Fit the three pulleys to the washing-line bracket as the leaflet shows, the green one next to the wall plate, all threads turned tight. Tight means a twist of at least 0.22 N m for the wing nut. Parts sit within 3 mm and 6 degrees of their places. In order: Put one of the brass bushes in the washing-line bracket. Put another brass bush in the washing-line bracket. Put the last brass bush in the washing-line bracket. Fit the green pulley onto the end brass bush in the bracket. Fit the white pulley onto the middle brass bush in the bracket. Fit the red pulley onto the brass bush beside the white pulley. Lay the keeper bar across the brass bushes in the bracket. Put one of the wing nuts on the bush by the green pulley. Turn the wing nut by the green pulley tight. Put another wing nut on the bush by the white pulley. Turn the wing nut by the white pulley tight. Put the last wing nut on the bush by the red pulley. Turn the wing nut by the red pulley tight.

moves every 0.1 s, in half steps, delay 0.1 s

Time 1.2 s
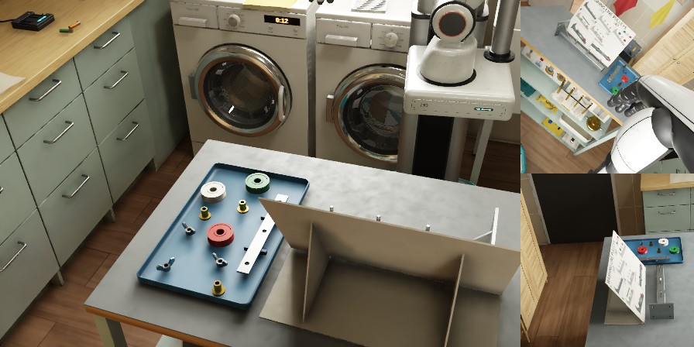C538 R537650639501600499477500403136t521485675i530648677m506649678r482650673l460647646e638591641

hold
B504498500
B514493500
B527487500
B538481500
B546477500
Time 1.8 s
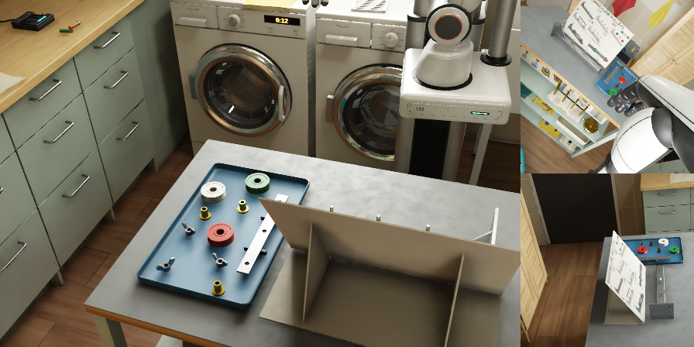C538 R532650632500600499477499403136t521484675i530648677m506649678r482650673l460647646e633592636

R498500499 B550475500
B551475500
B547477500
B539481500
B528486500
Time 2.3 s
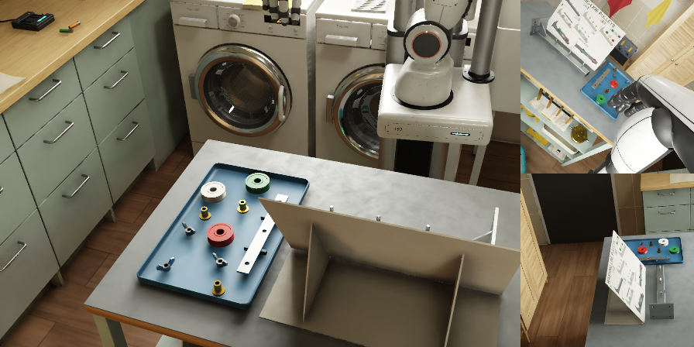C538 R512650609501600500477500403136t521484675i530648677m506649678r482650673l460647646e614591613

B515493500
hold
hold
hold
hold
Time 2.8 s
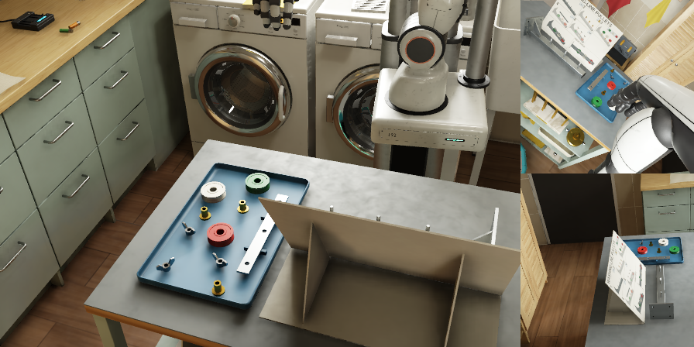C538 R509650605501600499477500403136t521484675i530648677m506649678r482650673l460647646e609591606

hold
hold
Ri501500500r500489502l500498501
Ri502500500m502500500r500447494l502472509
Ri503500500m503500500r502413457l508428497
Rr504428428l510414458
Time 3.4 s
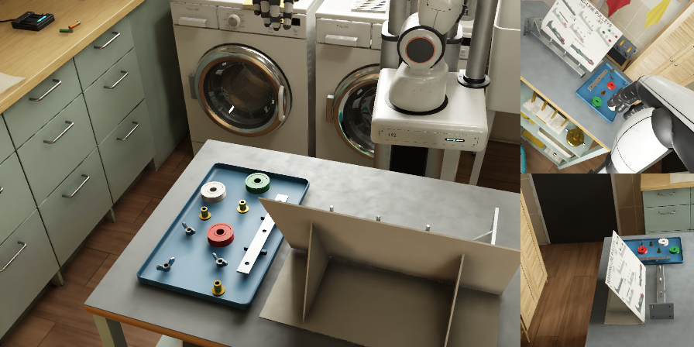C538 R509650605501600499477500403136t521485675i531648677m506649678r482628674l461638650e609591606

Rr502467438l506445433
Rl502484452
Rr501499494l500501478
Ri501500500r501500497
R497502489t500505501i501492501m500494500r500501494l501501495
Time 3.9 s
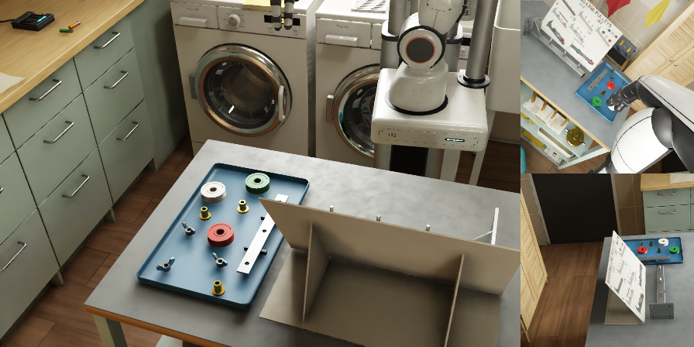C538 R508650605501600499477500403136t521484675i533648677m509649678r486556600l469555590e609591606

R491508471t500511501i500486501m500489500
R484516455t500512501i500487500m500488500
R480522441500498500500t500513500i500489500m500488500r500500499
R477528430t500512500i500488500m500488500
R471534419499498502500t500512500i500488500m500488500
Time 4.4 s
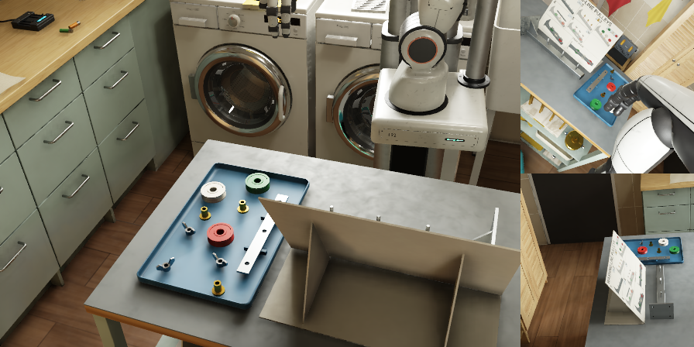C538 R506653596502600500477501403114t522498677i534632678m508635678r486557594l470556585e608591608

R470538415t500513500i500488500m500488500
R471542411497498503500t500512500i500488500m500488500
R471544409t500511500i500488500m501488500
R469544409495498506500t500510500i500488500m501488500
R469546409495498506500t500510500i500488500m500488500
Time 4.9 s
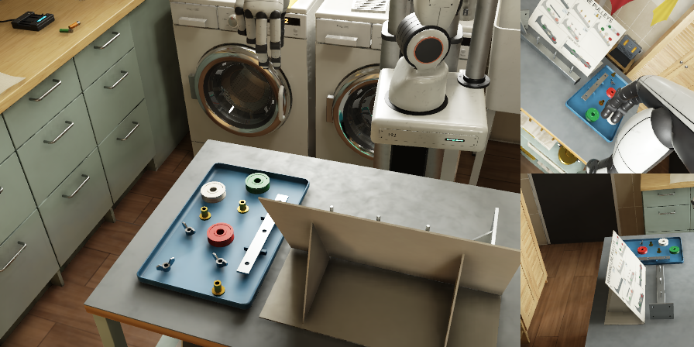C538 R498664573503600501479502402074t522518677i534611678m509615678r486557594l470556585e600590612

R471548409497498505500t500509500i500488500m500488500
R471548411497498503500t500509500i500488500m500488500
R472548414495498504500t500510500i500488500m500488500
R470552415495498504500t500510500i500494500m500488500
R470552415t500510500i500495500m500495500
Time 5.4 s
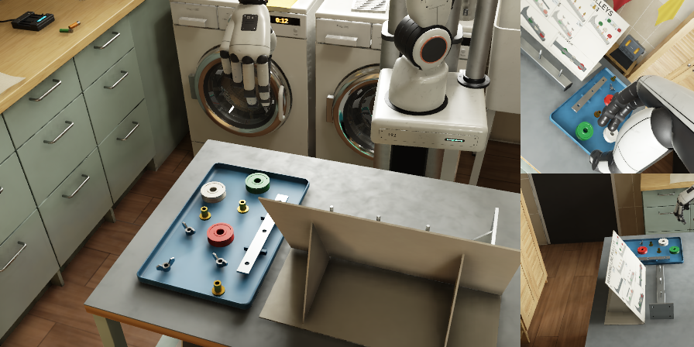C538 R489678548502600502482502402039t522533677i534592678m509595678r486557594l470556585e586590609

R470556415497498505500t500502500i500499500
R473556416t500508498i499494498m500495498r500500498l500500498
R474556420497498503500t500502500i500499500m500497500r500500499l500499500
R476556426t500504500l500500501
R479552435495498504500t500502501l500500501
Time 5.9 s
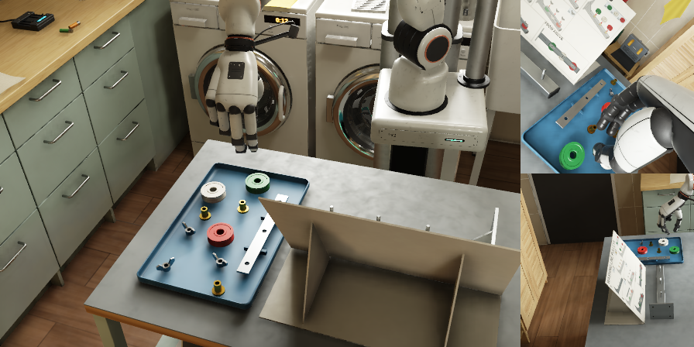C538 R481694525502600502484502401020t522544676i533585677m509586677r486557593l470555584e569594600

R481546445t501510497i499495498m499495498r500501498l501501498
R487538456t500501500i500501500m500501500r500500501l501500500
R490532467i500502500m500501500r500500501
R494522479
hold
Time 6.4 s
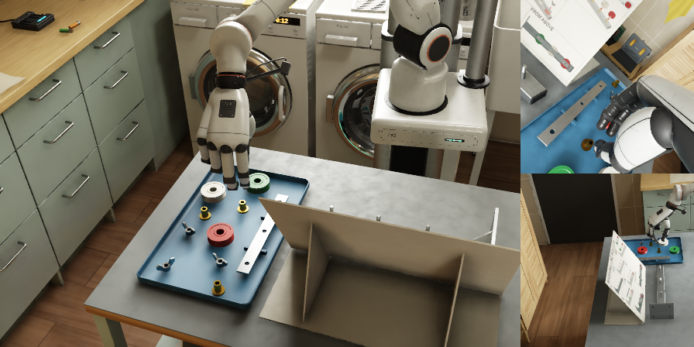C538 R476706511501600501485501401018t522547676i533587678m509587678r486557594l470555585e558600591

hold
hold
hold
hold
hold
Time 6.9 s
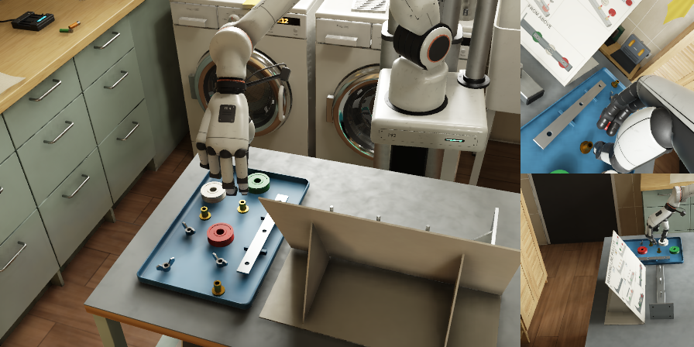C538 R476708510500600500485500401020t522546676i533587678m509587678r486557594l470555585e558600591

R503496503
hold
hold
hold
R501514504
R502530506
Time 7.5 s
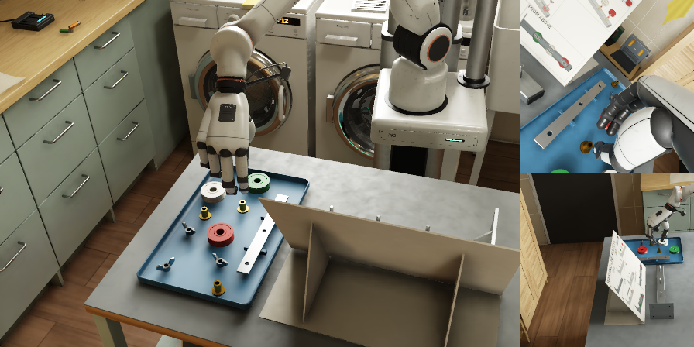C538 R476707510500600500485500401020t522546676i533587678m509587678r486557594l470555585e558600591

R502540506500498500500
R501542504
R503540503500500500500
R502532501
R502524501
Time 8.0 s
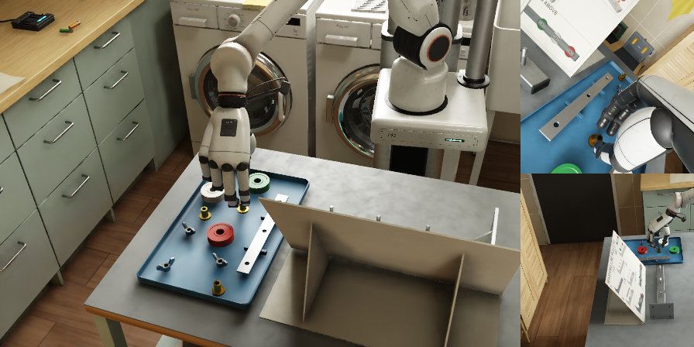C538 R476718511500600500485500401020t522546676i533587678m509587678r486557594l470555585e554602589

R502516501
R502506501
hold
hold
hold
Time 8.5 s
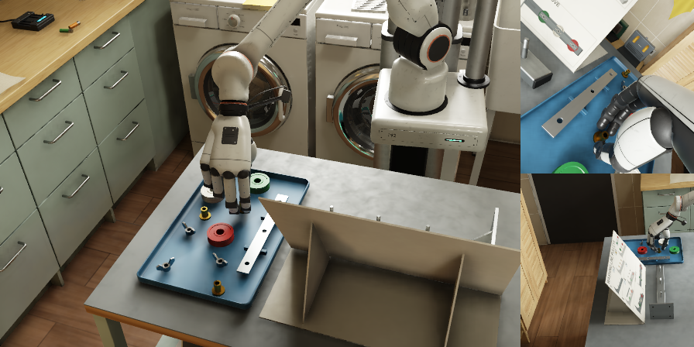C538 R476722511500600500485500401020t522546676i533587678m509587678r486557594l470555585e553603588

Rt500504500i500496500m500496500
hold
Rt500504500i500496500m500496500
Rt499504500i500496500m500495500
Ri500496500
Rt500504500i500496500m500495500
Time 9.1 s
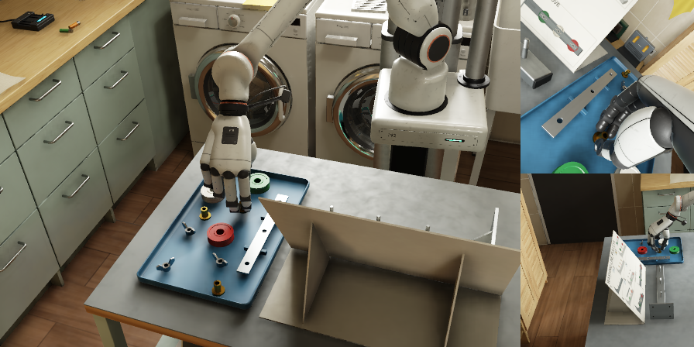C538 R476722511500600500485500401008t521551676i533582678m509581678r486557594l470555585e553603588

Rt500499500i500495500m500501500
Rt500502499i500499499m500499499
Rt501506498i499499499m500498499r500500497l500500498
Rt501508498m500497499r500500496l501500496
Ri499498499r500500496
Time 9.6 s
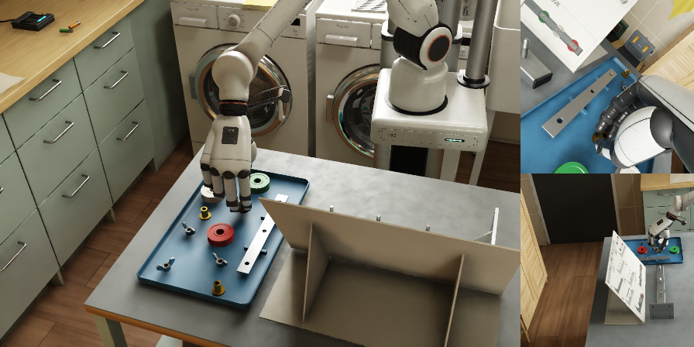C538 R476722511500600500485500401006t521552676i533580678m509579678r486557592l470555584e553603588

Ri500497499m500497499r500500496l501501496
Ri500496499r500500496l501501496
Rr500501496
Rr500501496l500501497
R502488501r500501496l500501497
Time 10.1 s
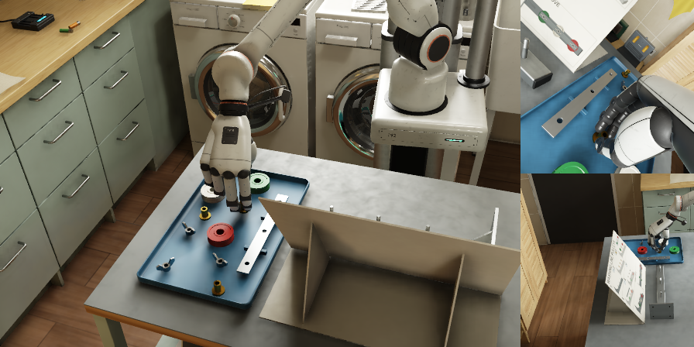C538 R476722511500600500485500401005t522553676i534580678m509579678r486557586l470557578e553603588

R502470501
R508452498r499501497l500501497
R522442491
R543444485500498500500
R561448480r500502499l500501499
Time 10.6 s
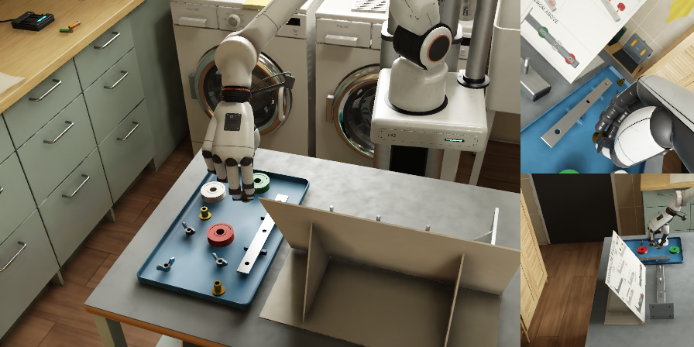C538 R480712510500600500485500401005t522553676i534580678m509579678r486558581l469558573e557600590

R577452471500496500500t500507498m499496498r500502499
R584456468t500508498i499496499r500502499
R588462467501496498500
R592466466t500508497i499495498m500496498r499501499
R592472466499496498500
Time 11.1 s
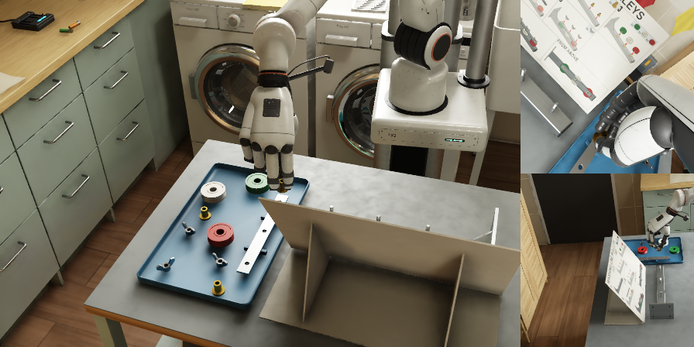C538 R501700502500600500488500401003t521554676i534580678m508578677r486560580l469559573e572594595

R592476466
R594480464499496498500
R594484464
R590488467499496498500
R584492468
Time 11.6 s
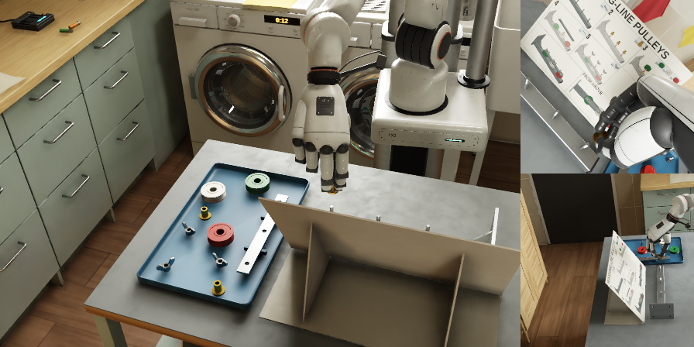C538 R527695492500600501491501400003t521554676i534579678m508578677r485561580l469559572e584591600

R573496472498496499500
R566500476
R553502482
R542502485499498498500
R526502490
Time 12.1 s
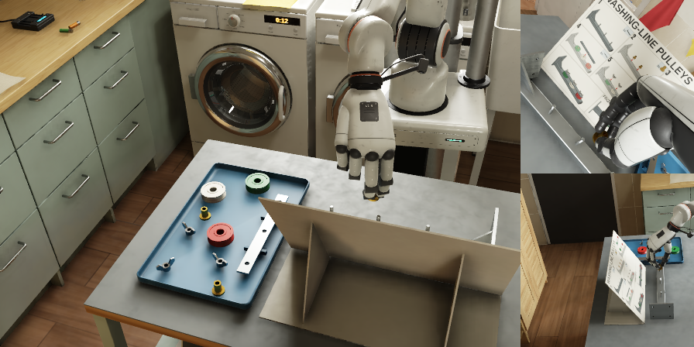C538 R545695485500600500493500400003t521554676i534579678m508578677r485561580l469559572e588591602

R511500497t500506499m500497499
R502500501t500505499i499497499
hold
hold
hold
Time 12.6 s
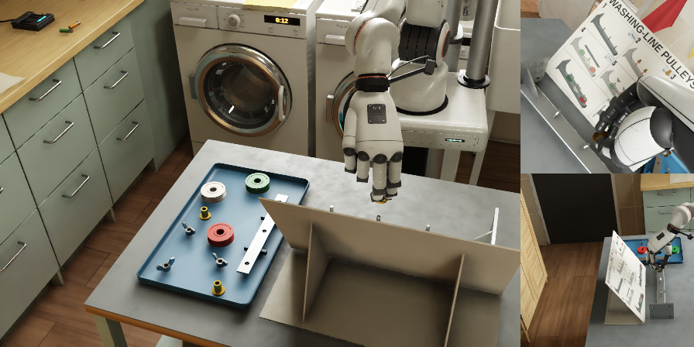C538 R548695484500600500494500400004t521553676i534579678m509578677r485561580l469559572e589591602

hold
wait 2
R499514502498500501500
R499528504496500501500
R499536504496500501500
R499534504496500501500
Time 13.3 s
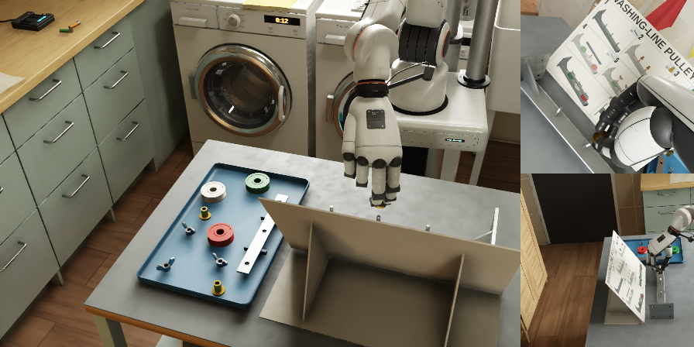C538 R548699484500600499494499400004t521553676i534579678m509578677r485561580l469559572e588591601

R499532504
R501526502498500501500
R501520502498500501500
R501514502
R501506502
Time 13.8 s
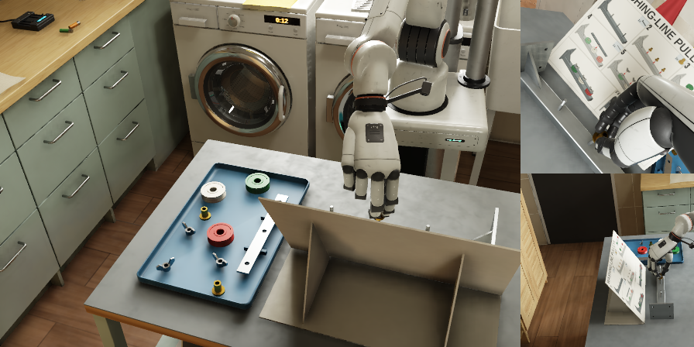C538 R547707484499600497494497400004t521553676i534579678m509578677r485561580l469559572e587591598

hold
hold
R501512502
R501526502
R500532500
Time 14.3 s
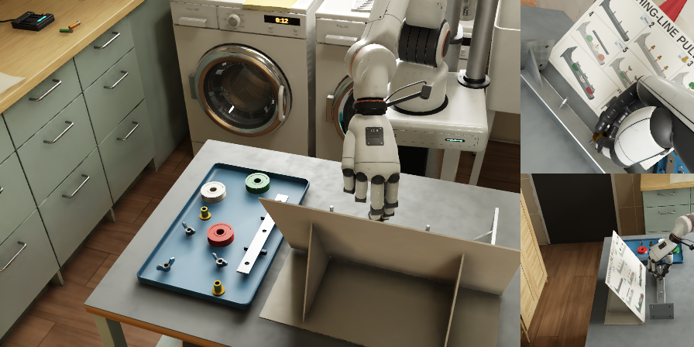C538 R548710484499600497494497400004t521553676i534579678m509578677r485561580l469559572e586591598

R498530501
R499524502
R501516502
R501506502
R501500502
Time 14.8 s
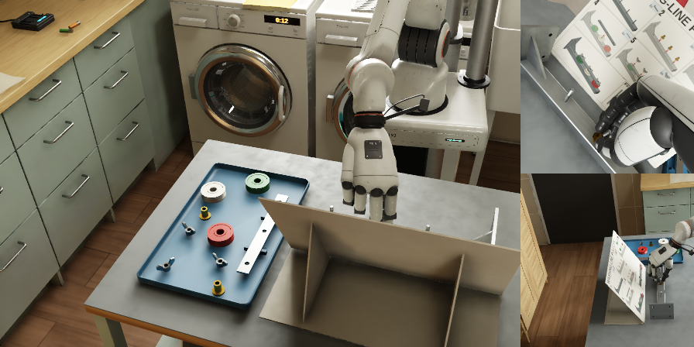C538 R547717484499600497494497400004t521553676i534579678m509578677r485561580l469559572e584592593

hold
hold
Rt500503499i499498499m500499499
Rt499500500i500499500m500499500
Rt500499500i500501500m500501500
Rt500498500i500502500m500502500
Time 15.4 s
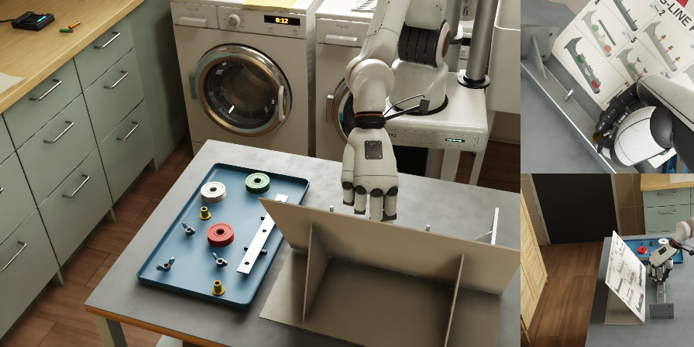C538 R547717484499600497494497400005t521552676i534580678m509579678r485561580l469559572e584592593

Rt500498500i500503500m500503500
Rt500497500i500503500m500503500
Rt500496500i500504500m500506500r500499502l501498503
Rr500497509l501497505
Rr500499507l501497508
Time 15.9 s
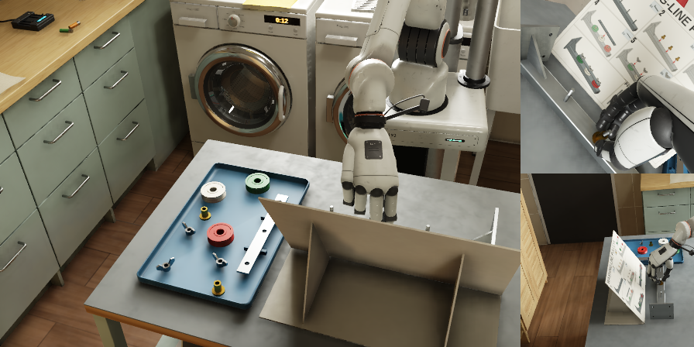C538 R548717484499600497494497400015t521548676i534585678m509584678r485560581l469558574e584592593

Ri500501500r500499503
Rr500500503l500500504
hold
Rt500499500r500501504l501500503
Rr500500503
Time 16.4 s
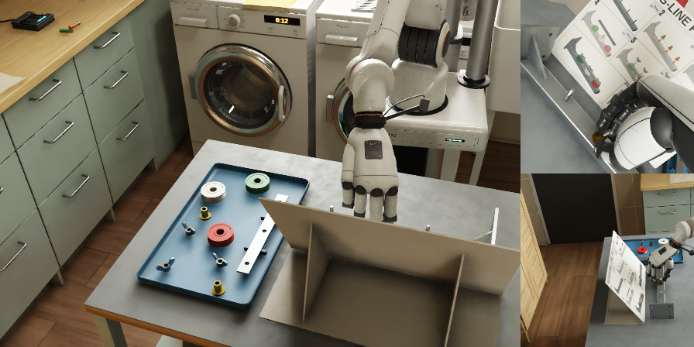C538 R548717484499600497494497400018t521547676i534586678m509586678r486558589l469556582e584592593

Rr500500503l501500502
R501488502i500501500m500501500r500499502
R501468502
R495448504r500499501
R485438507500502500500
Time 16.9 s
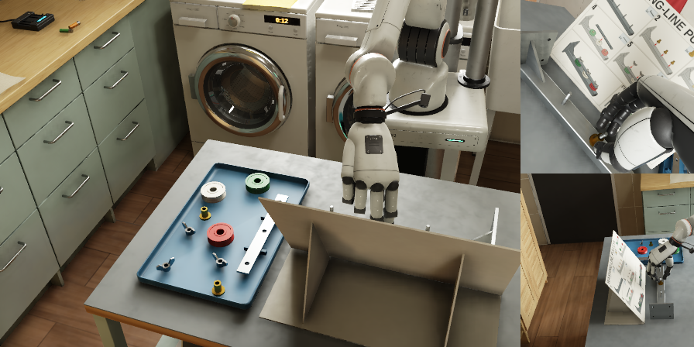C538 R548712484499600497494497400019t521546676i534587678m509587678r486558593l470556584e585592595

R459442510500508500500
R429460519502516499500
R407478524502520499500
R397488527502522499500
R395494527502522499500
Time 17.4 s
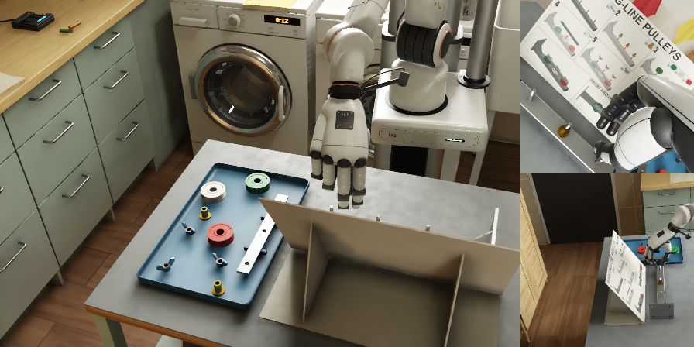C538 R530701488499600497481497402019t521546676i534587678m509587678r486557594l470556584e586591600

R395500527502522499500
R395502527502524501500
R395504527501524502500
R395506527501522504500
R397508527503522503500
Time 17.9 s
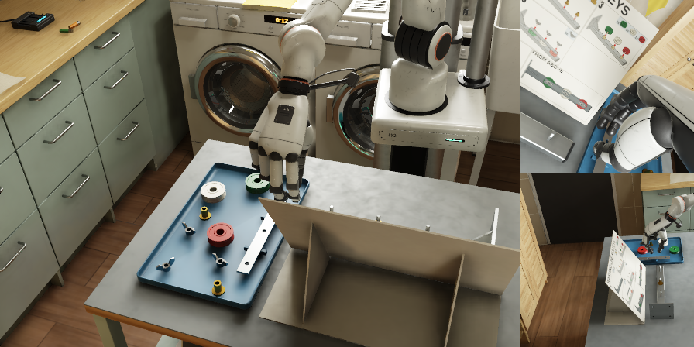C538 R501702495501600498460498408019t521546676i534587678m509587678r486557594l470556584e577593595

R397510527501524502500
R397512527501524502500
R399514526501522504500
R405514524501520504500
R415514523501518504500
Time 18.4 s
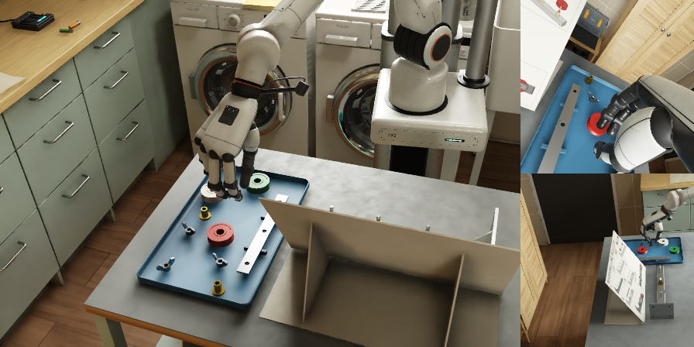C538 R473705502501600499442500419019t521546676i534587678m509587678r486557594l470556584e565598590

R429512519501516504500
R441510513501514502500
R453508512501512502500
R469506509501508504500
hold
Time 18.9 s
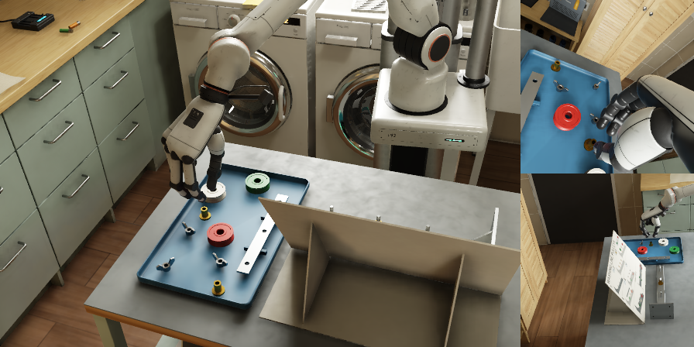C538 R455709507501600500432501427019t521546676i534587678m509587678r486557594l470556584e554603586

hold
hold
hold
hold
R504496499
hold
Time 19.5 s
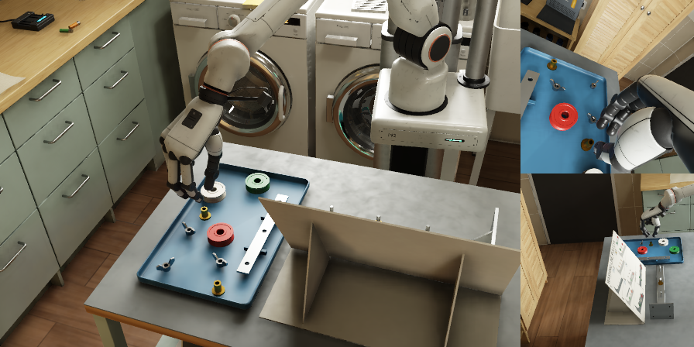C538 R455709507500600501431500428019t521546676i534587678m509587678r486557594l470556584e554603586

hold
hold
R502512501
R505528503
R505538503
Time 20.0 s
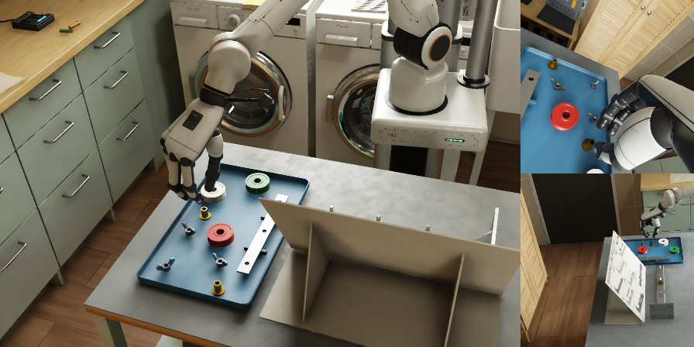C538 R455711507500600501431500428019t521546676i534587678m509587678r486557594l470556584e554604586

R502538501498500501500
R502538501
R501530502
R501520502
R502514501
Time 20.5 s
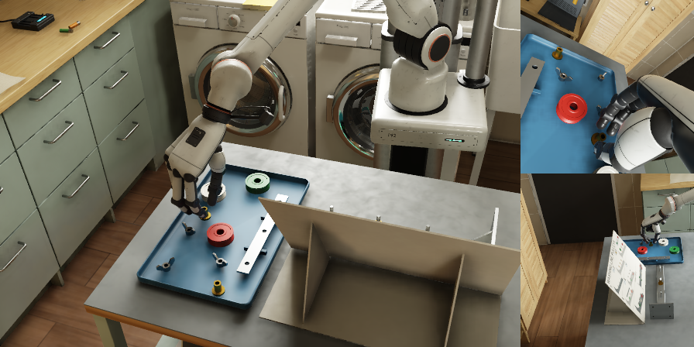C538 R455721507500600500431500428019t521546676i534587678m509587678r486557594l470556584e551606584

R502506501
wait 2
Rt500502500i500498500m500498500
Rt500504500i500496500m500496500
Ri500496500m500496500
Rt500504500i500496500m500496500
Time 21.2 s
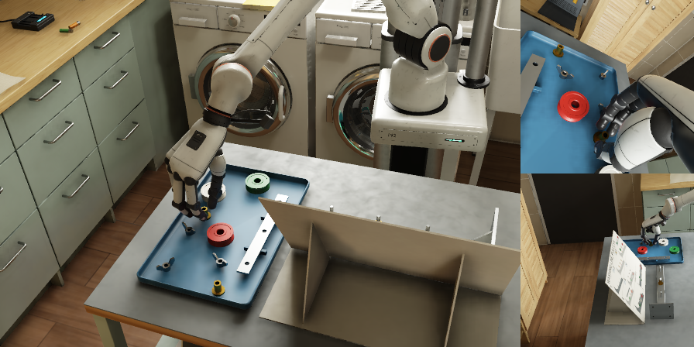C538 R455722507500600500431500428016t521548676i534585678m509585678r486557594l470556584e550606584

Rt500504500i500496500m500496500
Ri500496500m500495500
Rt500504500i500495500m500495500
Rt500499500i500495500m500501500
Rt500503499i499499499m500499499
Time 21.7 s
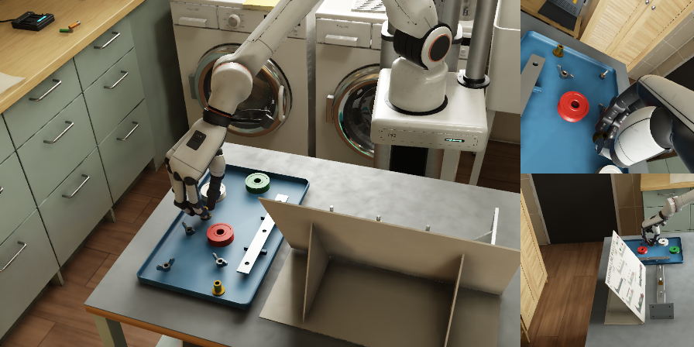C538 R455722507500600500431500428006t521552677i534579678m509580678r486557594l470556584e550606584

Rt501507498i499499499m500497498r500500497l500500497
Rt501508498r500500496l501500496
Ri499498499r500500496l501501496
Ri499497499m500496499r500500496l501501496
Rr500501496
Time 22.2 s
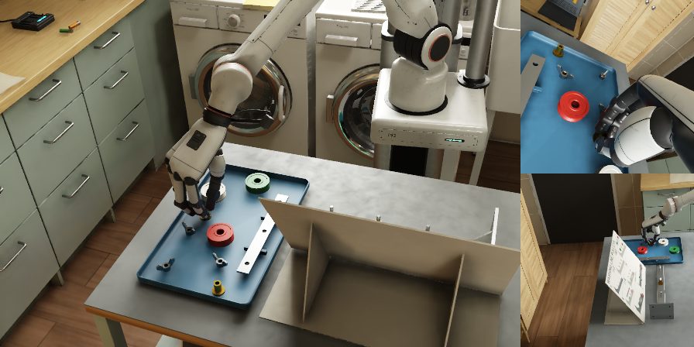C538 R455722507500600500431500428004t522554676i534579678m509580678r486557590l470556581e550606584

Rr500501496l501501497
R502494501r500501496l500501497
R502476501
R506456500t500506498r500501496l500501497
R520442498
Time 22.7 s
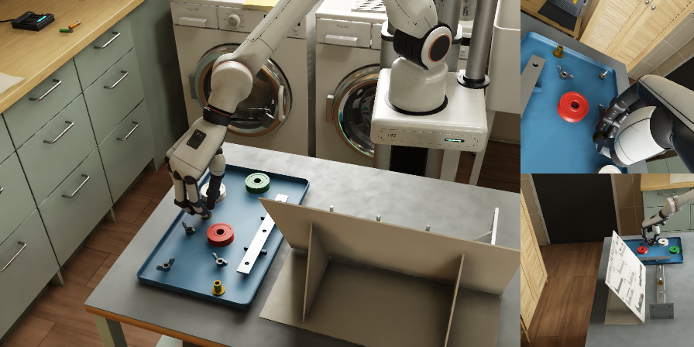C538 R455720507500600500431500428004t522554676i534579678m509579678r486558584l470558576e551606584

R538440495
R562442490i499496499m500496498r499502498l500501499
R581446486t500508498
R593452483m500495498l500500499
R597458481t500509497i499496498r500501499
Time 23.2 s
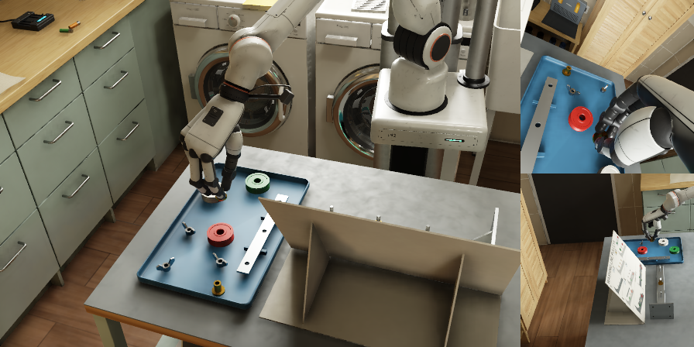C538 R468705504499600499431499428004t522554676i534579678m509579678r486560580l469560573e563598589

R601466480
R604470479
R604476479
R604480479
R599486481
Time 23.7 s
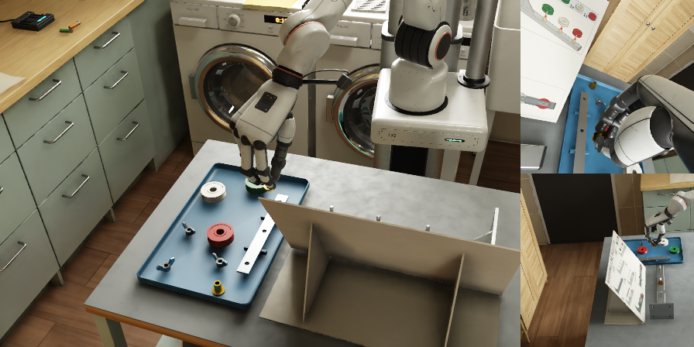C538 R496696499499600500431499428003t522554676i534579678m509579678r486561580l469559572e580592597

R592490481
R583496484
R571500487
R557504489
R541504492
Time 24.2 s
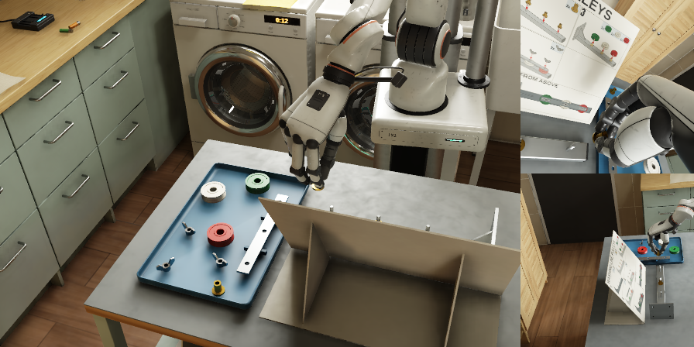C538 R519694494498600500431499428003t522554676i534579678m509579678r486561580l469559572e589590604

R524504495
hold
Rt499507498
R501498502499500498500t499505499i500497500m500496498
R501500502
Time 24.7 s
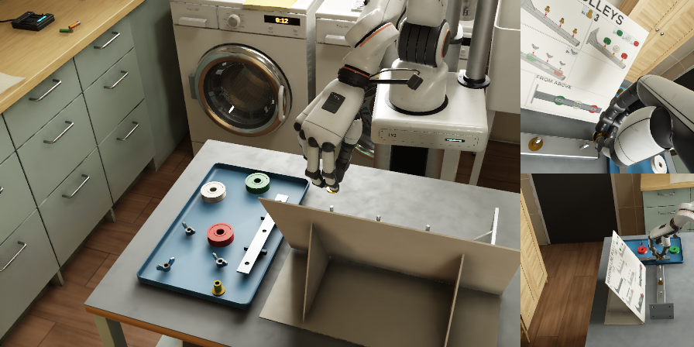C538 R525695493499600500431500428003t522554676i534579678m509579678r486561580l469559572e590590605

hold
Ri499498499
hold
R498498501
hold
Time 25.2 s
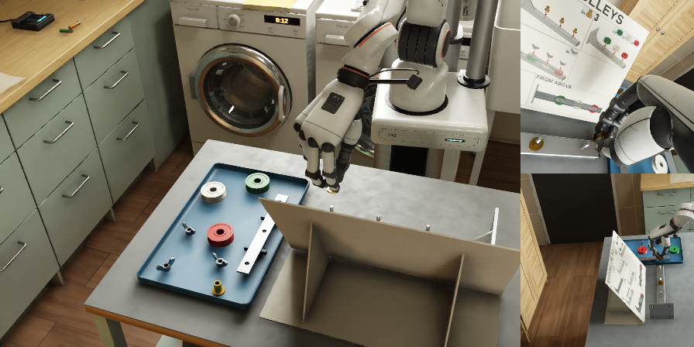C538 R525695493500600500431500428004t521553677i534579678m509579678r486561580l469559572e590590605

R499500502
hold
R501498502
hold
R500506500
R500520500
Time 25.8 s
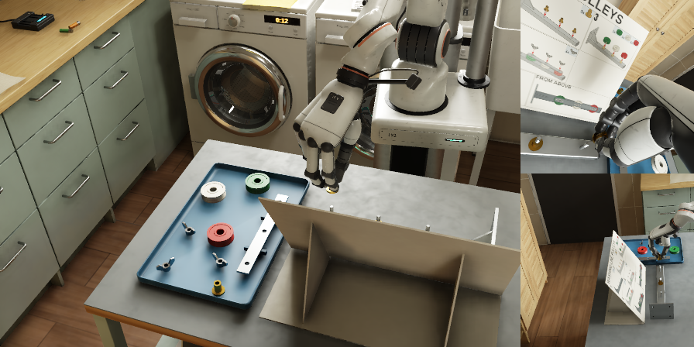C538 R525695493500600500431500428004t521553677i534579678m509579678r486561580l469559572e590590604

R501532502498500501500
R501536502
R500532500499500502500
R500530500
R501524502
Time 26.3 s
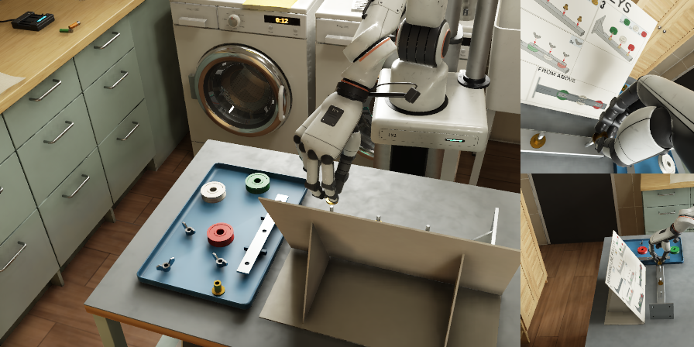C538 R525703493499600499431499428004t521553677i534579678m509579678r486561580l469559572e588591601

R501516502
R501508502
R501504502
hold
hold
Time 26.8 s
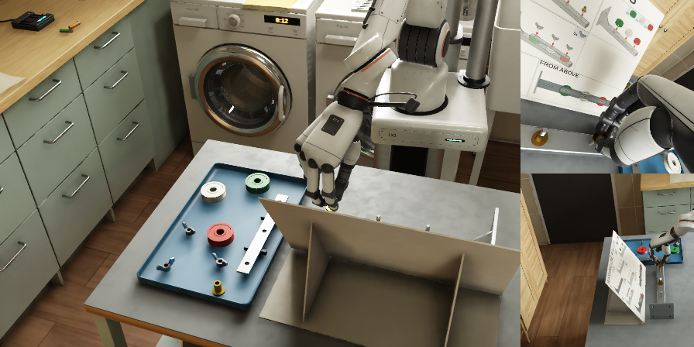C538 R525708493499600499431499428004t521553677i534579678m509579678r486561580l469559572e587591599

hold
R500512500
R500526500
R501532502t500507498
R501528502
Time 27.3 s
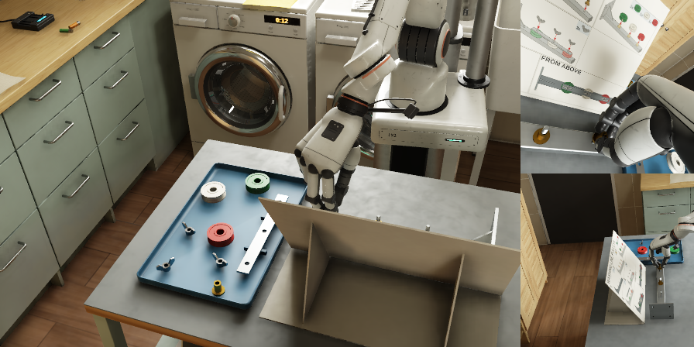C538 R525712493499600500431499428004t521553677i534579678m509579678r486561580l469559572e586591598

R501524502
R501516502
R501506502
hold
hold
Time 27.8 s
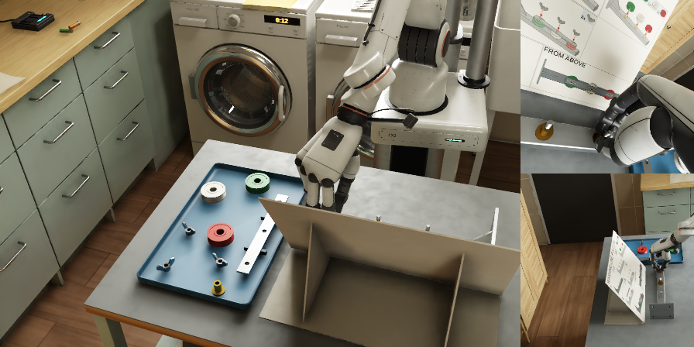C538 R525717493499600499431499428004t521553677i534579678m509579678r486561580l469559572e585592595

Rt500505498m500497498
Rt500502500i500499500m500499500
Rt500499500i500501500m500501500
Rt500499500i500501500m500501500
Rt500498500i500502500m500502500
Rt500498500i500503500m500502500
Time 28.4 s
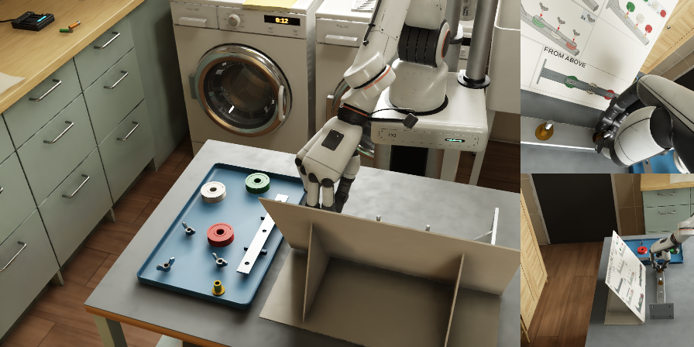C538 R525717493499600499431499428007t521552677i534580678m509581678r486561580l469559572e585592595

Rt500495500i500506500m500506500r500499502l500499502
Rr500496504l500500504
Rr500498508l501498504
Rr500499506l501497508
Rr500500504l501498506
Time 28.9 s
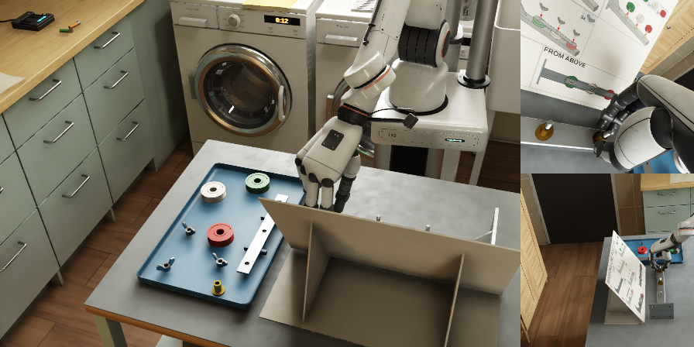C538 R525716493499600499431498428018t521547677i534586678m509587678r486557584l469558576e585592595

Rr500500503l500501504
Rr500500503l501500503
Rr500500503
Rr500500503
R499496502t500499500r500500503
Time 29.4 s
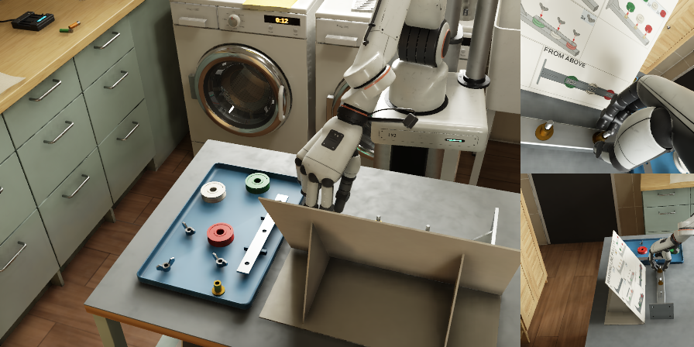C538 R525717493499600499431499428019t521547677i534587678m509587678r486558591l470556584e585592595

R499480502
R498460501l500500501
R494444502
R482442503500498500500
R451454498500494500500
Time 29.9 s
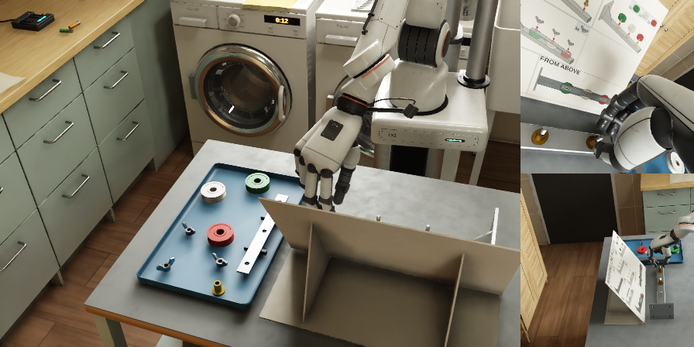C538 R524709493498600499431498428020t521546677i534587678m509587678r486557594l469556585e587591599

R422472492502490499500
R407488482501488498500
R404492472500486500500
R407498463499486502500
R410502456499486502500
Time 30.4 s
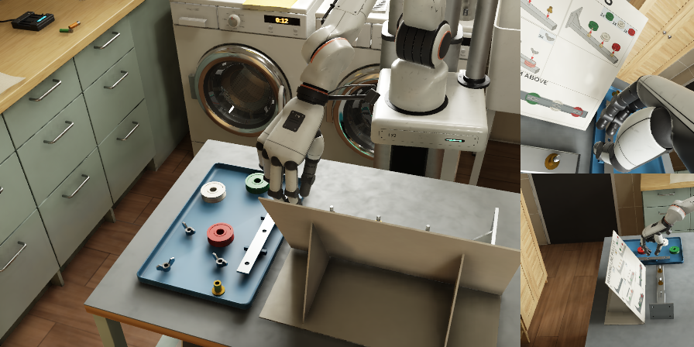C538 R504702489500600500438500421020t521546677i534587678m509587678r486557594l469556585e578594592

R412506449499488502500
R419508445499488502500
R423510439499488502500
R429510436498488501500
R436510433498488501500
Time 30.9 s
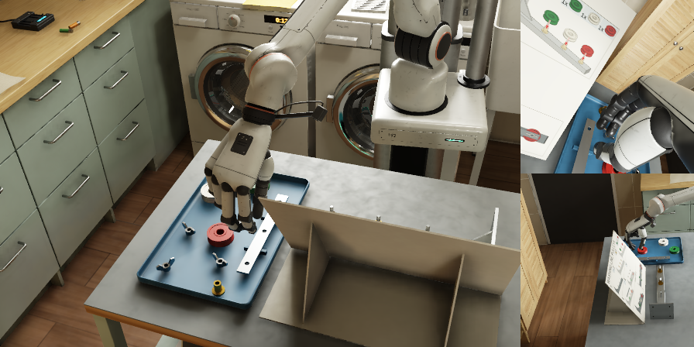C538 R481704474500600501449501414020t521546677i534587678m509587678r486557594l469556585e560605576

R445512435497488503500
R461512441497490503500
R472510448497492503500
R482506453497494503500
R489506464499496502500
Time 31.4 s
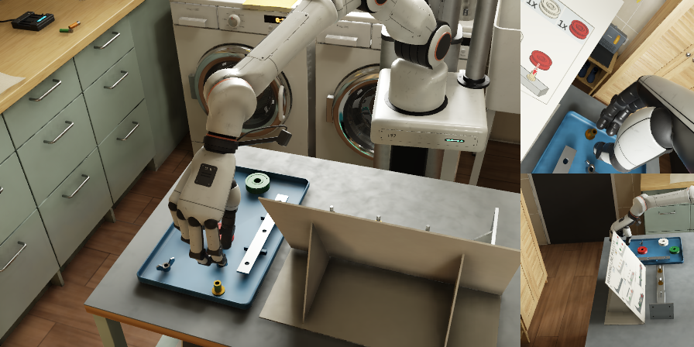C538 R467707456501600501458501409020t521546677i534587678m509587678r486557594l469556585e546622562

R496502480
hold
hold
R502496501498500501500
R502498501
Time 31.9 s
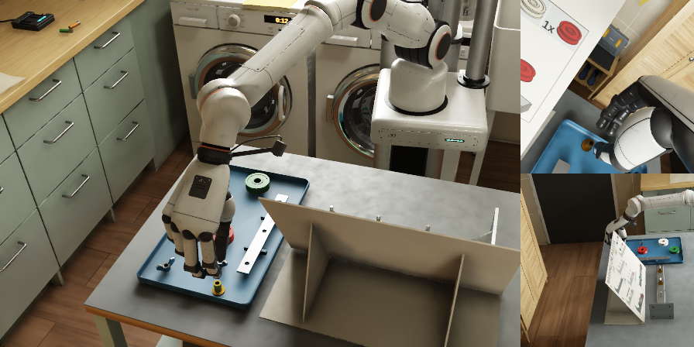C538 R465708451500600500460500408020t521546677i534587678m509587678r486557594l469556585e544628559

hold
hold
hold
R502496501
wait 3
R504514505
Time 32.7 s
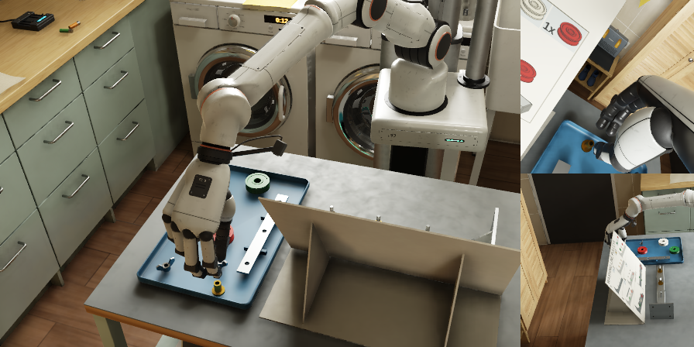C538 R465708451500600500460500408020t521546677i534587678m509587678r486557594l469556585e544627559

R505530509
R505540509
R502540506
R501536504
R501526504
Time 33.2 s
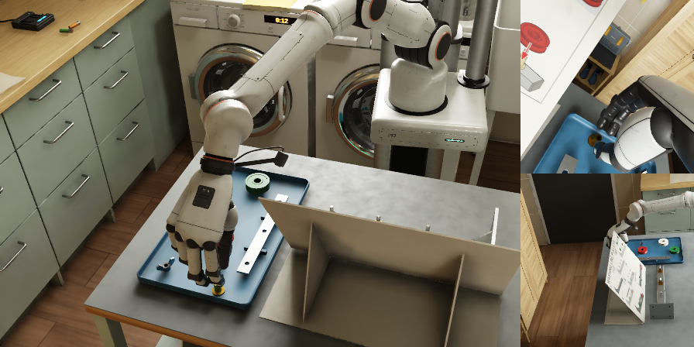C538 R466716452500600500460500408020t521546677i534587678m509587678r486557594l469556585e543628559

R504512507
R508502512
R508496514
R507496515
R507498515
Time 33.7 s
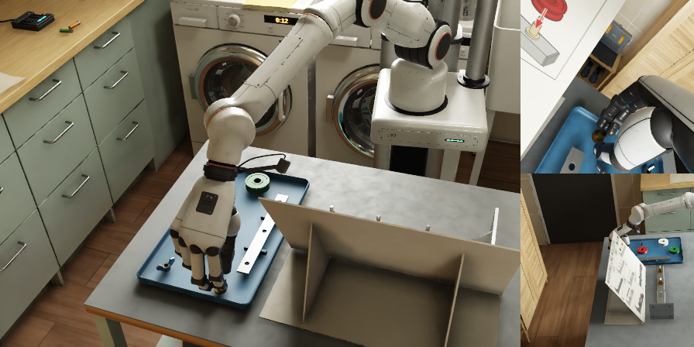C538 R467720454500600500460500408020t521546677i534587678m509587678r486557594l469556585e544627559

R508498512
R507498508
R503498503
R499500496
R497502489
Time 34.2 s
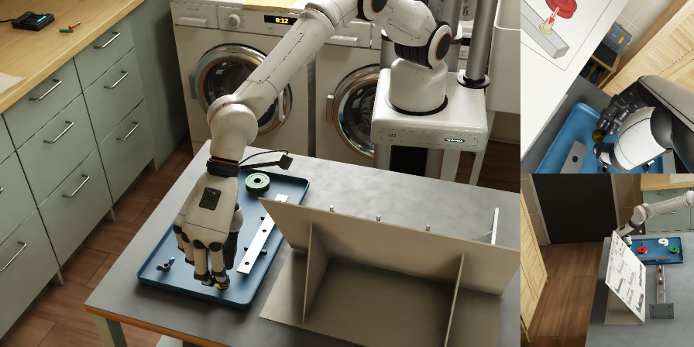C538 R468720457500600500460500408020t521546677i534587678m509587678r486557594l469556585e545624561

R497504490
R499504498
R501504502
hold
R502500501
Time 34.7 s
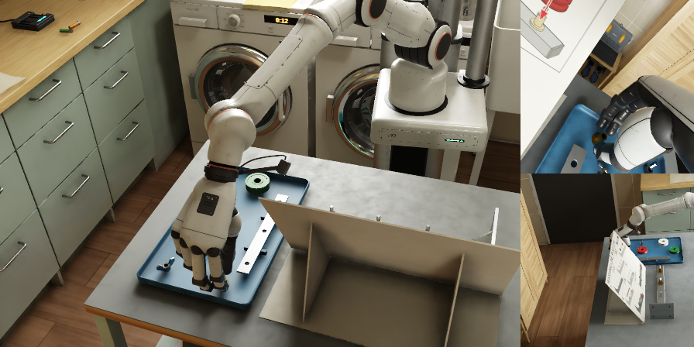C538 R467722455500600500460500408020t521546677i534587678m509587678r486557594l469556585e544627559

hold
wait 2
Rt500506500i500494500m500494500
hold
Rt500506500i500493500m500494500
Rt500505500i499493500m500494500
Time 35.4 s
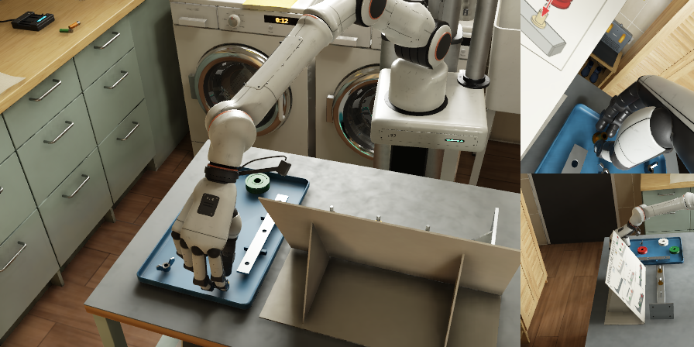C538 R467722455500600500460500408011t521550677i534582679m509583678r486557594l469556585e544627559

Rt500505500i499493500m500494500
Rt500502499i499498499m500498499
Rt501507497i499498498m499498498r500500498l501500498
Rt502511496i499496498m499497497r500500496l501500496
Rt501511497i499495498r500500496
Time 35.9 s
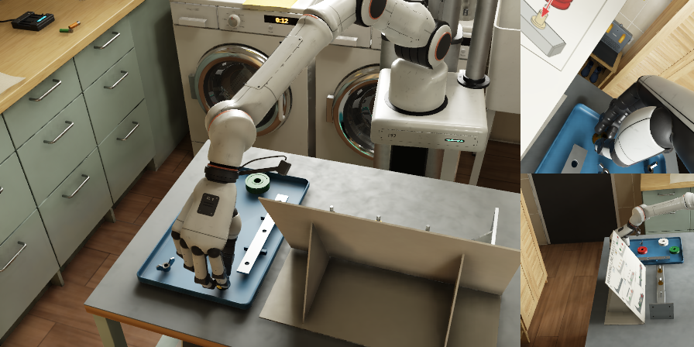C538 R467722455500600500460500408005t521552677i534578679m509579678r486557593l470556585e544627559

Ri499494498m500496498r500500496l501501496
Rm500495498r500500496l501501496
Rr500500496
Rr500501496l500501497
R501486502r500501496l500501497
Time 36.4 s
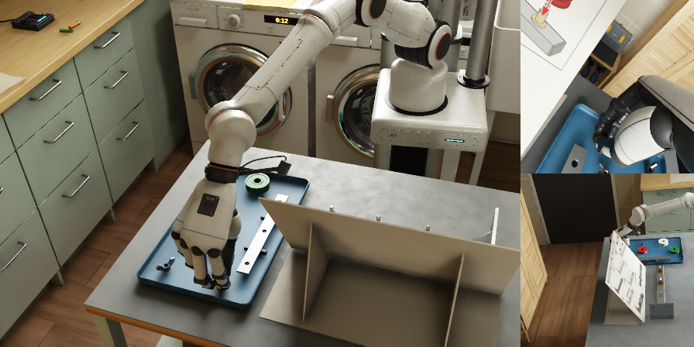C538 R467722455500600500460500408003t521554676i534578678m509579678r486557587l470557578e544627559

R501466504
R505452515r499501496l500501497
R513450536
R525456557
R538458572t500509497r500502499l500501499
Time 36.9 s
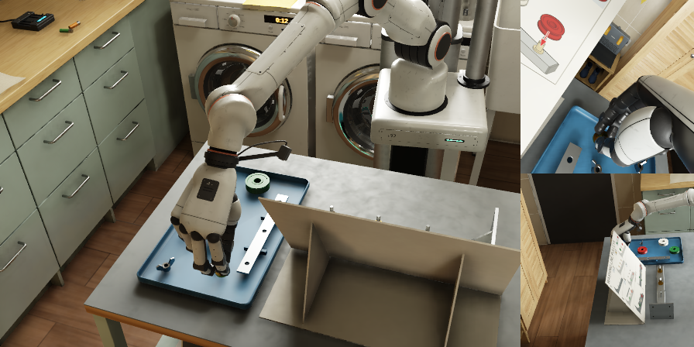C538 R468714459500600500460500408003t521554676i534578678m509579678r486559581l469559573e546621563

R551460574
R567462570
R582464557
R593466539
R599470523
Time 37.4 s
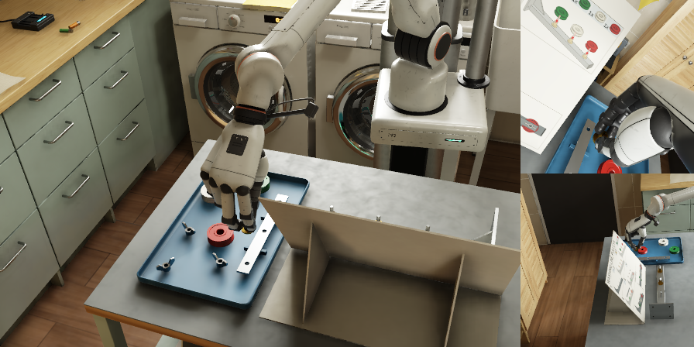C538 R483703477499600498460498408003t521554676i534578678m509579678r486560580l469560573e561603579

R605472510
R606476499
R607480493
R605482487
R606484483
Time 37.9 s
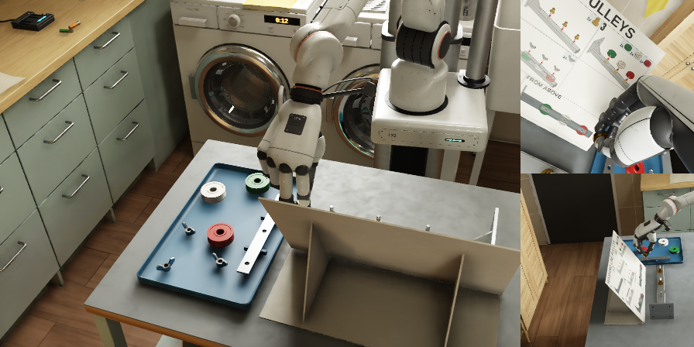C538 R511697479499600499460499408003t521554676i534578678m509579678r486560580l469560573e577594590

R606488479
R604490479
R606492479
R605494481
R604496484
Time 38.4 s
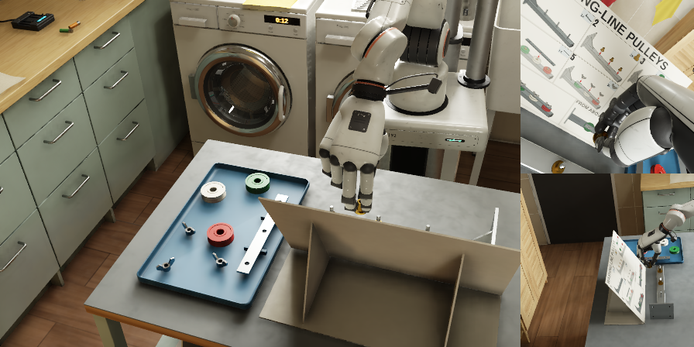C538 R540694474499600500460500408003t521554676i534578678m509579678r486560580l469560573e587592595

R598500492
R587502499t499508497m500496498r499501499
R576504509499500496500
R559508516
R541506519
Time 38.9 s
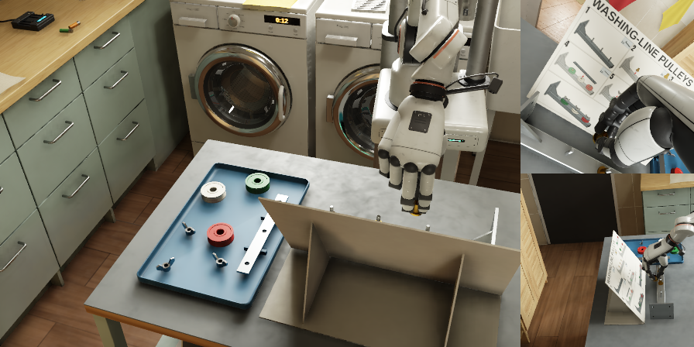C538 R565694472499600500459500409003t521554676i534578678m509579678r485561580l469560572e591591599

R525504515
R511502509
hold
hold
hold
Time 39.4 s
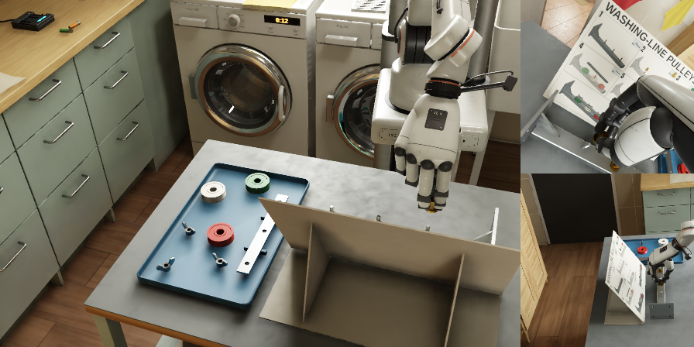C538 R571695475500600500460500409003t521554676i534577678m509579678r485561579l469560572e592590602

hold
hold
R496498501
hold
hold
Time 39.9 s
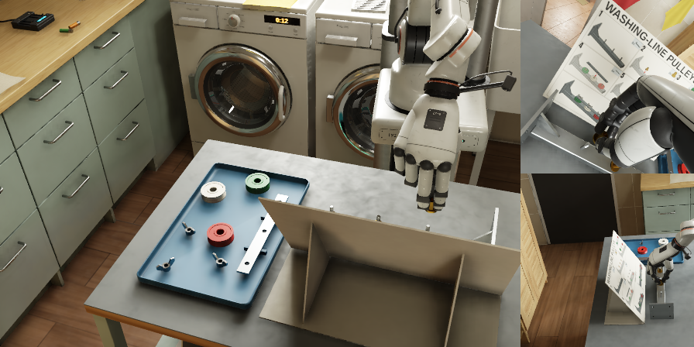C538 R571695475500600500460500409003t521554676i534577678m509579678r485561579l469560572e592591602

hold
R501512504496500501500
R501528504494500502500
R501536504493500504500
R499536502493500504500
R501532504494500502500
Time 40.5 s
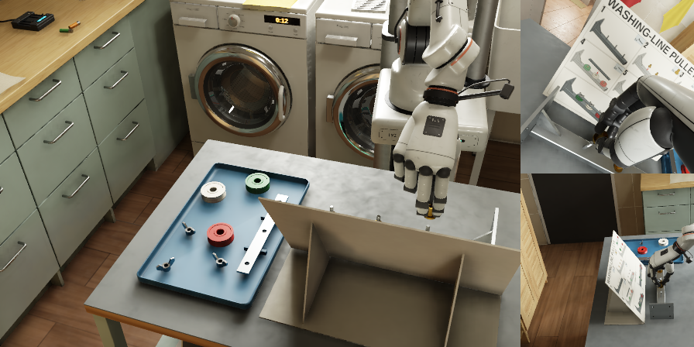C538 R571701475498600497460496409003t521554676i534577678m509579678r485561579l469560572e592591602

R501528504496500501500
R501520502
R501514502
R499506502
hold
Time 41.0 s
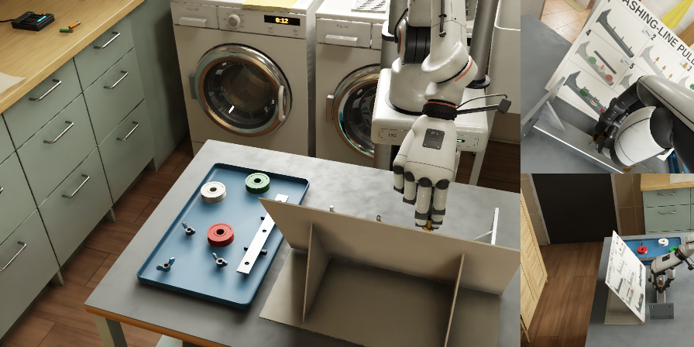C538 R571708475497600494460493409003t520554676i534577678m509579678r485561579l469560572e592591599

Rt500507498
hold
R500500500
R500512500
R501524502
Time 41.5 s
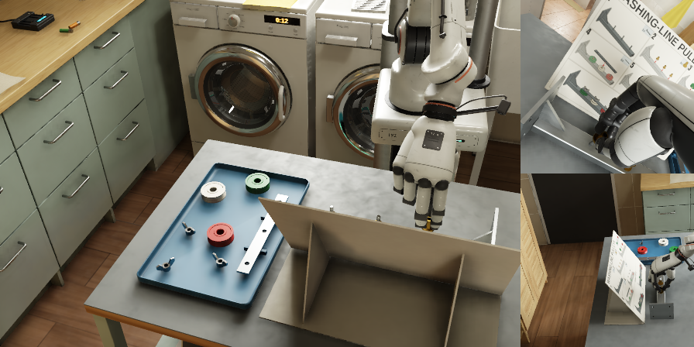C538 R571708475497600494460493409003t520553676i534577678m509579678r485561579l469560572e592591599

R499530502
R499530502t500505499m500497499
R501524502
R501516502i499496499
R501508502t500507498i499496498m500496498
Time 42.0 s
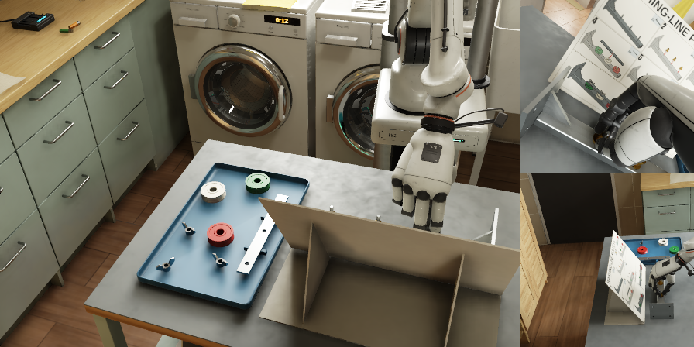C538 R571716475497600494460493409003t520553676i534577678m509579678r485561579l469560572e591592594

Rt500508498i499495498
Rt500506498i499496498
Rt501507498
Rt500504499i499497499m500497499
Rt500501500i500499500m500499500
Rt500499500i500501500m500501500
Rt500499500i500501500m500501500
Rt500498500i500502500m500502500
Rt500498500i500502500m500503500
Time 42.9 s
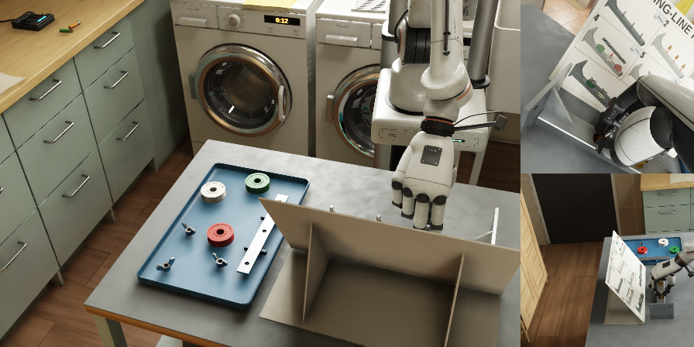C538 R571717475497600494460493409006t520552676i534578678m509581678r485561579l469560572e591592593

Rt500495500i500507500m500506500r500499502l500499502
Rt501496500m500506499l500500504
Rt501497500m500503499r500497508l501498505
Ri499502500r500498506l502497508
Rm500499500
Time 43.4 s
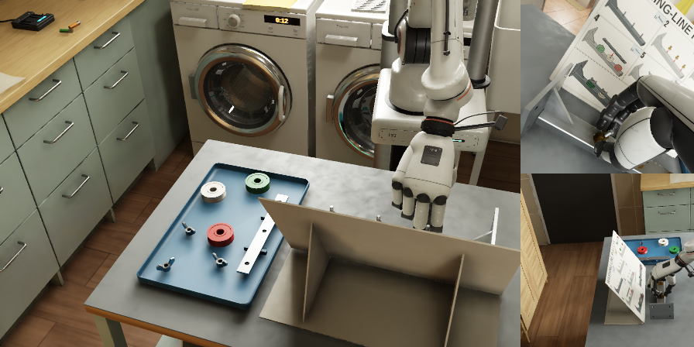C538 R571717475497600494460493409018t521547677i534586678m509587677r485559583l468559576e591592593

Rr500500503l501498504
Rr500500503l500500502
Rr500500503l500500502
Rr500500503l501500502
R499494502t501496500i500503500m500503500r500500503
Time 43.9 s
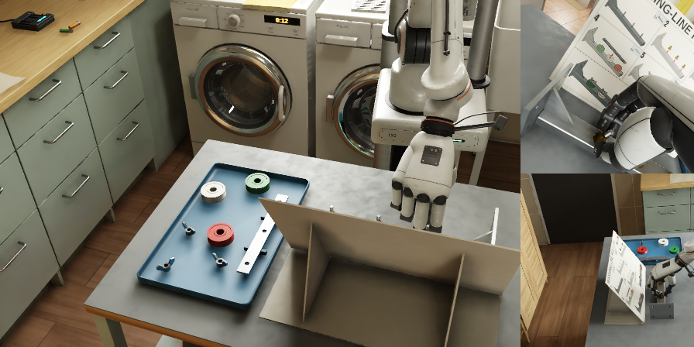C538 R571717475497600494460493409018t521547676i533586678m509587677r486558590l469556583e591592593

R499478502t501491500i500509500m500509500
R497458503t500486500i500514500m500514500r500500502
R492442507t500484500i500516500m500516500
R483438513499504498500t500485500i500514500m500514500
R457452530501514498500
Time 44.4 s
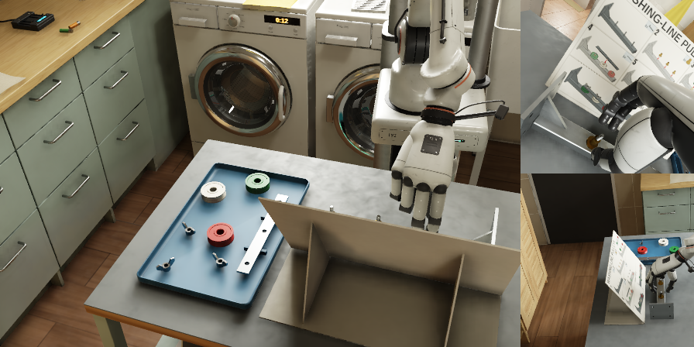C538 R570709476497600493460493409046t521533677i533601678m509601677r486557594l470556585e592591599

R430470546501522498500
R419482556501526498500
R413488559501528498500
R411494558504528499500
R411500558504528499500
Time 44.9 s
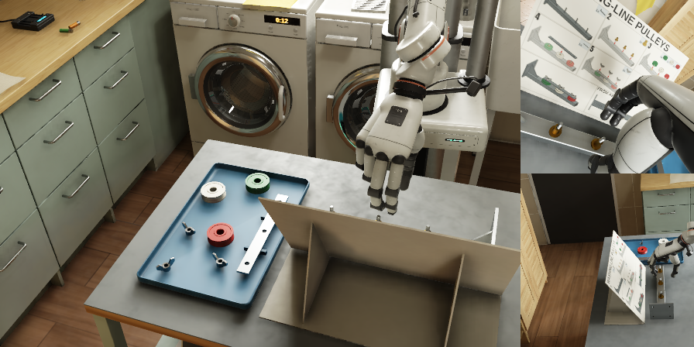C538 R553701487499600494442494419064t521524676i533609678m509609677r486557594l470556585e593590610

R411502558502528501500
R410504560502528501500
R411504560504528501500
R411506558504530501500
R413510557502530501500
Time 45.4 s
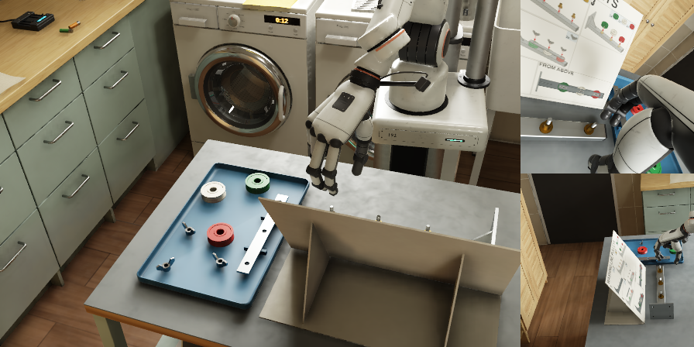C538 R528701503500600496423497436064t521523676i533609678m509609677r486557594l470556585e594590612

R411512558502528501500
R411512558504528501500
R413512557504528501500
R416514554503528503500
R423514550503526503500
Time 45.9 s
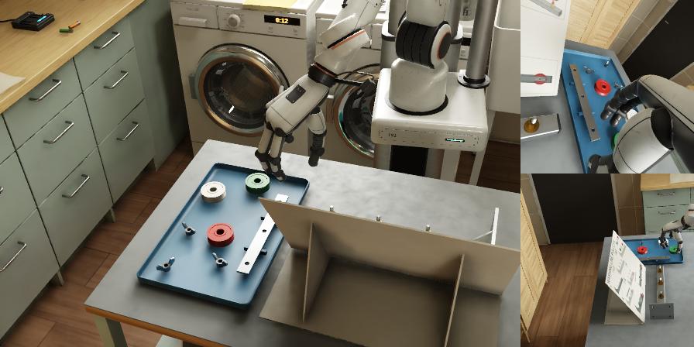C538 R504704519501600498409500459064t521523676i533609678m509609677r486557594l470556585e591590608

R434512545503522503500
R444512538502518501500
R455510530502514501500
R467508522503512503500
R483504511
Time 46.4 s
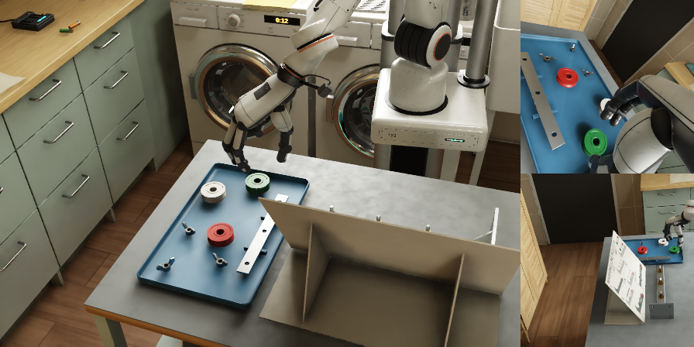C538 R487708530501600499403501477064t521523676i533609678m509609677r486557594l470556585e584591603

hold
hold
R501500502
R501502502
R500516500
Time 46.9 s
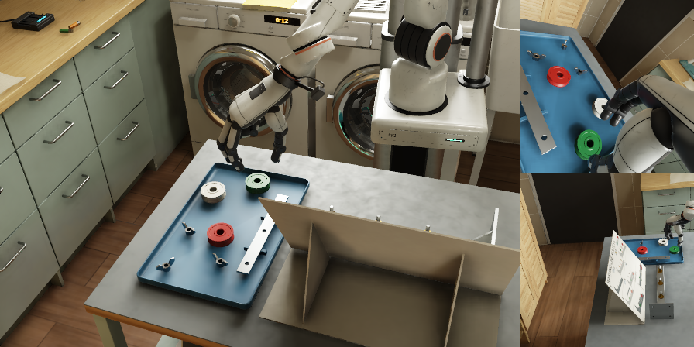C538 R485709532500600500402500480064t521523676i533609678m509609677r486557594l470556585e583591602

R499532498
R500544500
R500546500
R500544500
R500534500
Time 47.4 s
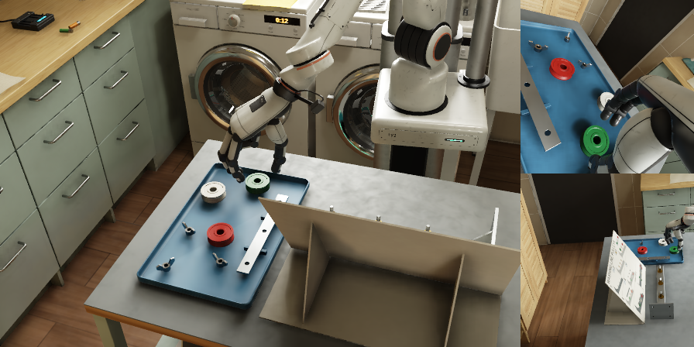C538 R485718532500600500402500480064t521523676i533609678m509609677r486557594l470556585e579592599

R502524501
R502518501
hold
R501502502
R501502502
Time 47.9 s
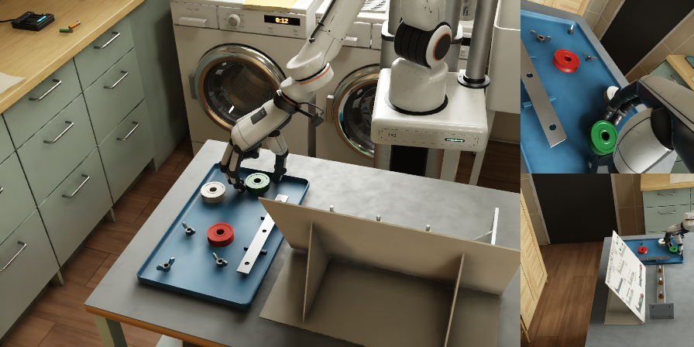C538 R485724531500600500402500480064t521523676i533609678m509609677r486557594l470556585e576593596

hold
Rt500504500i500497500m500498500
Rt500506500i500495500m500496500
Rm500496500
Ri500495500m500496500
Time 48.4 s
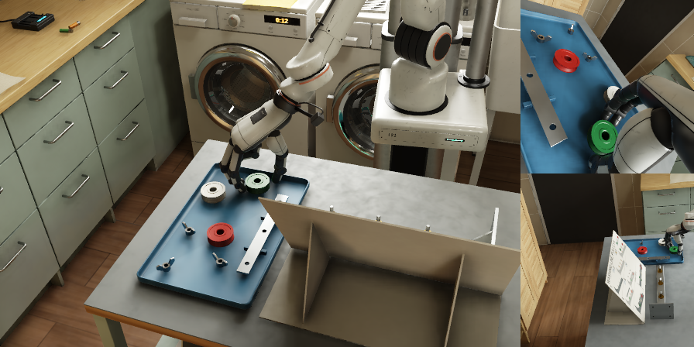C538 R485724531500600500402500480061t521524676i533606678m509607677r486557594l470556585e576593596

Ri500495500m500496500
Rt501505500i500495500m500496500
Ri500495500m500496500
Rt500505500i500499500m500496500
Rt500501500i500501500m500496500
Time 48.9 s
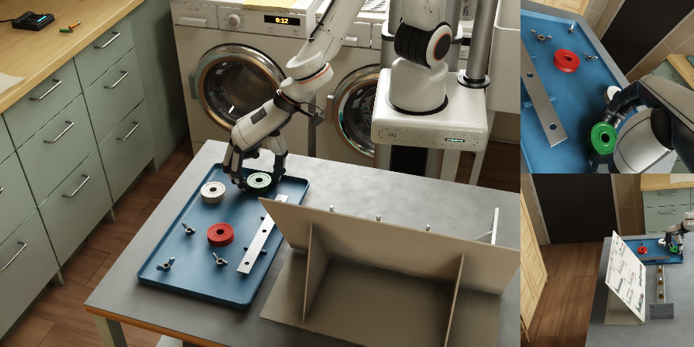C538 R485724531500600500402500480052t521526677i534599678m509600678r486557594l470556585e576593596

Rt501503500i500498500m501500500
Rt501507499i500496499m500499499r500500498l500500498
Rt501511499i500494499m500497499r500500496l501500496
Rt501512498r500500496
Rt501512498m500496499r500500496l501501496
Rt501512498r500500496l501501496
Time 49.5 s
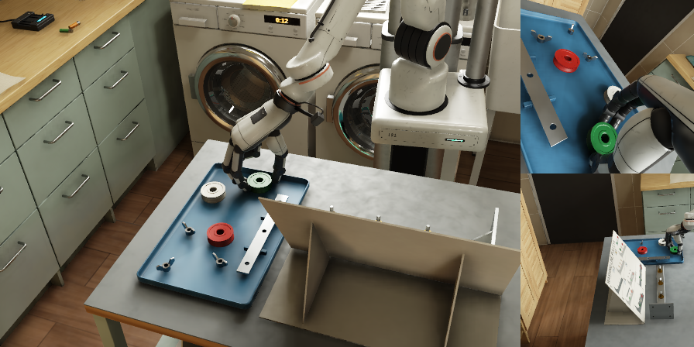C538 R485724531500600500402500480050t521527677i534598678m509599677r486557590l470556581e576593596

Ri499495499r500501496
Rt501511499r500501496l500501497
R501498502r500501496l500501497
R501482502
R502460499m500496499r500501496l500501497
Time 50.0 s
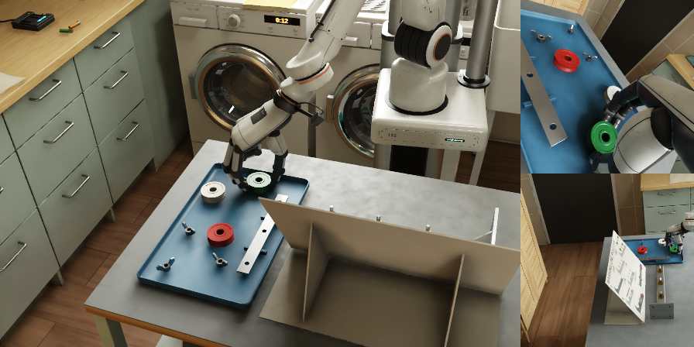C538 R485724531500600500402500480048t521529676i534598678m509599677r486558584l470558576e576593596

R514444492500504500500
R530440483500508500500
R548440467500510500500i499494499r499502499l500501499
R566444455500514500500
R577450450501516498500
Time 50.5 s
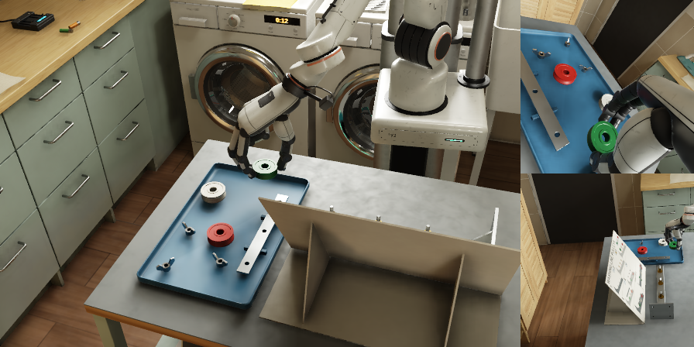C538 R491710527499600499401499485048t521529677i534598678m509599677r486559580l469559573e584591601

R580456447501516498500
R581460444501516498500
R584466446501516496500
R585470443499516496500
R587474443501516496500
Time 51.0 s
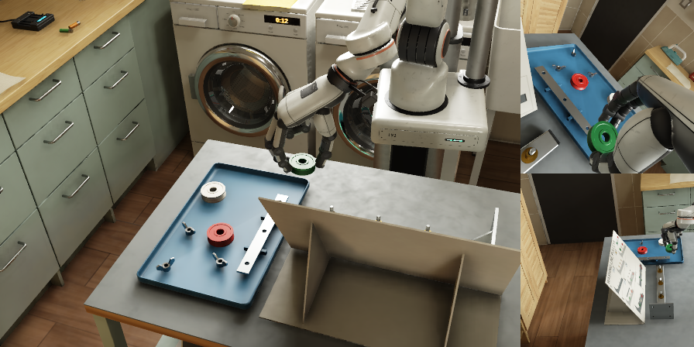C538 R512698513498600500400498502048t521529677i534598678m509599677r486560580l469560572e589591602

R589478442501516496500
R587480441501516496500
R587484441501516496500
R587486443501516496500
R589490442499516496500
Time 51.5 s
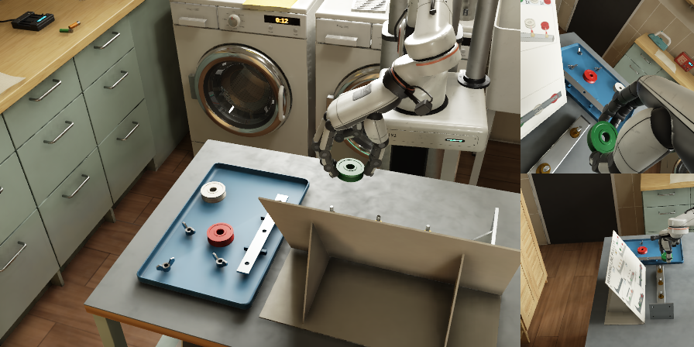C538 R536692497498600500402498518048t521529677i534598678m509599677r486560580l469560572e590592592

R589492442499516496500
R584496446501516496500
R577500450501514496500
R568504455499512496500
R559504461499510498500
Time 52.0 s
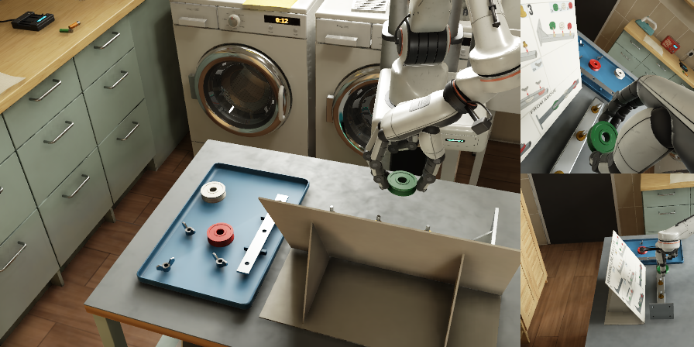C538 R559690482499600500406499533048t521529677i534598678m509599677r486560580l469560572e593598575

R546506472499508498500
R534506480499506496500
R518504490
hold
R499498502499500498500
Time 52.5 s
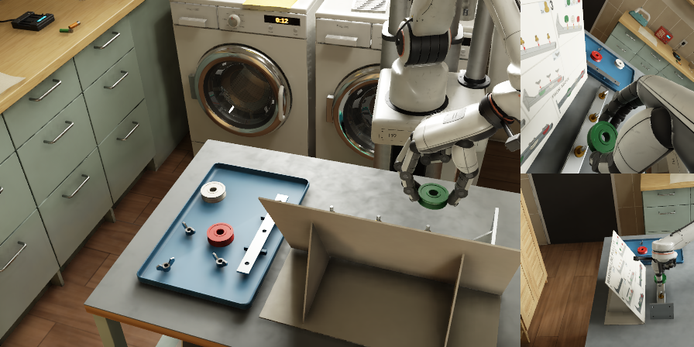C538 R571692474499600500408499540048t521529677i534598678m509599677r486560580l469560572e597602566

R499498502
R499502502
R499516502499500498500
R497530503
R497544503497500497500
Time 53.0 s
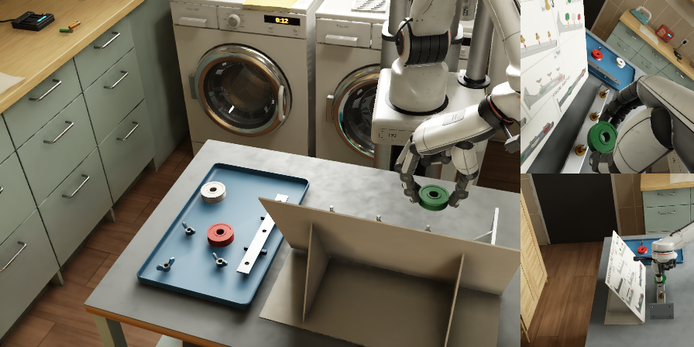C538 R571693474500600500408500540048t521529677i534598678m509599677r486560580l469560572e596603566

R497550503494500495500
R497552503
R497548503497500497500
R499542502
R499534502
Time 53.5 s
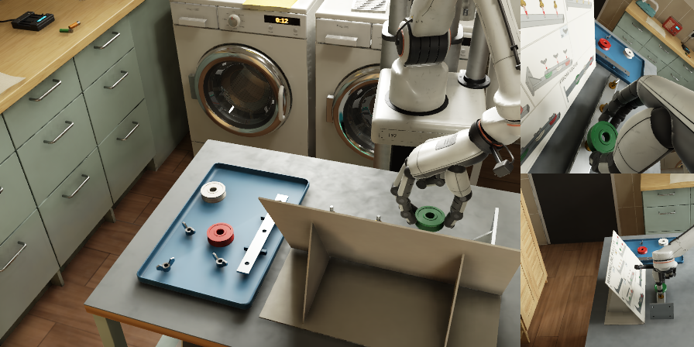C538 R570707474503600498409504540048t521529677i534598678m509599677r486560580l469560572e596604564

R499526502
R499516502
R499506502
hold
hold
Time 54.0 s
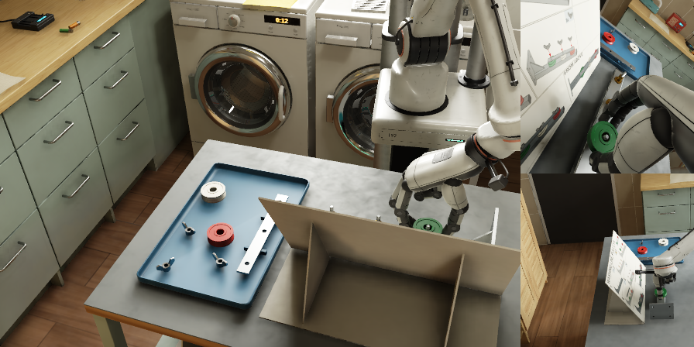C538 R570714474504600497409504540048t521529677i534598678m509599677r486560580l469560572e596605562

R501508502
R501518502
R499518502
R499510502
hold
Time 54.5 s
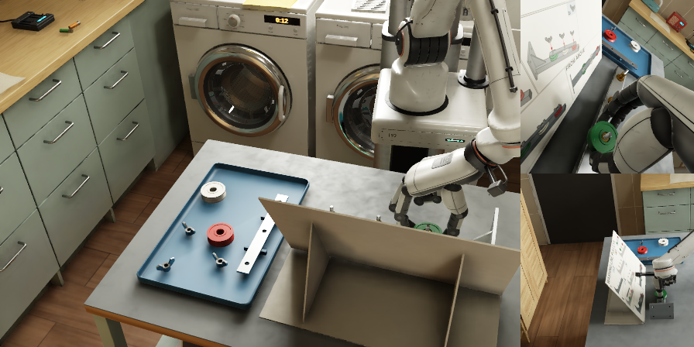C538 R570717474504600497409504540048t521529677i534598678m509599677r486560580l469560572e596606560

R501500502
hold
R499498502
Rt501508499i500496499m500497499r500501499
Rt500503500i500499500m500499500
Rt500499500i500501500m500501500r500499500
Rt500499500i500501500m500501500r500499500
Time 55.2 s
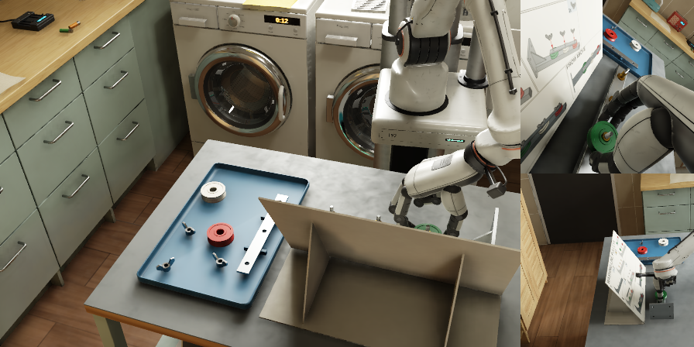C538 R570718474504600497409504540049t521528677i534598678m509599677r486561580l469560572e596606560

Rt500498500i500502500m500502500
Rt500498500i500503500m500503500
Rt500495500i500507500m500507500r500500502l500499502
Rt500497500i500507500r500499505
Rt501500500l501497507
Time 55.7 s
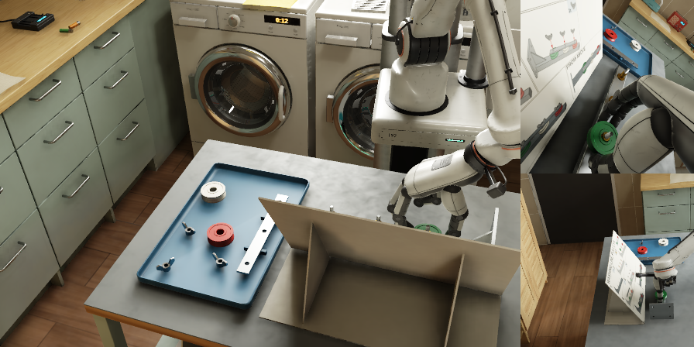C538 R570718474504600497409504540060t521524677i534605678m509606678r486559581l469559573e596606560

Rr500498509l502496506
Rt500501500l501498507
Rr500499506l501499505
Rl500500503
Rr500500503l500500502
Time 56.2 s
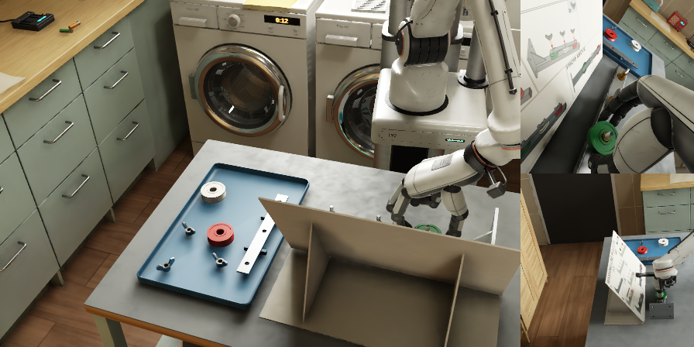C538 R570718474504600497409504540062t521524677i534608678m509608678r486557592l470555583e596606560

hold
R499496502t500499500i500502500m500502500
R499478502
R499458502
R495440504
R488438508500498500500
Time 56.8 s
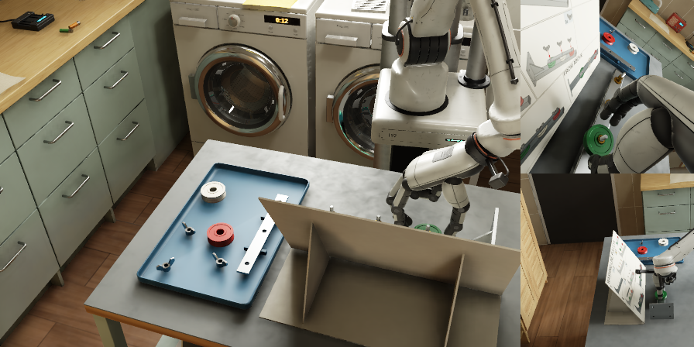C538 R570712474504600497409505540064t521524677i534610678m509610678r486557594l469555584e596605562

R460444520501488502500
R431460533501476502500
R413476543501470502500
R407482545499470502500
R409488544499470502500
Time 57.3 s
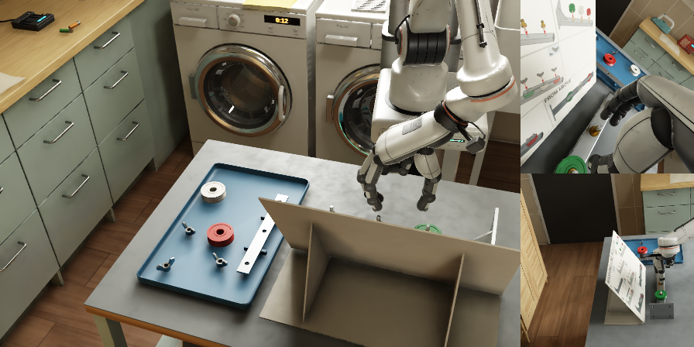C538 R554701481504600498403504522065t521524677i534610678m509610678r486557594l469555584e592598575

R407492547499470504500
R406496547499470504500
R406498547499470504500
R407500545499470504500
R405502545499468504500
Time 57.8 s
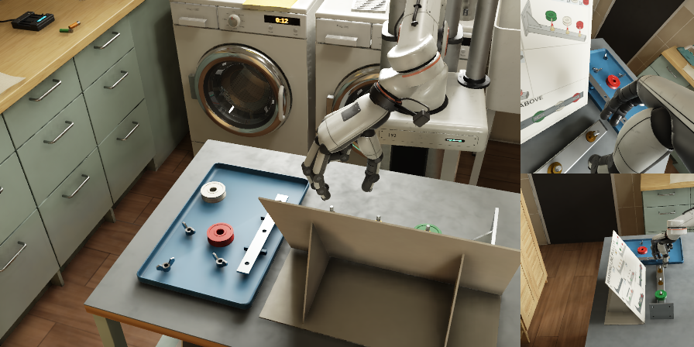C538 R528700493503600498400503492065t521524677i534610678m509610678r486557594l469555584e588593591

R405502545499470504500
R407504547499470504500
R409506546499470504500
R409508544499472504500
R414508540499474504500
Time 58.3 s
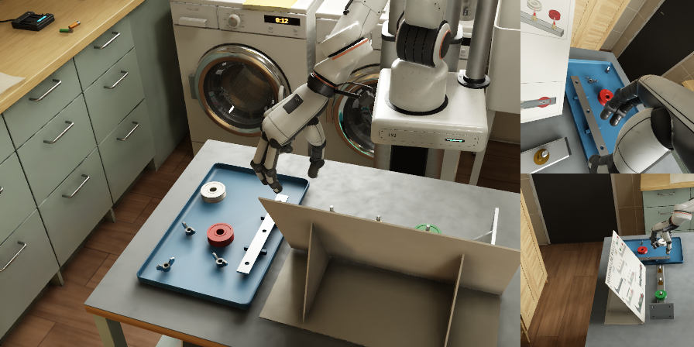C538 R503701505503600499407502462065t521524677i534610678m509610678r486557594l469555584e585591599

R422508538499474504500
R427508536499476504500
R433508533499480502500
R436508530499482502500
R436508530499480504500
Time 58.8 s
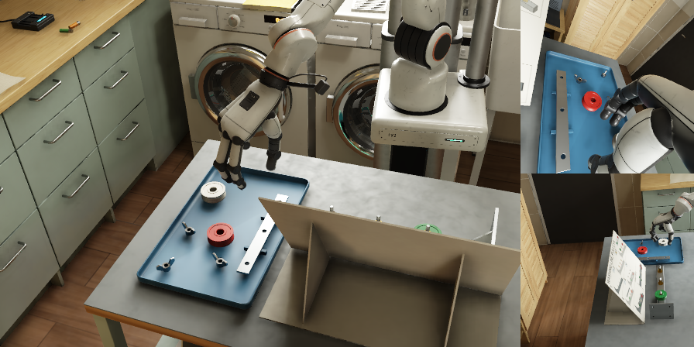C538 R482704514502600500419501442065t521524677i534610678m509610678r486557594l469555584e577593598

R438510531499480502500
R438510531501480502500
R442510530501482502500
R445510527499482502500
R452510523499484502500
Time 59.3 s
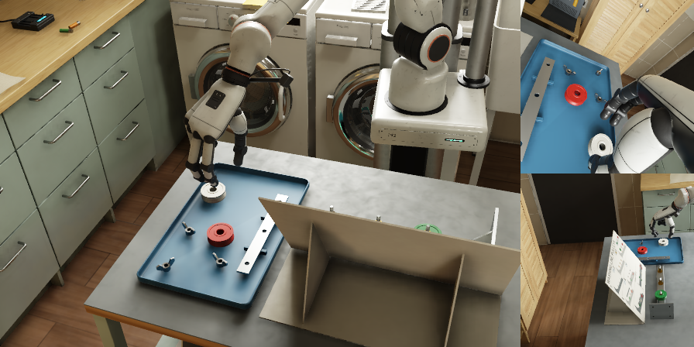C538 R465707522501600500432501427065t521524677i534610678m509610678r486557594l469555584e566596595

R464508519501488502500
R483504511
R497500503498498501500
R502498499
hold
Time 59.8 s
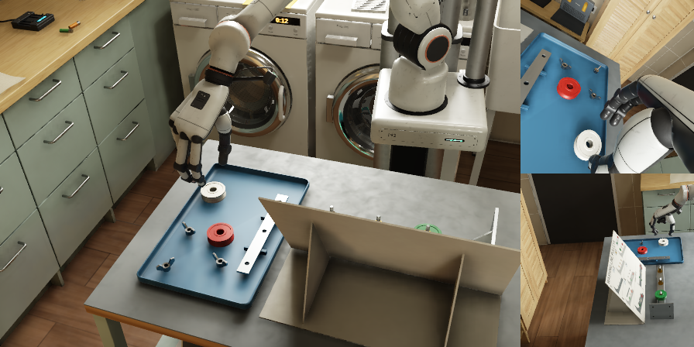C538 R458709525500600499438500422065t521524677i534610678m509610678r486557594l469555584e559599595

hold
hold
R504498501
hold
hold
R502498501
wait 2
R502514501
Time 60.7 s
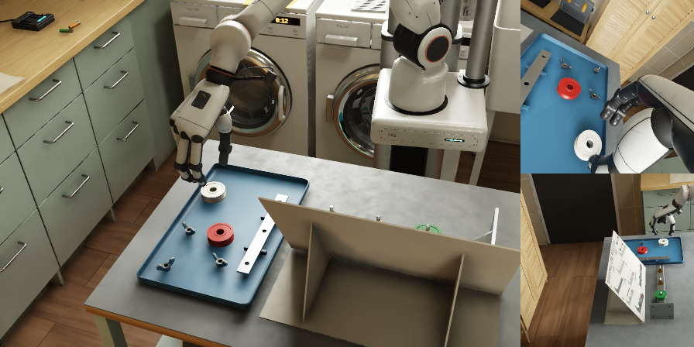C538 R459709525500600499438500422065t521524677i534610678m509610678r486557594l469555584e559599595

R504532501
R504544501
R502544499
R500540500
R502534501501500502500
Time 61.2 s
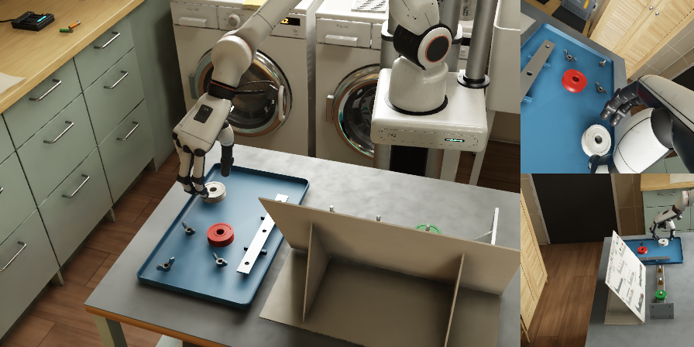C538 R459719525500600500438500422065t521524677i534610678m509610678r486557594l469555584e556600593

R502526501
R502518501
hold
R502500501
hold
R502500499500500500500
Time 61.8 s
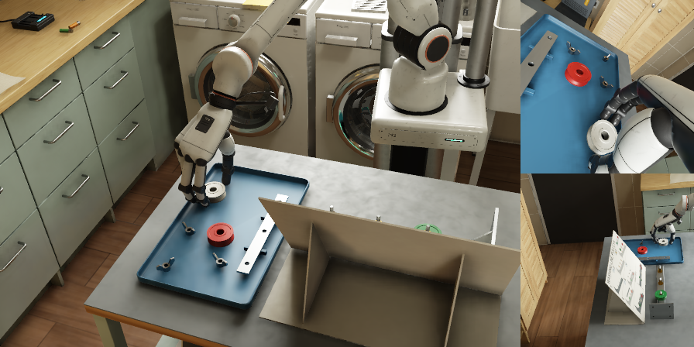C538 R459724525500600500438500422065t521524677i534610678m509610678r486557594l469555584e553602592

hold
hold
R502500501t500503500i500497500m500498500
Rt500506500i500495500m500495500
Ri500494500
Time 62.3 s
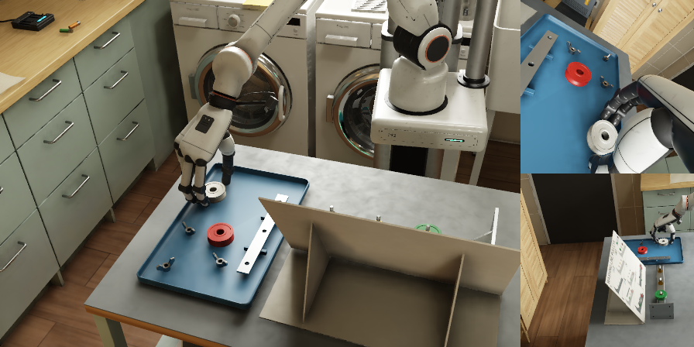C538 R459724525500600500438500422064t521524677i534609678m509609678r486557594l469555584e553602592

Rt500505500i500494500m500495500
Rt500505500i500494500m500495500
Ri500494500m500495500
Rt500501500i500498500m500495500
Rt500503499i499498499m499500500
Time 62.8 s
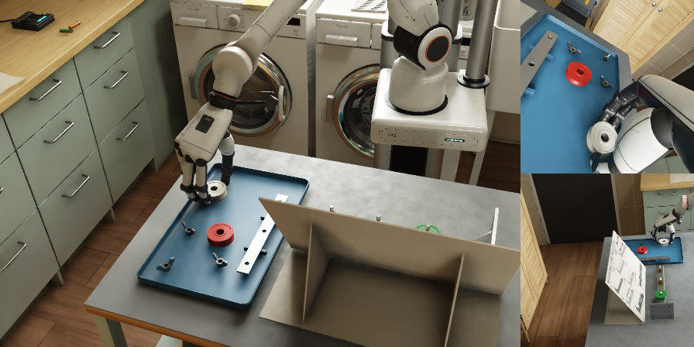C538 R459724525500600500438500422052t521528677i534600678m509601678r486557594l469555584e553602592

Rt501507499i499497499m500499499r500500498l501500499
Rt501512498i499495499m500498499r500500496l501501496
Rt501512498m500497499r500500496
Ri500495499m500496499r500500496l501501496
Ri500494499r500500496l501501497
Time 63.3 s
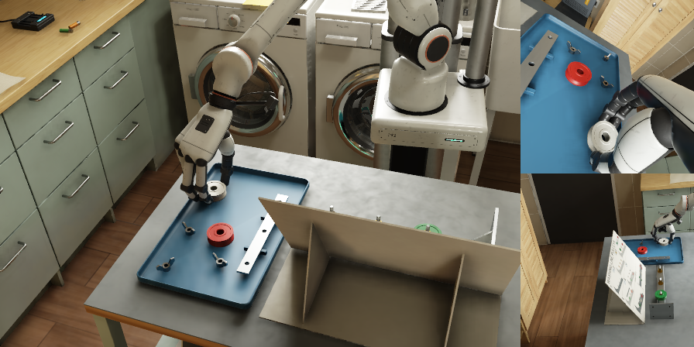C538 R459724525500600500438500422048t521530676i534599678m509601677r486557590l470556581e553602592

Rr500500496l501501497
Rr500501496l500501497
R502496499i499495499r500501496l500501497
R502480499
R504460499r499501496l500501497
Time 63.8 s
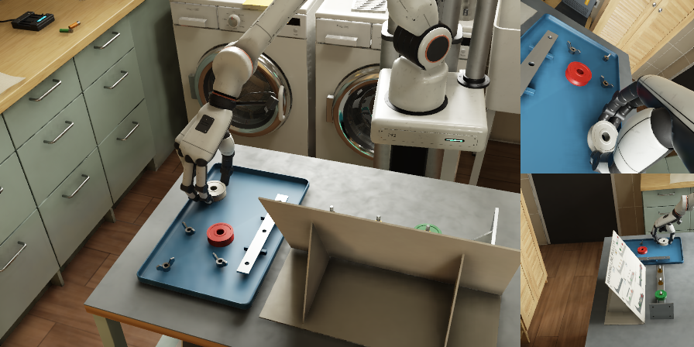C538 R459724525500600500438500422048t521530676i534599678m509600677r486558584l470558576e553602592

R515444493500504500500
R531440486500508500500
R550442479500510500500t500509499r500502498l500501499
R566442470500514500500
R577448464500516500500
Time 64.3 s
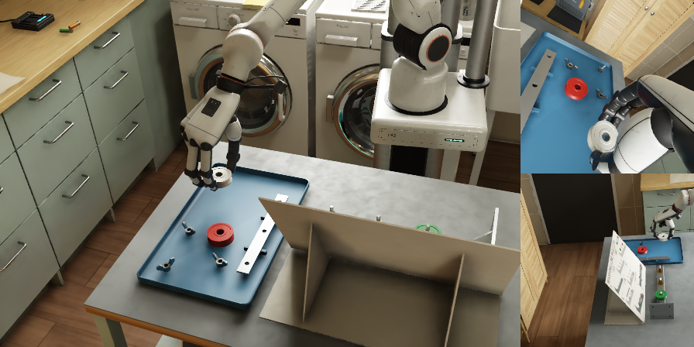C538 R465711522500600500434500425048t521530676i534599678m509600677r486559580l469559573e563597595

R583454463500516500500
R588460459501516498500
R590462458501516498500
R590466458502516499500
R590470458500516500500
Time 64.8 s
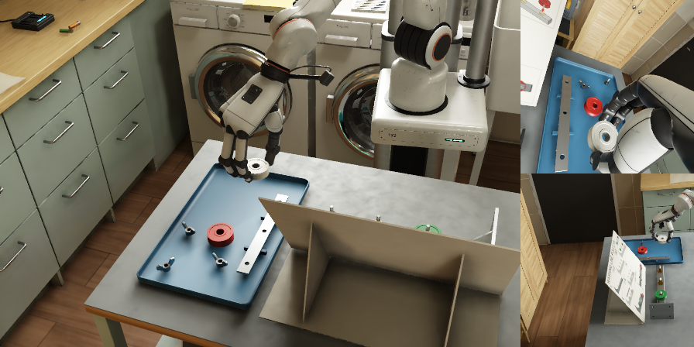C538 R488699512499600500422499437048t521530676i534599678m509600677r486560579l469560572e581592600

R591476456499516498500
R591480456501516498500
R594482457501518498500
R594484457501518496500
R593488455501516496500
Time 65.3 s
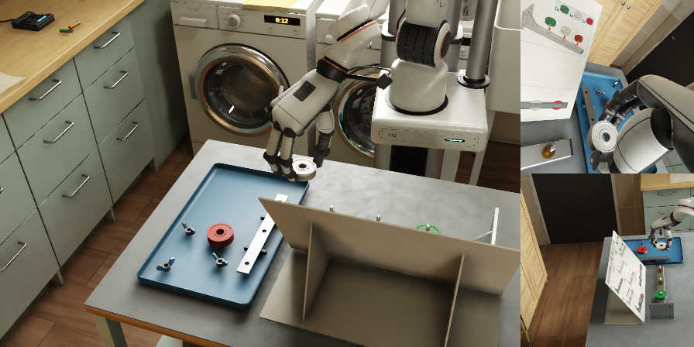C538 R512692500498600500413498451048t521530676i534599678m509600677r486560579l469560572e589590604

R591494456501514498500
R588496459501514498500
R581500463501514496500
R572504468501512496500
R561506473501510498500
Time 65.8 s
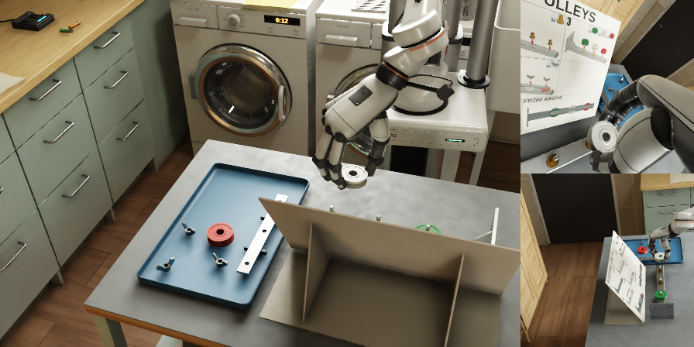C538 R536690489499600499406498465048t521530676i534599678m509600677r486560579l469560572e591591600

R548506477501508498500
R535506483501506498500
R519504492
hold
R499500502499500498500
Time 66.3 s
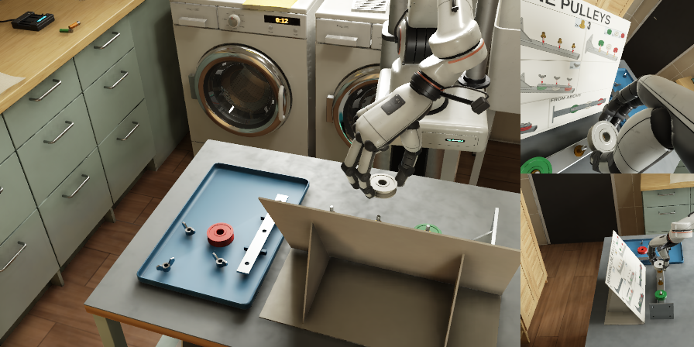C538 R548691483499600500404499472048t521530676i534599678m509600677r486560579l469560572e591592594

R499498502499500498500
R499502502
R499516502499500498500
R496532501501500496500
R496546501501500496500
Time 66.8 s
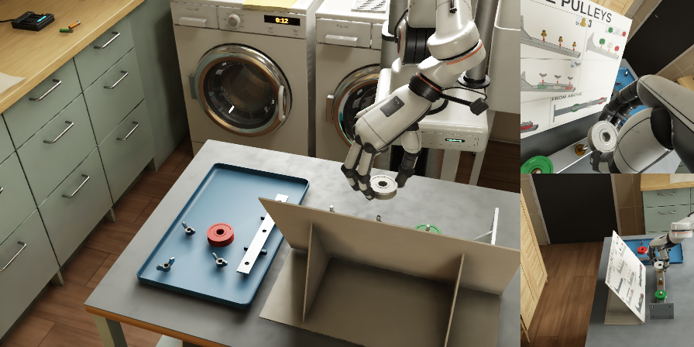C538 R548693483500600500404500472048t521530676i534599678m509600677r486560579l469560572e591592594

R496552501499500496500
R496554501499500496500
R498552501501500496500
R501546502
R499536502
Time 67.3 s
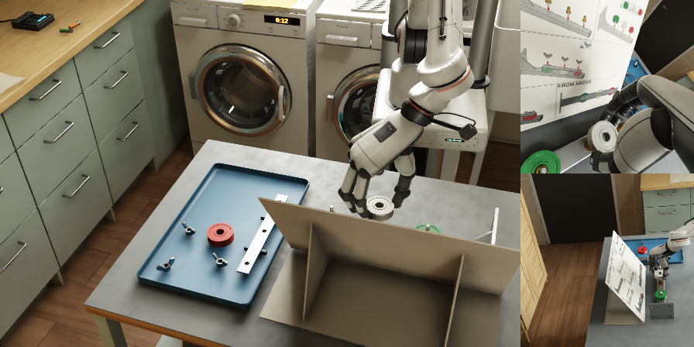C538 R548707483504600501404505472048t521530676i534599678m509600677r486560579l469560572e590593587

R499526502
R501518502
R501508502
hold
hold
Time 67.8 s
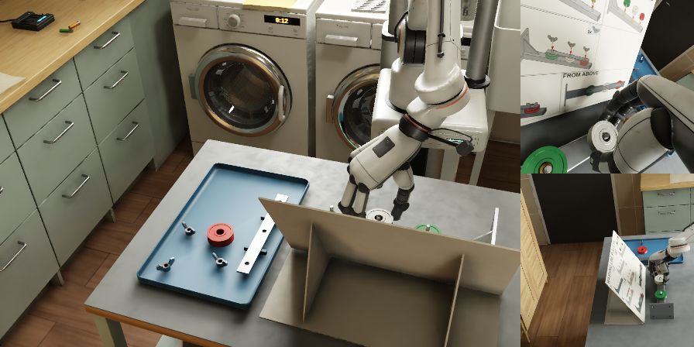C538 R548715483505600501404505472048t521530676i534599678m509600677r486560579l469560572e589595584

hold
hold
R499498502
R497498503
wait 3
R501508502
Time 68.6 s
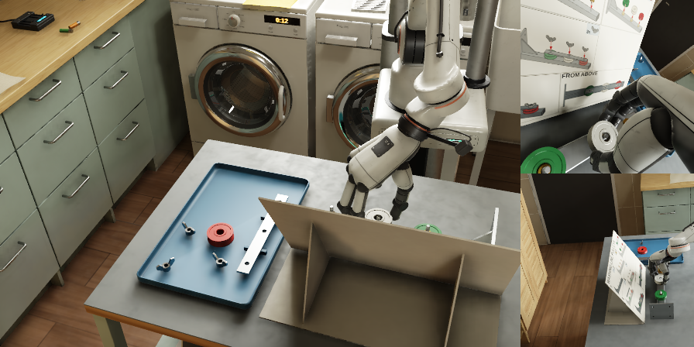C538 R547714483505600501404505472048t521530676i534599678m509600677r486560579l469560572e589594584

R501518502
R501518502
R500510500
R499504502
hold
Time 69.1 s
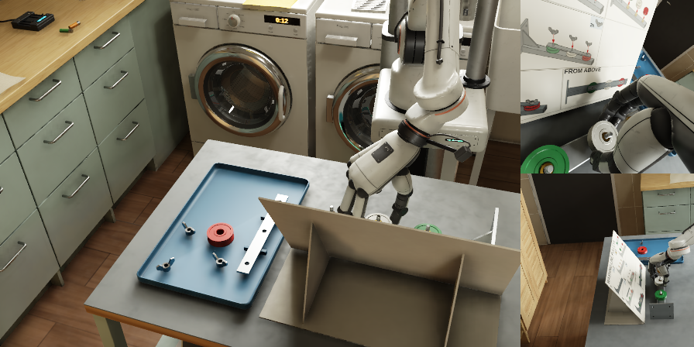C538 R547718483505600501404505472048t521530676i534599678m509600677r486560579l469560572e589595582

hold
hold
R501500502t500505499i499497499m500498499
Rt500501500i500499500m500499500
Rt500499500i500501500m500501500
Rt500498500i500502500m500502500
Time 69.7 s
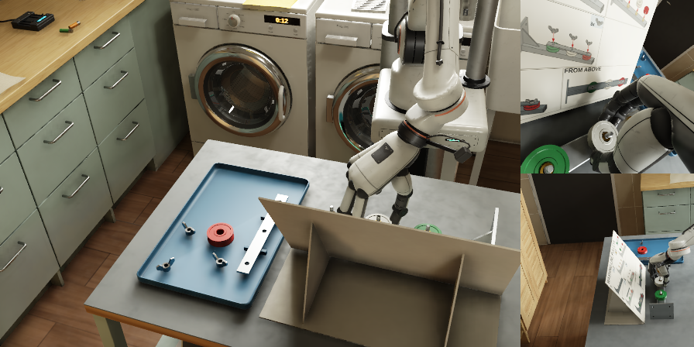C538 R547718483504600501404505472050t521529677i534600678m509601677r486560579l469560572e589595582

Rt500498500i500503500m500503500
Rt500497500i500503500m500503500
Rt500496500i500507500m500505500r500500504l501497503
Rt501497500r500498505l500498504
Rt501499500r500498510l501497508
Rl500499505
hold
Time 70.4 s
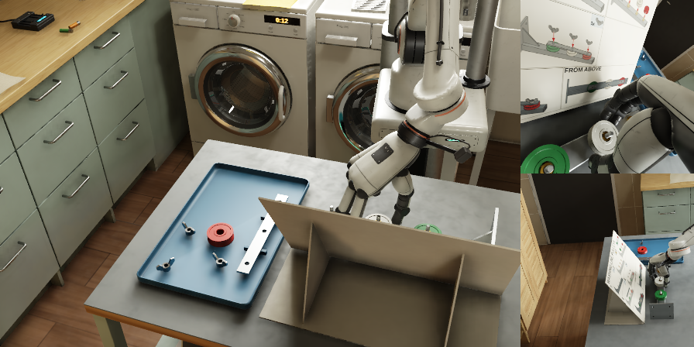C538 R547718483505600501404505472062t521525676i534608678m509607677r486558586l469557577e589595582

Rr500500503l500500502
Rr500500503l501500502
Rl501500502
Rr500499502l501500502
R499486502t500499500i500501500m500502500
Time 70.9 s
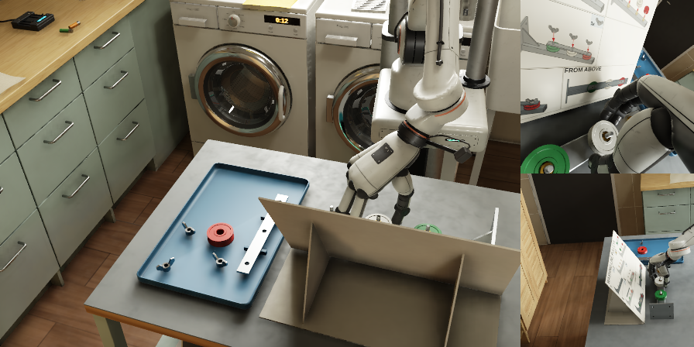C538 R547718483505600501404505472062t521525676i534608678m509608677r486558593l470556582e589595582

R499466502l500499502
R496446501
R490432503t500499500
R466438504500498500500
R431456508500496500500
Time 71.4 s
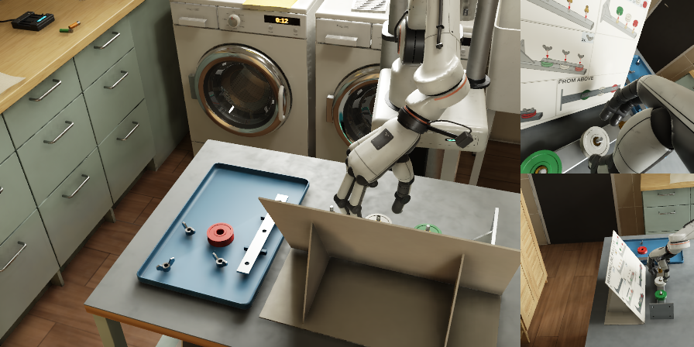C538 R546708483504600501404504472064t521524676i534609678m509609677r486557594l469555585e589593587

R405476510501494502500
R393488511499494502500
R392496509499494502500
R392500509499494502500
R392504509497494505500
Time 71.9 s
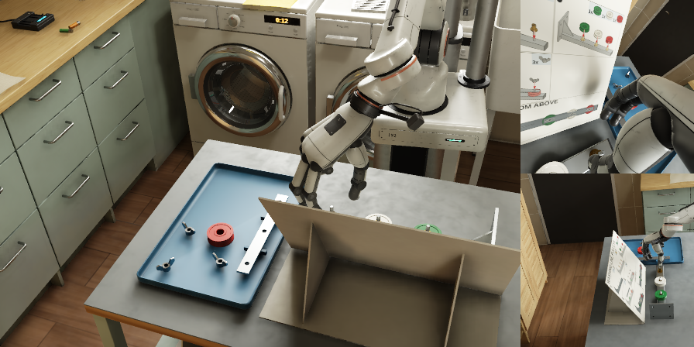C538 R522702485504600501406504467064t521524676i534609678m509609677r486557594l469555585e584594588

R393506511497494505500
R393508511499494504500
R393510511497494505500
R397514510497494505500
R400514509497496505500
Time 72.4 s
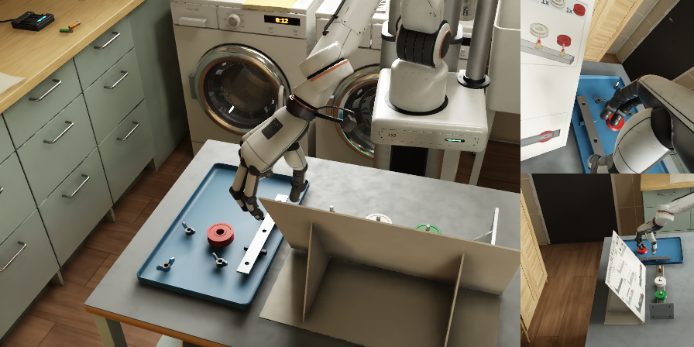C538 R492704487503600501408503460064t521524676i534609678m509609677r486557594l469555585e573597582

R409514509497496505500
R421512509499496504500
R440510508499496504500
R451508504
R470506503
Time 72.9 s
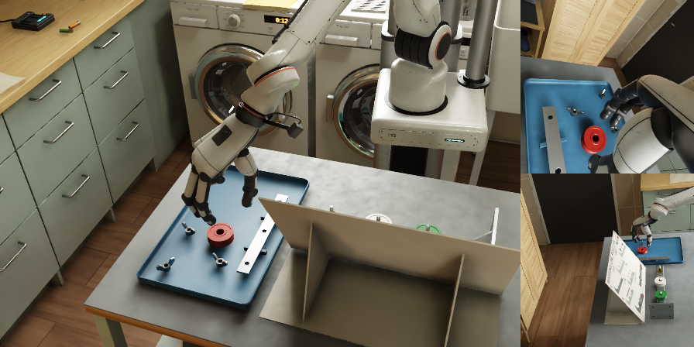C538 R468708489501600501410502456064t521524676i534609678m509609677r486557594l469555585e561603577

hold
R501498502499500502500
hold
hold
hold
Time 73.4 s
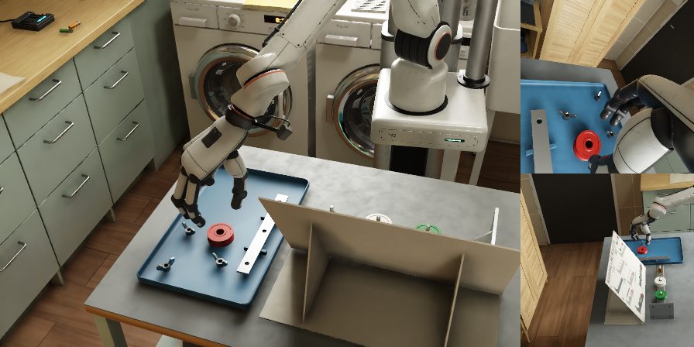C538 R464709489500600500410500456064t521524676i534609678m509609677r486557594l469555585e559605577

hold
R504498501
hold
hold
hold
R502514501
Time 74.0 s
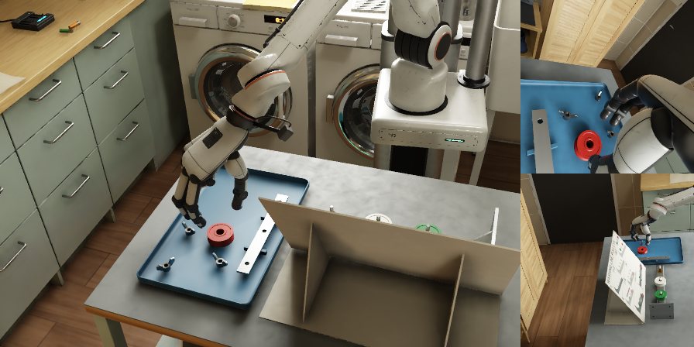C538 R464709489500600500410500456064t521524676i534609678m509609677r486557594l469555585e559605577

R502530501
R502544501
R502546501
R503542503
R502534501
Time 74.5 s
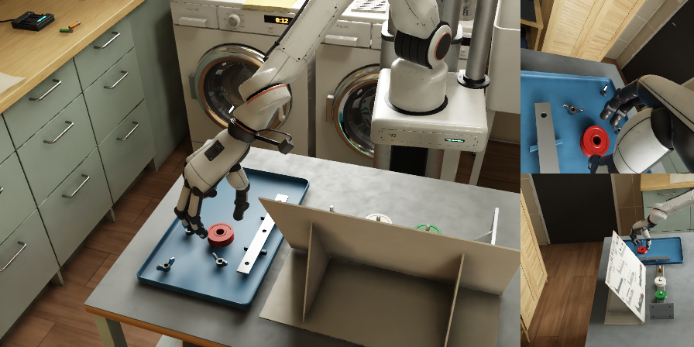C538 R465718489500600500410500456064t521524676i534609678m509609677r486557594l469555585e557607574

R502524501
R502516501
hold
hold
R501500502
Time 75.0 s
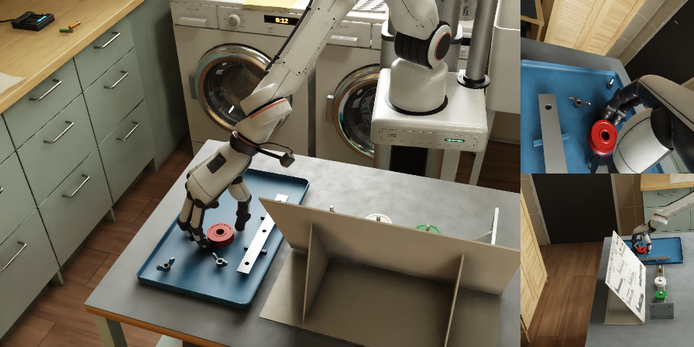C538 R465724489500600500410500456064t521524676i534609678m509609677r486557594l469555585e555609573

hold
Rt500503500i500497500m500498500
Rt500505500i500495500m500496500
Rm500496500
Rt500505500i500495500m500496500
Rt500504500i500495500m500496500
Rt500504500i500495500m500496500
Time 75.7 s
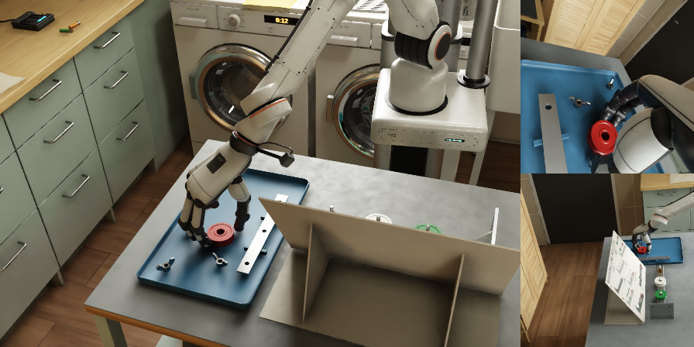C538 R465724489500600500410500456056t521526677i534604678m509605677r486557594l469555585e555609573

Rt500505500i500495500m500496500
Rt500501500i499499500m500496500
Rm500501500
Rt500506499i499498499m500500499r500500499l501500499
Rt501510498i500496499m500498499r500500496l501501496
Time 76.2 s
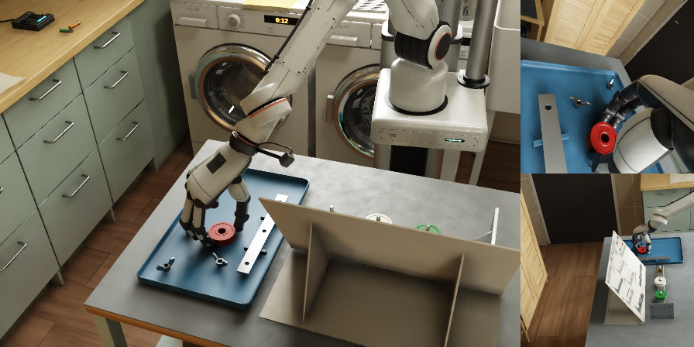C538 R465724489500600500410500456052t521527677i533600678m509602678r486557594l469555585e555609573

Rt501512498i500495499m500496499
Rr500500496l501501496
Rt500508499i499495499m500495499r500500496l501501497
Rr500500496l501501497
Rr500501496l500501497
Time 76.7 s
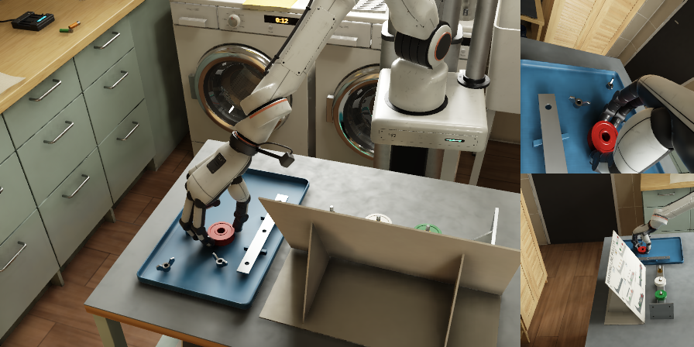C538 R465724489500600500410500456048t522530676i534599678m509601677r486557588l470557579e555609573

Rt500509499r499501496l500501497
R501496502
R501480502r499501496l500501497
R503460503
R513442502498496501500l500501498
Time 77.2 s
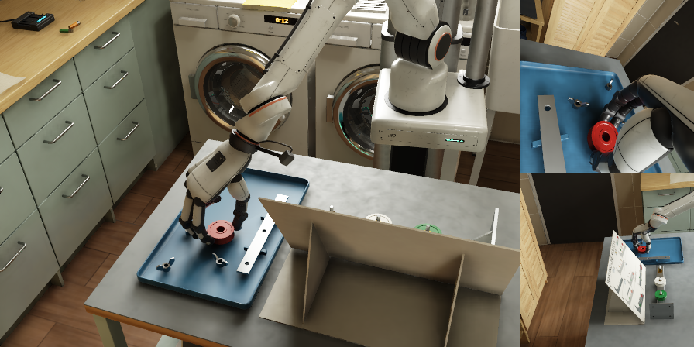C538 R465722489500600500410500456048t521530676i534599678m509600677r486558582l469559574e556608573

R526438503500494500500r500502498
R547436503500492500500
R564440504500488500500
R575442507502486499500r500502499
R583448506501486498500
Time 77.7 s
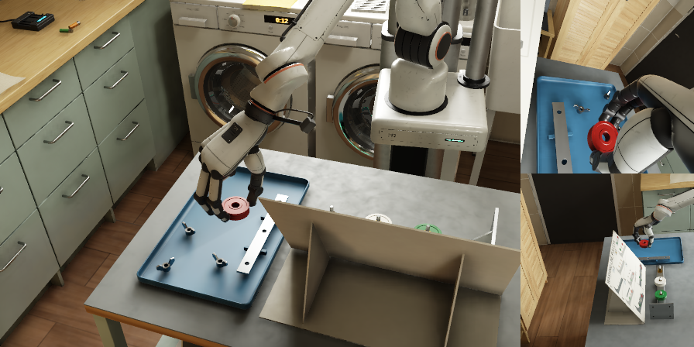C538 R476706490499600499414499449048t521530676i534599678m509600677r486560580l469559573e565601581

R590452507501484498500
R593458505501484498500
R595464505501484498500
R596470507501486498500
R590476507501486498500
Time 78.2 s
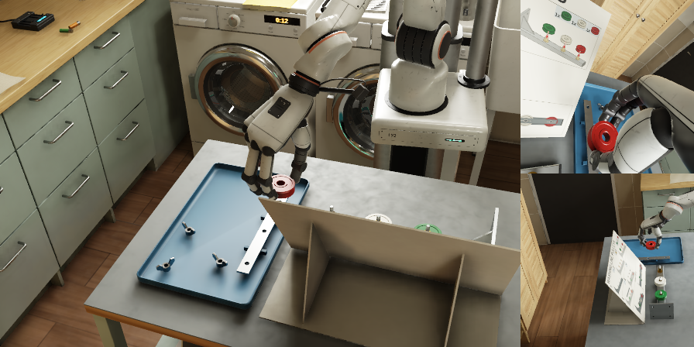C538 R501694491499600500422499437048t521530676i534599678m509600677r486561579l469559573e580593593

R585482506501486496500
R575490505501488496500
R564496504499490498500
R551500503499492498500
R537502504
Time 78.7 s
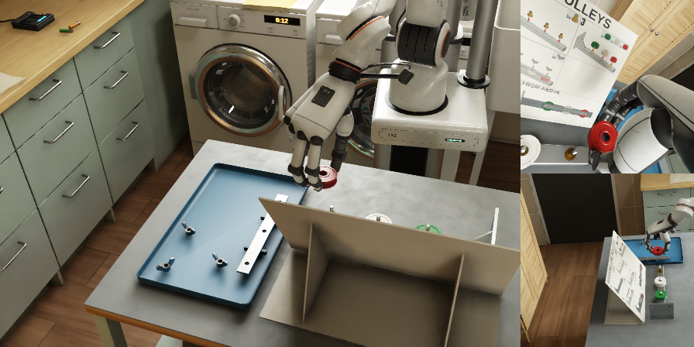C538 R521691492498600499430498429048t521530676i534599678m509600677r486561579l469559573e589590604

R521502502501498498500
R506500500501498498500
hold
hold
hold
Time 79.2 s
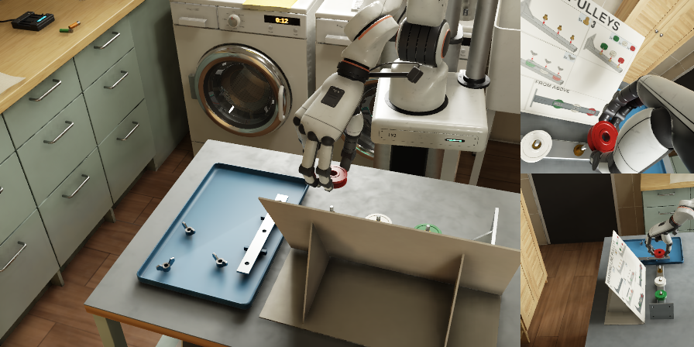C538 R525691492500600500431500428048t521530676i534599678m509600677r486561579l469559573e590590605

hold
hold
R499500502
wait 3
R500514500
R499534498501500498500
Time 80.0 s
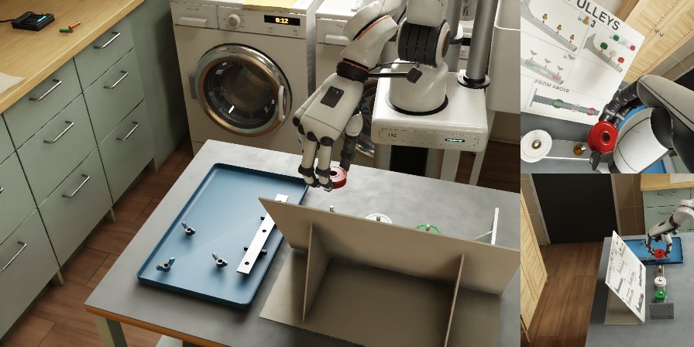C538 R525691492500600500431500428048t521530676i534599678m509600677r486561579l469559573e590590605

R499548498503500497500
R499554498
R500554500502500499500
R501552502501500498500
R500544500
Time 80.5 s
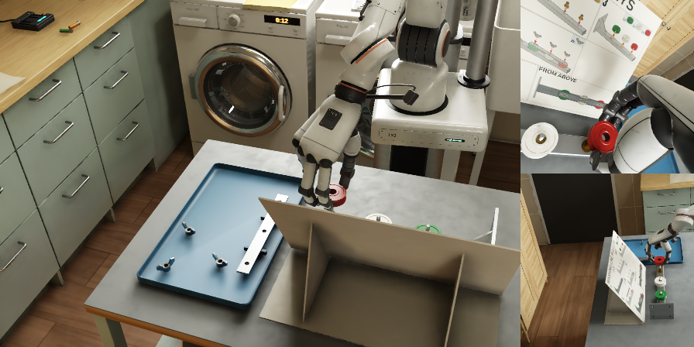C538 R525704492502600503431503428048t521530676i534599678m509600677r486561579l469559573e587591599

R500536500500500500500
R501528502
R501518502
R501508502
hold
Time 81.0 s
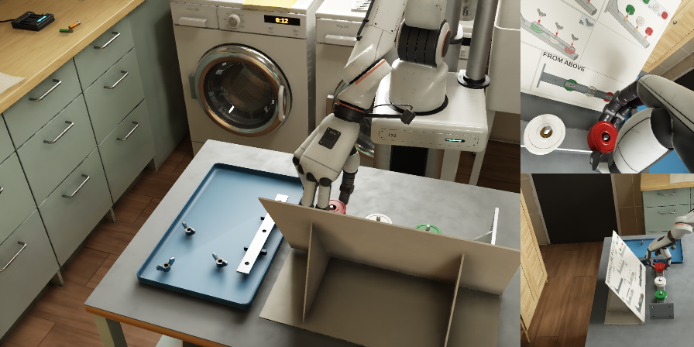C538 R525714492503600503431504428048t521530676i534599678m509600677r486561579l469559573e584592594

R501498502
hold
R501500502
R501508502
R501516502
R501516502
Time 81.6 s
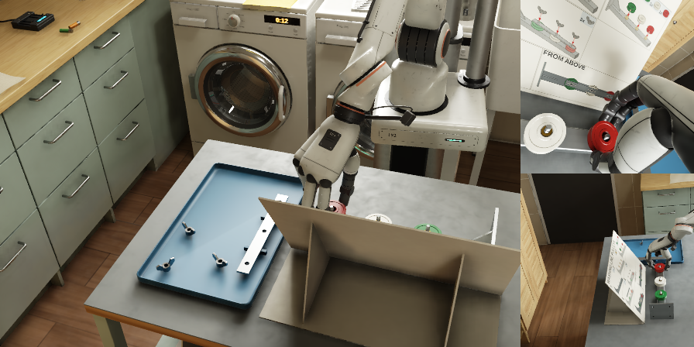C538 R525715492502600503431504428048t521530676i534599678m509600677r486561579l469559573e584592593

R500512500
hold
R501500502
hold
hold
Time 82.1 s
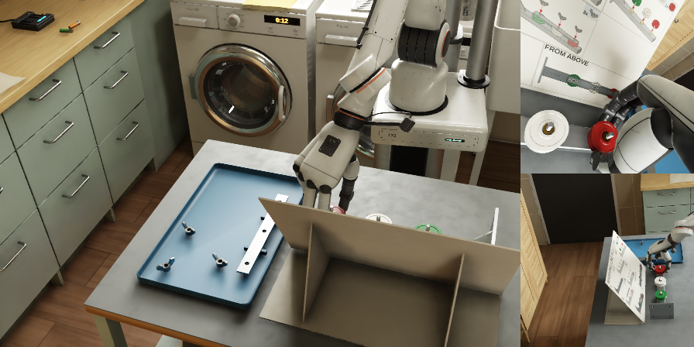C538 R525718492502600503431504428048t521530676i534599678m509600677r486561579l469559573e583593592

Rt500506499i500497500m500497499
Rt500502500i500499500m500499500
Rt500499500i500501500m500501500
Rt500499500i500501500m500501500
Rt500498500i500502500m500502500
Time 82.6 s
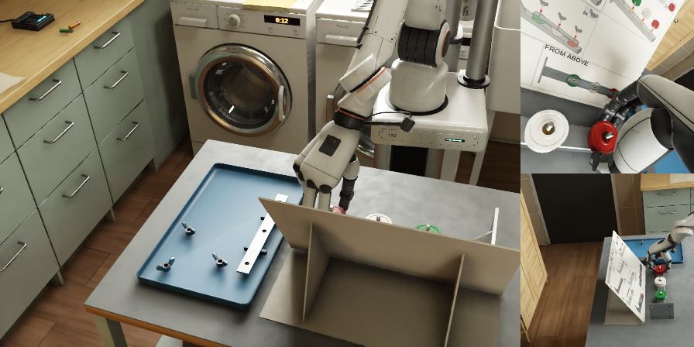C538 R525718492502600503431504428049t521529676i534599678m509601677r486561579l469559573e583593592

Rt500498500i500503500m500503500
Rt500496500i500507500m500505500r500499502l500499502
Rl500500504
Rm500503500r500497508l501497507
Rt501500500i500502500r500498505l500499504
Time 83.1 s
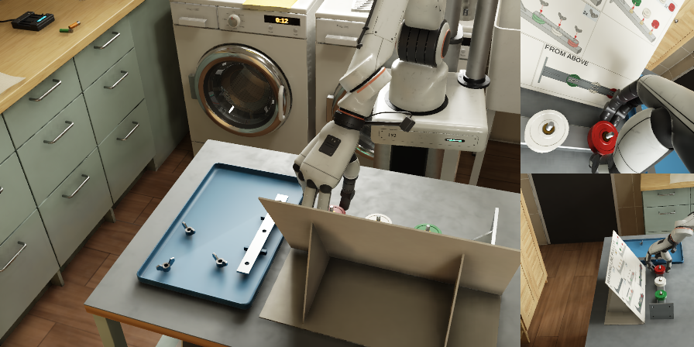C538 R525718492502600503431504428060t521525676i534606678m509607678r486560581l469559575e583593592

Rr500496506l501497505
R501490502r500498505l501498504
R501478502l501498504
R501474502r500500503l501500503
R501478502r500501502
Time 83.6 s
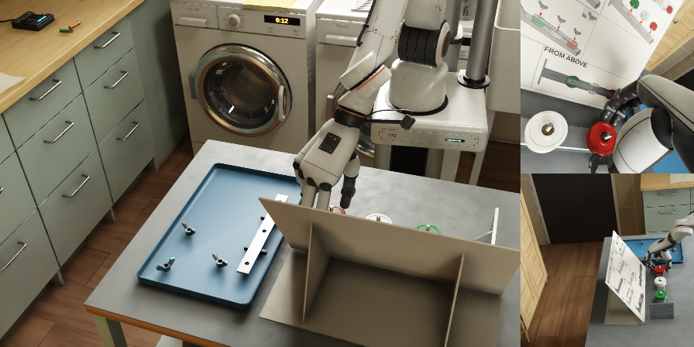C538 R525716492502600503431504428061t521525676i534608678m509608678r486556591l470555583e584593593

R500486500r500501502
hold
hold
hold
R499480502t500503500i500497500m500498500
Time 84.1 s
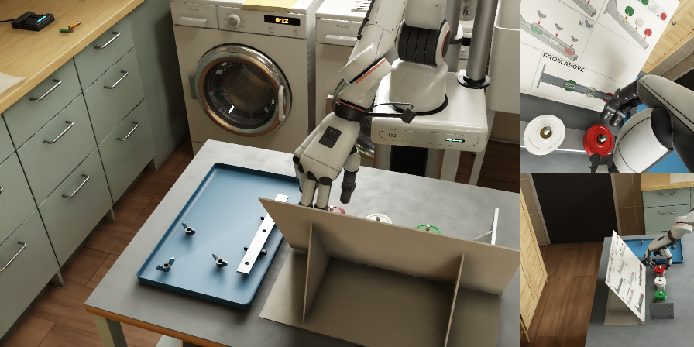C538 R525713492502600503431504428061t521525676i534608678m509608678r486557593l470555585e584592594

R497460503500502500500t500508500i500492500m500492500
R488452502500510500500t500512500i500488500m500489500
R477458501500518500500t500511500i500489500m500489500
R468472497501526502500t500503500i499498500m500499500
R463486496501532502500t501514497i499493498m500493498r500501497l500501497
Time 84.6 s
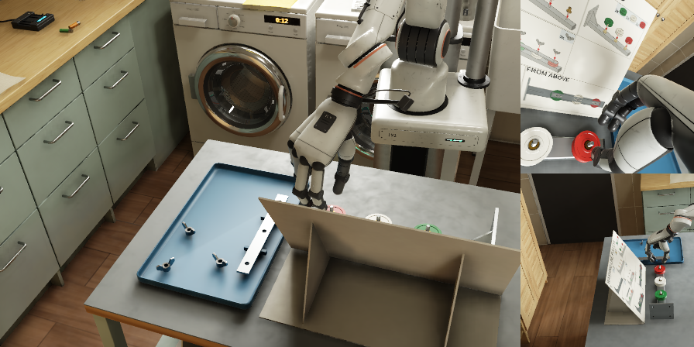C538 R521704492503600502424503435036t522537676i534595678m509596678r486557593l470555585e586592597

R461494497501534502500t500502500i500498500m500498500r500500501l500500501
R460494497501536502500t500507498i500495499m500496499r499500500l500500499
R460496497501536504500t499495501i500502501m500501501r499500502l500500502
R460498497499536504500r500500501
R462500499499536504500
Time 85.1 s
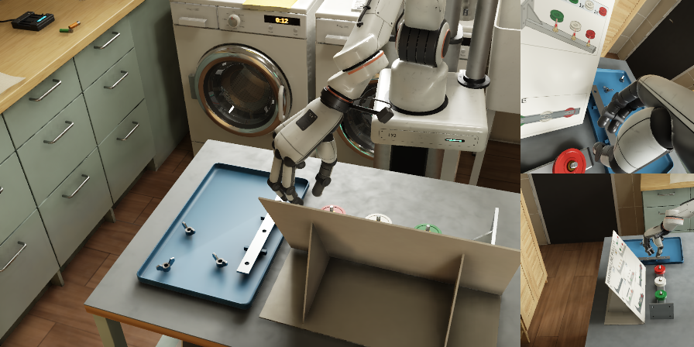C538 R510702491502600502407503464029t521542675i533592678m509593677r486557593l470556584e582593591

R462502499501536502500t500498501
R461502497501536502500
R460506497501536502500
R462508499501536502500
R462510499501536502500
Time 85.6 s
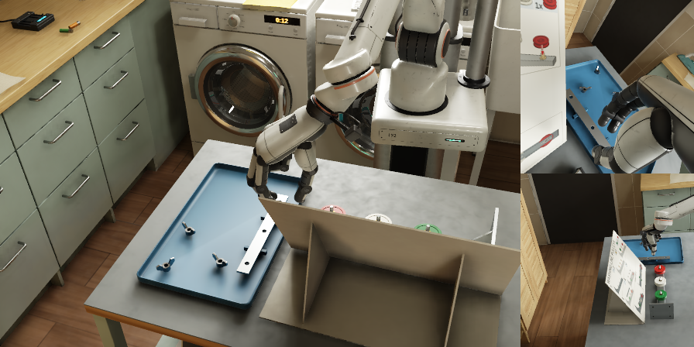C538 R499703490502600500400502498033t521539677i533594678m509594678r486557594l470556585e577597581

R464514498499536502500
R466518498499536502500
R468520499501534502500
R473520500501530502500
R485512500501518502500
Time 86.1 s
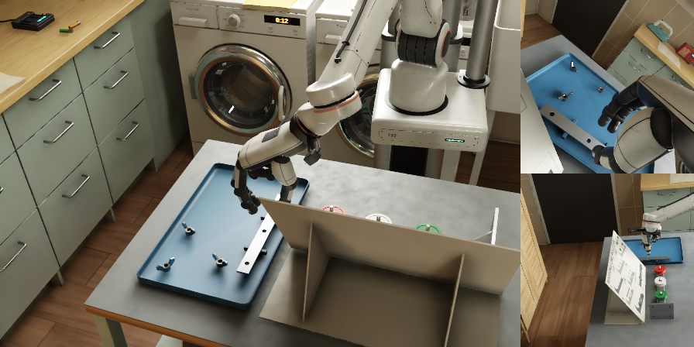C538 R489708489501600500405501532033t521539677i533594678m509594678r486557594l470556585e570604569

hold
hold
hold
R499514502
R497528503
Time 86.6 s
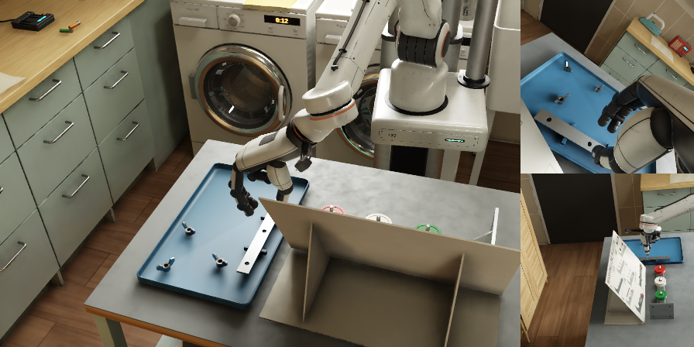C538 R488709489500600500407500536033t521539677i533594678m509594678r486557594l470556585e568607566

R499538502
R499536502500498500500
R501536502
R501534502
R501528502
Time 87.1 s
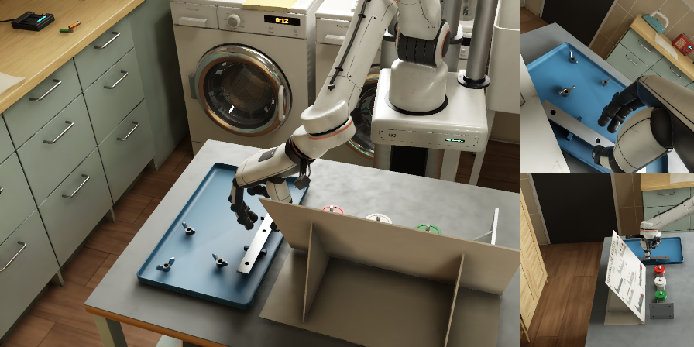C538 R488720489500600500407500536033t521539677i533594678m509594678r486557594l470556585e566609563

R499518502
R495508506
R492502507
R489498505
R489498505
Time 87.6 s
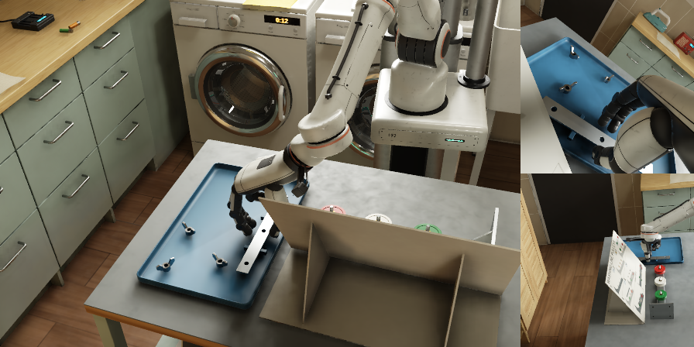C538 R486723490500600500407500536034t521539677i533594678m509594678r486557594l470556585e565611562

R493498504
Rt500501500
R506500500
R511502497
R510504497
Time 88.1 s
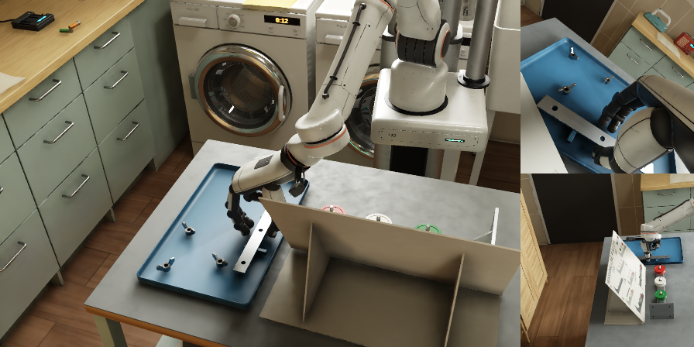C538 R486724490500600500407500536033t521539677i533594678m509594678r486557594l470556585e565611562

R506504500
R502506501
hold
R501506504
Rt501498500
hold
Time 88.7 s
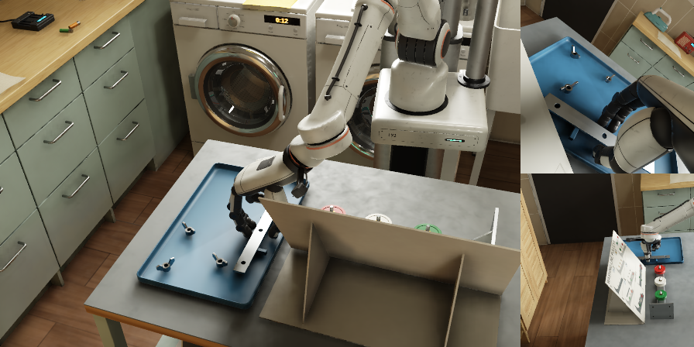C538 R486724489500600500407500535032t521540677i533594678m509594678r486557594l470556585e565611562

hold
Rt500501500i500498500m500498500
R502506501t500503500i500496500m500496500
Ri500495500m500496500
Rt501503500i500495500m500496500
Rt501504500i500501500m500501500
hold
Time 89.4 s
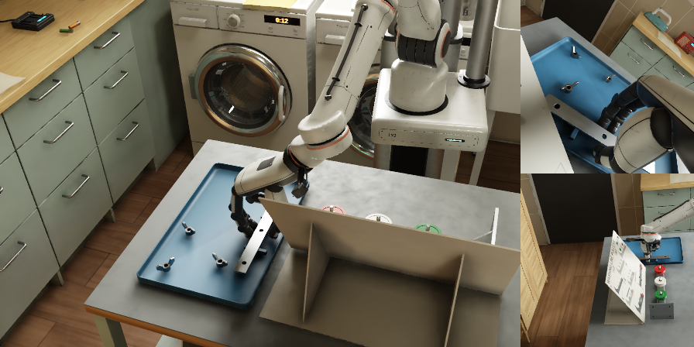C538 R486724489500600500407500535027t521541676i533590678m509590678r486557594l470556585e565611562

Rt501504500
Rt501505500
hold
Rt500505500
Rt500505500
Rt501507498i500497499m500497499r500500499l501500499
Rt502514496i499493498m500494498r500500496l501500496
Rt502520493i499490497m500491496
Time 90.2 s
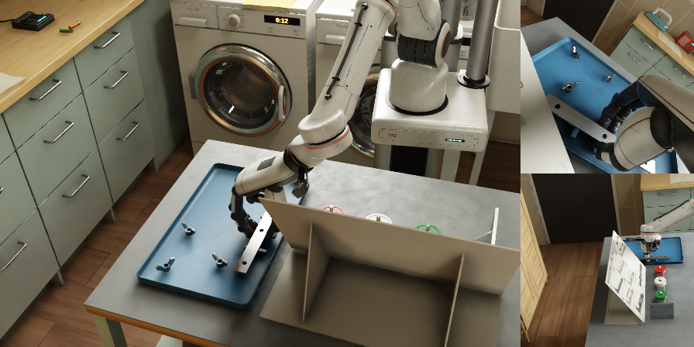C538 R487724489501600499406501535023t521546677i533591678m509591677r486557593l470556584e565611562

Rm500492497r500500496l501501496
Rr500500496l501501496
Rr500500496
R499506504r500501496l500501497
Rr500501496l500501497
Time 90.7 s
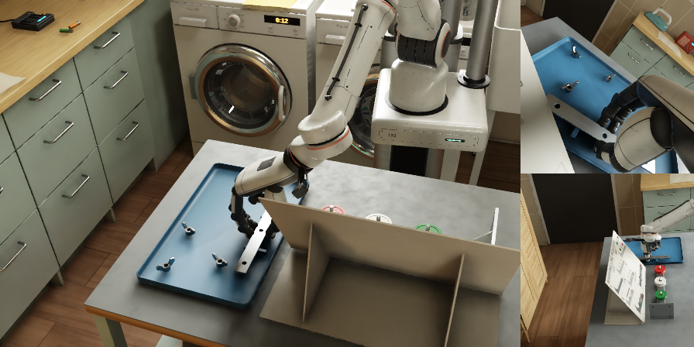C538 R487724489500600500407500535021t521548676i534589677m509590677r486557586l470557578e565611562

R499502504
R499484504m499492497r499501496l500501497
R502462508501498502500
R508442521499490502500r499502498l500501497
R515436537500480500500
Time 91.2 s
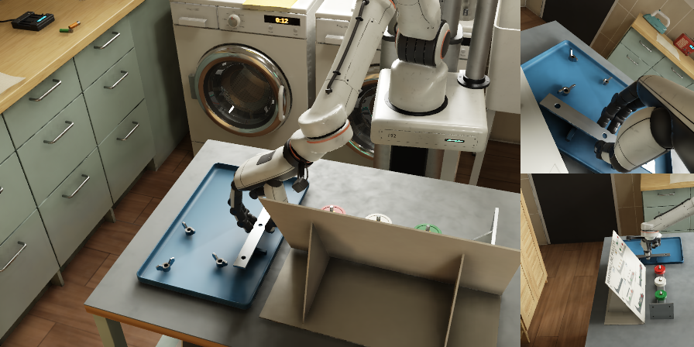C538 R487719490500600500406500534020t521548676i534590677m509590677r486558581l469559574e566610563

R521438550500472500500r500502499
R527442557500466500500
R532444559502464499500
R536444556502464499500
R541446554500464500500
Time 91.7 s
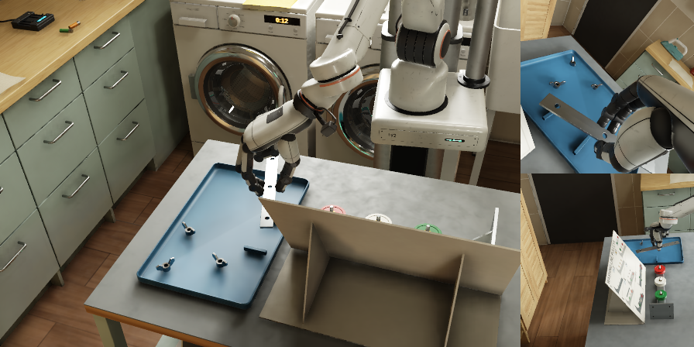C538 R494704504500600500400500504020t521548676i534590677m509590677r486560580l469559572e576596584

R545450553500464500500
R554452547502464499500
R561456538501464498500
R570464525499464498500
R575472513499464498500
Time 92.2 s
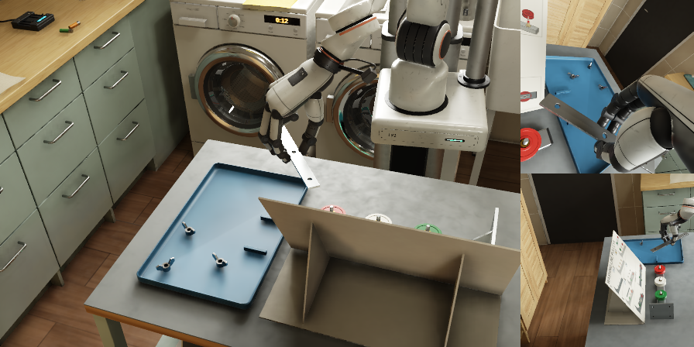C538 R508691516499600500405499469020t521548676i534590677m509590677r486560580l469559572e592590609

R578484495501464498500
R579494476501462498500
R575502463501464498500
R570506454501464498500
R563512446499462496500
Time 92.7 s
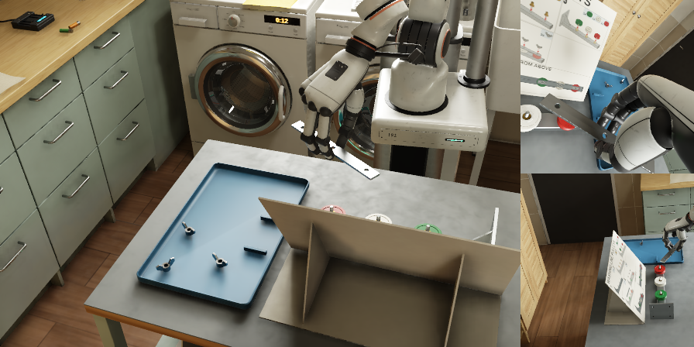C538 R529689512498600501421499438020t521548676i534590677m509590677r486560580l469559572e600591622

R556514437499462496500
R551514433499464496500
R546514430499464496500
R538512432497466497500
R529510437497470497500
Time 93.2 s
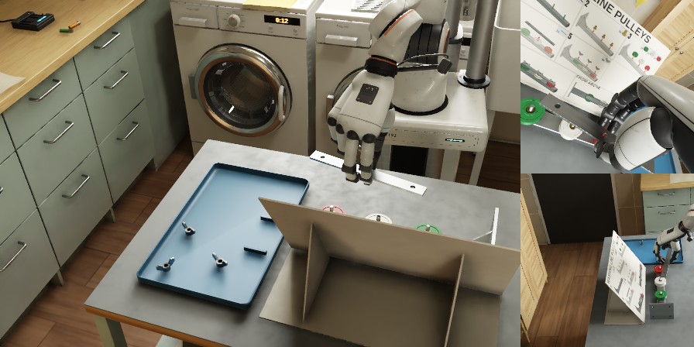C538 R543693495499600501448501414020t521548676i534590677m509590677r486560580l469559572e595590615

R522506448498476499500
R515502458498482499500
R508500477497490497500
Rt502517495m500491497r499501499
hold
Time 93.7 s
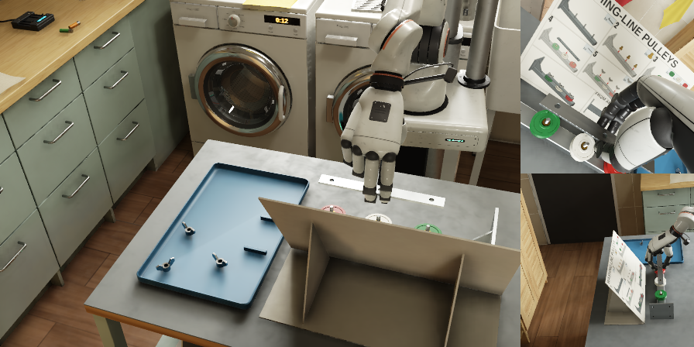C538 R548695484499600501464500407020t521548676i534590677m509590677r486560580l469559572e591590605

hold
R502512499
R502528499498500501500
R501538502498500499500
R501542502496502499500
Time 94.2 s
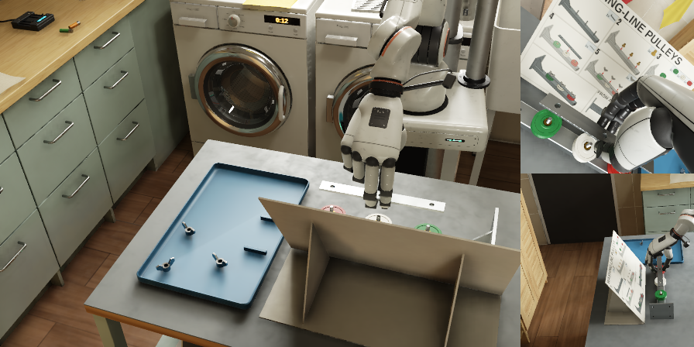C538 R548699484500600499464499407021t521548676i534589677m509590677r485561579l469559572e590590604

R501544502
R501540502
R501534502498500501500
R501528502
R501520502
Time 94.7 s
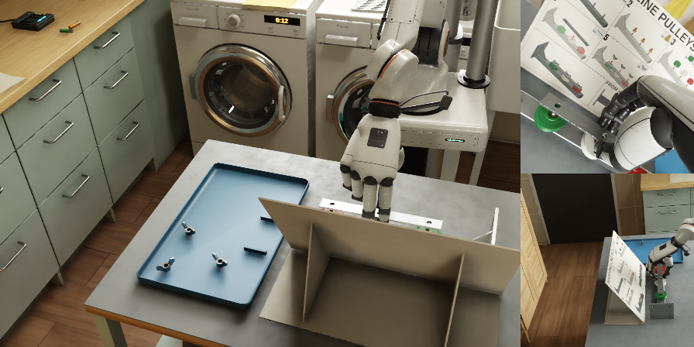C538 R548711484500600498463498407021t521547676i534589677m509590677r485561579l469559572e588591599

R501512502
R501506502
hold
hold
Rt501509498i499496499m499495498
Rt500499500i500499500m500499500
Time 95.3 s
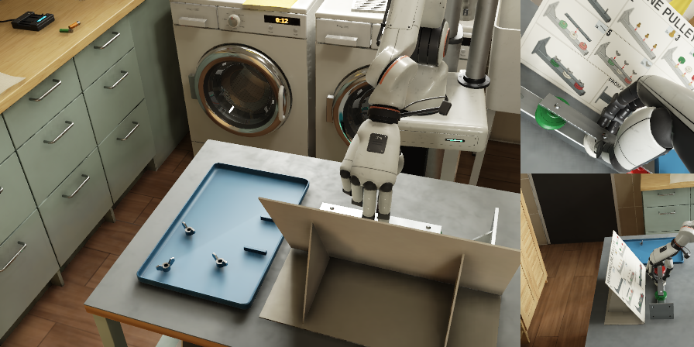C538 R548713484500600497463498407021t521547676i534589677m509590677r485561579l469559572e588591597

Ri500501500m500501500
Rt500499500i500502500m500502500
R501502502t500499500i500503500m500503500
Rt500498500i500502500
hold
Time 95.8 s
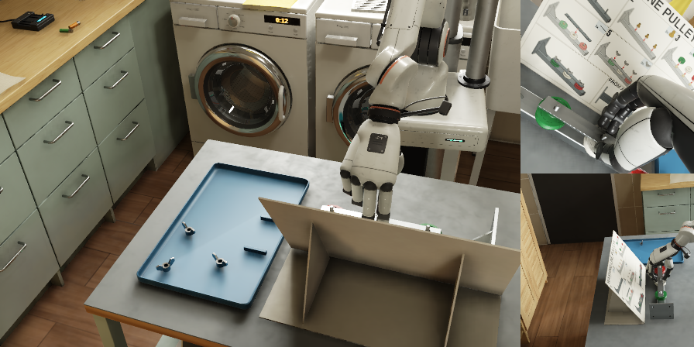C538 R548713484500600497463497407025t521546676i534592678m509592677r485561579l469559572e588591597

Rt500497500m500502500
R501496502i500498500
R501486502r501500500l499500500
R499476502m500499500
R499474502t501498500i500501500r501500504l500498505
R501482502r500498505l500498504
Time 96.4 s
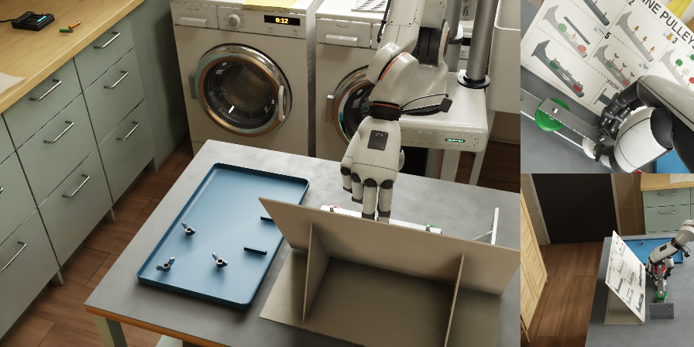C538 R548711484500600497463497407028t521543676i534591677m509594677r486561579l468559572e588591599

R500492500t500498501r500497510l501497508
Ri500501501m500500501r499499506l501500505
Rr499500505l501501504
Rr500500503l501500502
R496488501t500505500i500495500m500495500r500499504l501498504
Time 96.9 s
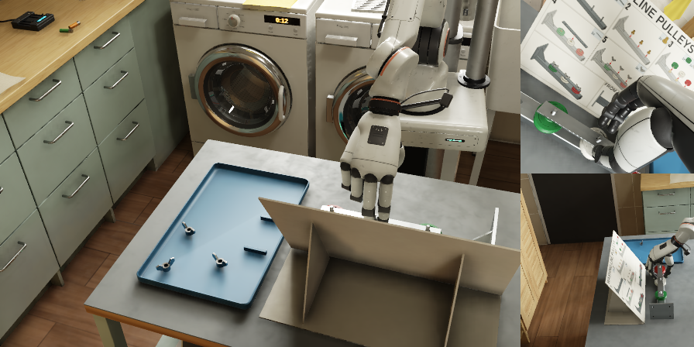C538 R548709484500600497463497407031t521540677i534593678m509593678r486558589l469557581e589591600

R488472502500502500500t501506499i500496499m500497499
R469464501500506500500t502517495i499491497m499492497r500500499l501500499
R446470500500512500500t500502500i500498500m500499500r500500501l501500501
R424478498502516499500t500509498i499495499m500495499r500500498l501500499
R410482500502520499500t501514495i499492498m500492497r500500496l500501497
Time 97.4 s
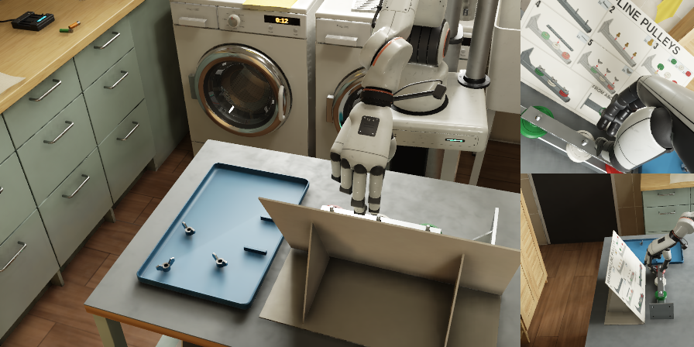C538 R541703483500600497459497409012t523553674i533585677m509586676r486558592l470556583e589591601

R399486503500524500500t499495501i501502501m500501501r500500501l500500501
R393490505500524500500
R394494502501522502500r500500503l500500503
R394496501501524502500i500502500r500500501l500500501
R393500499501524502500
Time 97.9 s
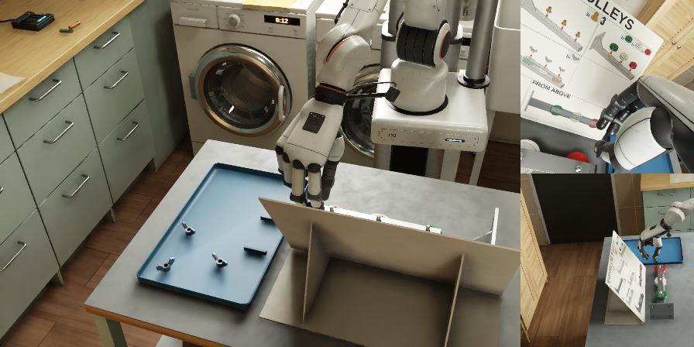C538 R514699483501600498441499419018t521547676i534587678m509587678r486557593l470555584e581593593

R393502497501524504500
R394506494501524504500
R395510490501524504500
R400516486501524504500
R404518481499522504500
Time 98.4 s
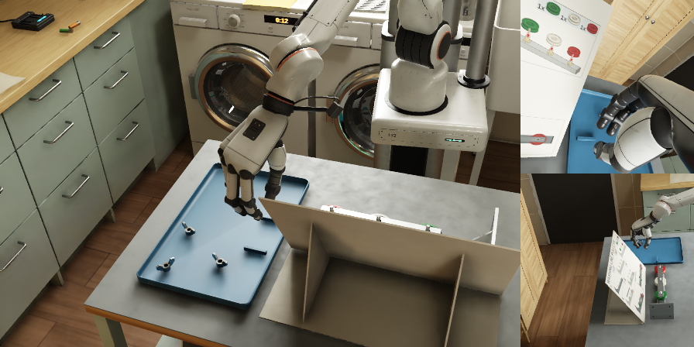C538 R485701481502600499424501435020t521546676i534587678m509587678r486557594l470555585e568599581

R420520476499520504500
R434522474501518504500
R448520474499514504500
R463516475499510504500
R478510484499506504500
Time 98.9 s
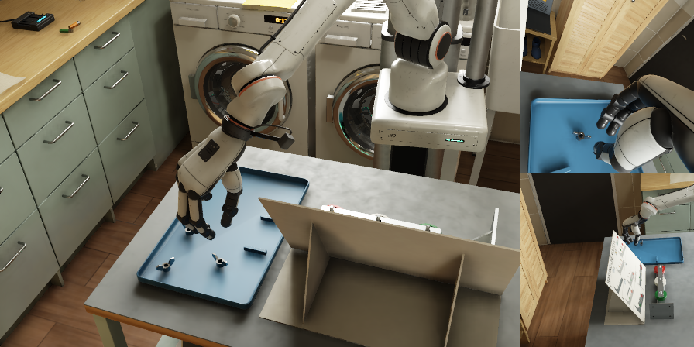C538 R464707474501600500414501449020t521546676i534587678m509587678r486557594l470555585e555611569

R493504492499504502500
hold
R502498501
hold
R502508501
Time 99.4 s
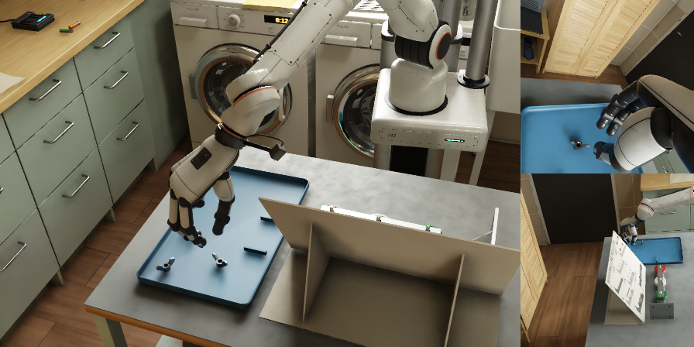C538 R460709472500600500412500452020t521546676i534587678m509587678r486557594l470555585e553614567

R502522501
R501536502500498500500
R500542500
R500540500
R502534501
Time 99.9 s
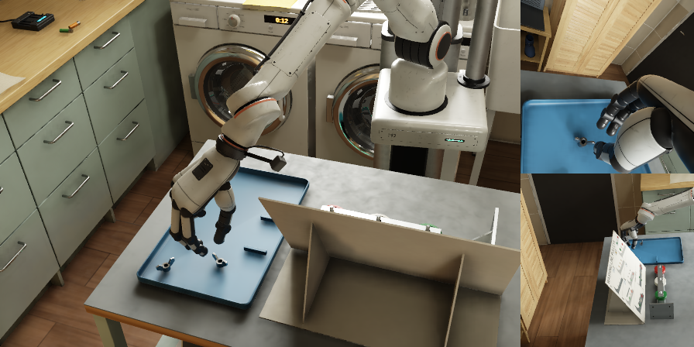C538 R460716472500600500412500452020t521546676i534587678m509587678r486557594l470555585e552616565

R502528501
R502520501
R501510502
hold
hold
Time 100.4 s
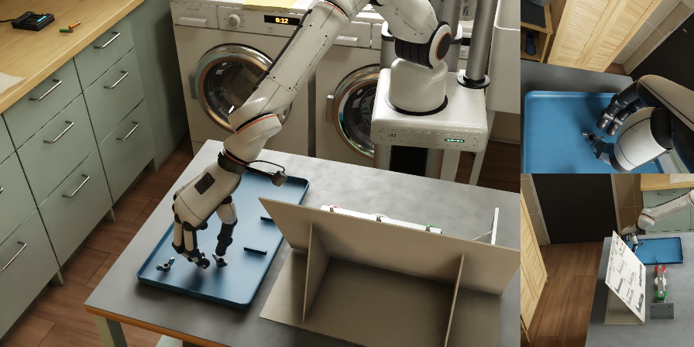C538 R460724472500600500412500452020t521546676i534587678m509587678r486557594l470555585e550618564

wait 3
R502496501
hold
hold
R502498501
hold
Rt500502500i500498500m500497500
Rt500504500i500496500m500495500
Rt500504500i500496500m500495500
Rt500504500i500495500m500495500
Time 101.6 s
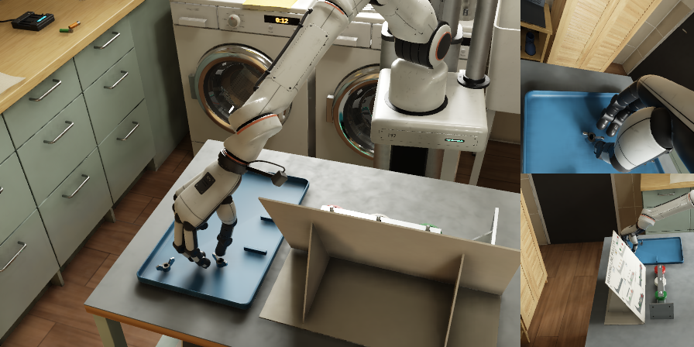C538 R460724472500600500412500452016t521548676i534586678m509585678r486557594l470555585e550618564

Rt500503500i500495500m500495500
Rt500503500i500495500m500495500
Rt500504500i500495500m500495500
Ri500495500m500495500
Rt500504500i500495500
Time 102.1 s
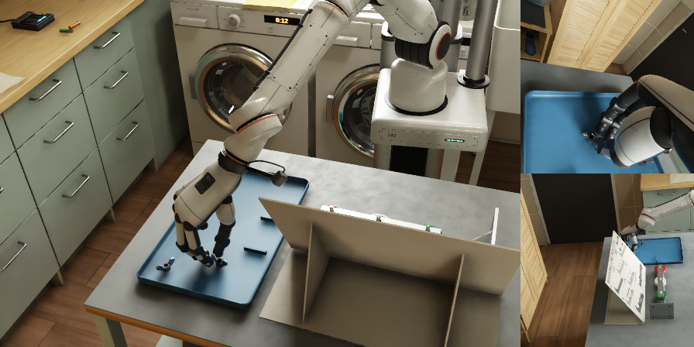C538 R460724472500600500412500452003t521553676i534578678m509577678r486557594l470555585e550618564

Rt500504500
Rt500502500i500499500
Rt501502499i499498499m500498499r500500499l501500499
Rt501506498i498496498m500496498r500500496l501500496
hold
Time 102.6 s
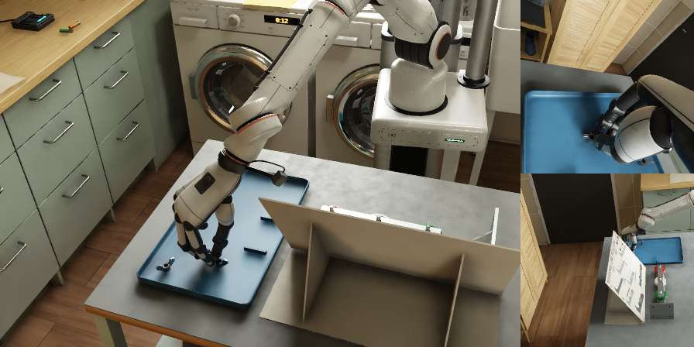C538 R460723472500600500412500452000t521556677i534575679m509573678r486557594l470555585e550618564

Rt501506498i499495499r500500496l501501496
Rr500500496l501501496
Rt501506498r500500496
Rm500497499r500501496l500501497
Rr500501496l500501497
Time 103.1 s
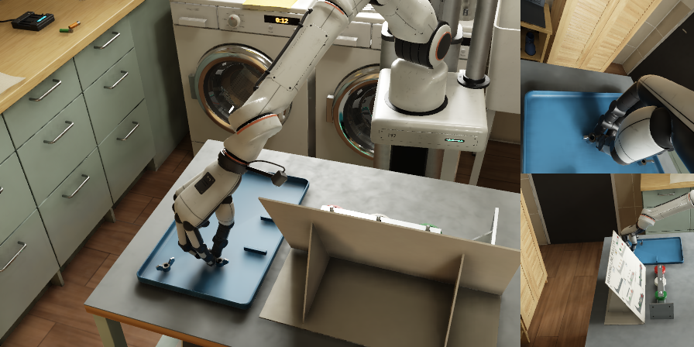C538 R460723472500600500412500452000t521557676i534574679m509571677r486557587l470556578e550618564

R502494501
R502476501t501507498r499501496l500501497
R505456503
R518442511
R535438521r500502498l500501499
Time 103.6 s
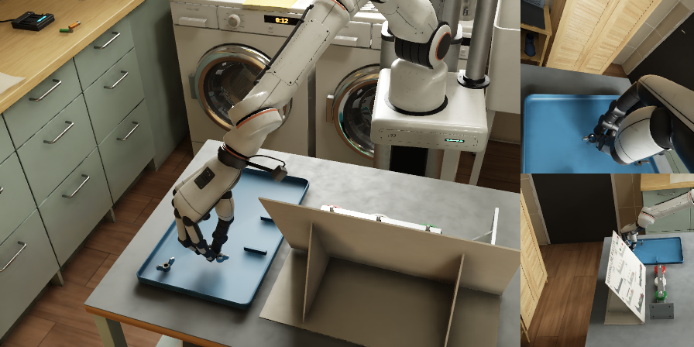C538 R461719472500600500412500452000t521557676i534574679m509571677r486559581l469558574e552616565

R557438525
R576440525
R592448522502502499500
R599454518
R604464513
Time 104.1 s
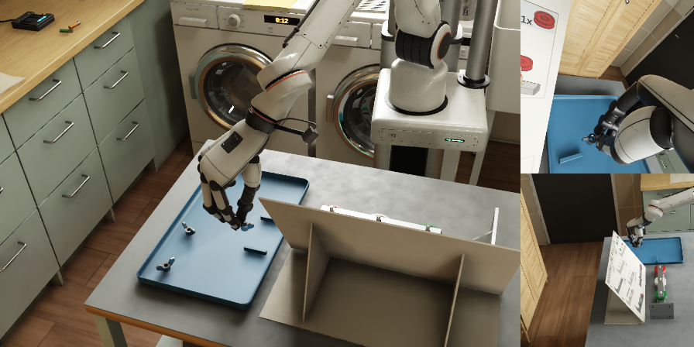C538 R477703478499600499412499452000t521557676i534574679m509571677r486560580l469559573e565603575

R605470508
R608476505501502498500
R609480503
R611486500
R610490498
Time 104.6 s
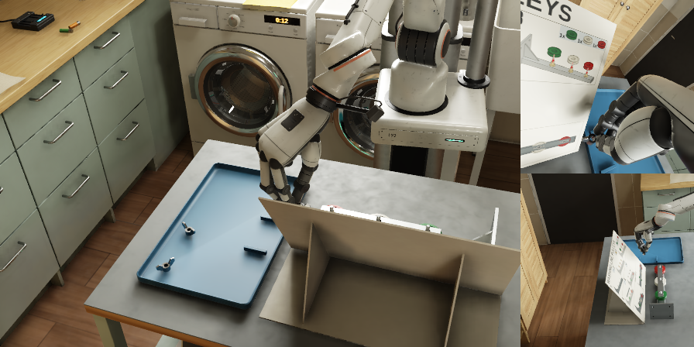C538 R506695480498600499411498454000t521557676i534574679m509571677r486560580l469559573e580595586

R611494496
R611498494503502497500
R611500494
R611504494
R607506493
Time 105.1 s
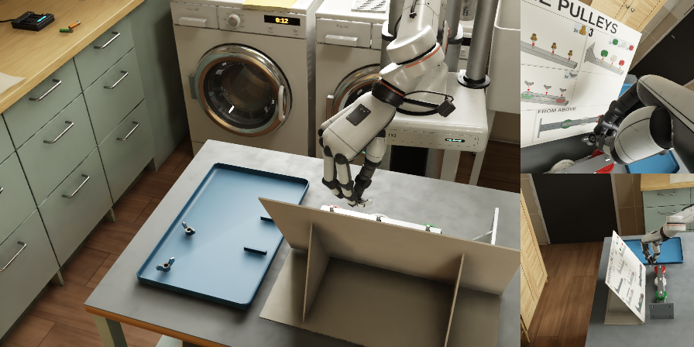C538 R536693479498600500411498455000t521557676i534574679m509571677r486560580l469559573e589592592

R599510495501500496500
R587510497
R571510500
R556510500501500498500
R544508499
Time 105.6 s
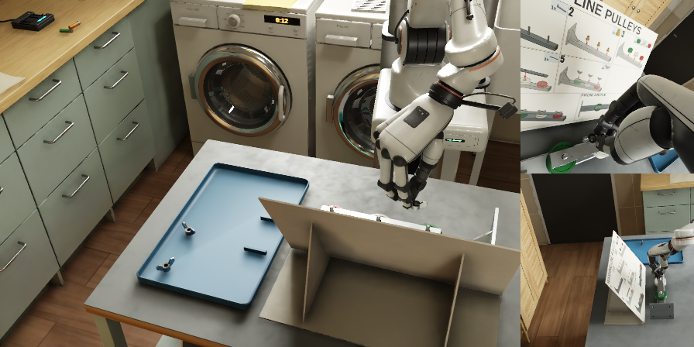C538 R561696477499600499411499455000t521557676i534574679m509571677r486560580l469559573e593592593

R523504501
hold
hold
hold
hold
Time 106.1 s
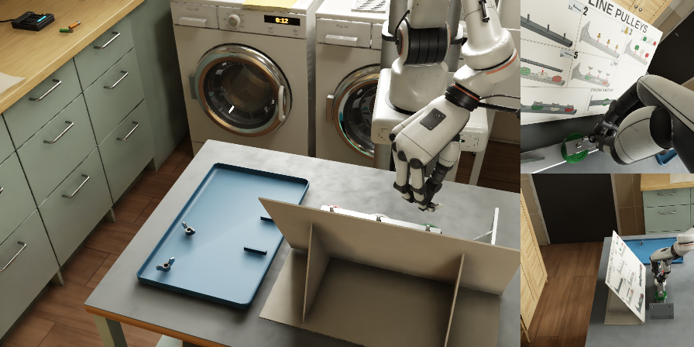C538 R567697477499600500411499455000t521557676i534574679m509571677r486560580l469559573e594592592

Ri499495498r499501499
R498500501
hold
R499500502
hold
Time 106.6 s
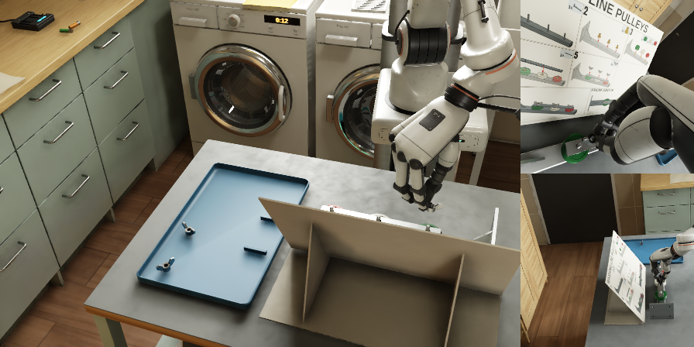C538 R567697477500600500411500455000t521557676i534573678m509571677r485561579l469559572e594592592

hold
R499512502494500500500
R499526502490500501500
R497536505488500502500
R499536504486500502500
R499534504490500501500
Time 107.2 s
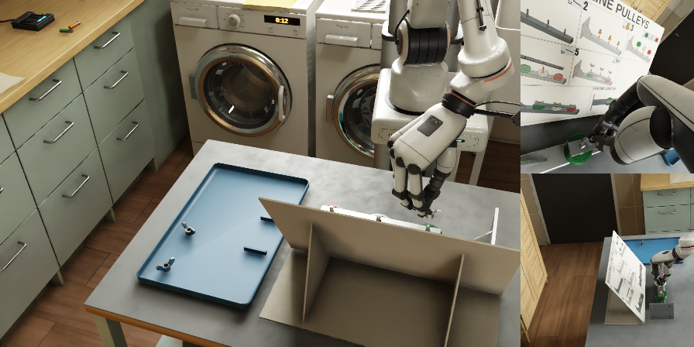C538 R566702477499600494411496455000t521557676i534573678m509571677r485561579l469559572e594592593

R501528504
R501520502
R500514500
R499506502
R499500502
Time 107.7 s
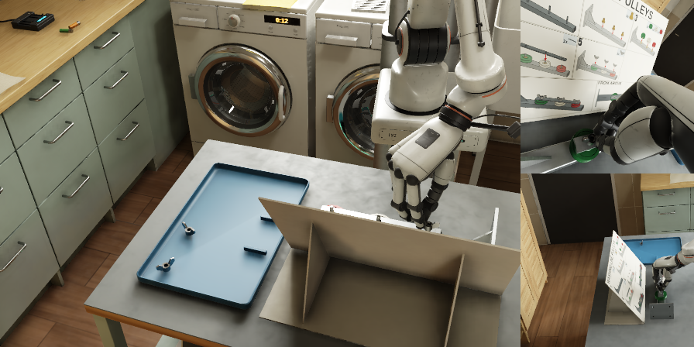C538 R566710477498599490411494455000t521557676i534573678m509571677r485561579l469559572e594592591

R499500502
hold
R499500502498504501500
R501500504498518501500
R504500505499530498500
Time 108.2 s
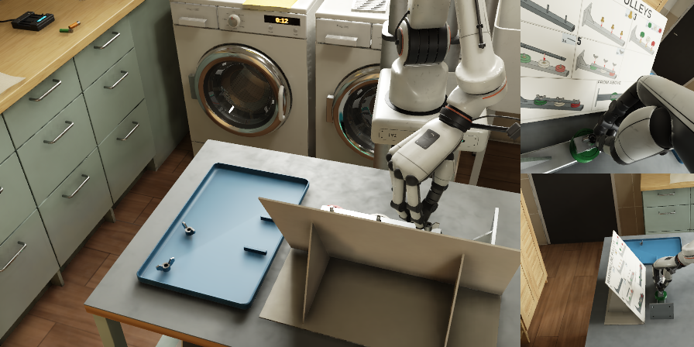C538 R566710477498599489409494458000t521557676i534573678m509571677r485561579l469559572e594592591

R504500507502536499500
R506500507502538499500i498494498
R506500507500538500500
R506500507500534500500
R504500505502520499500
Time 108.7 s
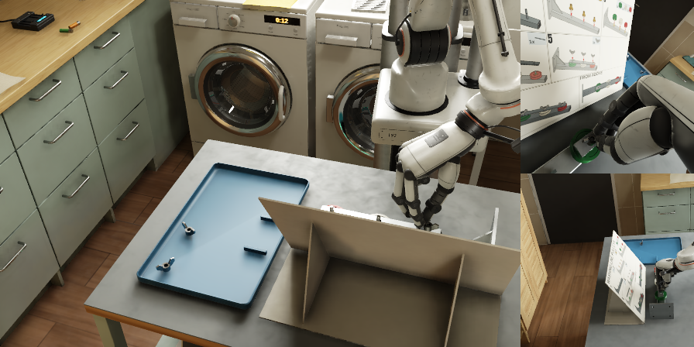C538 R568710479494599490401494492000t521557676i534573678m509571677r485561579l469559572e596595583

hold
R499500502
hold
Rt501505498i499496498
Rt500502500i500499500m500499500
Rt500499500i500501500m500501500
Rt500499500i500501500m500502500
Rt500498500i499502500m500502500
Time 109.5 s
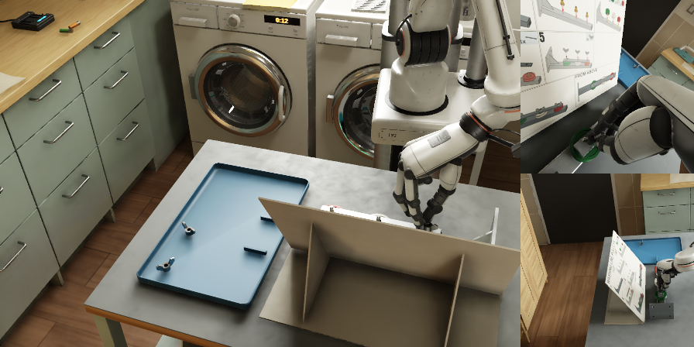C538 R568710479494599491400494498000t521556676i534575679m509572678r485561579l469559572e596596580

Rt500497500i500502500m500503500
Rt500494500i500507499m500507500r500499502l500499502
Rt500488500i500516500m500514500l500500504
Rt501484500i500517500m500518500r500497508l501497507
Rt501484500i500514500m500517500r500498506l501499504
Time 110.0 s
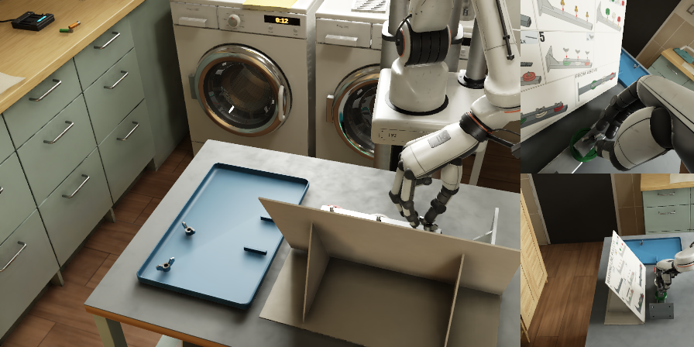C538 R568710479494599491400494498017t521546676i534587678m509584677r486560582l468559575e596596580

Rt500491500l501498506
Rt500497501r500500503l501498504
Rr500500503l501498504
Rt500501500r500500503l501500502
R500498500502500499500r500500503l501500502
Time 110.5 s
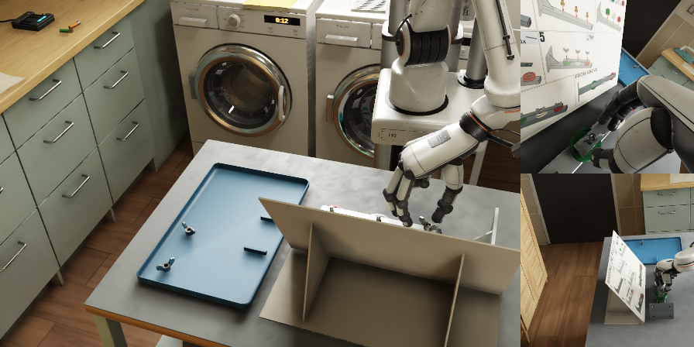C538 R568710479494599491400494498041t521535677i534597678m509597677r486557590l469555583e596596580

R498492492508502493500r500500503
R496488480516500489500r500500503
R498492465514488492500
R500496458505478496500
R487498462500484500500
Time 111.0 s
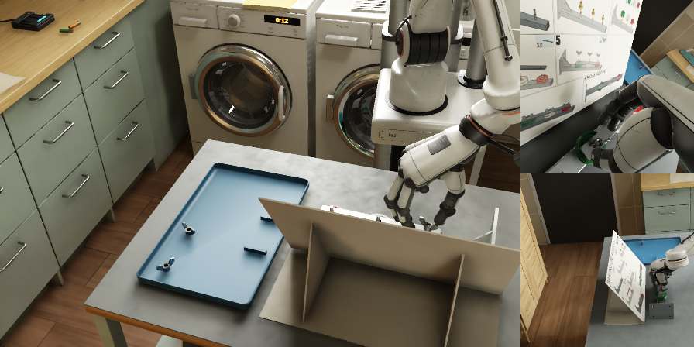C538 R568709473500600500400500492040t521536676i534597678m509597677r486557594l470555585e596598575

R473498473
R462498484
R458498500t502503500
R461498516
R469498528t501505500
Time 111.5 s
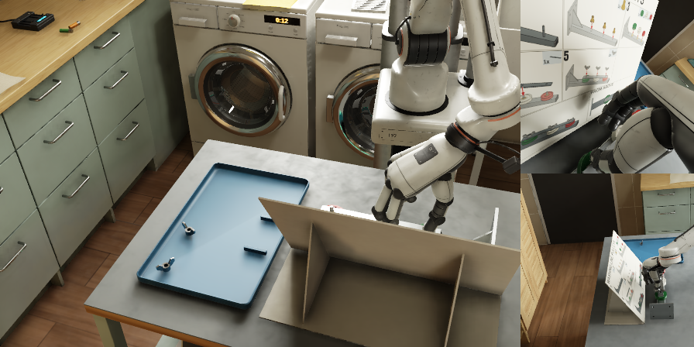C538 R560709468500600500401500487043t522533677i534597678m509597677r486557594l470555585e593600571

R482498539
R496498543t498503499
R510500541
R524500532t496499500
R535500519t496497500
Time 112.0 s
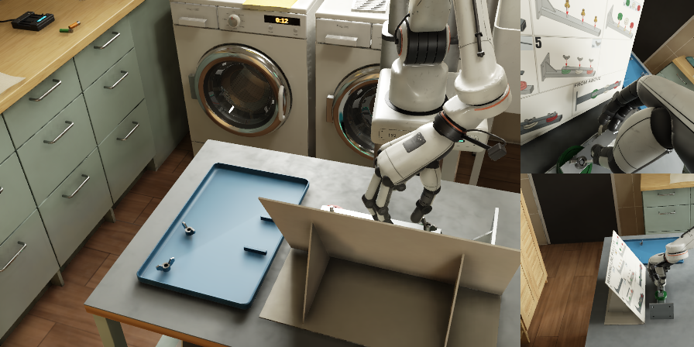C538 R558709478500600499401500487036t523540676i534597678m509597677r486557594l470555585e593596579

R540500507
R537500491t498495501
R530498476t499494501
R517500466t501494501
R505500461t502495501
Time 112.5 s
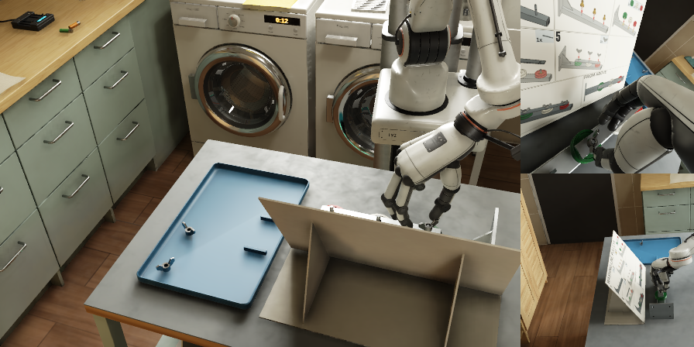C538 R568709476499600500401499487039t518537676i534597678m509597677r486557594l470555585e595597578

R487498464t503497501
R475498472t504500501
R464498486t504502500
R460498497t504504499
R460498514t503506499
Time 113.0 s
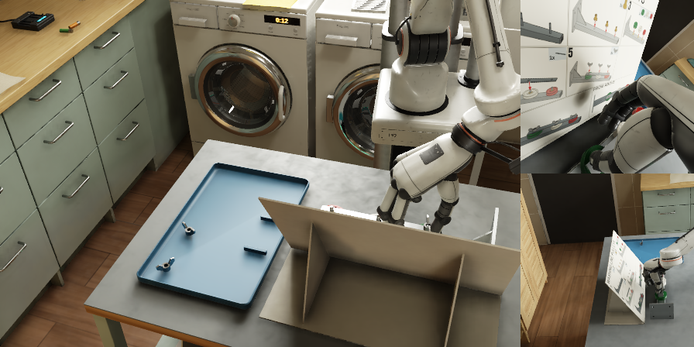C538 R563709468500600501401500487046t521530678i534597678m509597677r486557594l470555585e594600571

R468498526t501506499
R480498537t499506499
R494498542t498505499
R510500541t496503499
R523500535
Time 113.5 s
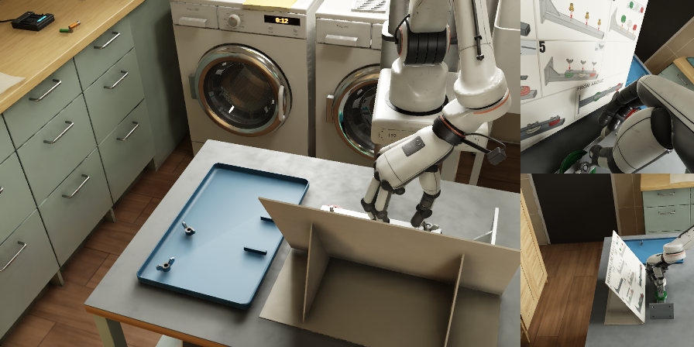C538 R557709476500600500401500487037t525539676i534597678m509597677r486557594l470555585e592597577

R534500521t496498500
R540500507t497496501
R537500491t497495501
R532500482t499494501
R519500486t500494501
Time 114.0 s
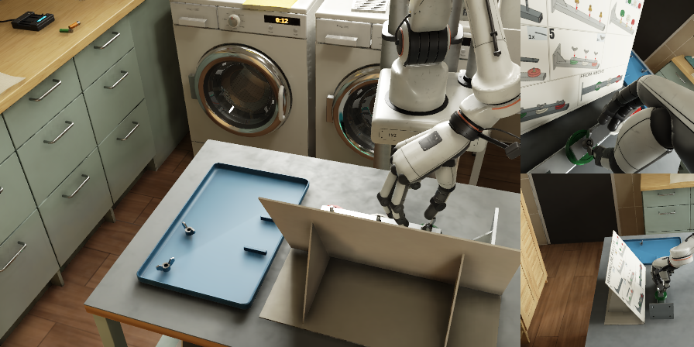C538 R566709478499600500401499487037t519539676i534597678m509597677r486557594l470555585e595596579

Rt502495501
hold
Rt503498501
R499498498t503499501
R499498484t504500501
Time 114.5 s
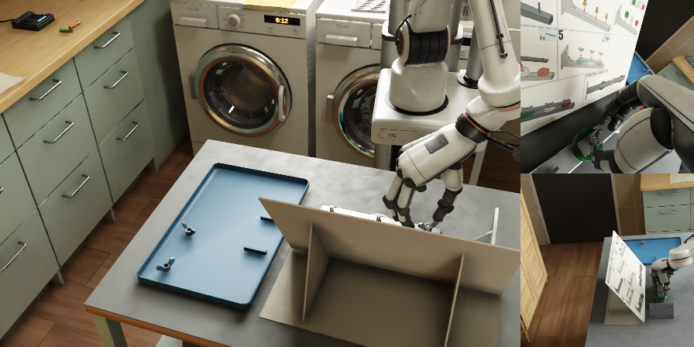C538 R568709477500600500401500487042t519533677i534597678m509597677r486557594l470555585e595597578

R499498469t504501500
R489498464
R478498469t504502499
R466500483
R459498496t502504499
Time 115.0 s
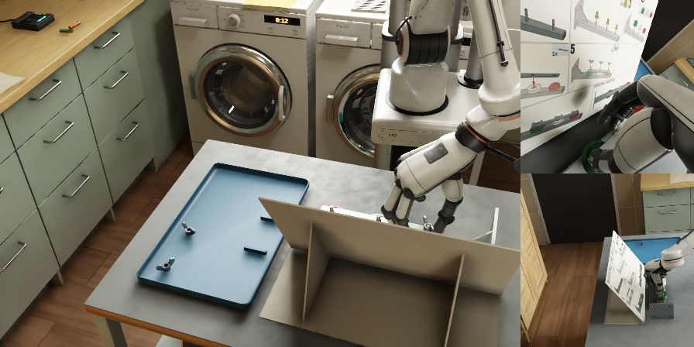C538 R565709469500600501401500487044t522532677i534597678m509597677r486557594l470555585e595599572

R460498512t501505499
R468498524t499505499
R480500537t498505500
R492498542t497504500
R508500541
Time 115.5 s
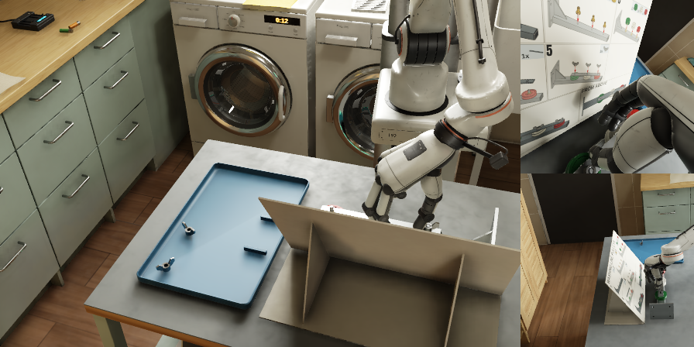C538 R557709473500600500401500487039t525537677i534597678m509597677r486557594l470555585e592598574

R521500535t496500500
R532500524t496498500
R538500509t496496500
R539500492t497495500
R534500480t499494501
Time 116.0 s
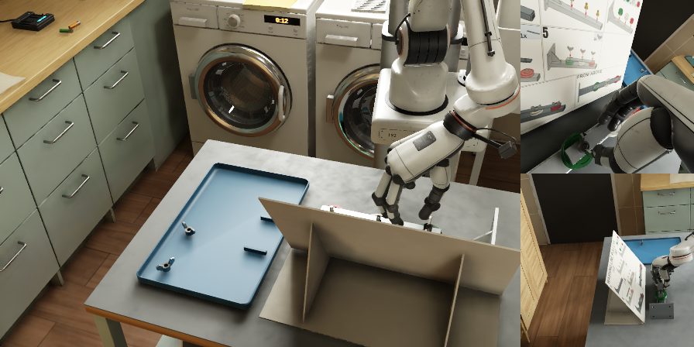C538 R564710479500600499401499487036t520540676i534597678m509597677r486557594l470555585e594596580

R520498469t500494501
R508498464t502495501
R491498463
R478500469t504499500
R465500481t505501500
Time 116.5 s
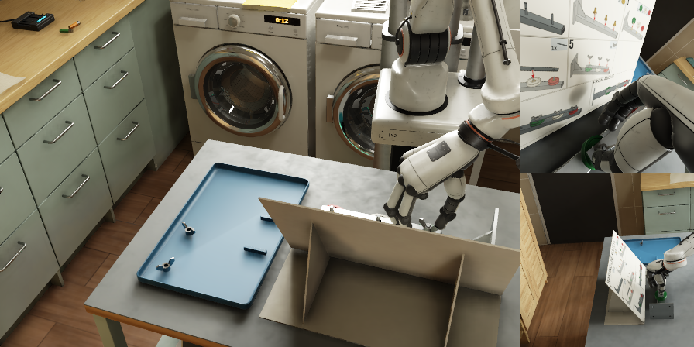C538 R567710470500600500401500487044t518532677i534597678m509597677r486557594l470555585e595599573

R460498493t504503500
R461498510t503505500
R465498523t501506499
R475498537t500507499
R490498543t498506499
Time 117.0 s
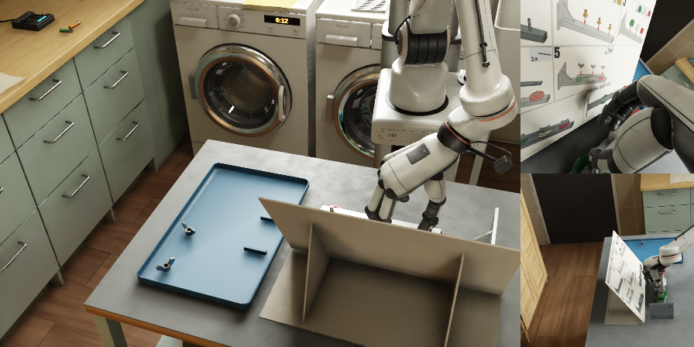C538 R557710471500600500401500487042t525534677i534597678m509597677r486557594l470555585e593599572

R508498539500492500500
R520500532500484500500t496501500
R533500519501482502500t496499500
R540500507501482502500t496497500
R541500492500482500500t497495501
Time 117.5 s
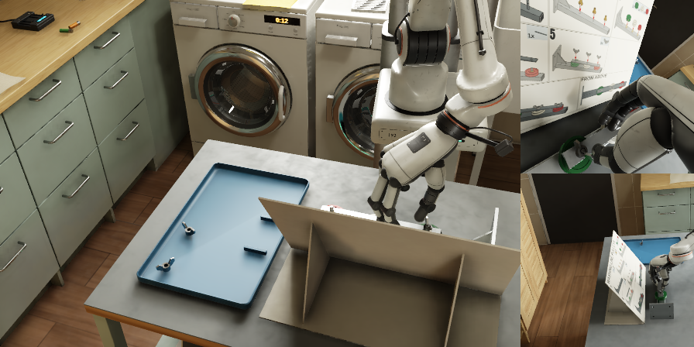C538 R562710478499600500403499476034t522541676i534597678m509597677r486557594l470555585e593595582

R535500477500482500500t498494501
R525498465500482500500t500494501
R512498463499484498500t502495501
R504498484499490498500
R500498508t504499500
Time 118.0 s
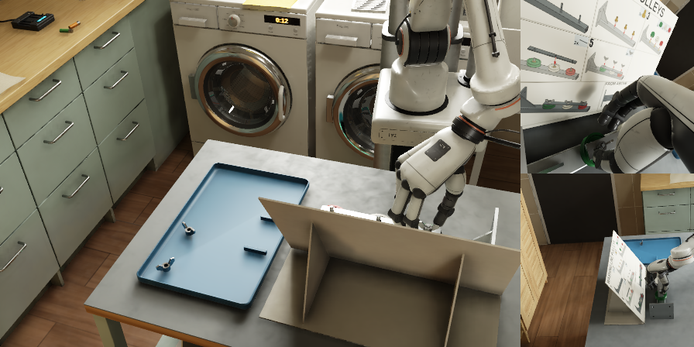C538 R569710471499600500408500461042t518533677i534597678m509597677r486557594l470555585e595596580

R500496513t504500500
Rt502502500
Rt500502500
R499500502
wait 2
R507502504500484500500t500506500i500494500m500495501
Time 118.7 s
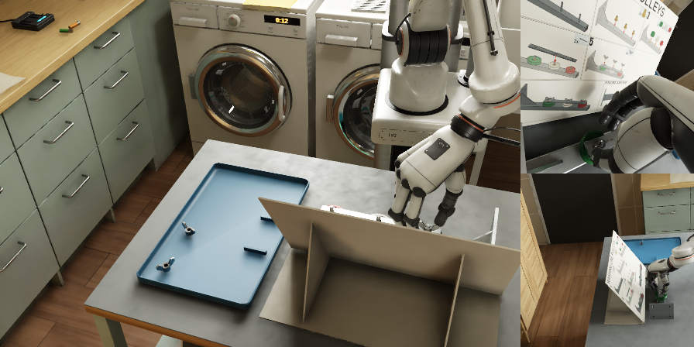C538 R569710473500600500408500461041t521535677i534597678m509597677r486557594l470555585e595595581

R516504506500472500500t500512500i500488500m500490501
R512502505500480500500t500504499i499498500m499499500
Rt501516496i498493498m499493497r500500497l500501498
Rt500503500i500497500m500495500r500499500l500501500
R499498502500502500500t500507499i500494499m500495499r500500499l500500499
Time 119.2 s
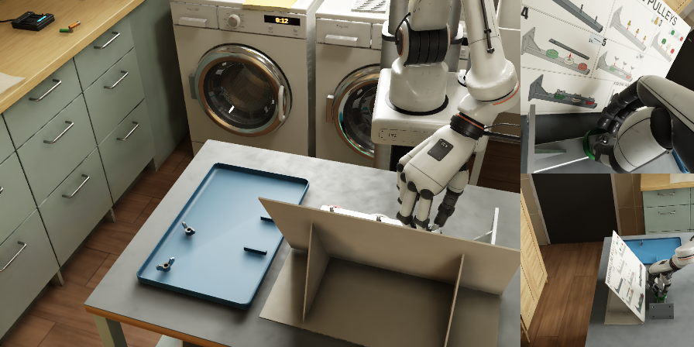C538 R571711473500600500414500449024t522545676i533590678m509591677r486557593l470555584e594594584

R499498502500504500500t502518494i499491497m500492497r500501497l501500497
R499500502500508500500t503523491i498489496m499491495r500500496l501501496
R498498501498520501500t502512496i499496499m500496498r500500496l502501496
R496496499498532499500t500504499m500498500r500500496l501501496
R495496497499536498500t500505499i500500501m500497500r500501496
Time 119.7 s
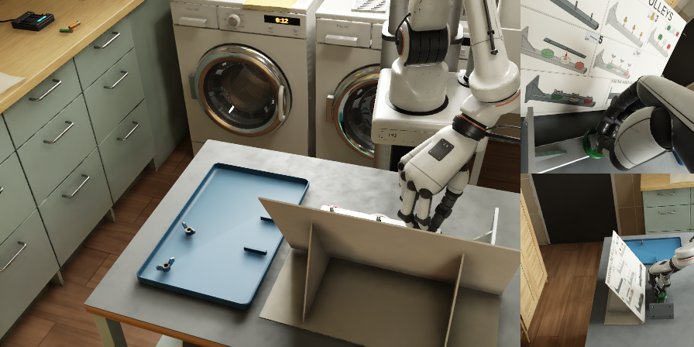C538 R571711473499600500410499456002t522556673i532577675m508582675r486557589l470557580e595595582

R496498499502538499500r500501496l500500497
R496500499500538500500t501506499r500501496l500501497
R496500499500538500500t501503500i501501501m500498500r500501496l500501497
R496500501502538499500t501500500i501503501m500500501r499501496l500501497
R496500501502538499500t502499500i501503501r499502498l500501498
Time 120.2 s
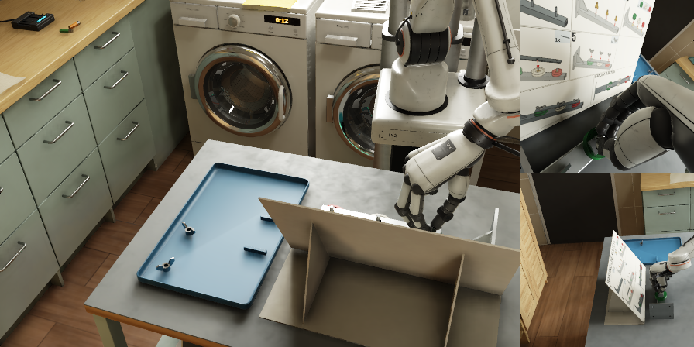C538 R571711473500600499401500490005t520553675i532578676m509582676r486558582l470558575e596598574

R496502501500540500500t502499500i501503501m500501500r499502500l500501500
R497502503500538500500t503499501r500501502l501499502
R497502503502538499500i500502501r500499504l501498504
R497500503502538499500t503500500m500499500r500499505l501498504
R497500503500538500500t503501500r500499505l501499504
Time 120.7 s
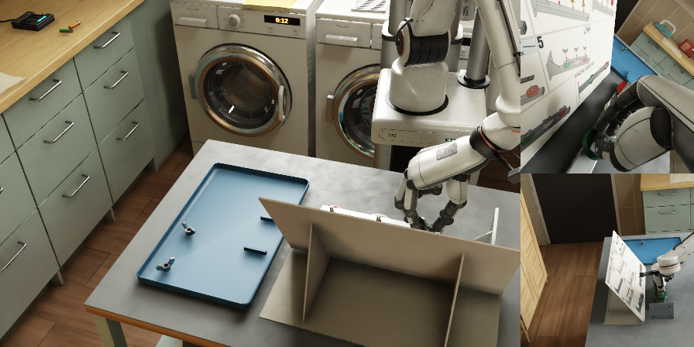C538 R570711473500600500403500526014t520548676i533582677m509585677r486559583l469558575e597604564

R497500503499540498500m500499500r500499504l501499503
R497500503499540498500t503501500r500499503l501500503
R497502505502538499500r500499503l500500502
R499500504502538499500i500501500l500500502
R499500504499538498500
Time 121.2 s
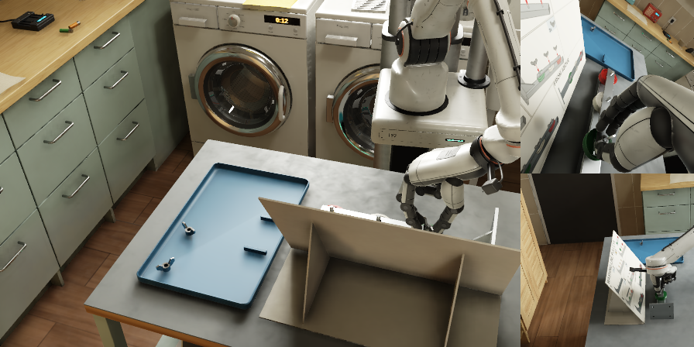C538 R570711473499600500419500558017t519546677i533583678m509586678r486558589l470556581e596610555

R497502505499540498500t503502500r500500501
R497502505499540498500l501500501
R499502504499538498500r500500501
R499502504501538498500
R499502504502540499500
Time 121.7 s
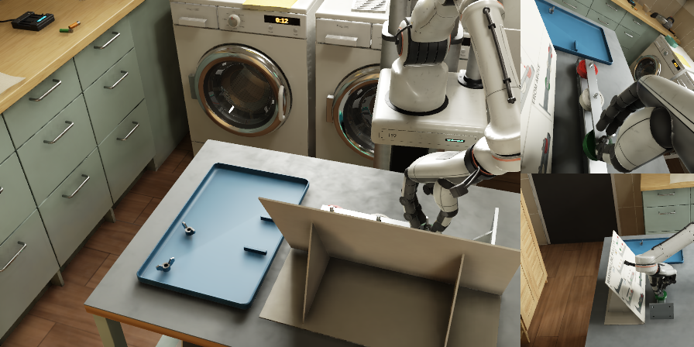C538 R569711474499600499444500583019t517545677i533583678m510587678r486557591l470556583e593616549

R502502506500538500500
R502502506499524498500m499497499
R501502504
hold
hold
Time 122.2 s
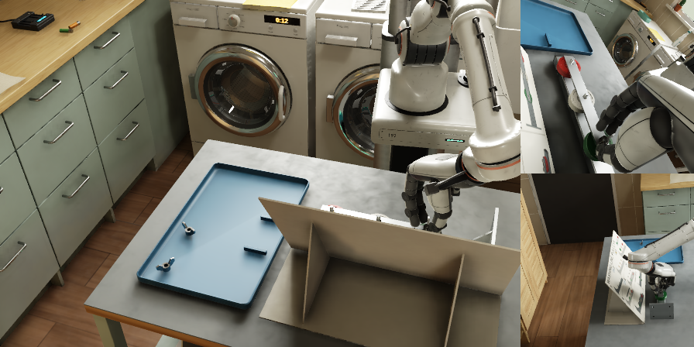C538 R569711474500600500466500594020t516544677i533583678m510588679r486557592l470556583e590620545

R502502501500486500500t503502500m499498500
R504502501500470500500t499500500m500499500
R504500501500464500500t500499500i500501500m500501500
R502496499500466500500t499497500i500502500m500502500
R502484499500480500500t500496500i500503500m500503500
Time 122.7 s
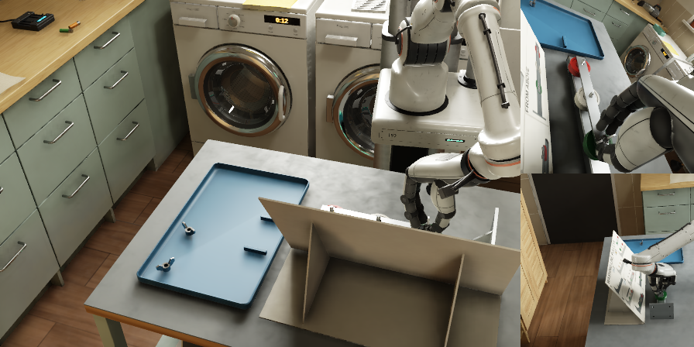C538 R569711474500600500449500586020t516544677i533584678m510588679r486557592l470556583e592617547

R501472502500494500500t501496500i500506500m500504500
R499468502t503499500m500502499r500500501l500500501
R499472502t504501500m499500499r500500502
R499484502l500500501
Rt503501500
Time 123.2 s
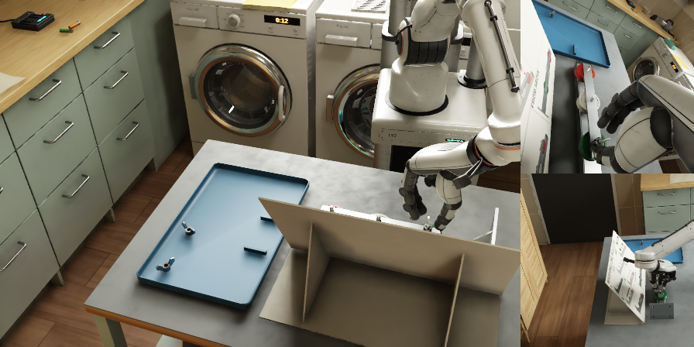C538 R570705473500600500441500581029t518540677i533590678m510592678r486557593l470556583e593614550

Rt502501500l500500501
hold
R497496503t500498500i500503500m500502500
R485488507t500492500i500509500m500508500
R467478510
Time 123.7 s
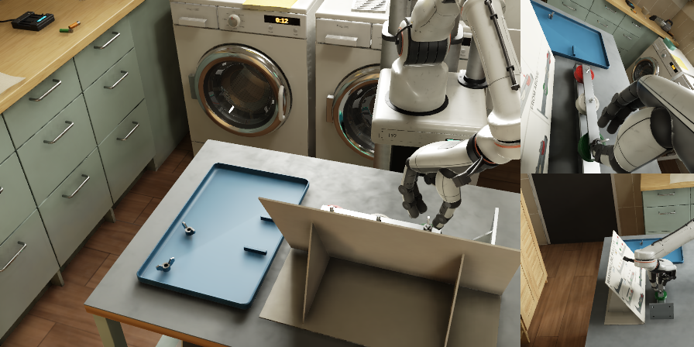C538 R569704473500600500441500581030t521540677i533592678m509593678r486557594l469556585e593614550

R447476512
R433480514500502500500
R419482516
R410482519
R402486521499502502500
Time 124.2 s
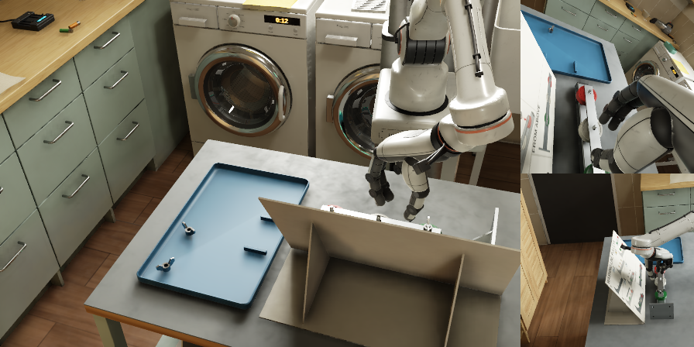C538 R552699476501600500442500581044t521534677i533599678m509599678r486557594l469556585e588612553

R399488520
R398490520501502502500
R398494520
R398498520
R398500520499502502500
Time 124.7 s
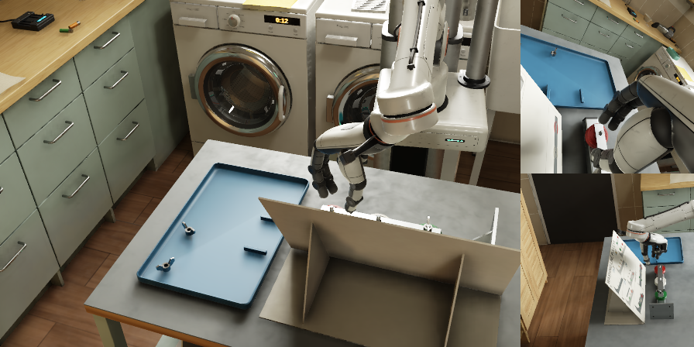C538 R524697481501600500443500582044t521534677i533599678m509599678r486557594l470556585e577612555

R399500520
R397502518
R399506518501502502500
R399508520
R399508520
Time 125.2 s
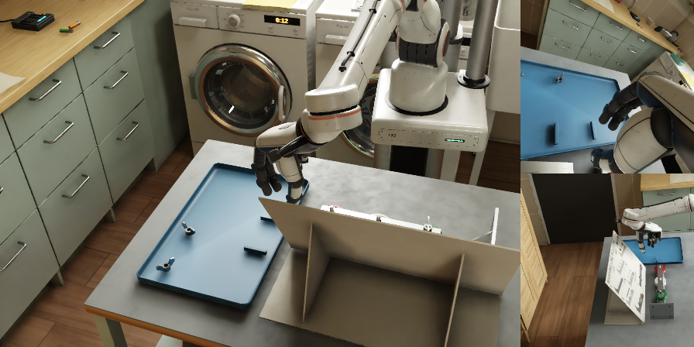C538 R495698486501600500444500583044t521534677i533599678m509599678r486557594l470556585e565618553

R399510520499502502500
R401514519
R399518518
R407520517
R415522515499502502500
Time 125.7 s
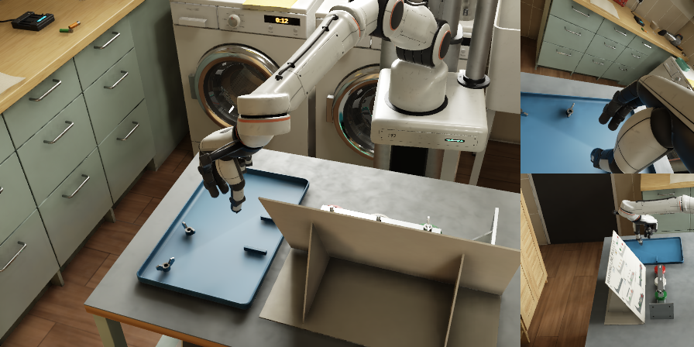C538 R467702491501600500445500584044t521534677i533599678m509599678r486557594l470556585e551630551

R428520511
R438520510
R452518508
R466514506
R482506503
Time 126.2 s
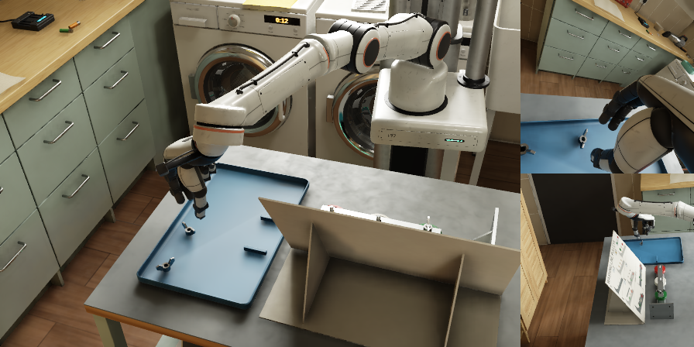C538 R450708494501600500446500584044t521534677i533599678m509599678r486557594l470556585e539648548

hold
hold
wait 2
R502498501
R504498501
hold
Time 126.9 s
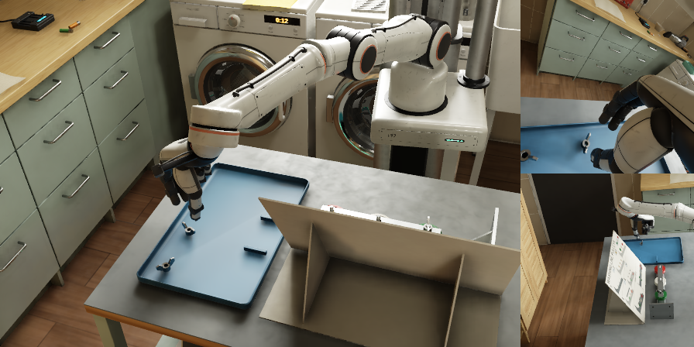C538 R448709494500600500446500584044t521534677i533599678m509599678r486557594l470556585e538652547

hold
hold
R503512503
R503528503
R502538501
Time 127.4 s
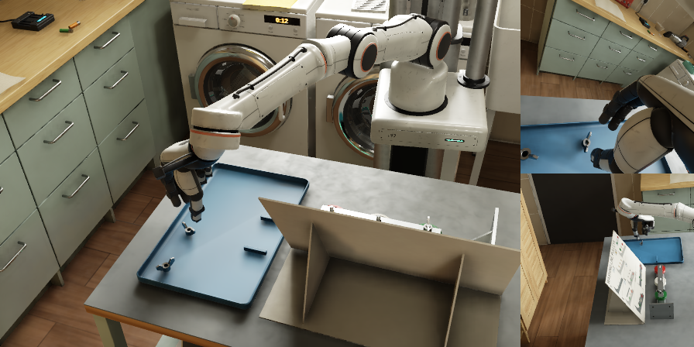C538 R448711494500600500446500584044t521534677i533599678m509599678r486557594l470556585e538651548

R500538500
R501534502
R501528502
R502520501
R502514501
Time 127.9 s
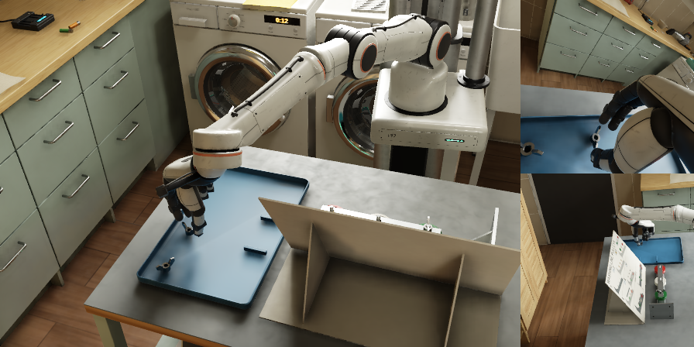C538 R448721494500600500446500584044t521534677i533599678m509599678r486557594l470556585e538651548

R502504501501498502500
hold
hold
hold
Rt500505500i500498500m500497500
Rt500506500i500496500m500495500
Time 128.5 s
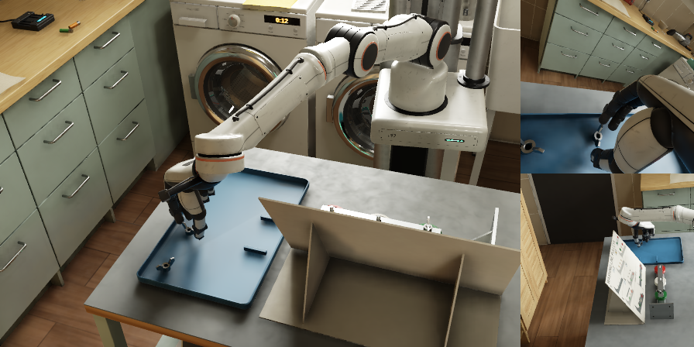C538 R448722494500600500445500584044t521534677i533599678m509599678r486557594l470556585e538651548

Ri500496500m500495500
Rt500502499i501500500m500499500
Rt501505498i500499499m500500499r500500499l501500499
Rt501509498i499497499m500499499r500500496l501500496
Rt501507499i499496499
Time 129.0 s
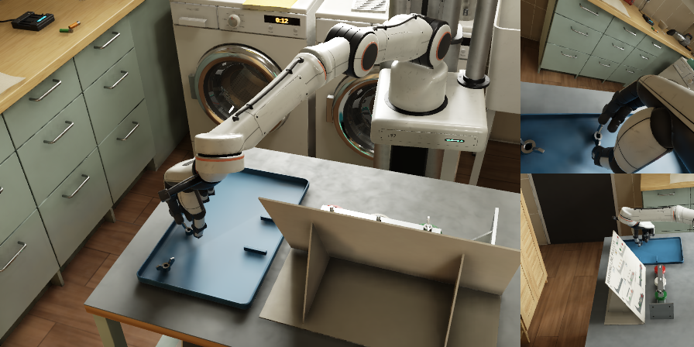C538 R448722494500600500445500584036t521539676i534598678m509595678r486557593l470556584e538651548

Ri499495499r500500496l501501496
Rm500499500r500500496l501501496
Ri500494499r500500496
Rr500501496l500501497
R502494501r500501496l500501497
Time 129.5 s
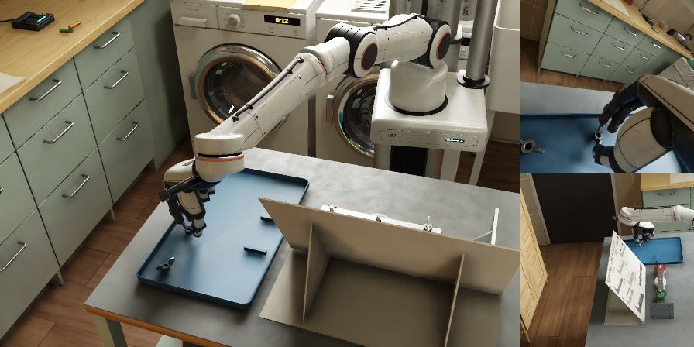C538 R448722494500600500445500584034t521541676i534599678m509593677r486557586l470557578e538651548

R502478501
R505460503i499494499m500499500r499501496l500501497
R519446501
R539444499
R563448496t502506499r500502499l500501499
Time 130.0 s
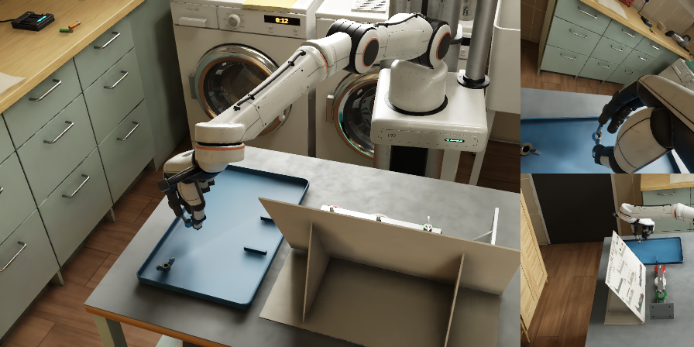C538 R450715494500600500445500584033t521540676i534598678m509592677r486559581l469559573e540647548

R580454495500502500500
R591456491
R598462492r499502499
R602468490501502498500
R602474490
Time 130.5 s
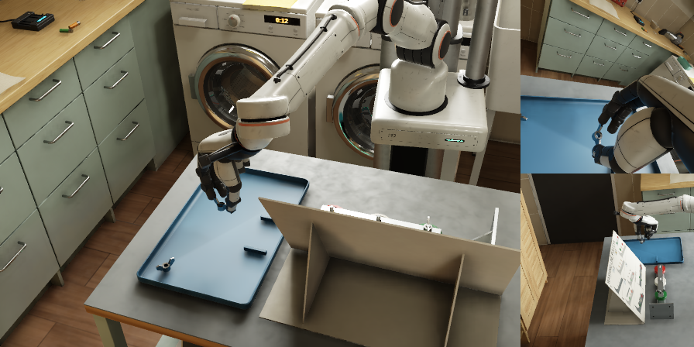C538 R471703492499600499446500584033t521540676i534598678m509592677r486561580l469560573e553627552

R600478491
R600480491
R604482492501502498500
R603486490
R602490490
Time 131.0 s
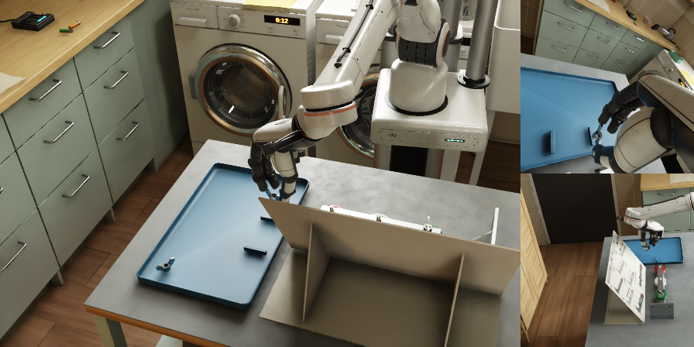C538 R499697489499600499447500585033t521540676i534598678m509592677r485561579l469560572e566615556

R603492490
R603494490
R602496490501502498500
R597500490
R589502490
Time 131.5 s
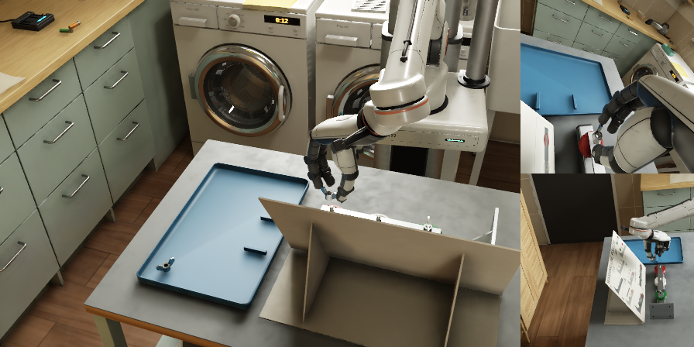C538 R527695486498600500447499585033t521540676i534598678m509592677r485561579l469560572e578609558

R577506494
R565508495
R551506495499502496500
R537504497
R519502501
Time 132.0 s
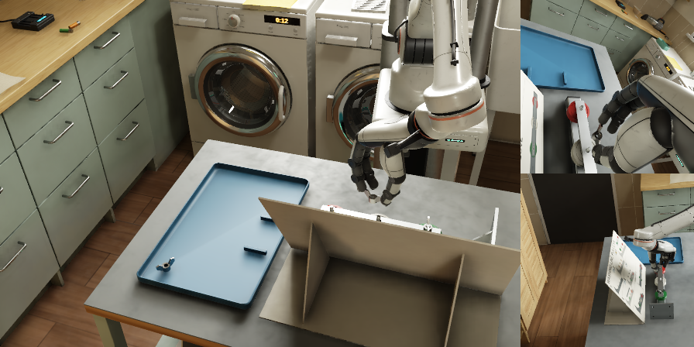C538 R547696484499600500448499585033t521540676i534598678m509592677r485561579l469560572e585608558

hold
R501500502
hold
hold
hold
R497498503
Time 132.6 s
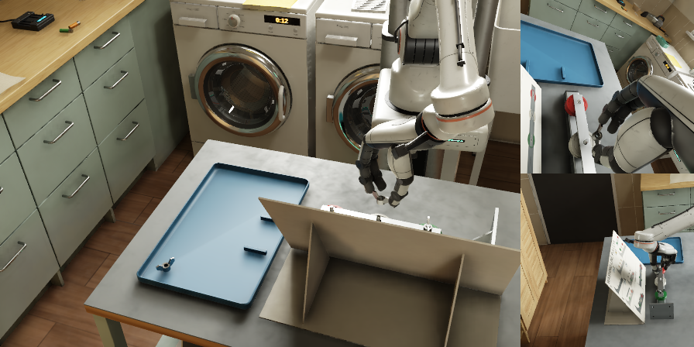C538 R550697483500600500448500586033t521540676i534598678m509592677r485561579l469560572e586608558

hold
hold
hold
R501512502501500502500
R501526502501500504500
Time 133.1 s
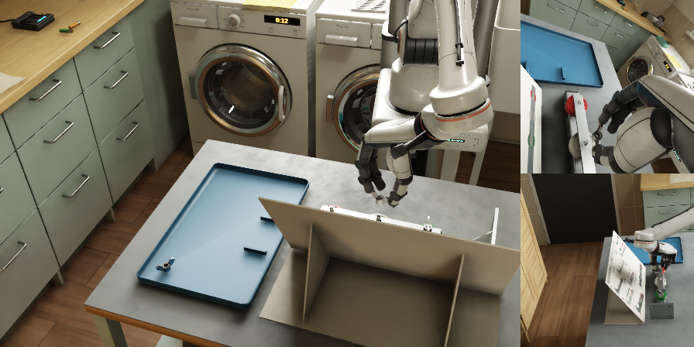C538 R549697484500600500448500586033t521540676i534598678m509592677r485561579l469560572e586608558

R501534504502500506500
R501532504
R501528502501500502500
R499524502
R499518502
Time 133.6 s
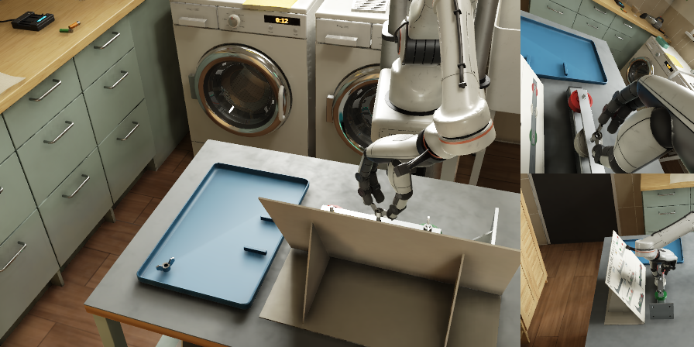C538 R549706484496600501448497586033t521540676i534598678m509592677r485561579l469560572e586610555

R499512502t503506499i498493499
hold
R499500502
hold
hold
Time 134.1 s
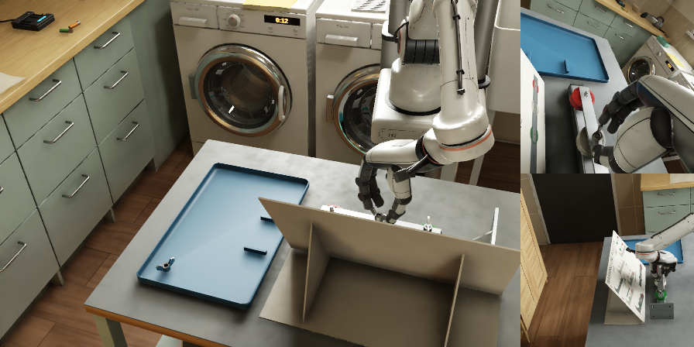C538 R549709484496600501448497585033t522540677i533598678m509592677r485561579l469560572e586611554

R500500500500516500500
R500500500500532500500
R499502498500538500500
R499500498499538498500
R498500499499538498500
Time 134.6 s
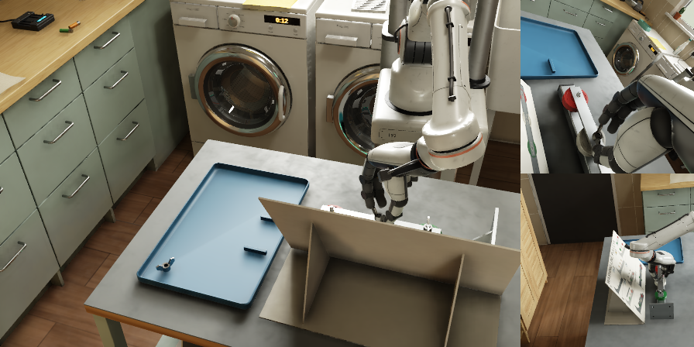C538 R550709483496600502469497595033t522540677i533598678m509592677r485561579l469560572e584615551

R498500499498536499500t501506499i500494499
R500500500498522501500
hold
hold
R499500502499500498500
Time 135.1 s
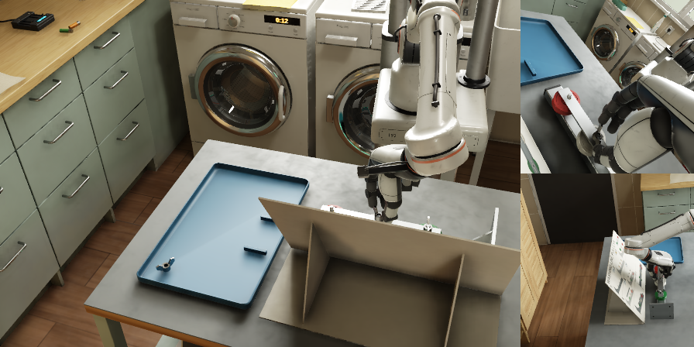C538 R549709483496600502489497599033t521541677i534598679m509592677r485561579l469560572e580619547

hold
Rt501504499i499495499
Rt501501500i500498500
Rt500499500i500501500m500501500
Rt500499500i500502500m500502500
Rt500498500i500502500m500503500
Rt500498500i500502500m500503500
Rt500494500i500505500m500505500r500499502l500499502
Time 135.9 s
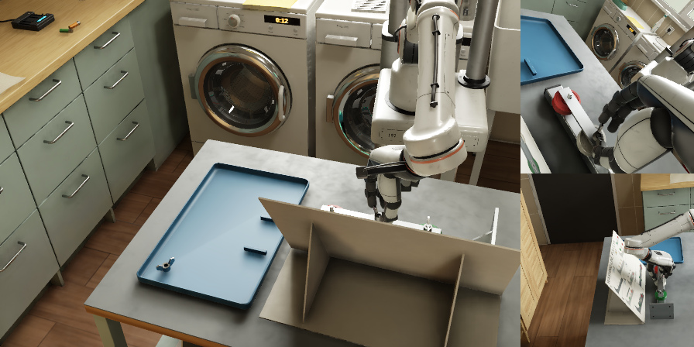C538 R549709483497600502489498599038t521538677i534600679m509595677r485561579l469560572e580619547

R501498502i500502500m500505501r500500505l500500504
Ri500499500m500504501r500497508l500498505
Rr500499504l502497508
Ri500498499m500501500r501496506l502496505
Rr500498507l501499503
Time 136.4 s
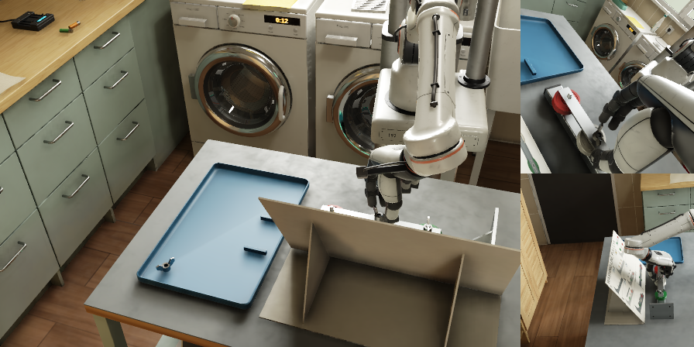C538 R549709483497600502489498599046t521533677i534601679m509600678r486559587l469557580e580619547

Rr500498505l500500503
R504502505497500497500r500500503
R507504510496500495500r500501501
R513500517497500497500
R519498521l501499501
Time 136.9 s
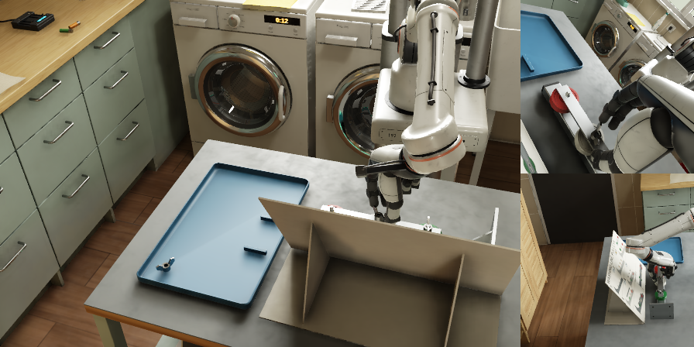C538 R551710484499600500489499599046t521533677i534601678m509601678r486557593l469556584e580618548

R517498528
R508498533
R501498523
hold
hold
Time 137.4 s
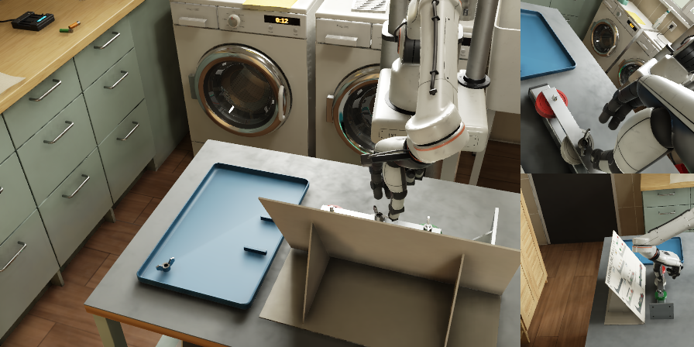C538 R553709490499600500489500599046t521533677i534601678m509601678r486557594l470555585e582612554

hold
R498494499t500503500i500498500m500497500
R492492494500498500500t501504499i499500500m500499499
R481494485500488500500t501513497i499495499m500495498r500500497l500501497
R471498479500480500500t501500500i500501500m500501500r500500501l500501500
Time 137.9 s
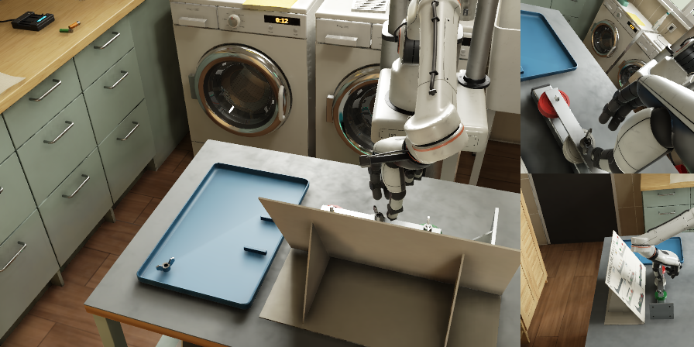C538 R552709488500600500487500599041t521536676i533600678m509599677r486557594l470555585e582613553

R464498484500486500500t500506499i500497500m500497500r500500499l500500499
R459498496t502511498i499494499m500493499r500500496l501501497
R459498510t503517496i499491499m500491498r500500496
R463498524t503493502i501501501m500503501r500500502l500500502
R473498535t504487502r500500503l500499504
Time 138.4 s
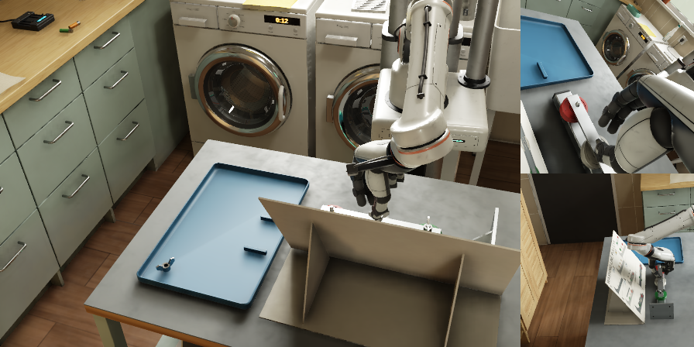C538 R543709486500600500479500598023t519546674i533591677m509590676r486557589l470557581e579615551

R490500543t502486503i501505501m500506502r500500503l500500503
R508498541t501492501r500500501l501500501
R521498535r500500501
R533500526t498502500
R539500513t497504499
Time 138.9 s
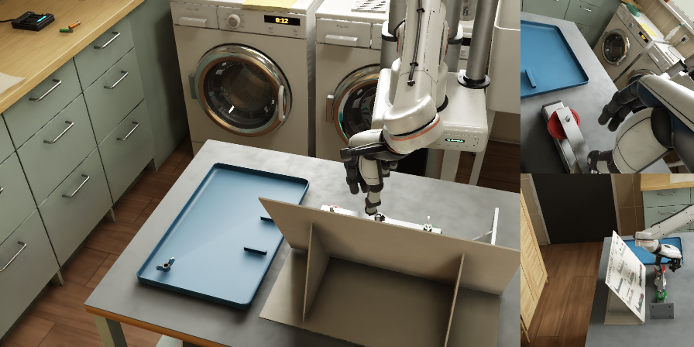C538 R543709496500600499479500598047t525528678i534597678m509597678r486557594l470556585e579609559

R541500496t495505499
R537500483502498499500t492505499
R522500470500490500500t494502500
R508500464499484498500
R493500462499482498500t498498500
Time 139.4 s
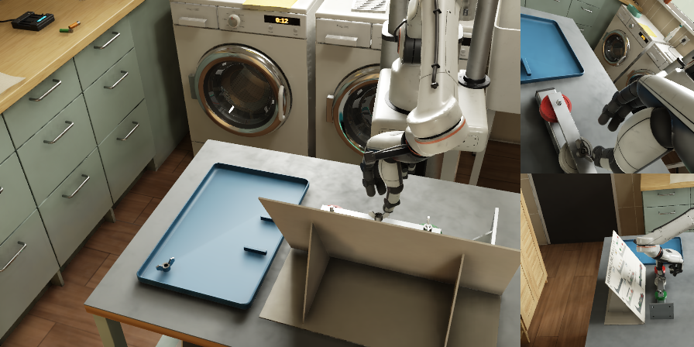C538 R551709492499600500475500597037t520539676i534597678m509597678r486557594l470556585e583609558

R477498465500482500500t500496501
R465498475500482500500
R457498488498482501500t503496501
R456498505498482501500t504497500
R460498518499482502500t505499500
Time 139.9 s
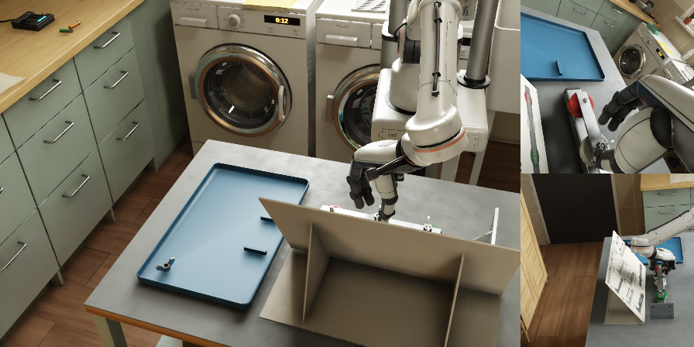C538 R543709485500600501458500591042t517534677i534597678m509597678r486557594l470556585e582613553

R469498530499482502500
R482498537498482501500t504504499
R497498539500482500500t502505499
R511498536501482502500t500506499
R526498525501484502500t498506499
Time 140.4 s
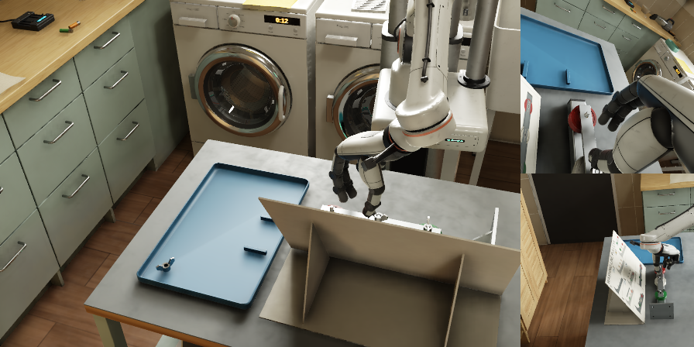C538 R538709493500600500443500582043t525533677i534597678m509597678r486557594l470556585e582606562

R536498514501484502500
R537500497502482499500t496502500
R535500483502482499500t496499501
R524500470500482500500t496497501
R515500466500484500500t497495501
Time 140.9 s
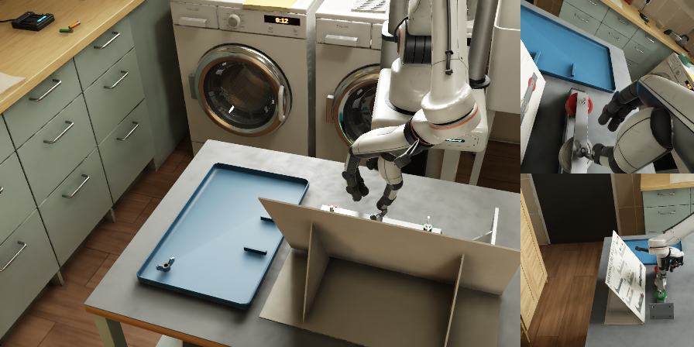C538 R546709493499600500430500571035t522541676i534597678m509597678r486557594l470556585e587602567

R506500477500490500500t499494501
Rt500494501
Rt501495501
Rt502496501
R498498499500498500500t503497500
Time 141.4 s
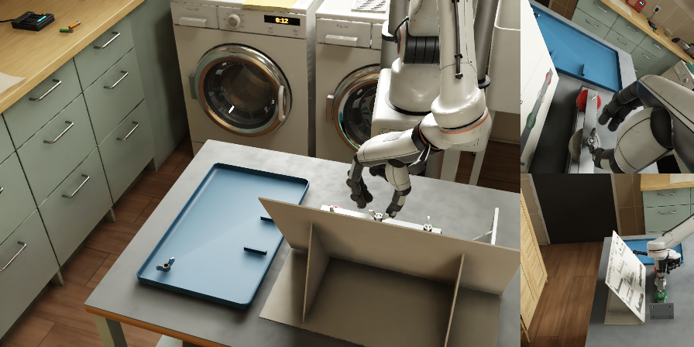C538 R547709489499600500425499567040t519535677i534597678m509597678r486557594l470556585e588604564

R491498484500492500500
R481498470500486500500t503499500
R469498472500482500500t503499500
R461498482498482501500t504500500
R458498498498482501500t504501500
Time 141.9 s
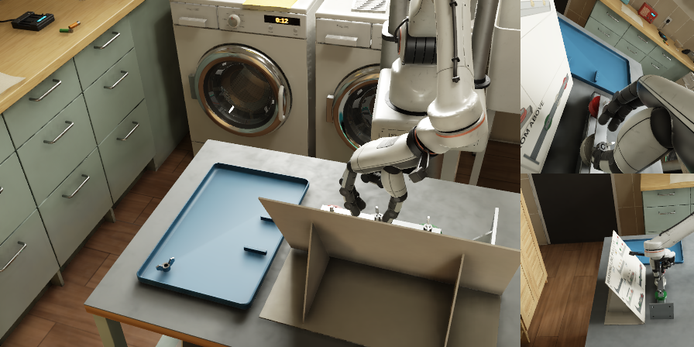C538 R542709483500600501418499558044t520532677i534597678m509597678r486557594l470556585e587605562

R460498512498484501500t503503500
R468498524498482501500t502505500
R481498533498480501500t501506499
R496498537499476502500t499506499
R510498533501472502500t498505499
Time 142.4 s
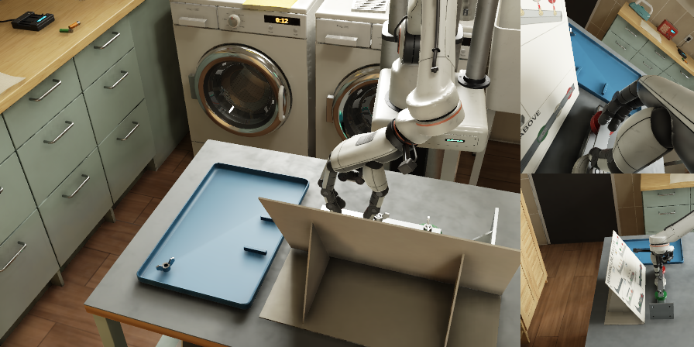C538 R534710487500600500409500541041t525534677i534597678m509597678r486557594l470556585e585601569

R525498526500480500500t496503500
R535500521
R540500507t496498500
R539500492t496496500
R530500476t497495500
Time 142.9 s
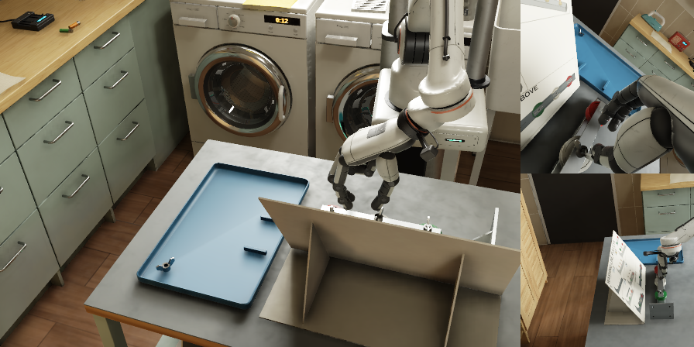C538 R542709491500600499405500531035t522541676i534597678m509597678r486557594l470556585e588597577

R519500467502498499500t498494501
R503500461502492499500t500494501
R488498460500484500500t502495501
R473498466498482501500t503497501
R464498477498482499500t504499501
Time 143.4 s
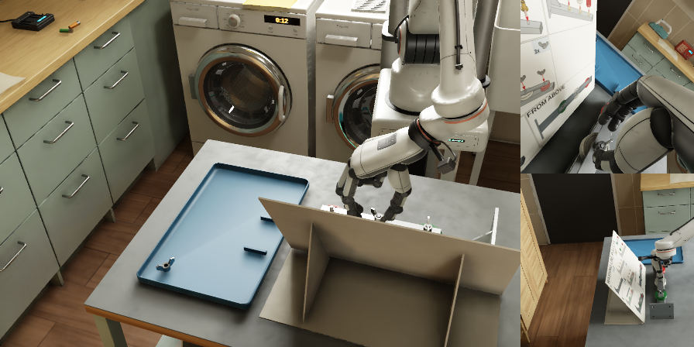C538 R543710482499600501403499523043t517533677i534597678m509597678r486557594l470556585e589600571

R460498493498482499500t505501500
R461496508498482501500t504504500
R467498522498484501500t503506499
R478498532498484501500t501507499
R493498538499482502500t499507499
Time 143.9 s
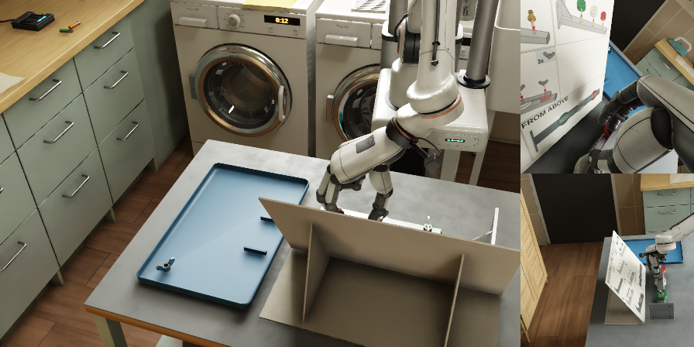C538 R534710482500600500400500506043t525532677i534597678m509597678r486557594l470556585e586599574

R507498538499482502500t497505499
R522500533
R533500526500498500500t496500500
R539500511t496497500
R539500497
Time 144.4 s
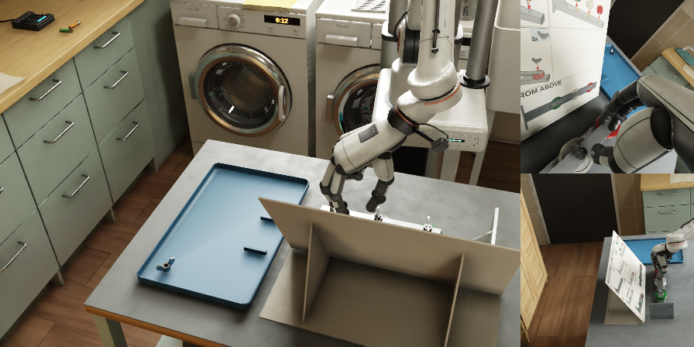C538 R538710489499600499400499496035t522541676i534597678m509597678r486557594l470556585e588595584

R534502480t498494501
R524500468t499494501
R508500464t501494501
R496498466t502495501
R496498487t503497501
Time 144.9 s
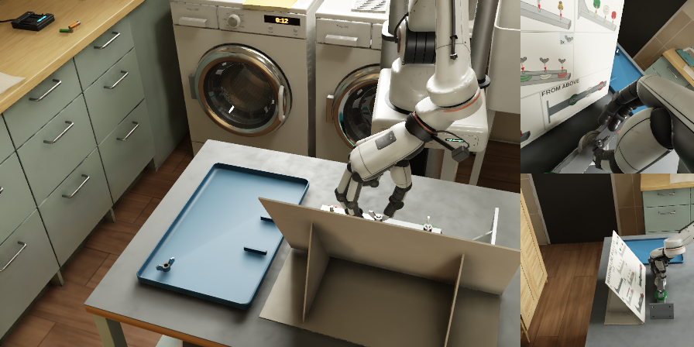C538 R545710482499600500400499496042t517534676i534597678m509597678r486557594l470556585e589596579

R503498510t504500500
R504498513t504502500
R502498508t501503500
hold
hold
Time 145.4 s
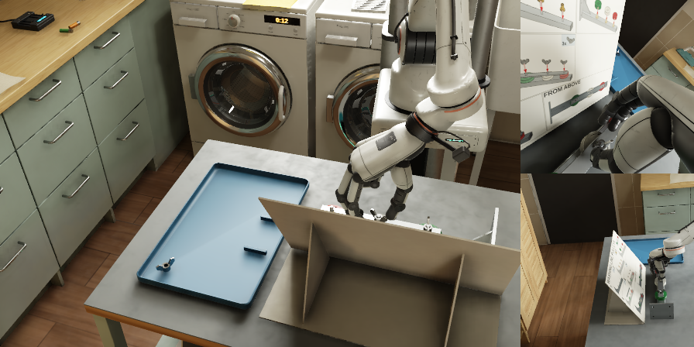C538 R545710482499600500400499496041t522534677i534597678m509597678r486557594l470556585e590596579

R509502502500488500500t500504500i500497500m500497500
R517506501500478500500t500509500i500492500m500492500
R513502500500484500500t500502499i500499500m500499500
Rt500511498i499495499m500495499r500500498l500500498
Rt500502500i500497500m500498500r499500500l500499500
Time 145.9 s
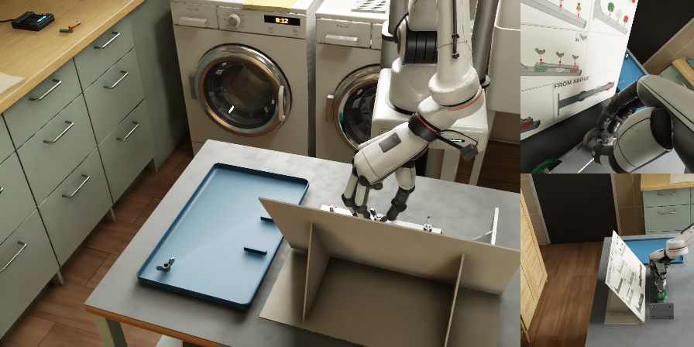C538 R547711482499600500401499485031t522541677i534593678m509593678r486557594l470556585e590595581

R499498502500504500500t500502500i500496500m500495500r500500501
R499498502500506500500t500501501i500496501m500496501l500500501
R501500502500508500500t500506499i499497499m500497499r500501500
R501500502499518498500t502521494i499490497m500491496r500501496l501501497
R498498501498530499500t500501500i500498500m500499500r499500500l501500500
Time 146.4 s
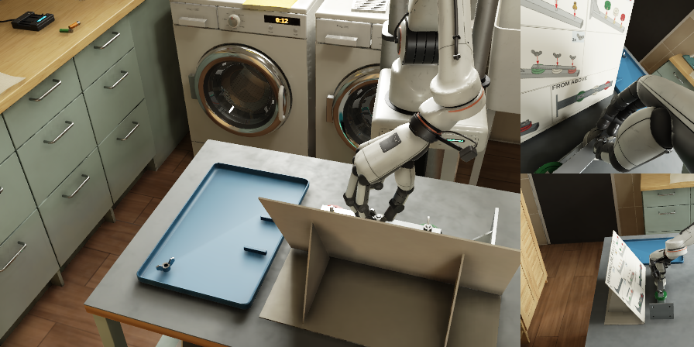C538 R547711482500600500400500491017t522548676i533586677m509587677r486557594l470556585e590596580

R496498501500538500500t501507498i500496500m500496499r500500498l500500498
R494498502500538500500t501510497i499496499m500495499r500500496l500500496
R496500501500538500500t501509497i499497498m500496498l501501496
R497500503500538500500t501505499i500499500m500498500r500500496l501501496
R495498504502538499500t501502500i501502501m500499500r500501496l501501497
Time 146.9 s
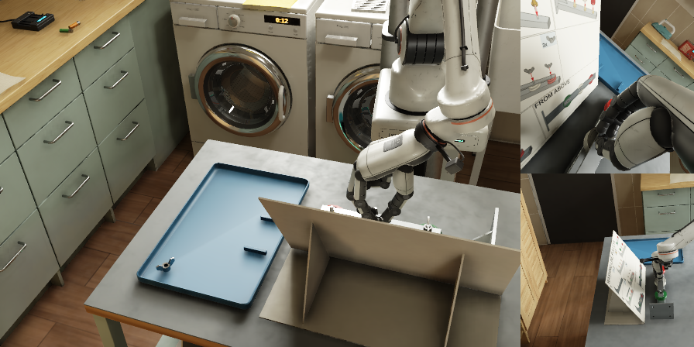C538 R547711482499600499403500526007t521553675i532579676m509583676r486557588l470556580e590599572

R495498504502538499500t501500500i501502501m500499500r500501496l501501497
R495500504500538500500t502500500i501502501m499499500r500501496l500501497
R495500504499540498500t502500500i500502501m499500500r499501498l500500499
R497500503499540498500t503500500i500502501r499501501l500499501
R497502505500538500500r500500503l501499503
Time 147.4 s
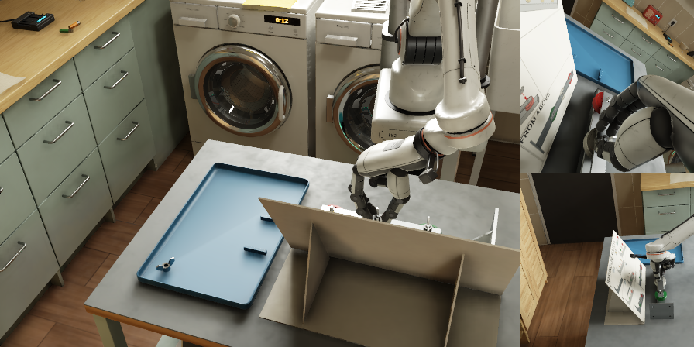C538 R546711482499600499419500559014t519548676i533582678m509585678r486558583l469558576e588605563

R497502505502538499500t503501500m500499500r500500504l501499504
R497502505501538498500t503501500i500501500r500499504
R497502505499540498500r500499503l500499503
R499500504499540498500r500499503
R499502504499538498500t503502500
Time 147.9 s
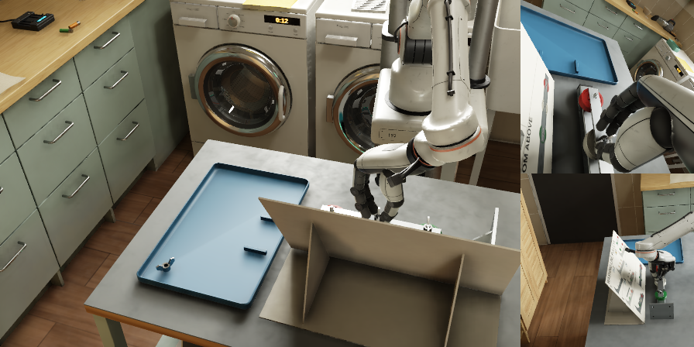C538 R546711483499600500446500584018t519546676i533584678m509586678r486557589l469556581e585611555

R499502504500538500500l501500501
R499502504500540500500r500500501l501500501
R499502504499540498500
R500502506499540498500r500500501
R502502506499540498500l500500501
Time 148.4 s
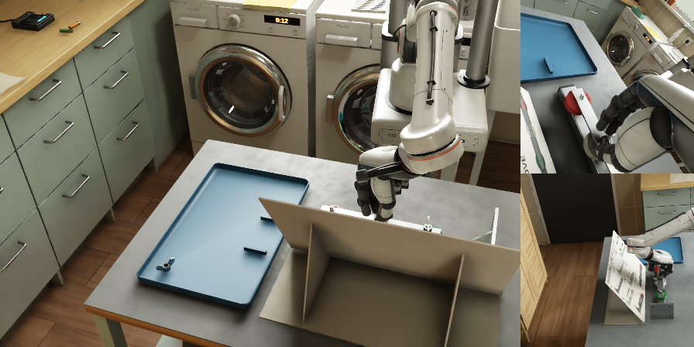C538 R546711483499600500479500598020t516544677i533584678m510588679r486557591l470556582e580617549

R501502504499540498500
R503502503499538498500
R503502503499524498500
R503502503499510498500
hold
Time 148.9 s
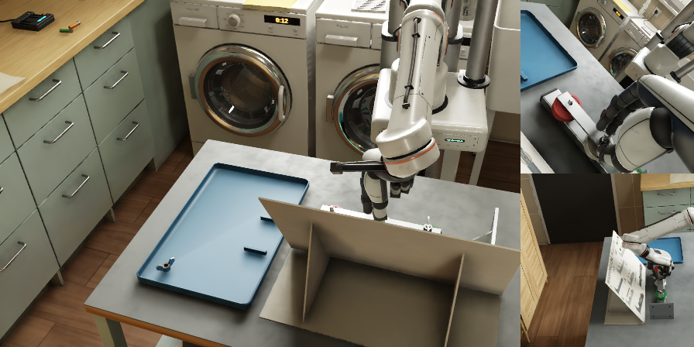C538 R545711483499600500506500600021t514544677i533584678m510589679r486557592l469555583e576620547

hold
R504502501499488498500t504502500m499498499
R504502499500472500500t500501500m500499500
R504502499500464500500t499499500i500501500m500501500
R504498499500466500500t499497500i500502500m500503500
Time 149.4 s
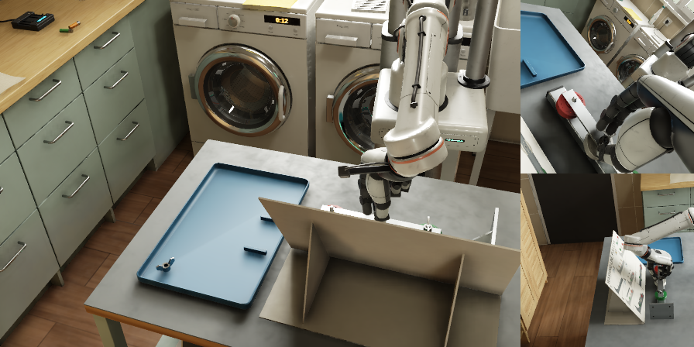C538 R546711483499600500491500600020t514544677i533584678m510589679r486557592l469555583e577619548

R502484501500480500500t500496500i500503500m500503500
R499472502t500496500i500504500m500503500
R499468502t502498500i500505500r500500501
R501474502t505500500m499500499l500500501
R501486502t506502500m499499499r500500501
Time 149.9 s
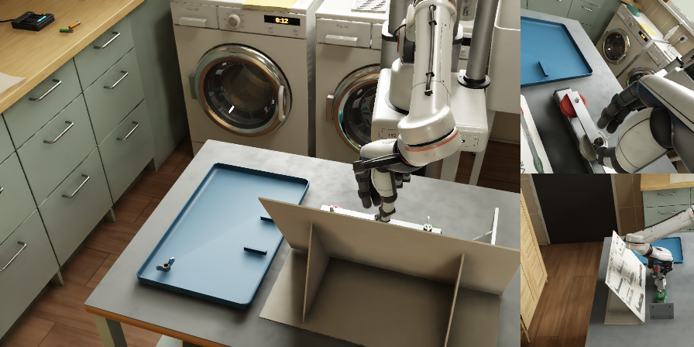C538 R546706483500600499479501598030t515540677i533590678m510593679r486557592l469555583e580616550

Rt505502500r500500501l501500501
Rm500499500
Rr500500501
R497496503500498500500t501498500i500503500m500502500
R483488507500490500500t501492500i500509500m500508500
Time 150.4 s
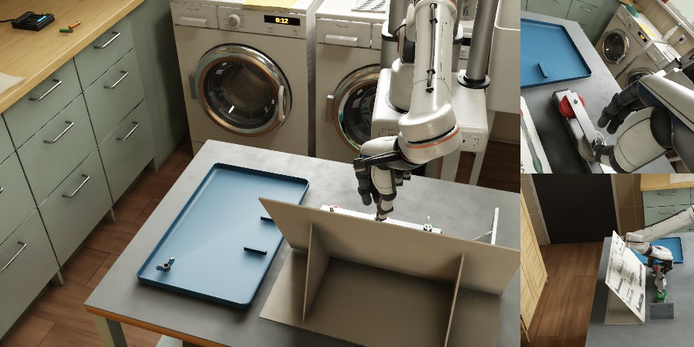C538 R546705483500600500479500598028t520542677i533591678m509591678r486557594l470555584e580616550

R466480512500480500500
R450478515500472500500
R441482513501466502500
R436486509501462502500
R437490504501462502500
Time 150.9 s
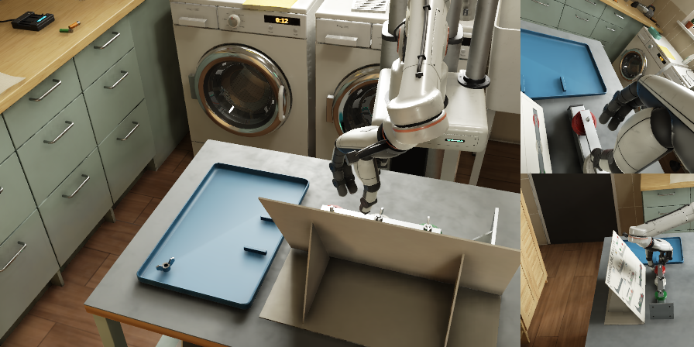C538 R534700485500600500456500590044t521534677i533600678m509599678r486557594l470555584e579612555

R434492501501464502500
R435494499499464502500
R434494497499462502500
R436496494499462502500
R435498492499464502500
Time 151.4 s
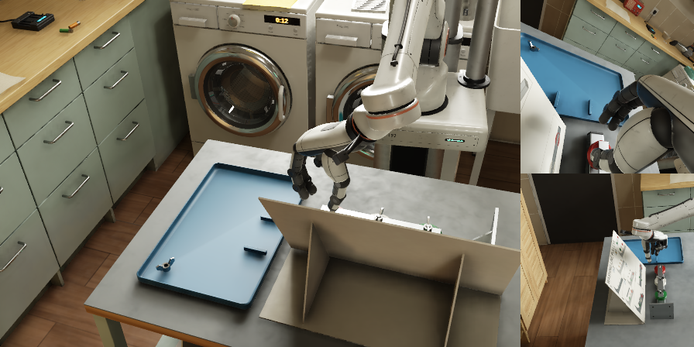C538 R516699485501600500427500568044t521534677i533600678m509599678r486557594l470555584e576608560

R437498492499464502500
R436500490499464502500
R436500488499462502500
R434502488499462502500
R436502490497464503500
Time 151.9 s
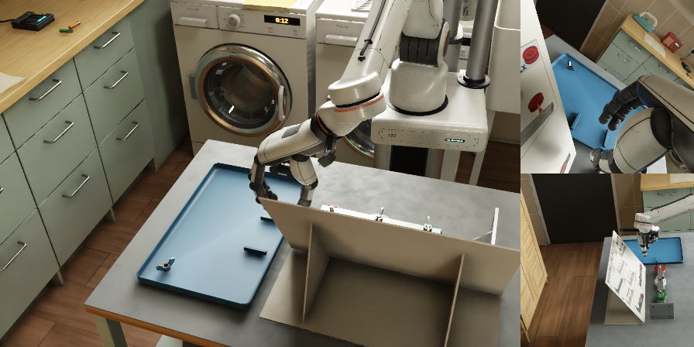C538 R498700481501600501407500538044t521534677i533600678m509599678r486557594l470555584e572607563

R438504487497464503500
R438504487497462503500
R435504486499462502500
R435504486499464502500
R437506485496464501500
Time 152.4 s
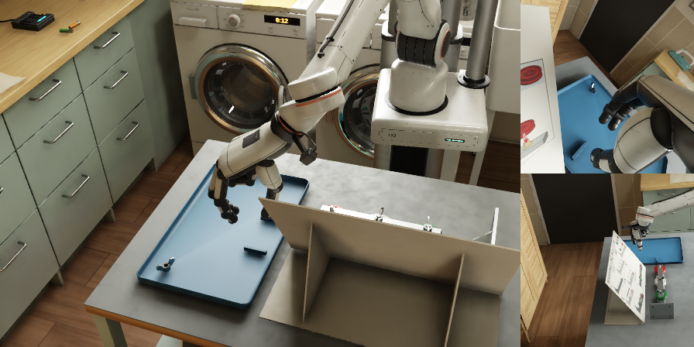C538 R480702477500600502400500503044t521534677i533600678m509599678r486557594l470555584e566608566

R439506485496464501500
R437506485497464503500
R437506485497462503500
R437508485496464501500
R435508486496464501500
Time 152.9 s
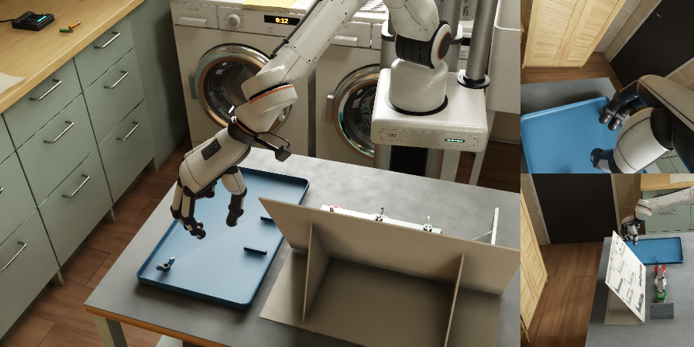C538 R463704473500600502406501467044t521534677i533600678m509599678r486557594l470555584e557612565

R437508485496464501500
R437508485496464501500
R437510485496464501500
R440510489496464501500
R450508492496470501500
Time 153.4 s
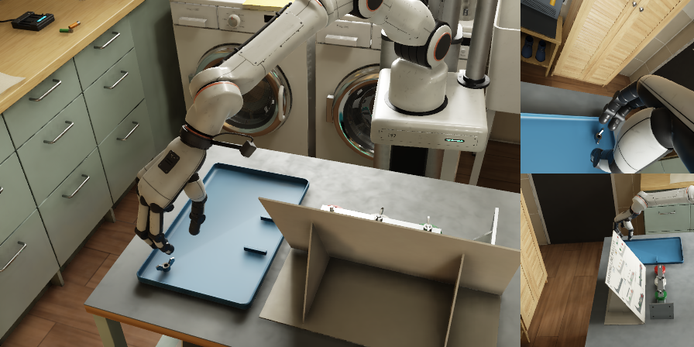C538 R445707468500600502423501437044t521534677i533600678m509599678r486557594l470555584e543624563

R460506493496476501500
R480504496
R494500500496496501500
hold
hold
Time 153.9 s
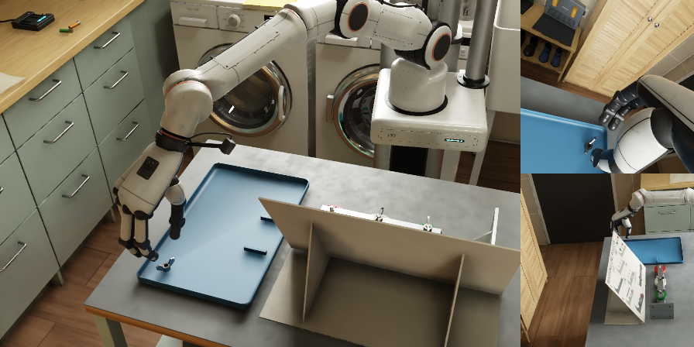C538 R438709467500600500433500425044t521534677i533600678m509599678r486557594l470555584e535634562

hold
hold
R504496499
R506496498
hold
R502498501500502500500
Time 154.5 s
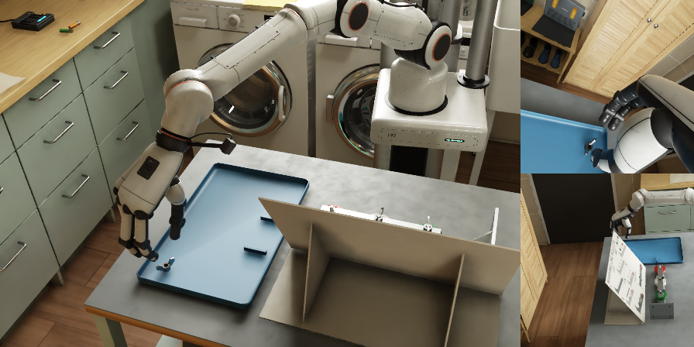C538 R438709467499600500433500426044t521534677i533600678m509599678r486557594l470555584e535634562

hold
hold
R504512501
R504528501
R504538501
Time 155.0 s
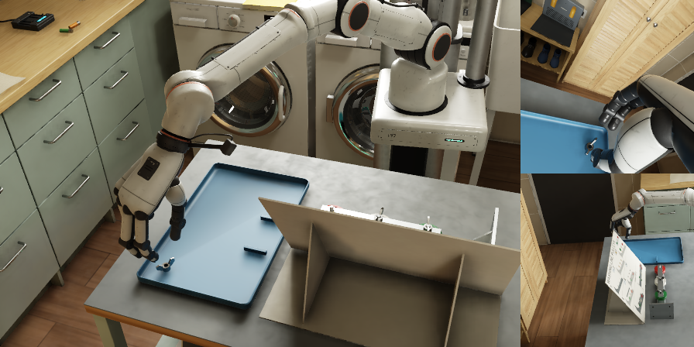C538 R438710466500600500432500426044t521534677i533600678m509599678r486557594l470555584e535634562

R505538503
R502534501
R502528501
R502520501
R502514501
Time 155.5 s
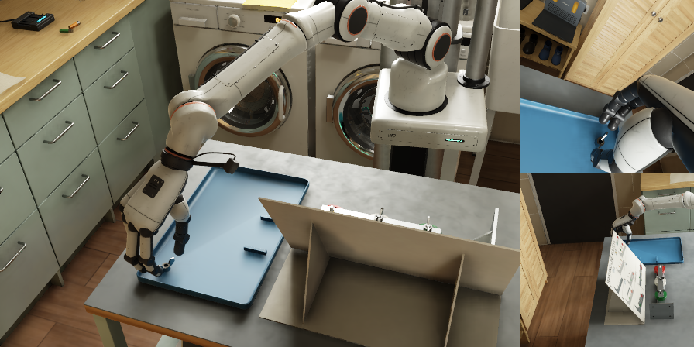C538 R439720466500600500433500426044t521534677i533600678m509599678r486557594l470555584e534636561

hold
hold
hold
hold
Rt500505500i500498500m500496500
Rt500506500i500496500m500494500
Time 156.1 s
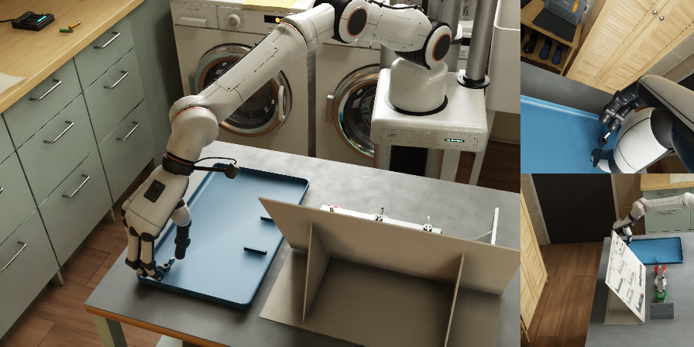C538 R439722466500600500432500426044t521534677i533600678m509599678r486557594l470555584e534636561

Ri500496500
Rt500500499i500496500m500499499
Rt500504499i500501500m500497499
Rt500508498i500499499m500495498r500500497l500500498
Rt500510498r500500496l501500496
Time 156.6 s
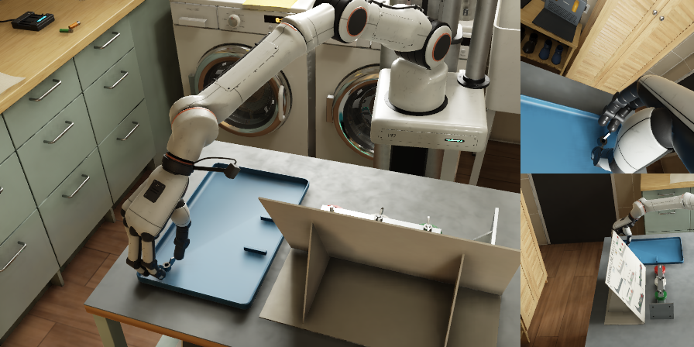C538 R439722466500600500432500426037t522537677i533596678m509596678r486557594l470555584e534636561

Rt500508498r500500496
Rt500507499m499494498r500500496l501501496
Rr500500496l501501496
Rr500501496
R502494501r500501496l500501497
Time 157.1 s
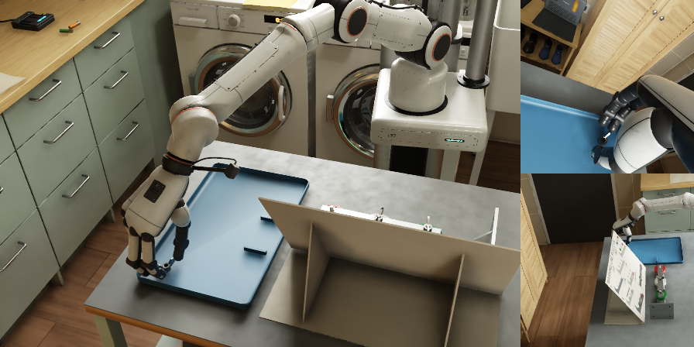C538 R439722466500600500432500426035t522539676i533594677m509597678r486557587l470556578e534636561

R502478501r499501496l500501497
R505458503
R519444507t499506499r499501497l500501497
R537442512500498500500
R560444518
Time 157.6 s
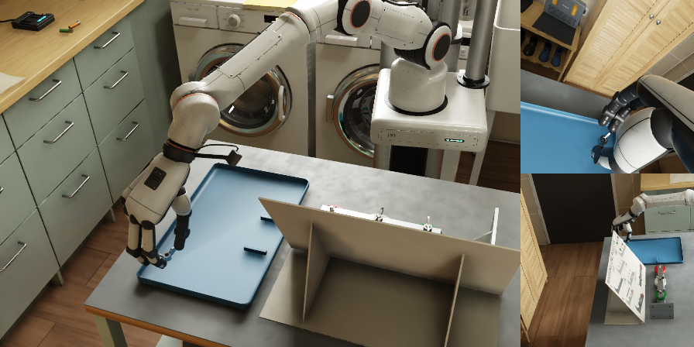C538 R441714467499600500433499426035t522539677i533594677m508597678r486558581l469558574e536632562

R576450523r500502498l500501499
R589456526502498499500
R595462526
R596468528501498498500
R598474529501496498500
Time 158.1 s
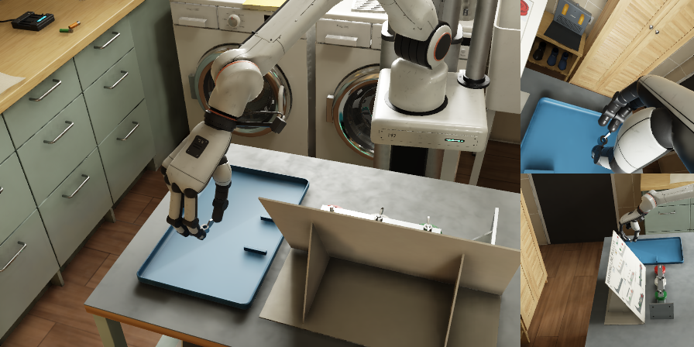C538 R463702473499600499433498425035t522539677i533594677m508597678r486560579l469559572e552612571

R598478529
R600480528
R600482528503498497500
R600486528503496497500
R600490528
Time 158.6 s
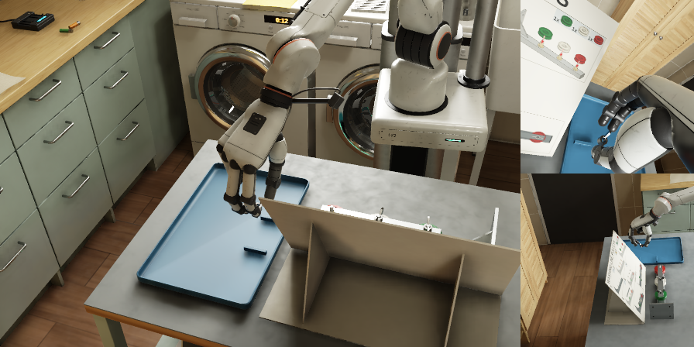C538 R490696481498600499435498424035t522539677i533594677m508597678r486560579l469559572e570598584

R598494529501498498500
R593496526501496498500
R587500524
R577502521
R566504518
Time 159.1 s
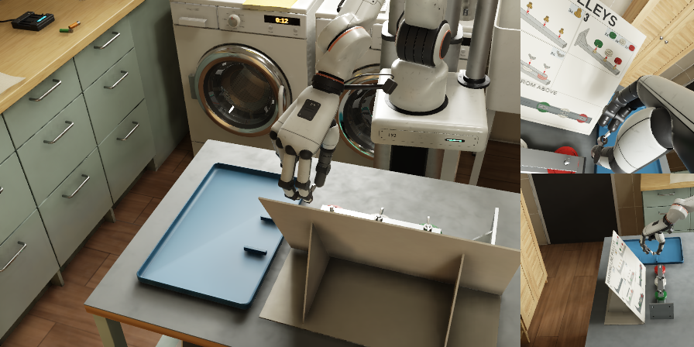C538 R515695489498600499437498423035t522539677i533594677m508597678r486560579l469559572e584592597

R552506514501498498500
R539506511t498506498r500501500
R521504506
hold
hold
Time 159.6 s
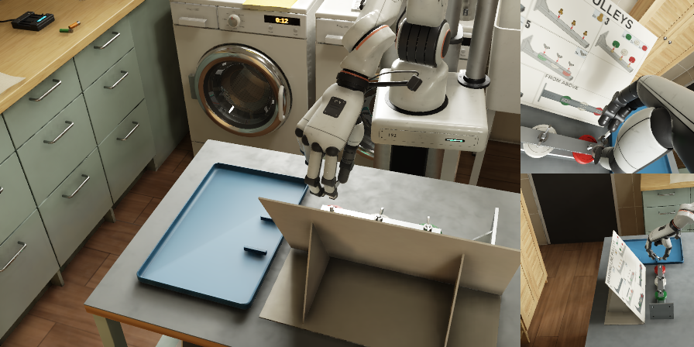C538 R526697492499600499437499422035t521539676i533594677m508597678r486561580l469559572e589590604

hold
hold
hold
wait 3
R501512502
R501526502501500502500
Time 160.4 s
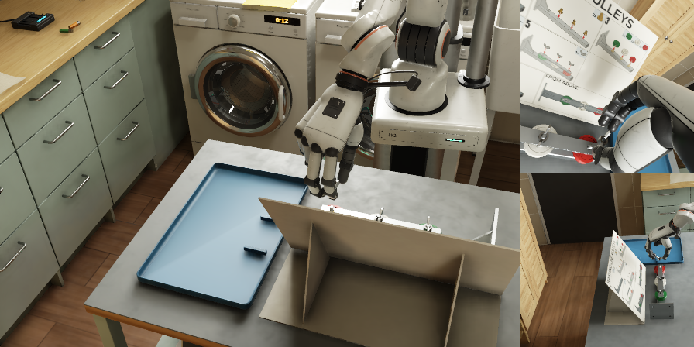C538 R526697491499600500437499422035t521539676i533594677m508597678r486561580l469559572e589590603

R501534502501500504500
R501534502499500504500
R501532502
R502526501
R501518502
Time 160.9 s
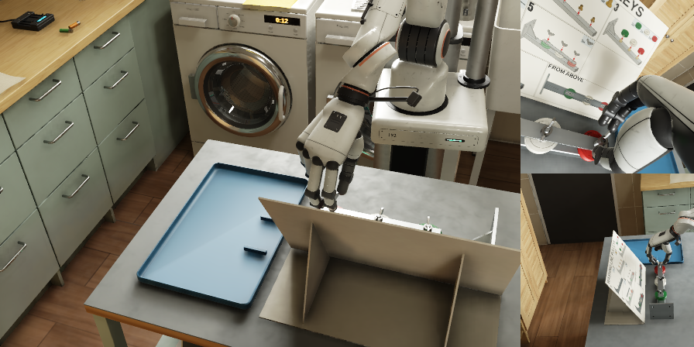C538 R526706492497600500437498422035t521539676i533594677m508597678r486561580l469559572e587591600

R501512502
R501506502
hold
hold
R499500502500514500500
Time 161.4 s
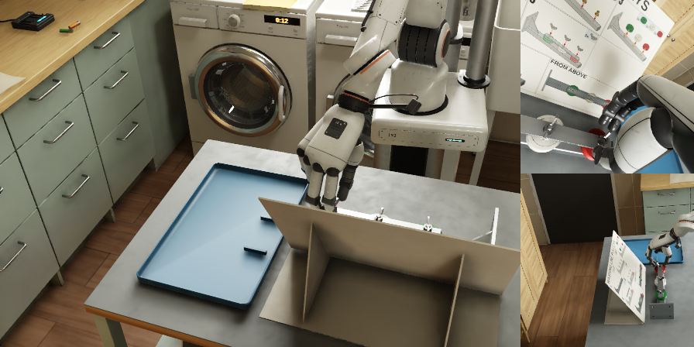C538 R526709491497600500437498422035t521539676i533594677m508597678r486561580l469559572e587591599

R498500501500528500500
R498500501500536500500
R498500501500538500500
R498500499500538500500
R498500499500536500500
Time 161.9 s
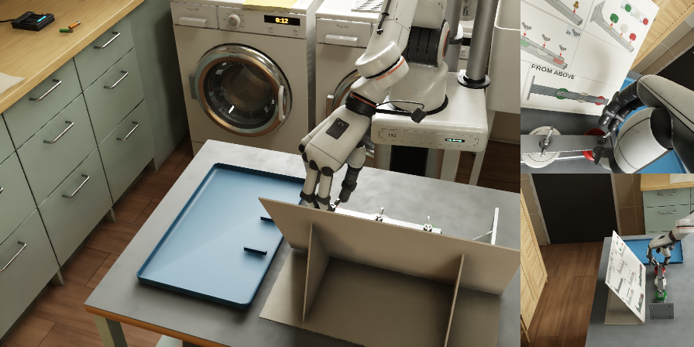C538 R525709491497600500420498440035t521539676i533594677m509597678r486561580l469559572e587592596

R498500501502524501500
hold
R501500502500502500500
hold
hold
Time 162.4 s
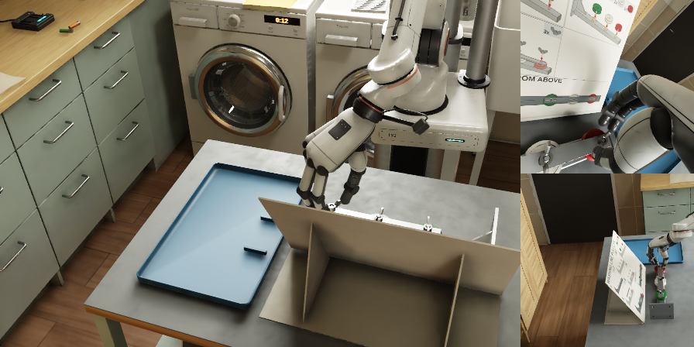C538 R525709491497600501410498456035t520539676i533594677m509597678r486561580l469559572e586592593

Rt500505499m500494498
Rt500502500m500498499
Rt500499500m500501500
Rt500499500i500501500m500501500
Rt500498500i500503500m500502500
Rt500498500i500504500m500502500
Rt500497500m500503500
Rt500497500r500498503l500499502
Rt500497500i500502501r500495505l501497508
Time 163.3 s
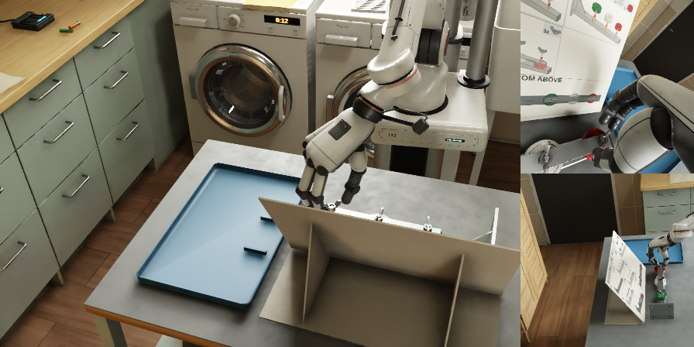C538 R525709491497600501410498456042t520535676i533598677m509600678r486561580l469559572e586592593

Rt501498500r500498509l501498505
Ri500502501r500499506l502497505
R498500507499500498500r500499504l501498504
R493500512498500494500r500500503
R489500520r500500503l500500503
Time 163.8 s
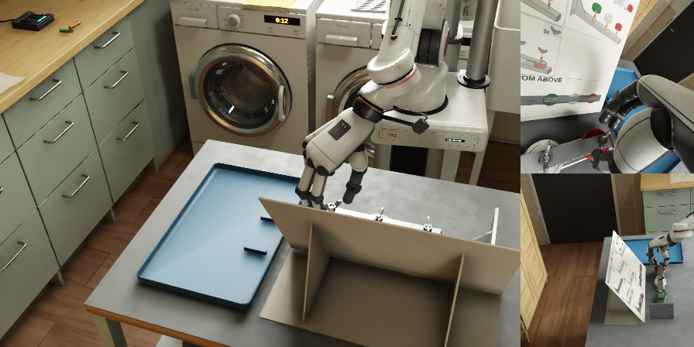C538 R525709491498600501410498456047t521533676i533601678m509601678r486557589l470555580e586592593

R485500525r500500503
R477500520r500500503l500501502
R468498512
R476498505
R490498503500500500500
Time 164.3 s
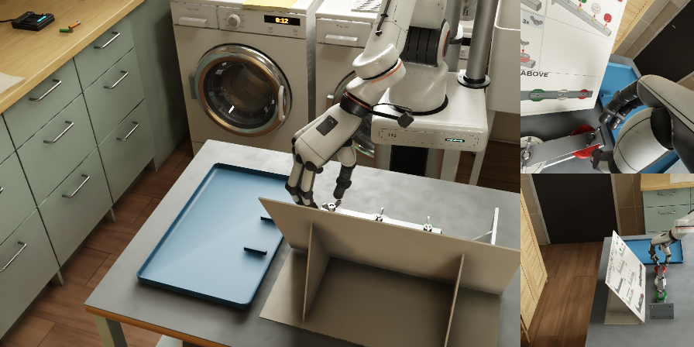C538 R520709496500600500410500456047t521533676i533601678m509601678r486557594l470555584e586592595

R501498502
hold
Rt500501501i500498500m500497500
R502496499t500501500m500498499
R507492496t501511498i500494499m500494498r500501498l501500498
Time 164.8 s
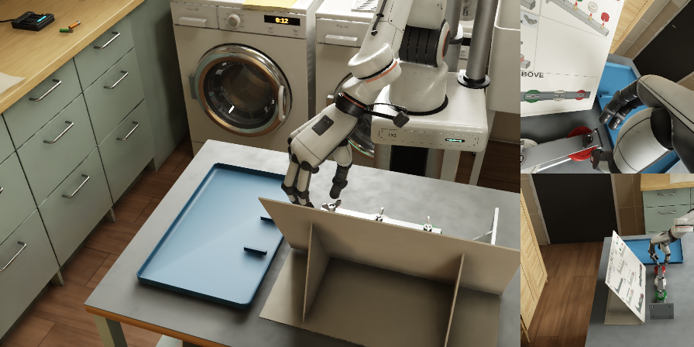C538 R519709496500600500410500456046t521533676i533600678m509601678r486557594l470556584e586592595

R514492485500490500500t500501500i500499500m500499500r499500500l501500500
R524496474500480500500t500508498i500496499m500496499r500500498l500500499
R519500467500484500500t499496501i500501500m500501501r500500501l500500501
R509500462l500500501
R495500462t502496502
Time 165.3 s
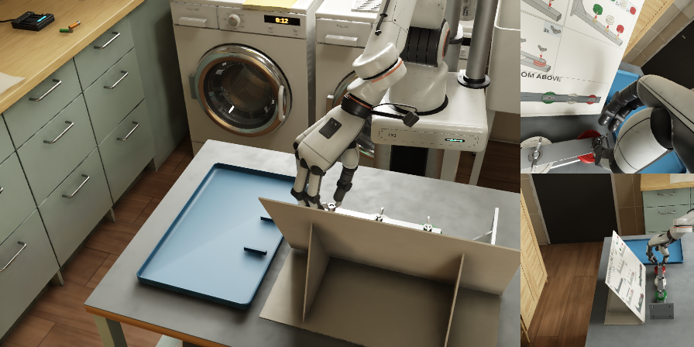C538 R522708491499600501415500447035t519539675i533595677m509596677r486557592l470556583e585592594

R481498466t503499501
R468498478t504502500
R460498491
R461498508t501506499
R465498521
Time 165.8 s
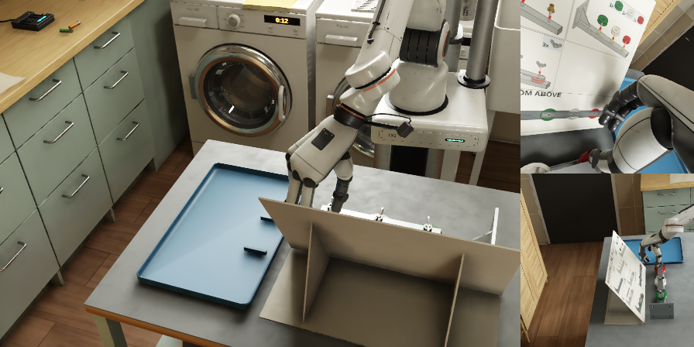C538 R517709483500600501415501447044t523531678i533597678m509598678r486557594l470556584e582594587

R476500532t498505499
R487500541t497503499
R504500543t496501500
R518498539t496499500
R531500526t496497500
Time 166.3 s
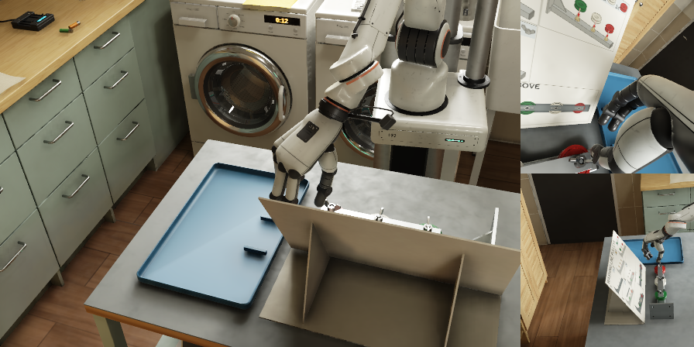C538 R512709491500600500415500447036t523540676i533597678m509598678r486557594l470556584e582593591

R538500516
R539500499t499495501
R537500485t500494501
R527500471t501494501
R514500464t502495501
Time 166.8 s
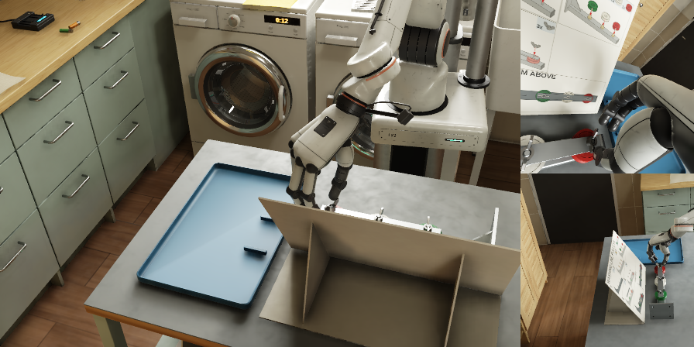C538 R521709493499600500415499447038t518538676i533597678m509598678r486557594l470556584e586592595

R499500463t503498501
R485500465t504500501
R472498475t505502500
R462498486t504505500
R461498503t503507499
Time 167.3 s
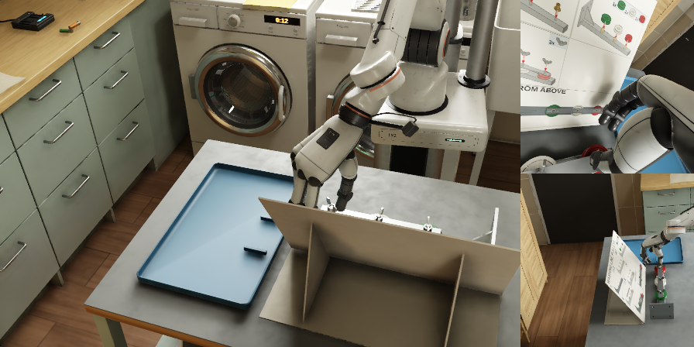C538 R520709484500600501415500447046t521529678i533597678m509598678r486557594l470556584e583594588

R461498518t500508499
R472498531
R484498538t497504499
R500500542t496502499
R514500540t495500499
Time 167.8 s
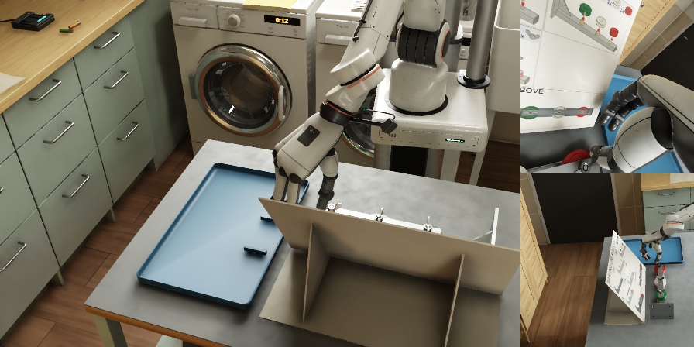C538 R512709488500600500415500447037t525538677i533597678m509598678r486557594l470556584e581594589

R528500531t496497500
R535500521500498500500t496495501
R526500509t498494501
R511500503t499494501
Rt501495501
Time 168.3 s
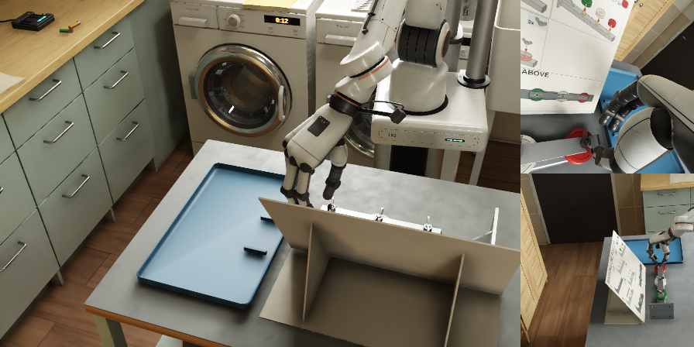C538 R517709495500600499416499446037t519539676i533597678m509598678r486557594l470556584e585592596

Rt502496501
hold
Rt503498500
Rt503498500
Rt504499500
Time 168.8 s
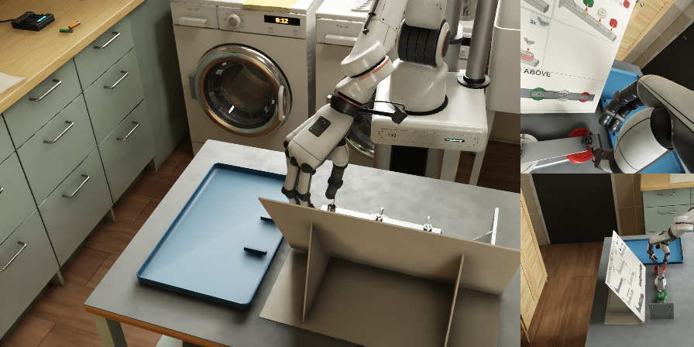C538 R518709495500600500416500446041t519535677i533597678m509598678r486557594l470556584e585592596

hold
hold
Rt503501500
hold
R513498494
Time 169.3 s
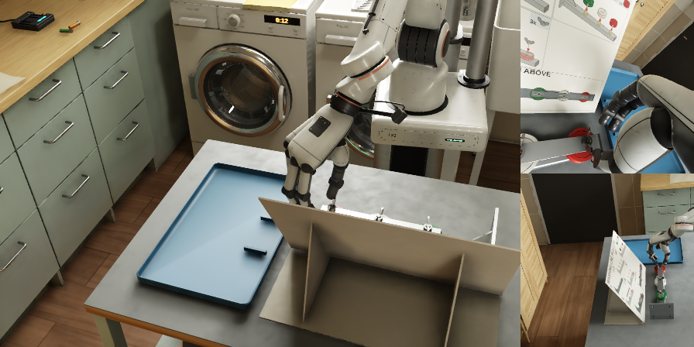C538 R518709495500600500416500446042t521534677i533597678m509598678r486557594l470556584e585592596

R529498485t503502500
R530498474
R519500465
R501500462
R487500464
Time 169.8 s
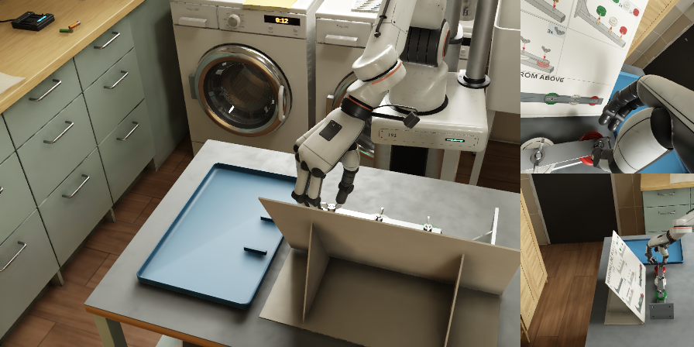C538 R523709489500600500416500446041t521535677i533597678m509598678r486557594l470556584e585592593

R477498471500494500500t503502500
R467498481500486500500t502504500
R463498494498482501500t500504500
R463498509498482501500t499505500
R471498523498482501500t497504500
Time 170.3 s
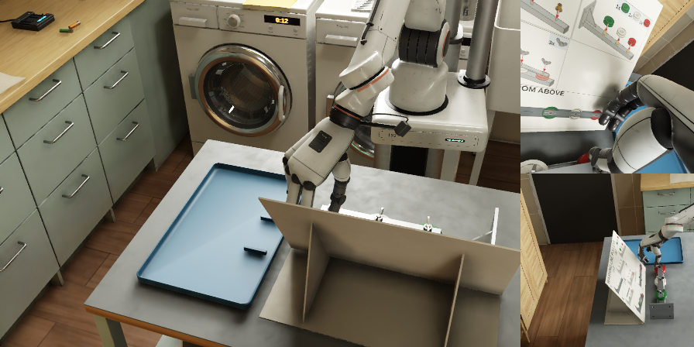C538 R516709482500600501421501439041t525534677i533597678m509598678r486557594l470556584e581594587

R483498534498482501500t496503499
R499498540498482501500t495500499
R514500540498482501500
R526500532500482500500t497496500
R537500520502484499500t497494501
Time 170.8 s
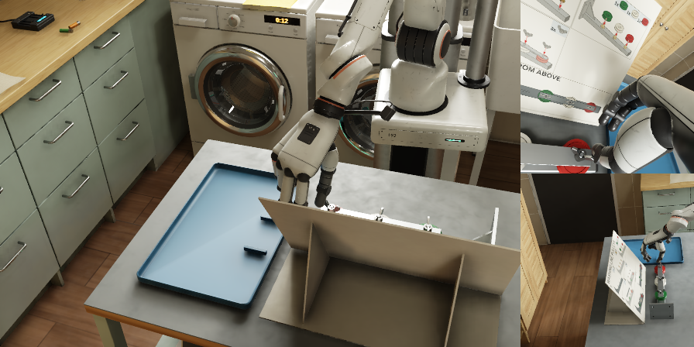C538 R514709490500600499432499426035t522541676i533597678m509598678r486557594l470556584e581593593

R543500504500482500500t499494501
R545502491500482500500t500494501
R537500476502482499500t502495501
R527500465501482498500
R511500459499482498500t504499501
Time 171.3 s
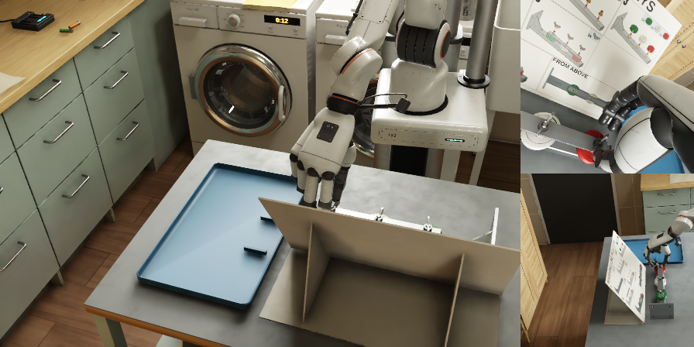C538 R524710489499600500446500416042t518534677i533597678m509598678r486557594l470556584e584592596

R496498459498484499500t504501500
R482498468498484499500t504503500
R472498477498482499500t502506499
R466498491498482501500t501507499
R464498506500482500500t499507499
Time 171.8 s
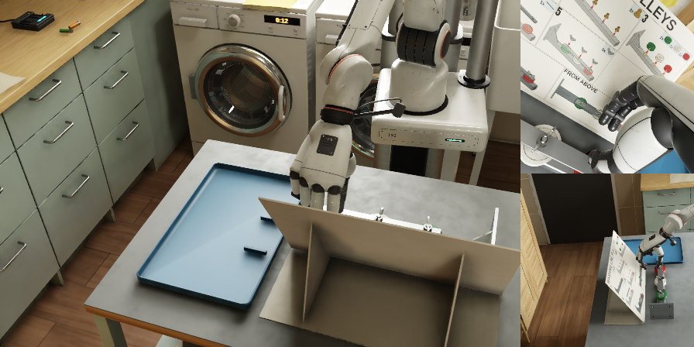C538 R523710480500600501462501408045t524530678i533597678m509598678r486557594l470556584e579594588

R471498523500482500500t497505499
R479498535498482501500t495502499
R496500541498482501500
R510500541500482500500t496497500
R525502536500482500500t497495501
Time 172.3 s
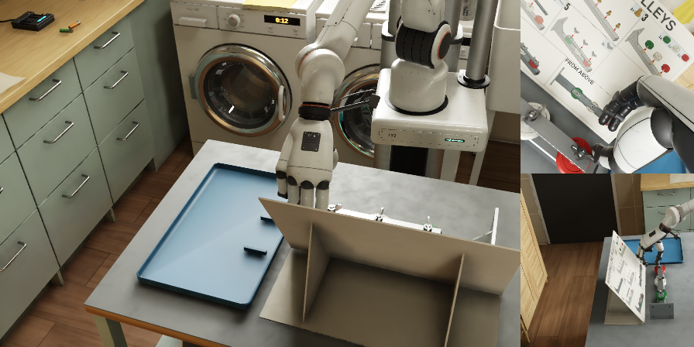C538 R517710485499600500478500402034t522541675i533597678m509598678r486557594l470556584e576595589

R537500526501482498500t498494501
R543500512501484498500t500494501
R543500498502484499500t502495501
R524502497502488499500t503496501
R497498505t504498501
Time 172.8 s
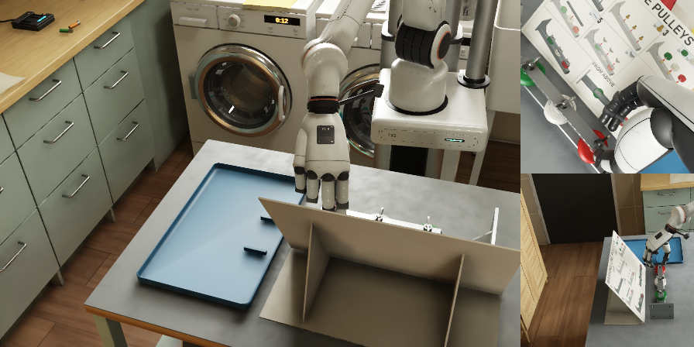C538 R526710490499600500495500400041t517535676i533597678m509598678r486557594l470556584e579593593

R488498508499500498500t504500500
Rt502502500
Rt500503500
hold
Rt499502500m500498500
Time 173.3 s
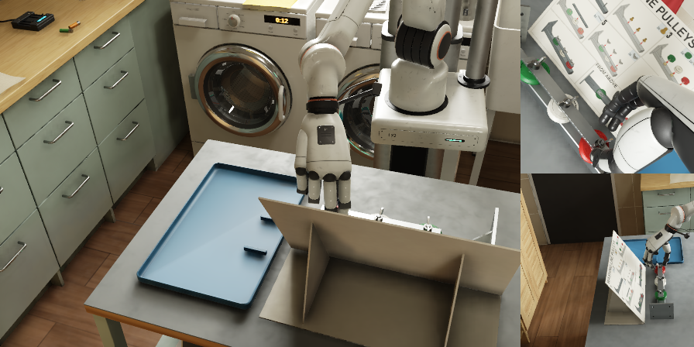C538 R525710490500600500497500400041t522534677i533597678m509598678r486557594l470556584e578593593

R503502510500488500500t500507500i500494501m500492500
R505506517500474500500t500511500i500490501m500489500
R502504514500478500500t500506500i500490500m500495500
Rt500505500m500496500
R501498502t500505499i500497499m500497499
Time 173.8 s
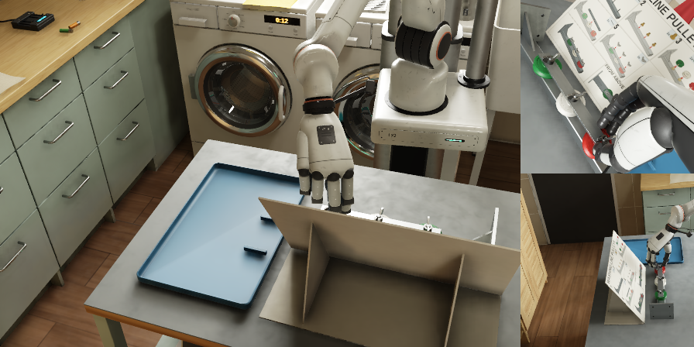C538 R526711492500600500510500401022t521544677i533588679m509588678r486557594l470556584e576594592

R501498502500502500500t500501500i500499500m500499500
R501498502500504500500t500501500m500499500
R501498502500506500500
R500498500500516500500
R502498499500528500500
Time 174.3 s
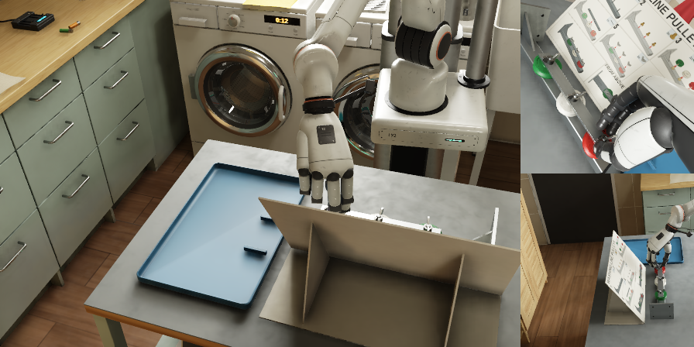C538 R526711492500600500508500400018t521547677i533586678m509587678r486557594l470556584e577594592

R502500501500534500500
R501498502498534501500
R500498500498534501500m500498499
R500498500501536502500t500501499
R500498500501532502500
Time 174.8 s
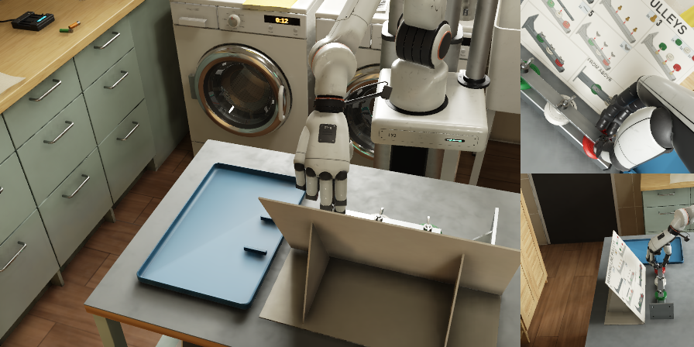C538 R526711492501600500477500403018t521547677i533586678m509587678r486557594l470556584e581592596

R502498499500530500500
R500498500500528500500m500497499
R500498500501526502500t501500500
R500498500501524502500
R501498502500526500500
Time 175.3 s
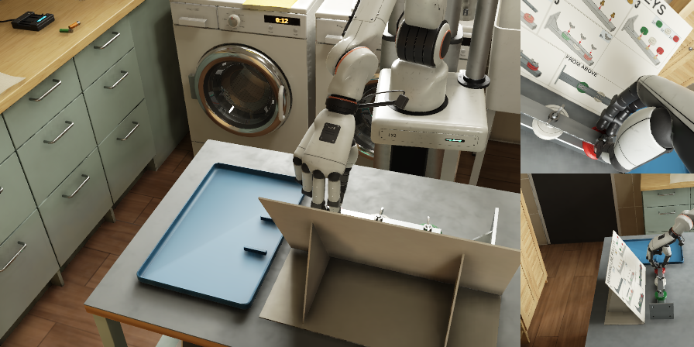C538 R526711492501600500451501413018t521547676i533586678m509587678r486557594l470556584e584592597

R501498502500526500500t501501501
R500498500500528500500
R498500501500530500500
R498500501501534502500
R498500501501536502500t501502499m499497499
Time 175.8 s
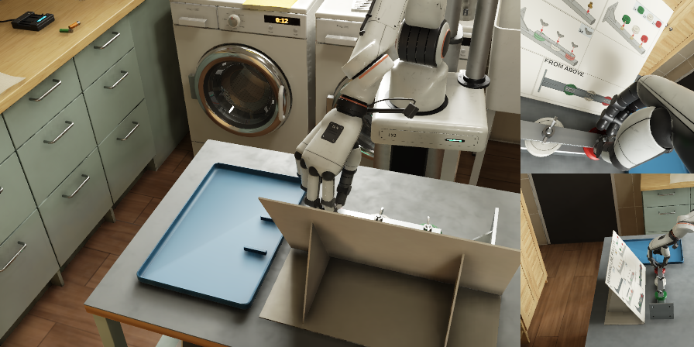C538 R525711491501600500430500429018t521546677i533586678m509586678r486557594l470556584e586592597

R498500501500536500500
R499498502500536500500
R499498502502536501500t502503499
R497500503502536501500
R497500503500536500500m500496498
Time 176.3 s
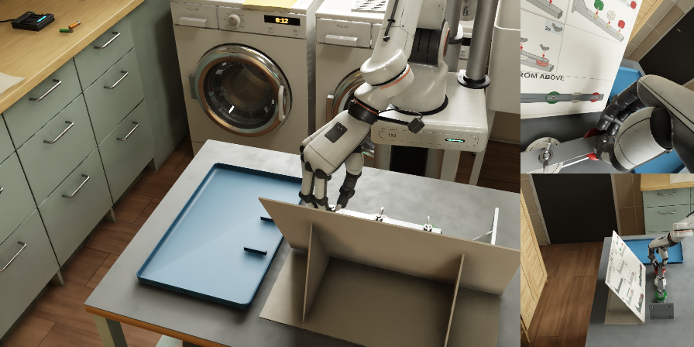C538 R525711491500600500410500456019t520546677i533586678m509587678r486557594l470556584e586592592

R499500502500536500500t503504499
R499500502502536499500t503505499
R497500503502536499500m499495498
R497500503502536499500t504506499
R499500504500536500500t504507499
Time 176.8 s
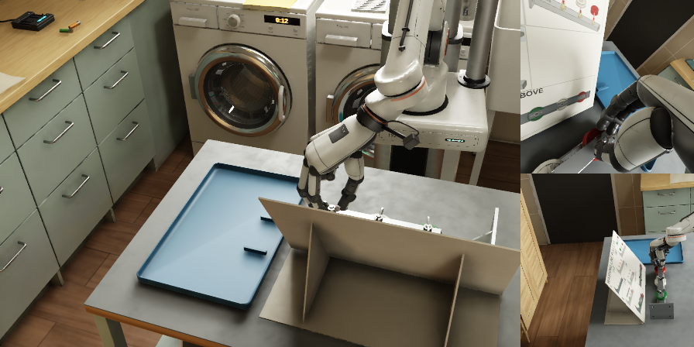C538 R524711491500600499401500489020t520545677i533586678m510587678r486557594l470556584e585594585

R499500504500534500500t505508499m499494498
R499500504502522499500t506508498
Rt507509498
Rt508509498m499493497
Rt508510498m498492497
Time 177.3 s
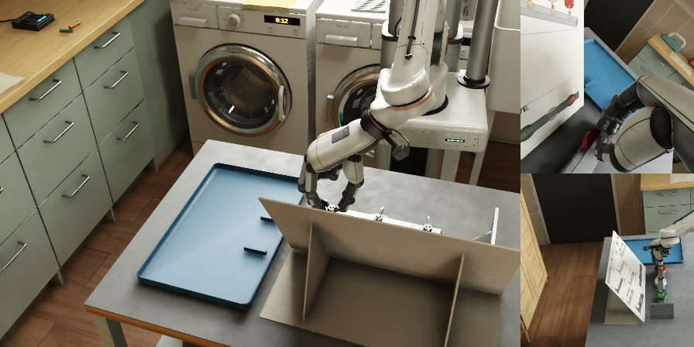C538 R524711491500600500401500512021t518544677i533586678m510588679r486557594l470556584e584597579

R499500504500500500500t509508498i500502500m498494497
R501500504500488500500t509502498i500508500m498501498
R501500504500472500500t509494498i500513500m499508498
R501498502500464500500t508486499i500516500m499516498
R502494499500464500500t505479499i500516500m499520499
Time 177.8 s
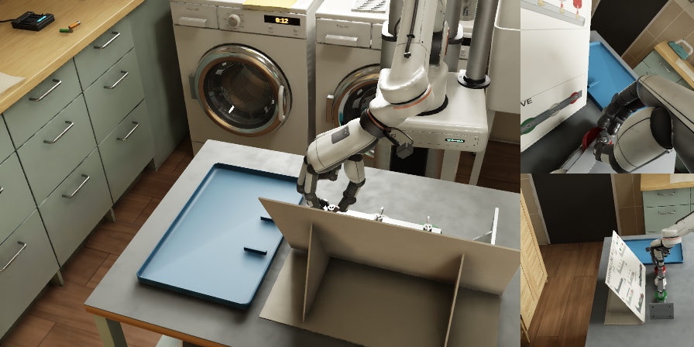C538 R524711491500600500400500500027t523543676i533593678m508591677r486557594l470556584e584596582

R502480501500478500500t498484501m501514501
R501462504498492499500t494492501
R498446507498490501500t494498501m501501502
R496438514500484500500
R490436522500476500500
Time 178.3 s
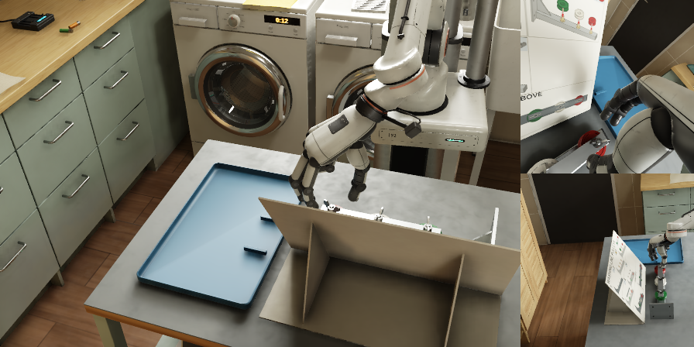C538 R524704492500600500402500480065t523523676i533609678m509610677r486557594l470556584e586593591

R485438527500470500500
R483442534500466500500
R480444539500466500500
R477450540500470500500
R477458540500472500500
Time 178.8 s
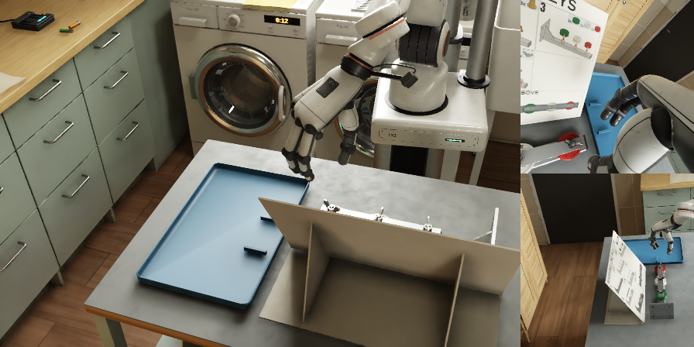C538 R520688499500600500412500453065t522523676i533609678m508610678r486557594l470556584e591590607

R480472537500476500500
R483482532500480500500
R491492517
R496496507500498500500
hold
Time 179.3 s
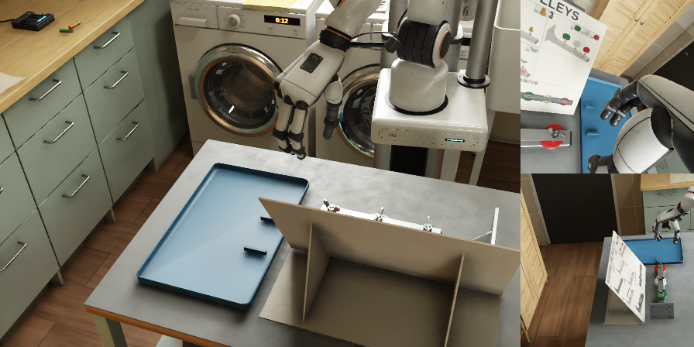C538 R515681507500600500423500436065t522523676i533609678m508610678r486557594l470556584e596590614

hold
hold
hold
hold
hold
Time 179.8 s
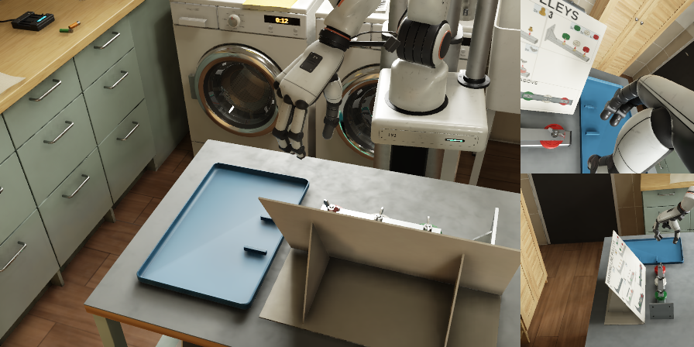C538 R515681508500600500423500436065t522523676i533609678m508610678r486557594l470556584e596590614

hold
hold
hold
hold
hold
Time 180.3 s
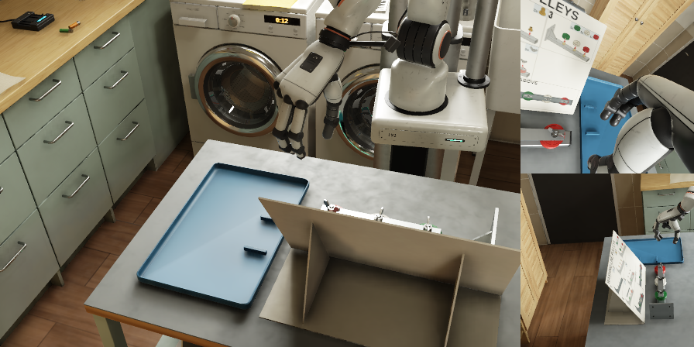C538 R515681508500600500423500436065t522523676i533609678m508610678r486557594l470556584e596590614

done
